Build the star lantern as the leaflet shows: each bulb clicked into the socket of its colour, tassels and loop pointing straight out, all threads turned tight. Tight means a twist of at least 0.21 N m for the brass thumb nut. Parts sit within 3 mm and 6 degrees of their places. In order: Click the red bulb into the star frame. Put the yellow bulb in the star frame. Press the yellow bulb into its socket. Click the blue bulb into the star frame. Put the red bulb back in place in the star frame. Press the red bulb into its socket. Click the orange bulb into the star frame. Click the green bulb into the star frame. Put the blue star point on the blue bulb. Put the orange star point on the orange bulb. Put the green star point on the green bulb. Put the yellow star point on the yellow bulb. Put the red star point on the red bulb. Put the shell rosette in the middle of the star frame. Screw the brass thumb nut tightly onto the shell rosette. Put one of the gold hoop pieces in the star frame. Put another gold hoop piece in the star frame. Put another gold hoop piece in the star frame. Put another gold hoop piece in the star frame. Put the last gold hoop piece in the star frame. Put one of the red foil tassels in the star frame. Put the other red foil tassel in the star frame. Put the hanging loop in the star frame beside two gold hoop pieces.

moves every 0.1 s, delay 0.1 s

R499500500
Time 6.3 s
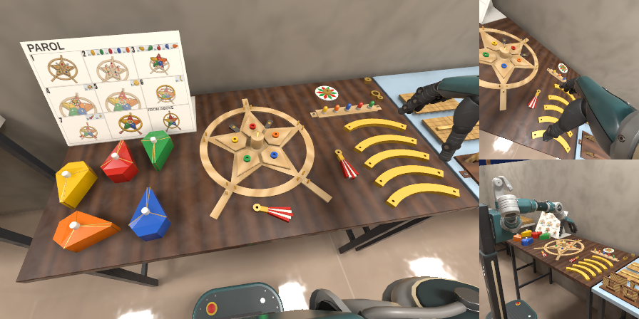C556 R588574314500600501487499599096t515488623i521606624m504606625r487607622l472604602e610511211

Rm500498500
Ri498500500m500481499r500489501l500498501
Ri496500500m500456485r500458494l502476507
Ri495500500m502445462r502437467l506446496
Rm502459456r503449447l507439468
Ri498500500m502482469r502477457l505461455
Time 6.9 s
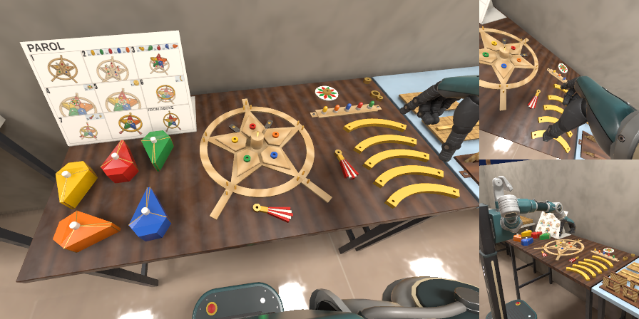C556 R588574314500600501487499599073t515488623i516605624m505548591r489543591l477550598e610511211

Rl501489465
Rm500499494r500500496l500500486
Rm500500495r500500498l501500497
Rr500500498l501500498e505508499
Rr500500498e510518499
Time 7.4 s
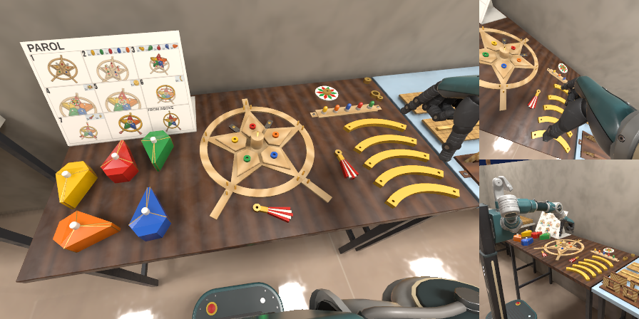C556 R588574314500600501487499599072t515488623i515605624m506544574r490540570l479538563e610512211

Rr500500498l500500498e513524500
Rr500500498l500500498e514526501
Rr500501498l500501498e513527502
R499503505t500506501i500495501e511521508
R502507515500502499500t500511501i500489501
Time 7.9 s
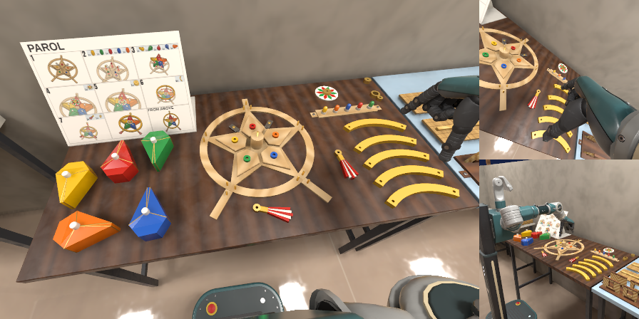C555 R588574315500600501487499599070t515489623i515604624m506544574r490540567l479539560e617525212

R506513527500505500500t500512501i500488501
R509518537500506500500t500513500i500487500
R511522543500507499500t500513500i500487500
R511523546500508499500t500513500i500487500
R511523547500508500500t500513500i500487500
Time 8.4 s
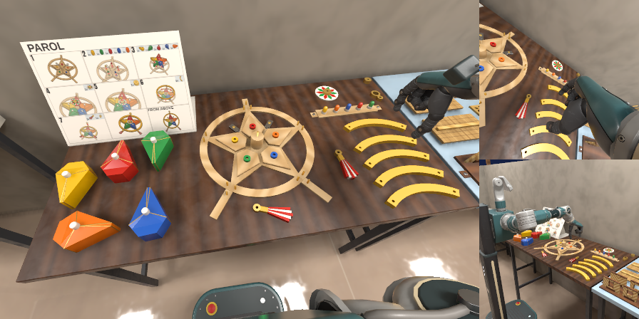C556 R593583333500600500497500600041t515508624i516585625m506544574r490540566l479539559e622529227

R512523546500508500500t500512500i500488500
R512522546501508499500t500510500i500495500
R511522547501507499500t500501500i500496500
R511522547501507499500t500502500
R512522547501508499500t500503499i500496499r500500499e483548543
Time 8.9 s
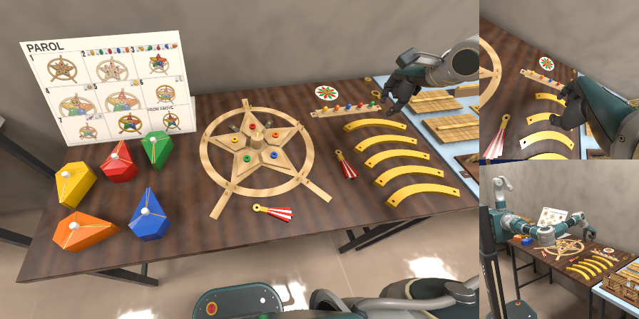C556 R600596358499600499512501599022t515521624i516572625m506543574r490540566l479539559e624556253

R512521546501508499500t501517496i501484496m500500498r500500497l500500498
R511521546501508499500t500502500i500499500m500500501r500500499l500499500
R511522546501508498500t501510498i501490498m500500499r500500499l500500499
R513522546501508498500t499493502i499508502m500500501r500500502l500500501
R512521542501507499500
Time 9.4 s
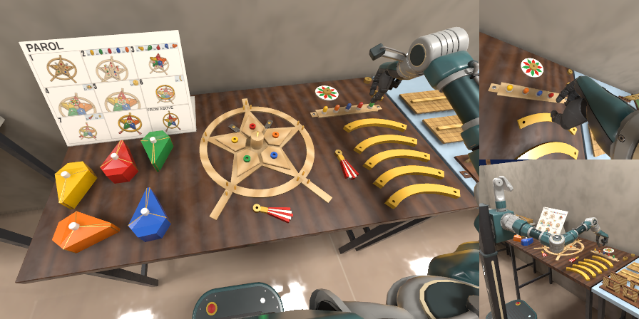C556 R607609384499600499527501596007t516531623i516562624m506543573r490540565l478539559e611576277

R510520537501506499500r500500501
R507516526501505499500
R504512514
R502507505
R501503501
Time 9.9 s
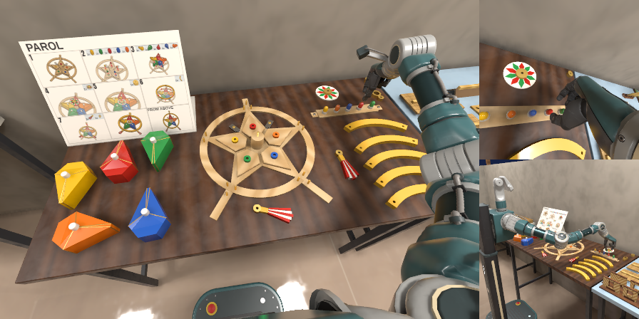C556 R612620398499600499535501594018t515524624i515570625m506543574r490540566l478539559e598580293

R500501500501501499500
hold
hold
hold
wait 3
R498498497
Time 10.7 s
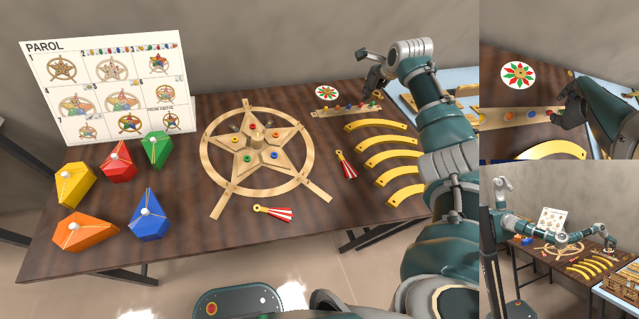C556 R612620399500600500536500593018t515524624i515570625m506543574r490540566l478539559e597580293

hold
hold
R499498498
hold
hold
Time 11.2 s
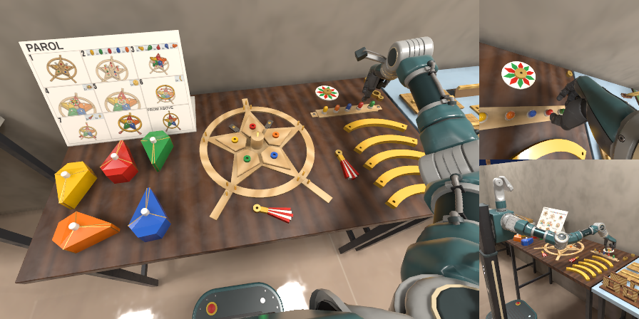C556 R611620398500600500536500593018t515524624i515570625m506543574r490540566l478539559e598580293

R500505497t501506500i500496500
R502512495
R502515495500499500500t500506500i499496500
R501514496t500504500i500496500
R499512497t500504500i500495500
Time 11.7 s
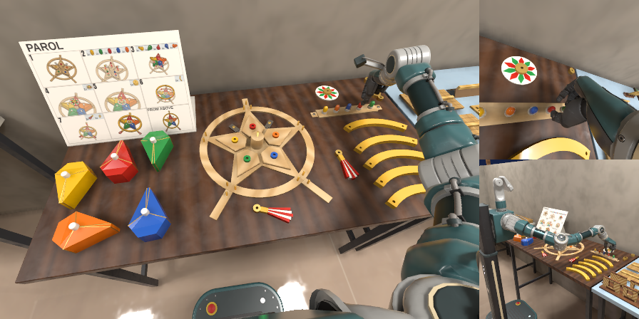C556 R612625397500600500535500594010t515530624i515567625m506543574r490540566l478539559e598582291

R499508499t500504500i500495500
R499503499t500504500i500495500
Rt499500500i501495500
Rt500501500i500498500
Rt501506498i501495498r500500499
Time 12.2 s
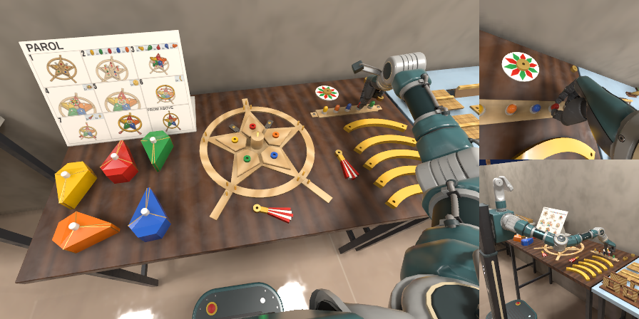C556 R612628397500600500535500594004t515533625i516560626m506543574r490540566l478539559e598583291

Rt501513496i501491496m500500497r500500497l501500497
Rt502516494i502487495
Rt501514495m500500497r500500497
Rm500500497r500500497l501501498
Rm500500497l501501498
Rm500500497r500500497l500500498
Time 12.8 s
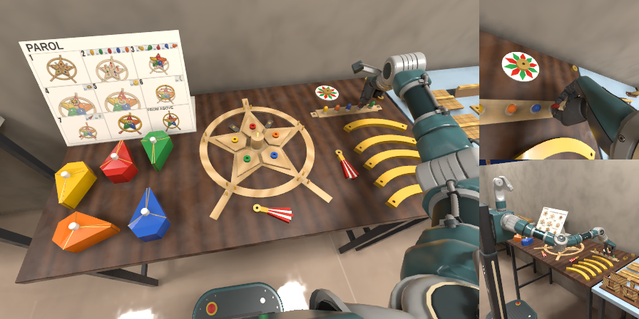C556 R612628397500600500535500594001t515535624i516560625m506544570r490540562l479540556e598583291

R499498499m500500497r500500497l500500498
R499490498
R496481497m500500497r500501497l500501498
R484475495
R469475491m500500497l500501498
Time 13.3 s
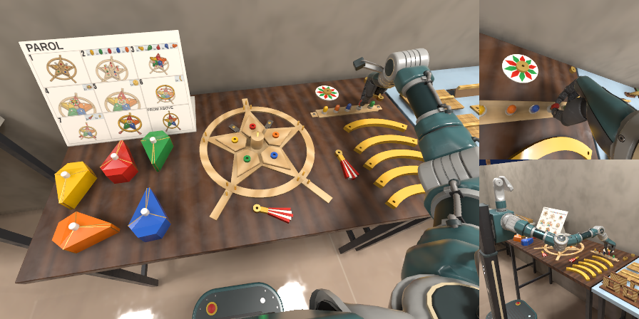C556 R612625397500600500535500594001t515535624i516560625m506544566r490540558l479540553e599582290

R457482488e505500494
R449491486t502513496m500501498r500501499l500501499e502503496
R446497485
R445500486
R445501485r499502499
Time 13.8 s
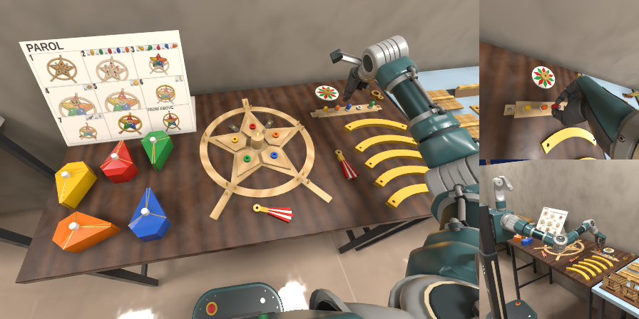C556 R589617391500600500535499594002t515535624i516560625m506545563r490542556l478542551e601583288

R445500485
R446499485
R446499486
R446500486e482507513
R446500486e480506514
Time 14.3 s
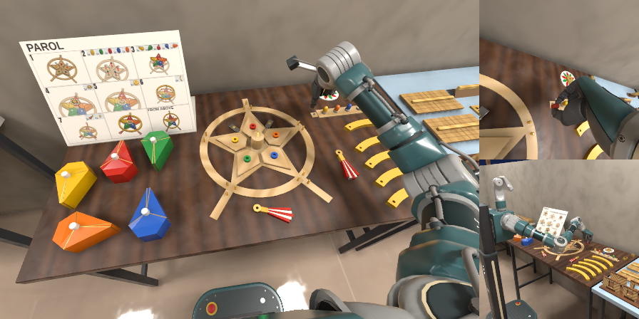C556 R557617383500600500535500594002t515535624i516560625m506545563r490543555l478542551e592590293

R446499485
R446499485
R446499486
R447501486
R451503487
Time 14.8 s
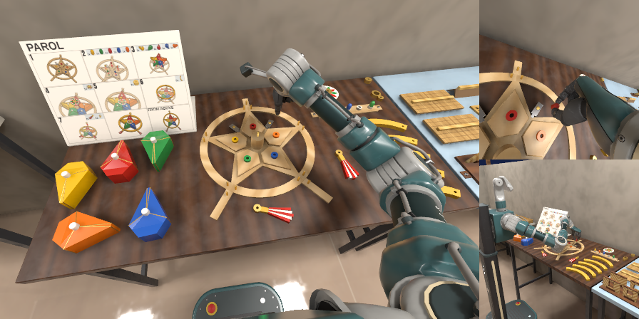C556 R527617376500600500535500594002t515535624i516560625m506545563r490543555l478542551e577595301

R458506489e474505510
R473508492
R487510496
R496508498500500500500
R499504499
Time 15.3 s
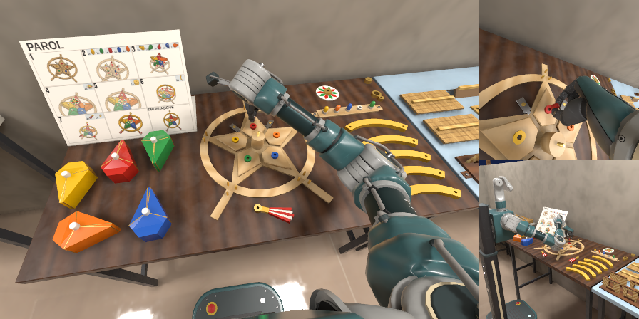C556 R512621372500600500535500594002t515535624i516560625m506545563r490543555l478542551e570597303

hold
R499500499
hold
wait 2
Re504493502
Re511481506
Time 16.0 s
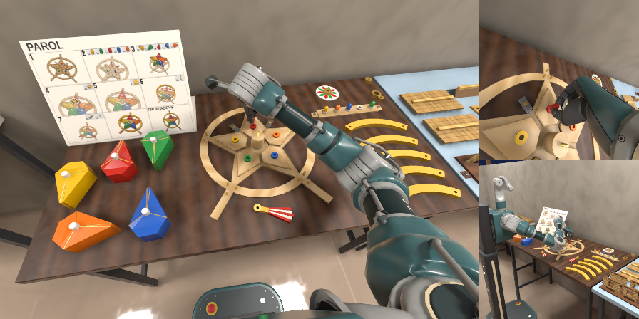C556 R512622372500600500535500594002t515535624i516560625m506545563r490543555l478542551e569597303

R500499499e514473509
Re513471509
R500500499e511470509
Re510469508
Re507469508
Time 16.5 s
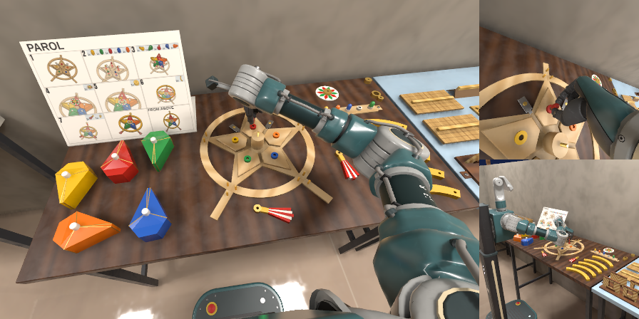C556 R512622372500600500535500594002t515535624i516560625m506545563r490543555l478542551e577581308

R500499498e505469507
Re504470506
R500499499500500500500e502468506
Re500470505
Re500478503
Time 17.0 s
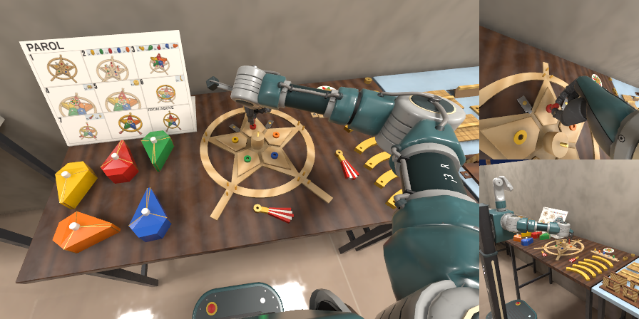C556 R512622372500600500535500594002t515535624i516560625m506545563r490543555l478542551e578564311

hold
hold
hold
hold
R499500498502501498500
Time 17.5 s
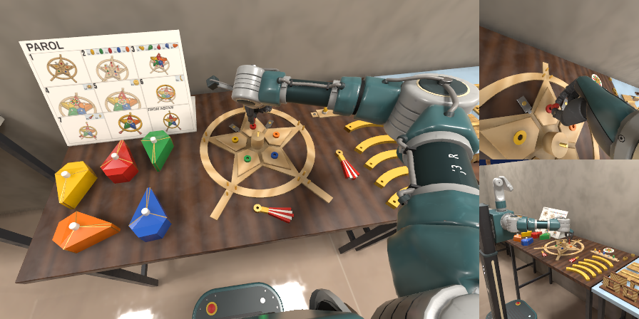C556 R512622372500600500535500594002t515535624i516560625m506545563r490543555l478542551e578561311

R499501498505501497500
R499502498505500497500
R499501498504500498500
R499500498503500499500
hold
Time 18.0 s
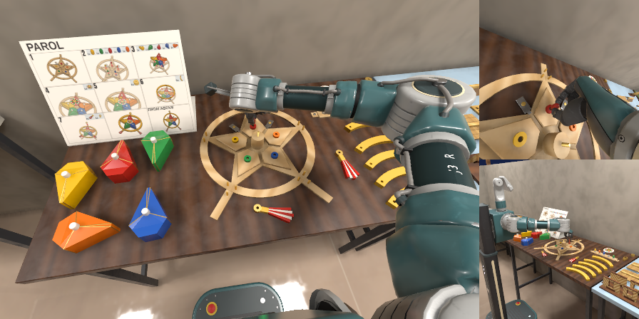C556 R512623372504600507536492593002t515535624i516560625m506545563r490543555l478542551e577562312

R499502499
R499504499
R499505499
R500504499
hold
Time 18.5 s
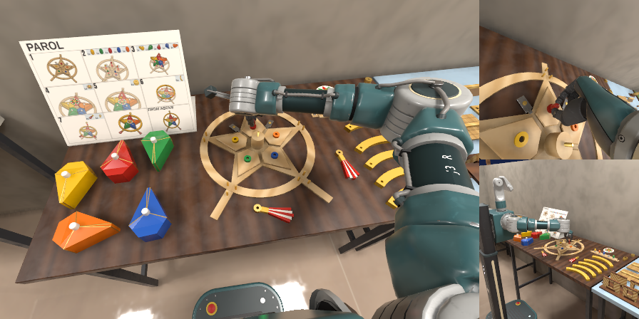C556 R512625371504600508535492593002t515535624i516560625m506545563r490543555l478542551e577563312

hold
R499500499
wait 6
R499502499t503521492i504480492m500500501r500500501
R499505499t504528487i505473487
R499506499t504528487i505472486
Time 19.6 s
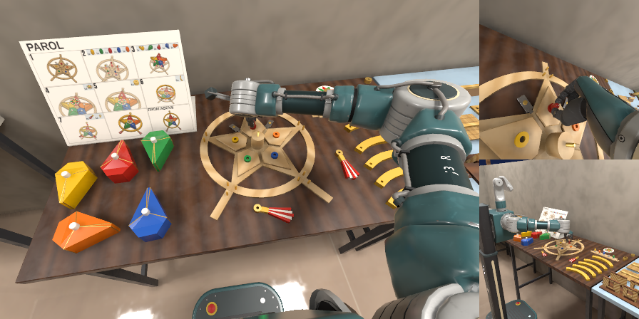C556 R512626372504600508535491593001t515536624i517560625m506545563r490543556l478542551e577563312

R499506499
R500508499t505527488m500500499r500500499
R500510499
hold
hold
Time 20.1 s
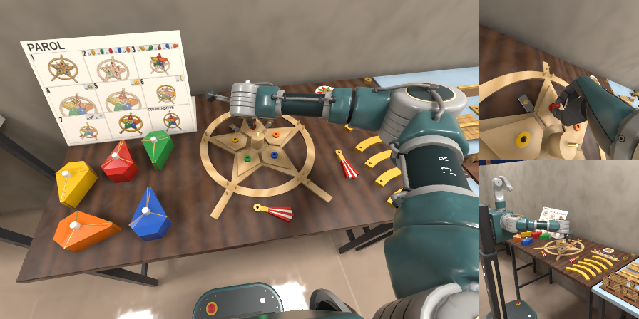C555 R512627372504600508535491593001t514536623i516559625m506545563r490543556l478542551e577565313

R500505499499500499500t505521491i504479491
R500501499t502507498i501493498
R500499499t500499500i499500500
R500496499i499501500
R500489499t500499500i500502500
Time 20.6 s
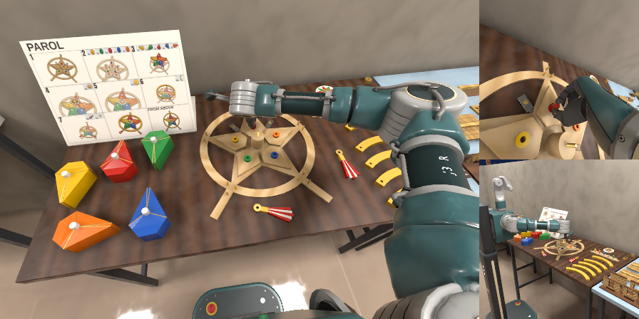C556 R512626372504600507535492593004t514534624i515561625m506545562r490543556l478542551e577564312

R501481499t500499500i500502500
R510476502500496500500t500493500i499506500m500500502r500499502l500499501e513485495
R522477505499491500500t500490500i499508500
R535486509498487500500t501492500m500499507r500498506l501498505
R544495512497484500500t501495500m500499504r500499504l501499503
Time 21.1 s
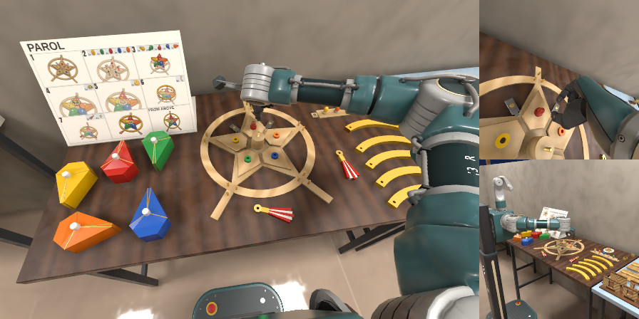C556 R519617374504600507527492596014t514527624i515568625m506545564r490542558l478541552e583559309

R548499514498482500500m500499507l501499506
R548499514498482500500m500500505r500500502e533496473
R548500514498482500500m500500505l500499504e527493476
R547499514498482501500r500500502l500500502
R548499514498482501500r500500502
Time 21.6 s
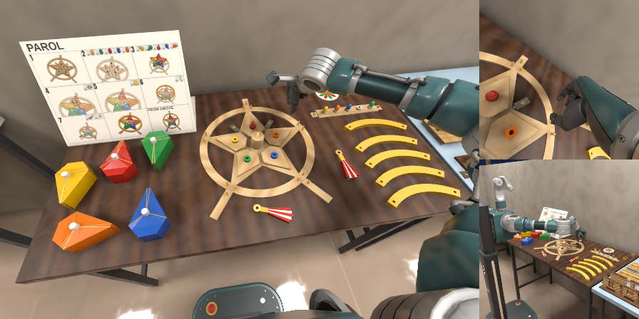C556 R545616382503600503493497600018t515524624i515570625m507543573r490541563l478539559e601556296

R548499514499482501500r500500502
R548499514499482501500r500500502
R546499513499482500500
R540500511499484500500r500499501
R531502509500487500500
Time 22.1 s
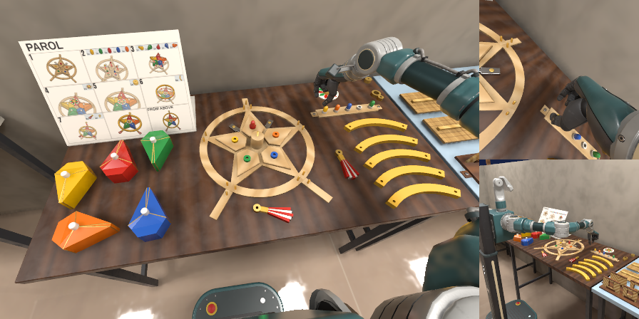C556 R574616390500600500459500591018t515524624i515570625m507543574r490541566l478539560e606558289

R518505505500492500500
R508508501500496500500
R501506499
R499504499
hold
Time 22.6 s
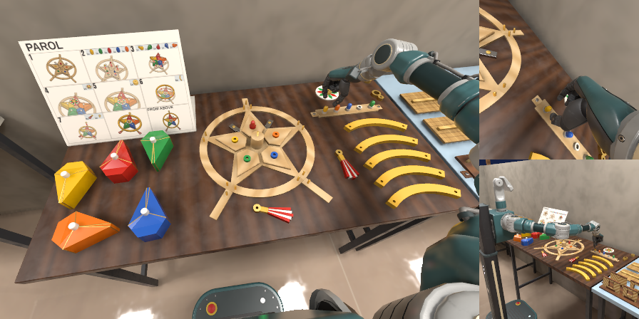C556 R579619392500600500452500588018t515524624i515570625m507543574r490540566l478539560e605560291

hold
hold
R499499498
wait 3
R498505499t500503500i500496500
R498511499499499500500e495502505
R498514499i500496500
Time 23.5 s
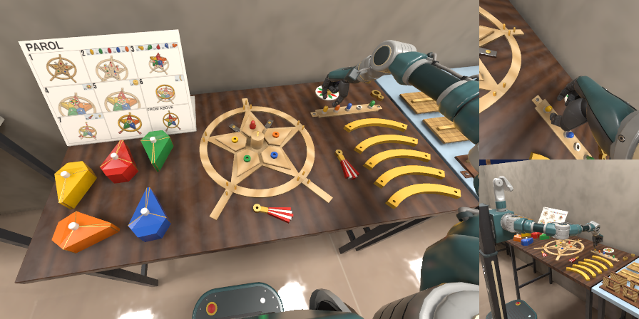C556 R579620392500600500452500588017t515524624i515570625m507543574r490540566l478539560e605561291

R498512499t500503500i500496500
R499511498i500496500
R499506498i500496500
R499503498t500503500i500496500
Ri501496500
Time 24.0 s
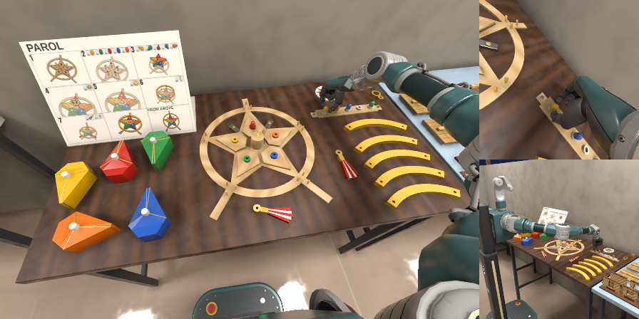C556 R579628392500600499451501587010t515528624i515563625m507543574r490540566l478539560e603563292

R499499499i501495500
Rt500503500i501495500
Ri500495500
Rt500499501i500499500
Rt500504499i500494498
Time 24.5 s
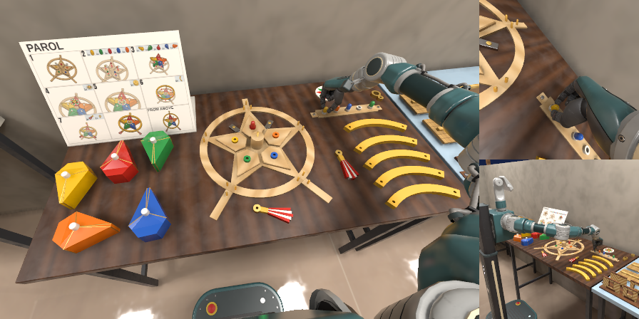C556 R579628392500600499451500587005t515531624i516558626m507543574r490540566l478539560e603563292

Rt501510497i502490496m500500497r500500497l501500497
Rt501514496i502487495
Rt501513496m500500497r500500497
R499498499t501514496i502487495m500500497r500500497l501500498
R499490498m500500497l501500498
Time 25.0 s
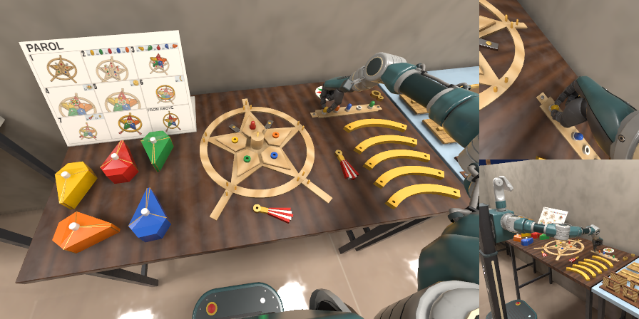C556 R579628392500600499451500587003t515532624i516556625m507544571r490540563l479539557e603563292

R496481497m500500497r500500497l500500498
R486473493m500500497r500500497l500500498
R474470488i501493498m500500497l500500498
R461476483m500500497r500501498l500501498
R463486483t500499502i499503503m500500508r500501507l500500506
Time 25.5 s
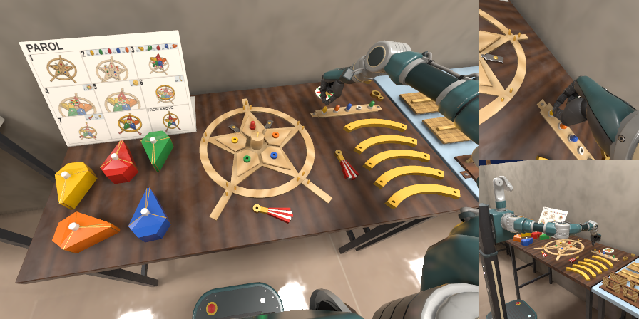C556 R573618390500600500451500587000t515539622i517549623m507544566r490540559l479540554e606559290

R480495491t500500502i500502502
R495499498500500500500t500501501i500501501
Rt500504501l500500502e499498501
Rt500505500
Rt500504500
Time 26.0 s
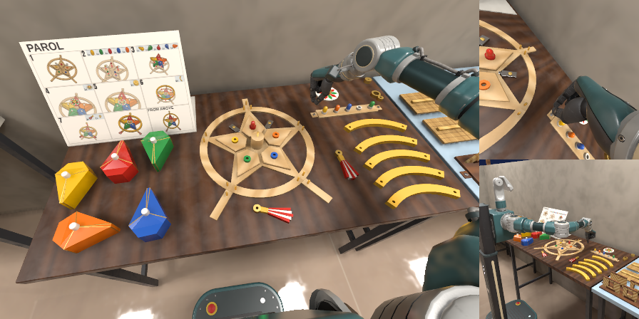C556 R563615386500600500451500587000t515538625i517551626m507544574r490540566l479539560e606557289

Rt501505498i501494498m500500499r500500499l500500499
R502500500i501494498m500500498
R509502502t500497499i499502500m500500499
R516504505t500488500i498513501m500500501r500500501
R522506507t500484500i498519500l500500501
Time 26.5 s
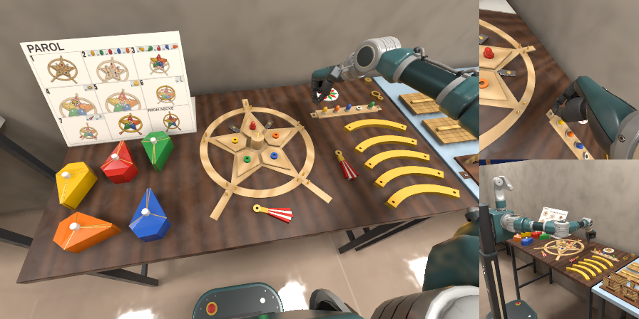C556 R566616387500600500451500587000t515539624i517552626m507544573r490540565l478539559e606558289

R523506507
R519505505
R513503504
R506501501
hold
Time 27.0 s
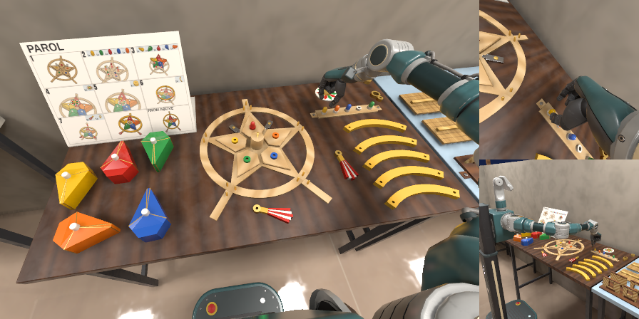C556 R576619390500600500451500587018t515524624i515570625m507544574r490541566l478539560e605560290

hold
R499499499
hold
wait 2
R501505500t500505500i500496500
R503511502t500506500i500495500
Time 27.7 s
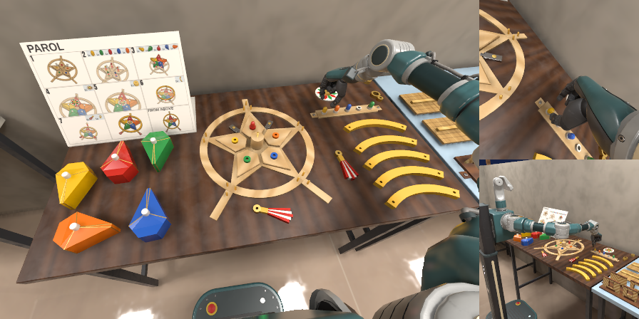C556 R577619390500600500451500587018t515523624i515570625m507544574r490541566l478539560e606560290

R503515502i500494500
R501515501501500500500t500505500i500494500
R500511500t500504500i501494500
R500508498t500504500i501494500
Rt500504500i501494500
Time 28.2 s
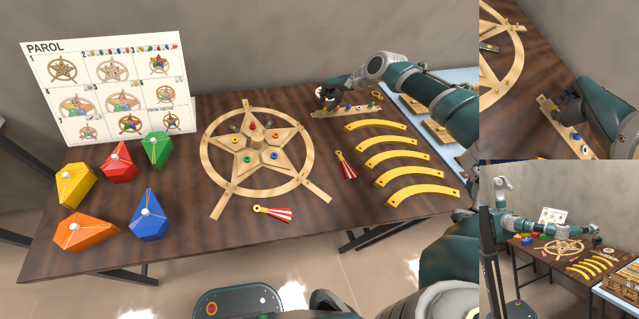C556 R578626392500600500451500587006t515532624i516561626m507544574r490541566l478539560e604563291

R499500499t500504500i501494500
R499499499t500505500i501494500
Rt500503499i500496499
Rt501508497i501492496m500500498r500500498l501500498
Rt501513495i502488494m500500497r500500497
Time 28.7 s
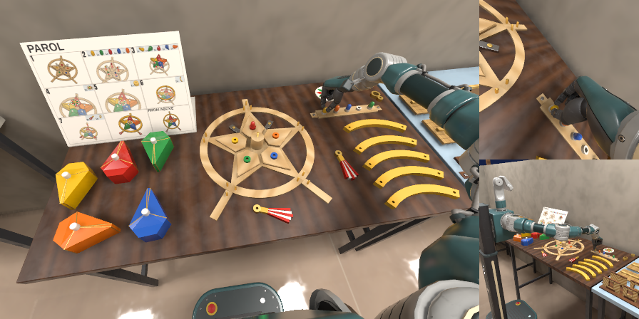C556 R578627392500600501451500587001t515534625i516557626m507544574r490541566l478539560e604564291

Ri502488495m500500497l501500497
Rt501514496i502488496m500500497r500500497
Rm500500497r500500497l501500497
Rt502513496m500500497
R499498499i502487495m500500497r500500497l500500498
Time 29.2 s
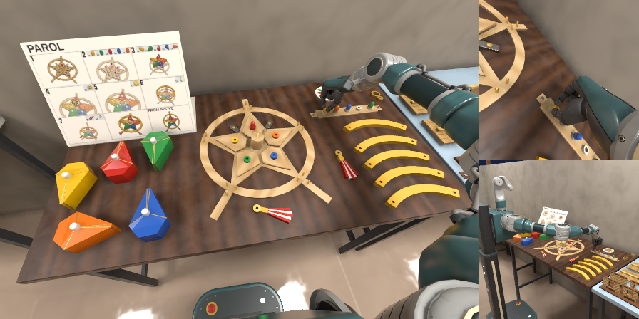C556 R578627392500600500451500587000t515536624i517556625m507544569r491540561l480539555e604564291

R498491499m500500497l500500498
R496482497m500500497r499500497l500500498e502491499
R485474493499500501500e503486498
R472472488498500503500m500500497r500501498l500501498
R461478484497500504500
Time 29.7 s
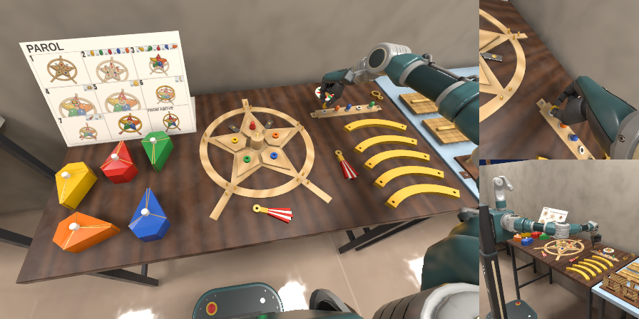C556 R572617389498600499451500587000t515536624i517556625m507544565r490540558l479540552e606559290

R454486481496500504500t502514495m500501498
R450493480496500504500r499501499l500501499
R449497480496500505500
R449498480496500505500i502486495r499501499e495497506
R449499480496500505500
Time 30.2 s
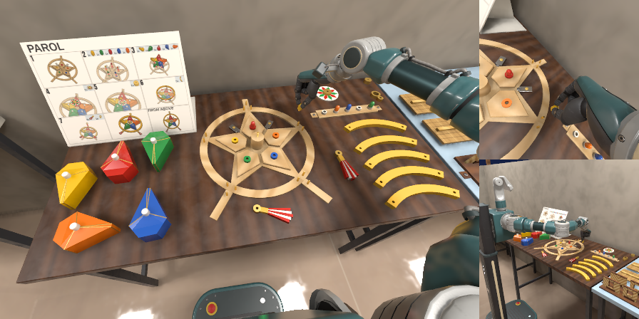C556 R548614380490599493451501587000t515536624i517556625m507545563r490542556l478541551e606558290

R449499479496500505500
R449500479496500505500
R449500480497500505500
R449500480497500505500e486501513
R449502480496500505500e485499514
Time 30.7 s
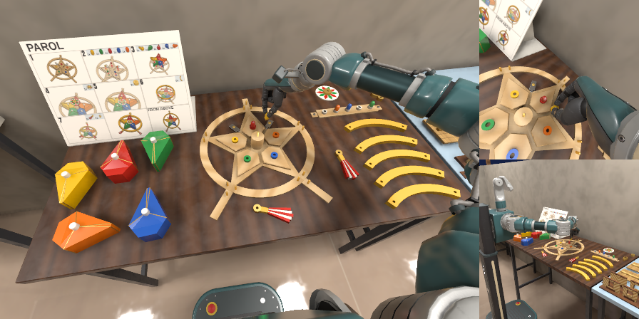C556 R520613369481597486451503587000t515536624i517556626m507545563r490542556l478541551e601557296

R450506480496500505500
R456511482497500505500
R464513485498500504500
R478515490498500502500
R490513495
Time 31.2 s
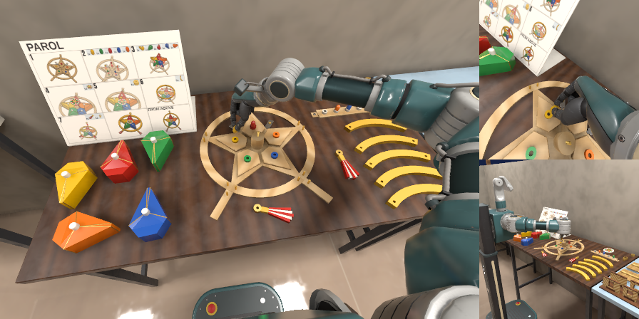C556 R496619360473594480451504587000t515536624i517556626m507545563r490542556l478541551e591560304

R498509498
R500505499
hold
Rt503513495r500501500
hold
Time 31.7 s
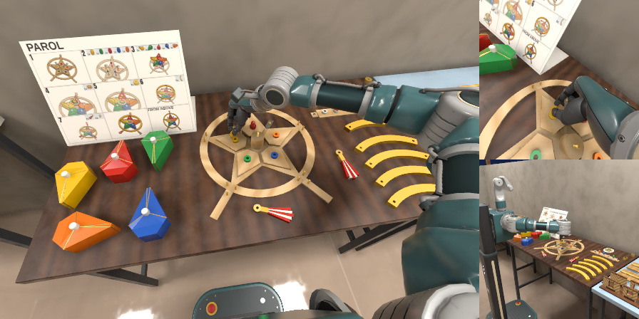C556 R496622360473594480451504587000t515536624i517556626m507545563r490542556l478541551e590562304

hold
hold
R500500499496500506500
R501501500491500513500
R502503501486500520500
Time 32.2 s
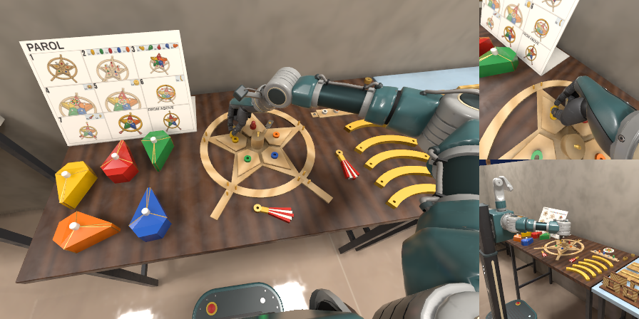C556 R496622360464590474450506587000t516536624i517556626m507545563r490543556l478541551e592564303

R501503501483499526500
R501504501481500529500
R501504501481500530500
R501504500482500530500
R500503500483500527500
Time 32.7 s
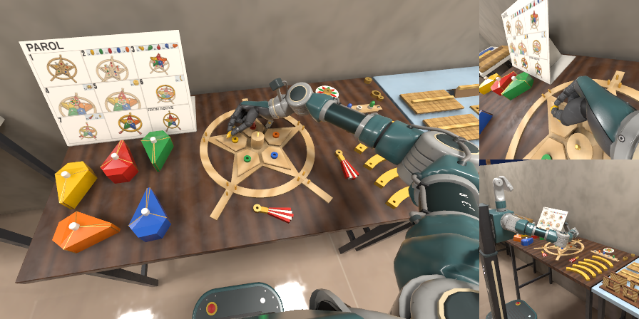C556 R496623360428547449446508584000t516536624i517556626m507545563r490543556l478541551e590586297

R499503499487500520500
R499504498491500513500e485525493
R498503496494500507500
R497505495
R496508495
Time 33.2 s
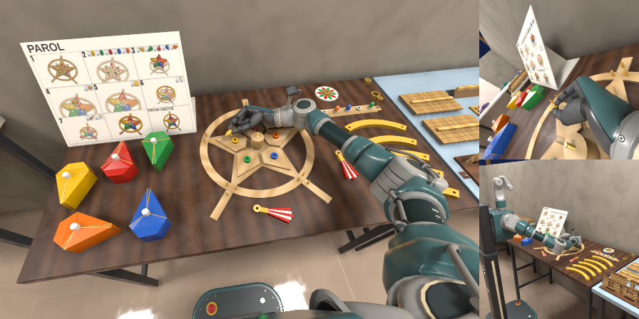C556 R496623361420524445445507583000t516536624i517556626m507545563r490543556l479541551e585596295

R496512495e493511497
R496514495
R497515495t500513496
R497514495
hold
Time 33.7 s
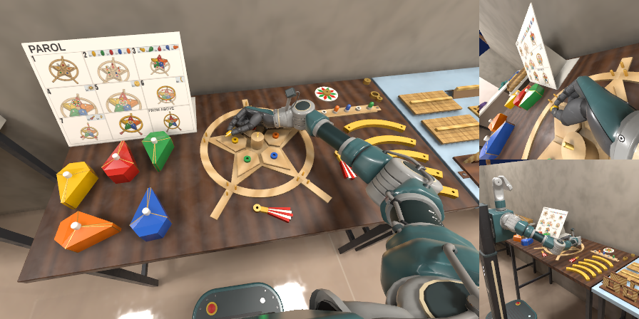C555 R496625362420526446445505583000t515536624i517556626m507545563r490543556l480540551e583598296

hold
hold
R498508495
R498504495
R497501495
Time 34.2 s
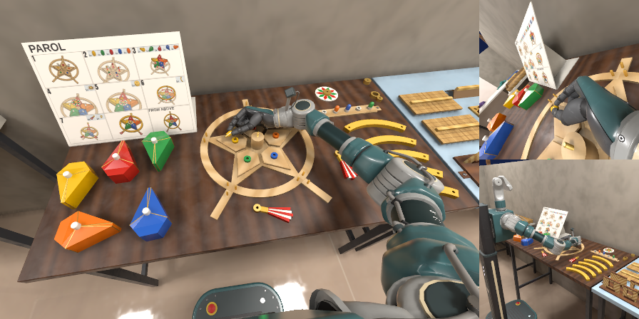C556 R496624361420527446445506583000t515536624i517555626m507545563r490543556l480540551e584597295

R497499495
hold
hold
hold
hold
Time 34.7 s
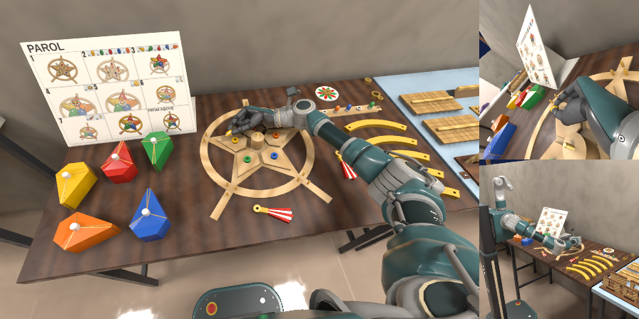C556 R496623361420524445445507583000t515536624i517555626m507545563r490543556l479540551e584597294

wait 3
R497503493
R498505492
R498505492
R498506492
R497510492
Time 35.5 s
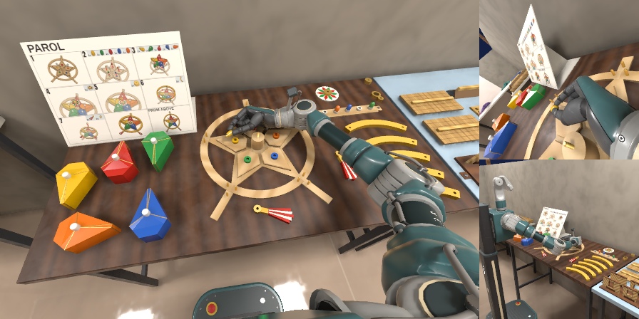C556 R497623360420524444444506583000t515536624i517555626m507545563r490543556l479540551e584598294

R497514493
R497517493
R497518493
R498518493
hold
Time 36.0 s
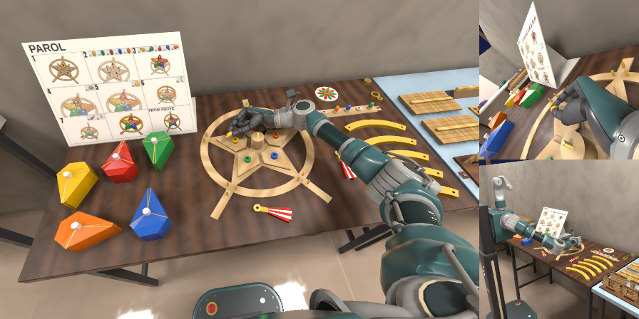C555 R496625361421527445444504583000t515536624i517555626m507545563r490543557l480540551e583598296

R498516493493501503500
hold
R499515493
R499511493
R499507492
R499504492
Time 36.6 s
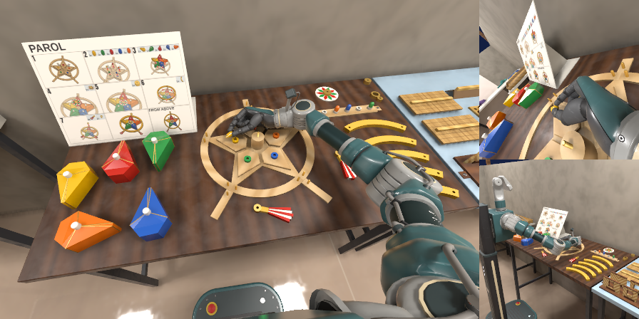C556 R496625361421528445444504583000t515536624i517555626m507545563r490543557l480540551e584598295

R498502493
R498502493
hold
hold
hold
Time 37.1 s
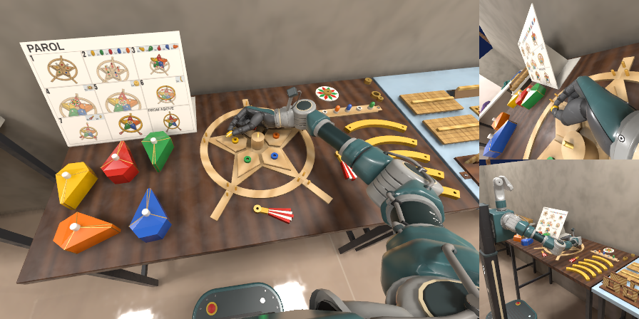C556 R497624360421524444443505582000t515536624i517555626m507545563r490543557l479540551e584598294

hold
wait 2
R498511492
R498516491
R498519491
R498521492
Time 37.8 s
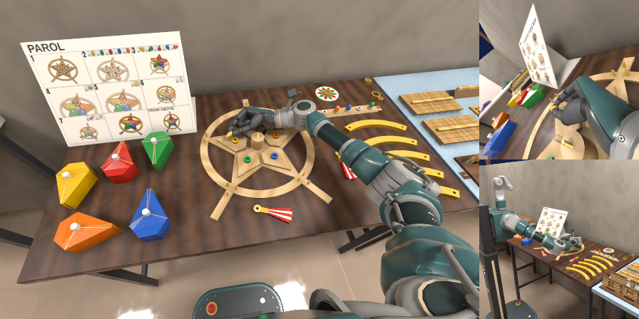C556 R497624360421525444443504582000t515536624i517555626m507545563r490543557l479540551e583599294

R499520492
hold
R499518492
hold
R499517492
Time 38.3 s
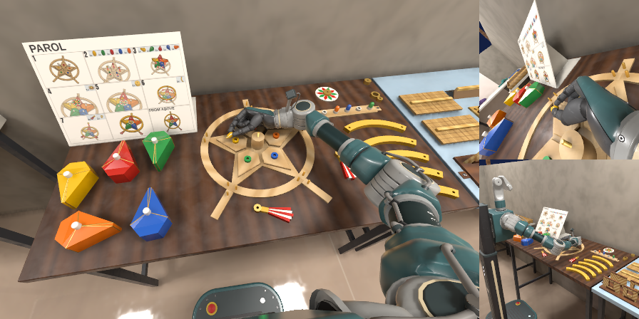C555 R497625361422529445443503582000t515536624i517555626m507545563r490543557l480540551e583599296

R499513492
R499509492
R499506492e503504495
R499504491
hold
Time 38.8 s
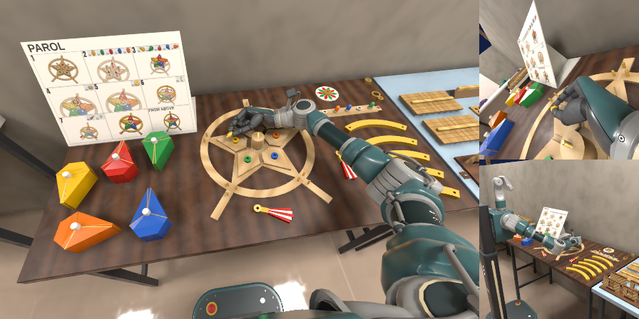C556 R497624360421526444443504582000t515536624i517555626m507545563r490543557l479540552e584597294

hold
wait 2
R498507492
hold
hold
R498501492498503496500
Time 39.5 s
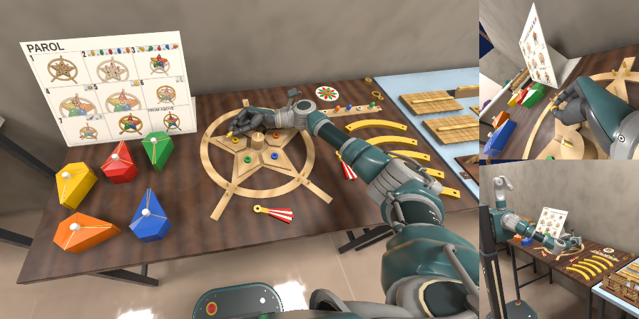C556 R497624360421525444443504582000t515536624i517555626m507545563r490543557l479540552e584598294

R498494491501503492500
R498487492506503488500
R498484494511503483500
R498489496514503480500
R498497496516502479500
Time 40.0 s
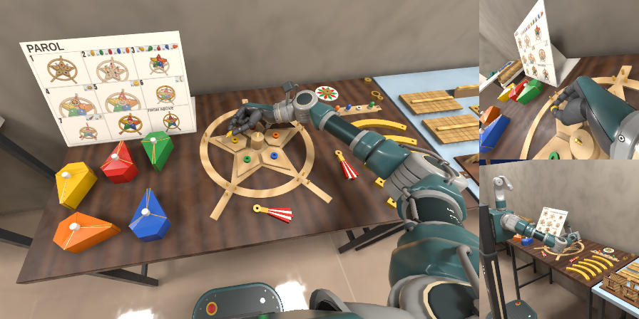C556 R496620358426544449445505583000t515536624i517555626m507545563r490543557l479540552e590590294

R498500495517502479500e512469505
R498500494517502479500
R498501494517501479500
R498502494517501479500
R498502495518501479500
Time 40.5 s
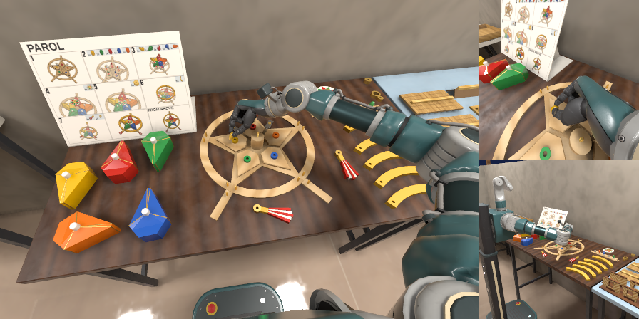C556 R496621357454585474449499586000t515536624i517555626m507545563r490543557l479540551e596572297

R498502495518501479500
R498502495517501480500
R497502495516501482500
R498501497512501486500
R498500498508500491500
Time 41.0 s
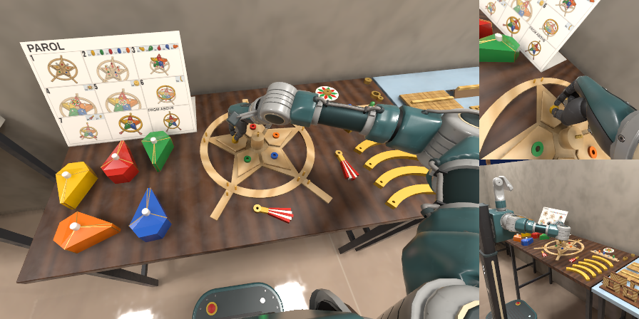C556 R497623355484599501449491586000t515536624i517555626m507545563r490543557l479540551e593569301

R499500499504500495500
hold
hold
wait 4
R499498500
R499497501
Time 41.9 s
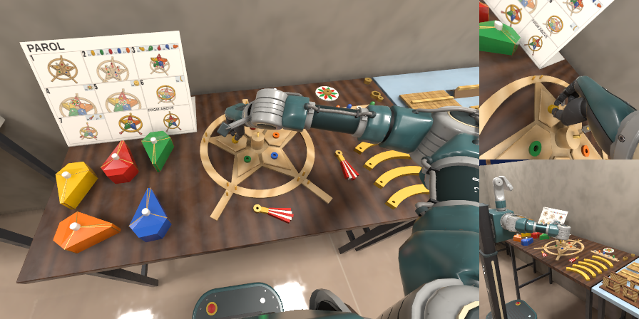C556 R497623355493599508449490585000t515536624i517555626m507545563r490543557l479540551e591569302

R498498502
R498499502
hold
hold
hold
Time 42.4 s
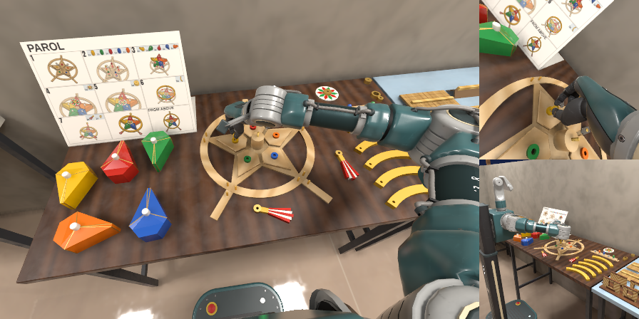C556 R497622357493599508449490585000t515536624i517555626m507545563r490543557l479540551e591569303

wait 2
R499501499
hold
R499502499
R500502500
R500502499
R499502499
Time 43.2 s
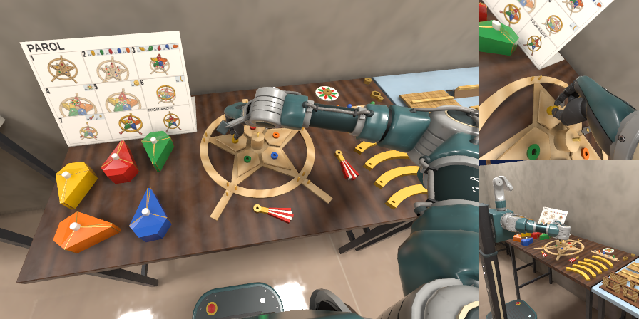C556 R497623357493599508449490585000t515536624i517555626m507545563r490543557l479540551e591570303

R499502499
R499502499
R499502499
hold
hold
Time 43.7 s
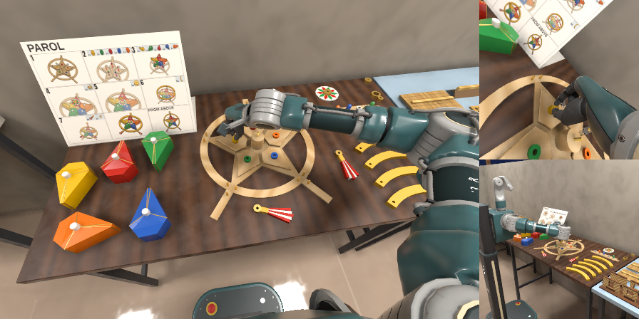C556 R497624357493599508449490585000t515536624i517555626m507545563r490543557l479540551e591570303

hold
hold
Rt501507498i501493497
Rt501500500i500499500l500500501
Rt500499500i500501500l500500501
Rt500498500i500501500l500501500
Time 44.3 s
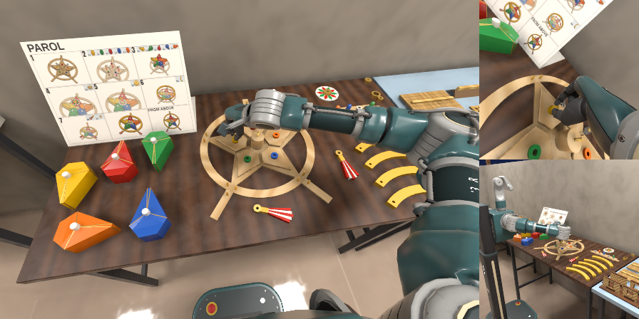C556 R497624357493599508449490585001t515535624i517557626m507545563r490543557l479540552e591570303

Rt500498500i500502500l500501499
Rt500497500i500503500
Rt500494500i499508500m500498503r500499502l500500502
Rm500499504r501497504l500499502
Rt501498500m500499508r500498506l501499506
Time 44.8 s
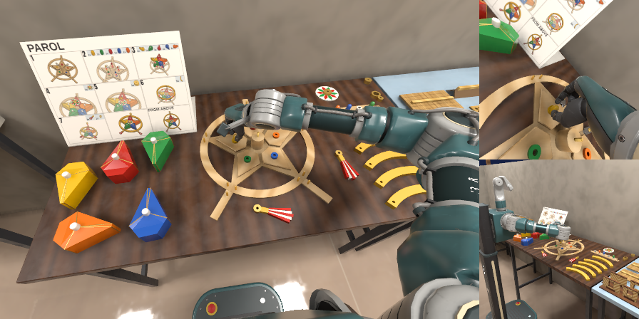C556 R497624357493599508449490585009t514529624i516562626m507544564r490542558l478540553e591570303

Rm499501505r500499504l501500506
Rm500500503l501500506
Rm500500502r500500502l500500502
R499500499499500499500m500500502r500500502
R499501499498500498500m500500502r500500502
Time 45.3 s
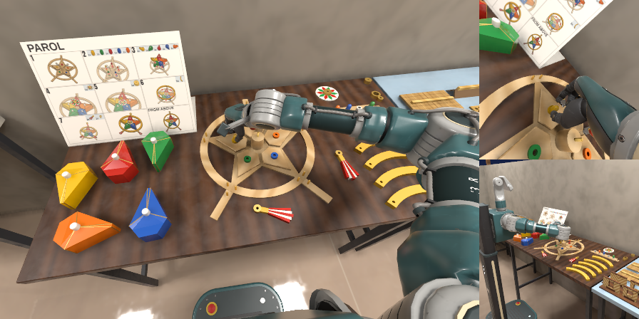C556 R497625357493600507449490585011t515529624i516566626m507544571r490540564l479539560e590570303

R499502500497500497500m500500502r500500502
R500502501497500497500m500500502
R500501500497500497500
R499501500496500496500
R499501500497500497500
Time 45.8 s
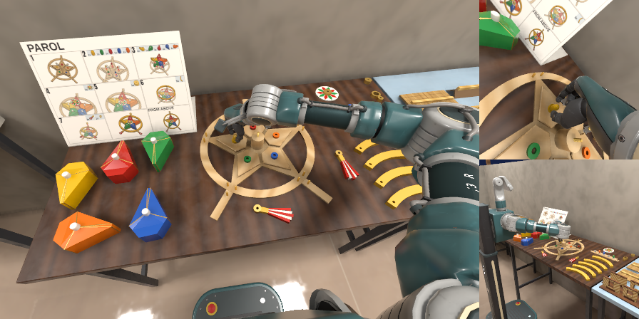C556 R497626357498600502448498586011t515529624i516566626m507544574r490540566l479539560e588569304

hold
hold
hold
hold
Rt500504500i500493500
hold
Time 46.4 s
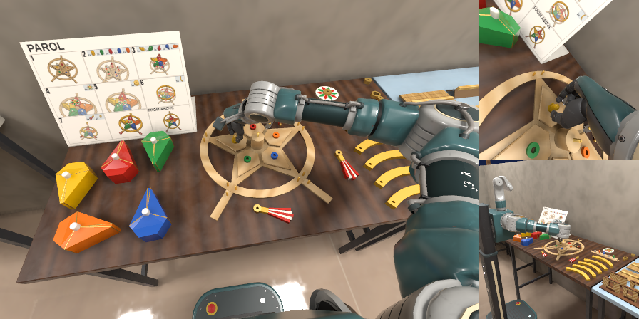C556 R497626357500600500448500586011t515529624i516566626m507544574r490540566l479539560e587569305

Rt499504500i500493499
Rt500504500i501493499
Rt500502500i501496499
Rt501508497i502490497m500500499r500500499l500501498
Rt502515495i503485494m500500497r500500497l501500497
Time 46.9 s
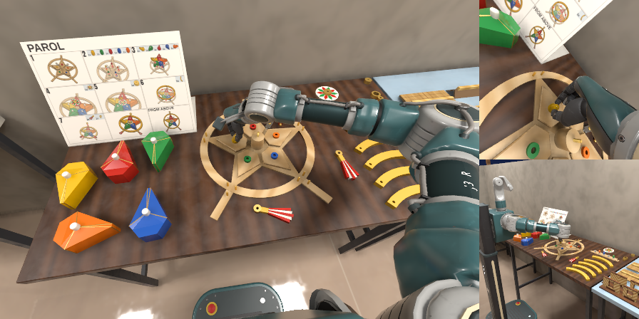C556 R497626357500600500448500586004t515532625i516559626m507544574r490540566l479539560e587569305

Rt502517494i503483493l501500497
Rt502517494m500500497r500500497l501501497
Rm500500497r500500497l501500497
Rm500500497l500500498
Rt503516495m500500497r500500497l500500498
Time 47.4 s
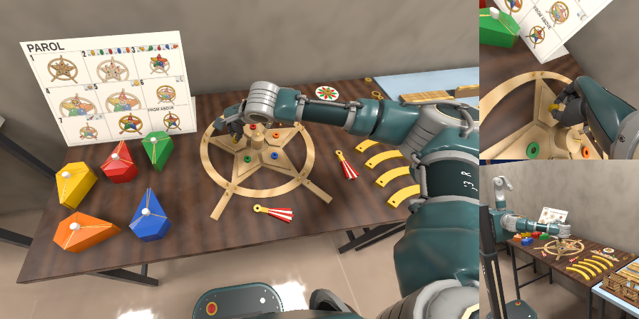C556 R497626357500600500448500586002t515533624i518557625m507544569r490540561l479540555e587569305

hold
Rm500500497r500501497l500501498
hold
Rt504517495i501484494m500500497l500501498
Rm500501498r499501499
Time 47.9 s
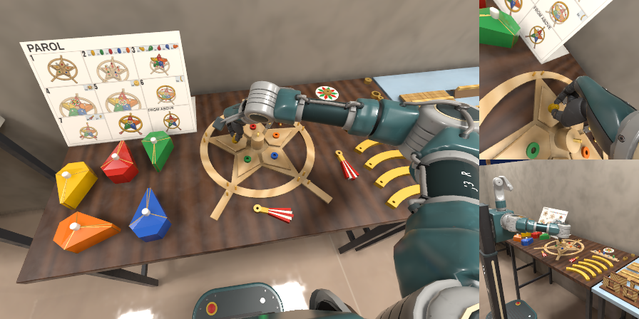C556 R497626357500600500448500586002t515533624i518557625m507544565r490541558l479540552e587569305

hold
hold
R499503499t504520493i502480492r500502499l500501500
R499507499t505528487i504472486
R500509499t505529487i506471486
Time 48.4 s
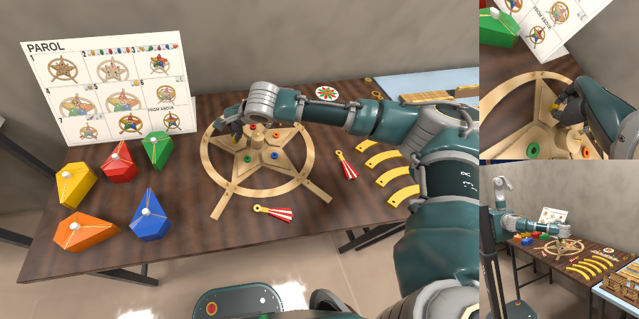C556 R497626358500600500448500586002t516534624i516557625m507545563r490543556l478542551e587569306

R500511499t505530486i506470485
Rm500500499
hold
hold
R500506498t502516495i503484494e500499500
R501502498t500501500i500501500m500500501e501496500
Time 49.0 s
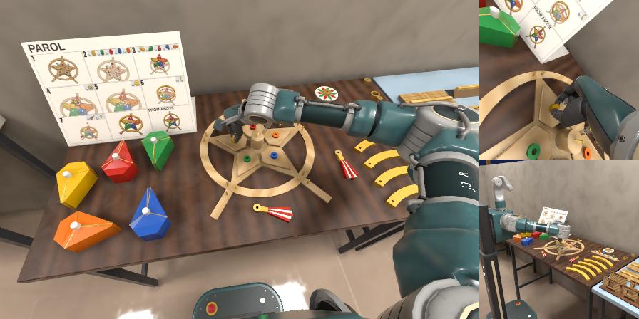C556 R497627358499600501448499585002t516534624i516557625m507545563r490543556l478542551e587570306

R500500498t500499500
R500497498t500499500i499501500
R501489499t500498500i499501500
R503480500t500498500i500502500
R513473503500502500500t499492500i499509499m500500502r500498503l501498502
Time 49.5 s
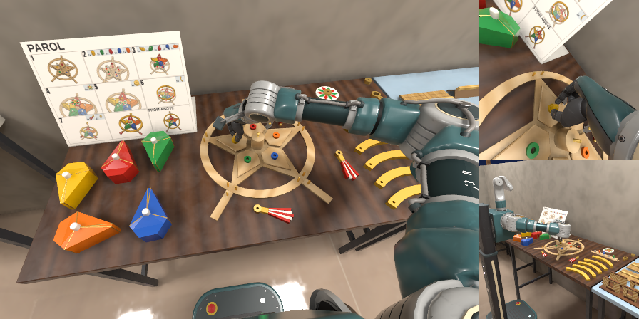C556 R497624357500600500448500586006t516531624i516559626m507545563r490543556l478542551e588566305

R526470508500503500500t499492500i499511499m500499507r500499503l500499503
R538476513500504500500i499508500m500500505r500498507l501498505
R545484516500505500500m500500502r500499505l500499504
R549492517500505500500m500499504r500500504e524492480
R549496517500505500500r500500502l500500502e522493480
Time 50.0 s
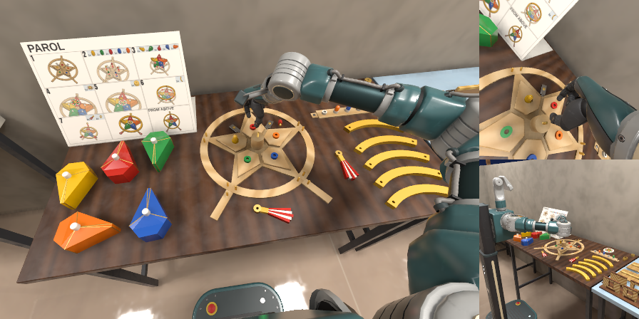C556 R513612363500600500454500589019t515523624i515570625m507544569r490541563l478540556e597562299

R549498517500506500500r500500502e518496482
R549499517500506500500m499500502l501500502
R550500517500505499500m499501502
R550500517500505499500r500499501
R549499517500506500500
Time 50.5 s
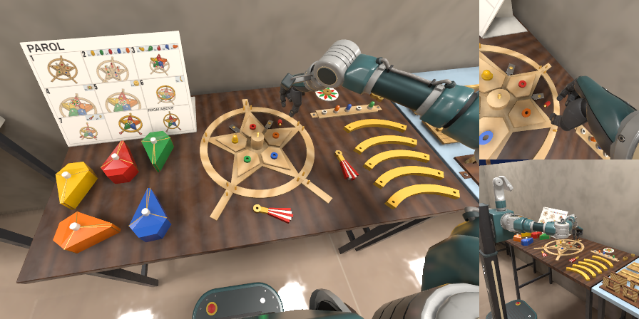C556 R541611373500600500463500593019t515523624i515570626m506543573r490541565l479539559e606559289

R549499517500506500500
R549499517500505500500e505496494
R550499517501505500500
R550499517501506499500
R550501517500506499500
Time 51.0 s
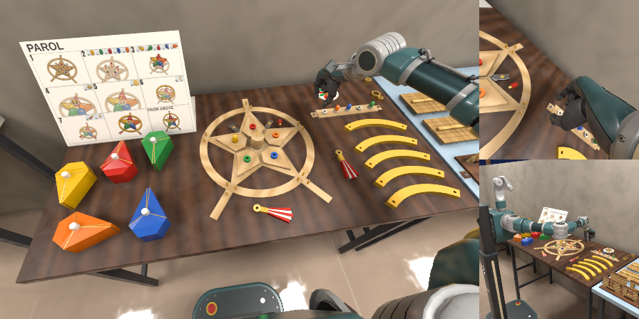C556 R572611384500600500474500596019t515523624i515570626m506544574r490540566l479539559e610558284

R549502517500505500500
R547505516501505500500
R542509515501505499500
R535513512500504499500
R520514507
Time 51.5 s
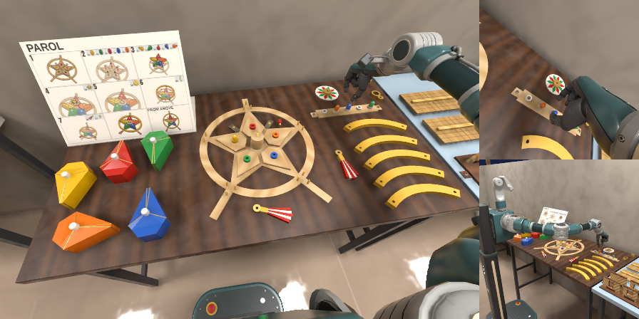C556 R596614393500600499482501598019t515523624i515570626m506544574r490540566l479539559e608560287

R507513501501501499500
R501508499
R499503498
hold
hold
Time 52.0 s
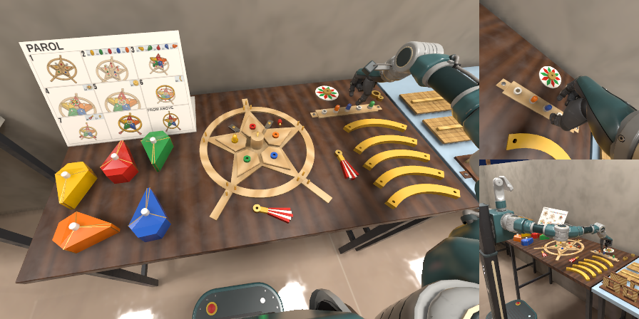C556 R601620395500600500484500599019t515523624i515570626m506544574r490540566l479539559e606563289

R499499499
hold
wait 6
R498504499t500504501i500494500
R497510500e495503506
R497514501500501501500t500505500i500494500e494504506
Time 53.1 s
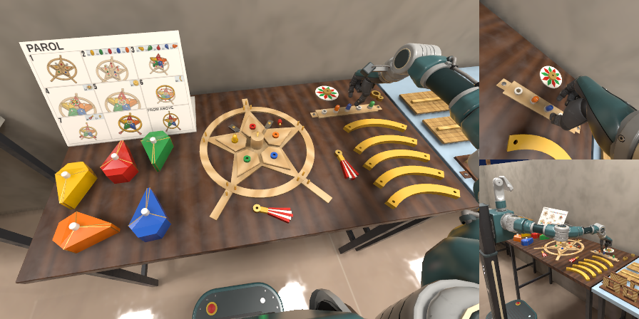C556 R601623395500600500484500599014t515525625i515566626m506544574r490540566l479539559e605564289

R498514500t500506500i501494500
R499511499t500506500i501494500
R499506499t500505500i501493500
R499503499t500506500i500494500
Rt500502499
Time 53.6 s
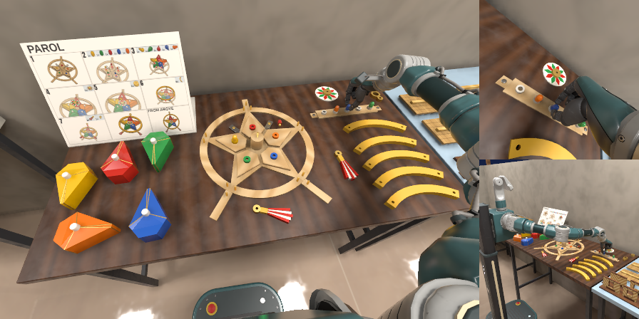C556 R601629395499600500485500599004t515532625i516559626m506544574r490540566l479539559e604566290

Rt500507498i500494498m500500499r500500499
Rt501512496i502488495m500500497r500500497l500500498
Rt502516495i503485494
Rt501515495m500500497r500500497l501500497
Rm500500497r500500497
Rm500500497l501501498
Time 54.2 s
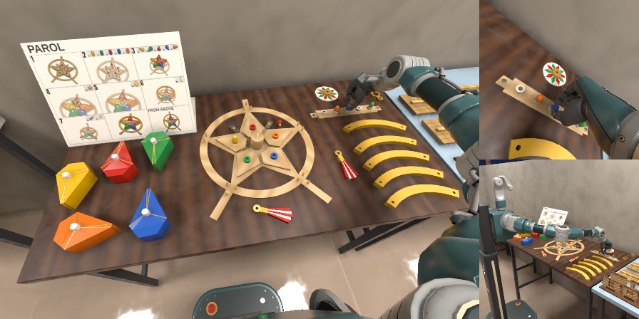C556 R601629396499600500485500599002t515533624i517557626m506544571r490540563l479540557e604566291

Rm500500497r500500497l500500498
hold
R499498498m500500497r500501497l500500498
R498490498
R496481497t502514495m500500497r500501498l500501498
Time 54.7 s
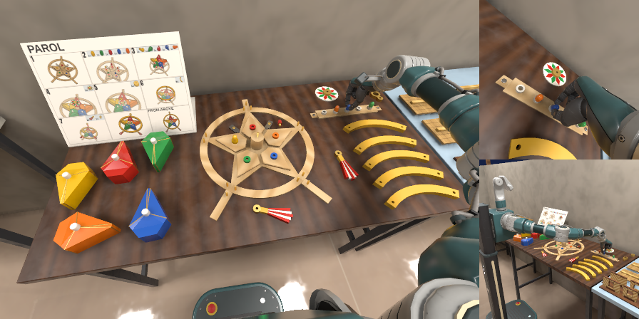C556 R601628395499600499485501599002t515533624i517557626m506544567r490540559l479540553e604566290

R486475490501500499500
R474475480m500500497r499501499l500501498
R465481472502500499500
R458491468502500499500
R455497466501500499500m500501500r500501499
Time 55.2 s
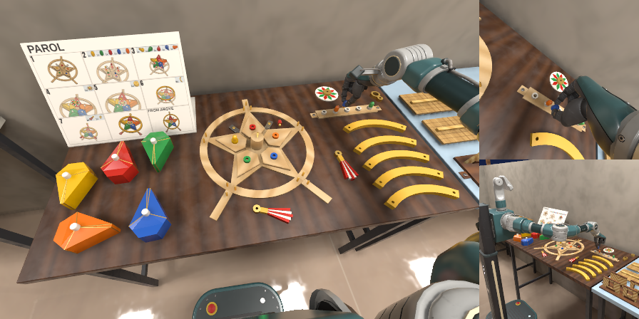C556 R589617387501600502485498599002t515533624i517557626m506544563r490541557l478541551e611561283

R454499466501500499500
R454500466501500498500e505496492
R454500466501499498500
R455500467501499499500
R455501466501500499500
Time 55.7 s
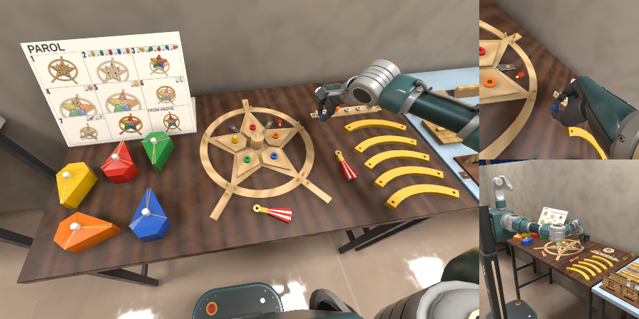C556 R562617367505600506484495599003t515533624i517557626m506545563r490542556l478541551e616560276

R455500466501500499500
R454499467501500499500
R454500467502500498500t503514496r500501499l500501500
R455501467e490504517
R460503469501500499500e487504519
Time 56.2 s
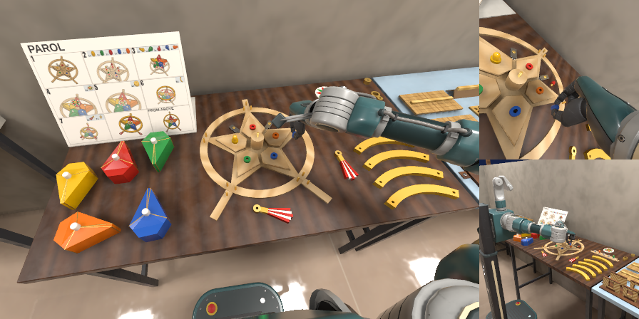C556 R537617349507599509485492598003t515533624i517557626m506545563r490543556l478542551e612562282

R466506474501500498500
R477509483
R489510492
R496508496
R498505498
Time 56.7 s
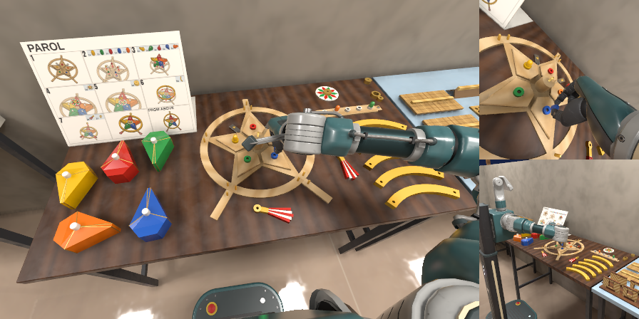C556 R527621342508599510485492598003t515533624i517557626m506545563r490543556l478542551e607566288

hold
hold
hold
R500499499
hold
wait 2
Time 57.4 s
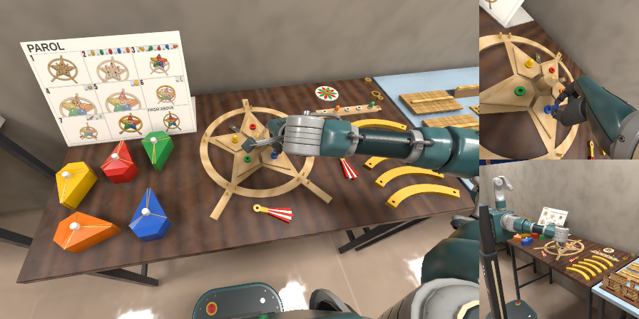C556 R527622342508599510484492598003t515533624i517557626m506545563r490543556l478542551e607566288

hold
hold
R499500500
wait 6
R500501499498500502500
R500502500495500503500
R500502501494500503500
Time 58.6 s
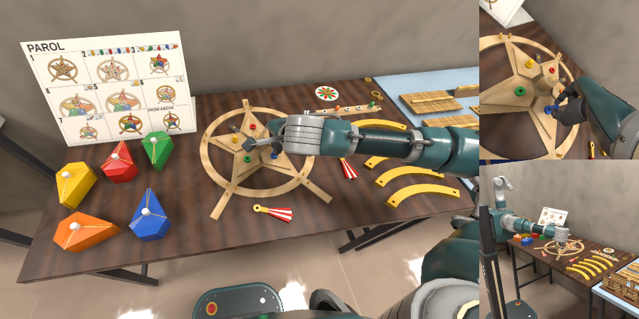C556 R527623342507600507485494599003t515533624i517557626m506545563r490543556l478542551e607566288

R500500501496500503500
R500499500498500502500
R499500499
R499503499t503514495
R499506499
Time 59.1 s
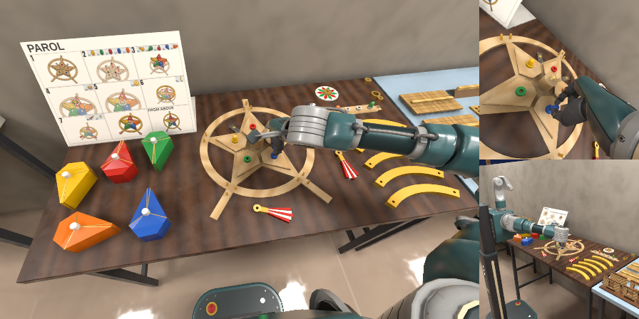C556 R527623342503600502485499599003t515533624i517557626m506545563r490543556l478542551e608565287

R500506499
R500505498
hold
R499500499
hold
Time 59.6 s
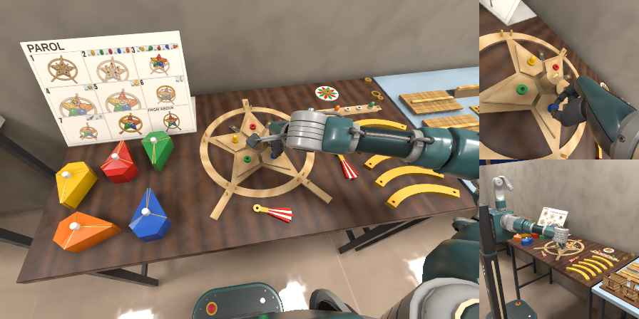C556 R527626342503600502485499599003t516533624i517557626m506545563r490543556l478542551e607567287

hold
R499502499t503522492i503479490r500500501l501499501
R499504499t504529488i505472485
R499506499t504530488i505471485
R499508499t504530487r500500499
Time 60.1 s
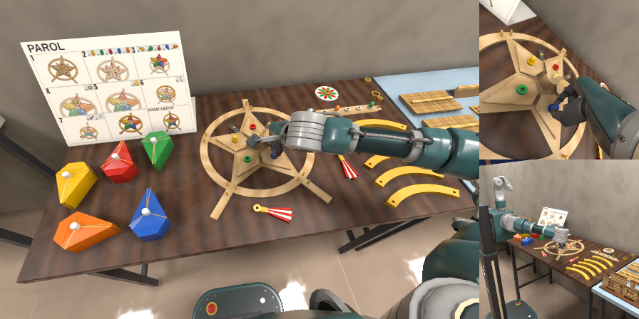C556 R527626342503600502485498599002t516533624i517556625m506545563r490543556l478541551e607567287

R500510499l500501499
R500511499i506473486
Rt503531487i506472486
R500511499
hold
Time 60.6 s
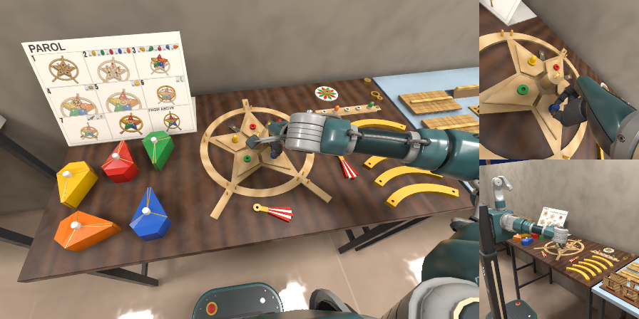C555 R527627343503600503484497599002t516533624i516556625m506545563r490543556l478542551e607568288

hold
R501506499t501516495i502485494
R501503499t501500500i500499500
R500501499t500499500i500501500
R500498498t500499500i500501500
R500493498t500499500i500502500
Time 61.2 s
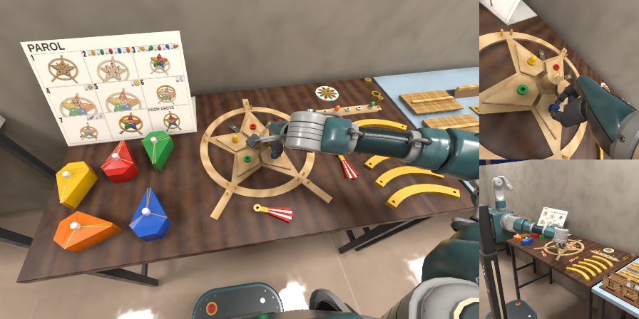C556 R527626342503600502485499599006t516531624i516558625m506545563r490543556l478542551e607567287

R499487498t500498500i500502500
R499481498t499492500i499510500m500498503r500499504l500498503e501490500
R499479499t499494500m500500504r500499503l500499503e502488500
R499482499m500499507r500498507l501498506
R499487499m500500504r500499504l501499503
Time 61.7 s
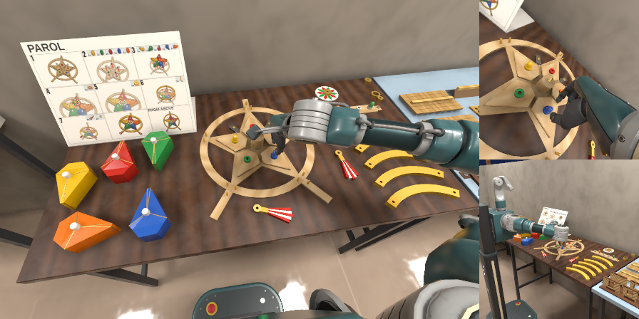C556 R527618342503600502485498599017t515524624i515568626m506544567r490541560l478541554e608563287

R499493499i500501500l500500502
Rm500500502r500500502l500500502
R499499499
Rm500500502r500500502
Rm500500502r500500502l500500502 B501500500
Rm500500502 B507496501
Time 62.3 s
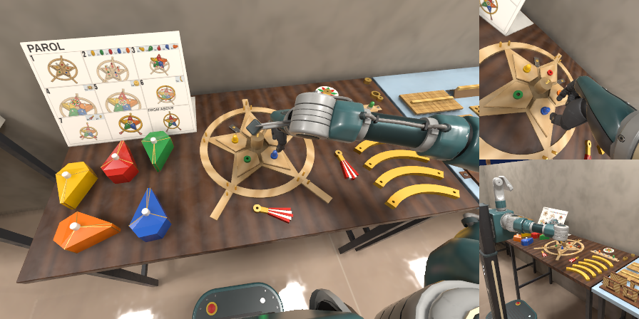C556 R527616342503600502485499599017t515524624i515570626m506544571r490541564l478540558e608562287

Rm500500502 B518489503
Rm500500502r500500501l501499501 B531481506
B540475508
B544473508
B543474507
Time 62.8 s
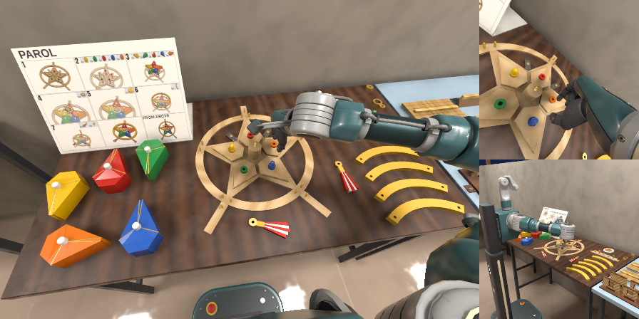C555 R528616343503600502485498599017t515524624i515570626m506543574r490540566l479539560e609563288

B536478506
B526485505
B513493503
hold
hold
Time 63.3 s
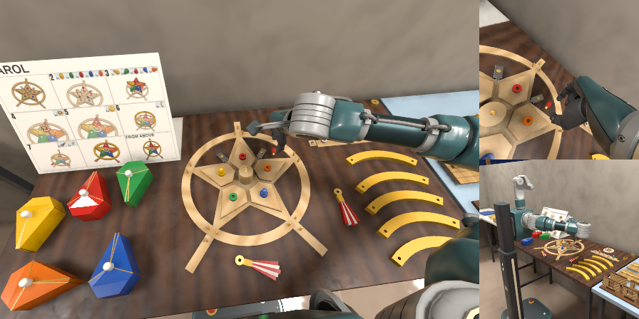C556 R527616341503600502484499599017t515524624i515570626m506543574r490540566l479539560e607562286

hold
hold
hold
hold
hold
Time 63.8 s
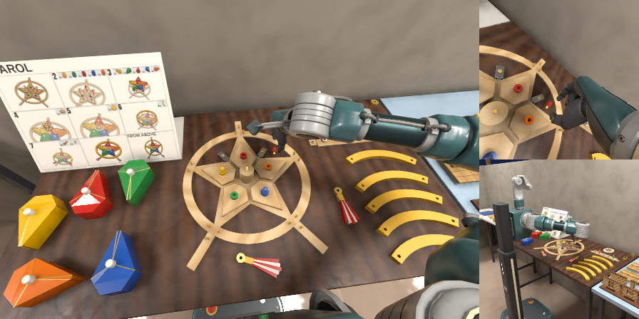C556 R527616342503600502485499599017t515524624i515570626m506543574r490540566l479539560e608562287

R499500499500499500500
R499501502497494500500
R500503504493488501500
R501505508489480503500
R501507510485474505500
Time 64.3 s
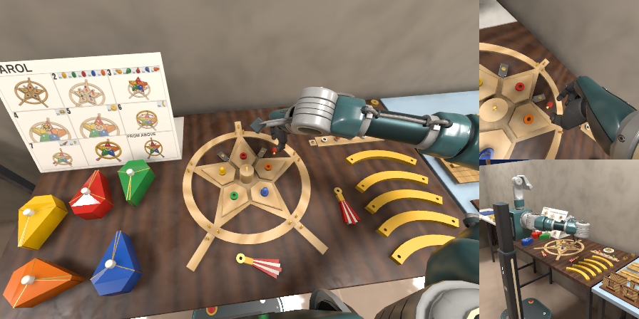C556 R527617343503600497475504597017t515524624i515570626m506543574r490540566l479539560e609562287

R500507512484472507500
R500508513485471509500
R500508512485470511500
R500508512485471513500
R500508512485472515500
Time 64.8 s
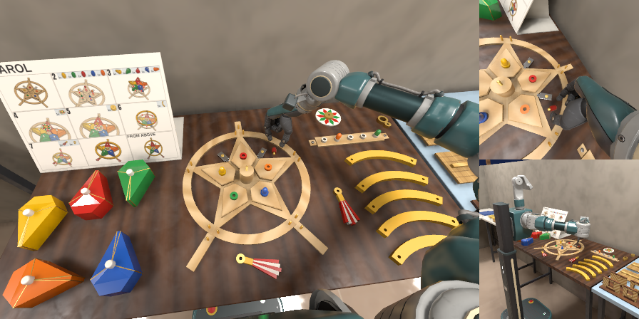C556 R528621349499595468429521567017t515524624i515569626m506543574r490540566l479539560e605563291

R500508512485472517500
R500507511487475517500
R500507510489478516500
R500505507491484512500
R500503503494490508500
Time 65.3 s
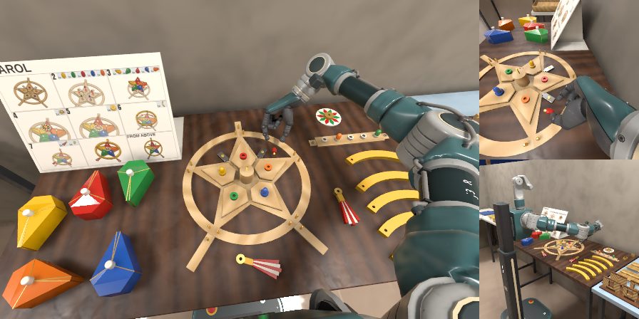C556 R528626355493581441402504518017t515524624i515569626m506543574r490540566l479539560e582575307

R500501500498495504500
R500500499
hold
hold
hold
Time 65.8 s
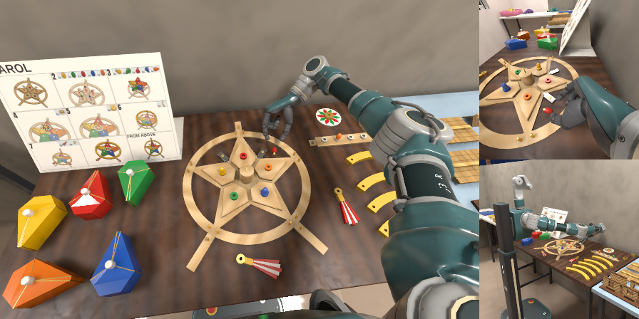C556 R529627355493578438401500511017t515524624i515569626m506543574r490540566l479539560e579576308

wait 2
R500504495t500502500i500497500
R502508492t501508498i501491498m500500499r500500499l500500499
R502510491499501500500t500502500i500497500m500500501r499500500
R501509492t500505499i500495499m499500500
R499507492t501514496i502487496m500500498r500500498l500501498e504501497
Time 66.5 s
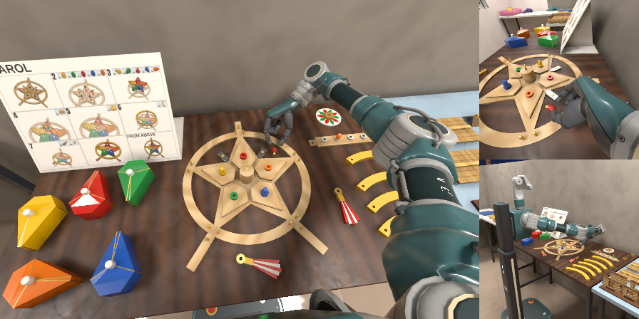C556 R529630353492578437401500512010t515528624i516564625m506543574r490540566l479539559e580578307

R499506493t500499500i499500500m500501500r501500500l500500501
R499506494t501506498i501493498m500500499r500500499l500500499
R499506494t499493503i498508503m500500502r500500501l500500501
R499503496
Rt499494502i499507502m500500501r500500501
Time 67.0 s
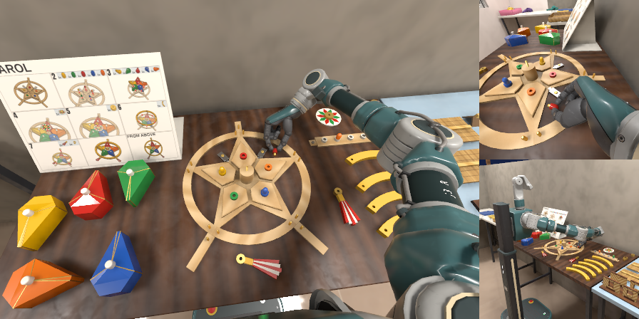C556 R529634350492578438401500512007t515531624i515562625m506543574r490540565l478539559e583579305

hold
Ri500501500
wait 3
Ri499502500
R499499498t499500500
hold
Rt500501500
hold
hold
Rt500505500i500496500
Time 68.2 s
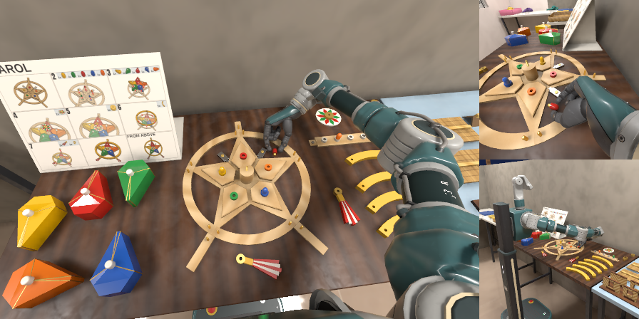C556 R529634350492578438401500512009t515529624i515564625m506544574r490540566l478539559e583579305

Rt500505500
Rt500505500i501495500
Rt500505500i501495500
Rt500503499i500497499
Rt501509497i501491497m500500498r500500498l501500499
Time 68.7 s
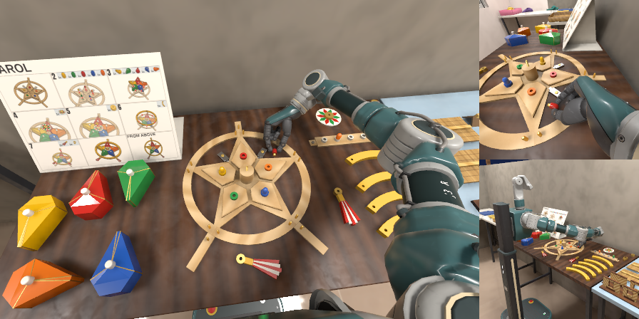C556 R529634350492578438401500512003t515534625i516560626m506544574r490540566l478539559e583579305

R499500498t501515494i502485494m500500497r500500497l501500497
Ri502486495m500500497
Rt500508497i501492497m500500497r500500497l501500497
R499499499t500506498i501494498m500500497r500500497
R498499499m500500497l500500498
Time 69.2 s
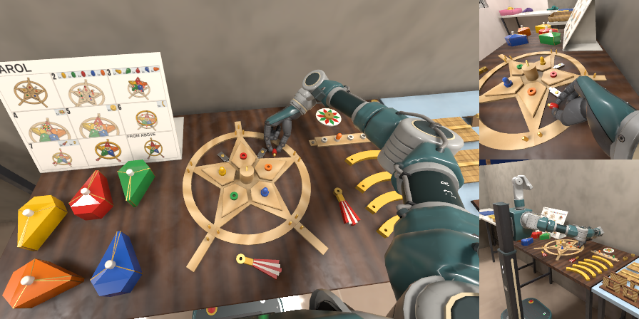C556 R529634350492578438401500512001t515535624i516559625m506544570r490540562l479539556e583579305

Rm500500497r500500497l500500498
R498499499m500500497l500500498
hold
Rt501506498m500500497r500501498l500501498
hold
hold
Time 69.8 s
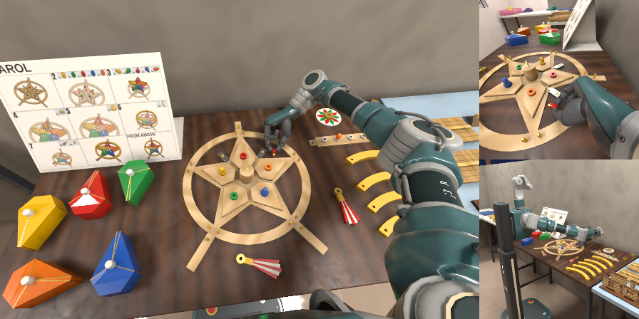C556 R529634350492578438401500512002t515535624i516559625m506544566r490540559l479540553e583579305

R499491499501500499500m500501499r499501499l500501499
R498481498502500499500
R494472496509500499500
R490469492517500499500
R485474489526499498500e532481481
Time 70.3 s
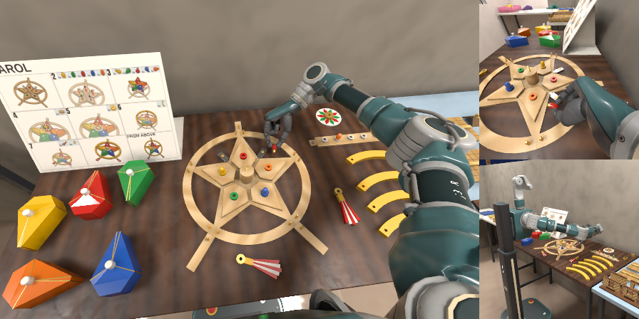C556 R527627349493581442401500512002t515535624i516559625m507545564r490541557l478541551e587576303

R480483486533498497500t501508498i501492497m500500499r500501499e531482479
R478490485536498497500t501510497i501490496
R478496485536499497500t502512496i502489496
R478499486536499497500t502514496i502488496r500501500
R478501486535498496500t502515495i503486495
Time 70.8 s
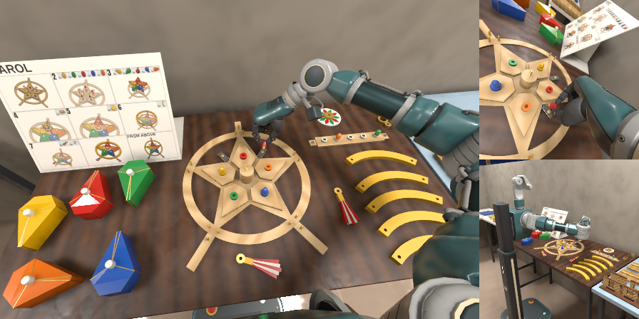C556 R517619345500600506400500509002t515535624i516558625m507545563r490542556l478541551e604567290

R479502486533498496500t502516495i503485495
R481502488531498497500t501510497i501489497r500501499
R483504489529498497500t501506498i500494498
R484506491528498496500i500493497
R486506493523499497500t501509498i501491497
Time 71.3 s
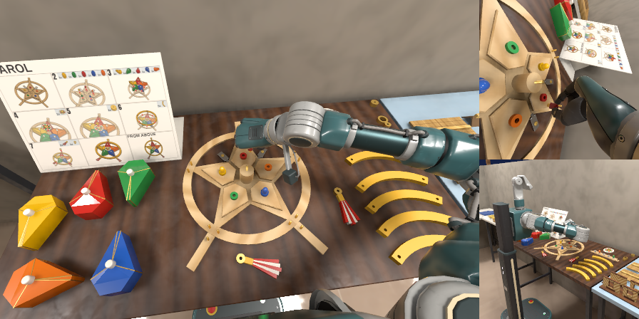C556 R508619341505583556400502507001t516535624i516559625m507545563r490543556l478541551e606571288

R491506496515500499500t501511497i501490497
R496506498508500499500t501507498i501494498
R498505499
R499503499r500499501
hold
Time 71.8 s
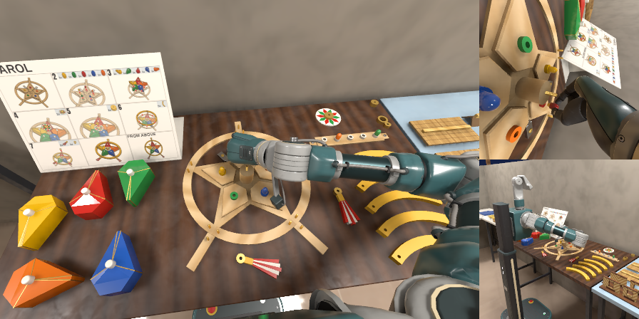C556 R504622340507567574400503506002t516535624i516559625m507545563r490543556l478541551e604580287

hold
hold
hold
R499499499
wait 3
R499500499
R498501498
R498502498
hold
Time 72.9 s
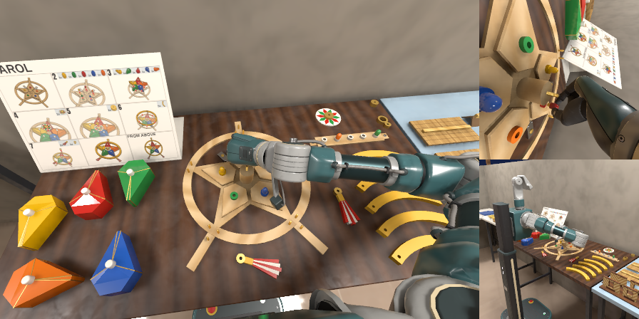C556 R503623340507567574400503506002t516535624i516559625m507545563r490542557l478541551e604581287

R500501499
R500502499
R499503499
R499502499
R499502499
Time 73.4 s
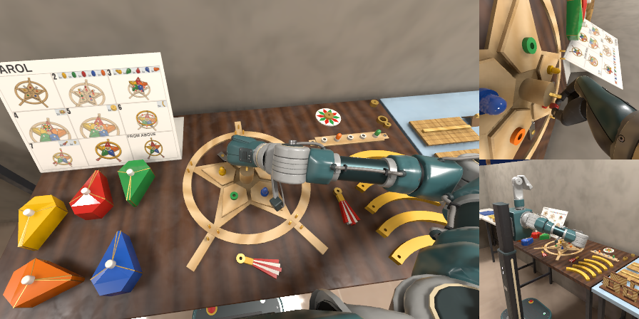C556 R503624340507567574400503506002t516535624i516559625m507545563r490542557l478541551e604581286

R500502499
R499502499
R499502499
hold
hold
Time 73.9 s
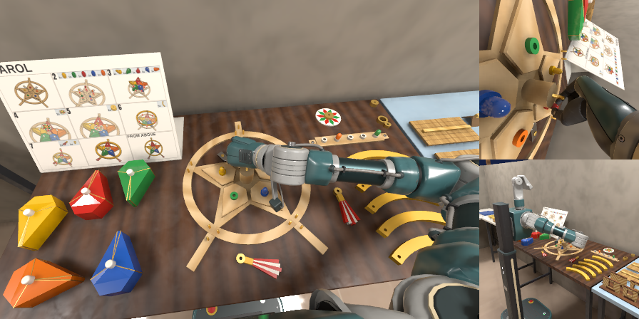C556 R503625340507567574400503506002t516535624i516559625m507545563r490542557l478541551e603582286

hold
R499501499t500506499m500500501
hold
Rm500499502r500500501l501500501
Ri501495499
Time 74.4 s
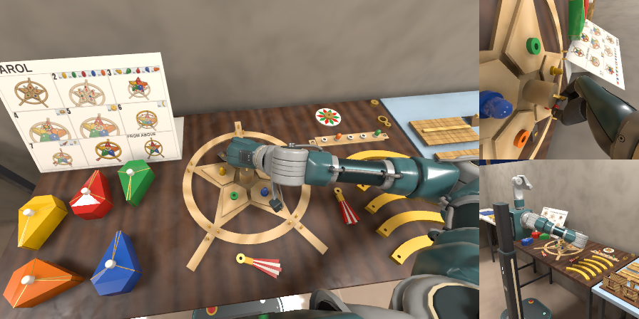C556 R503626340507567574400503506001t515535624i516558625m507545564r490542557l478541551e603582286

Rl500500502
Rt501506498m500500501r500500501
Rm500500501r500499501
Rm500500502r500499501l501499501
Rt500505499i500496499m500500501
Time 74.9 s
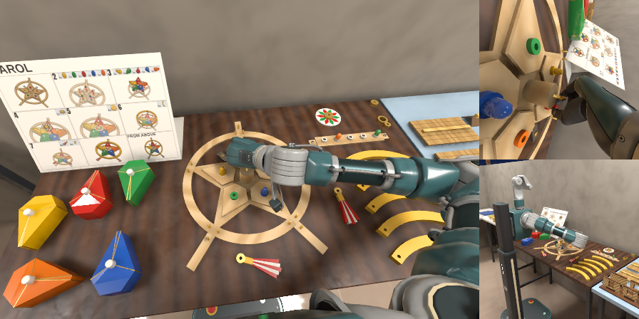C556 R503626340507567574400503506001t515535624i516558625m507544565r490542558l478541553e603582286

Rt500502500i500499500l500501500
Rt500499500i500501500m500500499r500501499l499501499
Rt500499500i500501500
Rt500498500i500502500
Rt501498500i500503500
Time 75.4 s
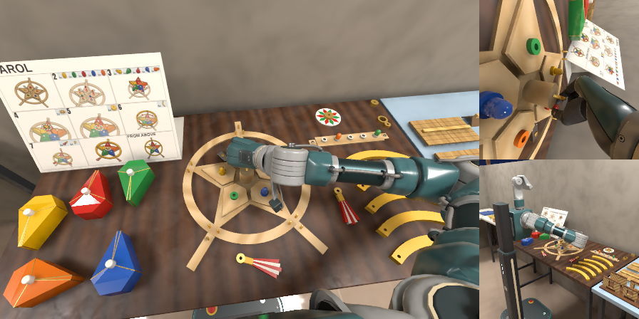C556 R503626340507567574400503506003t515533625i516559625m507544566r490542558l478541553e603582286

Rt501494500i500506500m500500501r500499501l501500501
Rt500492500i499508500m500501503r500500502
Rm500500504r500500502l501498503
Rm500500504r500497504l500499503
Rr500497504l500500503
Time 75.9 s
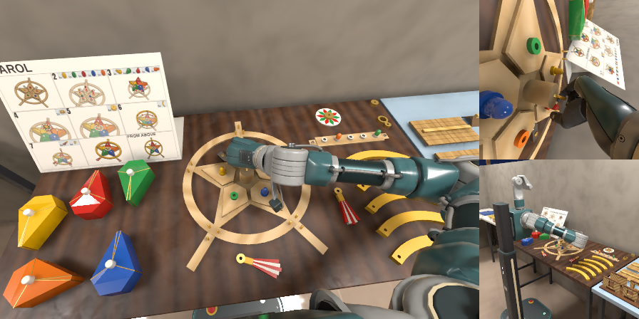C556 R503626340507567574400503506016t515525625i515568625m507544569r490542560l478540555e603582286

Rm499500502l500500503
Rm499500502r500500502
Rm500500502
R500500499499500500500m500500502r500501502
R500499500495500500500m500500502l501499501
R500498501491500501500
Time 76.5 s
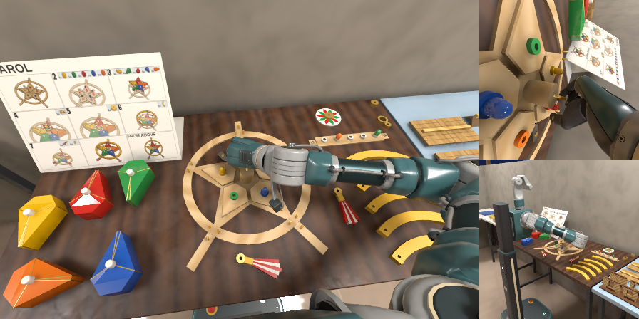C556 R503626340507568573400503506017t515524625i515569625m506544573r490540565l478540558e603581287

R499498502485500501500
R500498502479500502500m500500501
R499497502477500502500e497476513
R500497502476500502500
R499497503475500502500
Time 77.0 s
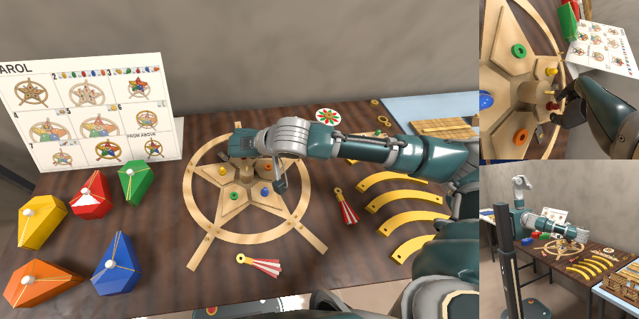C556 R504626340505586550400502505017t515524625i515569625m506544574r490540566l479539559e602573291

R499498503475500502500
R499498502477500502500
R499498501480500502500
R499498501485500502500
R499499500490500501500
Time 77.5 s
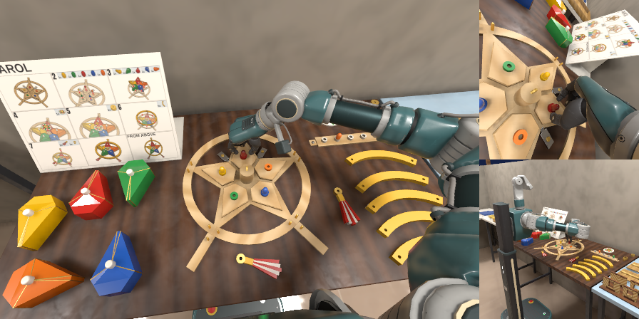C556 R504625341501600506400500504017t515524625i515569625m506544574r490540566l479539559e597569298

hold
R499500498499501500500
hold
R499499499500500500500
hold
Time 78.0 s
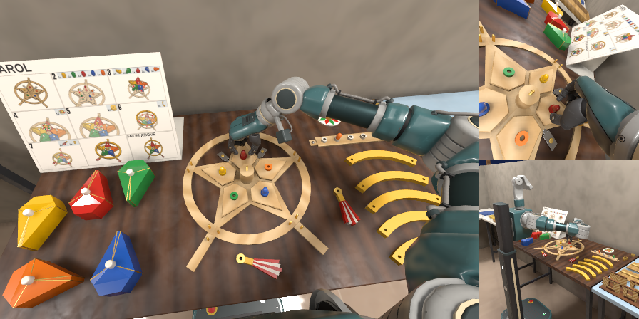C556 R503625341500600500400500505017t515524625i515569625m506544574r490540566l479539559e596570298

hold
hold
R499500500t500506500i500495500
R499501501
R499501501t500506500i500495500
R498501501t500505500i500495500
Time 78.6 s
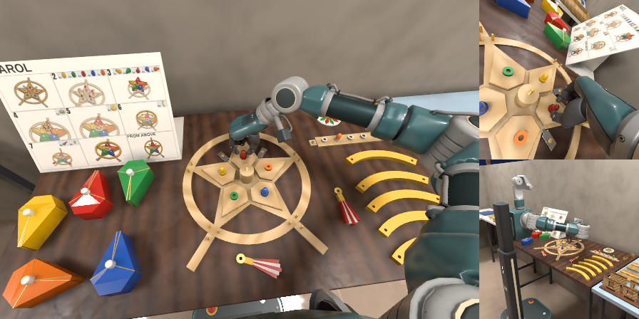C556 R503626341500600500400500505009t515530625i515564625m506544574r490540566l479539559e596570298

Rt500505500i500495500
Rt500505500i501495500
Rt500500499i501495500
hold
Rt501509498i501494498m500500499
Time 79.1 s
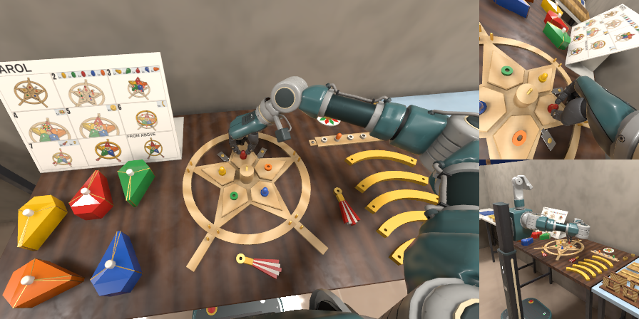C556 R503626342500600500400500505004t515532625i516559626m506544574r490540566l479539559e595570299

Rt501517495i501489495m500500497r500500497l500500498
Rt502522493i502485493
Rt502520493m500500497r500500497l501500497
Rm500500497r500500497
Rm500500497l501501498
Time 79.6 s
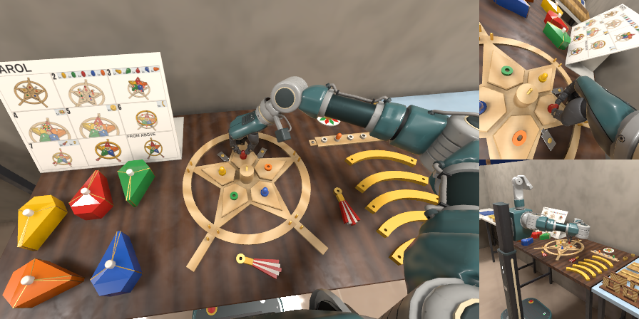C556 R503626342500600500400500505002t515534624i516558625m506544571r490540563l479539557e595570299

Rm500500497r500500497l500500498
hold
R499500499t503522492i504481492m500500497r500500497l500500498
R499502499t504530487i505474487m500500497l500501498
R499504499t504531486i505472486m500500497r499501498l500501498
R499506498t505531486m500500497
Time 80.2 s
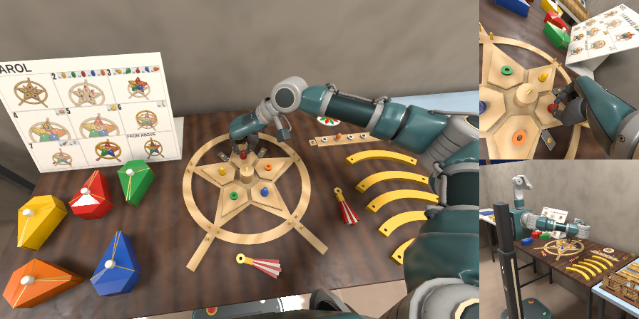C556 R503626342500600500400500505001t514535624i519557625m506544566r491540558l479540553e595570299

R499508499t507531486m500501498l500501499
R499510500i505473487m500501498r500501499l500501499
R499511499
R499510499
Rt505532486r500502499
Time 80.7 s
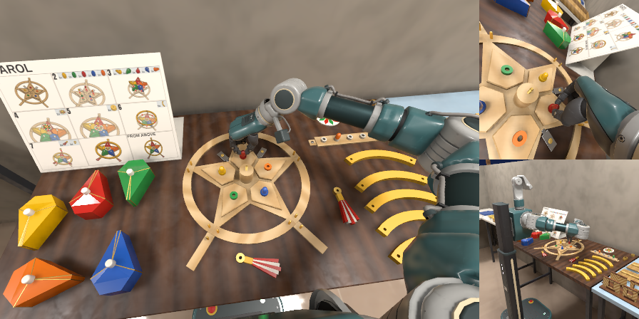C555 R503627342499600501400499505002t514534624i516557624m507545563r490541557l478541552e595571300

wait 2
R500506499t502517495i502486495
R500503499t501500500i500499500r500499500
R499500499t500499500i500501500
R499497499t500499500i500501500
R500490499t500499500i500502500
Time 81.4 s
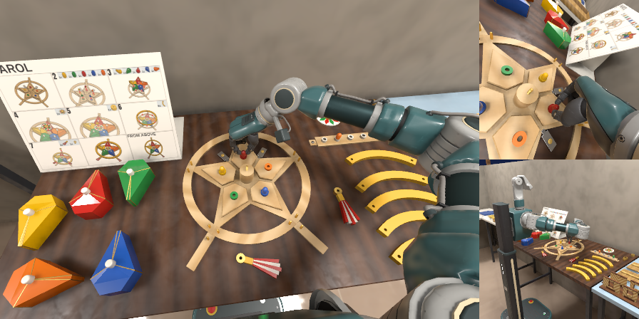C556 R503626342500600500400500505005t513531625i516558625m507545563r490542556l478541551e595571299

R503482499501501500500t500499500i500503500
R512477501500505500500t501493499i499509500m500499504r500500503l500500502
R523478504500509500500t501492499i499510500r500499503l500499503
R536486508500514500500t501494500m500499508r500498507e524486479
R545495509500517500500i499504500m500500505r500499505l501498505
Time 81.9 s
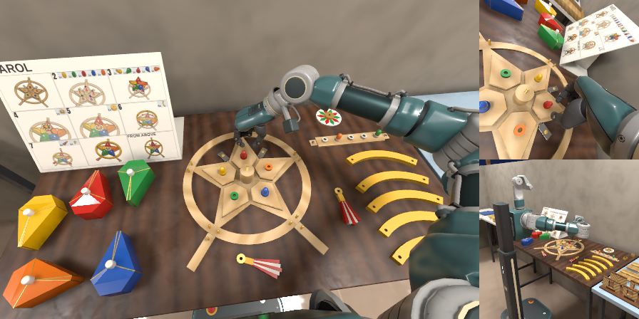C556 R511617343500600501401500514016t514524624i516567625m507544566r490541559l478541554e603565293

R548499510500519500500m500500506
R548500510500519500500t501500500m500499503r500500502l500500503
R548499511500519499500m500500503r500500502l500500502
R548500511500519499500r500500502
R548500510500519500500r500500502
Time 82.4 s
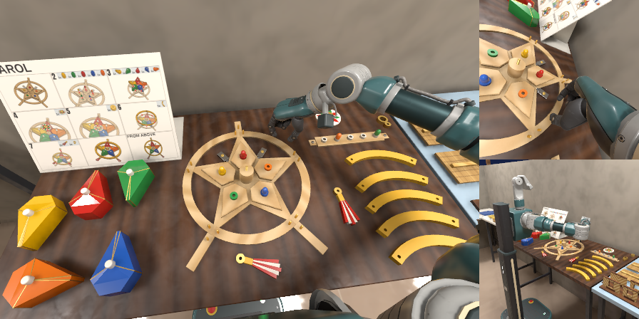C556 R538616350500600500413500548018t515523624i515570625m507543573r490540565l478539559e614562277

R548500510500519500500
R548499511500519499500
R548499511500519499500
R547500510500518500500
R546500510500518500500
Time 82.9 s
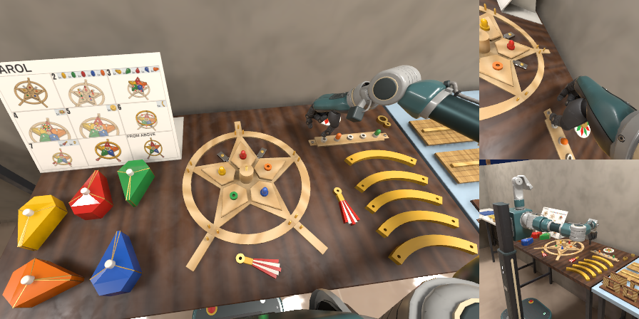C556 R565616356500600500435500576019t515523624i515570625m507544574r490540566l479539559e620559266

R540501509500516499500
R532503506501513499500
R519506503501508499500
R508507501
R502506500500501500500
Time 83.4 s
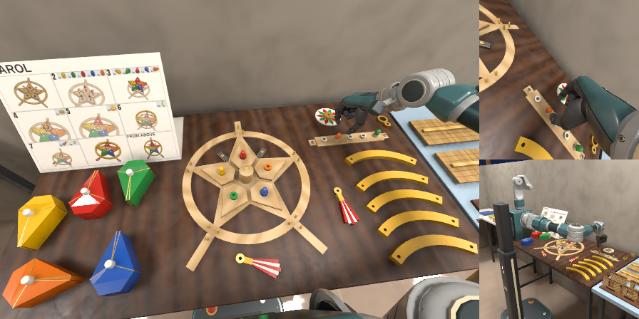C556 R582618360500600500454500589019t515523624i515570625m507544574r490540566l479539559e621559262

R499504499
R499501499
hold
hold
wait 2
R498505500t500505500i500497501
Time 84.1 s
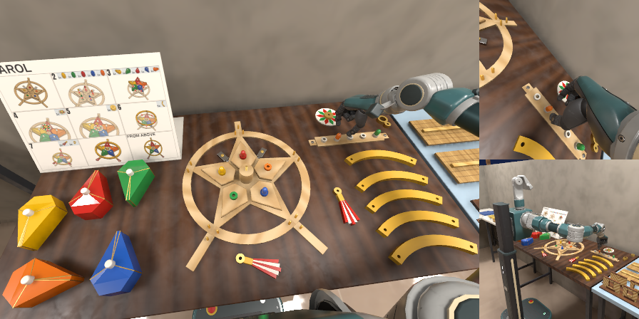C556 R582620360500600500455500589019t515523624i515570625m507544574r490540566l479539559e621559262

R497511500500500499500
R497514500t500505500i500495500e499500504
R498514500t500505500i500493500
R499510500t500504500i501493500
R499508498t500504500i501494500
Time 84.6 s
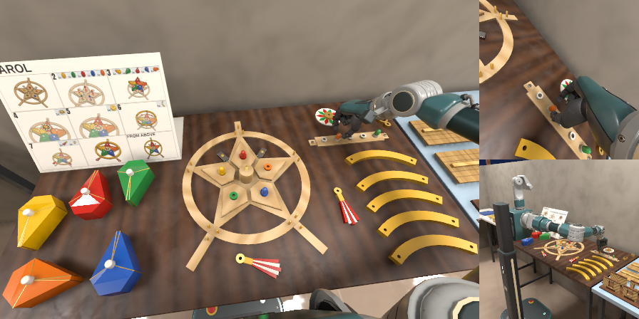C556 R582626361500600500455500589010t515529624i515565626m507544574r490540566l479539559e621559264

Rt500504500i501493500
Rt500504500i501494500
R499500499t500502499i500496499
Rt501508497i501492496m500500499r500500498l500500499
Rt501513495i502487494m500500497r500500497l501500497
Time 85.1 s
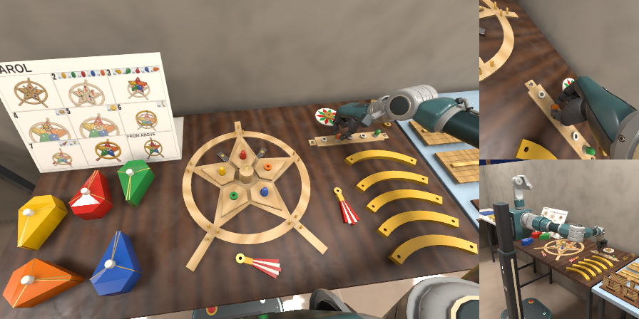C556 R582628361500600500455500589004t515532625i516558626m507544574r490540566l479539559e620560264

Rt501515495i502487495
Rm500500497r500500497l501501497
R499499499m500500497r500500497
Rm500500497l500500498
Rm500500497r500500497l500500498
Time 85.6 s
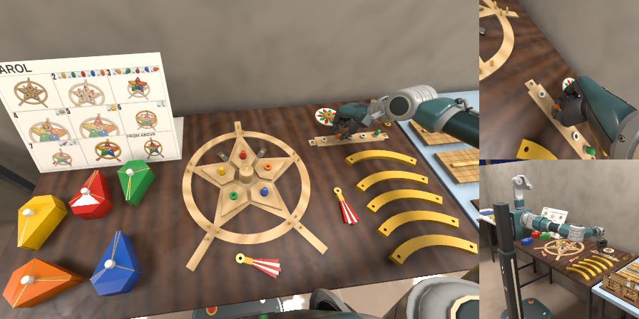C556 R582628361500600500455500589002t515533624i516558625m507544569r490540561l479540555e620560264

R499498499
R498491499m500500497r500501497l500501498
R496482497
R484478491
R470479485m500500497r499501498l500501499
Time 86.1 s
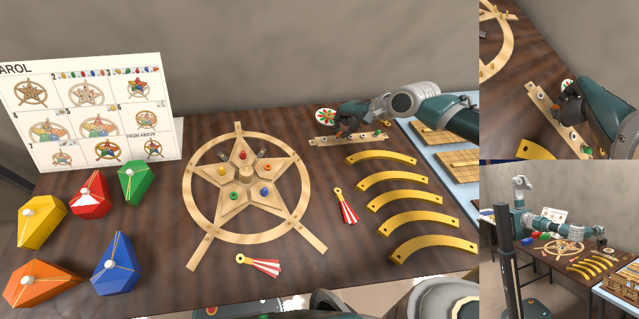C556 R581623360500600500455500590003t515533624i516558625m507544565r491541558l479541552e621559263

R459487480
R454493477
R451497475
R451499475t502514496m500501500r500502499l500500499
R451500475
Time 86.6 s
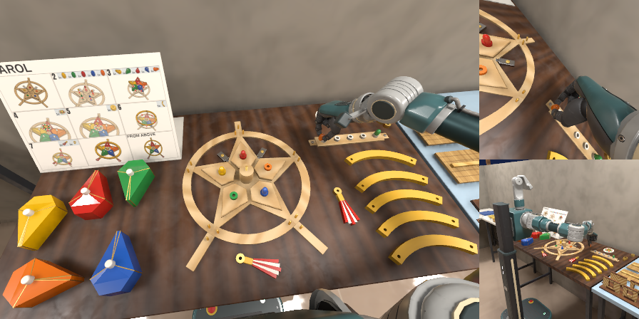C556 R557618349500600500455500589003t515533624i516558625m507544563r490542556l478542551e621559265

R451500475
R451500475e490505521
R452500476e487505525
R456501478
R462504481
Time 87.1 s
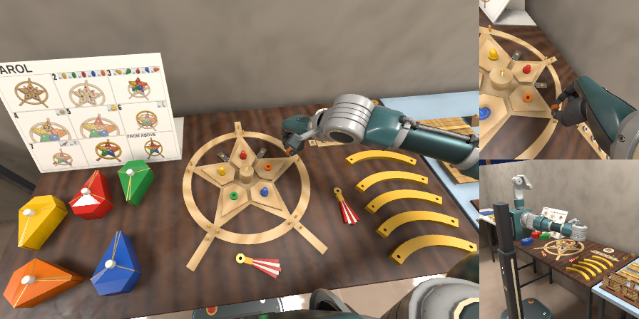C556 R534619337500600500455500589003t515534624i516558625m507545563r490543556l478542551e616562274

R475506487
R487508493
R495506496
R498503498
R499502499
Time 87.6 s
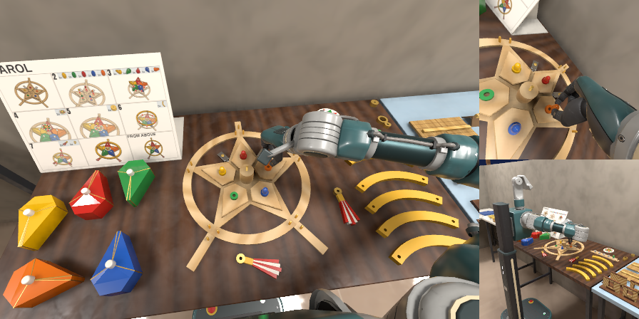C556 R522622331500600500455500589003t515534624i516558625m507545563r490543556l478542551e612566281

hold
hold
hold
hold
R499504500
R499508500
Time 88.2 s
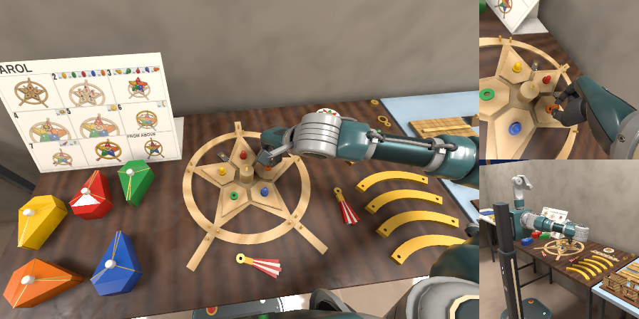C556 R522623332500600500455500589003t515534624i516558625m507545563r490543556l478542551e611567282

R499509500
R499507499
hold
hold
hold
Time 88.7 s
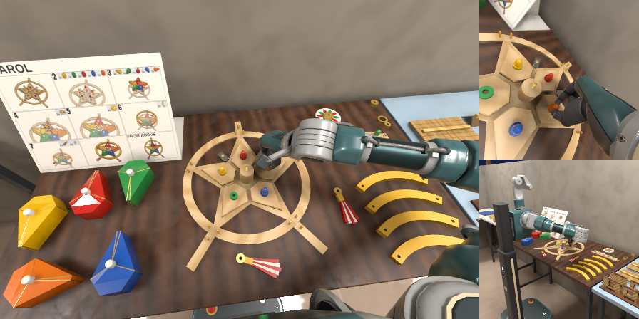C556 R522626332500600500455500589003t515534624i516558625m507545563r490543556l478542551e611568282

R500502499t503521492i504479491r500500501l500500501
R500505499t504528487i506472486
R500507499t504529487
R500508499t504529487i506471485l501500500
R500510499i506471486r500500499
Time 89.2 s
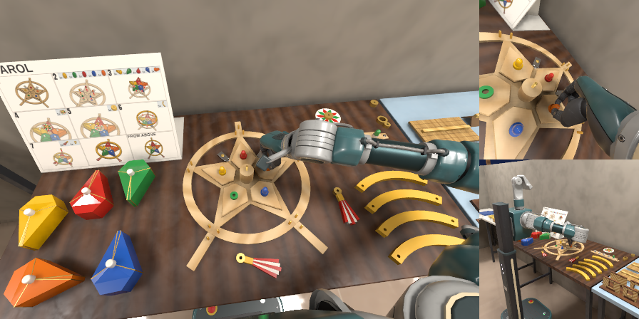C556 R522627332500600501455499589002t515534623i516557625m507545563r490543556l478542551e611569282

R500511499
R500511500
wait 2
R501507499t502523491i504478490
R501503499t500508498i501492498
R500501499t500499500i500501500
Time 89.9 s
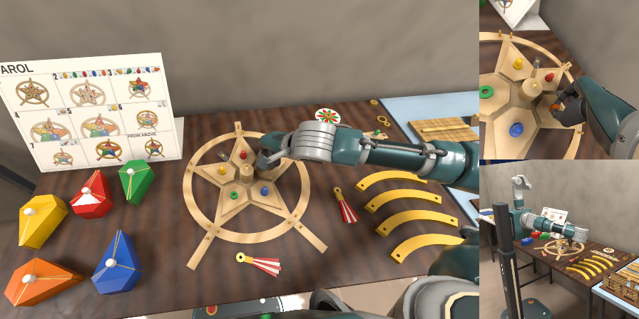C555 R522627332499600501455499589002t516533624i517557625m507545563r490543556l478542551e611569282

R500498499t500499500
R501491499t500499500i500501500
R505483501t500498500i500502500
R517479505t500495500i499506500m500499502r500499501l500499501
R529481509t500492500i499511500m500501504r500499502l501498503
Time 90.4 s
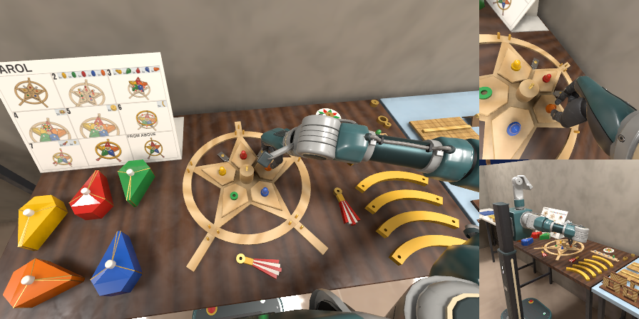C556 R524622332500600500455500589007t516530624i516559625m507545563r490543556l478542551e613565279

R540486513m500500505r500498506l500498505
R545491516m500497505r500499504
R547495517i500502500m499497505r500499507
R547498517m499499504r500499505l501500502
R547499516m499501504r500499503
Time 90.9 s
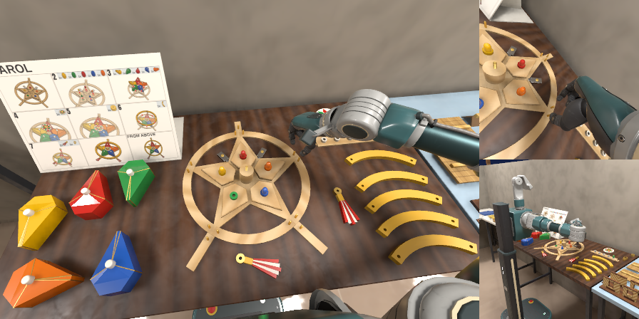C556 R545617340500600500455500589018t515523624i515570625m507543570r490541562l478539556e620560266

R547499516m500500502r500500501l501500502
R548499516500500500500m500501502r500500501l500500502
R548500516
R547500517
R548499517l500500501
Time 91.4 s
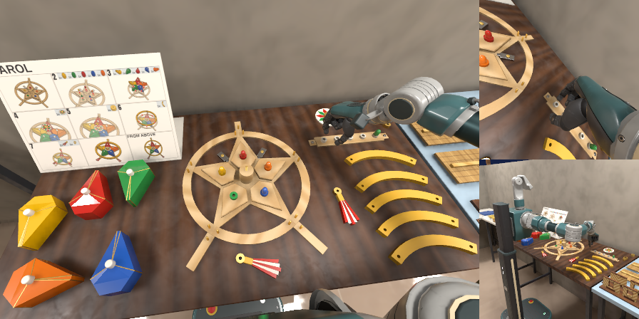C556 R572617349500600500455500589019t515523624i515570625m506543574r490540566l479539559e623557257

R548499516
R547500516
R547500516
R546500516
R542502514
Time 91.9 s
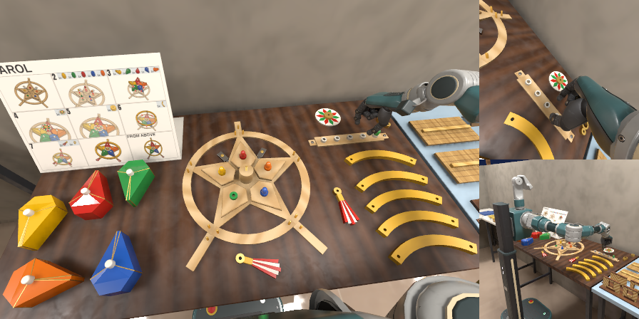C556 R598617359500600500455500589019t515523624i515570625m506544574r490540566l478539560e623557258

R535503512501500500500e496502514
R523504508e497499511
R511505504e497501508
R503505500
R500503499
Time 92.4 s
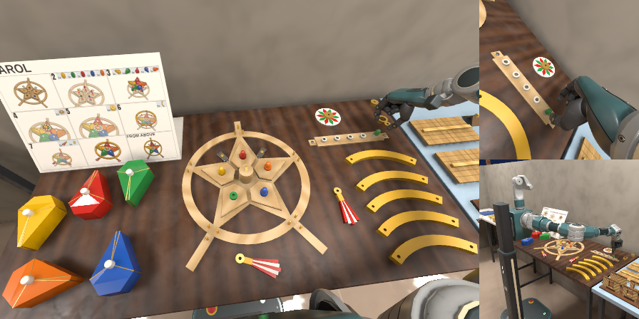C556 R615619365499600500455500589019t515523624i515570625m506544574r490540566l478539560e621558263

R499501499
hold
hold
hold
hold
R500504498t500504500i500495500
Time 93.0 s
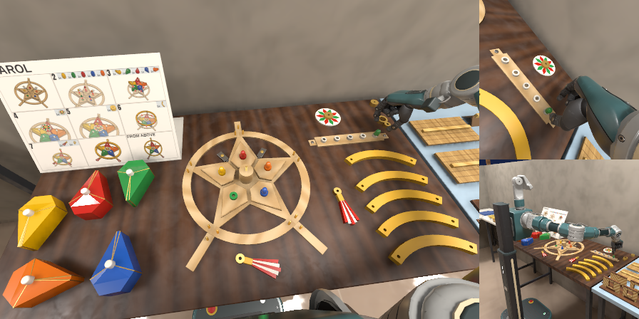C556 R615621365500600500455500589019t515523624i515570625m506544574r490540566l478539560e621559264

R500510498
R500514498i500495500
R499514498t500503501i500495500
R499511498i500495500
R499507498t499504500i500494500
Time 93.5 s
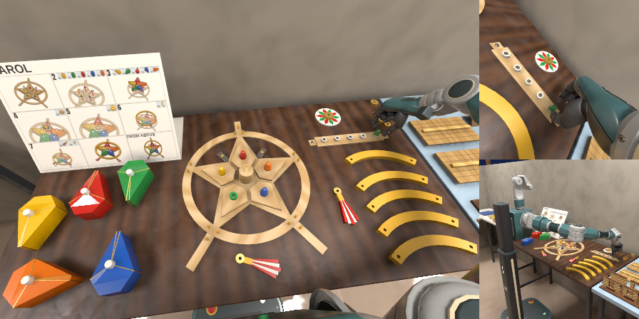C556 R615627364500600500455500589011t516527624i516564626m506544574r490540566l478539560e620560264

R499503499t499505500i500494500
R499500499t500506500i501494500
Rt500505500i501494500
Rt501504498i501495498
Rt501509497i502490496m500500498r500500497l500500498
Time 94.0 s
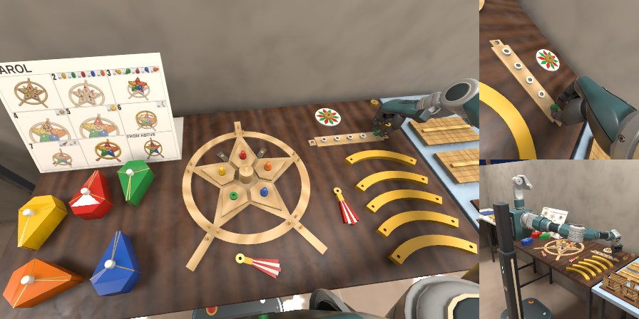C556 R615628364500600500455500589004t515531625i516558626m506544574r490540566l478539560e620560265

Rt501515495i502486494m500500497l501500497
Rt501515495m500500497r500500497
Rt501516495i502486495m500500497r500500497l501501497
Rm500500497r500500497
Rm500500497r500500497l500500498
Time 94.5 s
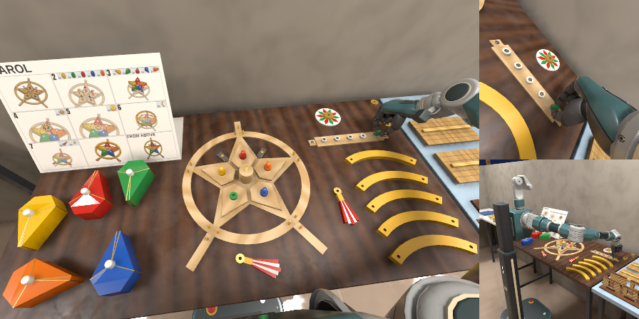C556 R615628364500600500455500589003t515532624i516557626m506544570r490540561l479540555e620560264

R499498499m500500497r500500497l500500498
R498491498
R495483497500499499500t502515496m500500497r500501497l500501498
R485479492500495500500
R473481487500491500500
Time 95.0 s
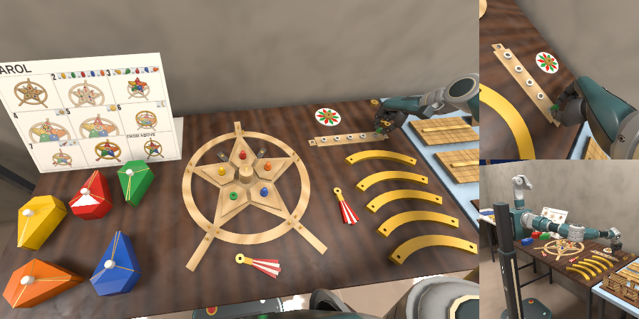C556 R613623363500600500452500588003t515532624i516557626m506544566r490541558l479541553e621559262

R462486481500487500500t502515495m500500497r499501499l500501498
R455491478500485500500
R452495477500484500500
R451498477499484501500m500501499r500502499
R452499476499484501500
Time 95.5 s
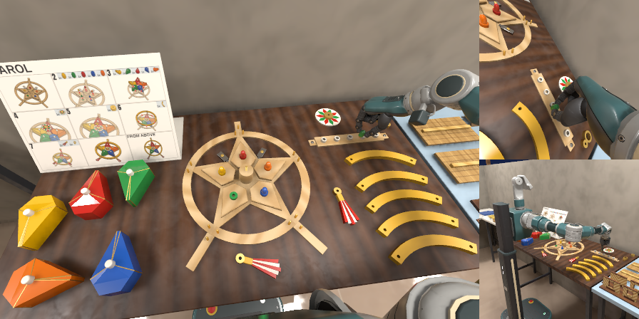C556 R589618352501600500430500572003t515533624i516557626m506545563r490542556l478542551e623557257

R452499476500484501500
R452499477500484500500
R452500477500484500500
R452500476499484501500
R452499476499484501500
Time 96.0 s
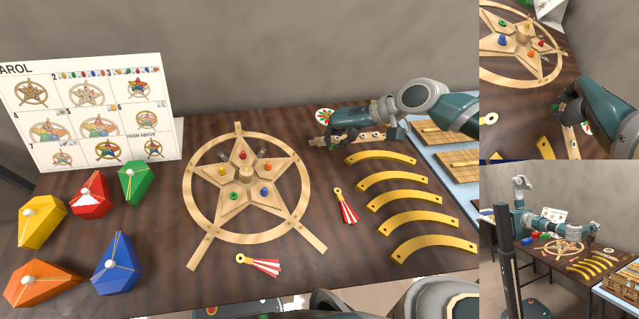C556 R566618341501600500413500550003t515533624i516557626m506545562r490543556l478542551e623557258

R452499477500484500500e496502515
R452499477500485500500
R452499477500485501500
R452500476500484501500
R452499477500484500500
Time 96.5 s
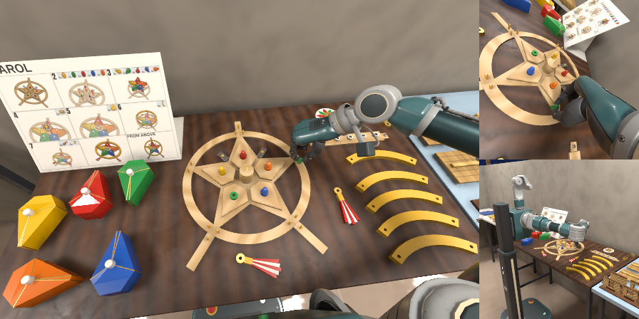C556 R540618329500600500403500522003t515533624i516557626m506545562r490543556l478542551e620559266

R452499477500484500500
R452500477500484500500e484505530
R453500477500484500500e480506532
R453500477500484500500e476509533
R454502477499485500500e473510533
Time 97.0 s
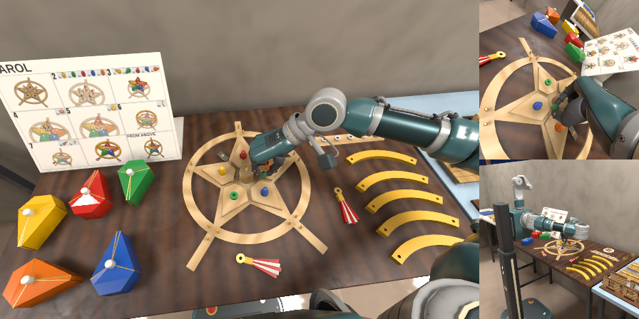C556 R514618317500600500400500492003t515533624i516557626m506545562r490543556l478542551e611563283

R459502480500487500500e473507530
R466503483500489500500
R478505488500493501500
R489507494500496501500
R496506497
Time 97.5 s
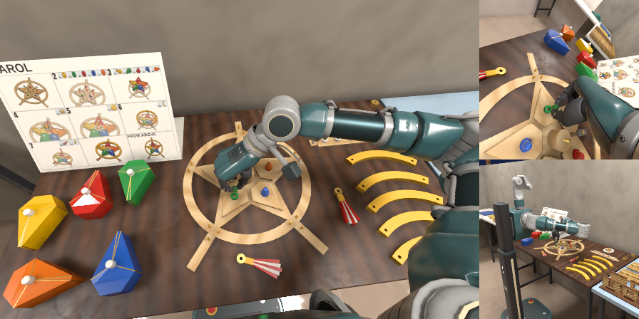C556 R497620308500600500404500472003t515533624i516557626m506545562r490543556l478542551e598568297

R498504499
hold
hold
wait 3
R500504498
R501508498
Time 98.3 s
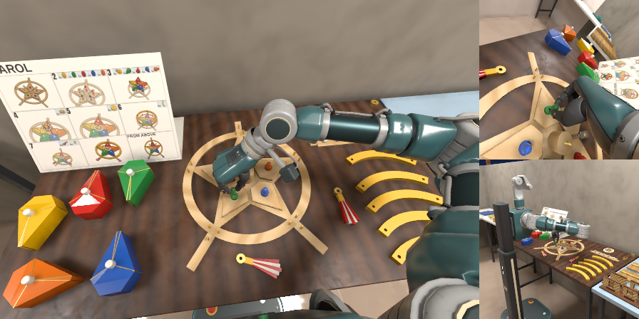C556 R496622308500600500404500471003t515533624i516557626m506545562r490543556l478542551e597569298

R500509498
R499507499
R499504499
hold
hold
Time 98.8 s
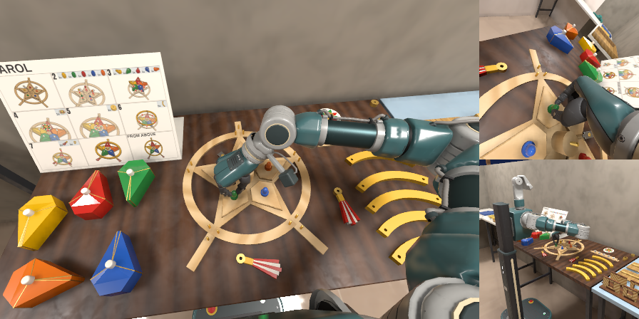C556 R496626308500600500404500471003t515533624i516557626m506545562r490543556l478542551e597571297

hold
R499502499t504522492i504478491m500499501l500500501
R499504499t505530487i506471485
R499506499
R500507499t505531486i506470484
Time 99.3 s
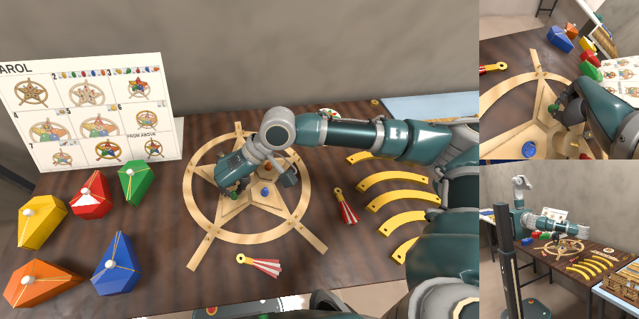C556 R496626308500600500404500471003t515533624i516556626m506545563r490543556l478542551e597571297

R500509499i506471485m500501499
R500511499
hold
Rt503531487i506470485
hold
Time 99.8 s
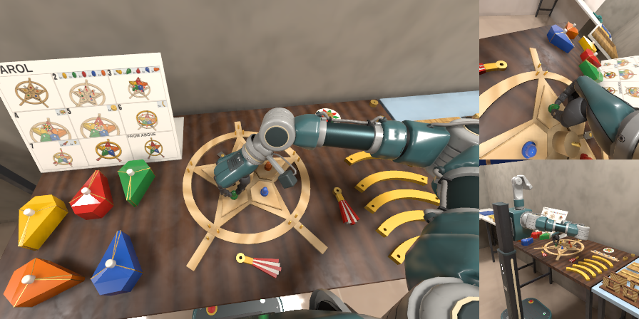C556 R496627309499600500404499471003t515533624i516556625m506545562r490543556l478542551e597572298

hold
R500506498t502516495i503484494
R500502498t501500500i500500499
R500500499t501499500i500501500
R500497498t500499500i499501500
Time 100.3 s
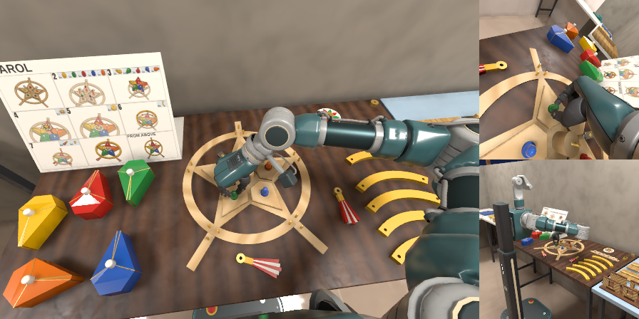C556 R496627308500600500404500471005t515531624i516557625m506545562r490543556l478542551e597571297

R500489498t500499500i500501500
R499480499t500498499i500502499
R497468499t500493500i499510500m500499504r500498503l501498502
R492459500500502500500t500492500i499512500m500500505r500499503l500499503e496481507
R479460502500505499500t500495500m500497506r500498506l501498506e485481516
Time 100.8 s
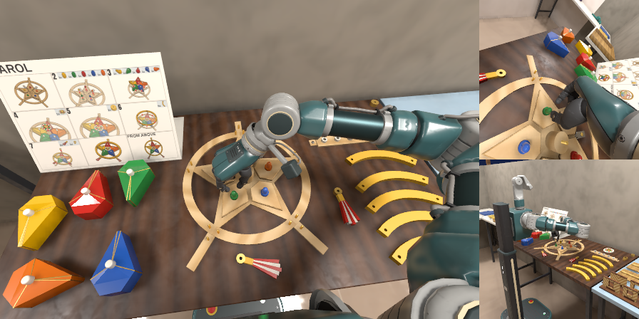C556 R496616308500600500404500472013t515526624i515564625m506545564r490542558l478540552e597568298

R465466504500507499500t500498500m500499506e472484524
R453480505500510500500m500501504l500500503e463489527
R448493505501512500500m500501504r500500502l500500502
R449499505501511500500r500500502
R453500504501510500500r500500502
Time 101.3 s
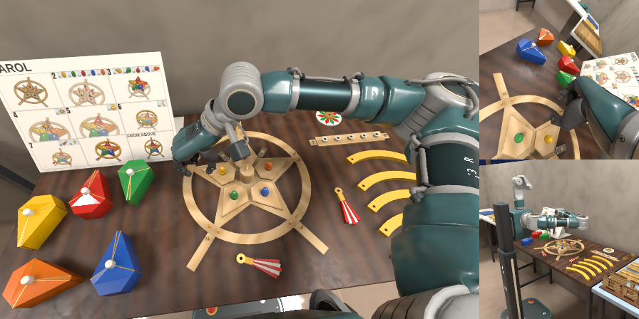C556 R474603310500600500401500488019t515523624i515570625m507544572r490541563l478539558e581560310

R465500503501508501500m500500502r500500502l501500501
R478500502501506501500
R490501501r500499501
R496501499
R499500499500500500500
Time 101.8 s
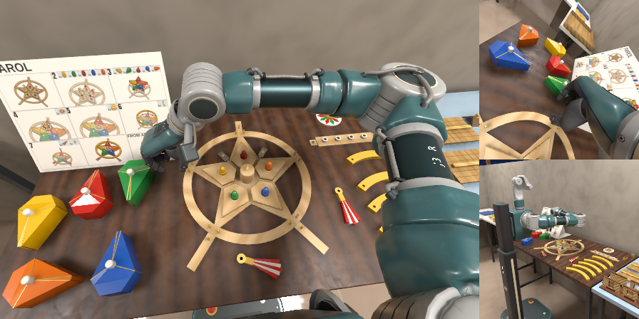C556 R461603312500600500400500499019t515523624i515570625m507544574r490540566l479539559e567560316

hold
hold
B499500501
B494501509
B485503525
B475504543
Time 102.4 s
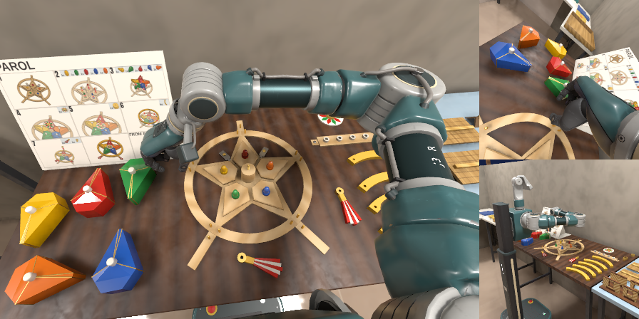C556 R460603312500600500400500499019t515523624i515570625m507544574r490540566l479539559e567559316

B467504556
B463504563
B462504565
B464504562
B469503554
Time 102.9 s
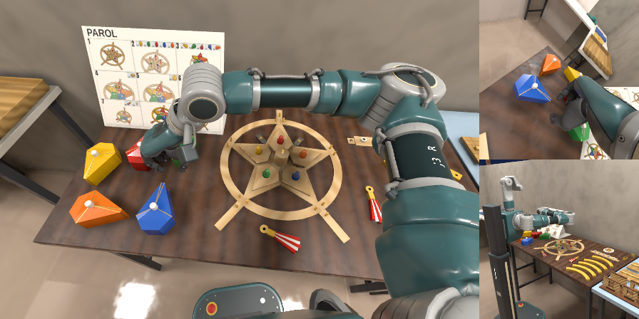C556 R461603312500600500400500499019t515523624i515570625m507544574r490540566l479539559e567560317

B477503540
B487502523
hold
hold
hold
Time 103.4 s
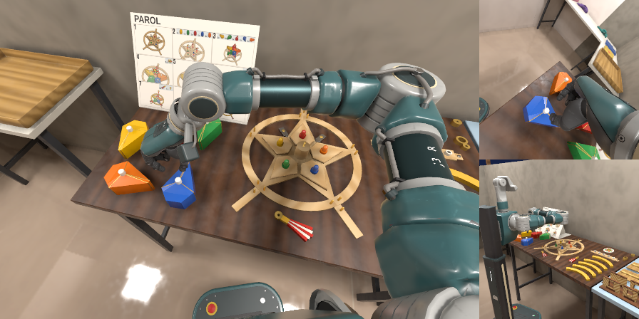C556 R461603313500600500400500499019t515523624i515570625m507544574r490540566l479539559e567560317

hold
hold
hold
hold
hold
R499509499
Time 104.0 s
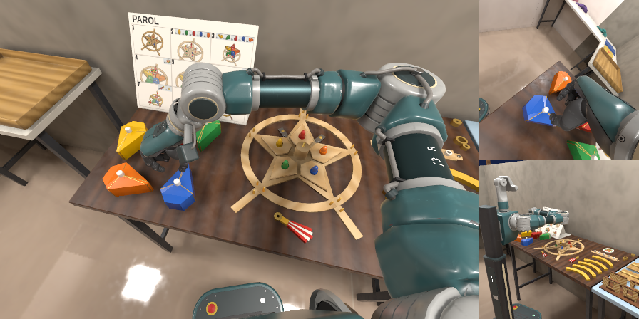C556 R461603312500600500400500499019t515523624i515570625m507544574r490540566l479539559e567560316

R498517498
R498518498
R498515498500499500500
R499509498
hold
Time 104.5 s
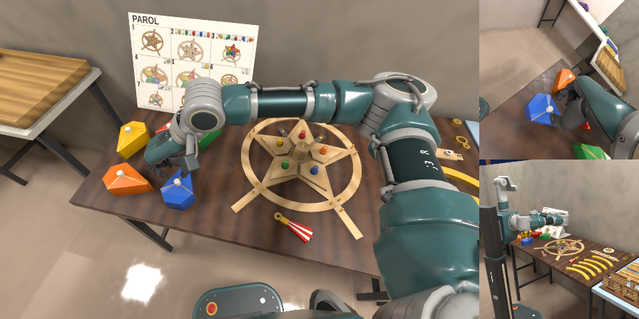C556 R460611312500600500400500498019t515523624i515570625m507544574r490540566l479539559e566564316

hold
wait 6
R499500500
hold
R499500500
hold
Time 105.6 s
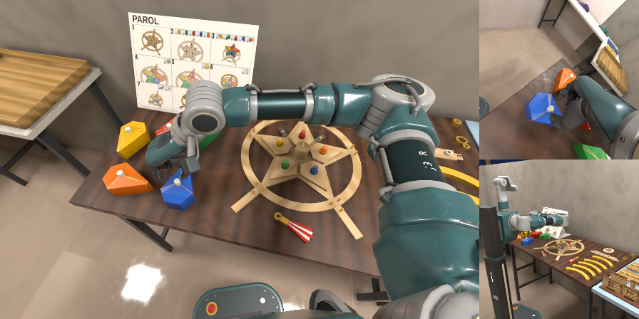C556 R460611312500600500400500498019t515523624i515570625m507544574r490540566l479539559e566564316

hold
R499505499t500502500i500498500
R498511499t500504500i500495500
R497514499
R498514499t500504500i500495500
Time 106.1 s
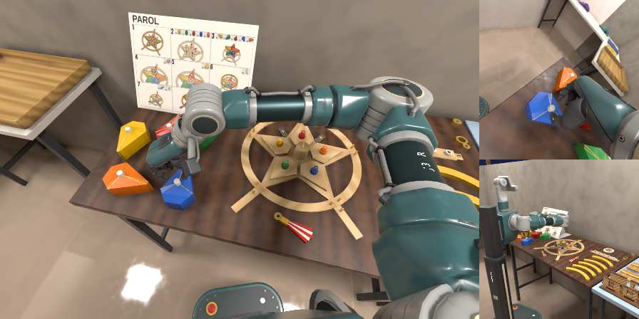C556 R460613312500600500400500498016t515525624i515569625m507544574r490540566l479539559e566566316

R499511499t500503500i500495500
R499507499t500503500i500495500
Rt499503500i500495500
R499501499t500504500i501495500
Ri501495500
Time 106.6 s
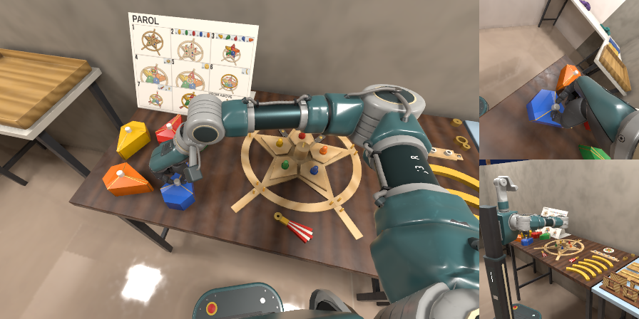C556 R460619312500600500400500498007t515530624i515560626m507544574r490540566l479539559e566569316

Rt500504500i500498500
Rt500502500i500496499
Rt500507498i501492497m500500498r500501498l500500499
Rt501511496i502487495m500500497r500500497l500500497
Rt501512496m500500497r500500497
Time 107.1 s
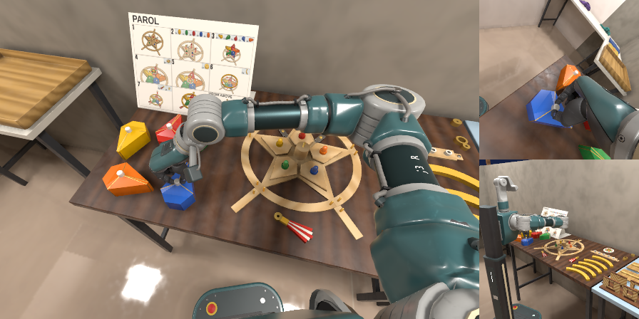C556 R460619312500600500400500498004t515532624i516558625m507544573r490540565l479539559e566569316

Rt501513496i502487496m500500497r500500497l501500497
Rm500500497r500500497l501501498
R499498499500501500500m500500497r500500497l501501498
R500490499m500500497r500500497l500500498
R502479500501502500500
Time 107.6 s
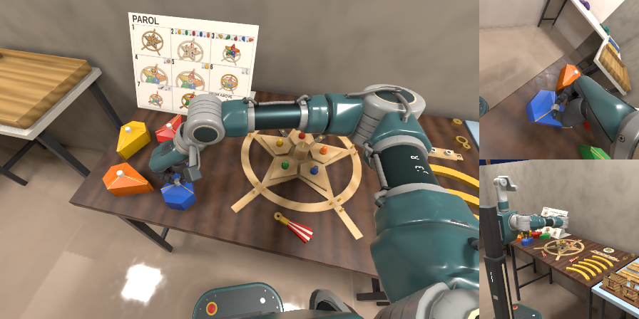C556 R460617312500600500400500499003t515532624i516557626m507544568r490540560l479540554e566568316

R508469503501507500500m500500497r500501497l500500498e510479500
R517465507500514500500
R528470512500523500500m500500497l500501498
R536479516500530500500
R540488517500533499500t502513496m500501497r499501499l500501499
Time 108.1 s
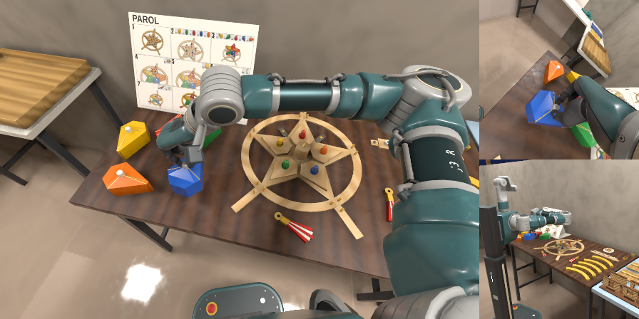C556 R472602318499600500405499532003t515532624i516557626m507544564r490541557l479541552e578558312

R541495517500533499500
R541499516500533500500
R541500515500534499500r500502499l500501500
R542500512500534499500
R542500510500534499500e519496485
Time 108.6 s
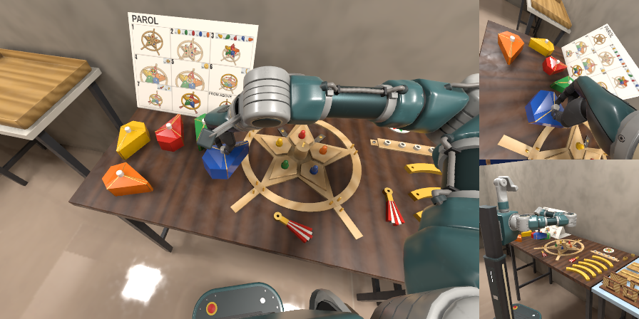C556 R493600326499600500438500578004t515532624i516557626m507545562r490543556l478542551e590557305

R542500508500534499500
R542500506500534499500
R543500503500534499500
R544500501500534498500
R544500498500533498500
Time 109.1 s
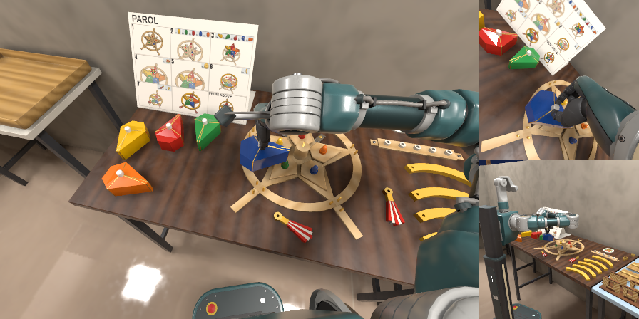C556 R519600330499600500504500600004t515532624i516557626m507545562r490543556l478542551e602556295

R544500495500533499500e512496486
R544500493500534499500
R544500492499534499500
R543500492499533499500
R541501492499531498500
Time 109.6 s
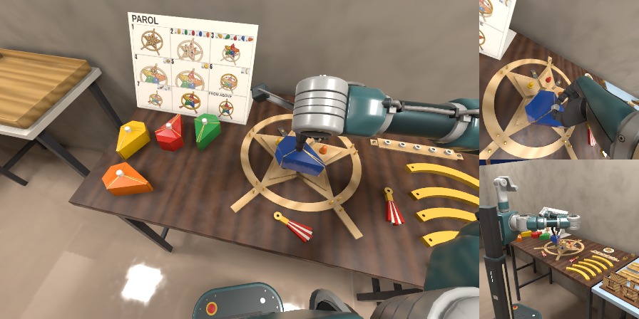C556 R541600328499600501557500582004t515532624i516557626m507545562r490543556l478542551e607556289

R534503492499526498500e510497487
R525504494499520499500e508494489
R515505496499512499500e507495492
R508507497500506499500
R502506498
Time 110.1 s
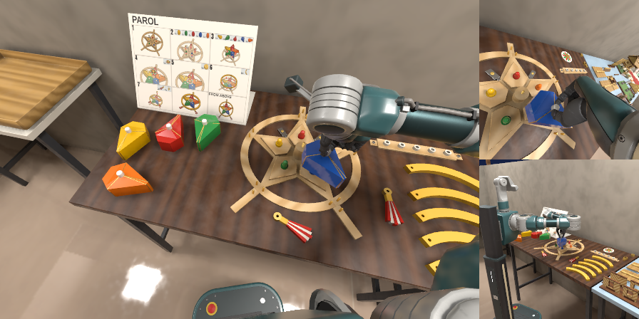C556 R556604325500600500584500554004t515532624i516557626m507545562r490543556l478542551e612555282

R500503499
hold
hold
hold
hold
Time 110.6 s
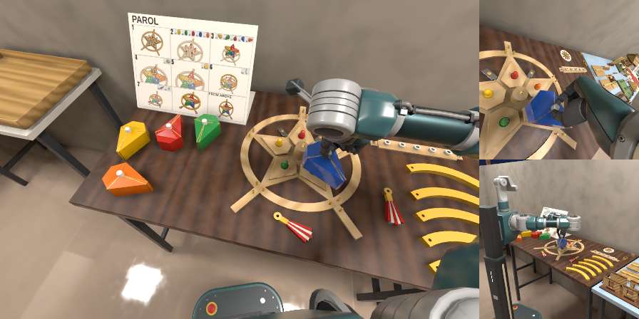C556 R557605325500600500584500554004t515532624i516557626m507545562r490543556l478542551e612555282

hold
R498504499500502498500
R497510500501503496500
R497515500
R498518499
R499517499
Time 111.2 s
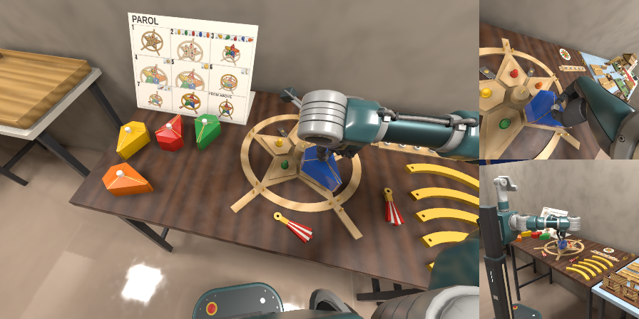C556 R556610325504600501585496552004t515532624i516557626m507545562r490543556l478542551e610557285

R499514499e499503500
R499510499
R499508499
R500507499
R499505499
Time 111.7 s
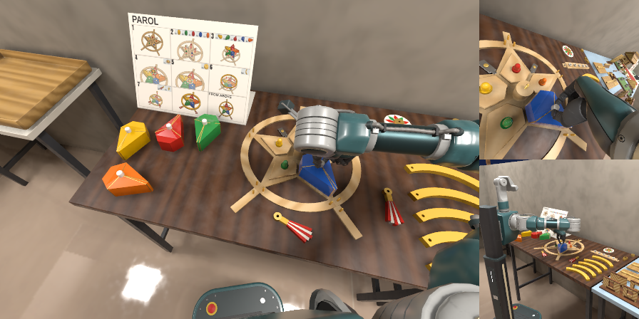C556 R556617326504600501585496552004t515532624i516557626m507545562r490543556l478542551e610560285

R499502499
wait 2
Rt501506499i501494498
R499500499t500501500i500499500
Rt500499500i500501500
R499498499t500499500i500502500
R498490498t500498500i500502500
R495481498500498500500t500497500i499503500
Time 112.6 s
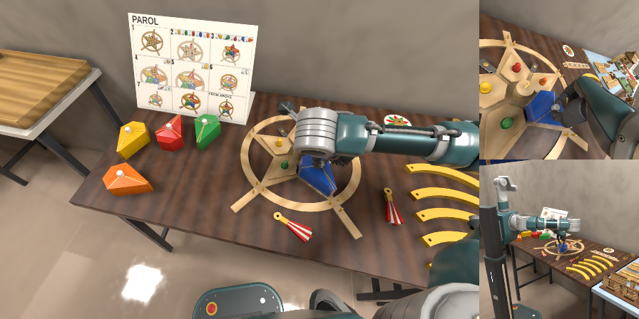C556 R556617326504600501585496552007t515530624i516559626m507545562r490543556l478542551e610559285

R482478498500494500500t500492500i499510500m500499504r500498504l501498502e494485510
R468479498499490500500t500492500i499511499m500500505l500499503
R456486498499485500500t501496500m500497506r500498507l501498505
R449494497499482500500m499499506r500500504l500499504
R447498497499482500500i500501500m499501504r500500504
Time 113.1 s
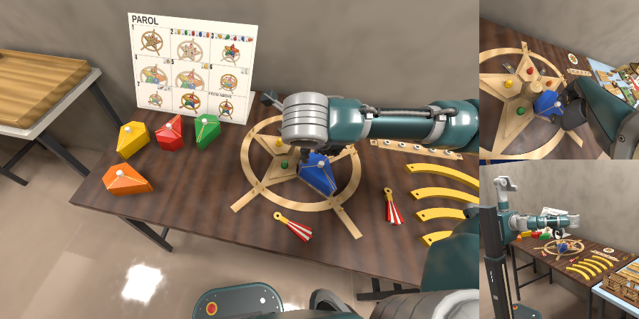C556 R541608325503600501574497567019t515523624i515570625m507543568r490541561l478540555e600555297

R447499497499482500500m500500502r500500502l500500502
R447499497500482501500m500500502r500500502
R447499496500482501500m500499503r500500502l501500502
R447500496499481501500m500500502e455443520
R447500497499481501500m500500502r500499501e453437516
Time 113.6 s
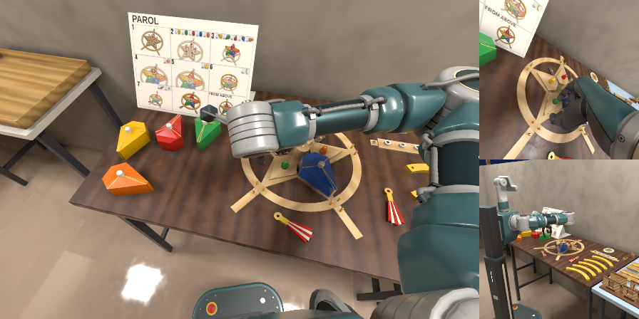C556 R512608323503600500547499588019t515523624i515571625m506543573r490541565l479540559e577549312

R446498497500481500500r500499501e455466513
R446500497500481501500
R447500498499482501500
R447500498499482501500
R446499497500482501500e466499506
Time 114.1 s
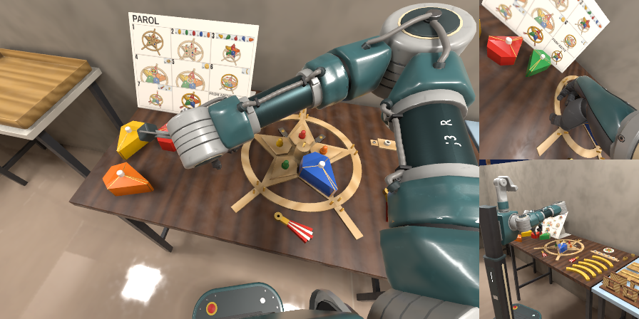C556 R483607322503600500513500599019t515523624i515571625m506543574r490540566l479540559e554541318

R447499497500481501500e466498503
R447499497500481501500e468501502
R446499498500482502500e469503501
R446500498500482502500e467503499
R446500497500481501500e468504498
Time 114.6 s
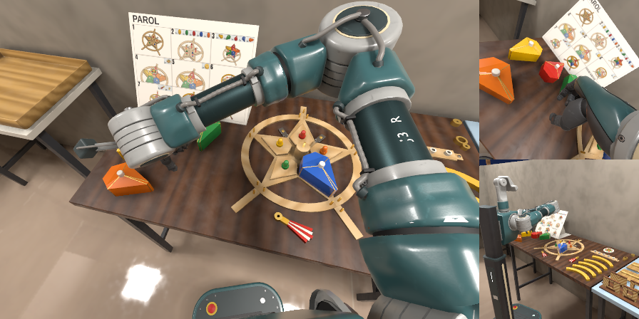C556 R456607321501600500482501598019t515523624i515571625m506543574r490540566l479540559e539541319

R447500497500481501500e469507497
R448500498500482501500e471515497
R454501498500484501500e474526497
R462503498500487502500e482534498
R476507499501492502500e488528499
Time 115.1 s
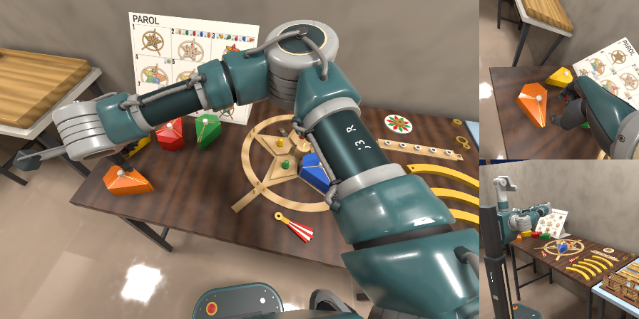C556 R426607319501600499448501585019t515523624i515571625m506543574r490540566l479540559e520551317

R489508500501496501500
R497506499e498516499
R500503499e502517500
R501502500
hold
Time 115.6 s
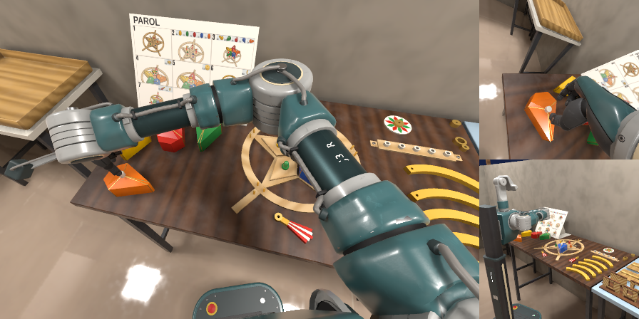C556 R422611319500600500443500582019t515523624i515571625m506543574r490540566l479540559e518559317

hold
R500500499
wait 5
R501500499
hold
hold
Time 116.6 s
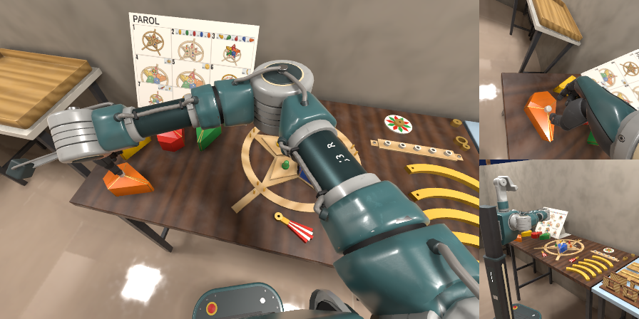C556 R422611320500600500443500582019t515523624i515571625m506543574r490540566l479540559e518559317

hold
R499505497500499500500t500505500i500496500
R498510495
R498513496i500496500e497515498
R498514497t500504500i500495500e498523497
R499511498t499504500
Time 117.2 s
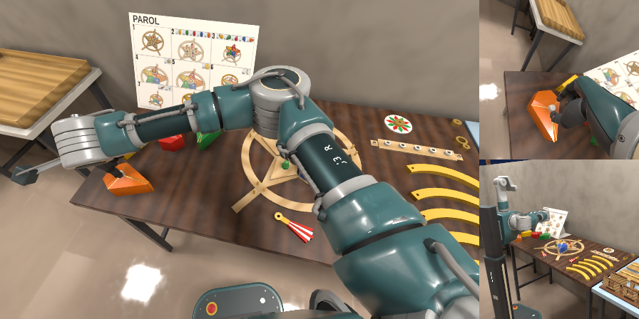C556 R421616318500600500442500582012t515528624i515567625m506543574r490540566l479540559e518565316

R500507499i500495500
Rt500504500i501495500
Rt500504500i500495500
R500500499t500504500i500495500
Rt500502500i500499500
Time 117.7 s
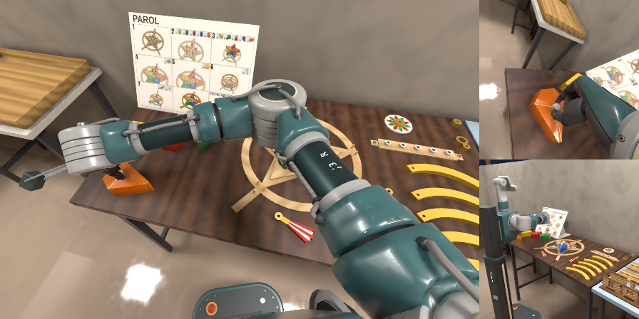C556 R421618318500600500442500582004t515533624i516561626m506543574r490540566l479540559e518566316

Rt501504498i501495498m500500499r500500499
Rt501509497i502490497m500500497r500500497l500500498
Rt501512496i502487495
Ri502488496m500500497r500500497l501500497
Rt501513496m500500497r500500497
Rm500500497r500500497l501501498
R500498499m500500497r500500497l500500498
R501489499
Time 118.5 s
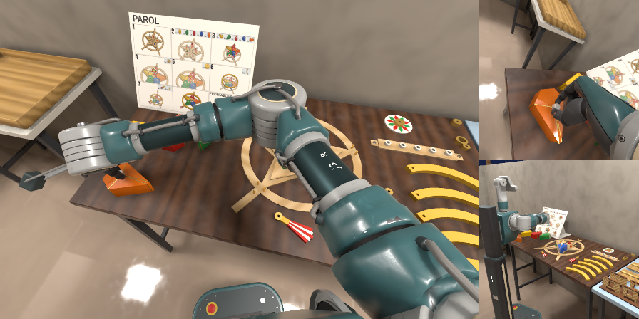C556 R421619318500600500442500582002t515534624i516559625m506543569r490540561l479540555e518567316

R503478500m500500497r500501497l500500498
R511466502500499500500
R521460503m500500497r500501498l500501498
R533465505500498499500
R543474507500497499500m500501498r499501498e543486508
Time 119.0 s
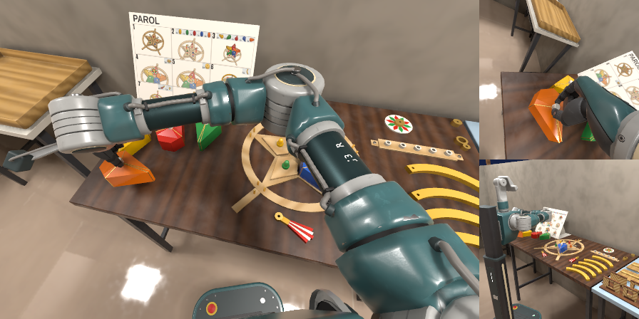C556 R430602320500600500441500581002t515534624i516559625m507544565r490541557l479541552e527559319

R549483508500497500500e551490506
R551490509499496500500m500501498r500501499l500501499e554497502
R551495509499496500500e555501498
R551498509500497500500t502512496r500502499e556502494
R551500508500497499500e555503490
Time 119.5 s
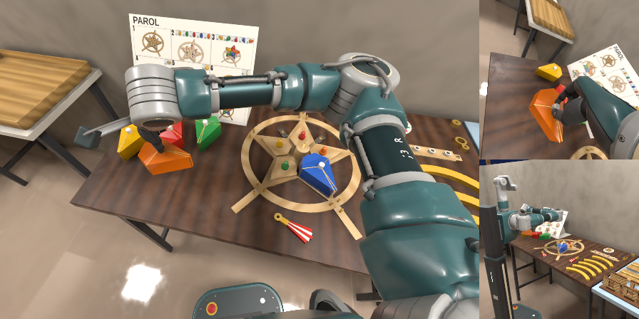C556 R455597325499600500436499577002t515534624i516559625m507545563r490542556l478542551e550557320

R551499508499496499500e556501486
R551500508499496500500e556501480
R550499509499497500500e553502477
R550499509500497500500e553500472
R550501508500496499500
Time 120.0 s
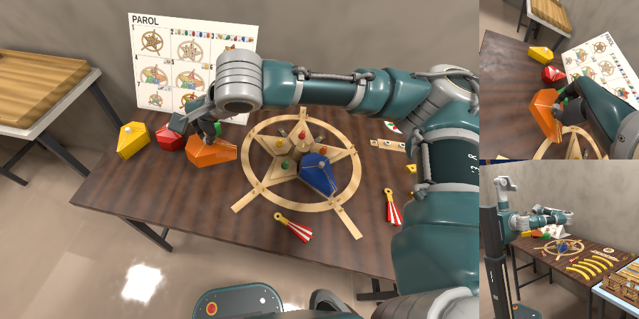C556 R486597331499600500431500572002t515534624i516559625m507545562r490543556l478542551e586558308

R550499509500496499500
R550500509499497500500
R551499509499497500500
R551499509500496500500
R550499509500496500500
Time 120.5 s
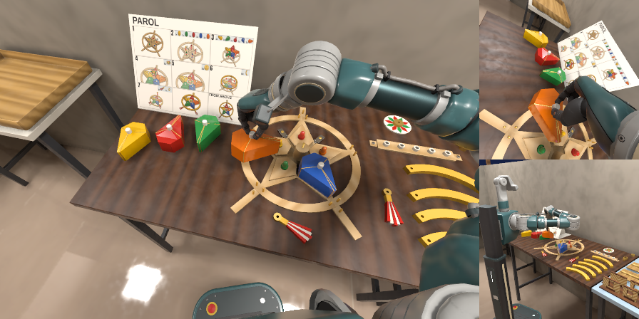C556 R514598336500600500426500567002t515534624i516559625m507545562r490543556l478542551e608558288

R550500509500497500500
R550499509500497500500
R550499508500496500500
R550499509500496500500
R551500509500497500500
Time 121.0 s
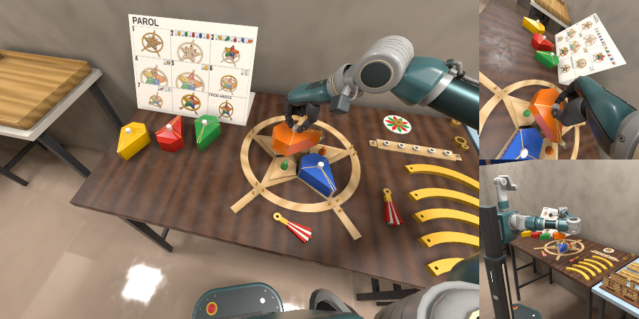C556 R543598342499600500422500562002t515534624i516559625m507545562r490543556l478542551e619557269

R551502509500497499500
R549503509500496499500
R544507508500496500500
R536510506
R522512503500499499500
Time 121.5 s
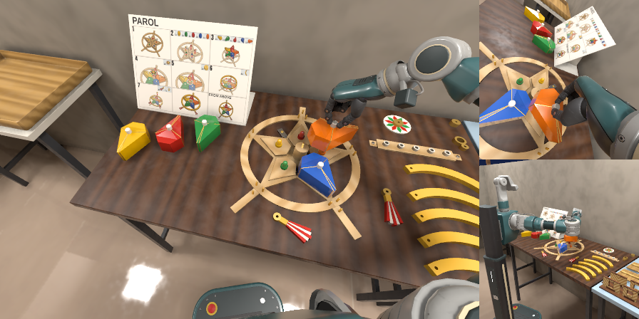C556 R568601347499600500418500558002t515534624i516559625m507545562r490543556l478542551e622556260

R509511501500499499500
R502508500
R499503499
hold
hold
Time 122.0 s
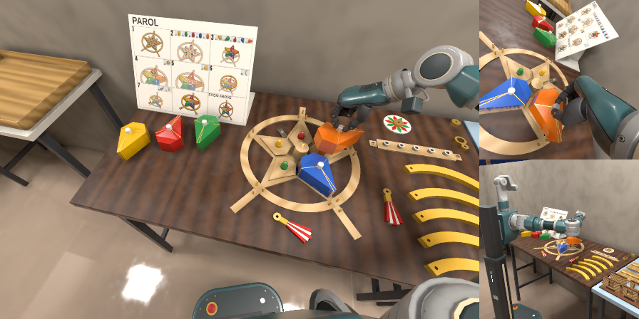C556 R571605347500600500418500557002t515534624i516559625m507545562r490543556l478542551e622557260

R499499499
hold
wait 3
R498498499
hold
hold
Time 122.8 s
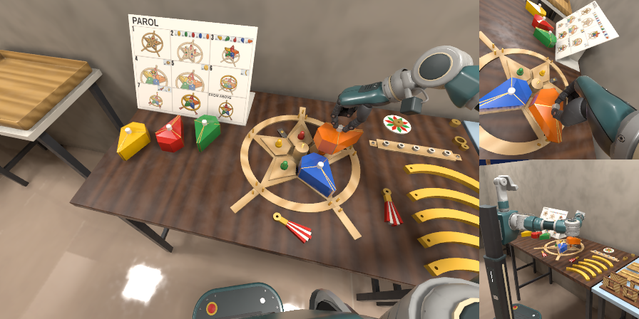C556 R570605347500600500418500557002t515534624i516559625m507545562r490543556l478542551e622557260

hold
hold
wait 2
R500504496503500499500
R500509494504500499500
R497514495503501499500
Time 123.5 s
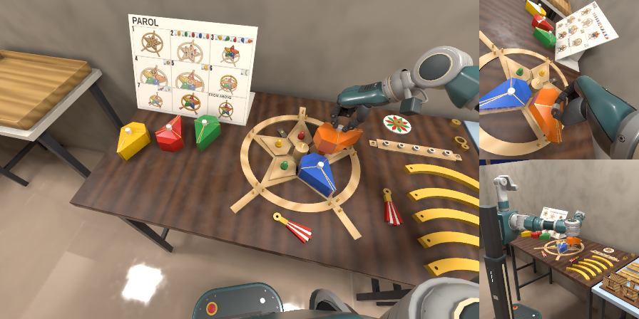C556 R571607347501600502418500557002t515534624i516559625m507545562r490543556l478542551e623556258

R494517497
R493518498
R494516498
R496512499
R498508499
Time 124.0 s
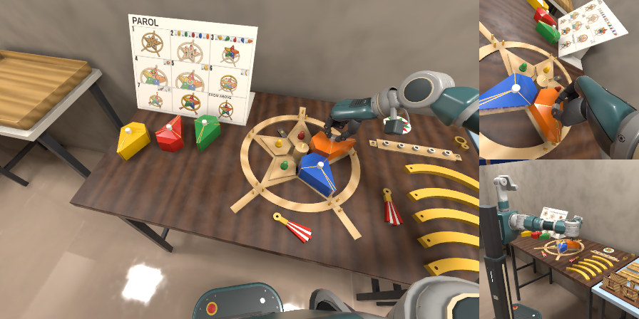C556 R568616346502600504418499558002t516534624i516559625m507545562r490543556l478542551e622558258

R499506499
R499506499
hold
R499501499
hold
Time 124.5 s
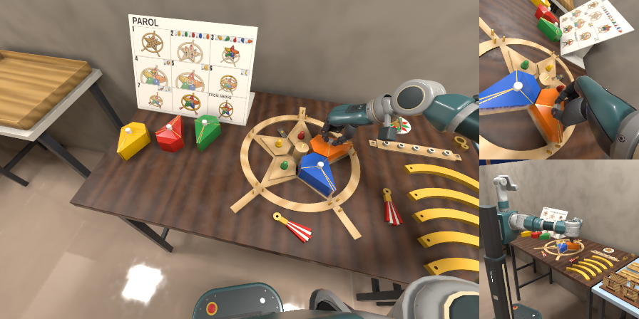C556 R568619346502600504418499558002t516535624i516559625m507545562r490543556l478542551e622558259

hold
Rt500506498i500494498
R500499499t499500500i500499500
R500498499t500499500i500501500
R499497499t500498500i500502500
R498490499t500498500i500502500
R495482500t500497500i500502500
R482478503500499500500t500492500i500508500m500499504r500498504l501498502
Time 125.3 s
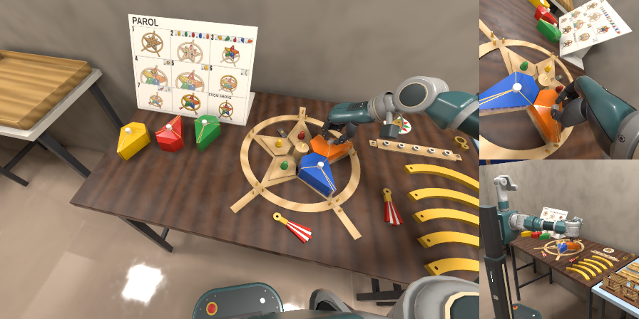C556 R568615346502600504418499558007t516531624i516562625m507545562r490543556l478542551e622558259

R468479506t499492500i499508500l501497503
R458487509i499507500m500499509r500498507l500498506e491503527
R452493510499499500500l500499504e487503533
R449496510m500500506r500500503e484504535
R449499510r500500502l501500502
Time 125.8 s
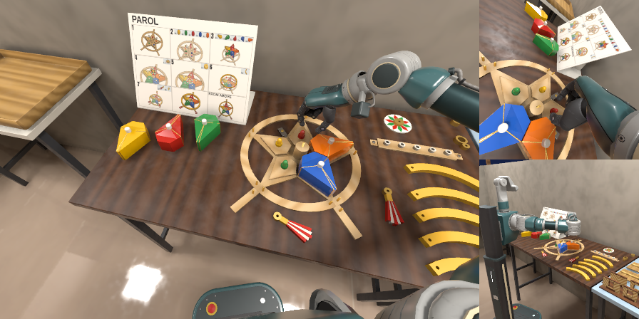C556 R545607351501600503417500556018t515524624i515570625m507543572r490541563l478539557e616559274

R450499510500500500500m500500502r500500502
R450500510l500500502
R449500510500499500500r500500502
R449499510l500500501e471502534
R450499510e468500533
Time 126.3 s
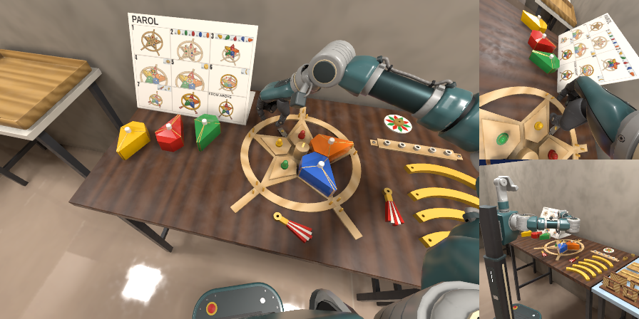C556 R518608357501600502417500555018t515523624i515571625m507543574r490541566l478539559e602561294

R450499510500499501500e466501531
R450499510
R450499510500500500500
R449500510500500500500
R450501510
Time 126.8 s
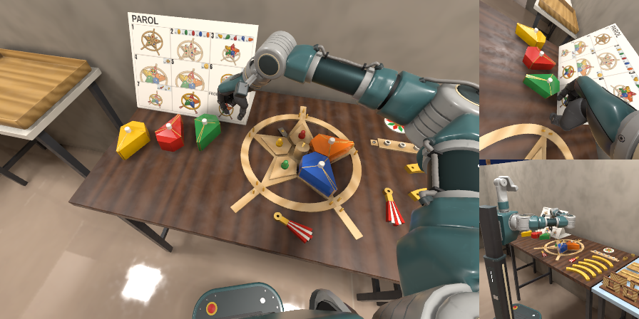C556 R493607363501600500416500555018t515523624i515571625m507543574r490541566l479539559e587561307

R455502509500499500500
R463503507e467501513
R476505504e478500508
R488507501
R496506500
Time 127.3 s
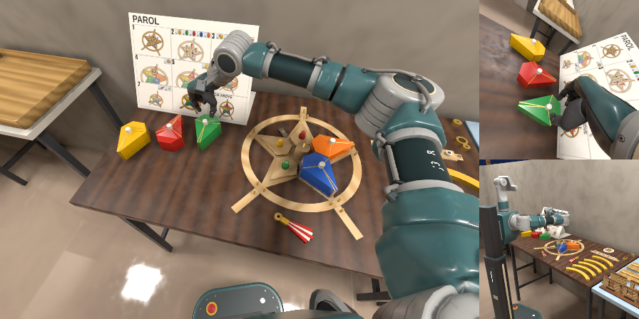C556 R474610367501600500416501554018t515523624i515571625m507543574r490541566l479539559e567563316

R499504499
hold
R499500499
hold
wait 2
R498505499t500504500i500495500
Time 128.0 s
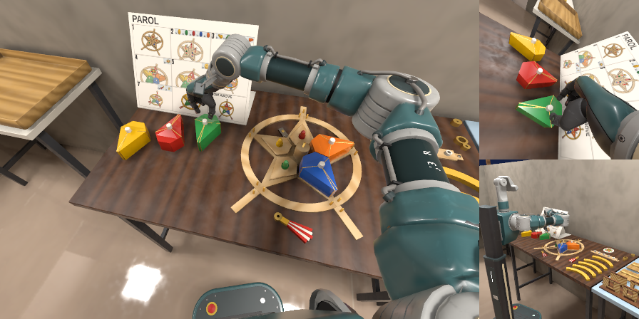C556 R474611367500600500416500554018t515523624i515571625m507543574r490541566l479539559e567563316

R497511499500500501500
R497514499i500495500
R498513499t500503500i500495500
R498511498t500503500i500495500
R499507499i500495500
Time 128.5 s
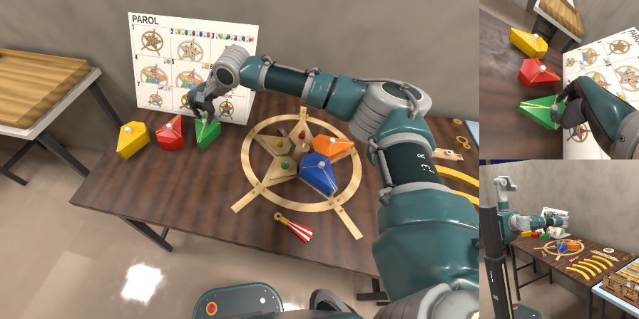C556 R473618367499600500416500554010t515528624i515564626m507543574r490541566l479539559e566566315

R499503499t500503500i501494500
Rt500503500i501495500
Rt500503500i501494500
Rt499500500i500498499
Rt500505499i501493498m500500499r500500499l500500499
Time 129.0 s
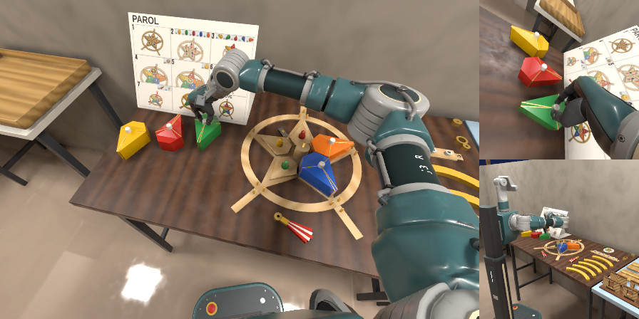C556 R473619367499600500416499554005t515530624i516558626m507543574r490541566l479539559e566567315

Rt501510497i502489496m500500497r500500497l501500497
Rt501513496i502488495
Rm500500497r500500497l501501497
Rt501513496i502487495m500500497r500500497l501501497
Ri502487496m500500497
R500498499m500500497r500500497l500500498
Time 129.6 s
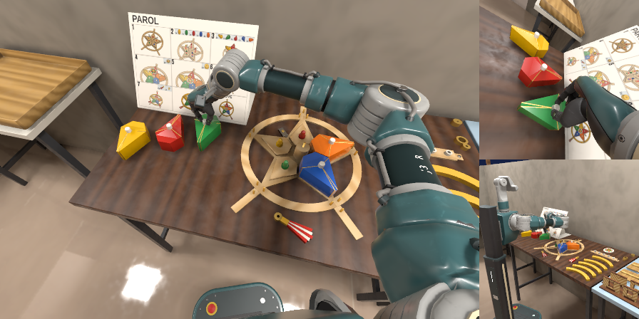C556 R473619367499600500416500554003t515532624i516557625m507543570r490541562l479540555e566568315

R500489499
R502479497500501500500m500500497r500501497l500500498
R510470492500503500500
R519466486500506500500m500500497r499501498l500501498e523481494
R528470480500509499500
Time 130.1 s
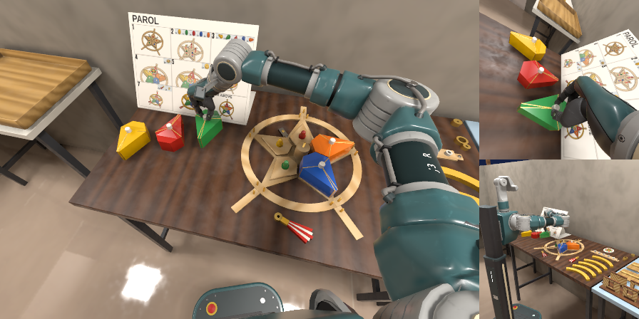C556 R475611366499600500417499556003t515532624i516557626m507544566r491541558l479540552e569564315

R535478475500511499500
R539487472500513500500m500501499r500501499l500501499
R541493472500513500500
R541497472499513499500
R541500471499513499500
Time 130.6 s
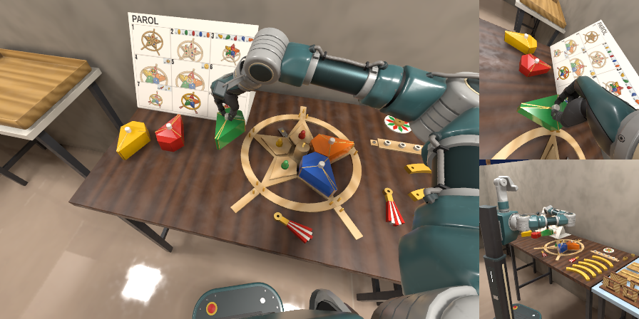C556 R496600352499600501432499574004t515532624i516557626m507545563r490542556l478541551e593558303

R541501471499513500500
R542500471499513500500e533497466
R541500472499513499500e531495465
R540502472499513499500e530495462
R535503475499511499500
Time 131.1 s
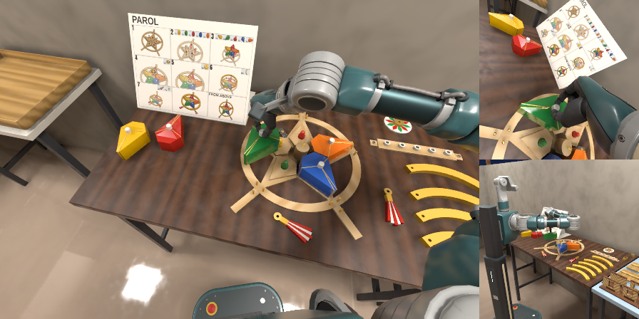C556 R519601337500600500453499588004t515532624i516557626m507545563r490542556l478542551e611556284

R528503480500509499500
R518506487500506499500
R508507493499503500500
R502505497
R500503499t503513496
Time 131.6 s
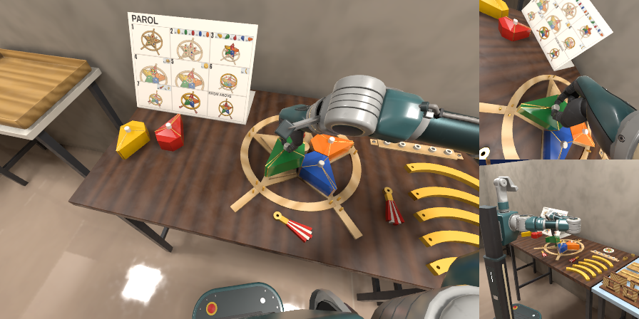C556 R531603330500600500464500593004t515532624i516557626m507545563r490542556l478542551e616556274

hold
hold
hold
hold
hold
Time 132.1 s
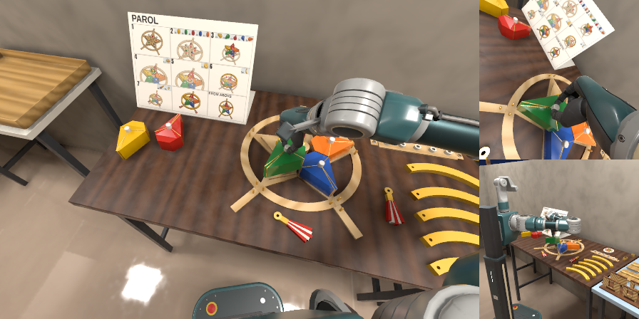C556 R531604330500600500464500593004t516532624i516557626m507545563r490542556l478542551e617556274

R498504499502499501500
R498510499504498503500
R500515500
R503517502
R503516503
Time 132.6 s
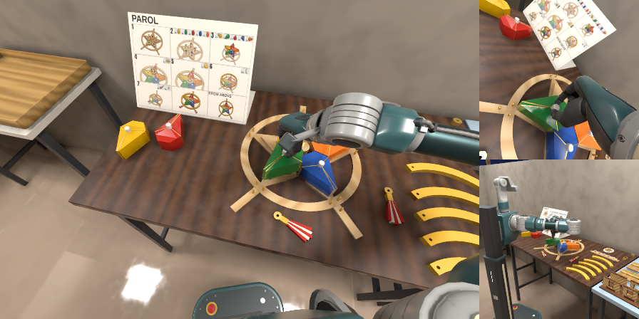C556 R531609330497600503462496592004t516532624i516557626m507545563r490542556l478542551e618558272

R503514502
R501511500501500500500
R499508499
R499507499t501513496
R499506499
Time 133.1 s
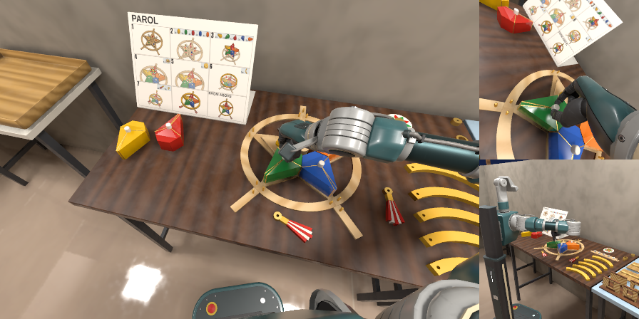C556 R532616331497600504462496592004t516532624i516557626m507545563r490542556l478542551e618560271

R499503499
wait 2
R499501499t500506499i501493498
R499500499t500501500i500500501
R499499499t500499500i500501500
R499498499t500499500i500502500
R499490499t500498500i500502499
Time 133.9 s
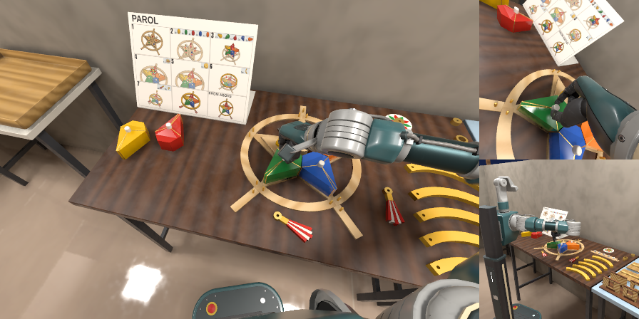C556 R532617332497600504462495592006t516531624i516558627m507545563r490542556l478542551e618560271

R496482499500499500500t500498499i499503499
R484477502500498500500t500491500i499511500m500500502r500499502l500499503
R470478506500496500500i499511500m500499507r500498506
R458486510500494499500t500495501m499500505l501498506e476500540
R451495511500493499500t499500500m499500503l501499503e468502545
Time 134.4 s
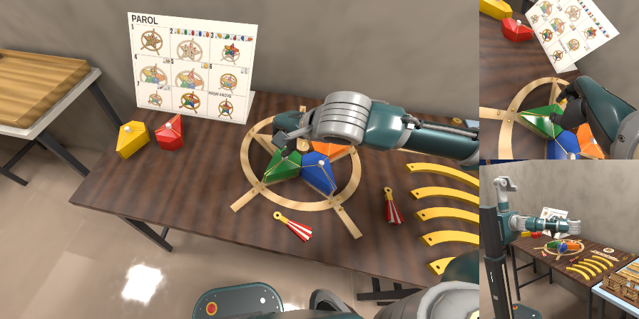C556 R523607334497600504458495591019t516522624i515569626m507544567r490541560l478540553e611559283

R448499511500492499500m500500502r500500502l500500502e464503544
R449500510500492499500m500501503r500500502l500500502e462503540
R449499510500493499500m500500502r500500502e462503536
R449499510500493500500m500500502r500500502e460502532
R448499511500492500500m500500502r500500502l500500502
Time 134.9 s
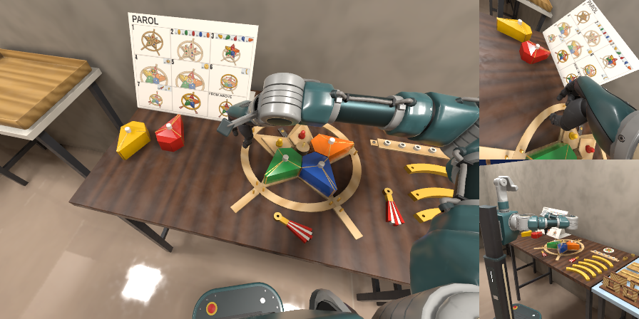C556 R498607339498600502447497584019t515523624i515571626m506544571r490540564l478539557e594561301

R448500511500492500500m500500502
R449500511500493500500m500500502
R449499511501493500500l501500501e455499519
R449499511501492500500
R449499511500492500500m500500501
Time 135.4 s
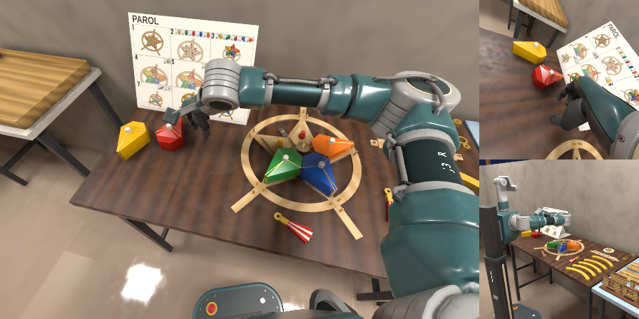C556 R468607346499600501434498575019t515523624i515571626m506544574r490540566l479539560e565561317

R448500511500493500500
R448499511501493500500
R449499511501493500500e451498504
R449499511500492500500e448496501
R449499511500492500500
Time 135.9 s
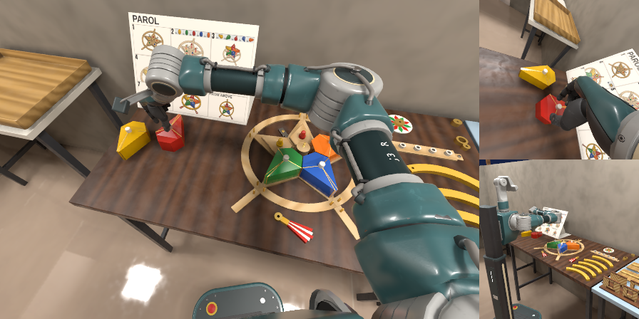C556 R442607352500600500425499566019t515523624i515571626m506544574r490540566l479539560e543561320

R449499511501493500500
R454501510501494500500
R462503508500495501500
R476506505500496501500
R489508503
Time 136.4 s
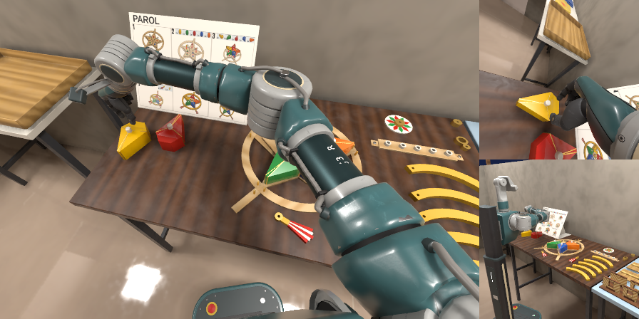C556 R416608358500600499416501555019t515523624i515571626m506544574r490540566l479539560e513562315

R498506501
R501504500
hold
hold
hold
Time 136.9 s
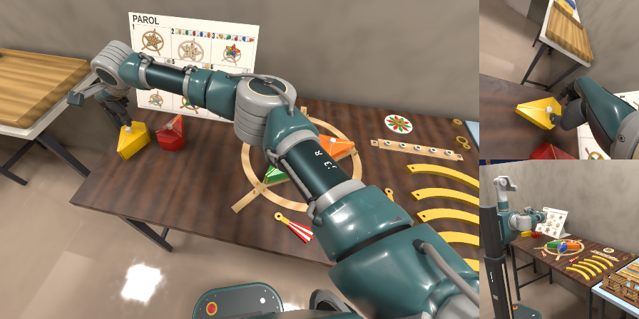C556 R414611359500600500416500554019t515523624i515571626m506544574r490540566l479539560e512563314

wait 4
R501500499
R502500499
hold
hold
hold
R500505497t500504500i500494500
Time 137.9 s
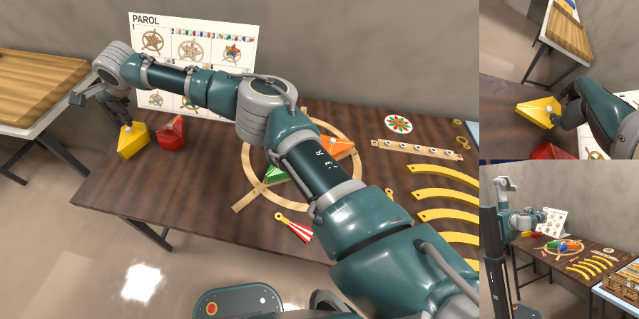C556 R415611359500600500416500554019t515523624i515571626m506544574r490540566l479539560e512563314

R500511496501500500500
R500515497t500504500i500494499
R500514498t500504500i500494499
R500511499i500495500
R500508499t500504500
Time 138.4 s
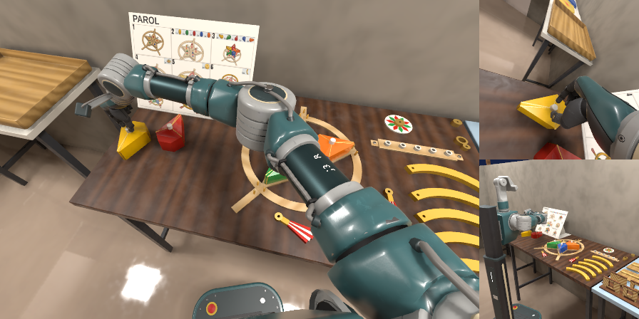C556 R415618358500600500416500554010t515528624i515563625m506544574r490540566l479539560e512566314

Rt500504500i501496500
Rt500504500i501495500
Rt500504500i500499500
Rt500502499i500497499
Rt501507498i501492497m500500498r500500498l500500498
Rt501511496i502487495m500500497r500500497
Rt501512496m500500497l501500497
Rt501513496i502488496m500500497r500500497
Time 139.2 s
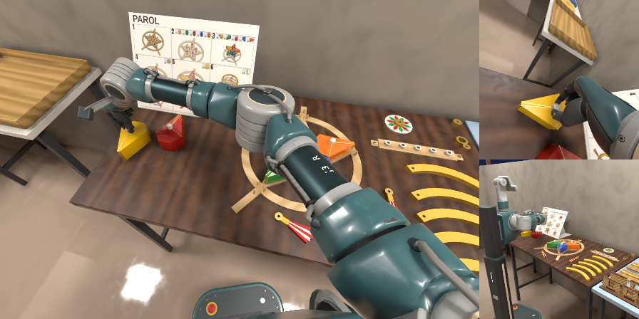C556 R415619358500600500416500554003t515533624i516558625m507544572r490540563l479539558e512568314

R501498498m500500497r500500497l501500498
R501489498m500500497l500500498e500491502
R503477499500501500500m500500497r500500497l500500498
R510466499500504500500
R519460498500508500500m500500497r500501497l500501498
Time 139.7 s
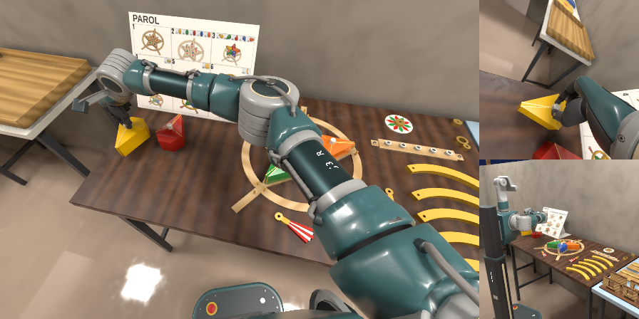C556 R416612358500600500417500555003t515533624i516558625m507544568r490540560l479540555e513564315

R532463499500515500500
R542472498500520500500m500500497r500501498l500501498
R549484498500523500500e541486508
R552492498500524499500m500501497r499501499l500501498e541488505
R552497498499525499500e538494503
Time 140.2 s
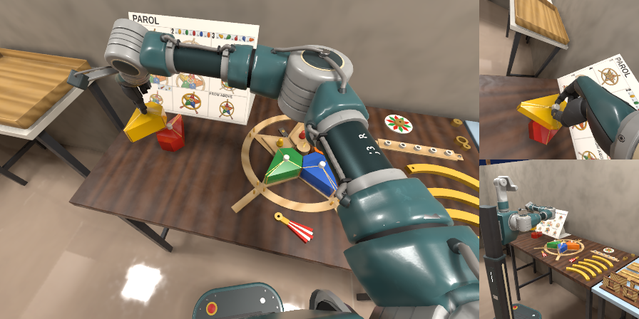C556 R439597358499600501443499582003t515533624i516558625m507545564r490541557l478541552e536553320

R552500498499525499500e534498501
R552501498499525499500r500501499e534497499
R553501498500525499500e532498498
R553500498500525499500e531498496
R552500498499525499500e530498495
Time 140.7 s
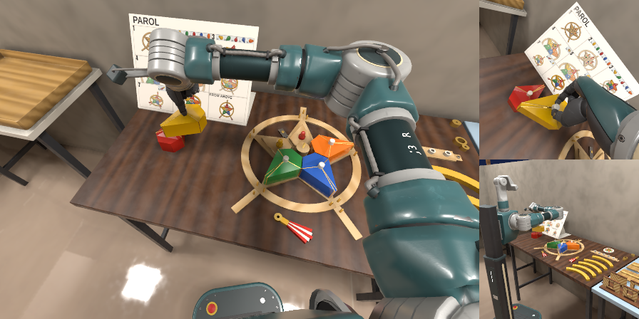C556 R468597357499600501487499599004t515533624i516558625m507545562r490543556l478542551e555552319

R552501498499525499500e528501495
R551499498500525499500e526500494
R551500497500525499500e526501493
R552501497499525499500e528502491
R552500498499525499500e528500490
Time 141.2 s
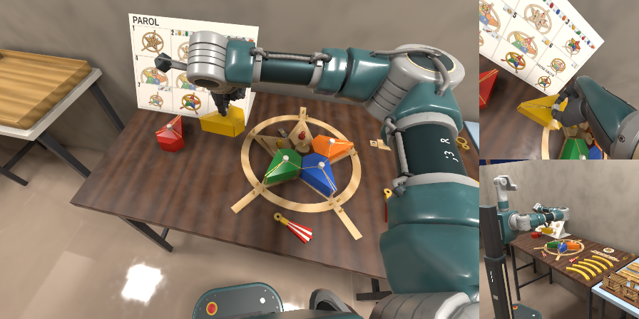C556 R497598356499600501534500594004t515533624i516558625m507545562r490543556l478542551e570552315

R552501498499525499500e526494489
R551502498499525499500e525487488
R549504498499524499500e522486488
R542506498500521499500e519489489
R533509499500516499500e514490491
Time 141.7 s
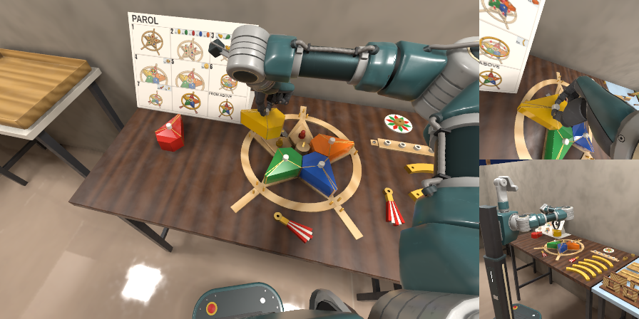C556 R522599356500600500569500573004t515533624i516558625m507545562r490543556l478542551e581547310

R519511499500509499500e508496495
R507511499500504500500e504502498
R501508498
R500503499
hold
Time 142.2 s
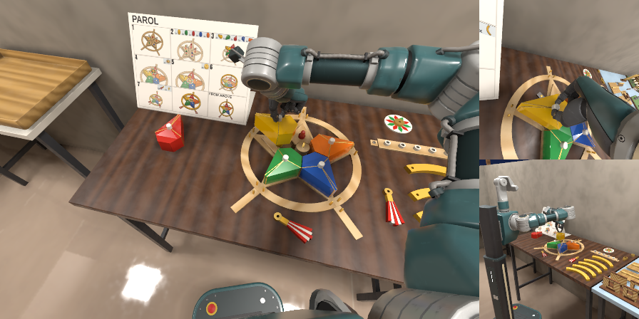C556 R529604356500600500577500564004t515533624i516558625m507545562r490543556l478542551e586546307

R499500499
hold
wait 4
R498499498
hold
hold
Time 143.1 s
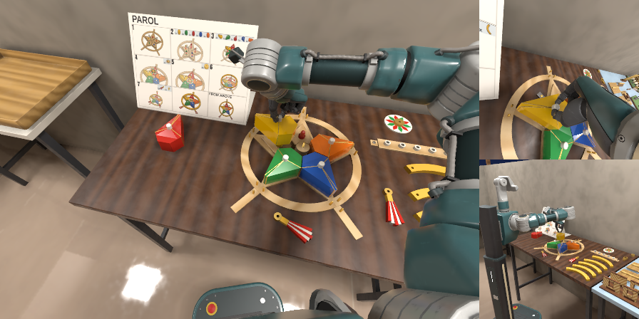C556 R529604356500600500577500564004t515533624i516558625m507545562r490543556l478542551e585546307

hold
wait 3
R499505500500502500500
R499511500500503500500
R501516498
R503517496
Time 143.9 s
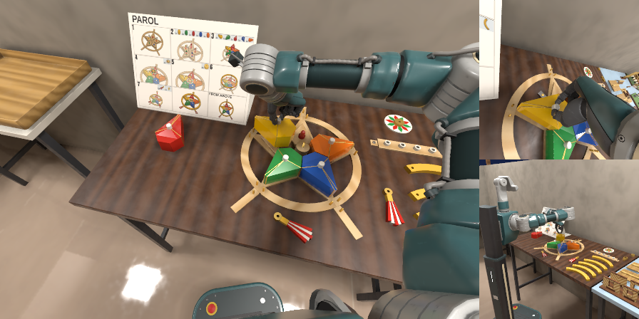C556 R529609356500600500579500562004t515533624i516558625m507545562r490543556l478542551e585548308

R504516496
R503513497
R501510497
R500508498
R499506499
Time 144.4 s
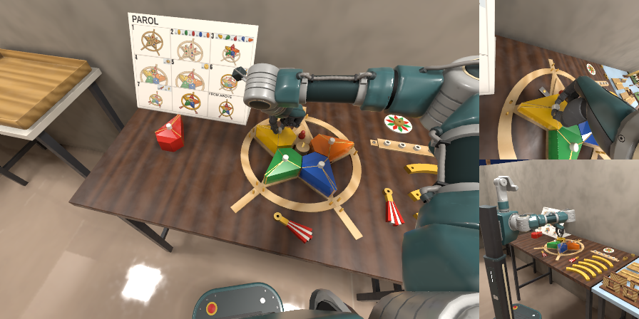C556 R531616355500600500579500562004t515533624i516558625m507545562r490543556l478542551e586552307

R499506499
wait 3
Rt502509497i501491497
R500499499t501503499i501497499
Rt500499500i500501500
R499497499t500499500i500502500
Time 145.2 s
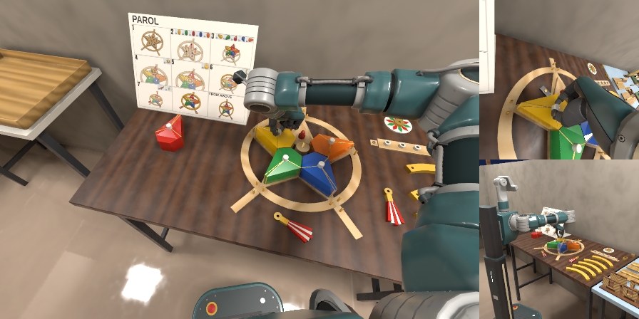C556 R531618355500600500579500562005t515532624i516558625m507545562r490543556l478542551e586553308

R498489499t500499500e499491500
R495482499500498500500t500498500i500502500e497489501
R483478500500493500500t500495500i499507500m500500502r500499501l500499501e494489503
R470480502500487500500t500492500i499510500m500497504r500497503
R458487503500481499500t500494500m500497506r500498506l501498505
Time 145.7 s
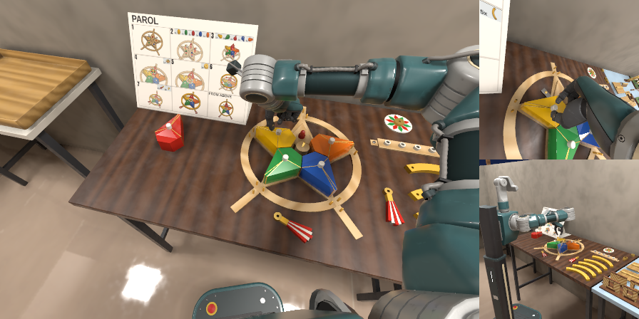C556 R526610355500600500574500567012t515528624i516564625m507545563r490542557l478541551e584548308

R451493504500477500500i500505500m500500505l501499504
R448498504500476500500i500502500m499500506r500500503e474497512
R447500504500476500500m499501506r500500502l500500502e474496511
R447500504500475500500m500499503r500500502
R447500504501475501500m500500502r500500502l500500502
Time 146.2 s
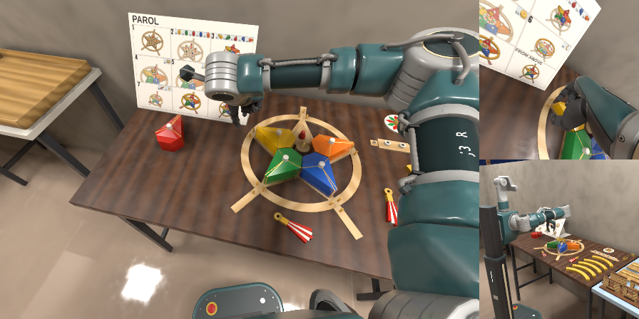C556 R496608358501600499534500594019t515523624i515571625m506543573r490540563l478539556e568546316

R447499503501475501500r500500502l500500502
R447499503500475501500m500501501r500500502e471501507
R447500504500476501500r500500502l500500502e470500506
R447500504500476501500e470503505
R448500504500476501500l501500501e470506504
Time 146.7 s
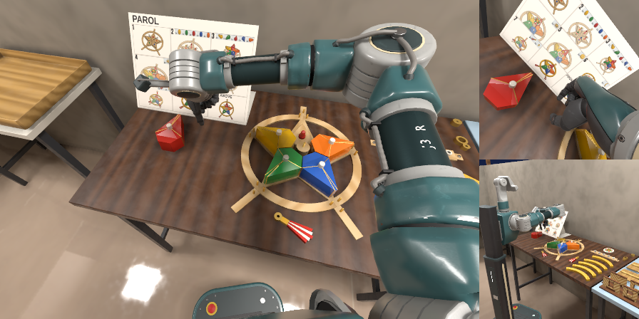C556 R467608361501600499488501599019t515523624i515571625m506544574r490540566l478539559e552547319

R449500504500476501500e469508503
R456502503501479501500e474506501
R465504502501484501500
R479506501501490501500
R490507500500495500500
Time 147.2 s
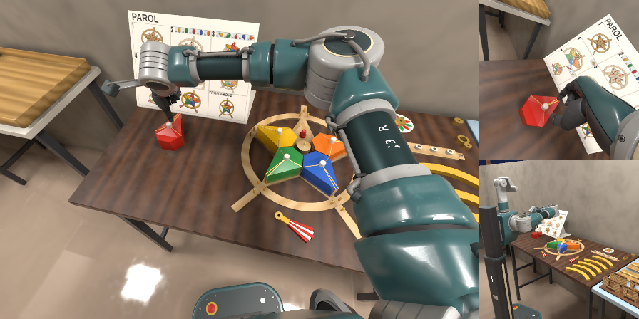C556 R447608362500600500456500590019t515523624i515571625m506544574r490540566l479539560e539549320

R496507500
R499504500
R500502499
hold
hold
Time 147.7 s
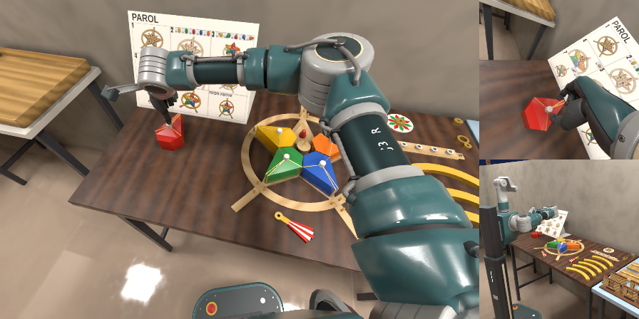C556 R446610362500600500454500589019t515523624i515571625m506544574r490540566l479539560e538550320

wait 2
R499505498t500504500i500495500
R499510497
R498513497500500501500t500504500i500495500
R498513497t500503500i500495500
R499511498t500503500i500495500
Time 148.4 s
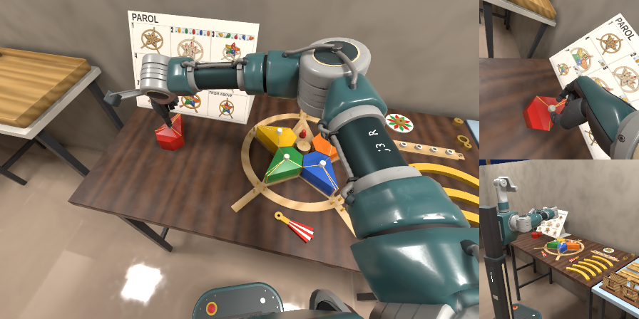C556 R445614362500600500454500589013t515527624i515567625m506544574r490540566l479539560e538553320

R500507499t500503500i500495500
R500503499t500503500i500495500
Rt500503500i501495500
R499500499t500504500i501494500
Rt500504500i500498500
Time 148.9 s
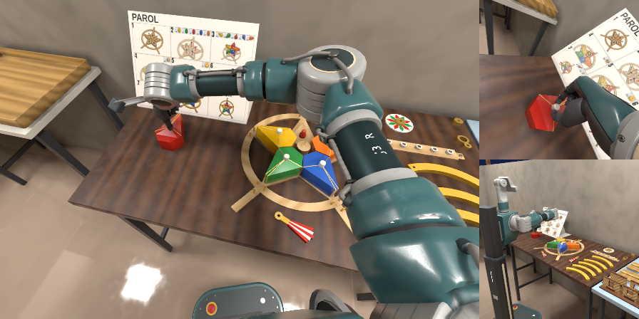C556 R445618362499600500454500589006t515531624i516560626m506544574r490540566l479539560e538555320

Rt500502500i500497499
Rt501507498i501492497m500500498r500500498l500500499
Rt501511496i502487495m500500497r500500497l500500497
Rt501512496i502487495m500500497
Rt501513496i502487495m500500497r500500497l501500497
Rm500500497r500500497
R500498499i502487496m500500497l501501498
R500488499m500500497r500500497l500500498
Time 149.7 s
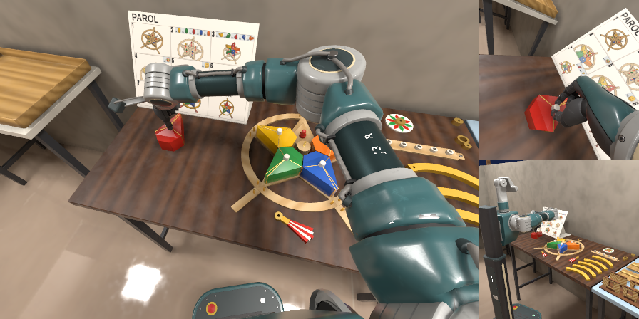C556 R445618362499600500454500589003t515532624i516557625m506544569r490540562l479540555e538555320

R503476499
R511465499m500500497r500501497l500500498e511479500
R521460500
R533463501
R543472501m500500497r500501498l500501498
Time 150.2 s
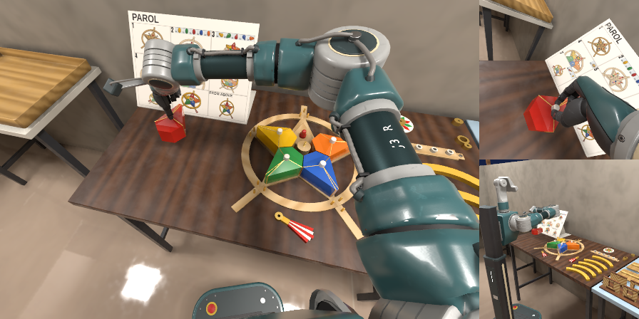C556 R452602362499600500454500589003t515532624i516557626m507544565r490541558l479540553e548545320

R549483501e545491493
R551490501e546494490
R552495502m500501499r499501499l500501499e547498487
R552498502
R552500502
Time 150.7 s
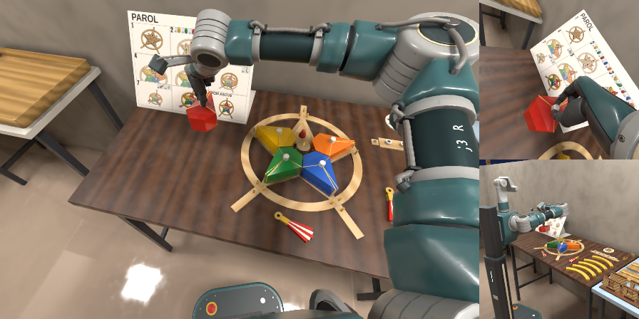C556 R477595363499600500454499589004t515532624i516557626m507545563r490542556l478541551e568542315

R552500501
R552499501e539502478
R552499502
R552499502
R552500502
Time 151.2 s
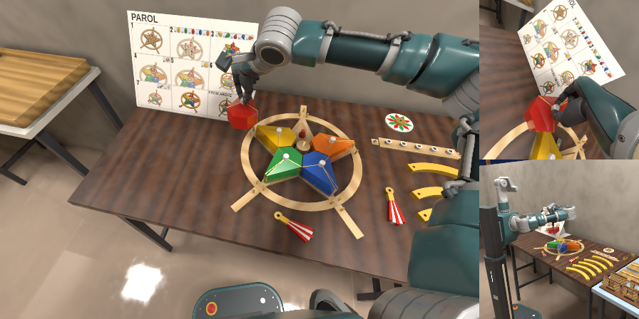C556 R509595365500600501454499589004t515532624i516557626m507545562r490542556l478542550e595545300

R552500501
R552500501499500500500e528504472
R552501502e525504472
R551504502e521505474
R546509502e518507476
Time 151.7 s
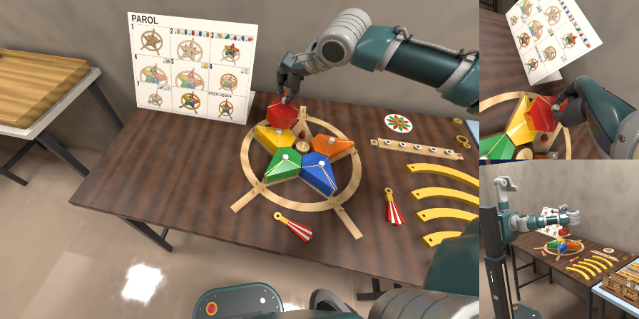C556 R538597367500600500454500589004t515532624i516557626m507545562r490542556l478542550e610549285

R537512501e512506483
R522514500
R508512499
R501508499
R499503499
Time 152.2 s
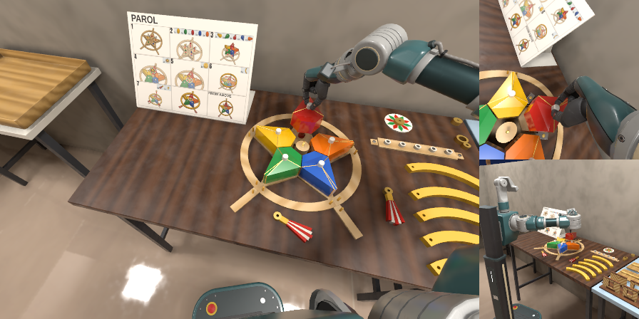C556 R552603368500600500454500589004t515532624i516557626m507545562r490542556l478542550e613551280

R499501499
hold
hold
hold
hold
R501503497503501501500
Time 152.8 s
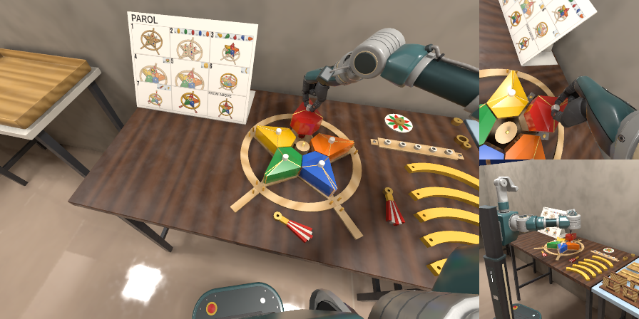C556 R552604368500600500454500589004t515532624i516557626m507545562r490542556l478542550e613551280

R502508495505503502500
R501513493t503513496r500501500
R498516492502501501500
R497517493501500500500
R498514495
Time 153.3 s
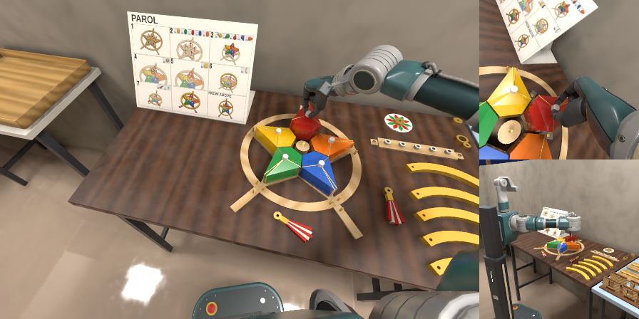C556 R553610366498600505457495590004t516532624i516557626m507545562r490543556l478542550e615553277

R498510497
R499508498
R499507498
R499506499
R499503499
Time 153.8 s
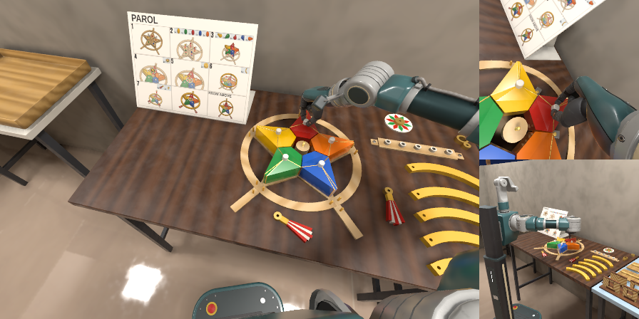C556 R552616365498600505457495590004t516532624i516557626m507545562r490543556l478542550e615555277

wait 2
Rt500507498i501494498
R499500499t500501500i500501500
Rt500499500
R499498499t501499500i500502500
R499491499t500498500
R498482501t500498500i499503500
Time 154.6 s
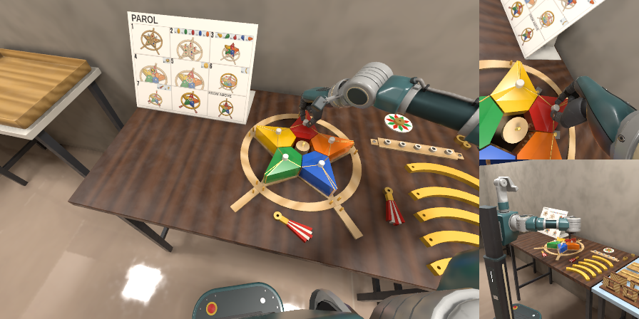C556 R552616365498600505457495590007t516529624i516558626m507545562r490543556l478542550e615555277

R492476508500497500500t500492500i499511500m500499504r500499504l500499503
R485477514499494499500t499487500i499516500m500500505
R484486516499494499500t500485500i500517500m500499508r500498507l501498506e487493519
R487494513500495500500t500491500m500500504l500499503
R494497506500497500500t500497500m500499505r500501503
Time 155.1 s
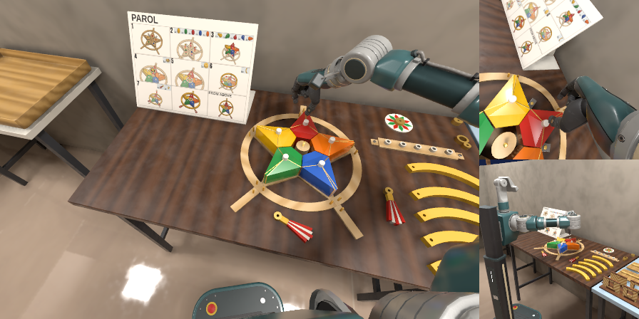C556 R547606371498600503449496586032t515514624i515577626m507544570r490541563l478540556e611552284

Rm500499504r500500502l500500502
Rr500500502
R499500499r500499503
Rr500499501l501500502
Rr500500501
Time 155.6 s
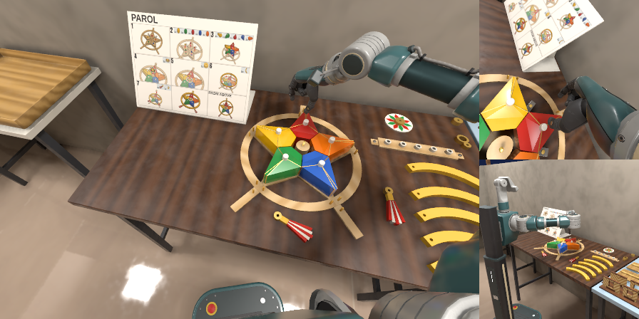C556 R546606372498600503449496586032t515514624i515579626m507543574r490540566l478540558e610552284

B501498498
Rl500499501 B501492493
B502484486
B503475478
B503468471
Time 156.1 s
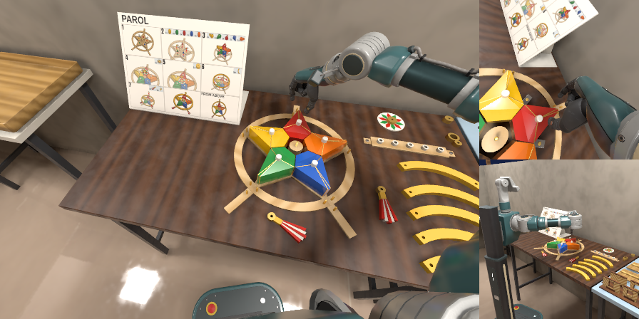C556 R547606372499600503449496586032t515514624i515579626m507543574r490541566l478539560e609552285

B503462466
B504458463
B505455460
B504454458
B504454458
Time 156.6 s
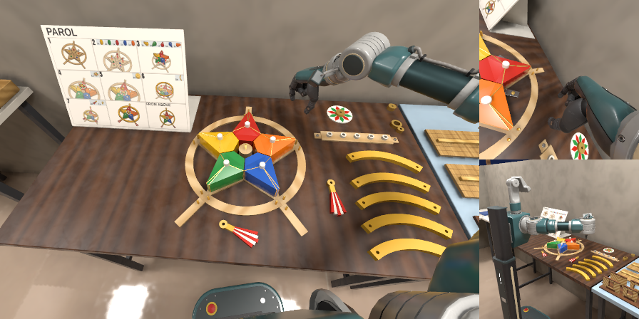C556 R546606372498600503449496586032t515514624i515579626m507543574r490541566l478539560e610552284

B504456460
B504459463
B503464468
B503470473
B502477480
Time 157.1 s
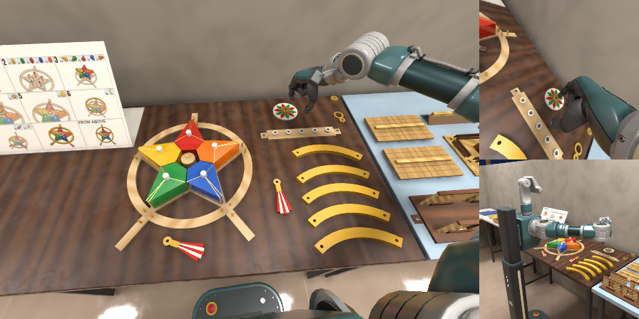C556 R546606372498600503449496586032t515514624i515579626m507543574r490541566l478539560e607552285

B501485487
B501493494
hold
hold
hold
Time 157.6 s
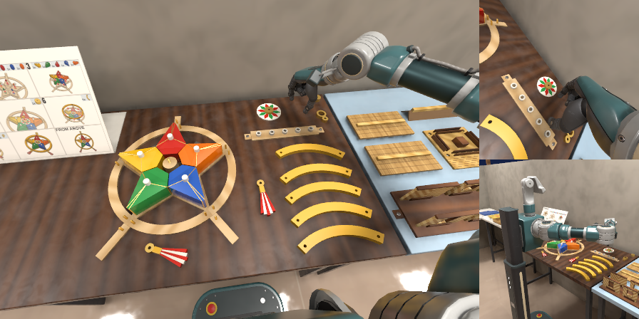C556 R546606372498600503449496586032t515514624i515579626m507543574r490541566l478539560e610552285

hold
hold
hold
hold
R494503505500498500500
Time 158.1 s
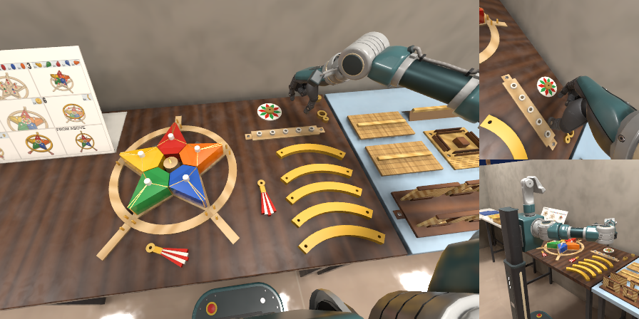C556 R546606372498600503449496586032t515514624i515579626m507543574r490541566l478539560e610552284

R488507512500495499500
R481512520499492499500
R477515526499490499500
R474518530499489499500
R474519531499489499500
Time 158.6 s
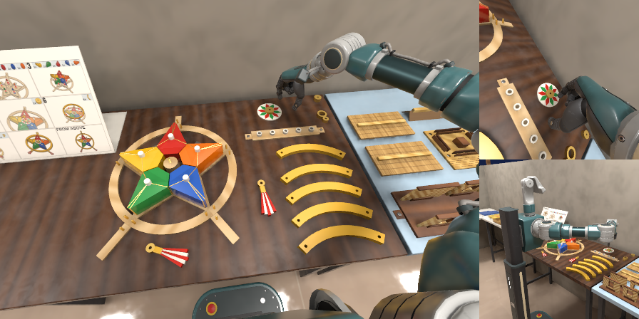C556 R538612382499600501438498578032t515514624i515579626m507543574r490541566l478539560e602554294

R477518526500491499500
R481515520500493500500
R489512512501495500500
R494509505e490504506
R498506501
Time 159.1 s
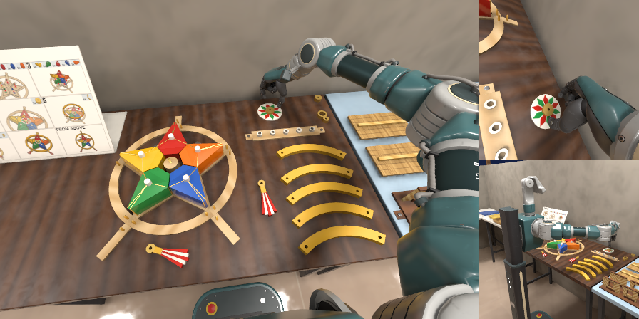C556 R528622394500600500427500569032t515514624i515579626m507543574r490541566l478539560e586561307

R499502500500500500500
hold
hold
hold
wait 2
R500505497t500505500i500494500
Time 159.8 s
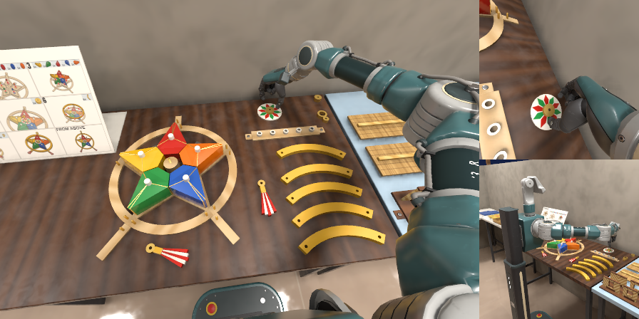C556 R528623394500600500427500569032t515514624i515579626m507543574r490541566l478539560e585561307

R500511497500500499500
R500515497t500505500i500494500
R499514498t500504500i500493500
R499511498t500504500i500493500
R499507498t500504500i500493500
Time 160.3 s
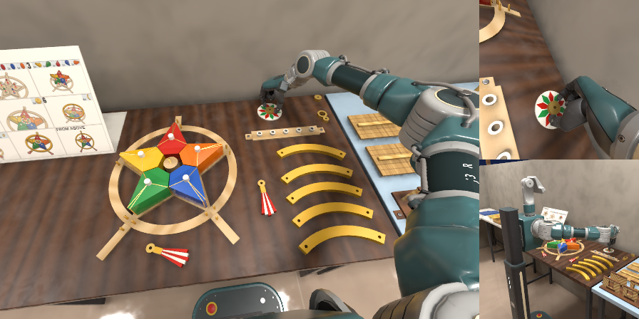C556 R528630393500600500427501569020t515521625i515569626m507543574r490541566l478539560e585564307

R499504498t500504500i500493500
R499501499t499505500i500493500
Rt500501500i500496499
Rt500507498i501493497r500500499l501500499
Rt501513497i502488496m500500497r500500497l501500497
Rt501516496i502485495
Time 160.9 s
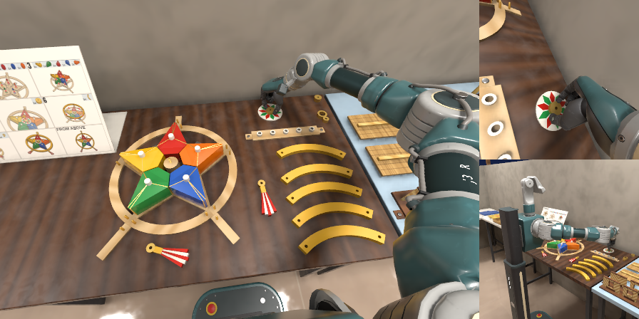C556 R528631394500600500427500569015t515523624i515564625m507543574r490541566l479539559e585565307

Rm500500497r500500497l501500497
Rm500500497r500500497l501501497
Rm500500497
Rm500500497r500500497l500500498
R500498499m500500497r500500497l500500498
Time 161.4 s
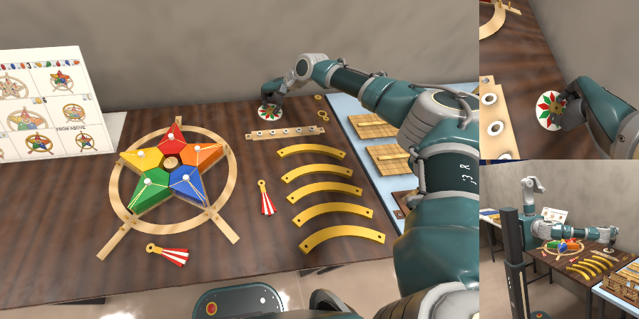C556 R528631394500600500427500569014t515524624i515563625m507543569r490540561l479540555e585565307

R499489498
R497477497m500500497r500501497l500501498
R491463492501501500500
R484456486500502500500e508475496
R475461477500503500500m500501498r499501499l500501499
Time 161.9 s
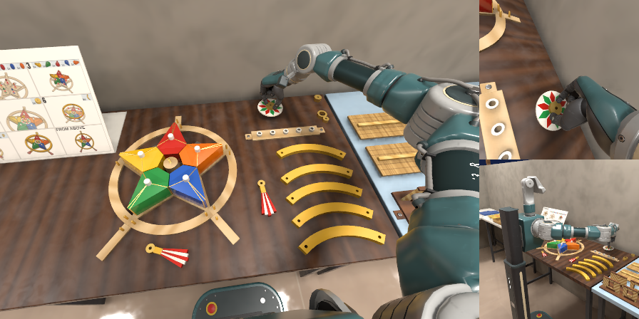C556 R527622392500600500428500569014t515524624i515563625m507544565r490541557l479540552e587561306

R466470471500505499500
R461481467500506499500
R458488466500506500500r500501499
R458495465499506500500e491488505
R458499464499506500500
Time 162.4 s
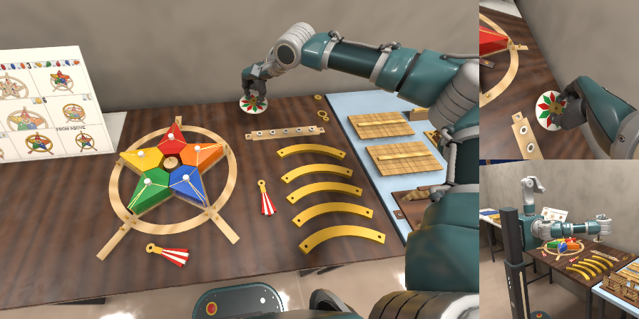C556 R507607375501600501435500576015t515524624i515563625m507545563r490542556l478541551e587548307

R457499464500506500500
R457499464500507500500
R457499464500507500500
R457500464500506500500e472496513
R458500464500506500500e468496513
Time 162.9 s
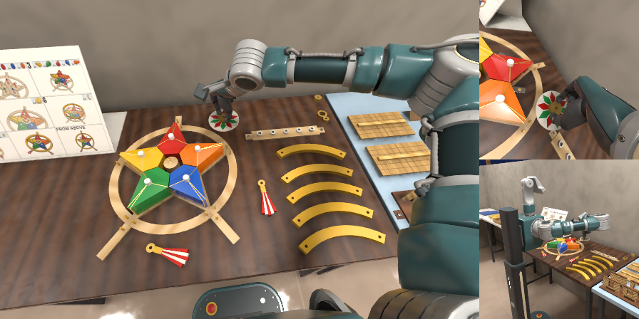C556 R486607358501600500444500583015t515524624i515563625m507545563r490542556l478541551e578546312

R457499464500506500500e464498513
R457500464500506500500e460499512
R458501465500506500500e456499510
R462503468500506500500
R467504472500505500500
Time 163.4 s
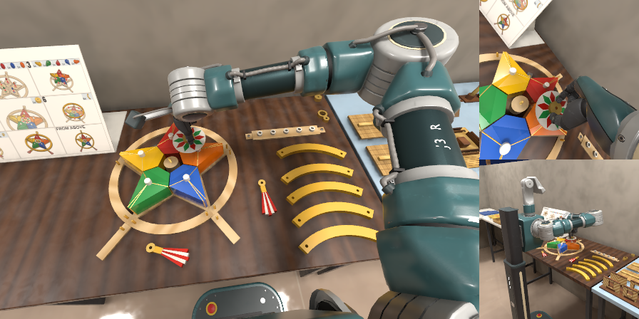C556 R461607337500600500454500589015t515524624i515563625m507545563r490542556l478541551e553544319

R478506481500503500500
R488507489
R495505495
R499503499
hold
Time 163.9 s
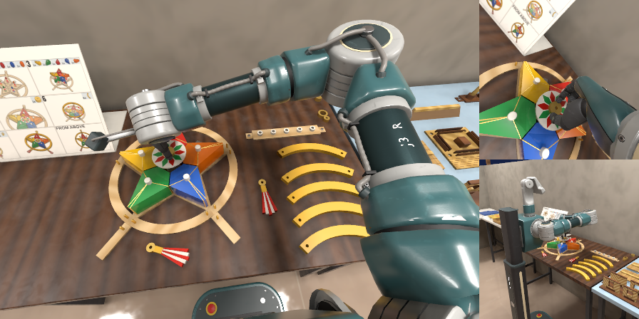C556 R452610330500600500458500591015t515524624i515563625m507545563r490542556l478541551e545546320

hold
R499500499500501500500
hold
hold
hold
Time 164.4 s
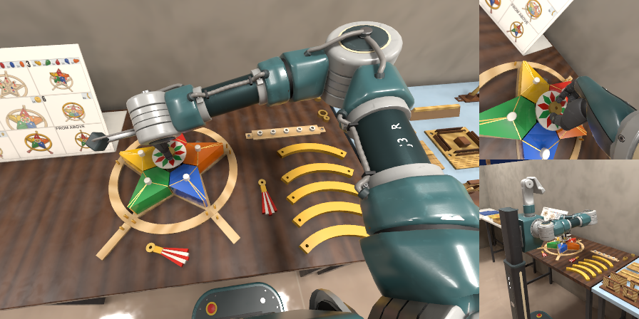C556 R453610330500600500459500591015t515524624i515563625m507545563r490542556l478541551e545547320

R499500498
R497501496
R496502495
R496502496
hold
R500501499
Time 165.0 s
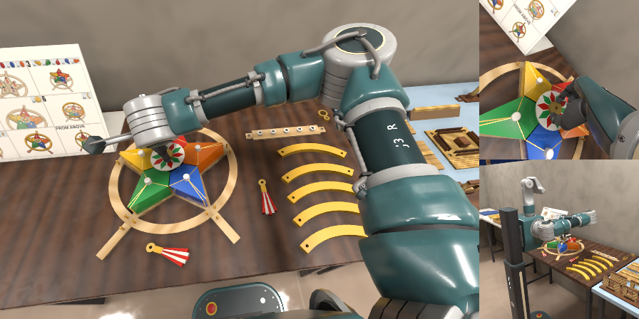C556 R451611329500600500459500591015t515524624i515563625m507545563r490542556l478541551e543547320

R500503499
R499505499
R499505499
R500505499
R500506499
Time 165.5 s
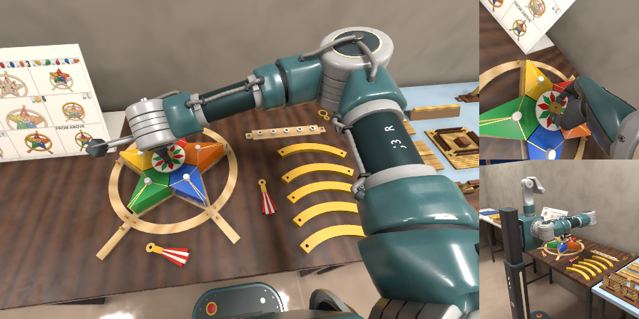C556 R452613329500600500459500591015t515524624i515563625m507545563r490542556l478541551e543549320

R499506499
R499505499e497500500
R499505499
R499505498
R499506498
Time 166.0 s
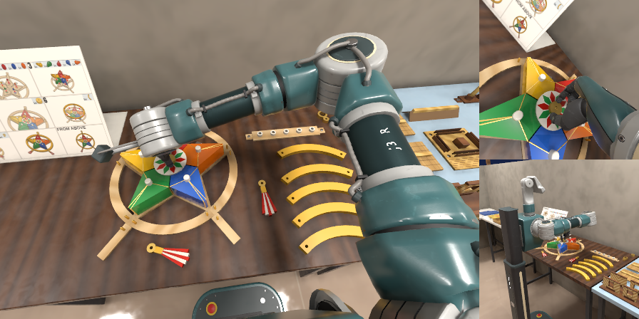C556 R452618329500600500459500591015t515524624i515563625m507545563r490542556l478541551e543551320

R499503499
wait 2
Rt501509498i501492498
R499500499t500502500i500499500
Rt500499500i500501500
R500498499t500499500i500502500
R500491499t500498500i500502500
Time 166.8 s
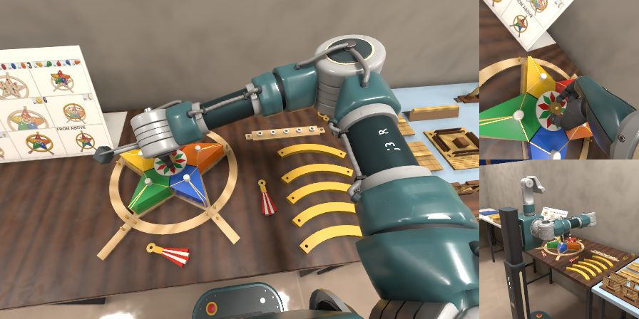C556 R451618329500600500459500591017t515522624i515565626m507545563r490542556l478541551e543551320

R502482501t500498500i500502500
R513479508500501500500t500493500i500509500m500499503r500499502l500499502
R526482515500503500500t500493500i500511500m500499507r500499504l500499503
R536490522500504500500t500496500m499499508r500497505l501497504e536493496
R541497526500505500500m499500506r500499506l501499505e539494493
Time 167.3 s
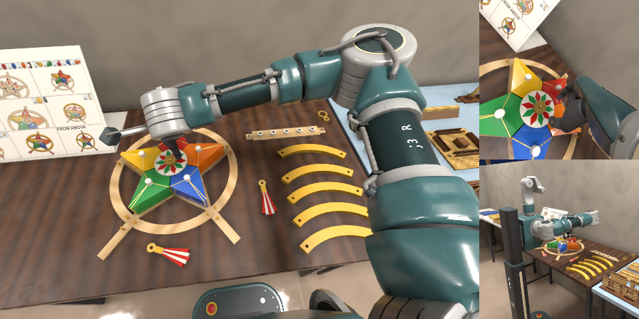C556 R460610334500600500461500592028t515516624i515575626m507543568r490541559l478540553e550547320

R543500528500505500500t500501500m499500505
R543499527500505499500r500501503l500500503
R542498527500505499500m500500502r500500502
R542500527500505500500r500500502l500500502e533501488
R543500527500505500500e534499486
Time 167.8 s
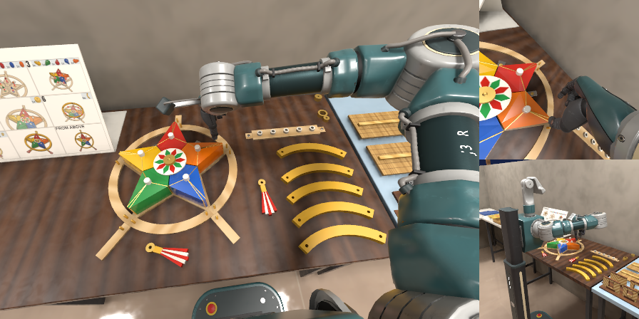C556 R486609351500600500471500596029t515516624i515577626m506543574r490540565l478539559e574546313

R543500527500505500500e529499486
R543500527500505500500
R543499528501505500500
R542500527501505500500
R542500527500505500500
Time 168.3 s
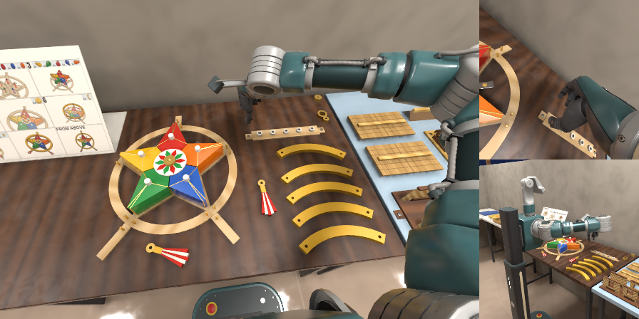C556 R510609367500600500480500598029t515516624i515577626m506543574r490540566l478539560e589547305

R543499528500505499500e514500490
R543499528500505500500e513499490
R542499527501505500500e512502491
R543499527501505500500e509503493
R543499527500505500500
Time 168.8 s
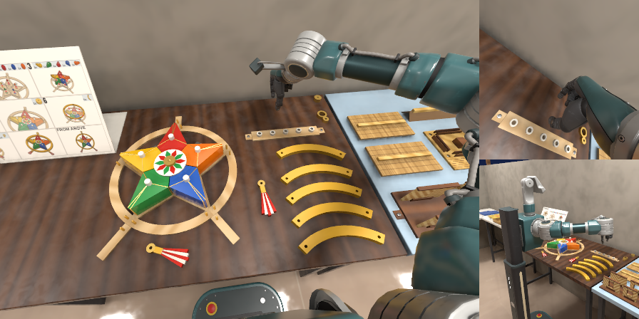C556 R531610381500600500488500599029t515516624i515577626m506543574r490540566l478539560e595548301

R543499527500505500500
R543499527501506499500
R542499528501506499500
R542498528501505500500e495503505
R542499527501505500500e493503506
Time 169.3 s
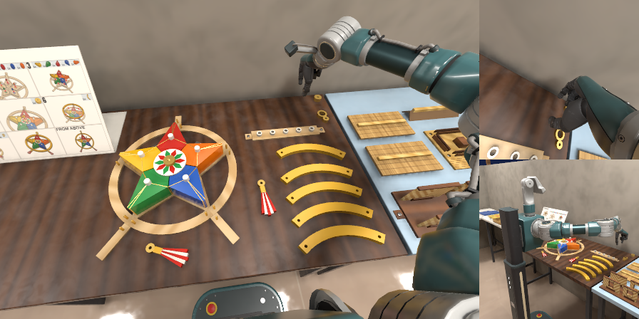C556 R556609397500600499499501600029t515516624i515577626m506543574r490540566l478539560e596550300

R542502526501505500500e490507509
R538508525500504500500e485511511
R525520516500503499500e485514512
R510530506e490516507
R502527501
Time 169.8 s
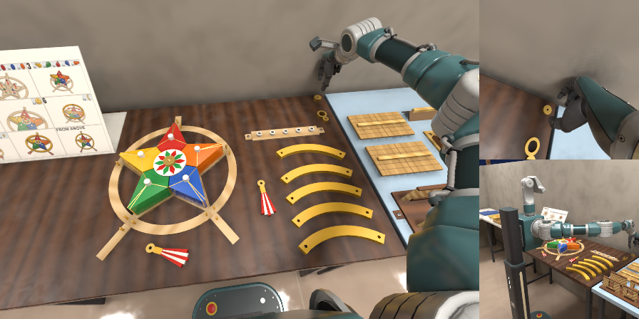C556 R574616409500600499506501600028t515516624i515575626m506543574r490540566l478539560e591554304

R499519500i500503500
R497509500i500504500
R497505500500500500500
Ri500505500
hold
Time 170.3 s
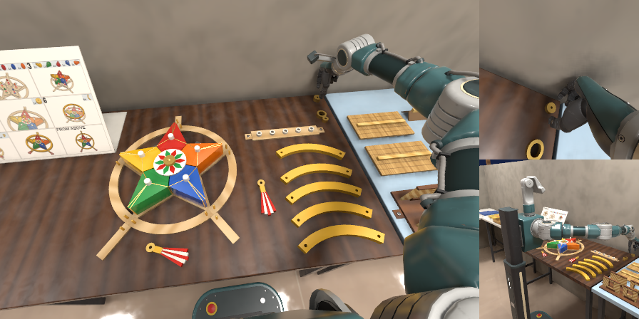C556 R575623410500600501506499600028t515516624i515575626m506543574r490540566l478539560e590558305

Ri500506499
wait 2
Ri499508500
Ri499509500
hold
R497500501t500503500i500501500
R498505503498500500500t500505500i500497500
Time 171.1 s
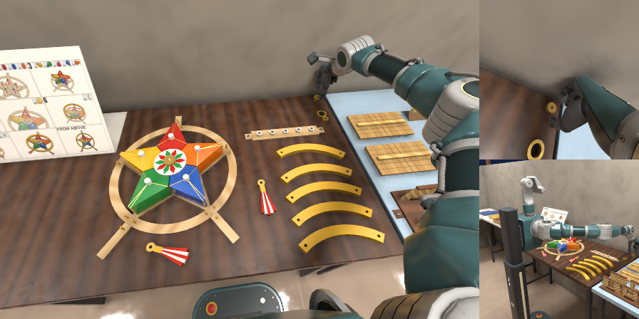C556 R575623410500600501506499600027t515517624i515575625m506543574r490540566l478539560e590558305

R499511505t500505500i500496500
R499516505497500500500t500505500i500496500
R498515504t500504500i500497501
R497513502t500504500i500498501
R496509501t500505500i500498501
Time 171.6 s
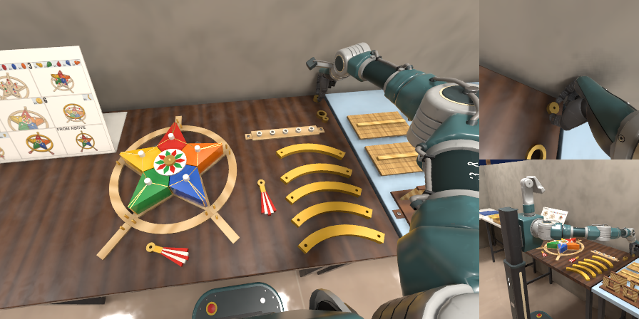C556 R576630412500600500506500600014t515524624i515562625m506543574r490540566l478539560e586563307

R496505499t500501500i500501500
Rt501506499i501496499l500500499
Rt501511498i501490497m500500497r500500497l501500497
Rt501514497i502488496
Rm500500497r500500497l501501497
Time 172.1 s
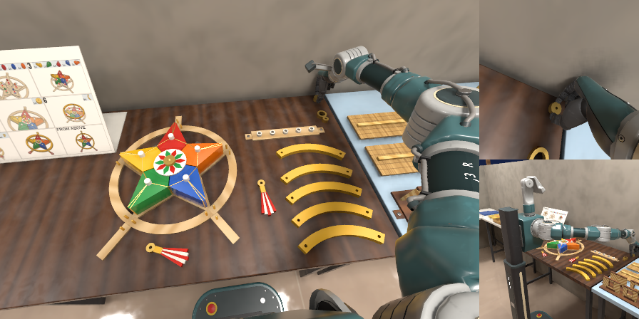C556 R576632412500600500506500600013t515524625i515561625m506543572r490540564l479539557e586563307

Rt501515496i502487496m500500497r500500497l501501497
Rm500500497
Rm500500497r500500497l500500498
R497498499
R496489498m500500497r500501497l500500498
R495477498498498500500
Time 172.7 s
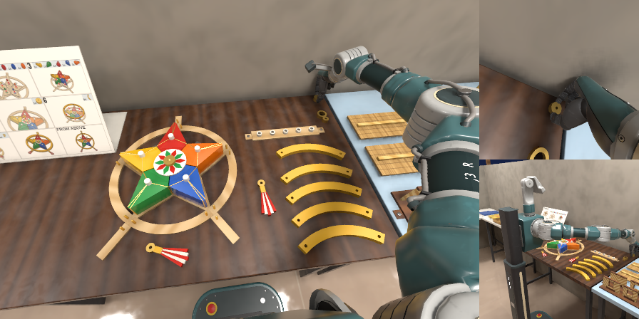C556 R576631412500600500506500600012t515525624i515561625m506544568r490540559l479540554e586563307

R492461495499495500500m500500497r500501498l500501498
R486452491499490500500e510479495
R477454484499483500500m500501497r500501498e513479492
R468463478499475500500
R463476473499469500500
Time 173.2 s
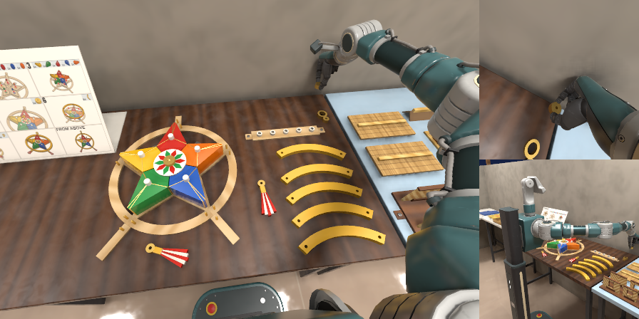C556 R571613408500600499491501600012t515525624i515561626m506544564r490542557l478541551e591554303

R459487471500466501500
R457495470500465501500
R457498470500464501500
R457500470499464501500e494508505
R456500470499464501500e490506508
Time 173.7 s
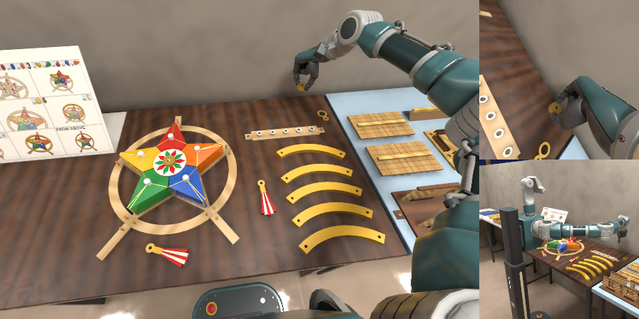C556 R547606392500600500430500571012t515525624i515561626m506545563r490542556l478541551e595556301

R456500470500464501500e487505511
R457500470500464501500
R457499470499464501500
R457499470499465500500
R457500470500465500500
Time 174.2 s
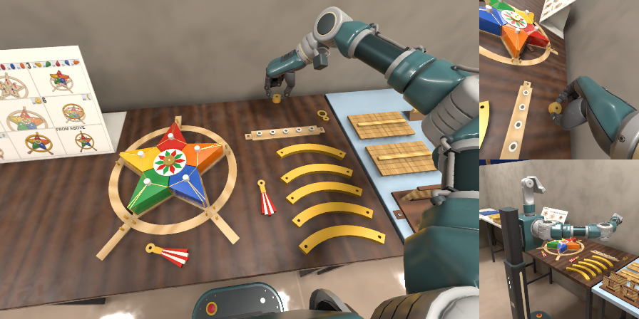C556 R525606377500600500401500512012t515525624i515561626m506545563r490542556l478541551e587558307

R457500470500464500500t502511498i502488496r499501500l500501500e470502517
R458500470499464500500t502513498i502487496e466502517
R458499471499465500500t502514497i502486495e463501517
R459499471499465500500t501512497i502488496e461500515
R459499471500465500500t501511498i502489497
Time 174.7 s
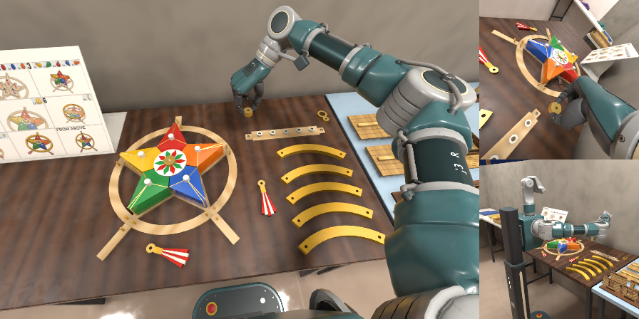C556 R502606361500600500415500447013t515525625i515561625m506545563r490543556l478542551e569559315

R458499472500465500500t501507499i501493498
R458500471500465500500m500500502r500500501l501499501
R458499471500466500500i501493498
R459499471500466500500r500499502e449497504
R459499472500465500500e445495501
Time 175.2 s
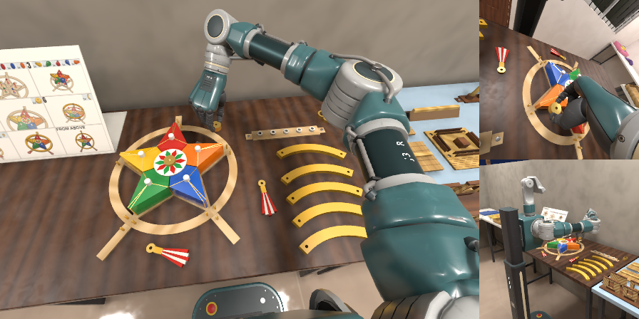C556 R482606347500600500460500408013t515524625i516561626m506545564r490543557l478541552e549560320

R459499472500465499500e442494497
R460500472500466499500m500499501l500500501e444488493
R462501473500468500500e447487490
R468502477500473500500t501508498
R475503482500479500500t501507498
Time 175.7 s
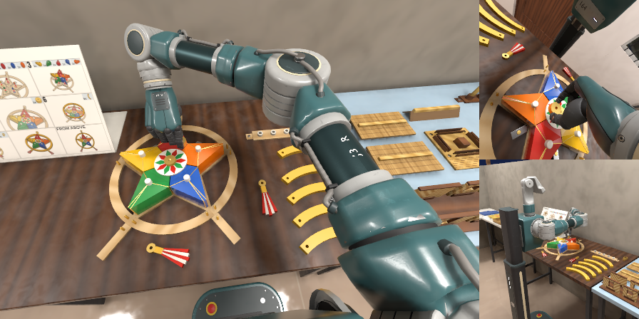C556 R458606331500600500529500404013t515524625i516561626m506544565r490542558l478541553e516554316

R485506489500487500500
R493507494500494500500
R498506497
R500503498
R500501499
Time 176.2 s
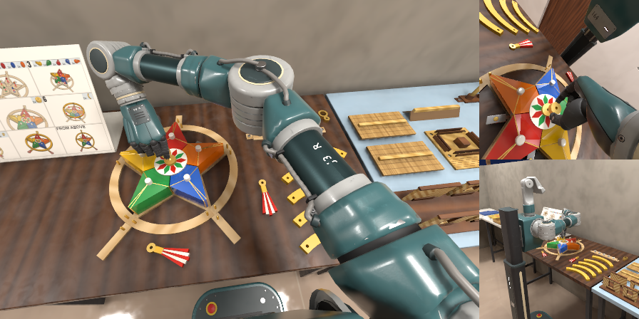C556 R452609327500600500545500411013t515524624i516561626m506544565r490542559l478541553e510556314

hold
R500500499500499500500
hold
hold
hold
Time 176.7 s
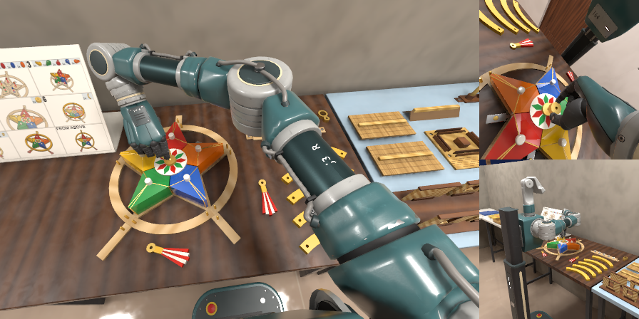C556 R452610327500600500546500411013t515524624i516561626m506544565r490542559l478541553e509556314

hold
R503501498
R505503498
R504502499
R502501499
R500504499
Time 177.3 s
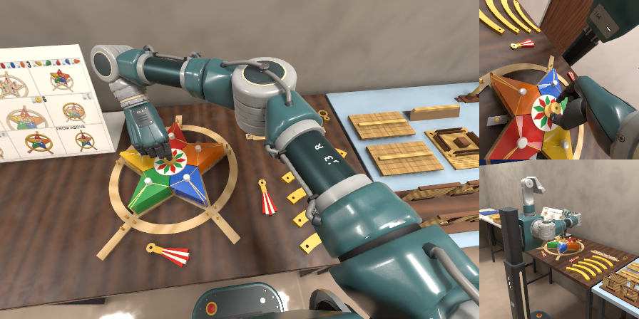C556 R454611327500600500546500411013t515524624i516561626m506544565r490542559l478541553e511556315

R500508499
R500509499
R500507499
hold
hold
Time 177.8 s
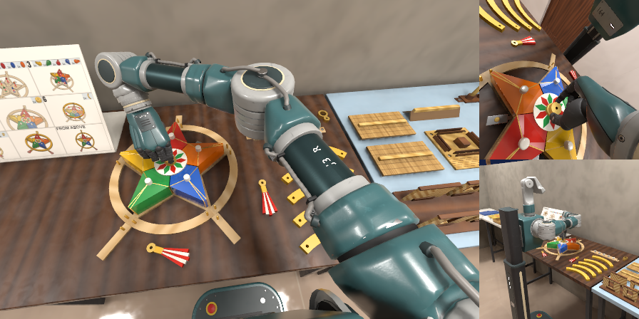C556 R453614327500600500546500411013t515524624i516561625m506544565r490542559l478541553e511559314

R500501499500511500500t501511498i501491497
R500501499500523500500t502514497i502488496m500501499r500501499l500500499e514503505
R500501499501535500500t502516497i502486495m500501498r500501498
R500501499501545500500t503517496i502484494l500501498e541506510
R500501499500550501500t503519496i502483494
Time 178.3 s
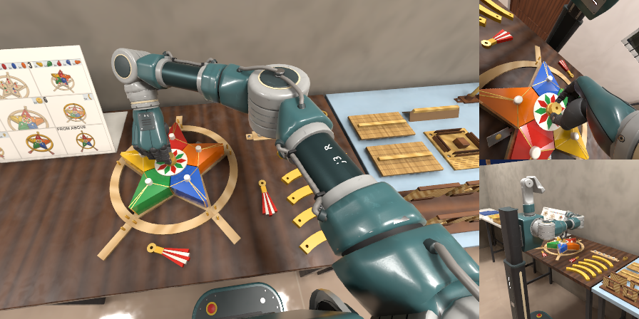C556 R453615328500600500508500400013t514525624i516560625m506545564r490543557l478541552e517560317

R500501500500551501500t504519495i503483494e552504508
R501502500500551500500m500500499r500500499
R501502500500551500500
R501502500500551500500e545492500
R502502500500550500500
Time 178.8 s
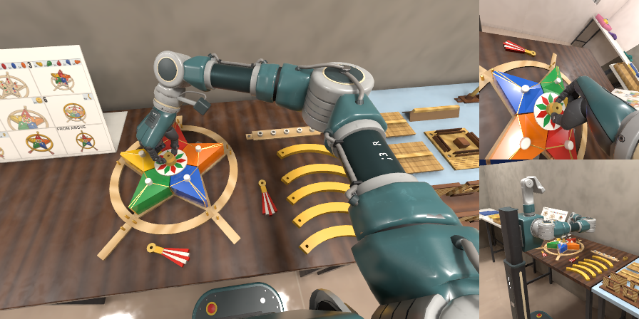C556 R452614328501600500418501443012t513526624i516561625m506545563r490543556l478542551e547559320

R502502500501544501500t506517496e530475498
R502503500501539501500
R502503500500536500500e509465497
R503503499500531500500
R502502499500524499500
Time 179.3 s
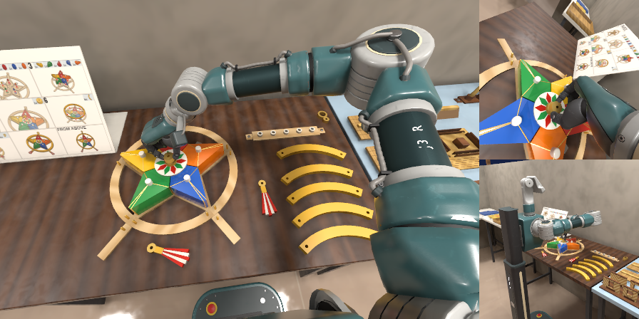C556 R452614329499600500400499506011t515527624i515562626m506545563r490543556l478542551e556547319

R502501498500513499500t503514496
R502500498
R502500498500501499500
R502500498
hold
hold
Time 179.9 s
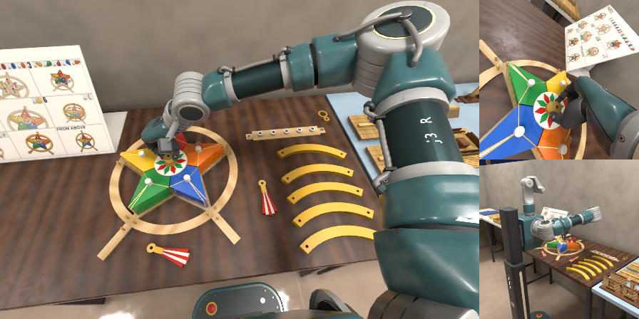C556 R452614329499600500402499522011t515528624i515563626m506545563r490543556l478542551e555540318

R502498498
R502497498
R502497498
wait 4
R501499498t501507499i502489497
R500499498t500499500i500499500
R503499498500499500500i500501500
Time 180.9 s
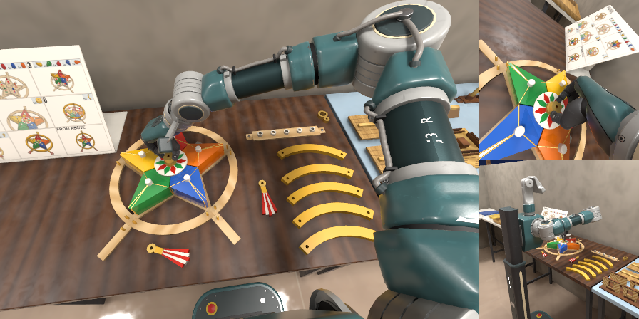C556 R452614328500600500402500522012t515527624i515564626m506545563r490543556l478542551e555540318

R507499500500497500500t500499500i499501500
R511500506500496500500t500497500i500500499
R510501512500496499500t500496500i500498499
R493501512500496499500i500497499
R475500506500496500500t501500500i501496499e474506505
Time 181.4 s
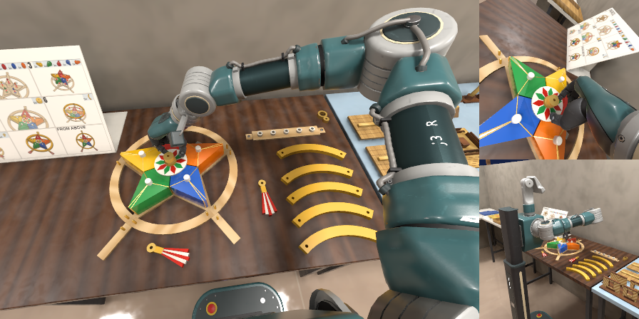C556 R455614332500600500401500517018t515524624i514570626m506545563r490543556l478542551e558542318

R477500493500497500500t500501500i500501499m500499503r500499502l500499502
R491499483501497500500m500499506r500499504l501498503
R497499477500496500500t503505500l501498503
R498500476500496500500t508507500m500500504r500500503l501499502
R511500482500497500500t510511499r500500502l500500502
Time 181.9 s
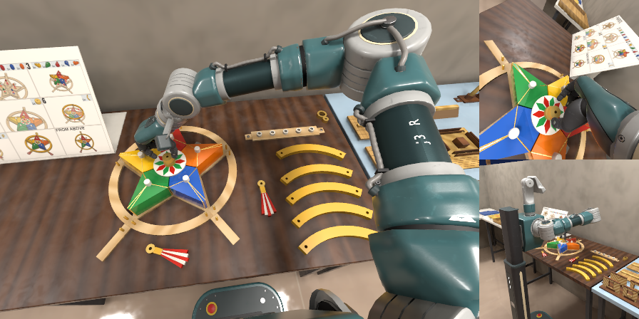C556 R448614327500600500400500509025t509516625i515570625m507544568r490542560l478540554e551543319

R525499492500497500500t507512499e526501496
R521500506499496500500t501503500i500499500m500500502r500499503l500500502e521504497
R507500516499496500500t498499500
R500501521500497500500t497497500i500498500m500500502r500499503l501500502
R500501522501497500500i499494499m500500503
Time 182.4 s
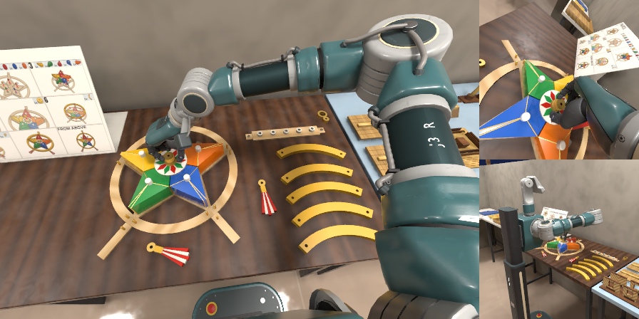C556 R455614329500600500400500502018t516526624i515575626m507543571r490540564l478540557e559545319

R487501513500497500500i500492499m500500502
R472499502500497500500i500491499l500500501
R478499489501496499500i500498500m500500501r500500501e478499503
R493499482501496500500i500501500e496494500
R500499477500497500500t504504500l500499501e501498500
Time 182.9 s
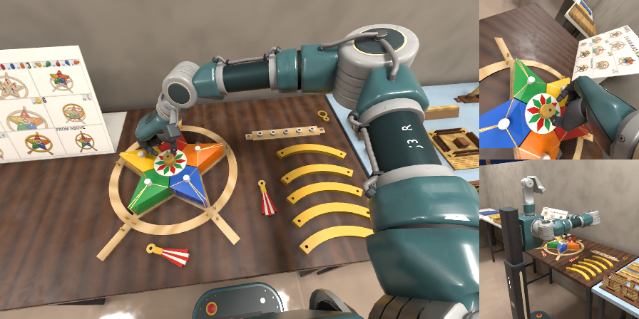C556 R448614330500600501400500495021t507519624i515568625m507543573r490540565l478540558e551546319

R502500476499497500500t509507500e502500500
R513500484500496500500t511511500e514501498
R526500497500496500500t508512499e526505496
R520500509500497500500t501503500e520508497
R504500516500497500500t498499500e502509500
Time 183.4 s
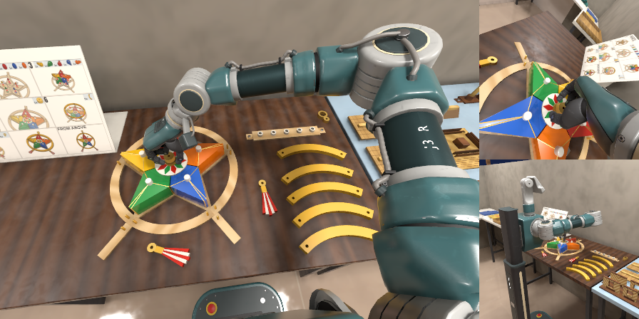C556 R456614325500600500401500489013t518527624i515569625m507543574r490540566l478539559e558547319

R496500520500496500500t497497500e493510502
R495500523500497500500
R484501513500497500500i499493499
R473500498500497500500i500492499
R480499486501497499500i500498500
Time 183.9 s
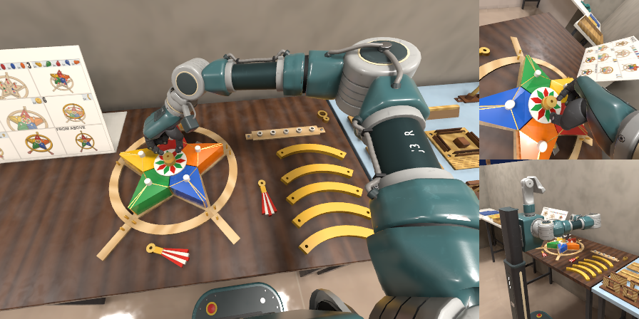C556 R451614332499600500402499481016t516525624i515569625m507543574r490540566l478539559e554551319

R496500480501497499500m500500501
R503500476500496500500t503505500i500501500e506496499
R504500476499496501500t508507500
R515499487499496500500t510511500
R525499502500497500500t507512499
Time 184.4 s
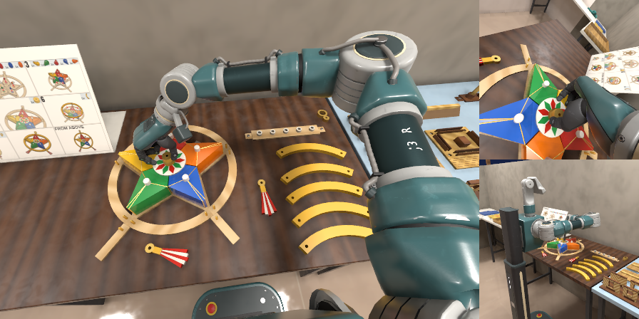C556 R452613324500600500403500474017t515523625i515569625m507543574r490540566l478539559e554550319

R518501512500497500500t501503499
R501501516500496500500t498499500
R492500520500496500500e487506502
R492500522500497500500e487505502
R483500509500497499500t499499500i499493499e478501503
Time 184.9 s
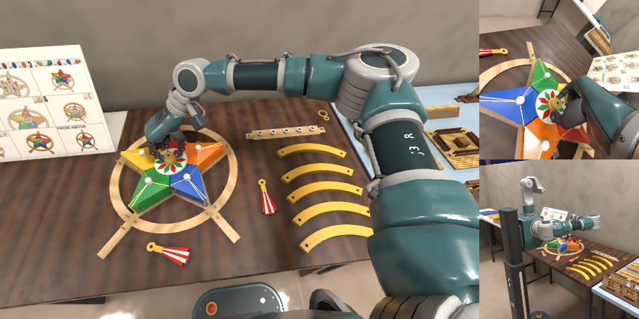C556 R455614332499600500405499468018t516526624i515574626m507543574r490540566l478539559e555554320

R473500492501497499500
R482499483501496500500i500498500
R500499481500496500500i500501500
R507500477500497500500t504505500
R508500477500497500500t509507500
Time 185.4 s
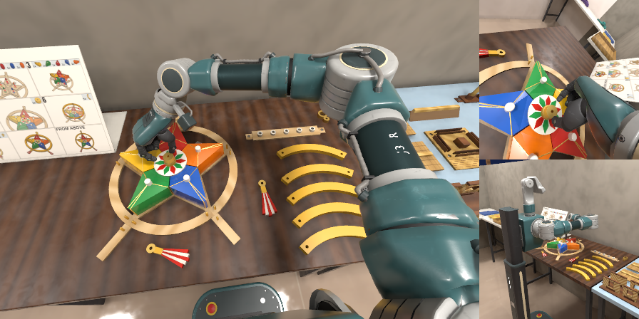C556 R449614327500600501408500461022t506518624i515569625m507543574r490540566l478539559e548554320

R517500489499496500500t512511499
R524500506499496500500t508513498e522503497
R515501516500497500500t501503499
R498500517500497500500t498499500
R489500518500496500500t497497501i500499500
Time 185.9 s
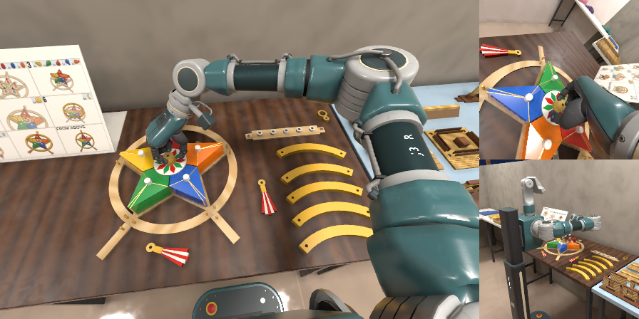C556 R456614328500600500411500455014t518528623i516571625m507543574r490540566l478539559e555554319

R489500520500497500500i499496500
R482500506500497500500i500493500
R475500488501497500500i500493499
R485499480501497499500i500498500e487495501
R502499480500496499500i500501500
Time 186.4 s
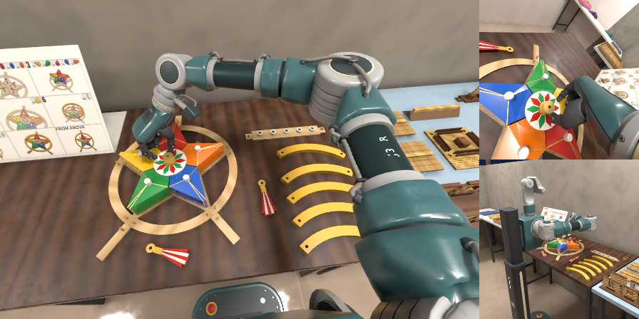C556 R448613329500600500414500449019t512521625i515567625m507543574r490540566l478539559e544556320

R510499479500496500500
R509499478500497500500t509507500
R504500482499498500500t513511500
R499500491t510514499
Rt504508499
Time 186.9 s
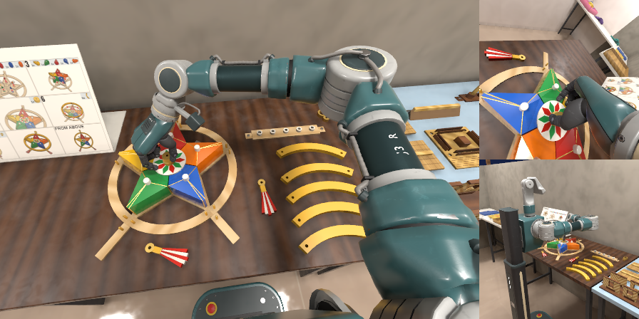C556 R451613322500600500417500444017t517524625i515569626m507543574r490540566l478539559e548555320

Rt498500500
Rt496497500
hold
R507500504
R520500513500498500500t498498500
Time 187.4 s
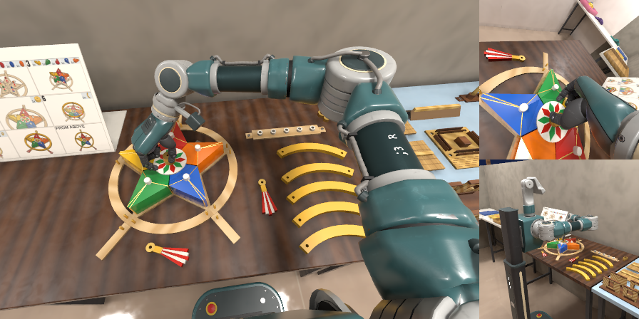C556 R452613323500600500417500444015t516525624i515569626m507543574r490540566l478539559e549555320

R519499518500496500500t499499500
R502500517500496500500
R488500514500496500500
R486500518501497500500
R484501511501497500500i499494499e479498501
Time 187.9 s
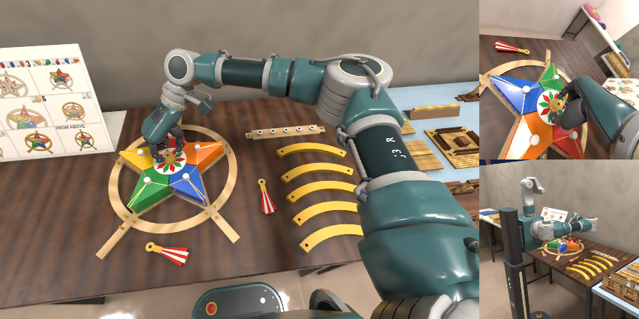C556 R454613332500600499421499439019t515525624i515574626m507543574r490540566l478539559e546558321

R477500493501497500500i499493498
R481499479501496500500i500497499
R498499479501496500500
R511499482500497500500i500501501
R514500480499497499500t507506500
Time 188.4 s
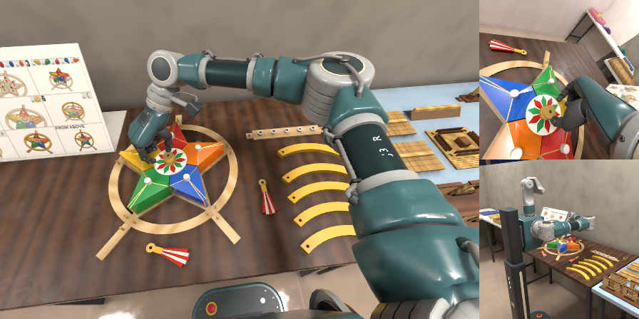C556 R450613326499600501425500433023t506518624i515568625m507543574r490540566l478539559e543557320

R516500488499496499500t512509500
R521501505499496500500t512514500
R515501518500497500500t506510499e505501500
R499500518500497500500t499501500
R487499514500496500500t497498500
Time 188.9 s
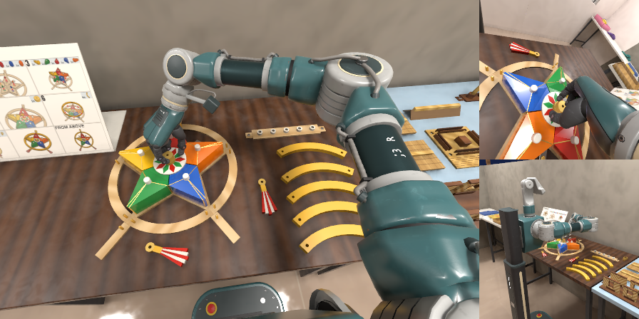C556 R456612329500600500430500428014t518528624i516572626m507543574r490540566l478539559e546557320

R484500516500497500500t497497500
R482500508500497500500t498498500i499493499
R478500488501497500500i500492498
R485499476501497500500i500497499
R502499480501496500500i500501500e503497501
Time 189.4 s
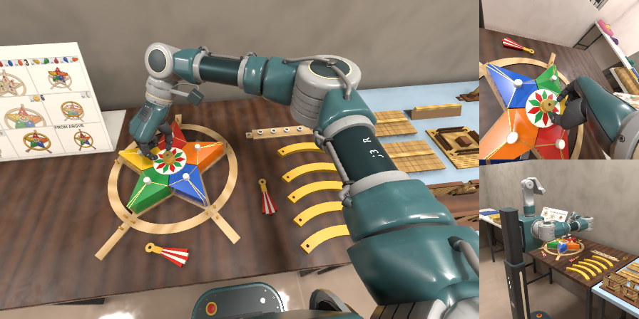C556 R447612328500600500435500424017t513523625i515567625m507543574r490540566l478539559e536558320

R514500485500496500500e512498501
R516500483499497499500t507504500e516500500
R519501491499497499500t512508500e515501500
R521501509499496500500t515514500e511503500
R512500520500496500500t509512499
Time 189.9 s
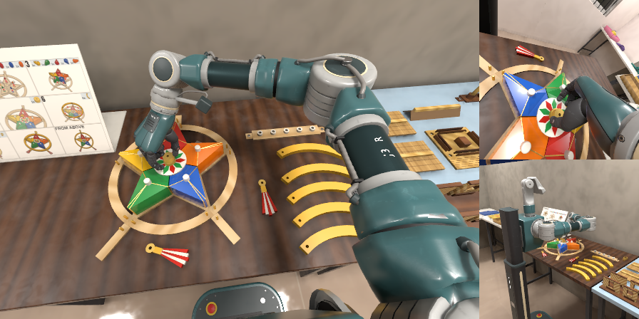C556 R456613326500600500441500419016t516525624i515569625m507543574r490540566l478539559e543558320

R496500518500497500500t500502500
R484500512500497500500t496498500
R482500514500497500500
R482501504500497499500i500493499
R481501484501496499500t499499500i500492499
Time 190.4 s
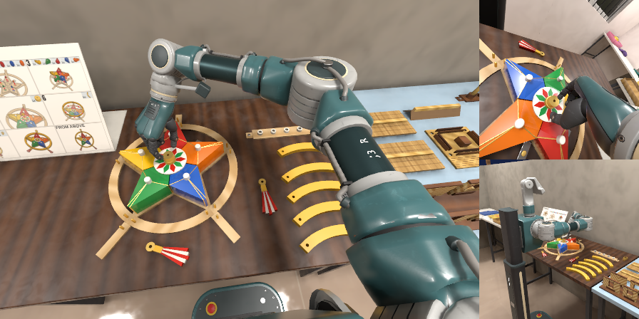C556 R451613333500600499446499416016t515526624i515570626m507543574r490540566l478539559e533559320

R489499474501496500500t500499500i500497500e494497500
R504499480501497500500i500501500
R516500487500497500500i500501500
R519500487499496500500t507504500i500501500
R520500495499496500500t513507500
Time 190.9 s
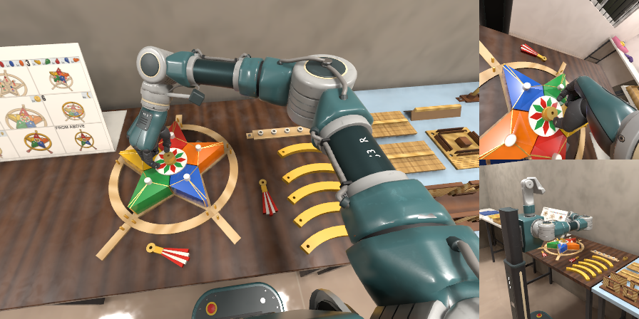C556 R452613324499600501453501412026t504515624i515568625m507543574r490540566l478539559e537558319

R520501513499497500500t516513500
R510501522499497500500t511513499
R493501516499496499500t501503500
R481500509500496499500t496498500e471498497
R479500510501497500500e469497497
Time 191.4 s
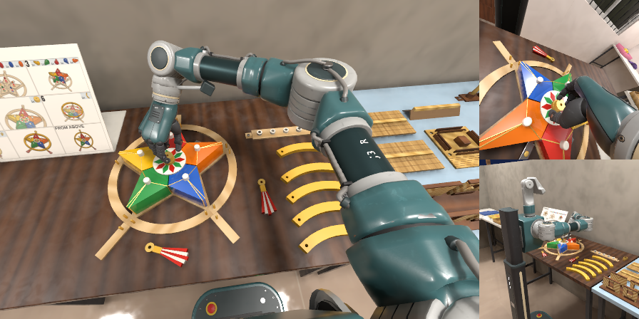C556 R454613330500600499459499409015t519528624i516573626m507543574r490540566l478539559e535559320

R481500502501497500500i500493499e477499496
R484500482501497500500i500492499e490499498
R493499473501497500500i500497499
R508499481500496500500i500501500
R518499490500496500500
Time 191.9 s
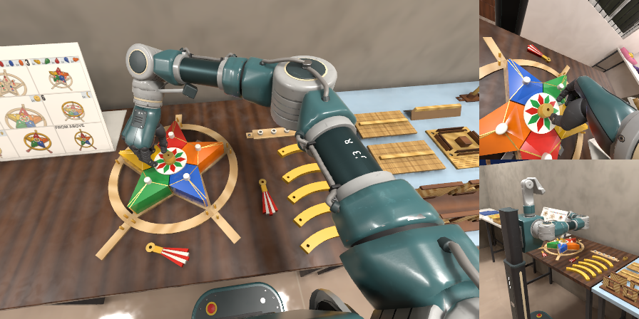C556 R448613326500600500465500406018t512522624i515567625m507543574r490540566l478539559e527558319

R521500490500496500500
R521500499499497500500t513507500
R518501517499497499500t516512500
R506502524499497499500t512512500
R490501515499497500500t502503500e475498498
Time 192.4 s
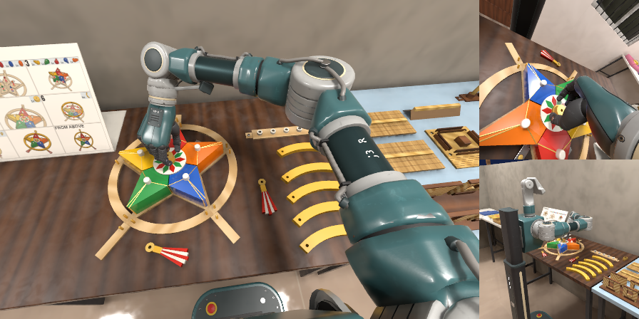C556 R457612329500600500471500404015t518525624i515569625m507543574r490540566l478539559e534559320

R480500505500496500500t497499500
R477500507501496500500t495497500i499496499
R481500499501497500500t497497500i499493499
R487500479501497500500i500492499
R498499472501497500500i500498500
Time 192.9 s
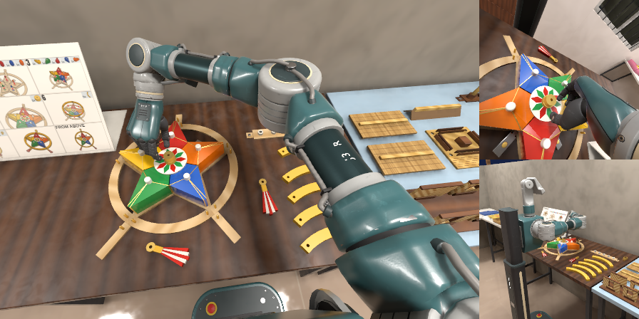C556 R448613328500600500479500402016t515525624i515568625m507543574r490540566l478539559e522558317

R511499483500497500500
R519500494500496500500i500501500
R522501494500496500500t506504500
R520501502499497499500t511505501
R515502521499497499500t515508501
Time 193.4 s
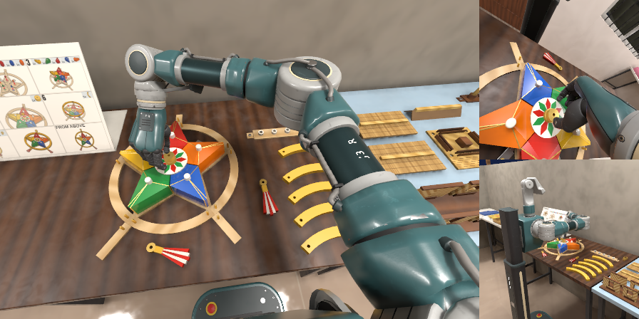C556 R455612324499600501485501401021t506520624i515568625m507543574r490540566l478539559e529558319

R503504526499497499500t513506500
R489502514499497499500t504501500
R480499502500496500500t498499500
R475500502501496501500t496498500
R479501495501497500500i499493499
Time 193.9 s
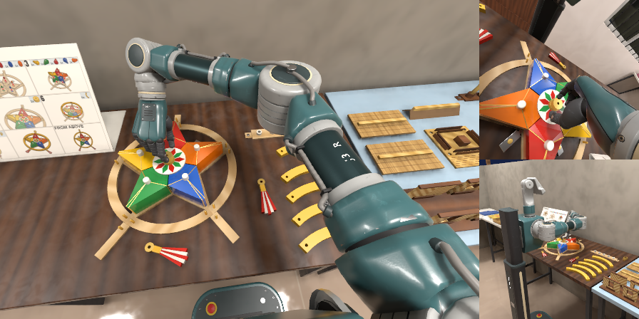C556 R451612332500600499492499400018t518526624i516575626m507543574r490540566l478539559e521559318

R489502478501497499500t498499500i499492499e499500499
R503500473501497500500i500498500e514497505
R514499485500497501500e519500505
R520499496499496500500i500501500e517502504
R523500498499496499500t506504500i500501500e518501504
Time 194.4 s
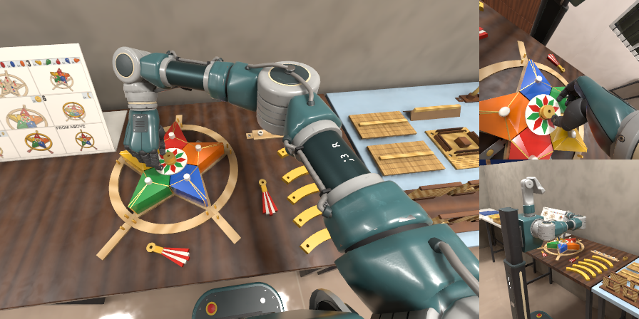C556 R451614324499600500499500400019t507521624i515568625m507543574r490540566l478539559e521560317

R518500502500497499500t512505500
R509501509500497499500t517508501
R498504512499497499500t516508500
R492504508499497499500t513505500
R492505503t511500501
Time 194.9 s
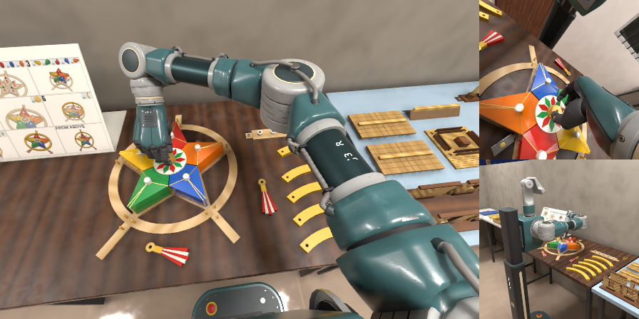C556 R454612328499600500507500400010t517531623i515569625m507543574r490540566l478539559e521559318

R496506500500499500500t507497501
Rt503494502
R501506500t500492502
Rt499491502
Rt497490502
Rt496488502
R500506500t495487503
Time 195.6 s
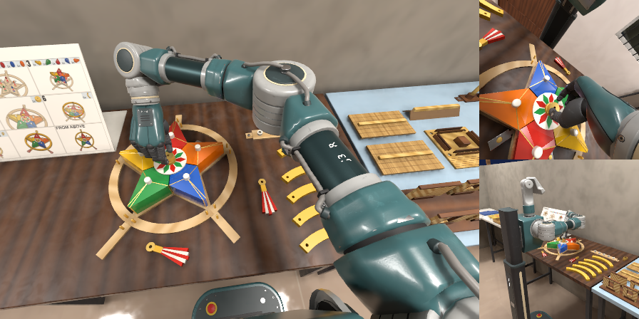C556 R452612328499600501508501400010t520531623i515569625m507543574r490540566l478539559e519559318

Rt494486503
R500509501499500499500t495497502i500496500
R502514502t495499501
R502516501498500499500t496499501i500496500
Rt497493502i500496500
Ri499500500
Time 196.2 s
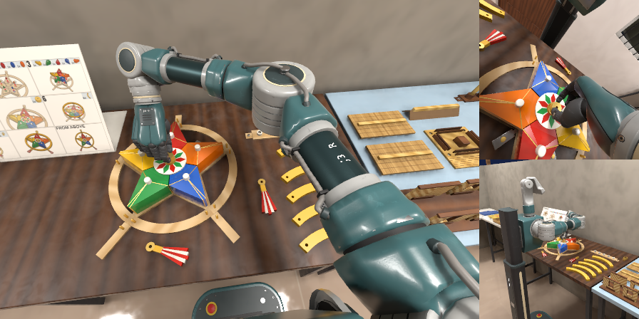C556 R453613329500600500507500400004t517535622i515566625m507543574r490540566l478539559e518559318

Rt500504499i502488496m500500498r500500499l501501499
R500515498t500517494i504476491m500500497r500500497l501501498
Rt502526489i506469485m500500497l501501497
Rt502524491i505473488m500500497r500500497
Rt502525490i505474488m500500497r500500497l500500498
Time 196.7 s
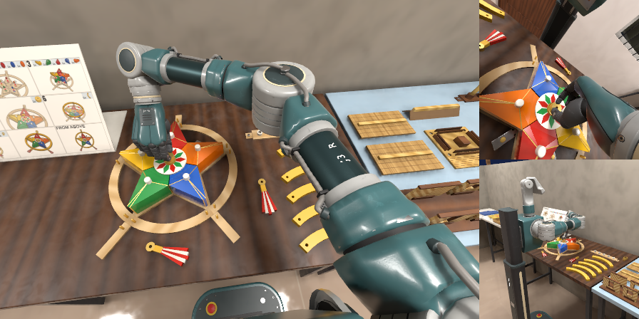C556 R453613329500600500508500400002t517535622i516560624m507543571r490540563l479540557e518559318

Rt502526489i505473487m500500497r500500497l500500498
Rm500500497r500500497l500500498
hold
Rm500500497r500501497l500501498
hold
R500515498499502500500m500500497l500501498
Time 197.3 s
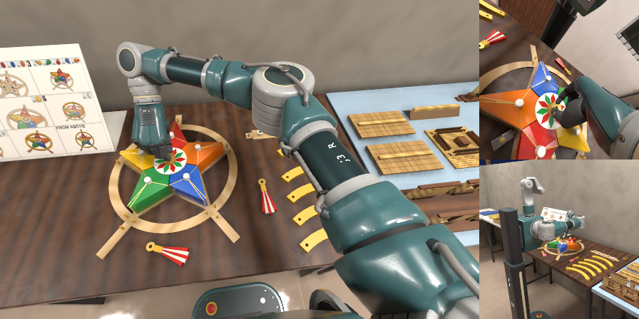C556 R453613329500600500508500400002t517535622i516560624m507544566r490541558l478541553e518559318

R500515498499505500500
R500515498499509499500m500501498r499501499l500501499
R500515498499513499500
R500515498499515500500e515508503
R500515498499515500500r500502499e515507503
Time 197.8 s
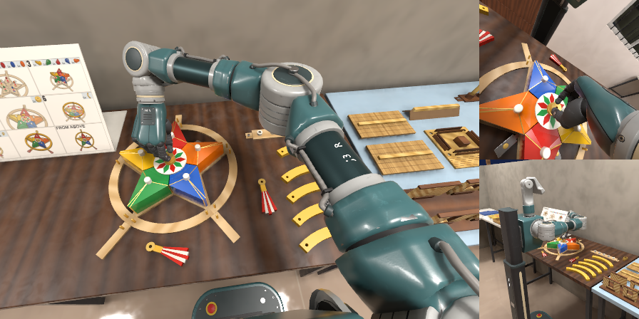C556 R453613329500600500492500400002t517535622i516560624m507544563r490542557l478542551e522560319

R499515498499516499500e515508502
R499516498499516499500e515508502
R500516498499516500500
R500516498499516500500
R499516499499516500500
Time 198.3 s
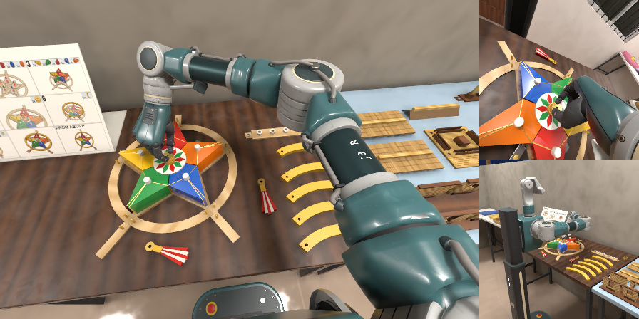C555 R453612329500600499462499408002t514535622i517560624m507545563r490543556l478542551e532560320

R499516499499516500500
R499516499500514500500
R499516499500509499500
R498516500499506499500
R498516500499506499500
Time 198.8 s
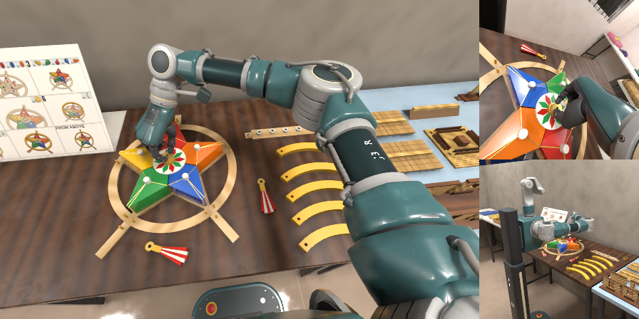C555 R453612329500600500445500417002t512535622i517559624m507545563r490543556l478542551e537561321

R499516500499506500500
R499516500499506500500
R498516500499506499500
R498516501499506499500
R498516501500506500500
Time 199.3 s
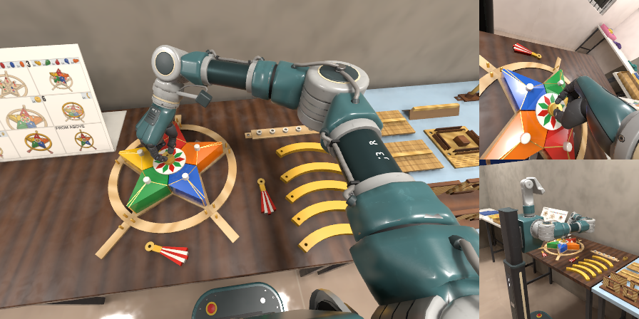C555 R453612329500600499436499423002t511535622i517559624m507545563r490543556l478542551e540561321

R498516501500506500500
R498516501499506499500
R498516501499506499500e506504499
R498516501499508500500e509504499
R498516502499512500500e512505499
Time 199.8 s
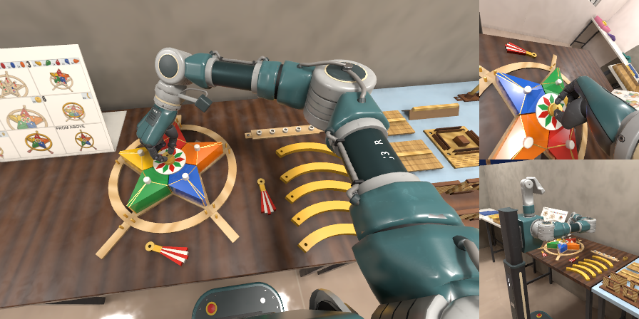C555 R453613329499600499428499431002t509534622i518558624m507545563r490543556l478542551e543560321

R498516502499513500500
R498516502500510499500
R498516503500507499500
R498516503499506500500t511527489
R499516504499506500500
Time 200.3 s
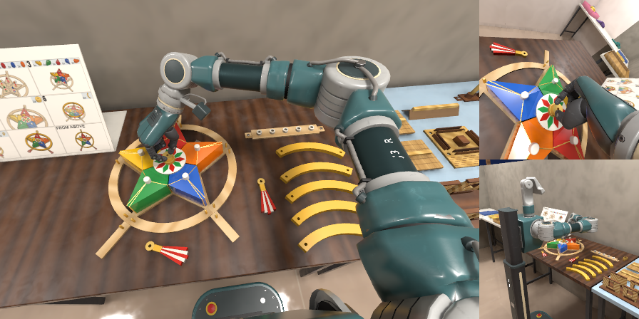C555 R452613328499600500418499442002t507534622i518557623m507545563r490543556l478542551e547559321

R499516504499506499500
R498516504499508499500
R499516504500513500500
R499516504500516500500
R499516505499516499500e509498499
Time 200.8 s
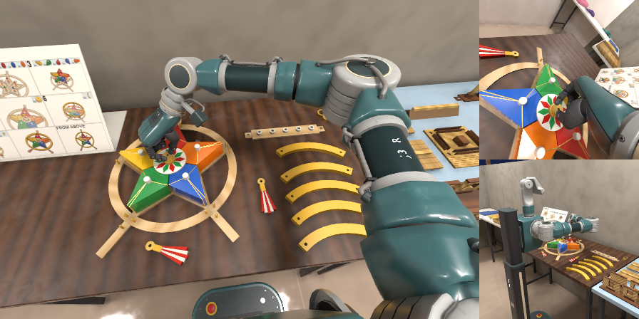C555 R452613328498600500409499459001t503534621i518556623m507545563r490543556l478542551e551557321

R499516506499516499500e508496499
R500516507500517499500e508495499
R500515507500517499500e508495499
R501515508499516499500e506496499
R502515508499516500500e505493499
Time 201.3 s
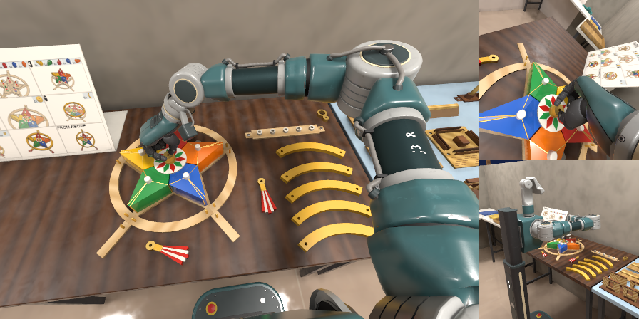C555 R452613328499600499401498486000t499535620i519553622m507545563r490543556l478542551e555551321

R502515509500517499500t518526491i502482490e503490499
R502515509500515499500
R503514509500512499500
R504514509499508499500
hold
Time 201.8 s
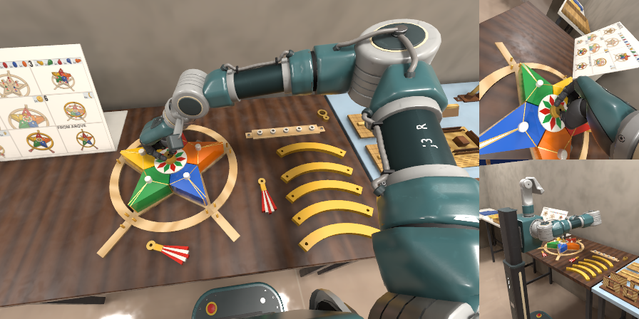C555 R452613328498600500400498507000t496537619i519551621m507545563r490543556l478542551e556546321

hold
R504515515500501497500t519523493
R506517520500500496500t517516497i500490496m500500502r500499502l501499501
R509517522501494496500t515501503i498505502m499500506r500498506l500499503
R512517524501488497500t515490505i497516505l501498504
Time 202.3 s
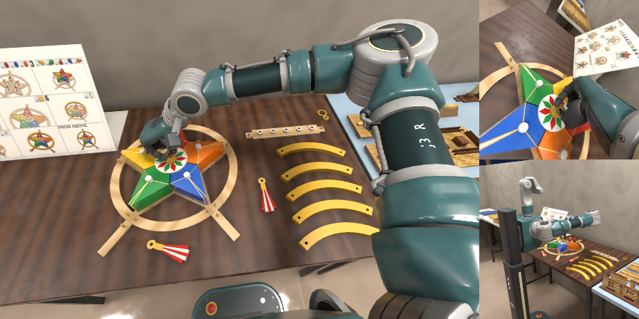C555 R452613329500600500400500503000t497537619i519552621m507544565r490542558l478541552e555547322

R515517531501485498500t515488505i496518505m500500506r500499504l501498507
R512518536501484499500t517485505i495519504m500500506r500500502
R495518524500484499500t513480505i494508501m500499505r500500502e483518503
R473508497499483500500t504488502i498501499r500500502
R481502482501482499500t499499500i498502500r500500502
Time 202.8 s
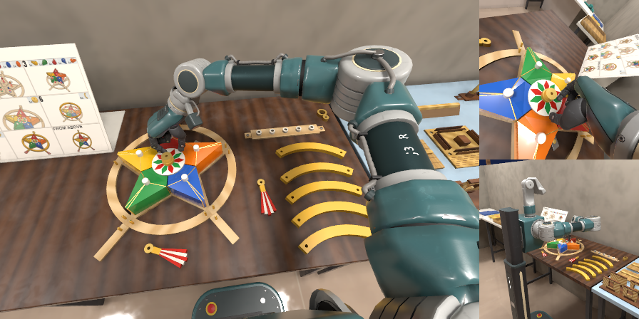C556 R452616335500600500403500476019t518522625i515569625m506544574r490541563l479539559e552554319

R498502477501482499500t496503500i499503501
R509502477500482499500t497503500r500499501
R512502481500482499500t499504499i501500500r500499501
R519503496500482499500t502510498i502492498m500500499r500499500l500500499
R525503513500482499500t502513497i502488497m500500497r500500497l500500497e504507499
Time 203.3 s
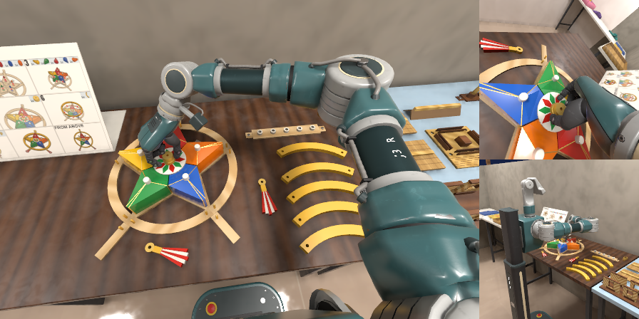C556 R455616327501600501418501443016t515526624i515571625m506543574r490540565l479539559e550559320

R512502519500482499500t502511498i502488498l501500497e489503500
R495502520500483499500t501512497i502477495m500500497r500500497e470503501
R487502522501483499500t502518493i504464490m500500497r500500497l501501498e461502500
R484502521502484500500t502521490i504458485m500500497l500500498
R482502505502485500500i504456485m500500497r500500497l500500498
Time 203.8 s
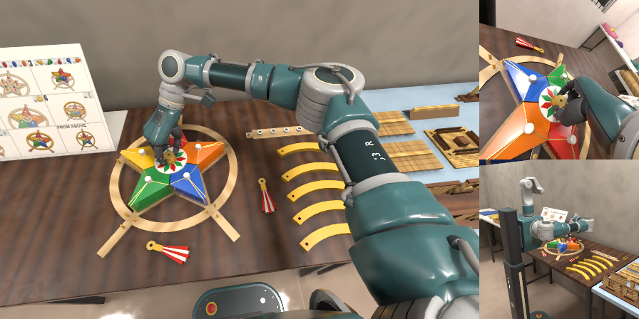C555 R454617334501600499441500420005t518541620i518579626m506543570r490540561l479540556e539562322

R482502488502485499500i504457485m500500497r500501497l500500498
R500501480501483498500t501508498i504477492m500500497l500501498
R517498484501482500500t501495503i501496499m500500497r500501497l500501498
R526499486500482499500t501489505i500504501m500500497l500501498e510497501
R532502488500482498500t502488505i499507503m500500497r500501497l500501498
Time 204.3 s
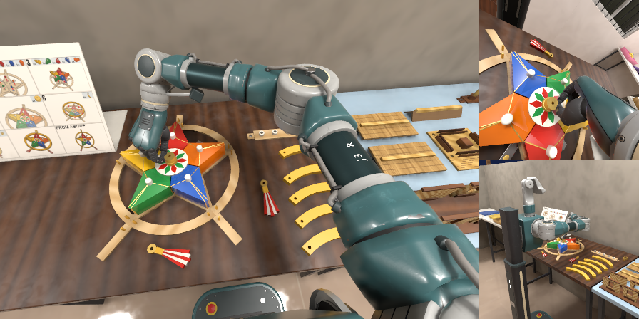C556 R452616327498600502471501404000t506539620i517555622m506543564r490541557l479541552e532561319

R525504503500482498500t509490504i498511504m500501500r499501500l500501500
R513503515500482498500t519497504i498506502m500501504r500500504l501499503
R504503514500483498500t519496504i499507501m500500508r500498508l501498506
R494501506500484499500t509496501i500504500r500499506
R492503502500490499500t503495500
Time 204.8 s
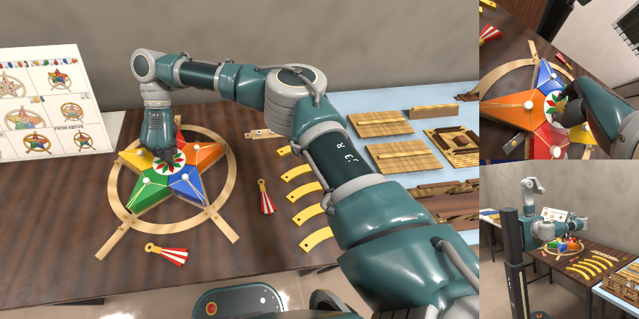C556 R455617330499600501501501400013t513529624i514570626m507543569r490540561l479539556e524561318

R495504501m500500502r500500502l500500502
R497504501t499499500m500500504r500500502
Ri499498499r500500502l500500502
Ri499497499r500500502
Ri499496499
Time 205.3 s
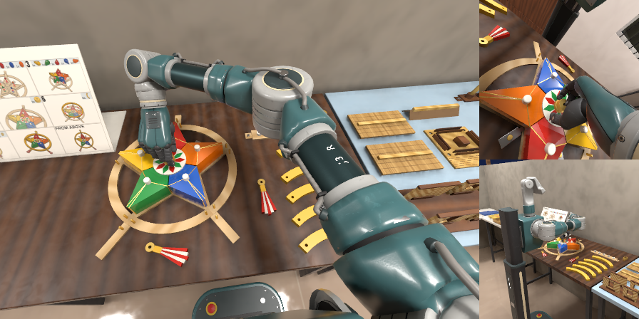C556 R454617331500600500507500400018t515525625i516573625m507543574r490540565l479539559e518561317

Rt500507499i500493499m500500499
Rt500516496i501485497m500500497r500500497l500500498
R496503499t502525492i503475493
R494499495t503528488i504467488m500500497r500500497l501500497
R492495492i504468488m500500497r500500497
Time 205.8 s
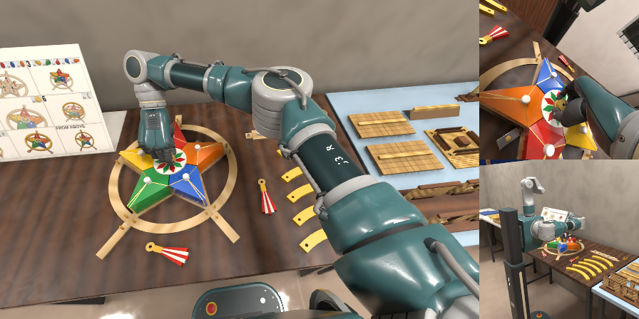C556 R454617331500600500507500400005t516536622i517569625m507543572r490540563l478539557e518561317

R492495493t502525488i503469487m500500497l501501498
R492496495t501527488i504471488m500500497r500500497l501501498
Rt500528486i505475489m500500497r500500497l500500498
Rt499529486i505475490m500500497l500500498
R493498497m500500497r500501497l500500498
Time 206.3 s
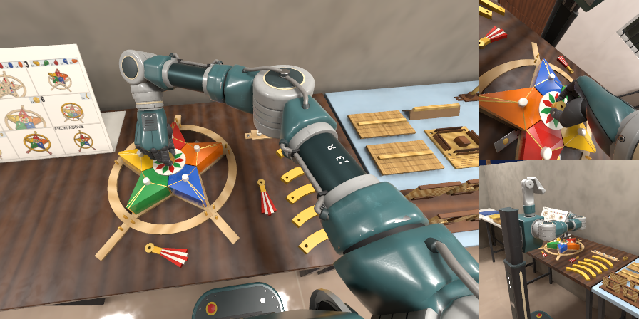C556 R453616329501600501507501400004t520534623i517564624m507544567r490540559l479540554e518561317

hold
Rt499527488m500501498l500501498
Ri495493497r499501499
Rt500525488m500501498
Rt500526488i496491496r499501499l500501499
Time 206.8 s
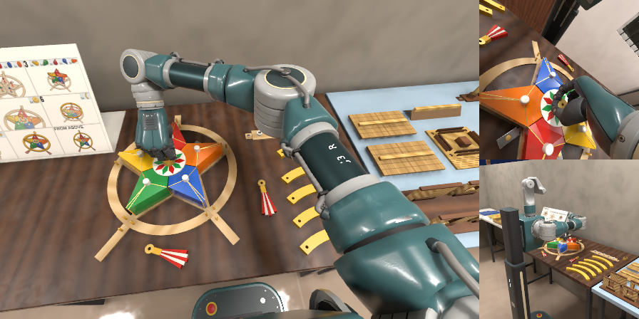C556 R454617329501600502506502400000t519540622i523547619m507544564r490541557l479541551e519560316

Rt501526487i498487493r500502499
Rt502528487i499485492
Rt502529486i500486492
R488497491499502502500i502485491
R488497491499506502500t503530485i502484490e500497501
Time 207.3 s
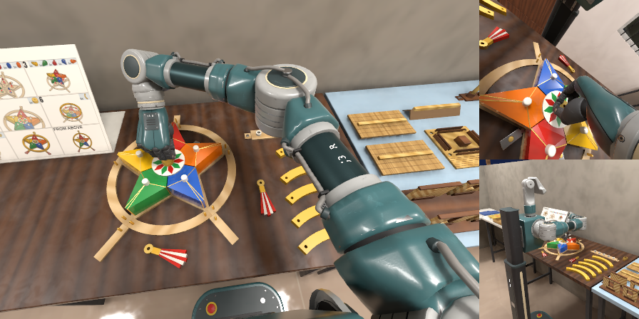C556 R454617329501600502504502400000t516541622i519545620m507545562r490543556l478542551e519561316

R487497491500511502500e505497502
R487497491500514501500
R487498491499515502500
R487498491499515502500
R486498492499515502500t506532484
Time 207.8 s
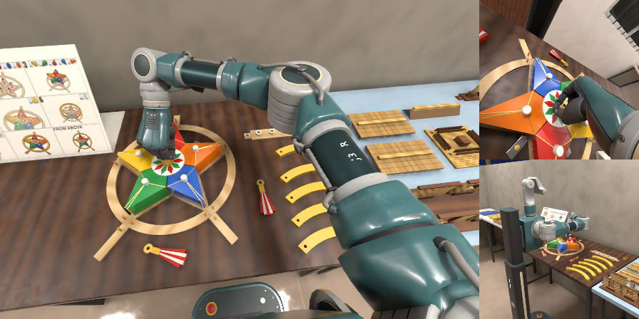C556 R454616329501600502480502402000t513539623i519544620m507545562r490543556l478542551e526560318

R486498492500515501500
R485499492500515501500t503498501i497511506m499499512r500497510l501497509
R485499492500516501500i497511506
R485499493500516501500i497510506e511499501
R486499496500516501500i498511506r500500503e511497501
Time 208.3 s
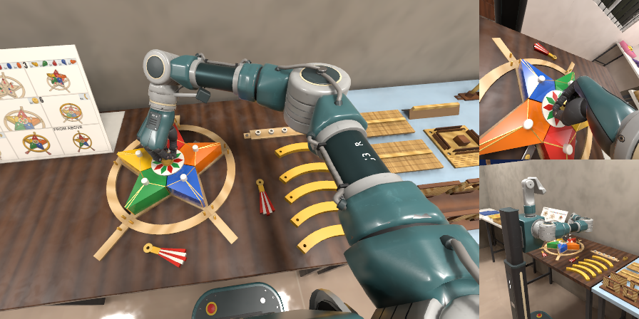C556 R453616328502600501453502412000t512532625i519538619m506544574r490540565l479539559e533561320

R486498497500516501500t505519495i499505502m500500499r500500499l500501499
R487498498500515501500t506534488i501494495m501500497r500500497l500500498
R488497499500510502500t508543481i503487489l501500497
Rm500500497r500500497l501501497
Ri503489492m500500497r500500497l501501497
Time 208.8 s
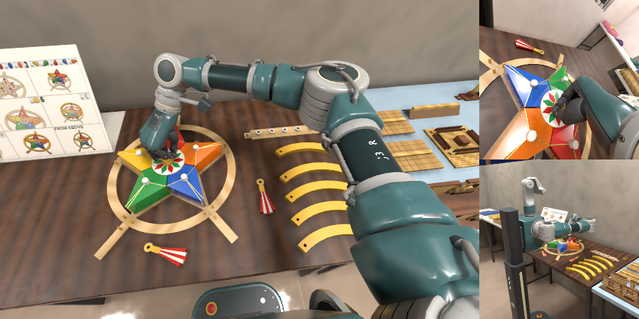C556 R453616329501600501436501423000t509534625i520534617m506544571r490540562l479539556e539561320

Rt509537483i502491494m500500497
Ri501494496m500500497r500500497l500500498
Rt509537483i501495496m500500497l500500498
R499499498500500500500t510538482i502493495m500500497r500501497l500500498
Rm500500497l500501498
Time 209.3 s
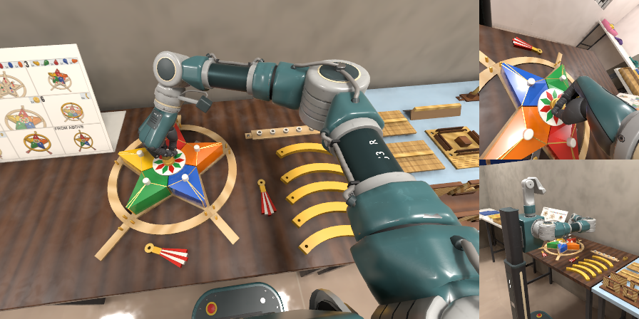C556 R453616329501600501435502424000t509536624i520532615m506544567r490540559l479540553e540560320

Ri502492494m500500497
Rm500501498r499501499
Rl500501499
R495497495t510532484i501493495
R495494495t508517492i500506502m500500503r500500502l500500501
R495490495t506495500i497525508m500498507r500499507l501498505
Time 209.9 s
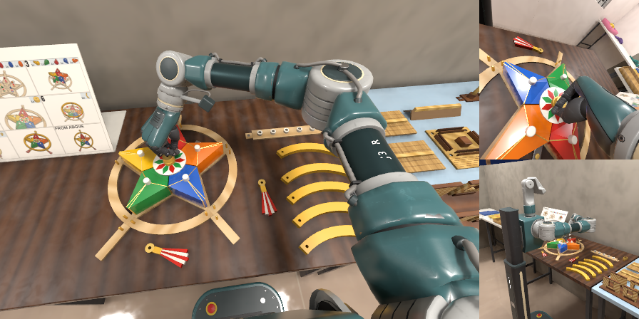C556 R455616330501600501435502424000t509541623i520532616m506545563r490542557l478542551e542560319

R495487495t505482501i499535509m500500508r500499506
R496487495t506480502i499533509m500500506l501498506
R494487495t505484502i498537508m500500505r500500502
R497494498t501494501i497526503r500500502l500500502
R499496501t500499500i496511500r500500502l500500501
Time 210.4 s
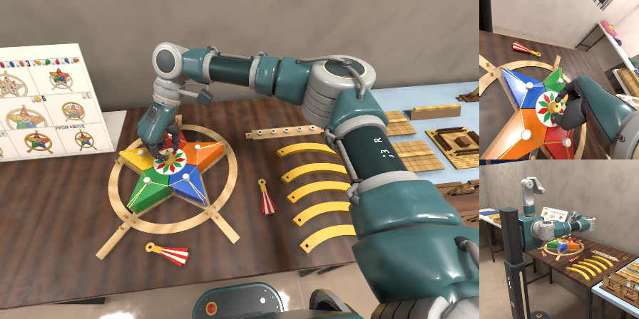C556 R454611329501600501436501424018t514523624i519568625m506544572r490541563l479539558e542558320

Rt500501500i498498500r500500502l500500501
R500499499i499492500
hold
Rt501500500
hold
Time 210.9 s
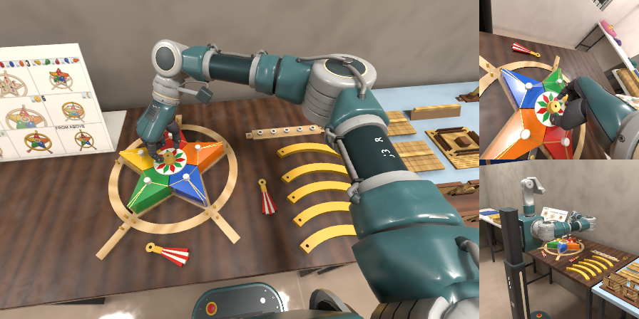C556 R454610329501600501436501424021t514522625i515573625m506543574r490541566l479539560e542558320

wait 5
R499500499
hold
hold
R498499498500494500500
R498498497500487500500
R498498497499480500500
R498497497499475500500e473498498
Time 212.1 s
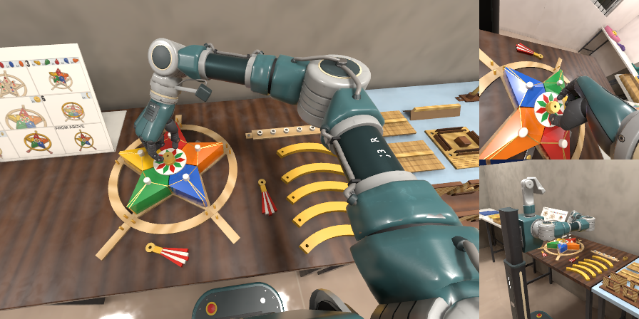C556 R454610329500600501443501418021t515522625i515572625m506543574r490541566l479539560e539558320

R497497497500478500500
R498497497500484500500
R500499498500491500500
hold
hold
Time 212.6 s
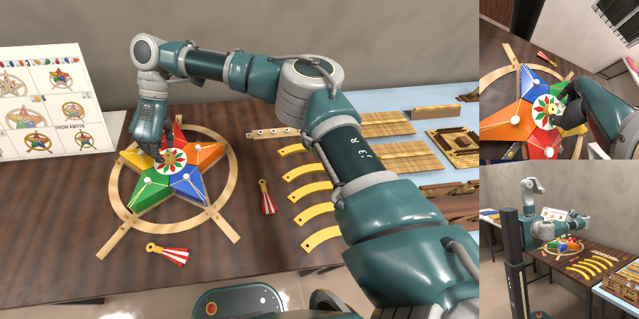C556 R453609328499600500474500403021t515522625i515572625m506543574r490541566l479539560e529558319

hold
R499503499
R499506499
R500509499
R500510499
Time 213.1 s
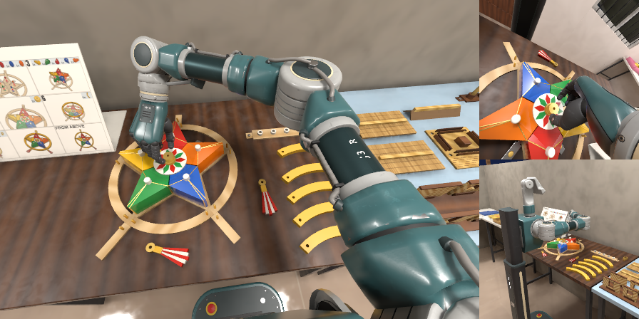C556 R453611328500600500474500403021t515522625i515572625m506543574r490541566l479539560e529559319

R500509499
R499506498
R499503498
hold
R500500499
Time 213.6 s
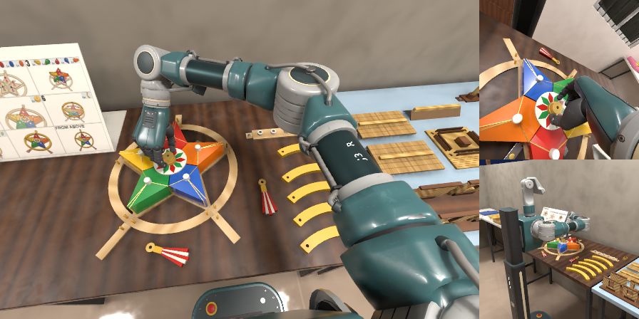C556 R453614328500600500474500403021t515522625i515572625m506543574r490541566l479539560e529561319

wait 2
R500500499500500499500t500505500i500495500
R501500499499500499500
Rt500505500i500495500
R500500499i500495500
Rt500500499i500495500
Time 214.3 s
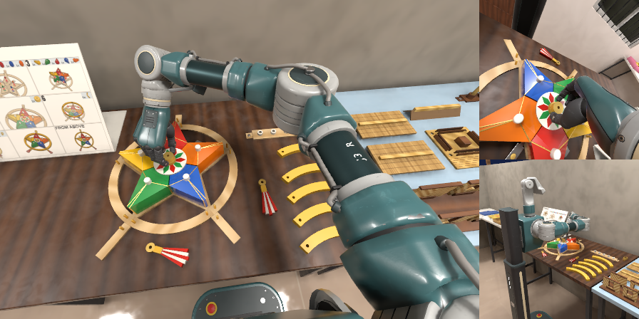C556 R453615328500600499474500403014t515526625i515567625m506543574r490541566l479539560e529561319

Ri500495500
Rt500507498i500495498
Rt502517496i502487496m500500497r500500497l501501498
Rt502519496i502485495
Rm500500497r500500497l501500497
Rt501517495i502485495m500500497r500500497l501500497
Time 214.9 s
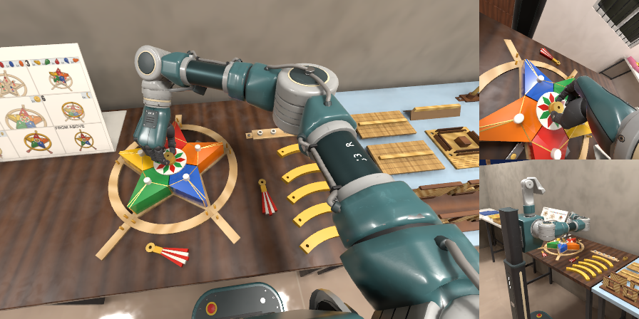C556 R453615328500600499474500403010t515528624i515563625m506543572r490541564l479540558e529561319

Rt502518495i503484495m500500497
Ri503483494m500500497r500500497l500500498
Rt502519494m500500497r500500497l500500498
Rt501520493i502482493m500500497l500500498
Rt502521493i503481493m500500497r500501497l500501498
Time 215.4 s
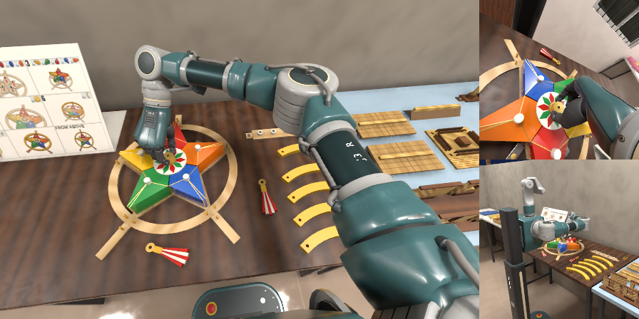C556 R453615328500600499474500403010t515528624i516563625m507544567r490541559l479539554e529561319

Rt502523492i503479492m500500497l500501498
Rt503526491i504476490
Rt503528490i504474489m500501498r500501499l500501499
Rt503531488i504472487
Rt504534485i504470485m500501499r500501499l500501499
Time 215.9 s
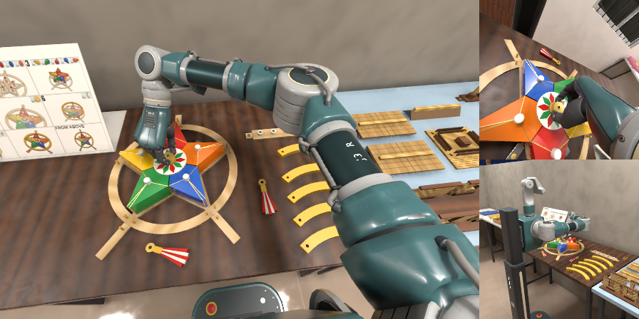C556 R454615328501600499474500403009t515529624i515562625m507544563r490542557l478541552e529561319

Rr500501499
hold
hold
R498500498500503500500
R498500498500507500500
R498500498500511500500e510499501
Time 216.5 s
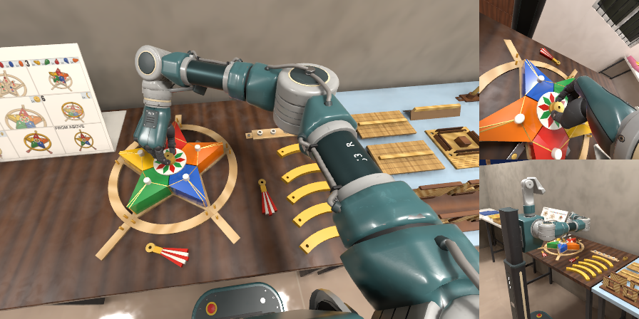C556 R453615328501600499471500404009t515530624i517562625m507545563r490543556l478542551e530561319

R498500498501514500500
R498500498501515500500
R497500499500516501500t508533486
R497500499500516501500
R497500499500516500500t511533486e514497501
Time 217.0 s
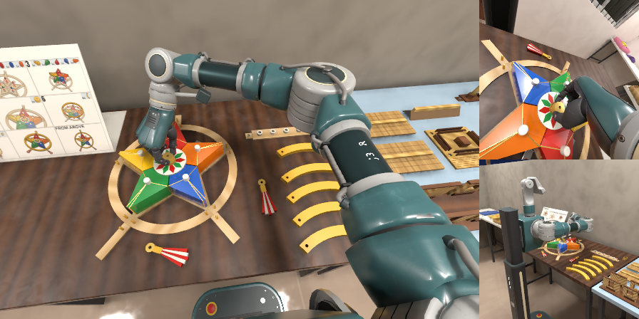C556 R453615328501600499447500415008t510530624i518561625m507545563r490543556l478542551e538562320

R497500499500516500500
R496500500500516501500t515534485i503472486
R496500500500513501500
R496500500501509500500
R496500501501507500500t518534485i503473487
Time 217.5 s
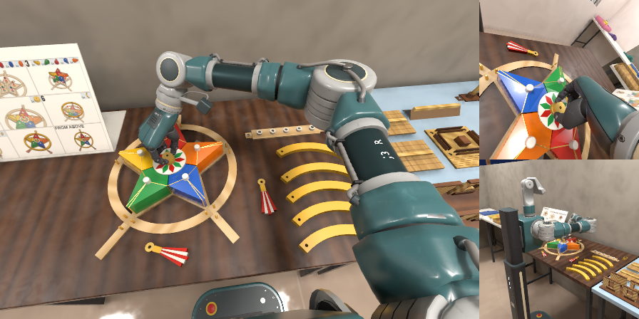C556 R453615328500600499429499429008t507530623i518560624m507545563r490543556l478542551e543560320

R496500501501506501500
R497500501500506501500
R499500499500500500500t518535484
hold
hold
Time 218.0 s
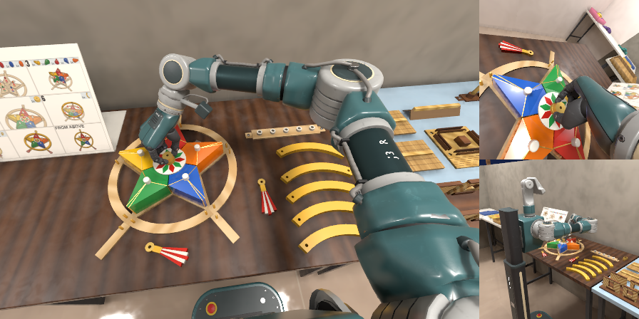C556 R453615327501600499426500433008t509529624i518560624m507545563r490543556l478542551e545560320

Rt518535484i503474488
hold
R499500499500500500500t519535484
hold
Rt495519491i503475487
Rt491506499i504478488
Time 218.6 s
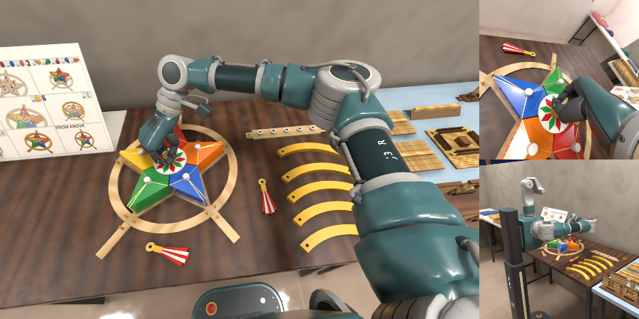C556 R453615326501600499427500432000t529556613i518551622m507545563r490543556l478542551e545560321

hold
Rt492505498i504478488
Rt492505498
Rt495504497i504478488
R501499506501498500500t494499500i502484492m500500501r500500501l500500501
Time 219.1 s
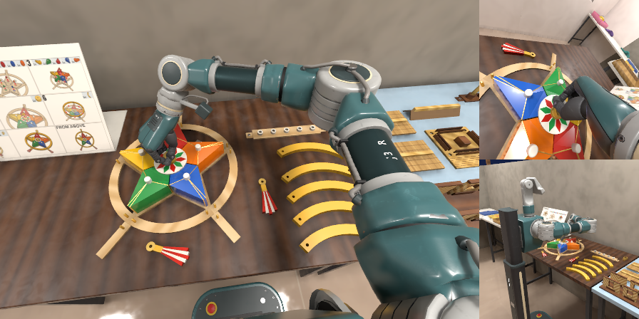C556 R453615326501600498426499432000t527558614i517551622m507545563r490543556l478542551e545561321

R501499506501494500500t492481506i499503500m500498504r500500503l501499503
R501499505501492500500t490464509i496521504m500499507r500498508l501498507
R502498503501494500500t489462508i494525504r500498505l500498505
R501492502t491472504i495523502m500500504
R502485502t492482502i498509500r500500502l500500502
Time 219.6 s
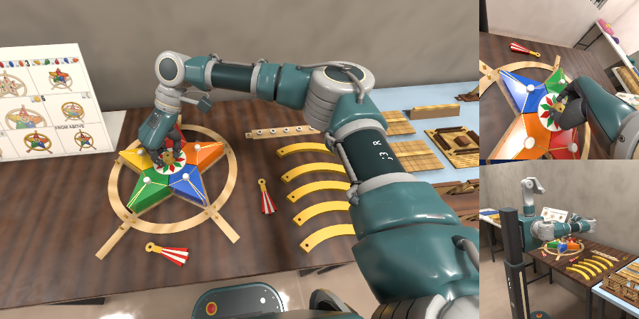C556 R454614327500600499433500425018t520525622i515572627m507544569r490541562l478539557e543561320

R512483499501507499500t496495501i500501500m500500502
R525486498501516499500t499501501i501498500m500500502e540488497
R539492500500525500500i501498500m500500502r500500502l501500501e556488493
R548497501500531500500m499500502e567489486
R552500500500534500500t500501501i501499499m499500502l500500501e570492478
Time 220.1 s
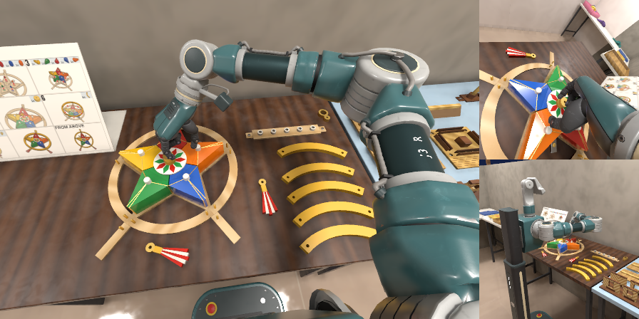C556 R467607328501600500415501447027t515517624i514576626m507543572r490541565l479539559e559554319

R552499500500534500500e566488472
R552501500500534500500
R552500500500535499500
R553499500500535499500
R552499500500535500500
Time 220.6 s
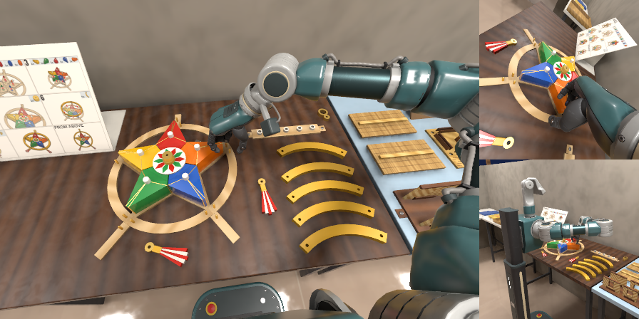C556 R496607329501600500401501510026t515518625i515576626m506543574r490541566l478539559e593549302

R552500500500535500500
R552500500500535499500e536500454
R552500501500535499500
R552500501500535499500
R553500501500535499500
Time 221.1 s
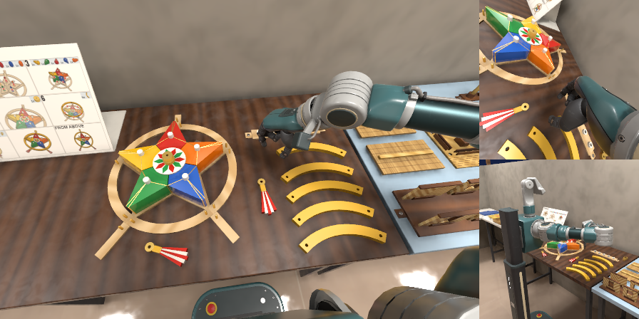C556 R529607330500600500433500574026t515518625i515576626m506543574r490541566l478539559e617550273

R553500501500534499500
R551503501500533499500
R548508501500532499500
R536519501500524499500
R519531500500513499500
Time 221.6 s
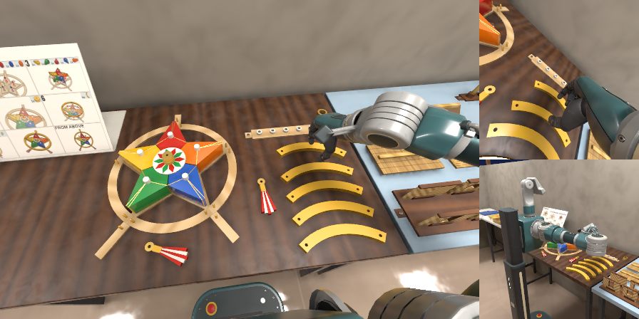C556 R553610331499600500482499598026t515518625i515576626m506543574r490541566l478539559e623554256

R507531500499506499500
R501521499
R499511499
R499505499
R499502499
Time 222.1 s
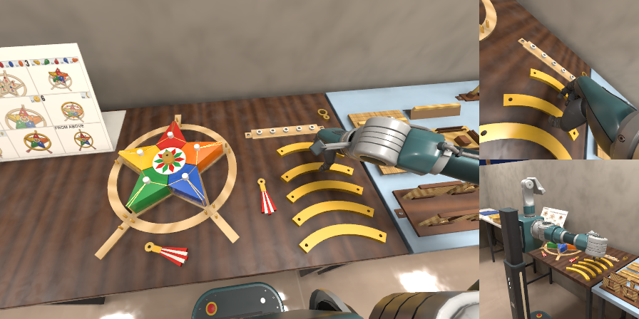C556 R557622331500600499490500599026t515518625i515576626m506543574r490541566l478539559e623555256

hold
hold
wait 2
R499508500501499500500t500504500i500496500
R498516500501498500500t500505500i500495500
R498517499t500505500i500495500
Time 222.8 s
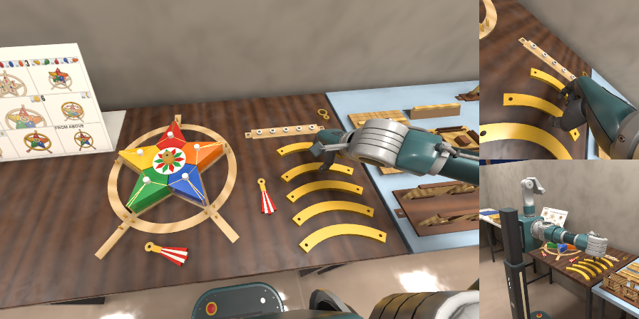C556 R557625331500600500489500599024t515520625i515574626m506543574r490541566l478539559e623556257

R499513499t500505500i500495500
R500507499t500505500i500495500
Rt500505500i500494500
Rt500505500i500494500
Rt500505500i500494500
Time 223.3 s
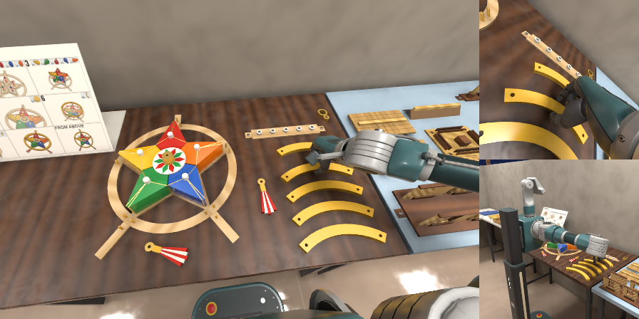C556 R557629331500600500488500599012t516527625i516566626m506543574r490541566l478539559e623556258

Rt500505500i500496500
Rt500505498i500494498
R499500499t500510496i501489496m500500497r500500498l501500498
Rt501515495i502485495r500500497
Rm501500497l501500497
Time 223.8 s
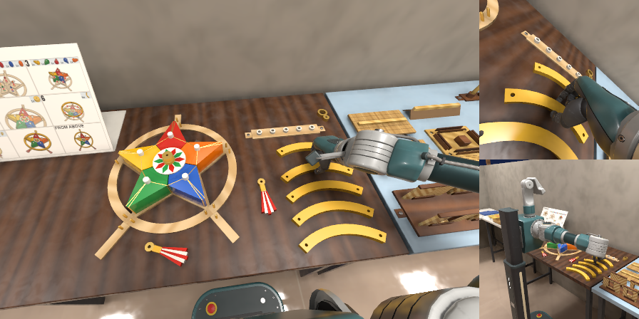C556 R557630331500600500488500599009t515529624i515563625m506543572r490541564l479539558e623556258

Rm500500497r500500497
Rm500500497r500500497l500500498
Rm500500497l500500498
Rm500500497r499500497l500500498
hold
Rm500500497r500501497l500501498
R499499500
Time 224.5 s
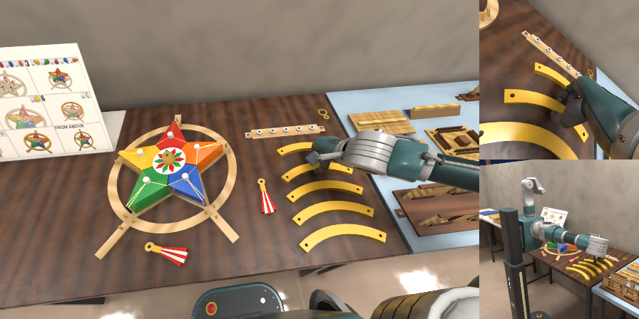C556 R557630331500600500488500599009t515529624i515563625m506544566r490541559l479540554e623556258

hold
Rm500501498r500501498l500501498
hold
hold
R499488499
R497477499
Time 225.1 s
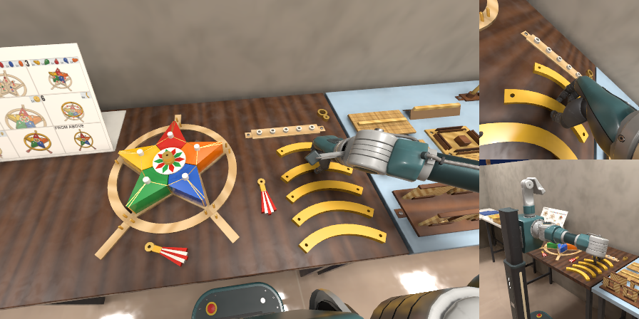C556 R557628332500600500488500599009t515529624i515563625m506545563r490542556l478541551e623556257

R490466501500499500500
R481460503500497500500e498493510
R469463506500496500500
R460471508500495500500
R454481510500494499500e481487544
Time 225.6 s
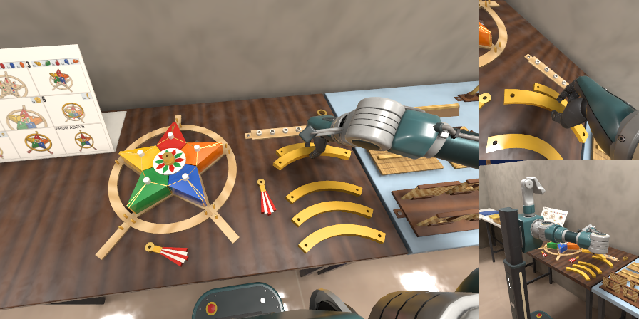C556 R546611334500600501483499599009t515529624i515563625m506545563r490542556l478541551e621554263

R451488511500494499500e476485548
R449494510500494500500e471489547
R449498510500493500500e468492544
R449499510500493500500
R449499510500494500500
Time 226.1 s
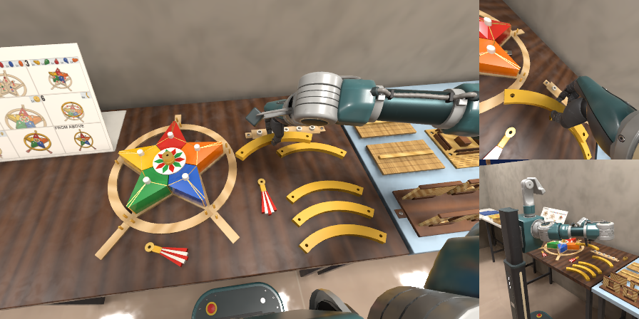C556 R519606340500600500471500596009t515529624i515563625m506545563r490542556l478541551e607547288

R449499510501494500500
R448499511501493501500e459498532
R448500510500493501500e460497528
R449499510500494500500e459499525
R449499510501494500500e457500522
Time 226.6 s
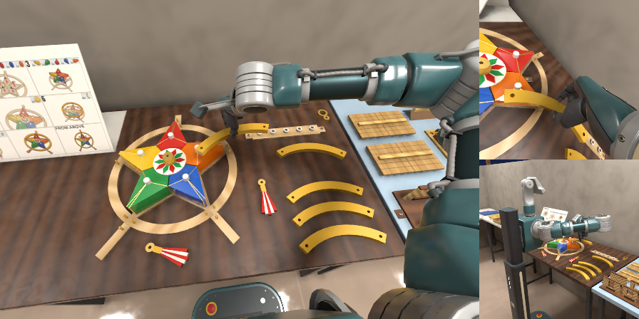C556 R489607347500600499459501591009t515529624i515563625m506545563r490542556l478541551e581545310

R449499511501493500500e456500519
R449499511501493500500e457502516
R449499510500494501500e457503513
R449500510500494501500e456503510
R448499511501493500500e453505508
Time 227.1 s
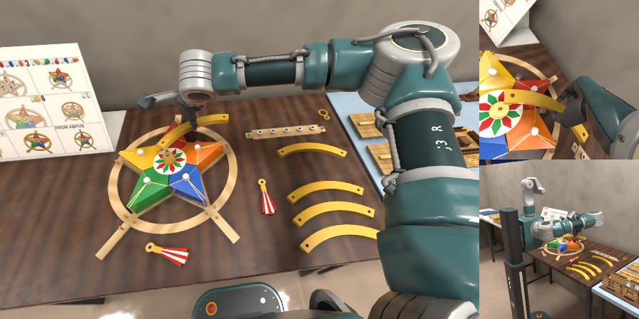C556 R461606353500600499448501585009t515529624i515563625m506545563r490542556l478541551e556545319

R448499511501493500500e454505505
R449501510501494501500e453506502
R449505510501494501500e453510499
R451507510501494500500e452512496
R458512509501494500500
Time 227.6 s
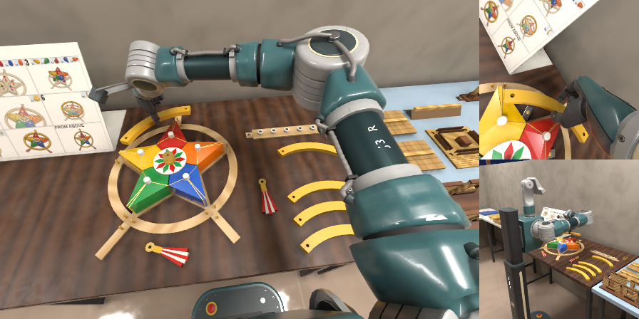C556 R433608359500600499438501578009t515529624i515563625m506545563r490542556l478541551e529549319

R467518506501495501500
R481517504
R494514501e492527498
R500509500e499525499
R502505500500500500500e500514499
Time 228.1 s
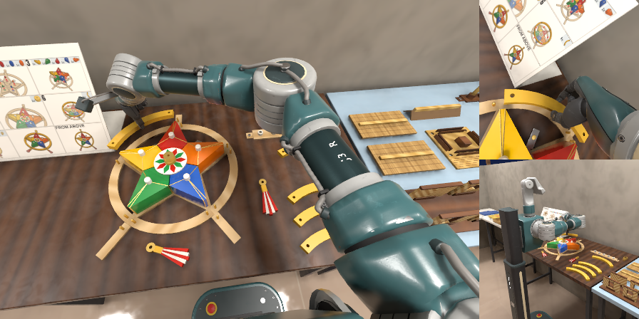C556 R424616361500600500434500575009t515529624i515563625m506545563r490542556l478541551e520558317

R501501500
hold
hold
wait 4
R501500498
hold
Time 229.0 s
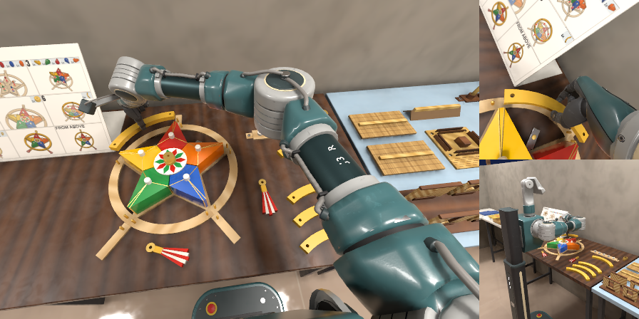C556 R424617361500600500434500575009t515529624i515563625m506545563r490542556l478541551e520562317

hold
hold
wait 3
R498504498
R497510498500499500500
R497514498
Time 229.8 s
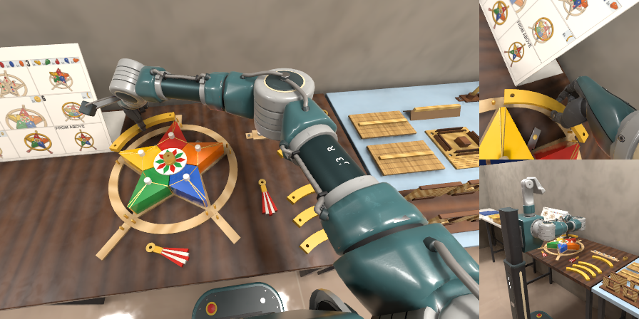C556 R423619361500600500434500575009t515529624i515563625m506545563r490542556l478541551e519563317

R499514499
R500511499
R500508499
R500509499
R500511498
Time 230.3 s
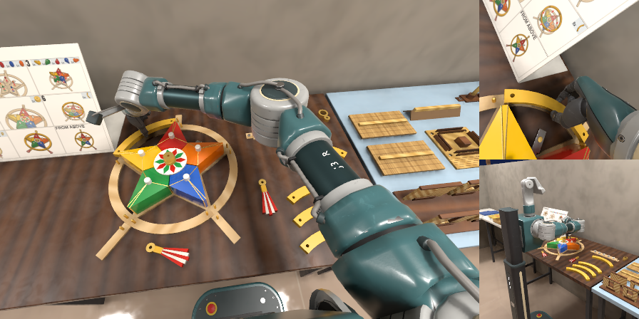C556 R423625361500600500434500575009t515529624i515563625m506545563r490542556l478541551e519566316

R500510498
R500507499
R500503499
hold
hold
Rt500507498i501493498
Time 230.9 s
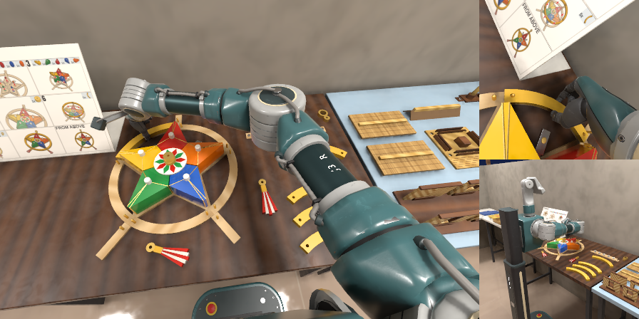C556 R423629361500600500434500575010t515529624i515564626m506545563r490542556l478541551e518569316

R500500499t500501500i500500501
R500499499t500499500i500501500
R500497499t500498500i500501500
R501490499t500498500i500502499
R502480499t500498500i500503500
R509470498500502500500t500492500i500509500m500500503r500500503l500500502
R518464497500503500500m500500506r500499503l500499503e519478508
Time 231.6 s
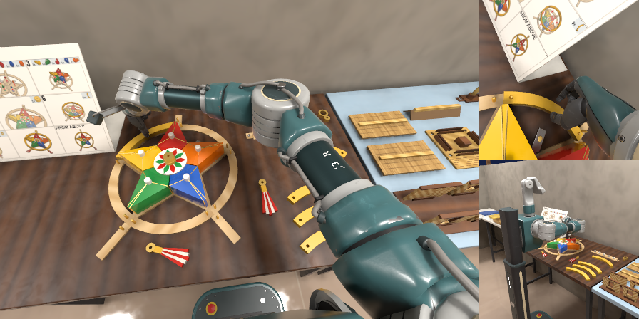C556 R424623360500600500434500575015t515526624i515567625m506545563r490542556l478541551e519566316

R531467497500505500500i500506500m500500506r500498507l501498506
R542474496500507500500m500500506
R548483495500508500500m500499505l500500503
R551490495500508499500m500499504r500500502l500500502e547492502
R552496495499508499500r500500502l500500502e547495499
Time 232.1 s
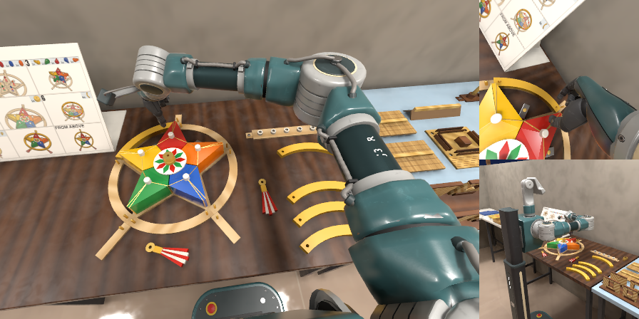C556 R444609359499600501443499582025t515519624i515575626m506544572r491540563l478540557e538557320

R552499495499508499500e547498496
R552501495499509499500m500500501r500500502e544498494
R552501494499509499500
R551500494499509500500
R551499495500509500500
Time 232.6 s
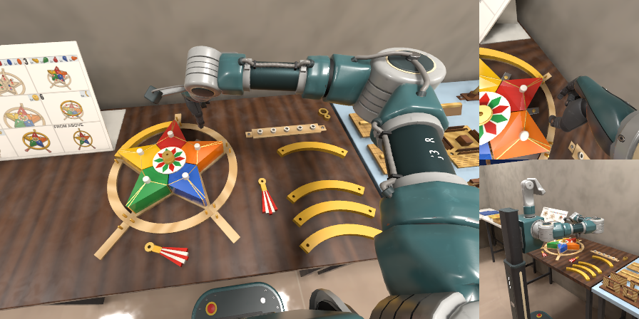C556 R476607356499600500459500591025t515518624i515575626m506543574r491540566l479540559e568554316

R551500495500508499500e542499483
R551500495499508499500e540496481
R551501495499508499500e540499478
R551501495500508500500e539501475
R551499495500509500500e538498473
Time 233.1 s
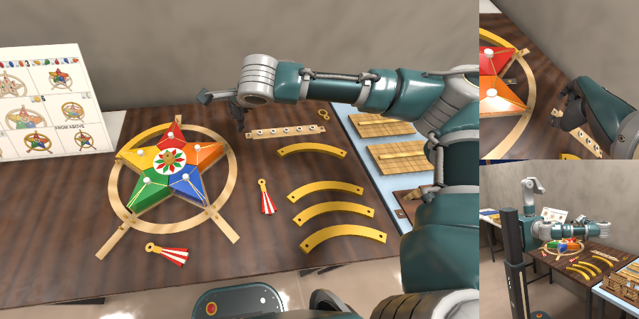C556 R504608354500600500474500597025t515518624i515575626m506543574r491540566l479540559e591555304

R551499494500509499500
R550499495500508499500
R550500495499508500500
R551502495499509500500
R551503495500509500500
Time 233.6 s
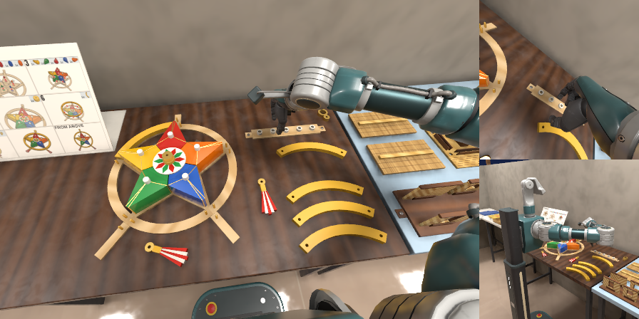C556 R533608352500600500490500600025t515518624i515575626m506543574r491540566l479540559e609555287

R549507495500508500500e523500465
R547513495500508499500e520499467
R538520496500507499500
R526525497500504500500
R513522498500502500500
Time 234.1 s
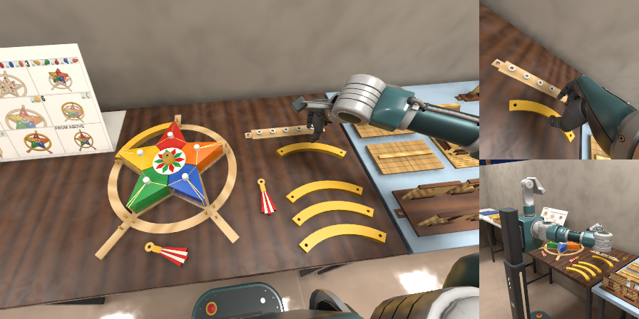C556 R554616351500600500503500600025t515518624i515575626m506543574r491540566l479540559e617556273

R505515499
R500508499
R499504499
hold
hold
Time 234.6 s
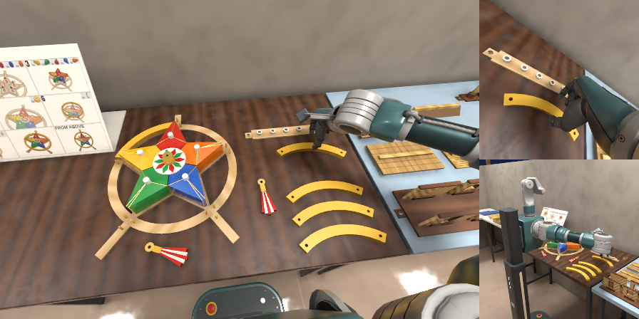C556 R557622350500600500504500600025t515518624i515575626m506543574r491540566l479540559e618558271

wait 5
R498499499
hold
hold
hold
R498505500t500505500i500494500
R498511501
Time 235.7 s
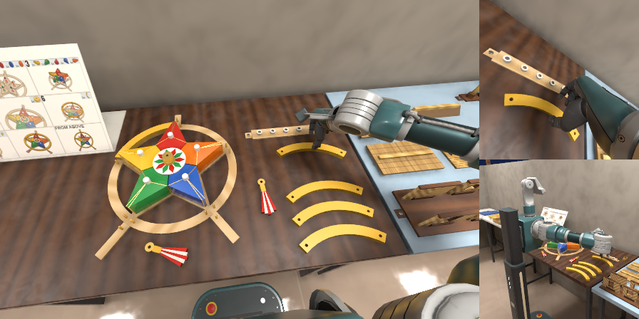C556 R556623351500600500504500600024t515519624i515574626m506543574r491540566l479540559e618558272

R499514501501499499500t500505500i500494500
R499513500t500504500i500494500
R499510499t500504500i500494500
R500507499500500500500t500504500i500494500
R500504499t500504500i500494500
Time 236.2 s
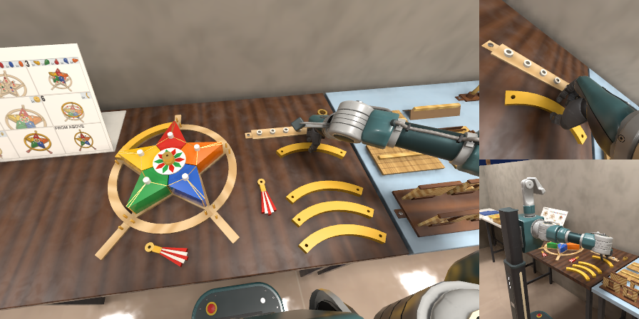C556 R556629351501600500503500600013t515526624i515565626m507543574r491540566l479540559e617560273

R499501499t500502500
Rt500505499i501494498m500500499r500500499
Rt501510497i502489496m500500497r500500497l500500498
Rt501515496i502486495
Rm500500497r500500497l501500497
Rt501515496i502486495m500500497r500500497
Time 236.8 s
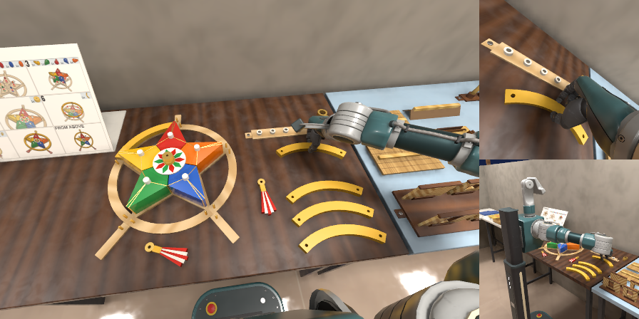C556 R556630351500600500503500600010t515527624i515561625m507543572r491540564l478540558e617560273

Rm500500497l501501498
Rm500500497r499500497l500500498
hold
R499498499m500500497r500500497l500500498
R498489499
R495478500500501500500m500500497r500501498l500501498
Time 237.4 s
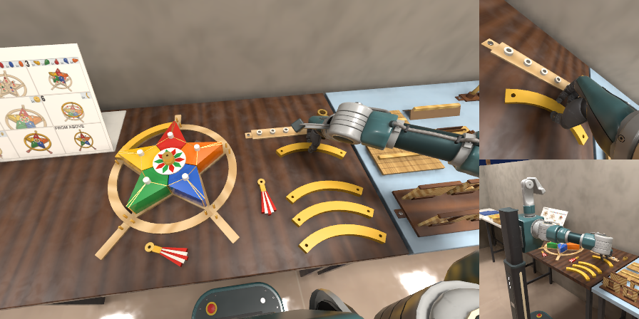C556 R556630351500600500503500600010t515528624i515561625m507544567r490540559l479540554e617560273

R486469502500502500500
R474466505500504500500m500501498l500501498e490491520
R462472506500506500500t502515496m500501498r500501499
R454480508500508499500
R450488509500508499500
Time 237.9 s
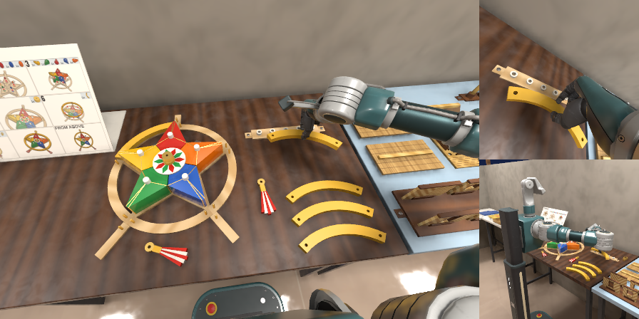C556 R546615353500600500509500600010t515528624i515561625m507545564r490541557l478541551e612557281

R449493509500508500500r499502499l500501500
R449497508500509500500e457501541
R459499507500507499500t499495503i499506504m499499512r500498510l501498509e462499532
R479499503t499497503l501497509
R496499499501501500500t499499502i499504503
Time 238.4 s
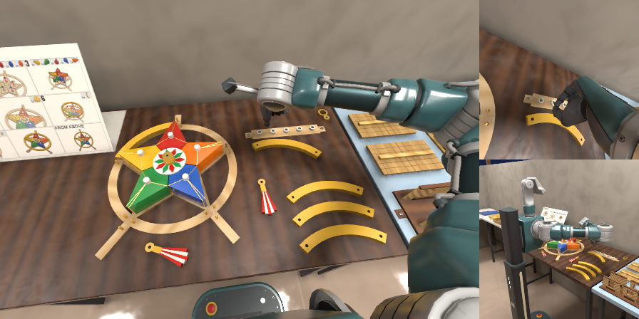C556 R519612358501600499524501597000t516537623i517554624m506543569r490540561l479540555e591557304

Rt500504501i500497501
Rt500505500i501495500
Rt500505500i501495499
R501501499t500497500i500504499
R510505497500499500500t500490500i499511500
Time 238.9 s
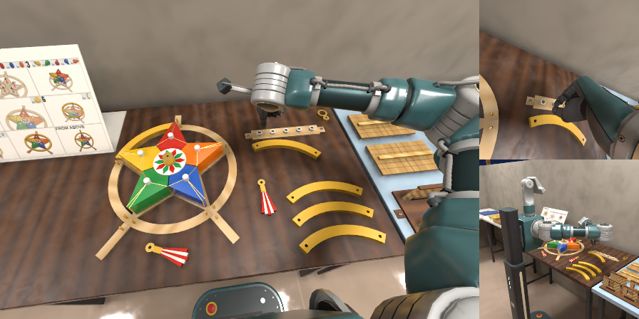C556 R519612358500600500525500597000t515540625i517553626m506544575r490540566l479539560e591558304

R518509495500497500500t500485500i498516500
R523512493500496500500t500483500i499518500
R525513493500497500500t500487500i499513500
R526514494500497500500
R524513494500496500500
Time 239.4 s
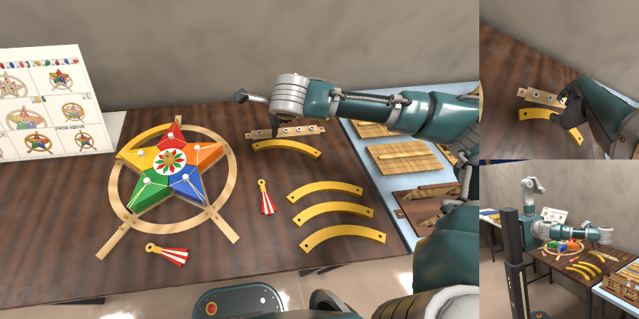C556 R530618356500600500520500598023t515520625i515574626m506544575r490540566l479539560e602560294

R519510495500497501500
R513507496500498501500
R506503498
hold
hold
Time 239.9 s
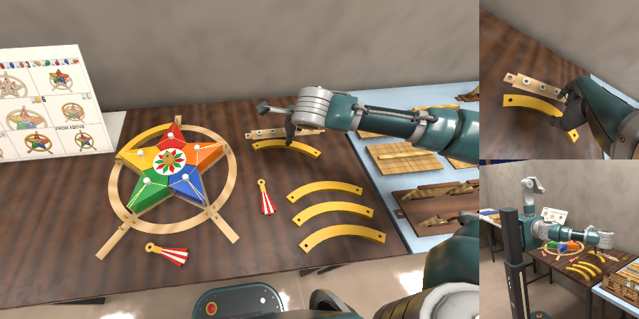C556 R538623354500600500515500599026t515518625i515575626m506544575r490540566l479539560e607561289

hold
R500499499
hold
hold
R499502499t500503500i500498500
R499505498500500499500t500507500i500494500
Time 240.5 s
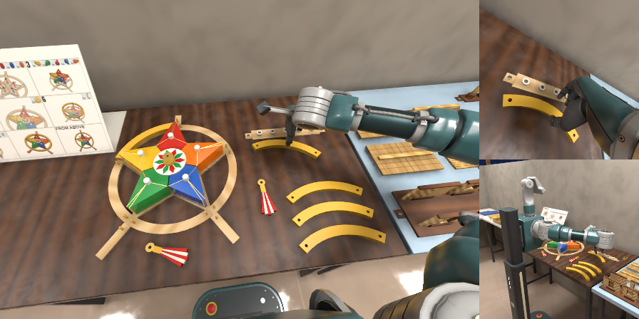C556 R538623354500600500516500599026t515518625i515575626m506544575r490540566l479539560e607561289

R499507498
R499506498t500503499i500496499m500500499
R499506499t500508498i500492498m500500498r500501498l500500498e499500501
R499506499t500501500i500499500m501500500r500501500l500500499e499500501
R499506499m500500501l500500501e500501500
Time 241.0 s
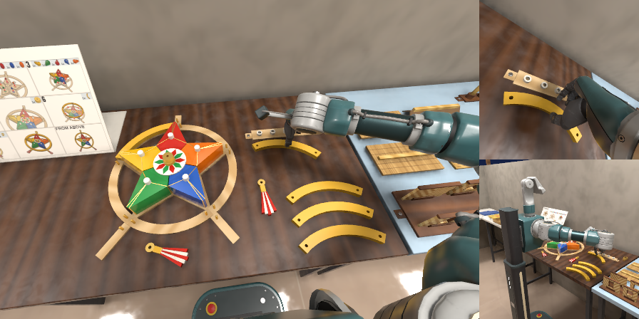C556 R538626354500600500516500599015t515526624i515568625m506544574r490540566l479539559e606562289

R499507499t500497501m500500501r500500501l500500501
R499507499
R500507499
R500504499
hold
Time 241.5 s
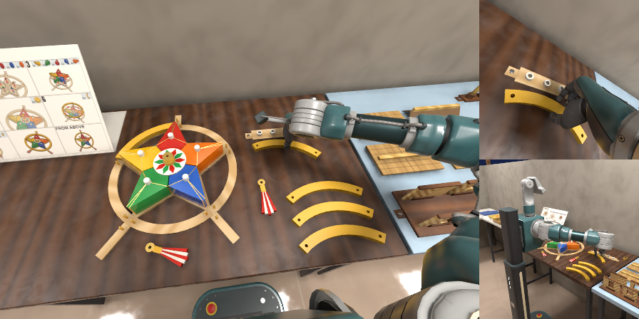C556 R538630354500600500515500599015t515525624i516569625m506543574r490540566l478539560e606563290

hold
Rt500504500i500497500
Rt500506500i500495500
Ri500495500
Rt500505500i500495500
Rt500505499i500495499r500500499
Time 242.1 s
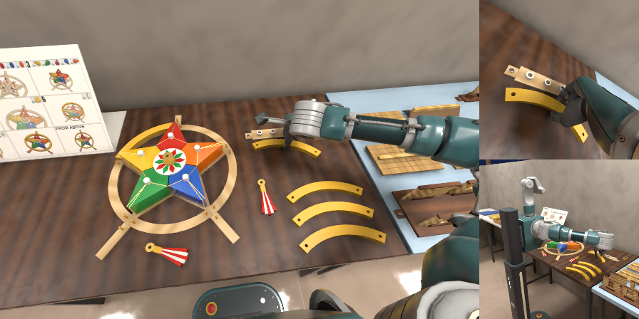C556 R538630354500600500515500599010t515529625i515566626m506543574r490540566l478539560e606563290

Rt501510497i501490497m500500497r500500497l501500498
Rt501514495i502485495
Ri502486495m500500497r500500497l501500497
Rt501516495i502485495m500500497r500500497
Rm500500497r500500497l501500497
Ri502486496m500500497r500500497
hold
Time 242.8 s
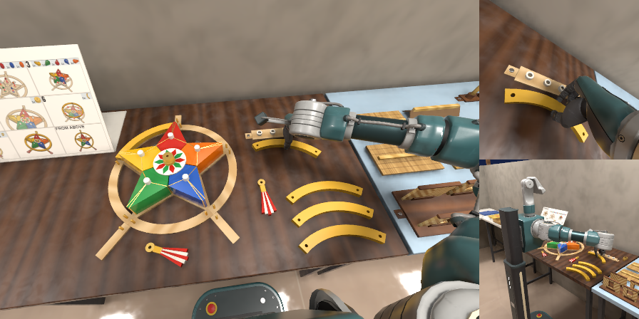C556 R538630354500600500516500599009t515530624i515564625m506544569r490540561l479539555e606563290

Rm500500497r500501497l500500498
hold
hold
R498488499m500500497r499501498l500501499
R494476500501501500500
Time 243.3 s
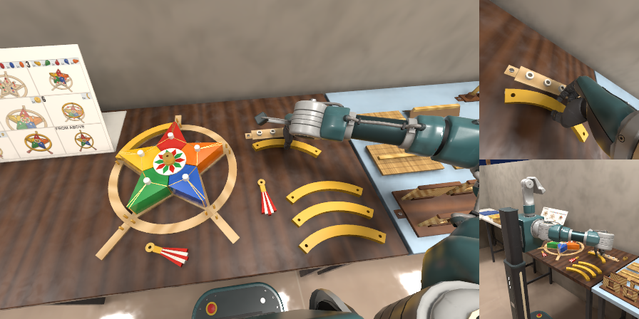C556 R538630354500600500516500599008t515530624i515564625m507544566r491541558l479539553e606562289

R483468502501503500500
R470466504500505500500m500501499r500501499l500501499
R458472507500506499500e467491533
R451481509500508499500e456492538
R447489509500509500500e452497536
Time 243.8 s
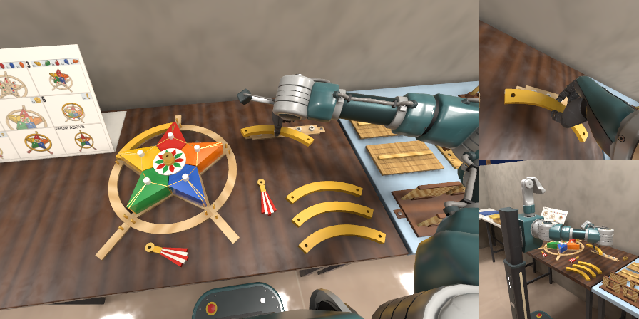C556 R524615357500600501524499597009t515530624i515564625m507545563r490542556l478541551e592558303

R446494509500509500500e449502532
R446498508500508500500e446502528
R446499508500508500500
R446500509501509499500
R447501509501509500500
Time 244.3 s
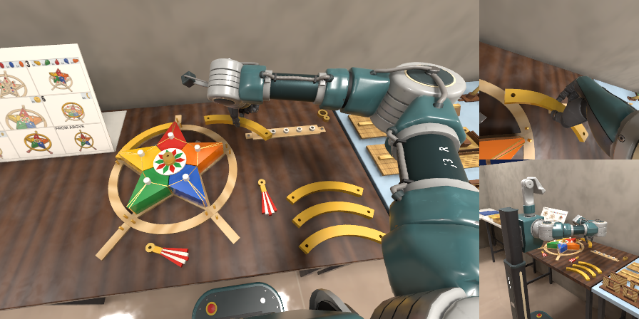C556 R495612362500600500540500592009t515530624i515564625m507545563r490542556l478541551e562559318

R452503508501508500500
R459504506501507500500e453503504
R473507503501504500500e469503501
R486508501501502500500e483503500
R496507500
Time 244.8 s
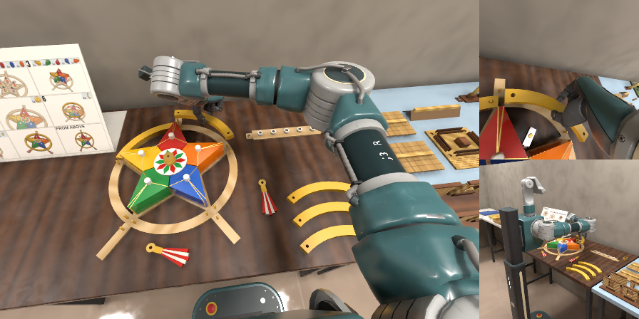C556 R475615366501600500550500586009t515530624i515564625m507545563r490542556l478541551e543561320

R499503500
hold
hold
R499500499
hold
hold
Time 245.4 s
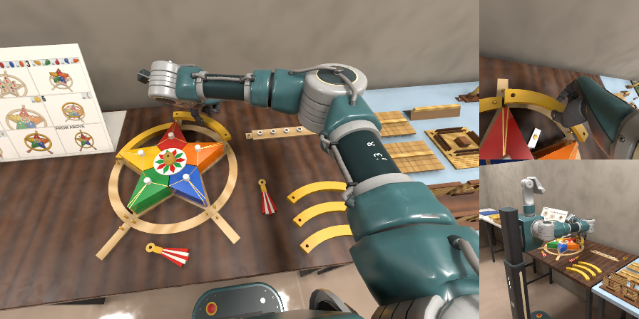C556 R474617366500600500551499586009t515530624i515564625m507545563r490542556l478541551e541562320

hold
hold
hold
R500500498
hold
hold
R500499499
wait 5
R499506500
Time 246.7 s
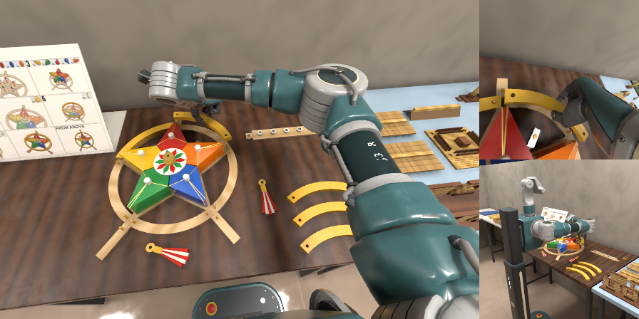C556 R474617366500600500551499586009t515530624i515564625m507545563r490542556l478541551e541562320

R498512501
R498515500
R499514499
R500512499
R500509499
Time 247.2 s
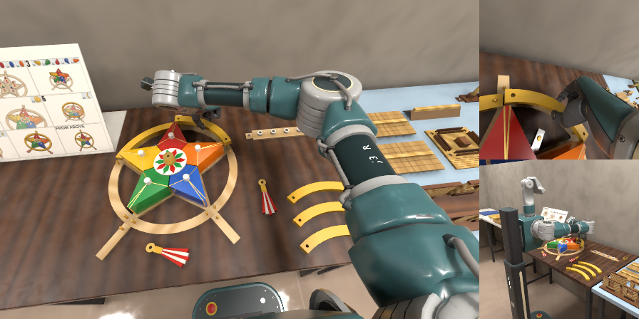C556 R474624366500600500551500586009t515530624i515564625m507545563r490542556l478541551e540566319

R499509499
R499511499
R499510499
R499507499
hold
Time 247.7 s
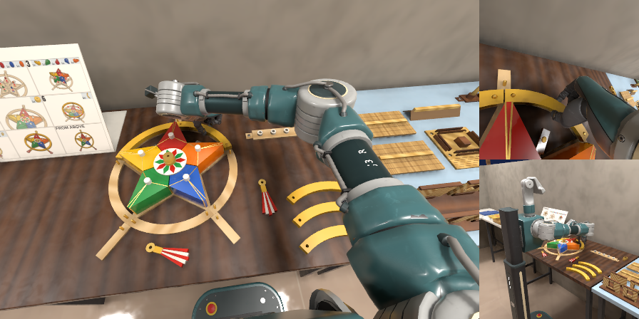C556 R474629366500600500551500586009t515530624i515564625m507545563r490542556l478541551e540569319

hold
Rt501507498i501492498
R500500499t500499500i500499500
Ri500501500
R499498498t500499500i500502500
R500490498t500499500i500502500
R501481499t500497500i500503500
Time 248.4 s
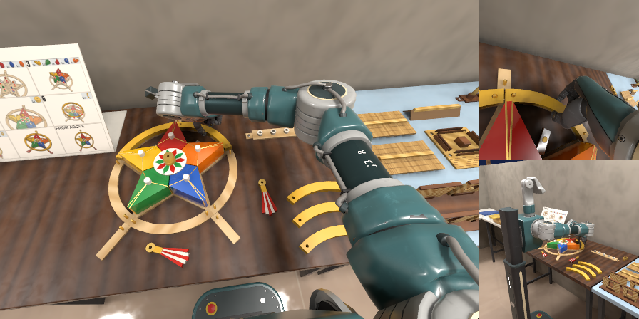C556 R474629366500600500551500586012t514528624i515566626m507545563r490542556l478541551e540569319

R508473501500498500500t500492500i500508500m500499504r500500503l500499502e512483502
R517469503499495500500t500491500m500498507r500499504l500498505e522480502
R532475507500490500500t501493500m500498507r500497504e540484499
R544486509500486500500m500500506r500499505e551491495
R550494510499485500500m500501505r500499505l501500502e556495490
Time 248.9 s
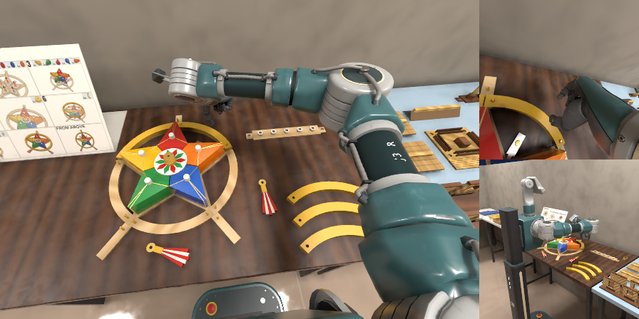C556 R487616370500600501538499592025t515519624i515575626m507543571r490540561l478539556e557560319

R550498510499485501500e554497486
R550500511500485500500l501500502e553496482
R550499511500485500500r500500502
R550499510500484500500l500500502
R550500510500484501500
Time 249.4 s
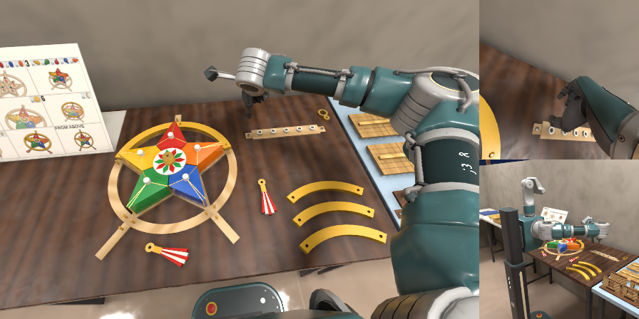C556 R512614376500600500513500599026t515518624i515575626m507544574r490540566l479539558e580558311

R550500511500485501500e538498474
R550499511500485500500e532497475
R550499511500485500500e528498476
R550500510500484500500e523499479
R551499511500484500500e519501481
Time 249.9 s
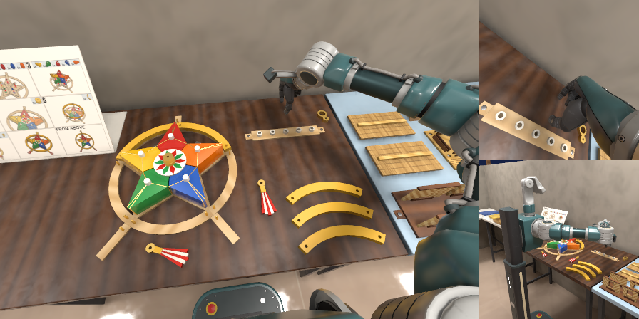C556 R540615382500600500483500599026t515518624i515575626m507544574r490540566l479539560e599558297

R550498511500485500500e514501485
R546499510500486500500e509502490
R540499509501487500500e505504494
R528499506501490500500
R518500503500494500500
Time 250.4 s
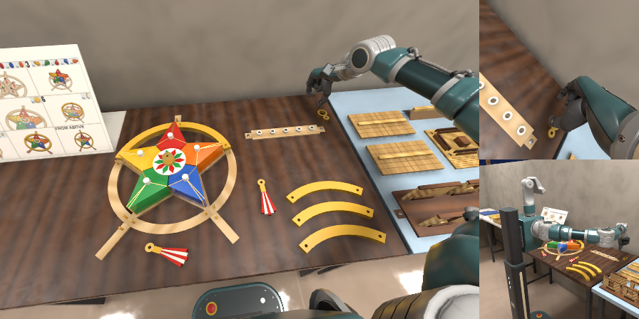C556 R565615388500600500459500591026t515518624i515575626m507544574r490540566l479539560e606559290

R508499500
hold
R499499499
hold
hold
B497505496
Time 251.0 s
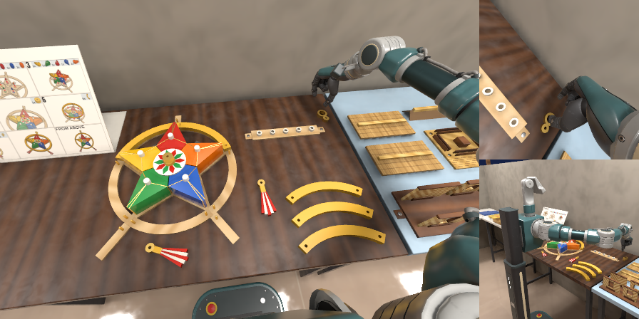C556 R569615389500600500455500589026t515518624i515575626m507544574r490540566l479539560e606559290

B491514489
B484524482
B479534475
B475542469
B471548465
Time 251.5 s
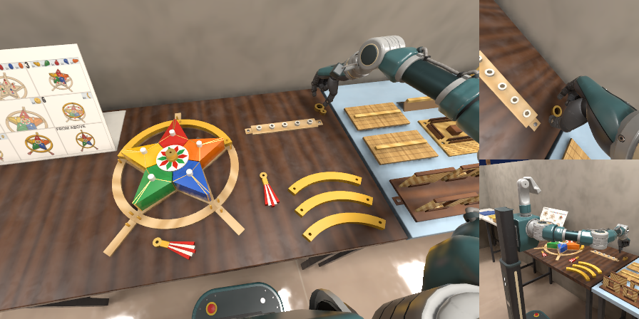C556 R568615388500600500455500589026t515518624i515575626m507544574r490540566l479539560e604559286

B468552462
B467554459
B467555458
B467555460
B469552462
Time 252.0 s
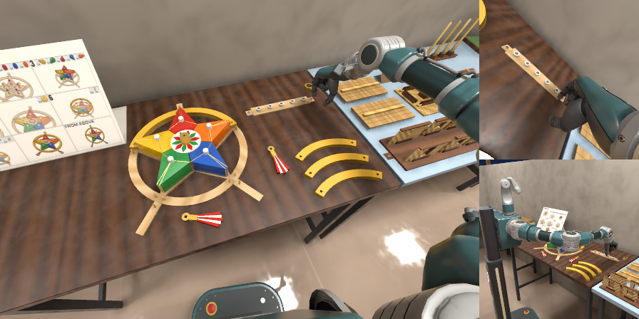C556 R568615389500600500455500590026t515518624i515575626m507544574r490540566l479539560e604559286

B472547465
B475541469
B479533475
B485524482
B491514489
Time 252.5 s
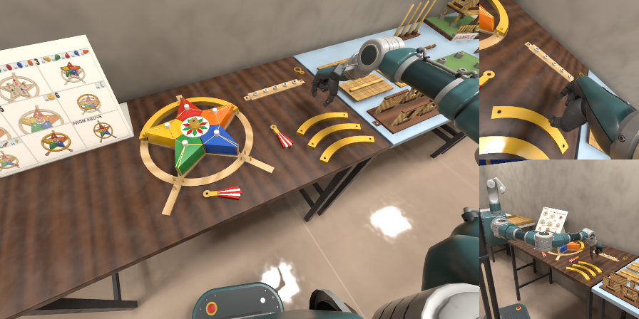C556 R569615389500600500455500590026t515518624i515575626m507544574r490540566l479539560e606559290

hold
hold
hold
hold
hold
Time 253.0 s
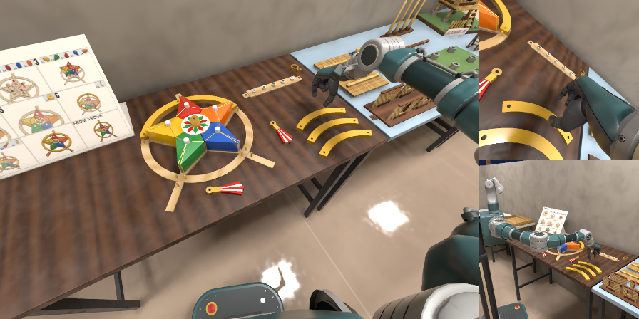C556 R569616389499600500455500590026t515518624i515575626m507544574r490540566l479539560e606559289

hold
hold
hold
R500508497
R502515496
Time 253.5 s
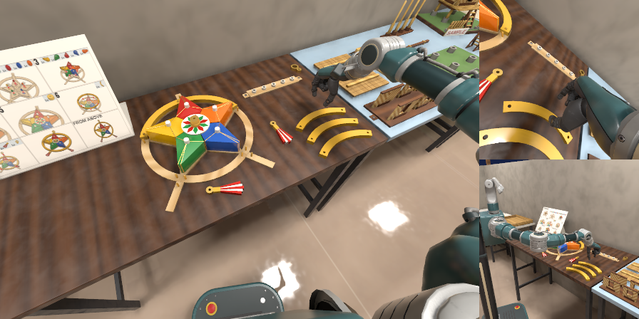C556 R569615389500600500455500590026t515518624i515575626m507544574r490540566l479539560e606559290

R502517496
R501513497
R500507498
hold
hold
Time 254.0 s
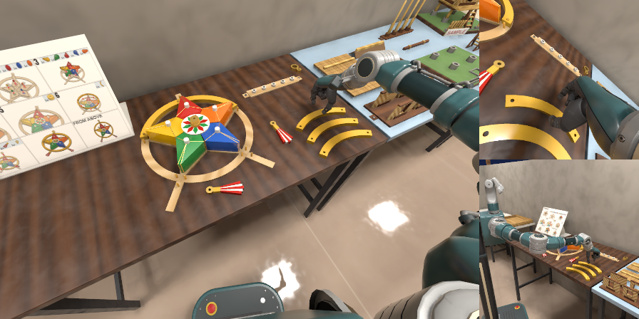C556 R570623388500600500455500590026t515518624i515575626m507544574r490540566l479539560e606562289

hold
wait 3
R500505499t500505500i500494500
R501511500
R501514500500501499500i500494500
R500513499t500504500i500494500
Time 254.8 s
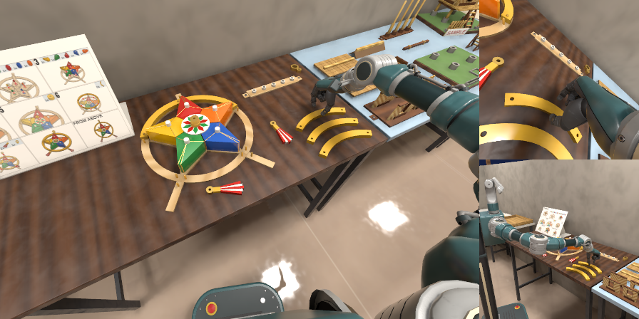C556 R570627388500600500456500590019t515523624i515569626m507544574r490540566l479539560e606563289

R500511498t500504500i500494500
R500508499i501494500
R499503499t500504500i501493500
Rt500504500i501493500
Rt500503499i500496498
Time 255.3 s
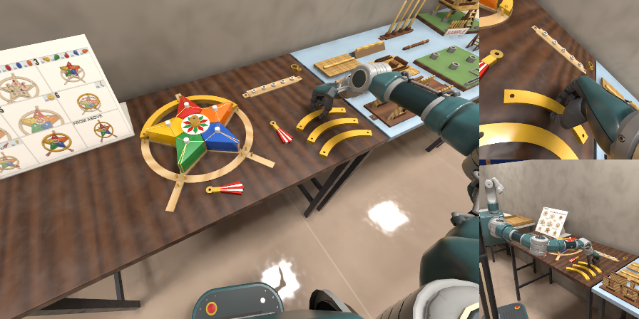C556 R570631388500600500456500590012t515526625i516562627m507544574r490540566l479539560e605565290

Rt501509498i501491497m500500498r500500498l500500498
Rt501514496i502487495m500500497r500500497l501500497
Rt501515496i502486495m500500497
Rt501515496i502485495m500500497r500500497l501501497
R499499499m500500497r500500497
Rt501515496m500500497r500500497l500500498
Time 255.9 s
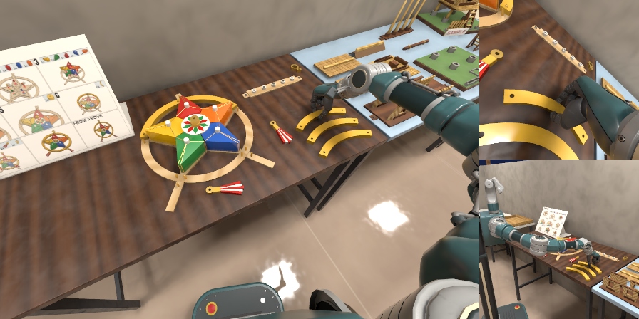C556 R570631388501600500456500590010t515527624i515561625m507544571r490540563l479539556e605565290

Rm500500497r500500497l500500498
hold
Rm500500497r500501497l500501498
R499493499
R498483498m500500497l500501498
R494471497500498500500r499501498
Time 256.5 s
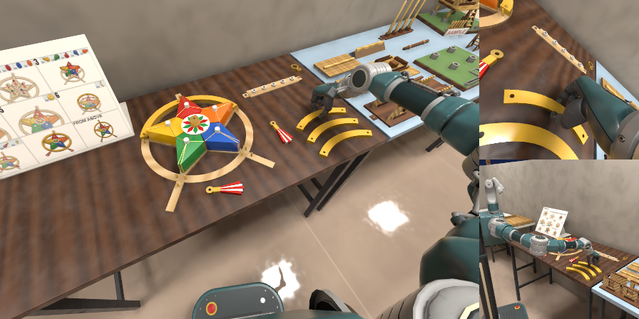C556 R570630388501600500456500590010t515527624i515561625m507544565r490541558l479540552e605565290

R488460494500495500500e503486498
R479459490500492500500m500501499r500501499l500501499e502484500
R468464486500488500500
R459473483500484500500r500502499
R454483482500482500500
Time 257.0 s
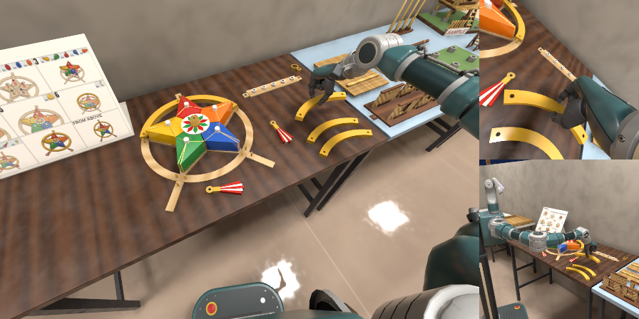C556 R562611384501600500446500584011t515527624i515561625m507545563r490542556l478542551e607558289

R451491481499481500500
R450497479499481501500
R451499479500481501500e489500512
R451500479500480500500
R450499480500480500500
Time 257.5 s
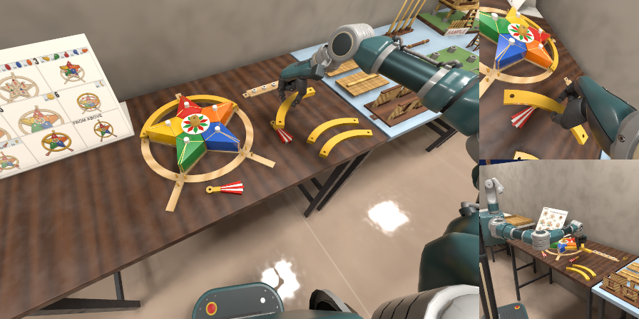C556 R536607374500600500420500560011t515527624i515561625m507545563r490543556l478542550e603558294

R451500480500481500500
R451499479499481500500
R451499479499481500500e476502519
R450499480500481501500e474501519
R451499480500481501500
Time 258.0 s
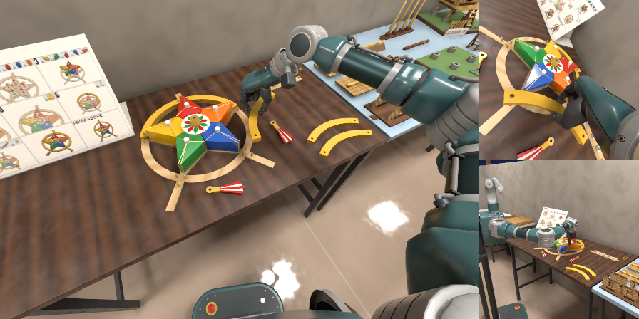C556 R509606364501600500404501526011t515527624i515561625m507545563r490543556l478542550e592559303

R451500480500480500500
R451500479500480500500
R450499479500481500500
R451499480500481500500e459502516
R451499480500481500500e457500514
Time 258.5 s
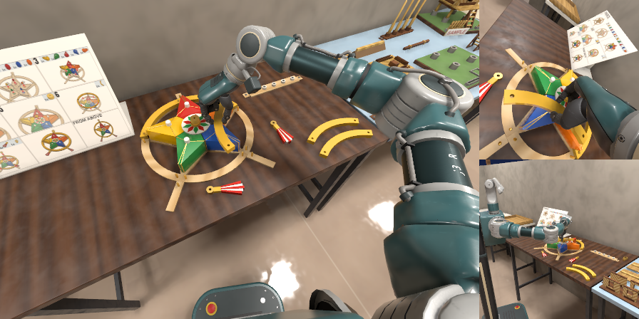C556 R479606352500600500401500486011t515527624i515561625m507545563r490543556l478542550e569561315

R451499480500481501500e454502512
R451500480500481501500e450503510
R451501480500481500500e449501506
R451502480501481500500
R451505480501481500500
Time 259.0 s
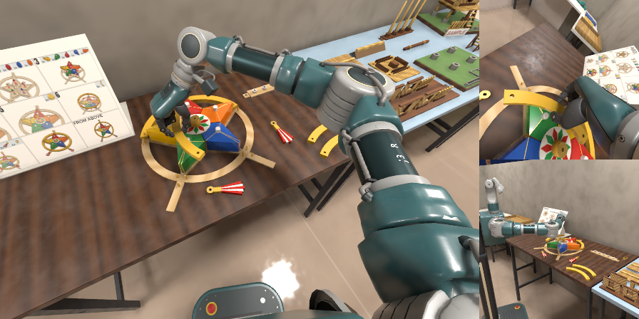C556 R453607341500600500413500451011t515527624i515561625m507545563r490543556l478542550e542562320

R457510482500483500500
R466516485500487500500
R478518490500492500500
R489515495501496500500
R497511498
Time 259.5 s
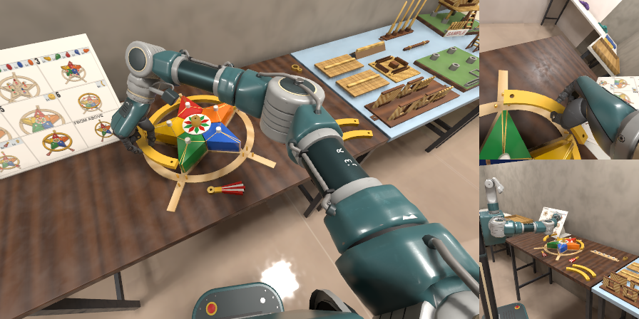C556 R435614334500600499427500432011t515527624i515561625m507545563r490543556l478542550e523566317

R500507499
R501503499500500501500
R500500499
R500499499500500500500
hold
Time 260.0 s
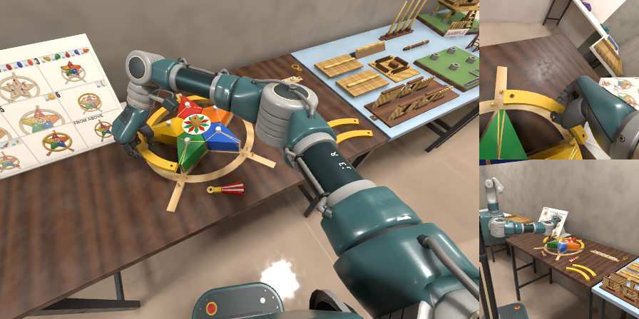C556 R434617334499600500428500431011t515527624i515561625m507545563r490543556l478542550e522568317

hold
hold
R501506499
R503512499e501503500
R503515499
R501514499
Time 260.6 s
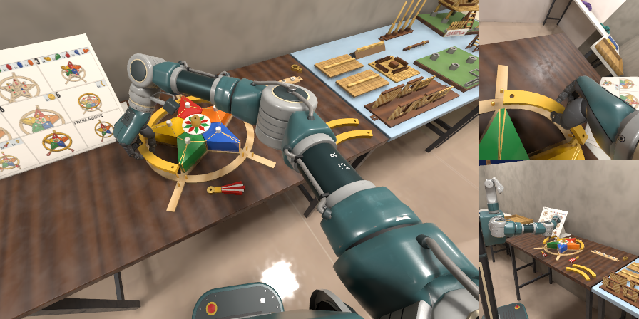C556 R435620334500600500428500431011t515527624i515561625m507545563r490543556l478542550e522569317

R500512499
R499509499
R500509499
R500511499
R500510499
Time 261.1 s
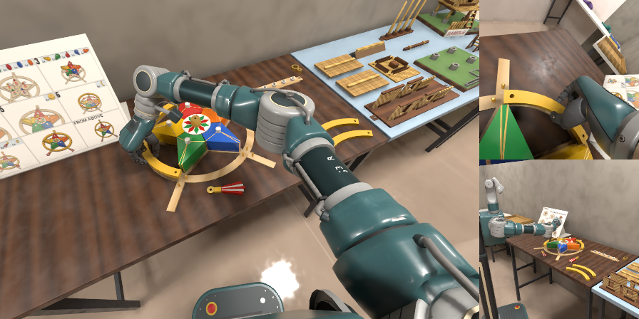C556 R435626334500600500428500431011t515527624i515561625m507545563r490543556l478542550e522572316

R500507498
R500503498
R500501499
hold
hold
R500500499t501508498i501493498
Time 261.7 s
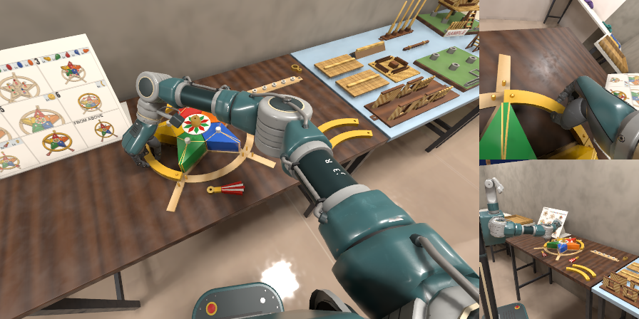C556 R435629334500600500428500431011t515527624i515561626m507545563r490543556l478542550e521574315

Rt499500500i500499500
R500499499t500499500i500501500
R500497499t500498500i500501500
R500489499t500498500i500502500
R502479499500501500500t500498500i500503500
R509469500500503500500t500493500i500511500m500498503r500498504l500499503
R518463502500506500500t500493500m500499504e526480509
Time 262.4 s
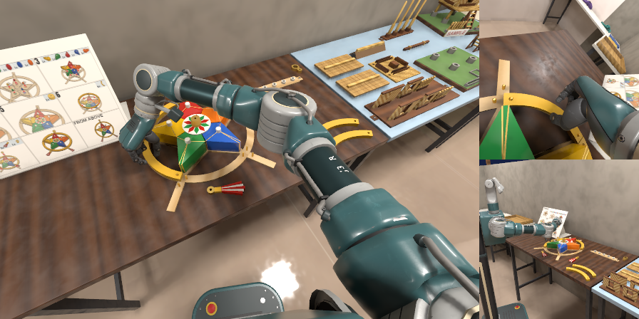C556 R436623334500600500427500431016t515524624i515565626m507545563r490543556l478542551e523572316

R532466504500511500500t500496500i500508500m499498508r500498507l501498506
R544474506500516500500m499500506l500499503
R550484507499518500500m499500506l501498503
R552492508499519500500r500500502l501499503e560495496
R553498508500519500500r500500502e560495491
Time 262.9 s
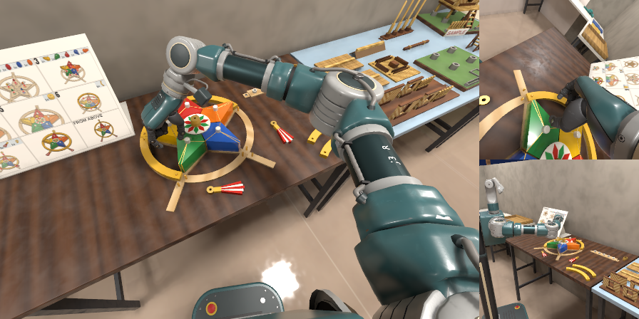C556 R460609338499600500410500456025t515519624i515575626m506543573r490540563l479539557e554563319

R553499508500519499500m500500501r500500502e558496486
R552500507499519499500r500500502l500500501e553497483
R552500508500519500500
R552500508500519500500
R552500508500519500500
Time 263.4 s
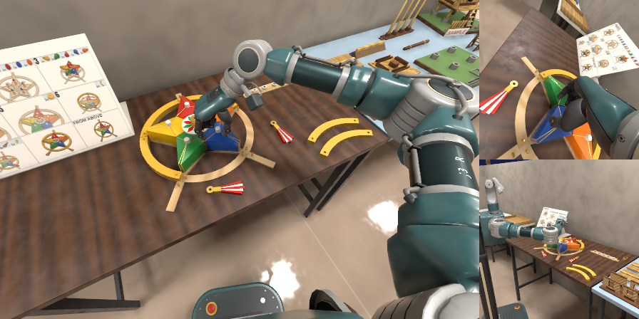C556 R489608343499600500400500491025t515519624i515575626m506543574r490540566l479539559e584561308

R552500508500519499500e541496472
R552500508500519499500e540493469
R552499508500519500500e536495468
R552500508499519500500e532496468
R552500508499519499500
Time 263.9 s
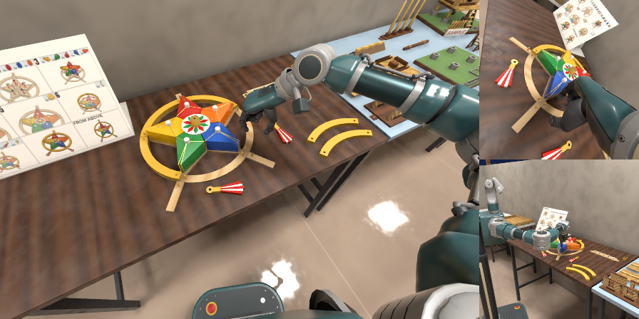C556 R515608348499600500403499524025t515519624i515575626m506543574r490540566l479539559e601560295

R552500508500519499500
R552499508501519500500
R552499508500520500500
R552500508500520499500
R552500509500519499500
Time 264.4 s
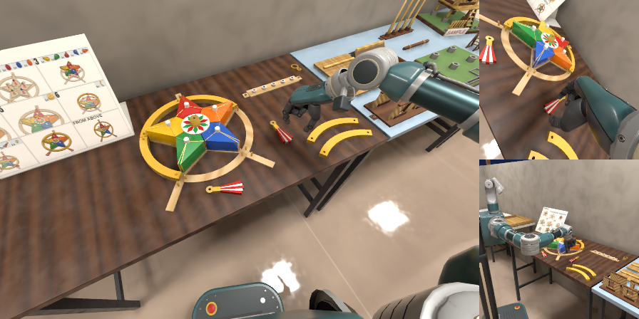C556 R545608353499600500419500558025t515519624i515575626m506543574r490540566l479539559e615558277

R552500509500519499500
R552502508500519500500
R552507508500519500500
R549512508500518499500
R539520506501514499500
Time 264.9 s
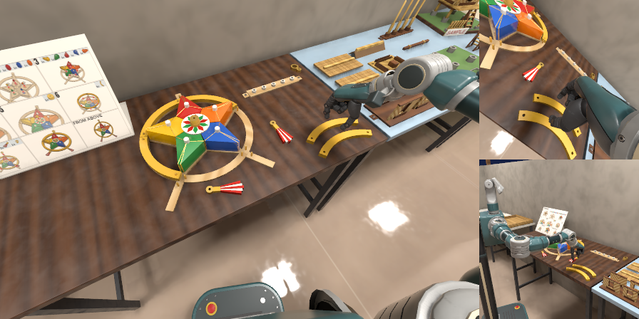C556 R574611358499600499445500583025t515519624i515575626m506543574r490540566l479539559e621557265

R527525503501510499500
R514522501500506499500e501499500
R504516500
R499508500
R499504498
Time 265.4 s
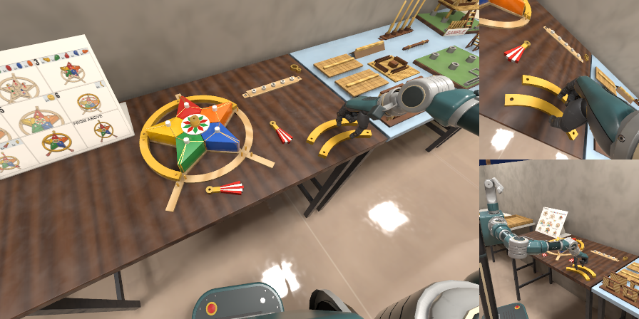C556 R584622360500600500456500590025t515519624i515575626m506543574r490540566l479539559e621557262

R499501498
hold
hold
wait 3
R498504501t500503500i499496499
R498510502t500505500i499493499
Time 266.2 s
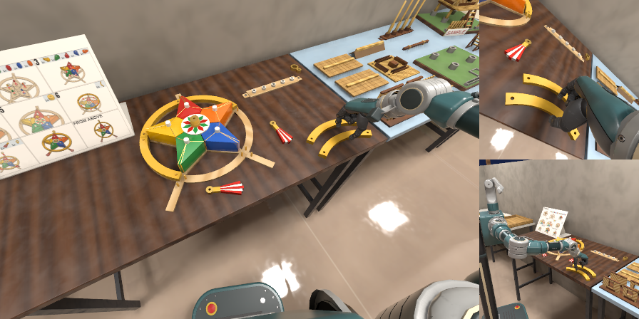C556 R584623360500600500456500590025t515519624i515575626m506543574r490540566l479539559e621558263

R499514501501500501500i500494500
R499513500t500504500i500495500
R499510499t500504500i500495500
R498507499t500504500i500495500
Rt500504500i500495500
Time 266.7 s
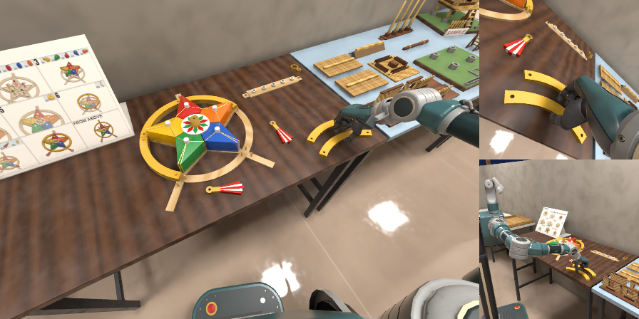C556 R584630361499600501456499590015t515525624i515567625m506543574r490540566l479539559e621559264

R499501499t500504500i500495500
Rt500504500i500494500
Rt500503499i500496499
Rt501508498i502492497m500500499r500500498l500501499
Rt501513496i502487495m500500497r500500497l501500497
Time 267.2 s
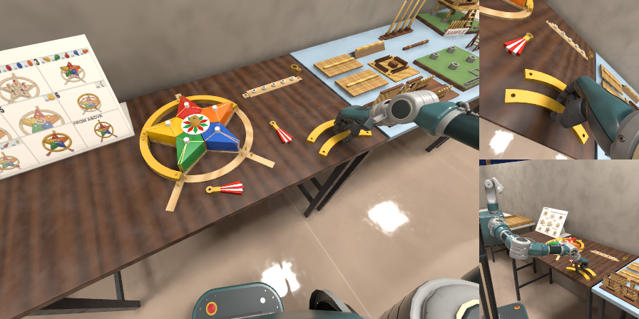C556 R584630361499600501456499590011t515527625i515563626m506543574r490540566l479539559e621559264

Rt501514496i502487496
Rt501515496i502487496m500500497r500500497l501500497
Rt501514496m500500497r500500497
Rm500500497l500500498
R499497499m500500497r500500497l500500498
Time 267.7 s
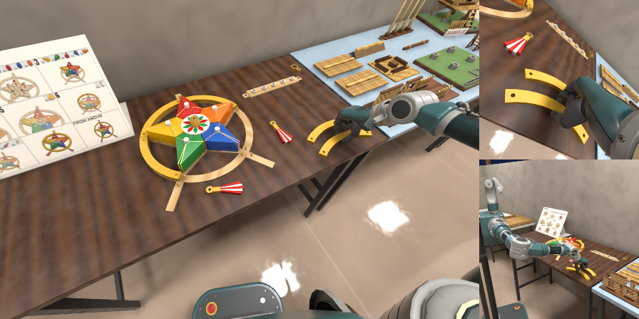C556 R584631361499600501456499590009t515529624i516563625m506543569r490540561l479539555e621559264

R498487499500499500500
R496476498500497500500m500500497r500501497l500501498
R489466495500490500500
R479461492500482500500m500500497r500501498l500501498
R470467489500474500500
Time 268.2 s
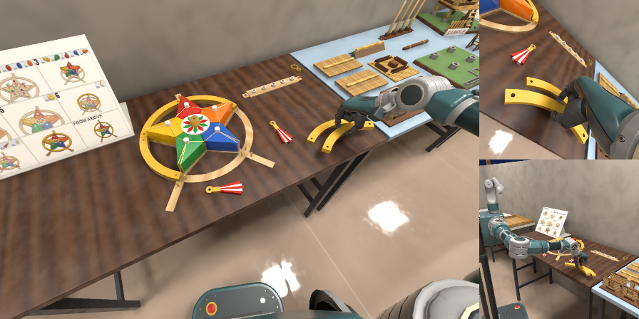C556 R581619360499600500446499584009t515529624i516563625m506544565r490541558l479540552e621558263

R463478486500467500500
R459489485500464500500i502486496m500501499r499501499l500501499
R459496485500463500500
R459499485500463500500e487503528
R459500485499463500500e485502529
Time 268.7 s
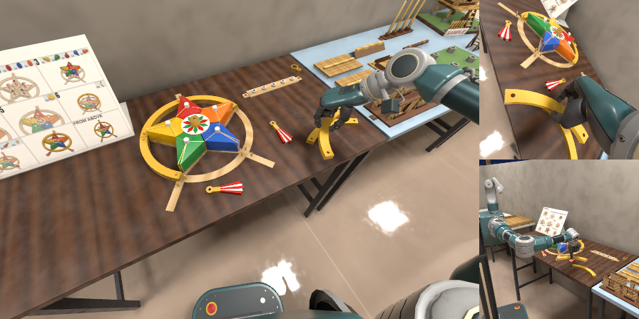C556 R559612352500600501404500529009t515529624i516563626m506544563r490542556l478541551e617559273

R460499485500464500500
R460499485500464500500
R460499484499464500500
R460500485499464500500
R460499485500463500500e470501534
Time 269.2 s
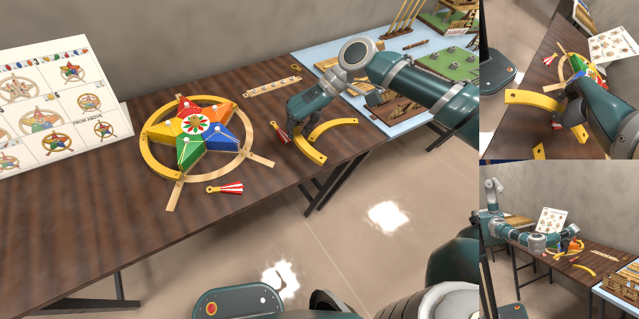C556 R539611344500600500405500468009t515529624i516563626m506544563r490542556l478541551e608561287

R460499485500463500500
R460499485500464500500
R460499485500464500500
R460499485500464500500
R460499485500464500500t502513496r500501499e454499527
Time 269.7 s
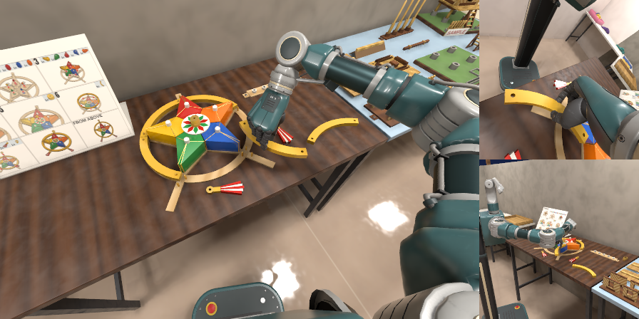C556 R515611336499600500454500411009t515529624i516563626m506544563r490542556l478541551e585563308

R460500485500464499500e452497524
R460500485500465499500e450496521
R460501485499465500500e448489518
R462501486500466500500e447478515
R467505487500470500500e453476510
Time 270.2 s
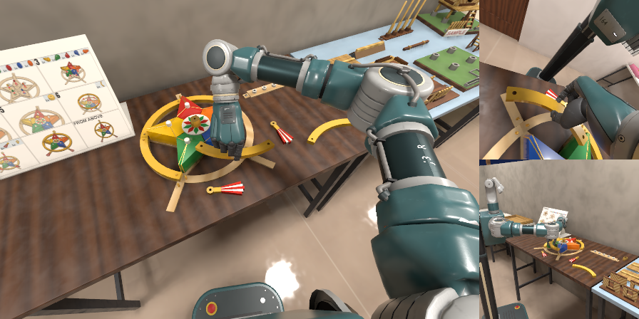C556 R494613328500600500520500402009t516529624i516563626m506544563r490543556l478541551e558557319

R474508489500476500500
R484509493500485500500
R493510496500493500500
R498508499
R499504499
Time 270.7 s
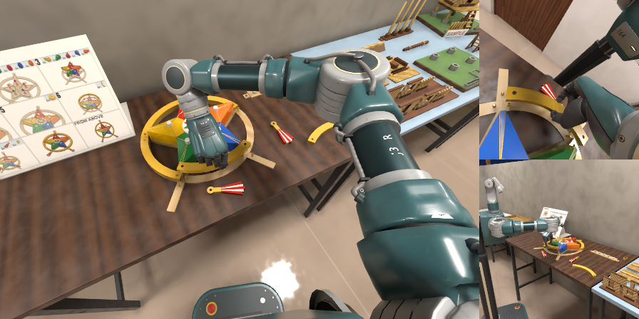C556 R486617325500600499545499411009t516529624i516563626m506544563r490543556l478541551e547556320

hold
hold
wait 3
R498504501499498499500
R497510502498496499500
R497515501498496499500e486490501
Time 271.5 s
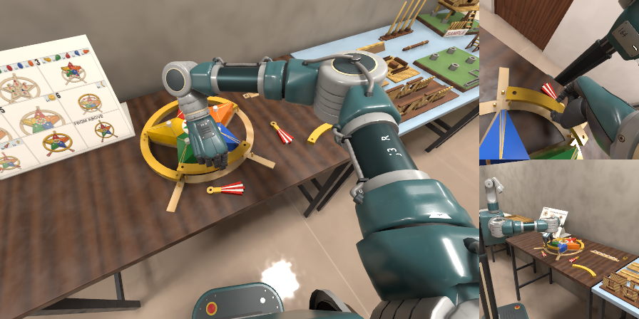C556 R486618325500600499545499411009t516529624i516563626m506544563r490543556l478541551e545557320

R498516500
R499512500
R500510498
R500509499
R499511499
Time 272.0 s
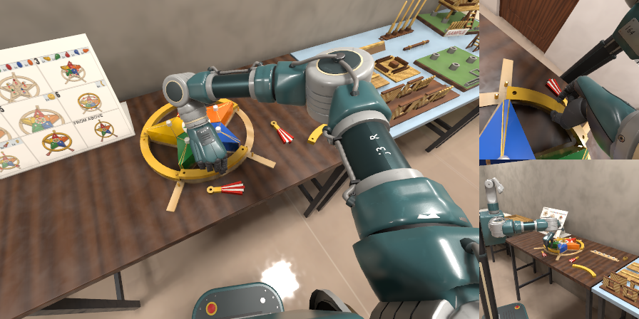C556 R486626326501600497549497413009t516529624i516563626m506544563r490543556l478541551e542557320

R499510499
R499508499
hold
hold
Rt501510498i501489497
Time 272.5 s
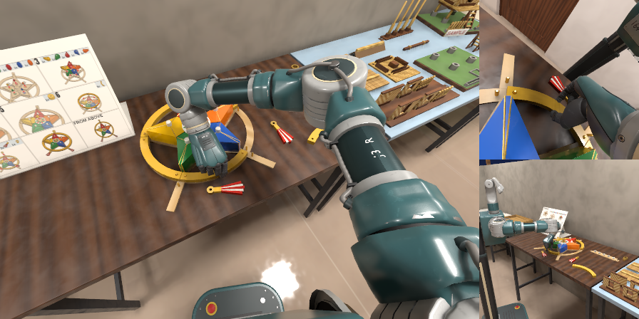C556 R485629326501600497549497413010t516529624i516563626m506544563r490543556l478541551e541559320

R500500499t500503499i500496499
R500499499t500499500i500501500
R499497499t500499500i500501500
R500490499500501500500t500499500i500502500
R502482500500503500500t500498500i500502500
R508477503501509500500t500494500i500507500m500500502r500499501l500499501e513486501
R516477507501516499500t500491500i500510499m500499506r500499502
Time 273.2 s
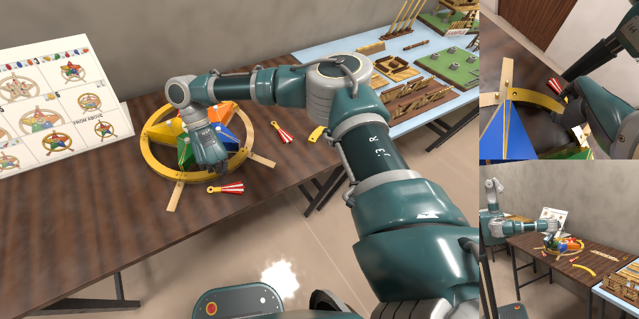C556 R486624326501600497545497411014t515526624i516566626m506544563r490543556l478541551e545555320

R525482512500525499500t500494500m500498507r500498506l500499504
R531488515500531500500m500499507r500499504l501499504
R534494516501534500500m500500505l501499506e544497492
R533498516501534499500r500500502e543498489
R533499516501534499500m500501502l500500504e541499487
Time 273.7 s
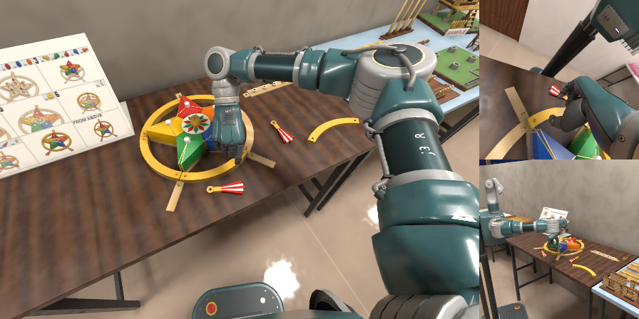C556 R500617333501600498500498400025t515519624i516575625m506543572r490541561l478539555e562552318

R533500517501534500500r500500502l500500502
R533500517501534500500r500500502
R533499517500534499500r500500502
R533499516501533499500r500500502e534499480
R533500516501533500500r500500502e532497479
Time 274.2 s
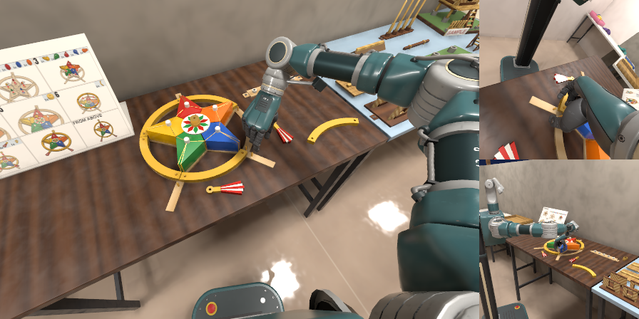C556 R519617343501600498439499421025t515519624i516575625m506544574r490541564l478539559e584552309

R533500516501534500500
R533500517501534499500
R533499517501534499500
R533499517501534500500e524499476
R533499516501534500500e522496476
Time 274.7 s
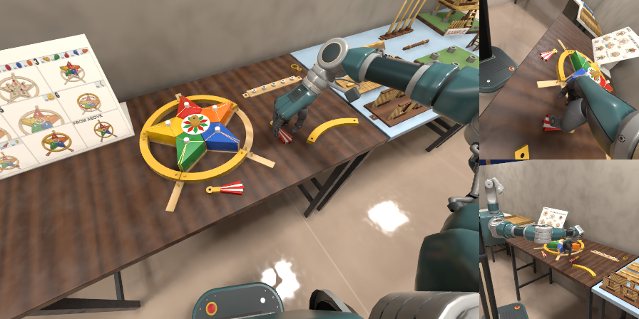C556 R539617354500600498402500480025t515519624i516575625m506544574r490541566l478539559e603552293

R533500516501534499500
R533500516501533499500
R533500517501533500500
R533499517501534500500
R533500516501534499500e510496484
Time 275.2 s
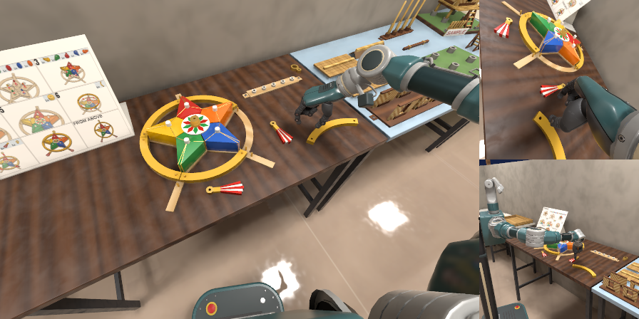C556 R556617363500600499407500537025t515519624i516575625m506544574r490541566l478539559e611551284

R532501516500534499500e507494488
R531502516500532499500e504496493
R527504514501527499500e502498497
R521506510501522499500e501498498
R512508505501514500500
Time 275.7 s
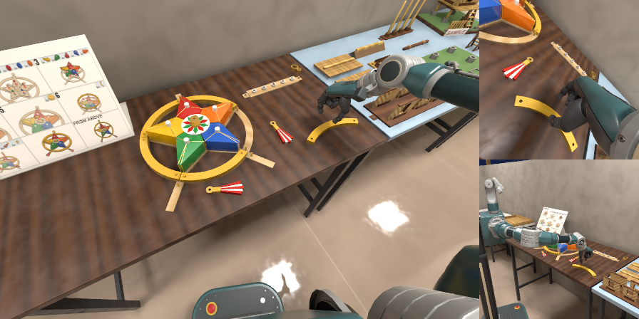C556 R575619373500600500448500585025t515519624i516575625m506544574r490541566l478539559e614549278

R505509502500506500500
R501508500500502499500
R499503499
R499501498
R499500498
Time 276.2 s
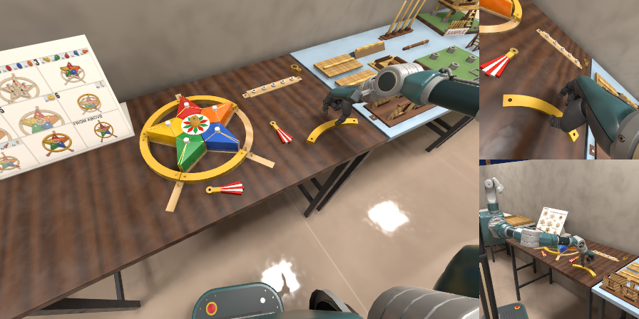C556 R577623375500600500456500590025t515519624i516575625m506544574r490541566l478539559e614550278

hold
hold
hold
R498505499t500504501i500497501
R498510499500499500500
R498513499t500504500i500496500
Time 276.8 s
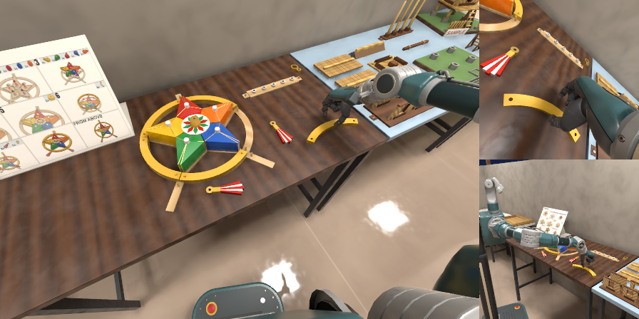C556 R577625374500600500455500589022t515522625i516574626m506544574r490541566l478539559e614550279

R499513499t499505500i499495500
R499511499t499505500i499495500
R499506499t500504500i500495500
R498503499t500505500i500494500
Rt500505500i500494500
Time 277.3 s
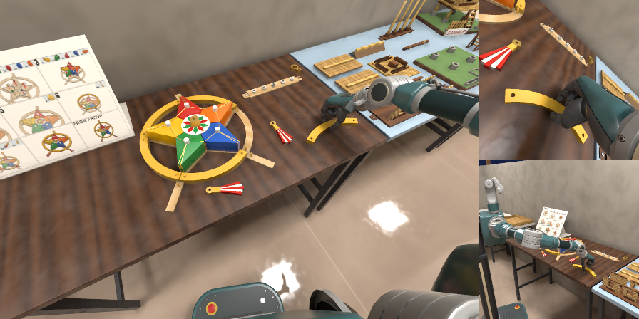C556 R577631375500600500455500589013t515527625i515568626m506544574r490541566l478539559e613552280

Ri500494500
Rt500503499i500496499
Rt501509497i501491497m500500498r500500498l501500499
Rt501514495i502486495m500500497r500500497l501500497
Rt501515495m500500497
Rt501515496i502486496m500500497r500500497l501500497
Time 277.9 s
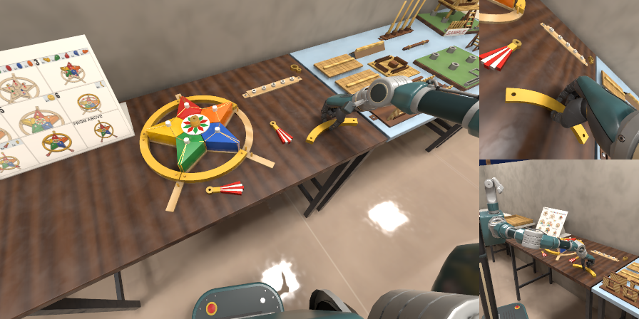C556 R577631375500600500455500589009t515529624i515564625m506544572r490541564l479539558e613552281

Rm500500497r500500497
Rm500500497l500500498
Rm500500497r500500497l500500498
hold
R499493498m500500497r500501497l500501498
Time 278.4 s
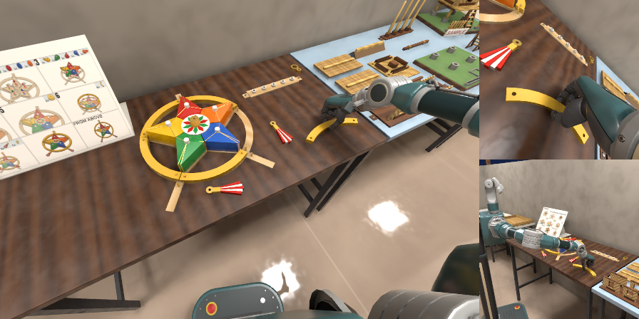C556 R577631375500600500455500589009t515530624i515564626m506544568r490540560l479539554e613552281

R499483498
R494471498500504500500m500500497l500501498e501487497
R487461499500510500500r500501498l500501499e501482496
R478464498499516499500e499488500
R472479497499521499500e495492507
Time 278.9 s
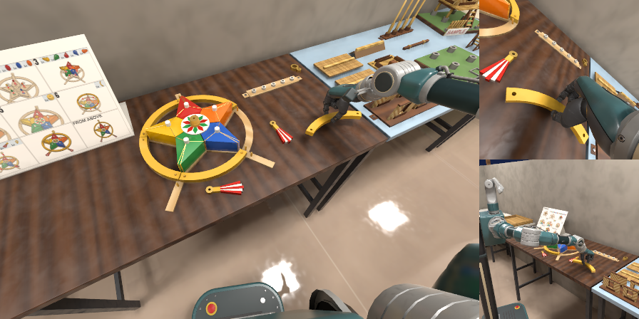C556 R573617375500600500465500594009t515530624i515564626m507544564r490542557l478541551e613546279

R468489498500525499500e490490514
R464494498500528499500
R461497498500531500500
R459499497501533500500
R457499497501534499500e461489539
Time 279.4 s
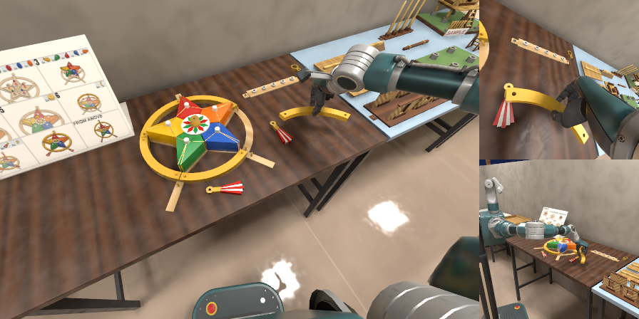C556 R557613374500600499509501600009t515530624i515564626m507544564r490542556l478541551e607542287

R456499497500535499500
R455498498500536500500
R456499497500536500500
R456499497500535499500e440502533
R456499497500535499500e438504528
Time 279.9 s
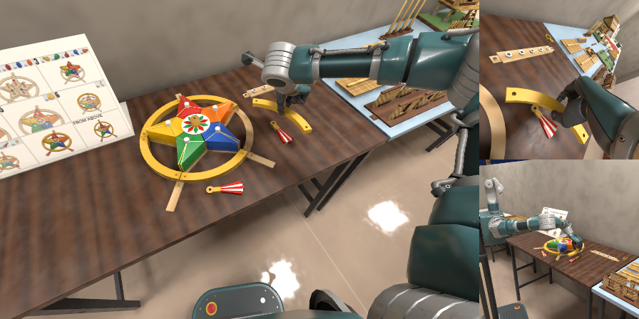C556 R533612373500600500568500573009t515530624i515564626m507544564r490542556l478541551e582538308

R456500497500534500500e439508522
R461502497500530500500
R468503498500524500500
R479507498500516500500
R489509498500509500500
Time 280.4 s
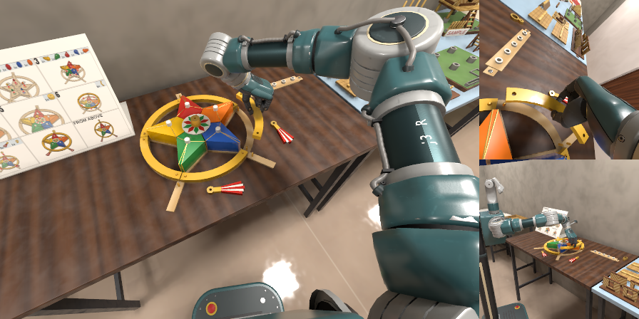C556 R511614371500600500598500521009t515530624i515564626m507544563r490542556l478541551e550544319

R496508499
R499505499
hold
hold
hold
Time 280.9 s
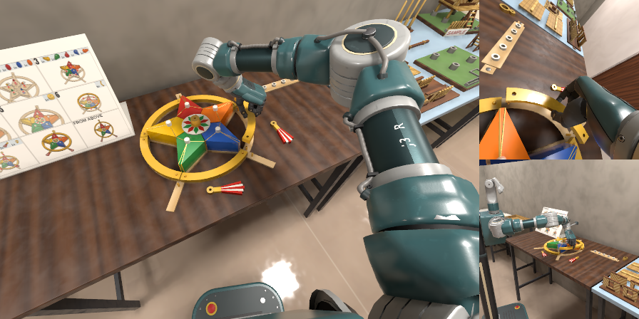C556 R509617371500600500599500516009t515530624i515564626m507544563r490542556l478541551e548546320

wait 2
R498506499
R497513499
R497516499
R499515499
R500512499
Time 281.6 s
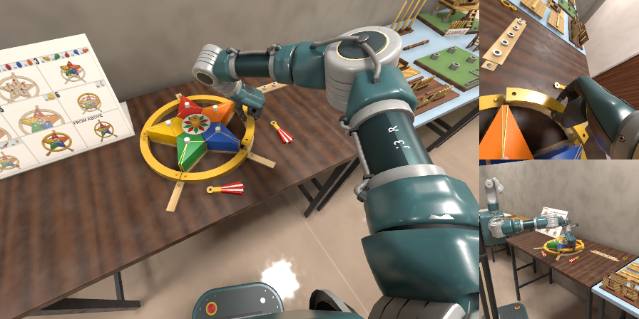C556 R509622371500600499599500516009t515530624i515564626m507544563r490542556l478541551e547549320

R499510498
R499510498501499500500
R499510499
R500509499500500500500
R499507499e496503501
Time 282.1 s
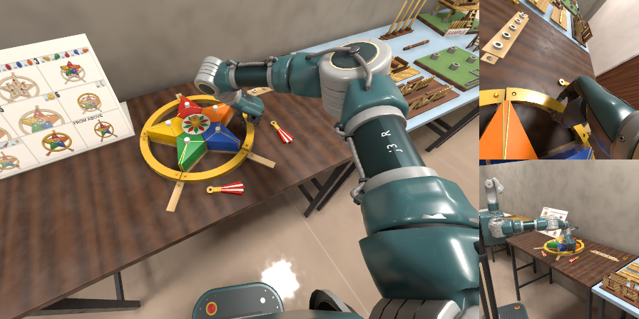C556 R509628371500600500599500517009t515530624i515564626m507544563r490542556l478541551e547553320

R499504499e497501500
Re498501500
hold
hold
R499501499t501510497i502488496m500501499r499501500
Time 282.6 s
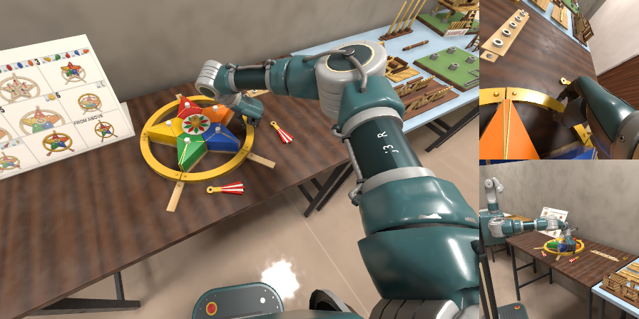C556 R509630372500600500599500516009t514530624i515564626m507545563r490542556l478541551e546553320

R499500499t500504499i500496499m500500499r500501500
Rt500499500i500501500m500499500r500499500
R500498498t500499500i500501500m500499501r500499500
R500491498t500498500i500502500m500500501
R501482499t500498500i500502500
R509476499500497500500t500494500i500505500m500500502r500500501l500499501
R520474498500493500500t501493500i500507500m500499506r500498503l500499504
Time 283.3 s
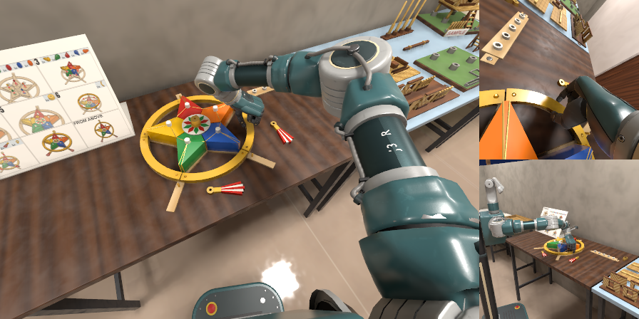C556 R510625371500600500599500517013t514527624i515567626m507544564r490542556l478541551e549549320

R534483498500490500500m500499507r500499506l500499503
R543495499500487500500i500503500m500500506r500499504l501499506e543487490
R541501499500487500500m500500505r500500503
R533503499500489500500t500499500r500500502
R519506499499493500500r500500502l500500502
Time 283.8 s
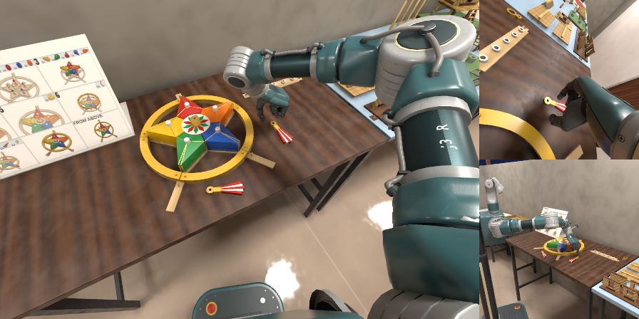C556 R527619371500600500594500535022t515521624i515574626m507543572r490540562l479539558e567543316

R508508499r500500502
R501507499r500500502
R500504499r500500502
hold
hold
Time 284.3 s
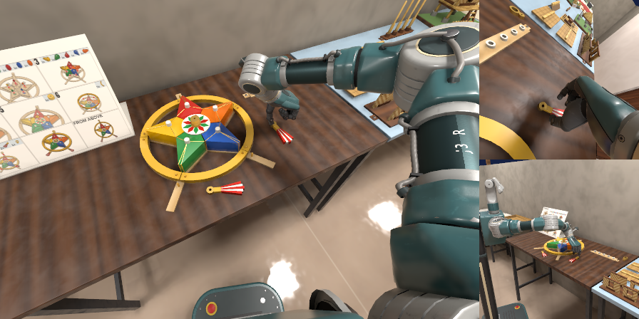C556 R533623371500600499591500541023t515520624i515574626m507543574r490540565l478539560e572545314

hold
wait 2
R499504499501496500500t500505500i500494500
R499510499501492500500
R500514499500493499500i500494500
R499514499500496499500t500504500i500494500
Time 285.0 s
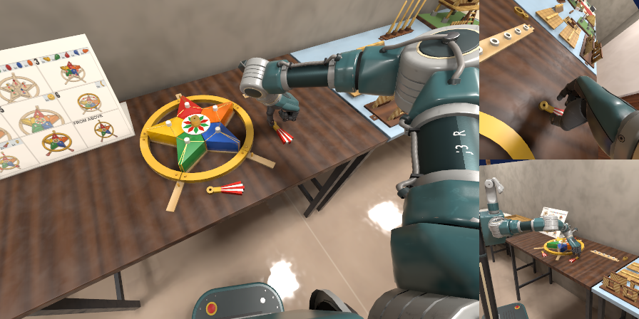C556 R533626371500600500588500547016t515524624i515569626m507543574r490540566l479539560e573546314

R498512499500498500500i500494500
R499509499t500504500i501493500
Rt500504500i501493500
Rt500504500i501493500
Rt500504500i501493500
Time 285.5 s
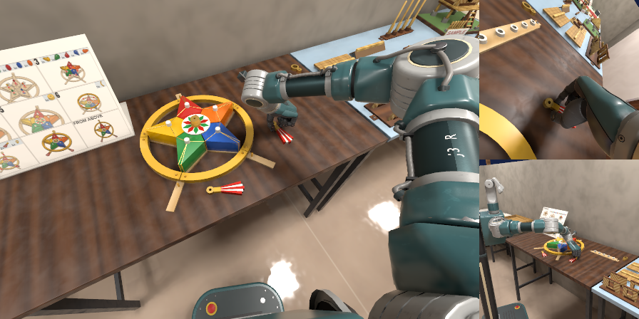C556 R533631371500600500587500550007t515530624i516559626m507543574r490540566l479539560e573549314

Rt500504500i501493499
Rt500503499i500495498
Rt500508497i501491496m500501498r500500498l500500498
Rt501514495i502487494m500500497r500500497l501500497
Rt501515496i502486495m500500497
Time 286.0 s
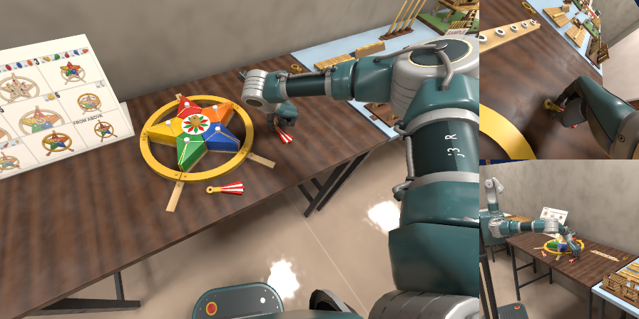C556 R533631371500600500587500550004t515530624i516555626m507543573r490540565l478539559e573549314

Rm500500497r500500497l501501497
Rt502514496m500500497r500500497
Rm500500497l500500498
Rm500500497r500500497l500500498
R499498499
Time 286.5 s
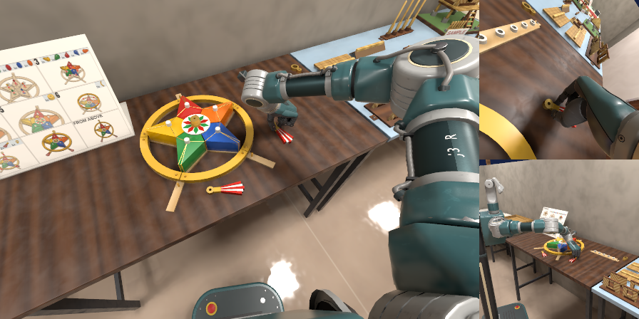C556 R533631371500600500587500550003t515532624i516555626m507543568r490540561l479540555e573549314

R498490498501499500500m500500497r500501497l500501498e501493499
R497482495500498500500e502487498
R492476485500494499500
R486476474500489499500m500501498r499501499l500501498
R481483465500484499500
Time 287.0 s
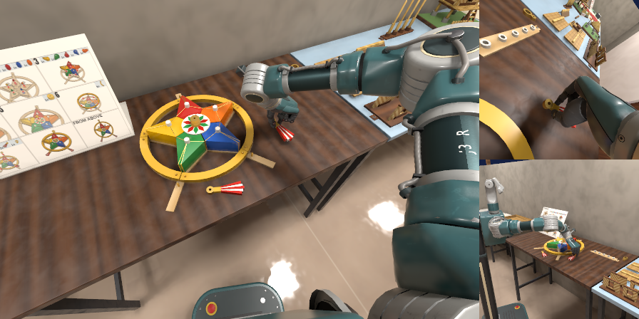C556 R530623367501600500583499556003t515532624i516555626m507544565r490541557l479541552e575542312

R478491460499482499500
R477497458499481499500r500502499
R478500460499481499500e502494498
R481502466499484499500e498495500
R484504473499488499500e496500502
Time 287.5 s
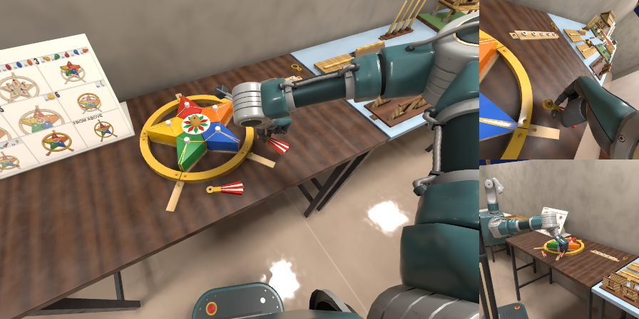C556 R519619347502600500560498580003t515532624i516555626m507545563r490543556l478542551e577538311

R490506482499492500500e499503501
R495507491499496500500e499503501
R498505497
R499503498
R499502499
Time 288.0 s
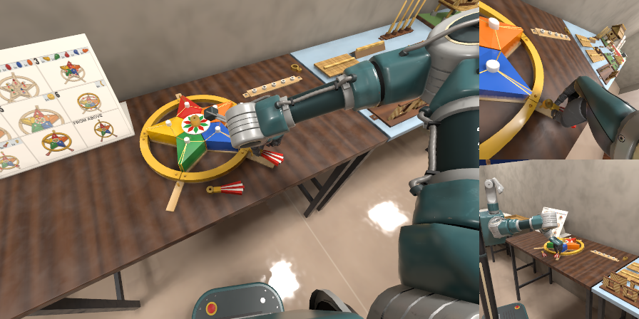C556 R515623340503600500551499586003t515532624i516555626m507545563r490543556l478542551e576539312

hold
hold
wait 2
R499502499500499500500
R498506499500498500500
R498507499
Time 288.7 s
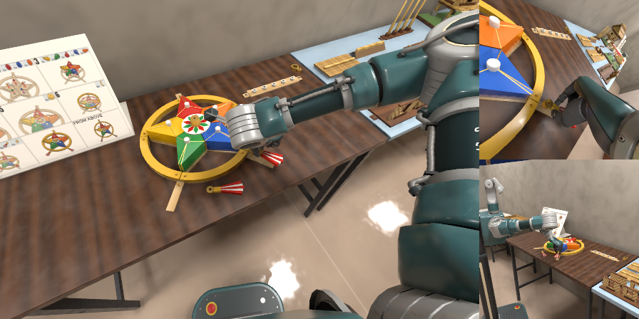C556 R515624340503600499550499586003t515532624i516555626m507545563r490543556l478542551e576540312

R499506499
hold
hold
hold
R499500499
hold
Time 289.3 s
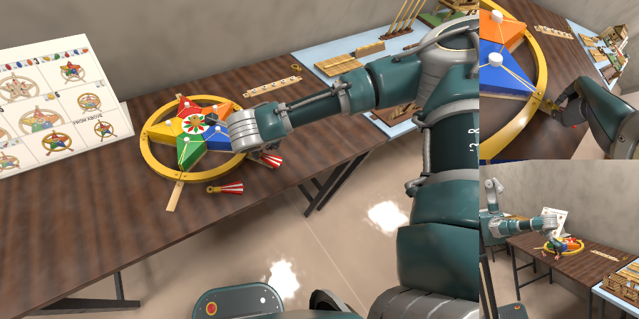C556 R515626340503600500550499587003t515532624i516555626m507545563r490543556l478542551e576542312

R499504499
R499508499
R499509499
R499507499
R500504498
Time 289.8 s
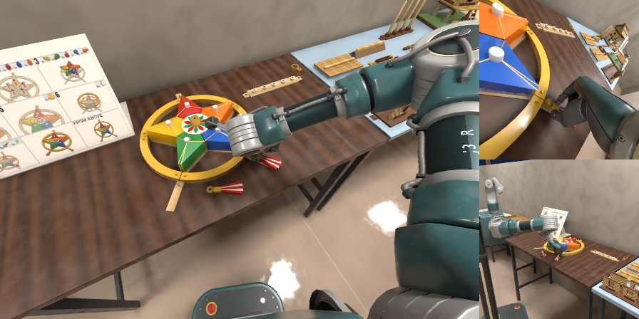C556 R515629340503600500550499587003t515532624i516555626m507545563r490543556l478542551e575544313

R500502498
hold
hold
R499500499500500500500
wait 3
R499499499
hold
hold
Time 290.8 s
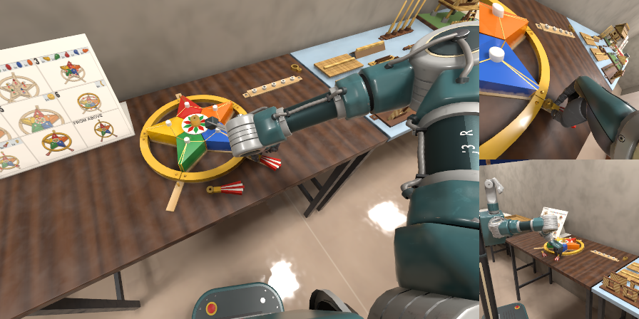C556 R515629340503600500550499587003t515532624i516555626m507545563r490543556l478542551e575544313

hold
R499500499t502510497i502490496
R500501499t500503499i500497499
R500502498t500499500i500501500
R500502498t500499500i500502500
Rt500498500i500502500
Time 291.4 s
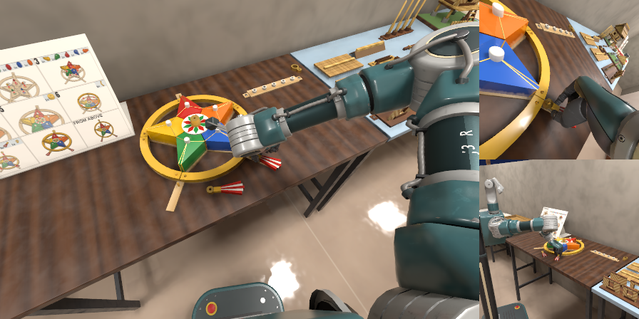C556 R515630340503600500550499587006t515530624i516557626m507545563r490543556l478542551e575544313

Rt500498500i499502500
Rt500494500i499508500m500500502r500499502l500499501
Rt500492500i499512500r500498504l500499504
Rt500494500m500499507r500499503l501498506
Rt500499500m500499504r500499506
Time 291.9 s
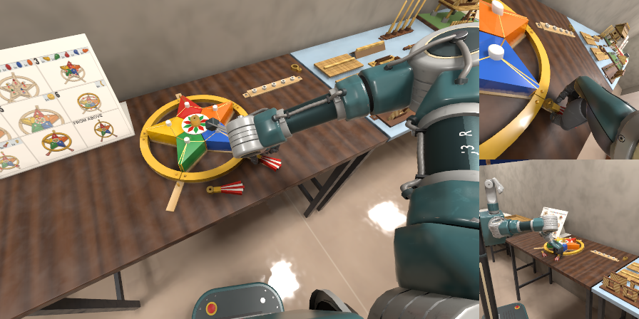C556 R515630340503600500550499587017t515523624i515567626m507545565r490541559l478541553e575544313

Rl500500502
Rm499499504r500499505l500500502
Rr500500502
R499499499r500500502l500500502
R499498499m500501502
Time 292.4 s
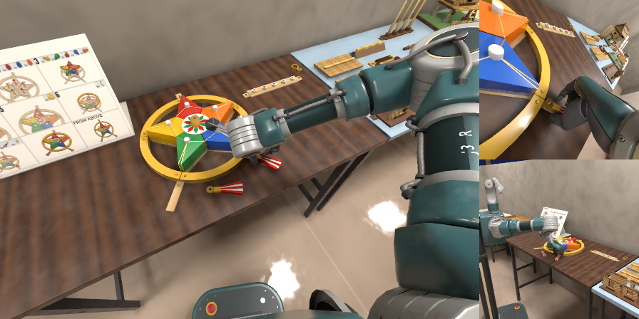C556 R515630340503600500550499587018t515524624i515570626m506542572r490541565l478540558e575544313

R499497499
R499496499
R499489498l501499501
R496481496500498500500m500500501
R487477488500493500500
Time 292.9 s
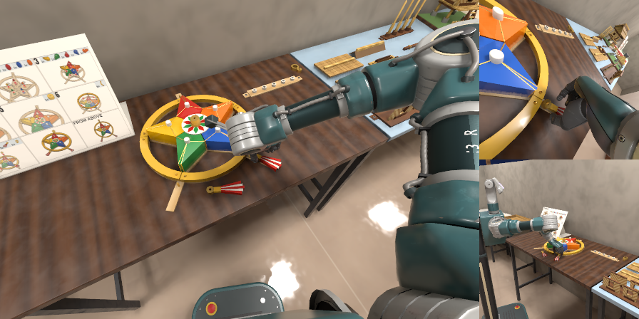C556 R514625340503600500549499587018t515524624i515570626m506543574r490541566l479539559e576542312

R476479479500487500500e492486501
R467485471500482501500e485488504
R462492466499479501500e481494506
R461498464499477501500e477498507
R462501465499478501500e476500508
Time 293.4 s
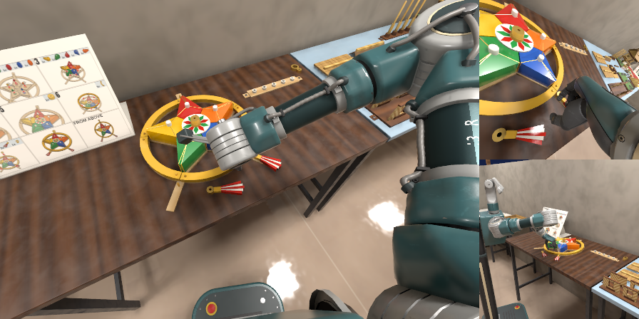C556 R497618324502600500517500599018t515524624i515570626m506543574r490541566l479539560e567537315

R467502470500481501500e476502507
R474504476500485501500e482504506
R484506485500491501500e489505504
R492507492500495501500
R496506496
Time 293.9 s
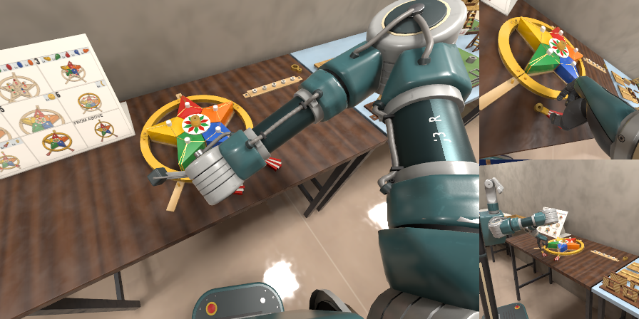C556 R486621314500600500493500600018t515524624i515570626m506543574r490541566l479539560e558538317

R498504499
hold
R500500499
hold
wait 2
R499506499t500503500i500495499
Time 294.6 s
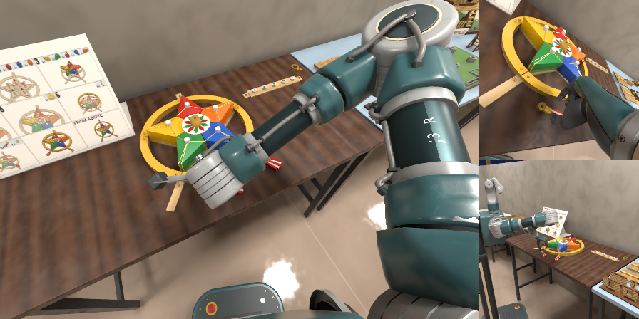C556 R485622313500600500492500600018t515524624i515570626m506543574r490541566l479539560e557540318

R498512498t500504500i500493499
R498515497t500504500i500494500
R499515498500500499500t500504500i500496500
R500512499t500504500i500496500
R499508499i501495500
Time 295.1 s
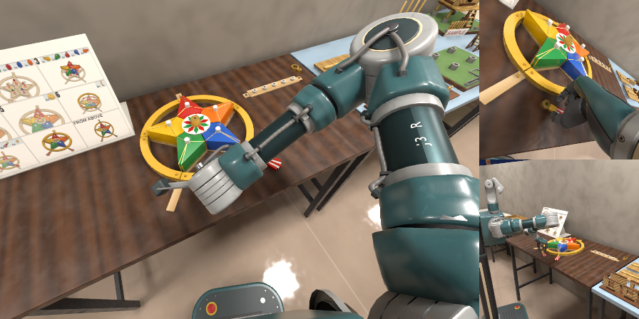C556 R485628313500600500492500600010t515528624i515564626m506543574r490541566l479539560e555545319

R499504499t500504500i501495500
Rt500504500i501495500
Rt500504500i500495500
Rt500502499i500497499
Rt500507498i501492497m500500498r500500499l500500499
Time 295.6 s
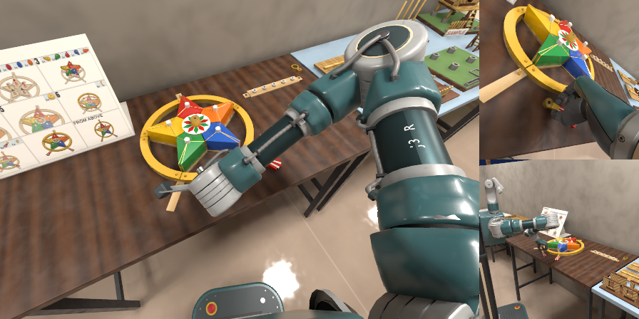C556 R485630313500600500492500600003t515532625i516558626m506543574r490541566l479539560e555546319

Rt501512496i502488495m500500497r500500497l501500497
Rt501514496i502487495m500500497
Rt501515495m500500497r500500497l501501497
Rm500500497r500500497l501500497
Rt502514496m500500497
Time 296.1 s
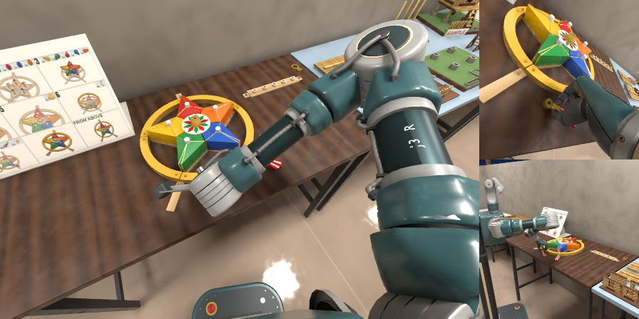C556 R485630313501600500492500600002t515533624i516557625m506544571r490540562l479539556e555546319

R499499499i502487495m500500497r500500497l500500498
R499491499e502491499
R499481498500499500500m500500497r500501497l500501498e503484497
R497470497500494500500e510476495
R495465496500487500500m500500497l500501498e516472492
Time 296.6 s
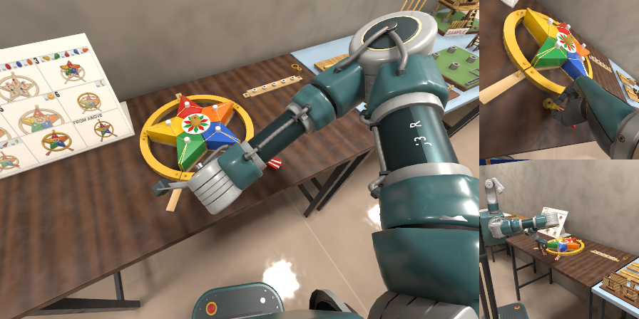C556 R485625313500600500490500600002t515533624i516557625m506544566r491541558l479540553e557540318

R492473495499477500500m500500497r499501498e521477490
R489485493499468500500e524485490
R487493492500464501500e524491491
R487498492499463501500m500501499r500502499l500501499e522494492
R488500492499463500500e518494493
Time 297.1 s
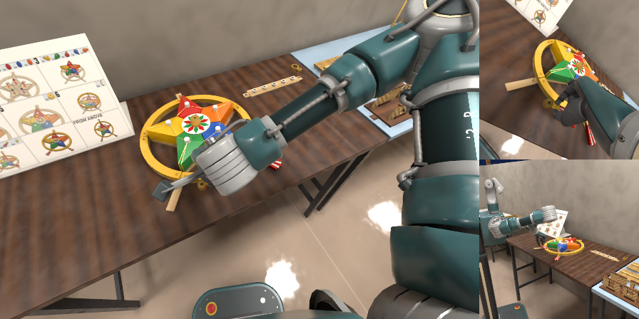C556 R480614310500600500442500581002t515533624i516557625m507544563r490542556l479541551e567531313

R488501492500464500500e511490494
R487501492499464501500e501484494
R488500492499465501500e491475493
R490500494500471501500e484473494
R492500495500478500500e479472494
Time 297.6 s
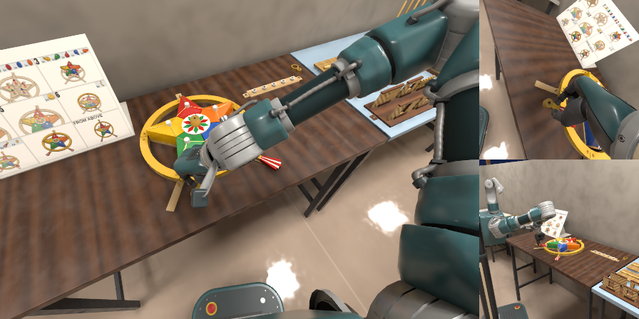C556 R474615306501600500405501532003t515533624i516557625m507545563r490543556l478542550e567524310

R493500495499482500500e470467491
R493500495499483501500e445448480
R493498500501486501500e440450476
R494498500501489501500e459472483
R498501496499489500500e479491493
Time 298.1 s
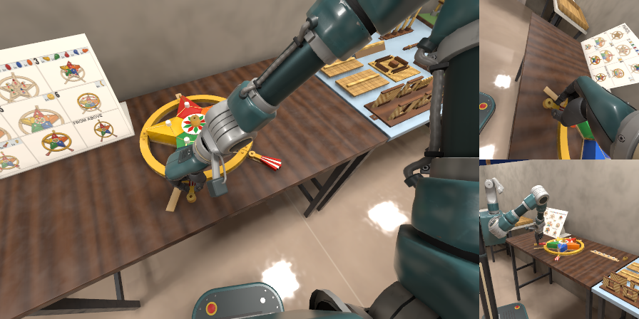C556 R470614305500600501400500495003t515533624i516557625m507545563r490543556l478542550e543500302

R498500497500488500500e489498498
R497500496500488499500e490500500
R495500496500489499500e490501500
R492500495500483500500e486502500
R490500494500473500500e481505502
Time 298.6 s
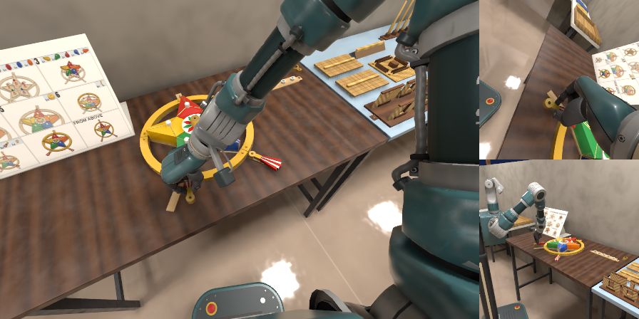C556 R469615303500600500403500476003t515533624i516557625m507545563r490543556l478542550e538500301

R488500492500466500500e481511507
R487500491499464500500e485517511
R488500492499464500500e486521513
R488500492500464500500e489525515
R488500491500463500500e489529516
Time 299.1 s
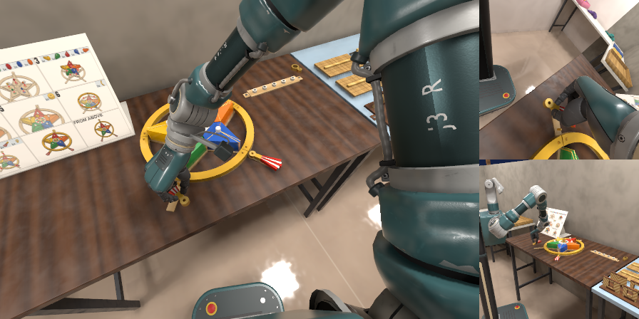C556 R463614299500600499435500424003t515533624i516557625m507545563r490543556l478542550e529506305

R488500491500463500500e486532515
R488500492500464500500e484533513
R488500492500464500500e481535511
R488500491500464500500e479536509
R488501491500464500500e475535505
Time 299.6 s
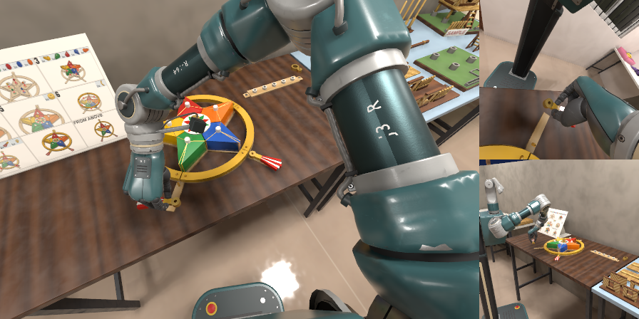C556 R457614295500600500505500400003t515533624i516557625m507545563r490543556l478542550e520527313

R488501492500465499500e475535502
R489500492500467499500e477535500
R491500493500473500500e482530499
R494500495501481500500e488524499
R497500497501489500500e493514499
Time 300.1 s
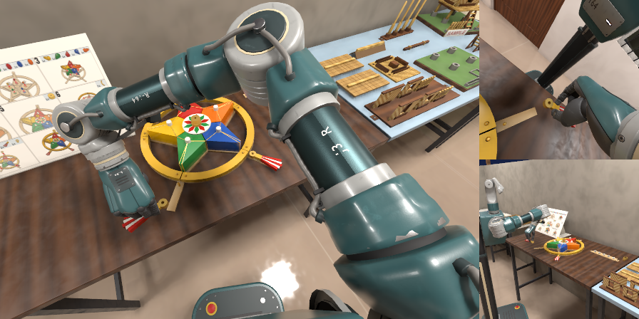C556 R451615292500600499557499418003t515533624i516557625m507545563r490543556l478542550e510541313

hold
R500500498500499500500
hold
hold
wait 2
R501500500
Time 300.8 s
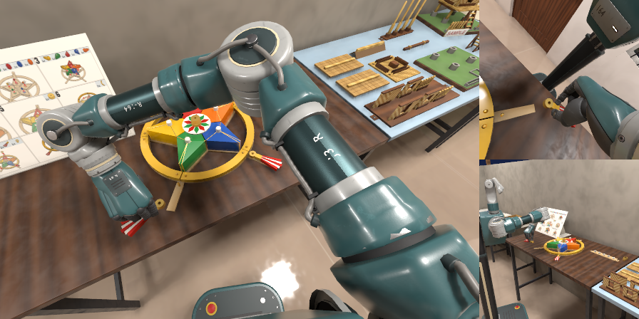C556 R450615291500600500565500424003t515533624i516557625m507545563r490543556l478542550e508544313

hold
R501500499
hold
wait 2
B503495506
B508487518
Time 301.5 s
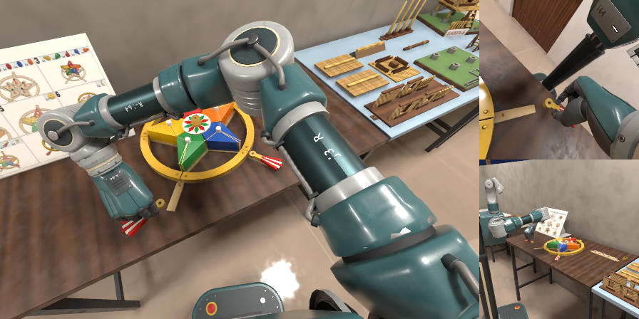C556 R451615291500600500565500424003t515533624i516557625m507545563r490543556l478542550e509544314

B514478531
B520470542
B525462552
B530456561
R501499499 B533452568
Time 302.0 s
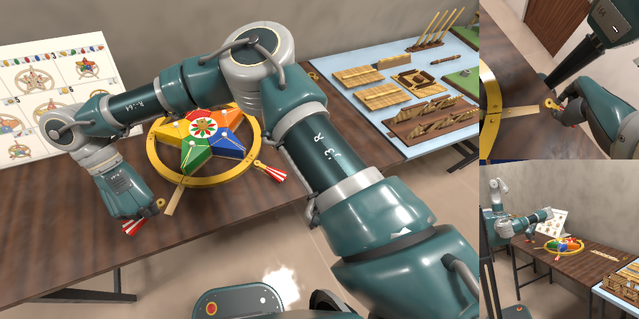C556 R451615292500600500565500424003t515533624i516557625m507545563r490543556l478542550e509544316

B536450573
B537448575
B537448576
B536449574
B535451570
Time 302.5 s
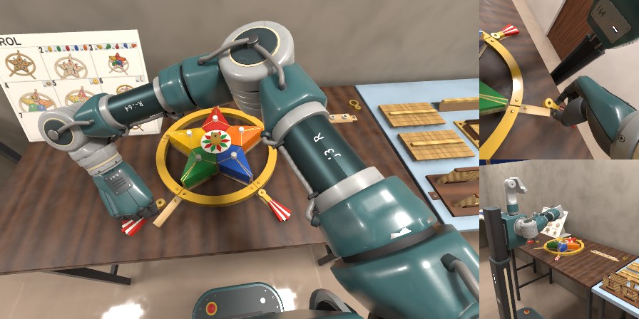C556 R451615291500600500565500424003t515533624i516557625m507545563r490543556l478542550e508544313

B532455564
B527460557
B522466548
Ri502488496 B517474537
Rt503514496 B512483525
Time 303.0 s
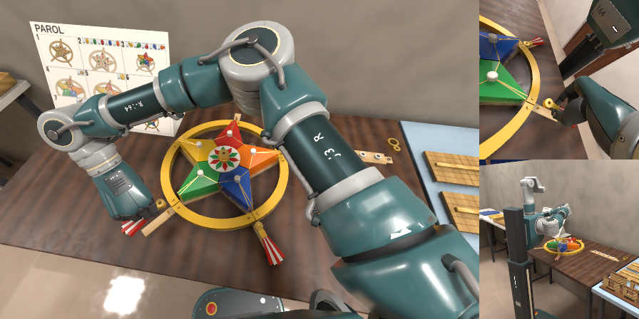C556 R450615291500600500565500424003t515533624i516557625m507545563r490543556l478542550e508544313

B506491512
hold
hold
hold
hold
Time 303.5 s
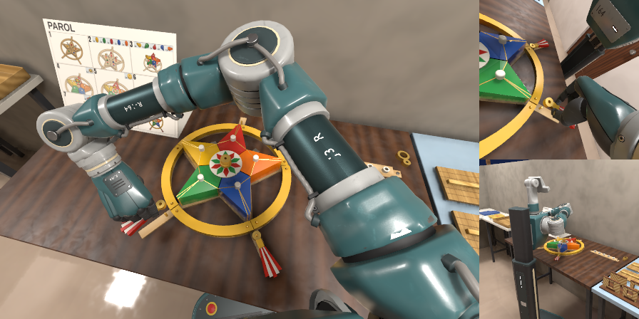C556 R451615291500600500565500424002t516534624i516558626m507545563r490543556l478542550e509544313

hold
hold
hold
R500498499
R499491498t500513496i502486495e501503501
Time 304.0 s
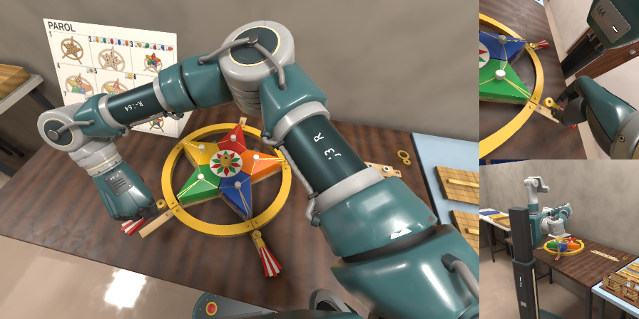C556 R451615291500600500565500424002t516534624i516558626m507545563r490543556l478542550e509544313

R499487498500499500500e502508502
R499505498e500522502
R499525498e499536502
R500527498e500534500
R500518499501500500500e501522500
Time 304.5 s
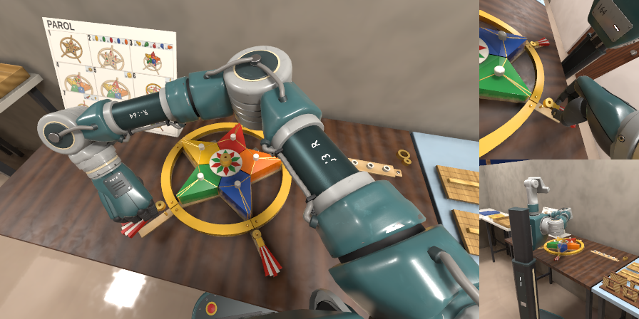C556 R450619291500600499565500424002t515534624i516558626m507545563r490543556l478542550e509556314

R500510499e499515499
R500504499e499512499
hold
hold
hold
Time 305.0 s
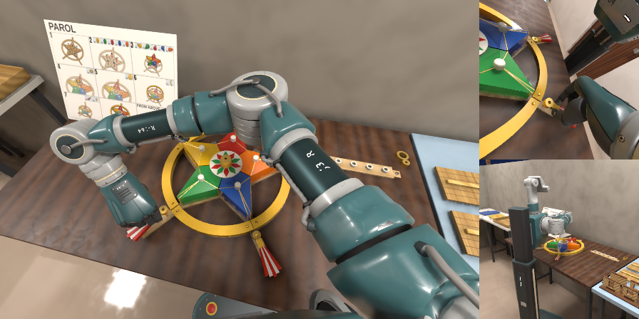C556 R450623291500600500565500424002t515534624i516558626m507545563r490543556l478542550e510562314

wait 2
R501501498498495500500e500507499
R502502497496491501500e498515498
R501502497496491501500
R501501498498492500500
R501501498499495500500
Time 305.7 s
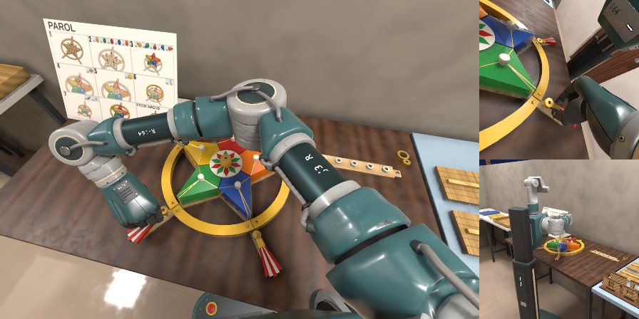C556 R451623290499600496573498431002t515534624i516558626m507545563r490543556l478542550e509565313

hold
R500503499
R500505499
R500505499
R501504499
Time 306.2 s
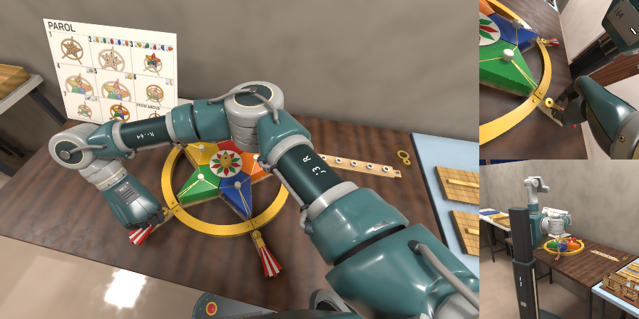C556 R451624290499600495576497435002t515534624i516558626m507545563r490543556l478542550e508566313

R501503499
R500501499
hold
hold
R500502500500505500500
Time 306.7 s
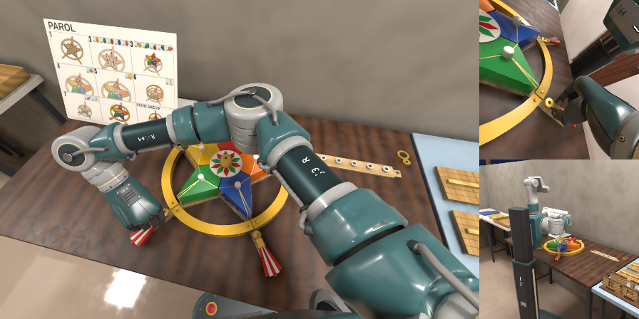C556 R451626290499600495576497435002t515534624i516558626m507545563r490543556l478542550e508566313

R499504501500511500500
R499505501500512500500
R499505500500509500500
R499506500500505500500
R500506499
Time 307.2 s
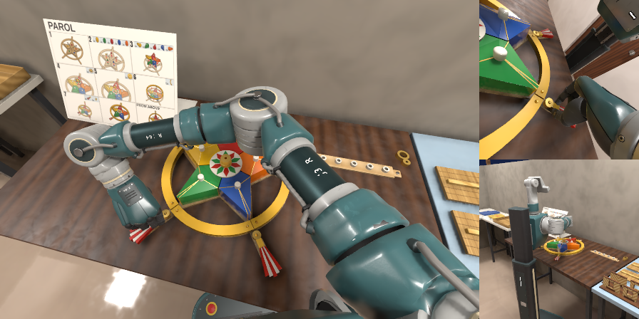C556 R450629290499600495564497423002t515534624i516558626m507545563r490543556l478542550e511569313

R500504499
hold
hold
R500500499
hold
hold
hold
R500500499
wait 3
Rt501509497i502490496
R500501499t500503499i500497499
R500502499t500499500i500501500
Rt500499500i500501500
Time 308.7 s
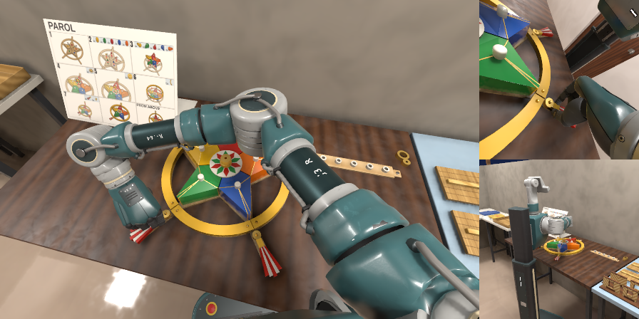C556 R450629290499600495564497423004t515533624i516559626m507545563r490543556l478542550e511569313

Rt500498500i500502500
R500501498t500498500i499502500
Rt500494500i499508500m500500502r500499502l500499501
Rt500489500i499512500m500499505r500498504l500498505
Rt501492500m500497506r500496505l500499504
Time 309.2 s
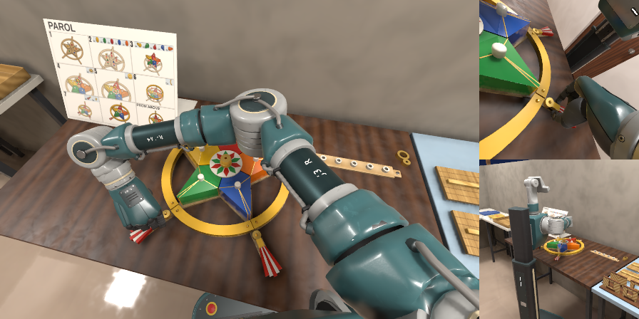C556 R450630290499600495564497423014t515526624i515567626m507544565r490542558l478540552e511569313

Rm500499506r500498506l501498504
Rt500499500m500500506r500500504l501499504
Rt500499500m500501505r500501503l501499504
Rm500500502r500500502l500501503
R500499500m499500502r500500502l500500502
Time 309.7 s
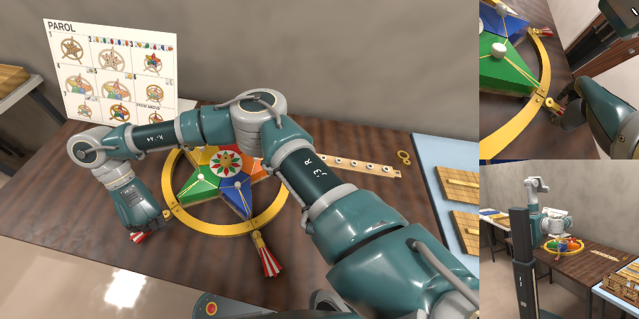C556 R450630290499600495564497423021t515521624i515572626m507543573r490540564l479539559e511569313

R500498500r500500502
R500498499
R501496499
R501489499
R503479500
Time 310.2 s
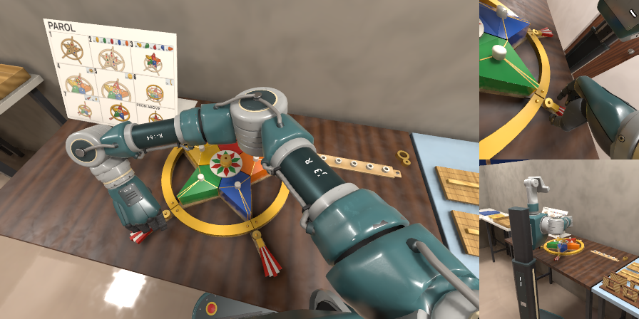C556 R450628290499600495564497423021t515521624i515573626m506543574r490540566l479539560e511569313

R509469503
R517464507500498500500
R530467512500496500500
R540474516500494500500e536474512
R546484519501494500500e540465510
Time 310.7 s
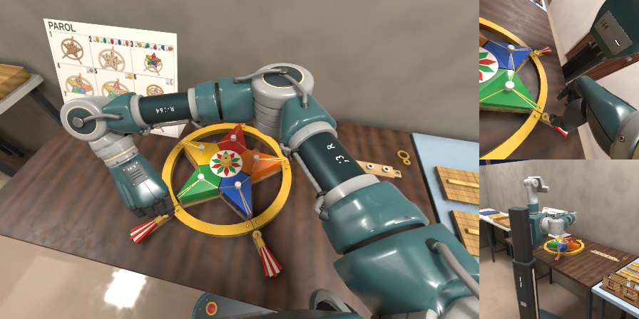C556 R463610296498600495568498427021t515521624i515573626m506543574r490540566l479539560e523556318

R548491520500494500500e540458505
R549496520500493500500e539466502
R549498520500493499500
R549499520500493499500e541484498
R549500520500493499500e537474494
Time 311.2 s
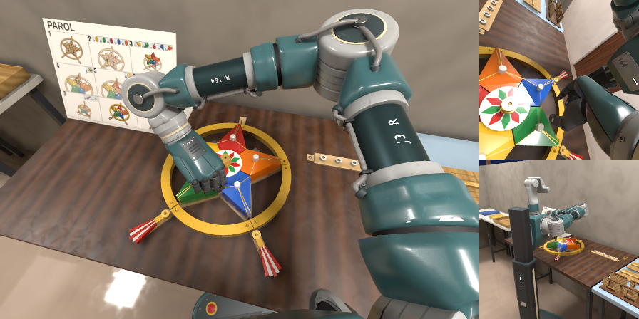C556 R489608307498600496577499436021t515521624i515573626m506543574r490540566l479539560e546541319

R548499518501494500500e535475492
R548499517501494500500e539482490
R549500517501493499500e536483488
R550500517501493499500e535488487
R549499516500493500500e538494486
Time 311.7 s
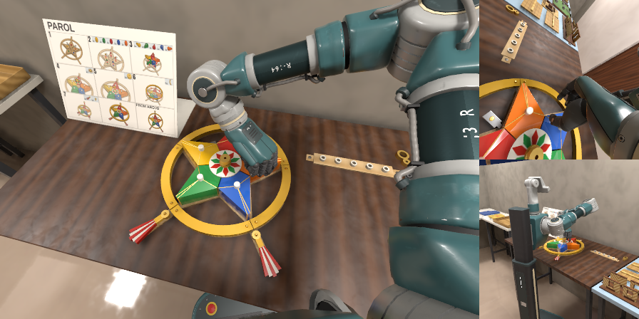C556 R517608318499600497584500446021t515521624i515573626m506543574r490540566l479539560e567530313

R549500515500493500500e540498484
R550500514501493499500
R550499513501493499500
R550499512501493499500
R550500512501493499500
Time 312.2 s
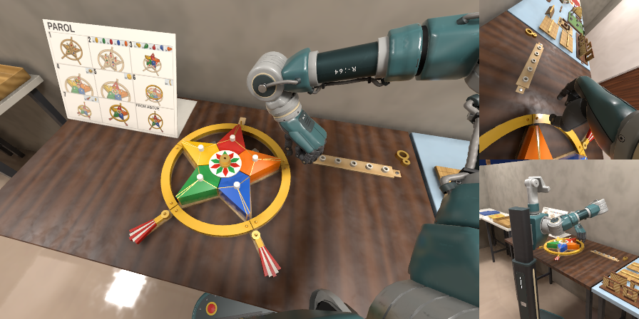C556 R545608326499600497591500458021t515521624i515573626m506543574r490540566l479539560e588531302

R550500511501493499500e534503474
R551500510501493500500e533505472
R551499509501493500500e533509470
R551499508502493499500e532514469
R551500506502493499500e529514468
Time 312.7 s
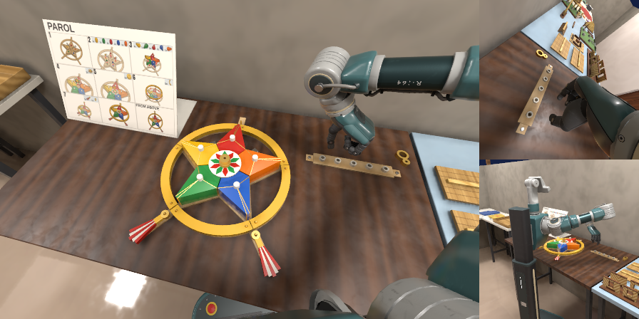C556 R573608332498600498596501471021t515521624i515573626m506543574r490540566l479539560e606535287

R552500505501493499500e525512468
R552499505501493499500e523512467
R551500505501492499500e521519468
R552501505502492499500e518522469
R552503505502493499500e515521471
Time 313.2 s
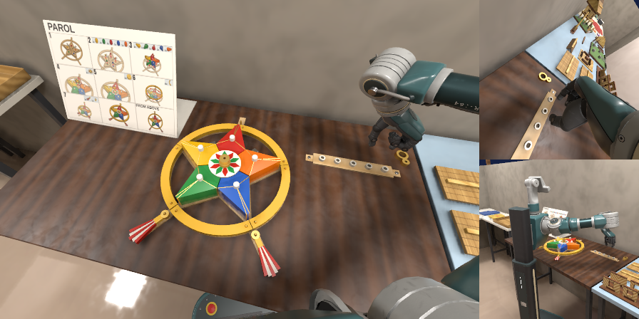C556 R599609334499600498599501483021t515521624i515573626m506543574r490540566l479539560e616542272

R551507505501494499500e512518474
R548514504501494499500e509516479
R539522503502495499500e506514486
R527525502501496499500
R513521502501498499500
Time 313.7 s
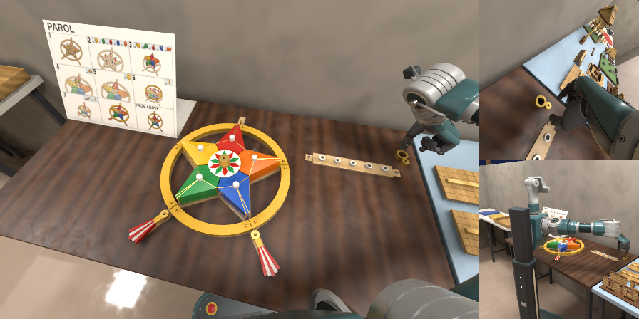C556 R625618337499600499600501495021t515521624i515573626m506543574r490540566l479539560e622552259

R504515501
R500508499
R499503499
hold
hold
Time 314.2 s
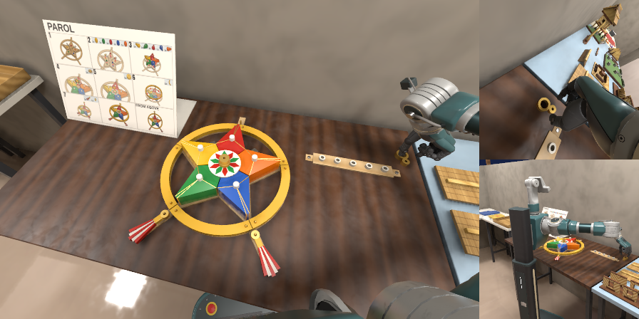C556 R626623337500600500600500495021t515521624i515573626m506543574r490540566l479539560e622552260

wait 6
R498499499
hold
hold
Ri500498500
R500504499t500504500i500494500
R502509500
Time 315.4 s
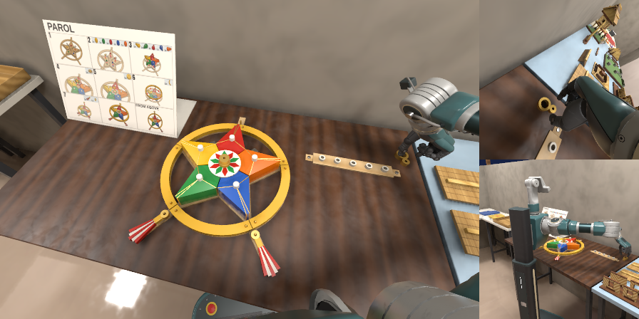C556 R626624337500600500600500495020t515522624i515571626m506543574r490540566l479539560e622552260

R502512500t500504500i500494499
R500512499t500504500i500494499
R500510499i500494500
R500507499t500503500i500496500
Rt500504500i501496500
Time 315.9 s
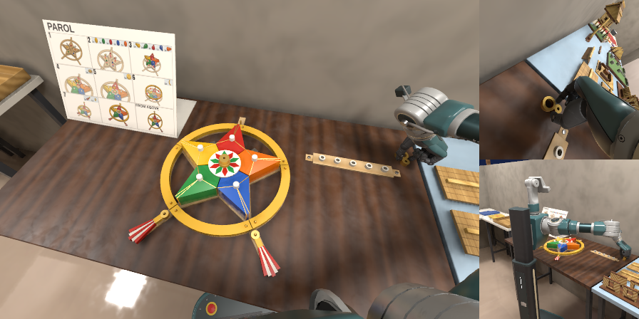C556 R627630337500600500600500495010t515528624i515562625m506543574r490540566l479539560e621552262

R499500499i501495500
Rt499504500
Rt500504500i500495500
Rt500502499i500497499
Rt501507498i501492497m500500498r500500498l500501499
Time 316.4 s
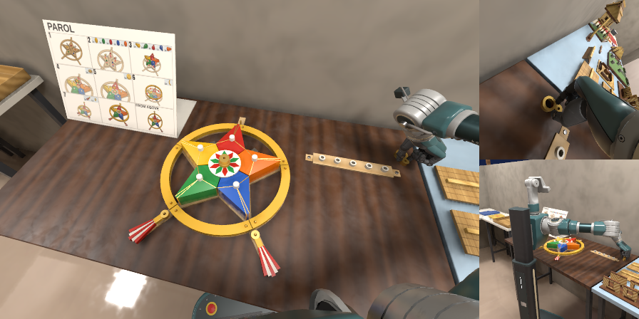C556 R627630338500600500600500495005t515531625i516559626m506543574r490540566l479539560e621552262

Rt501512496i502487495m501500497r500500497l501500497
Rt501514496i502487495l501501497
Rt501515496m500500497r500500497
Rm500500497r500500497l501500498
R498497499t502514496i502487495m500500497l500500498
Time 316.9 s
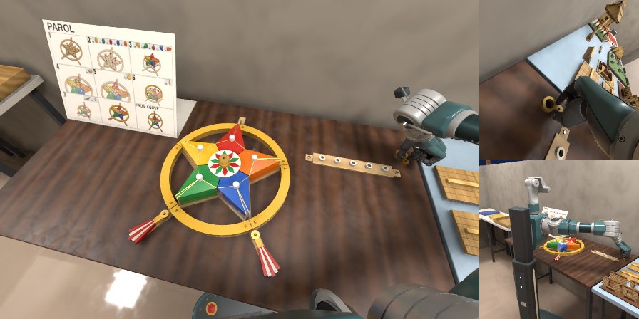C556 R627630337500600500600500495003t515532624i516557625m506543571r490540562l479540556e621552262

R496489500m500500497r500500497l500500498
R490480502
R476477506500501500500m500500497r500501497l500501498
R461479511500502500500
R452485515500502500500m500500497r500501498l500501498
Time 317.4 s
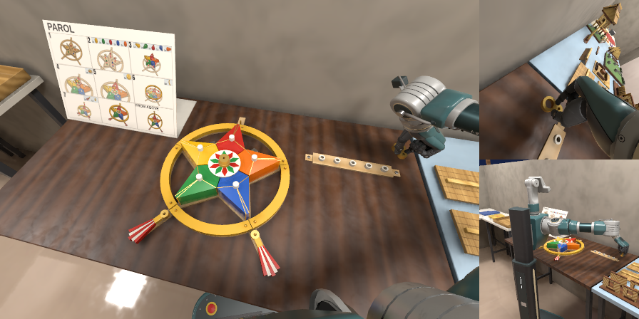C556 R617621341500600500600500494003t515532624i516557625m507544566r490541558l479541553e620550267

R449491516500502500500
R449495515500502500500m500501498r499501498l500501498
R449498514500503500500
R449499515500503500500
R448499516499502500500
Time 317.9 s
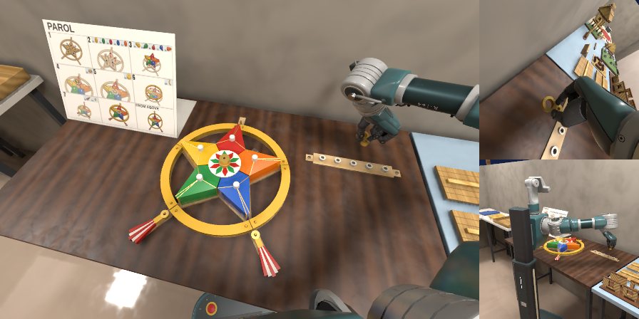C556 R589619349500600500599500489004t515532624i516557625m507545564r490542556l478542551e608547286

R448498516500502500500
R448499515500502500500
R449499515500502500500
R449499515500503501500
R448499515e459499528
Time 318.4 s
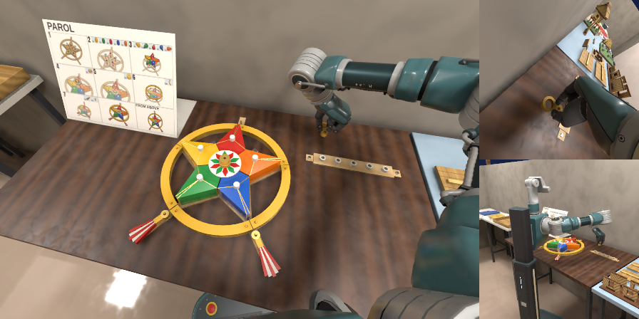C556 R561619358500600500599500485004t515532624i516557625m507545564r490542556l478542551e590547305

R448499516501502500500e453493527
R448498516501502500500e452497524
R449498516500502500500e452502520
R449499515500502500500
R448499515501502500500e447504514
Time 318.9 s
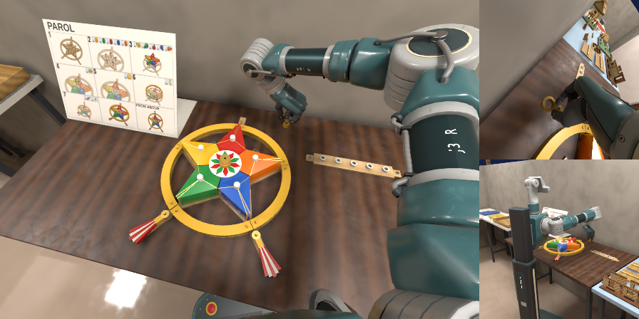C556 R536619367500600499598500481004t515532624i516557625m507545564r490542556l478542551e569546315

R448500515501503500500e443503510
R449499516e440507507
R453501515501502500500
R460503512
R474505507
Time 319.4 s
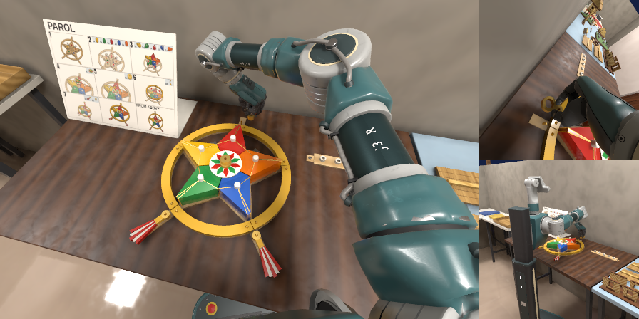C556 R507620376500600500597500476004t515532624i516557625m507545564r490542556l478542551e533551320

R487507503
R495505501
R498503499
hold
R500500499500501500500
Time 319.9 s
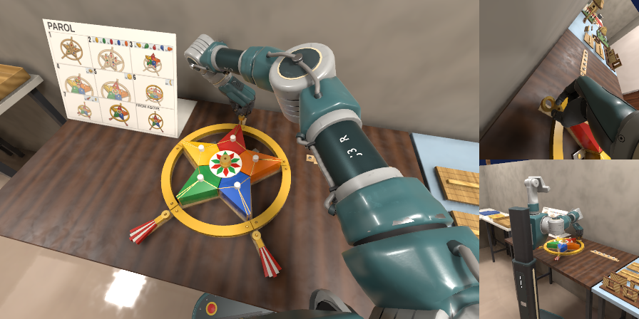C556 R504623377500600500597500477004t515532624i516557625m507545564r490542556l478542551e528554319

R500499499
hold
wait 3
R500499498
hold
hold
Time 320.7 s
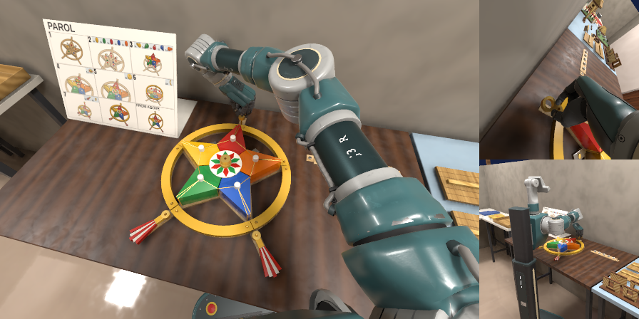C556 R504623377500600500597500476004t515532624i516557625m507545564r490542556l478542551e528554319

hold
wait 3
R499504498
R498507497500499500500
R499508498
R500506498
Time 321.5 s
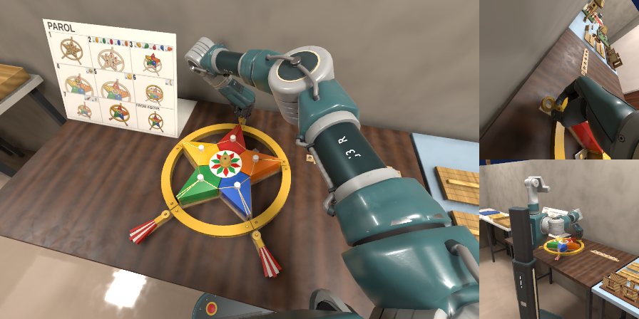C556 R504625377500600500597500476004t515532624i516557625m507545564r490542556l478542551e527556319

hold
hold
R499500499
hold
hold
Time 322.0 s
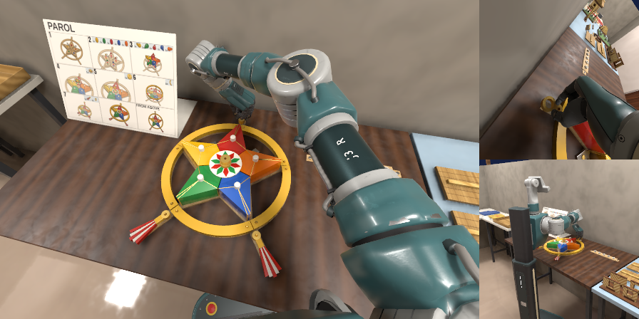C556 R503626377500600500597500476004t515532624i516557625m507545564r490542556l478542551e527556319

R500503498
R500508498
R500509498
R499506499
R499503498
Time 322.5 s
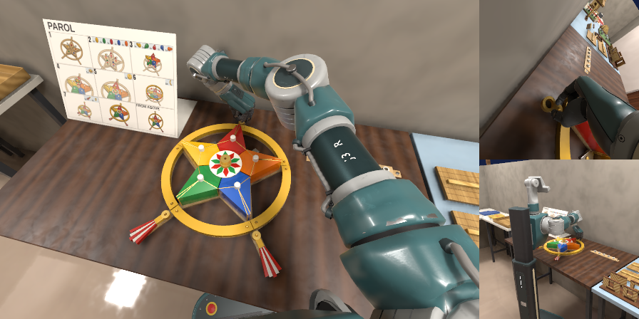C556 R504630377500600500597500476004t515532624i516557625m507545564r490542556l478542551e526559319

R499502498
R499502498500501500500
Ri502488496m500500499r500501500
R499502498500500500500
R500499499
hold
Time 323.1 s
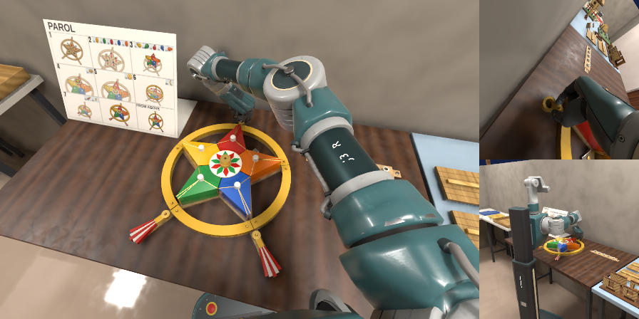C556 R503630377500600500597500476004t515532624i516557625m507545563r490543556l478542551e526559319

hold
R499500498
R500499498
hold
hold
hold
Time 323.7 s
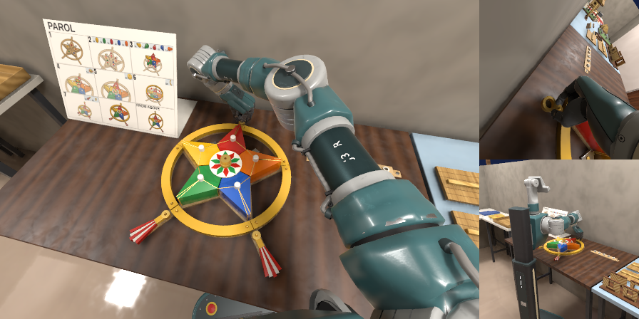C556 R504629377500600500597500476004t515532624i516557625m507545563r490543556l478542551e526558319

hold
R499500498t501506498i501494498
R499501498t500499500i500501500
R499502498
Rt500499500i500502500
Rt500498500i500502500
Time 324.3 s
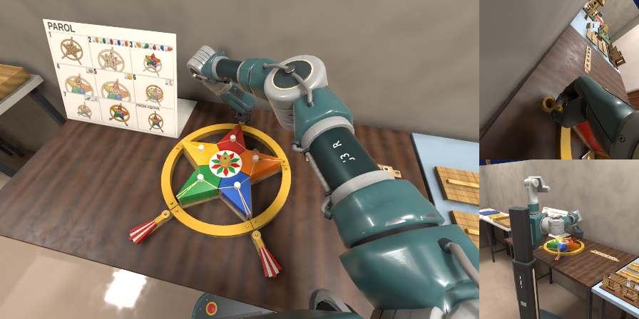C556 R504630377500600500597500476006t515530624i516559626m507545563r490543556l478542551e526559319

Rt500497500i499503500
Rt500491500i499512500m500500502r500498503l500499501
Rt500491500m500499507r500498506l501498505
Rt500495500m500499505r500499505l500499504
Rm500500506r500500503l500499503
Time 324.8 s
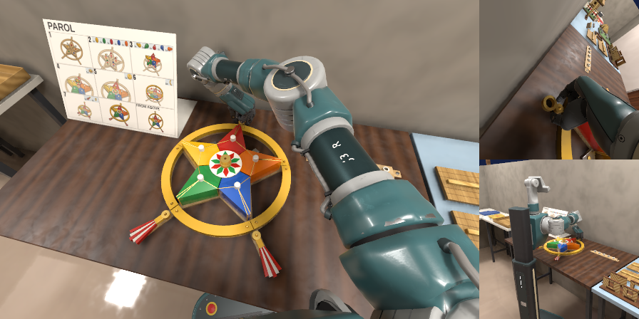C556 R503630377500600500597500476020t515522624i515571626m507544567r490541560l478540554e526559319

Rm500500506r500500502l501498503
Rr500500502l501498503
Rm499500502r500500502
R500498498m499500501r500500502
R500497498r500500502l500501501
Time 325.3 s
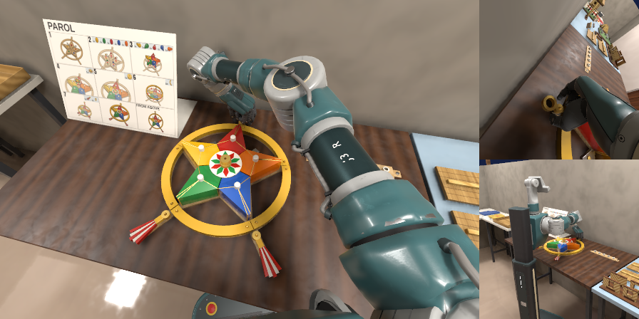C556 R503630377500600500597500476021t515522624i515572626m507544573r490541563l479538558e526559319

R499497499m500500501r500500502
R499493499l500501501
R499487498
R500480498
R500475498
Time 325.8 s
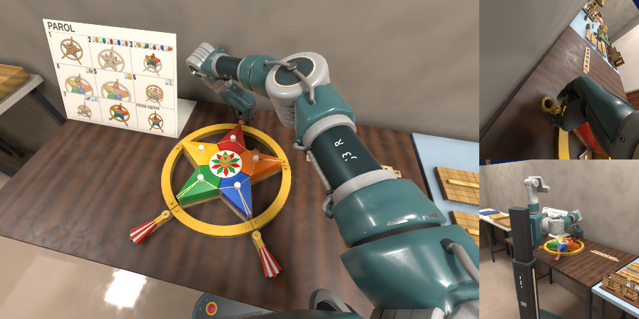C556 R503626377500600500597500476021t515522624i515572626m506543574r490541566l478539559e528555319

R500466498
R500456499
R499450498500499500500
R499448498500497500500
R500448498500491500500
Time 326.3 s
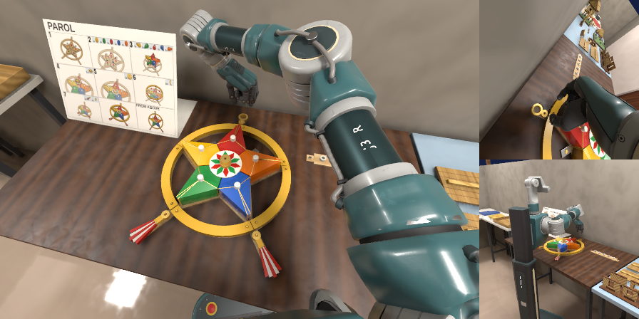C556 R503604377500600500597500477021t515522624i515572626m506543574r490541566l478539559e531542319

R500451498500482500500
R500462498499475499500
R499478498499472499500
R499490499500476500500
R499496499500483500500
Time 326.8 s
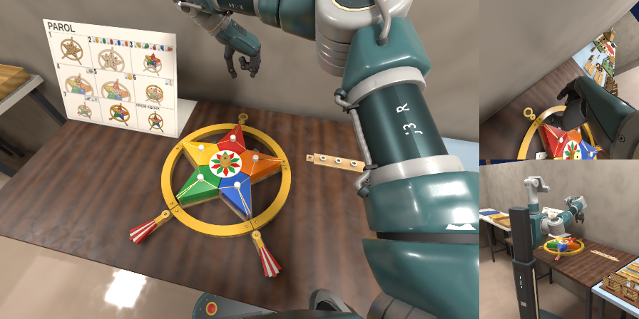C556 R503584377500600500599500517021t515522624i515572626m506543574r490541566l478539559e541528316

R499499499500491500500
hold
R499500499500499500500
hold
hold
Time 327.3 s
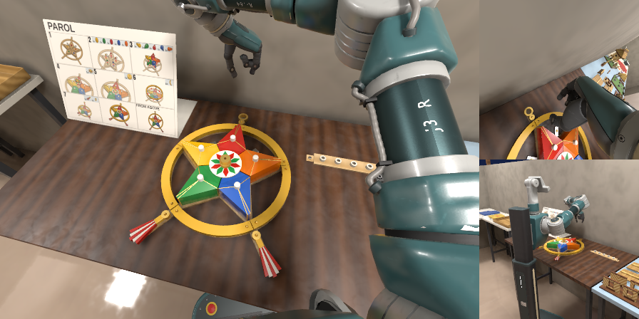C556 R503584377500600500596500529021t515522624i515572626m506543574r490541566l478539559e543527316

hold
R499499498
hold
hold
hold
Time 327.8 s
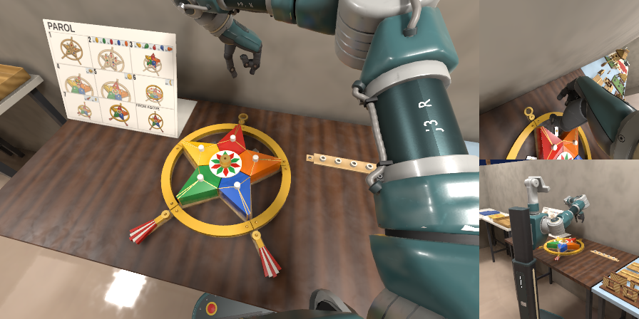C556 R503584377500600500596500529021t515522624i515572626m506543574r490541566l478539559e543527316

hold
hold
hold
hold
hold
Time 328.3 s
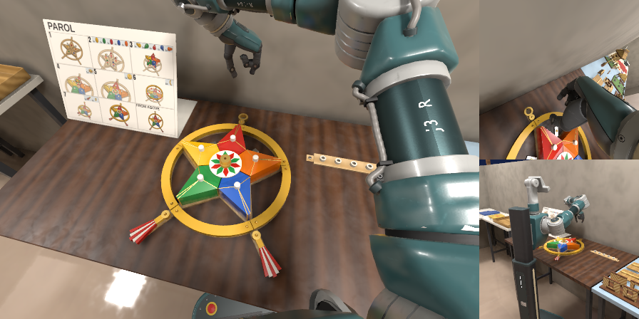C556 R503584377500600500596500529021t515522624i515572626m506543574r490541566l478539559e543527316

done
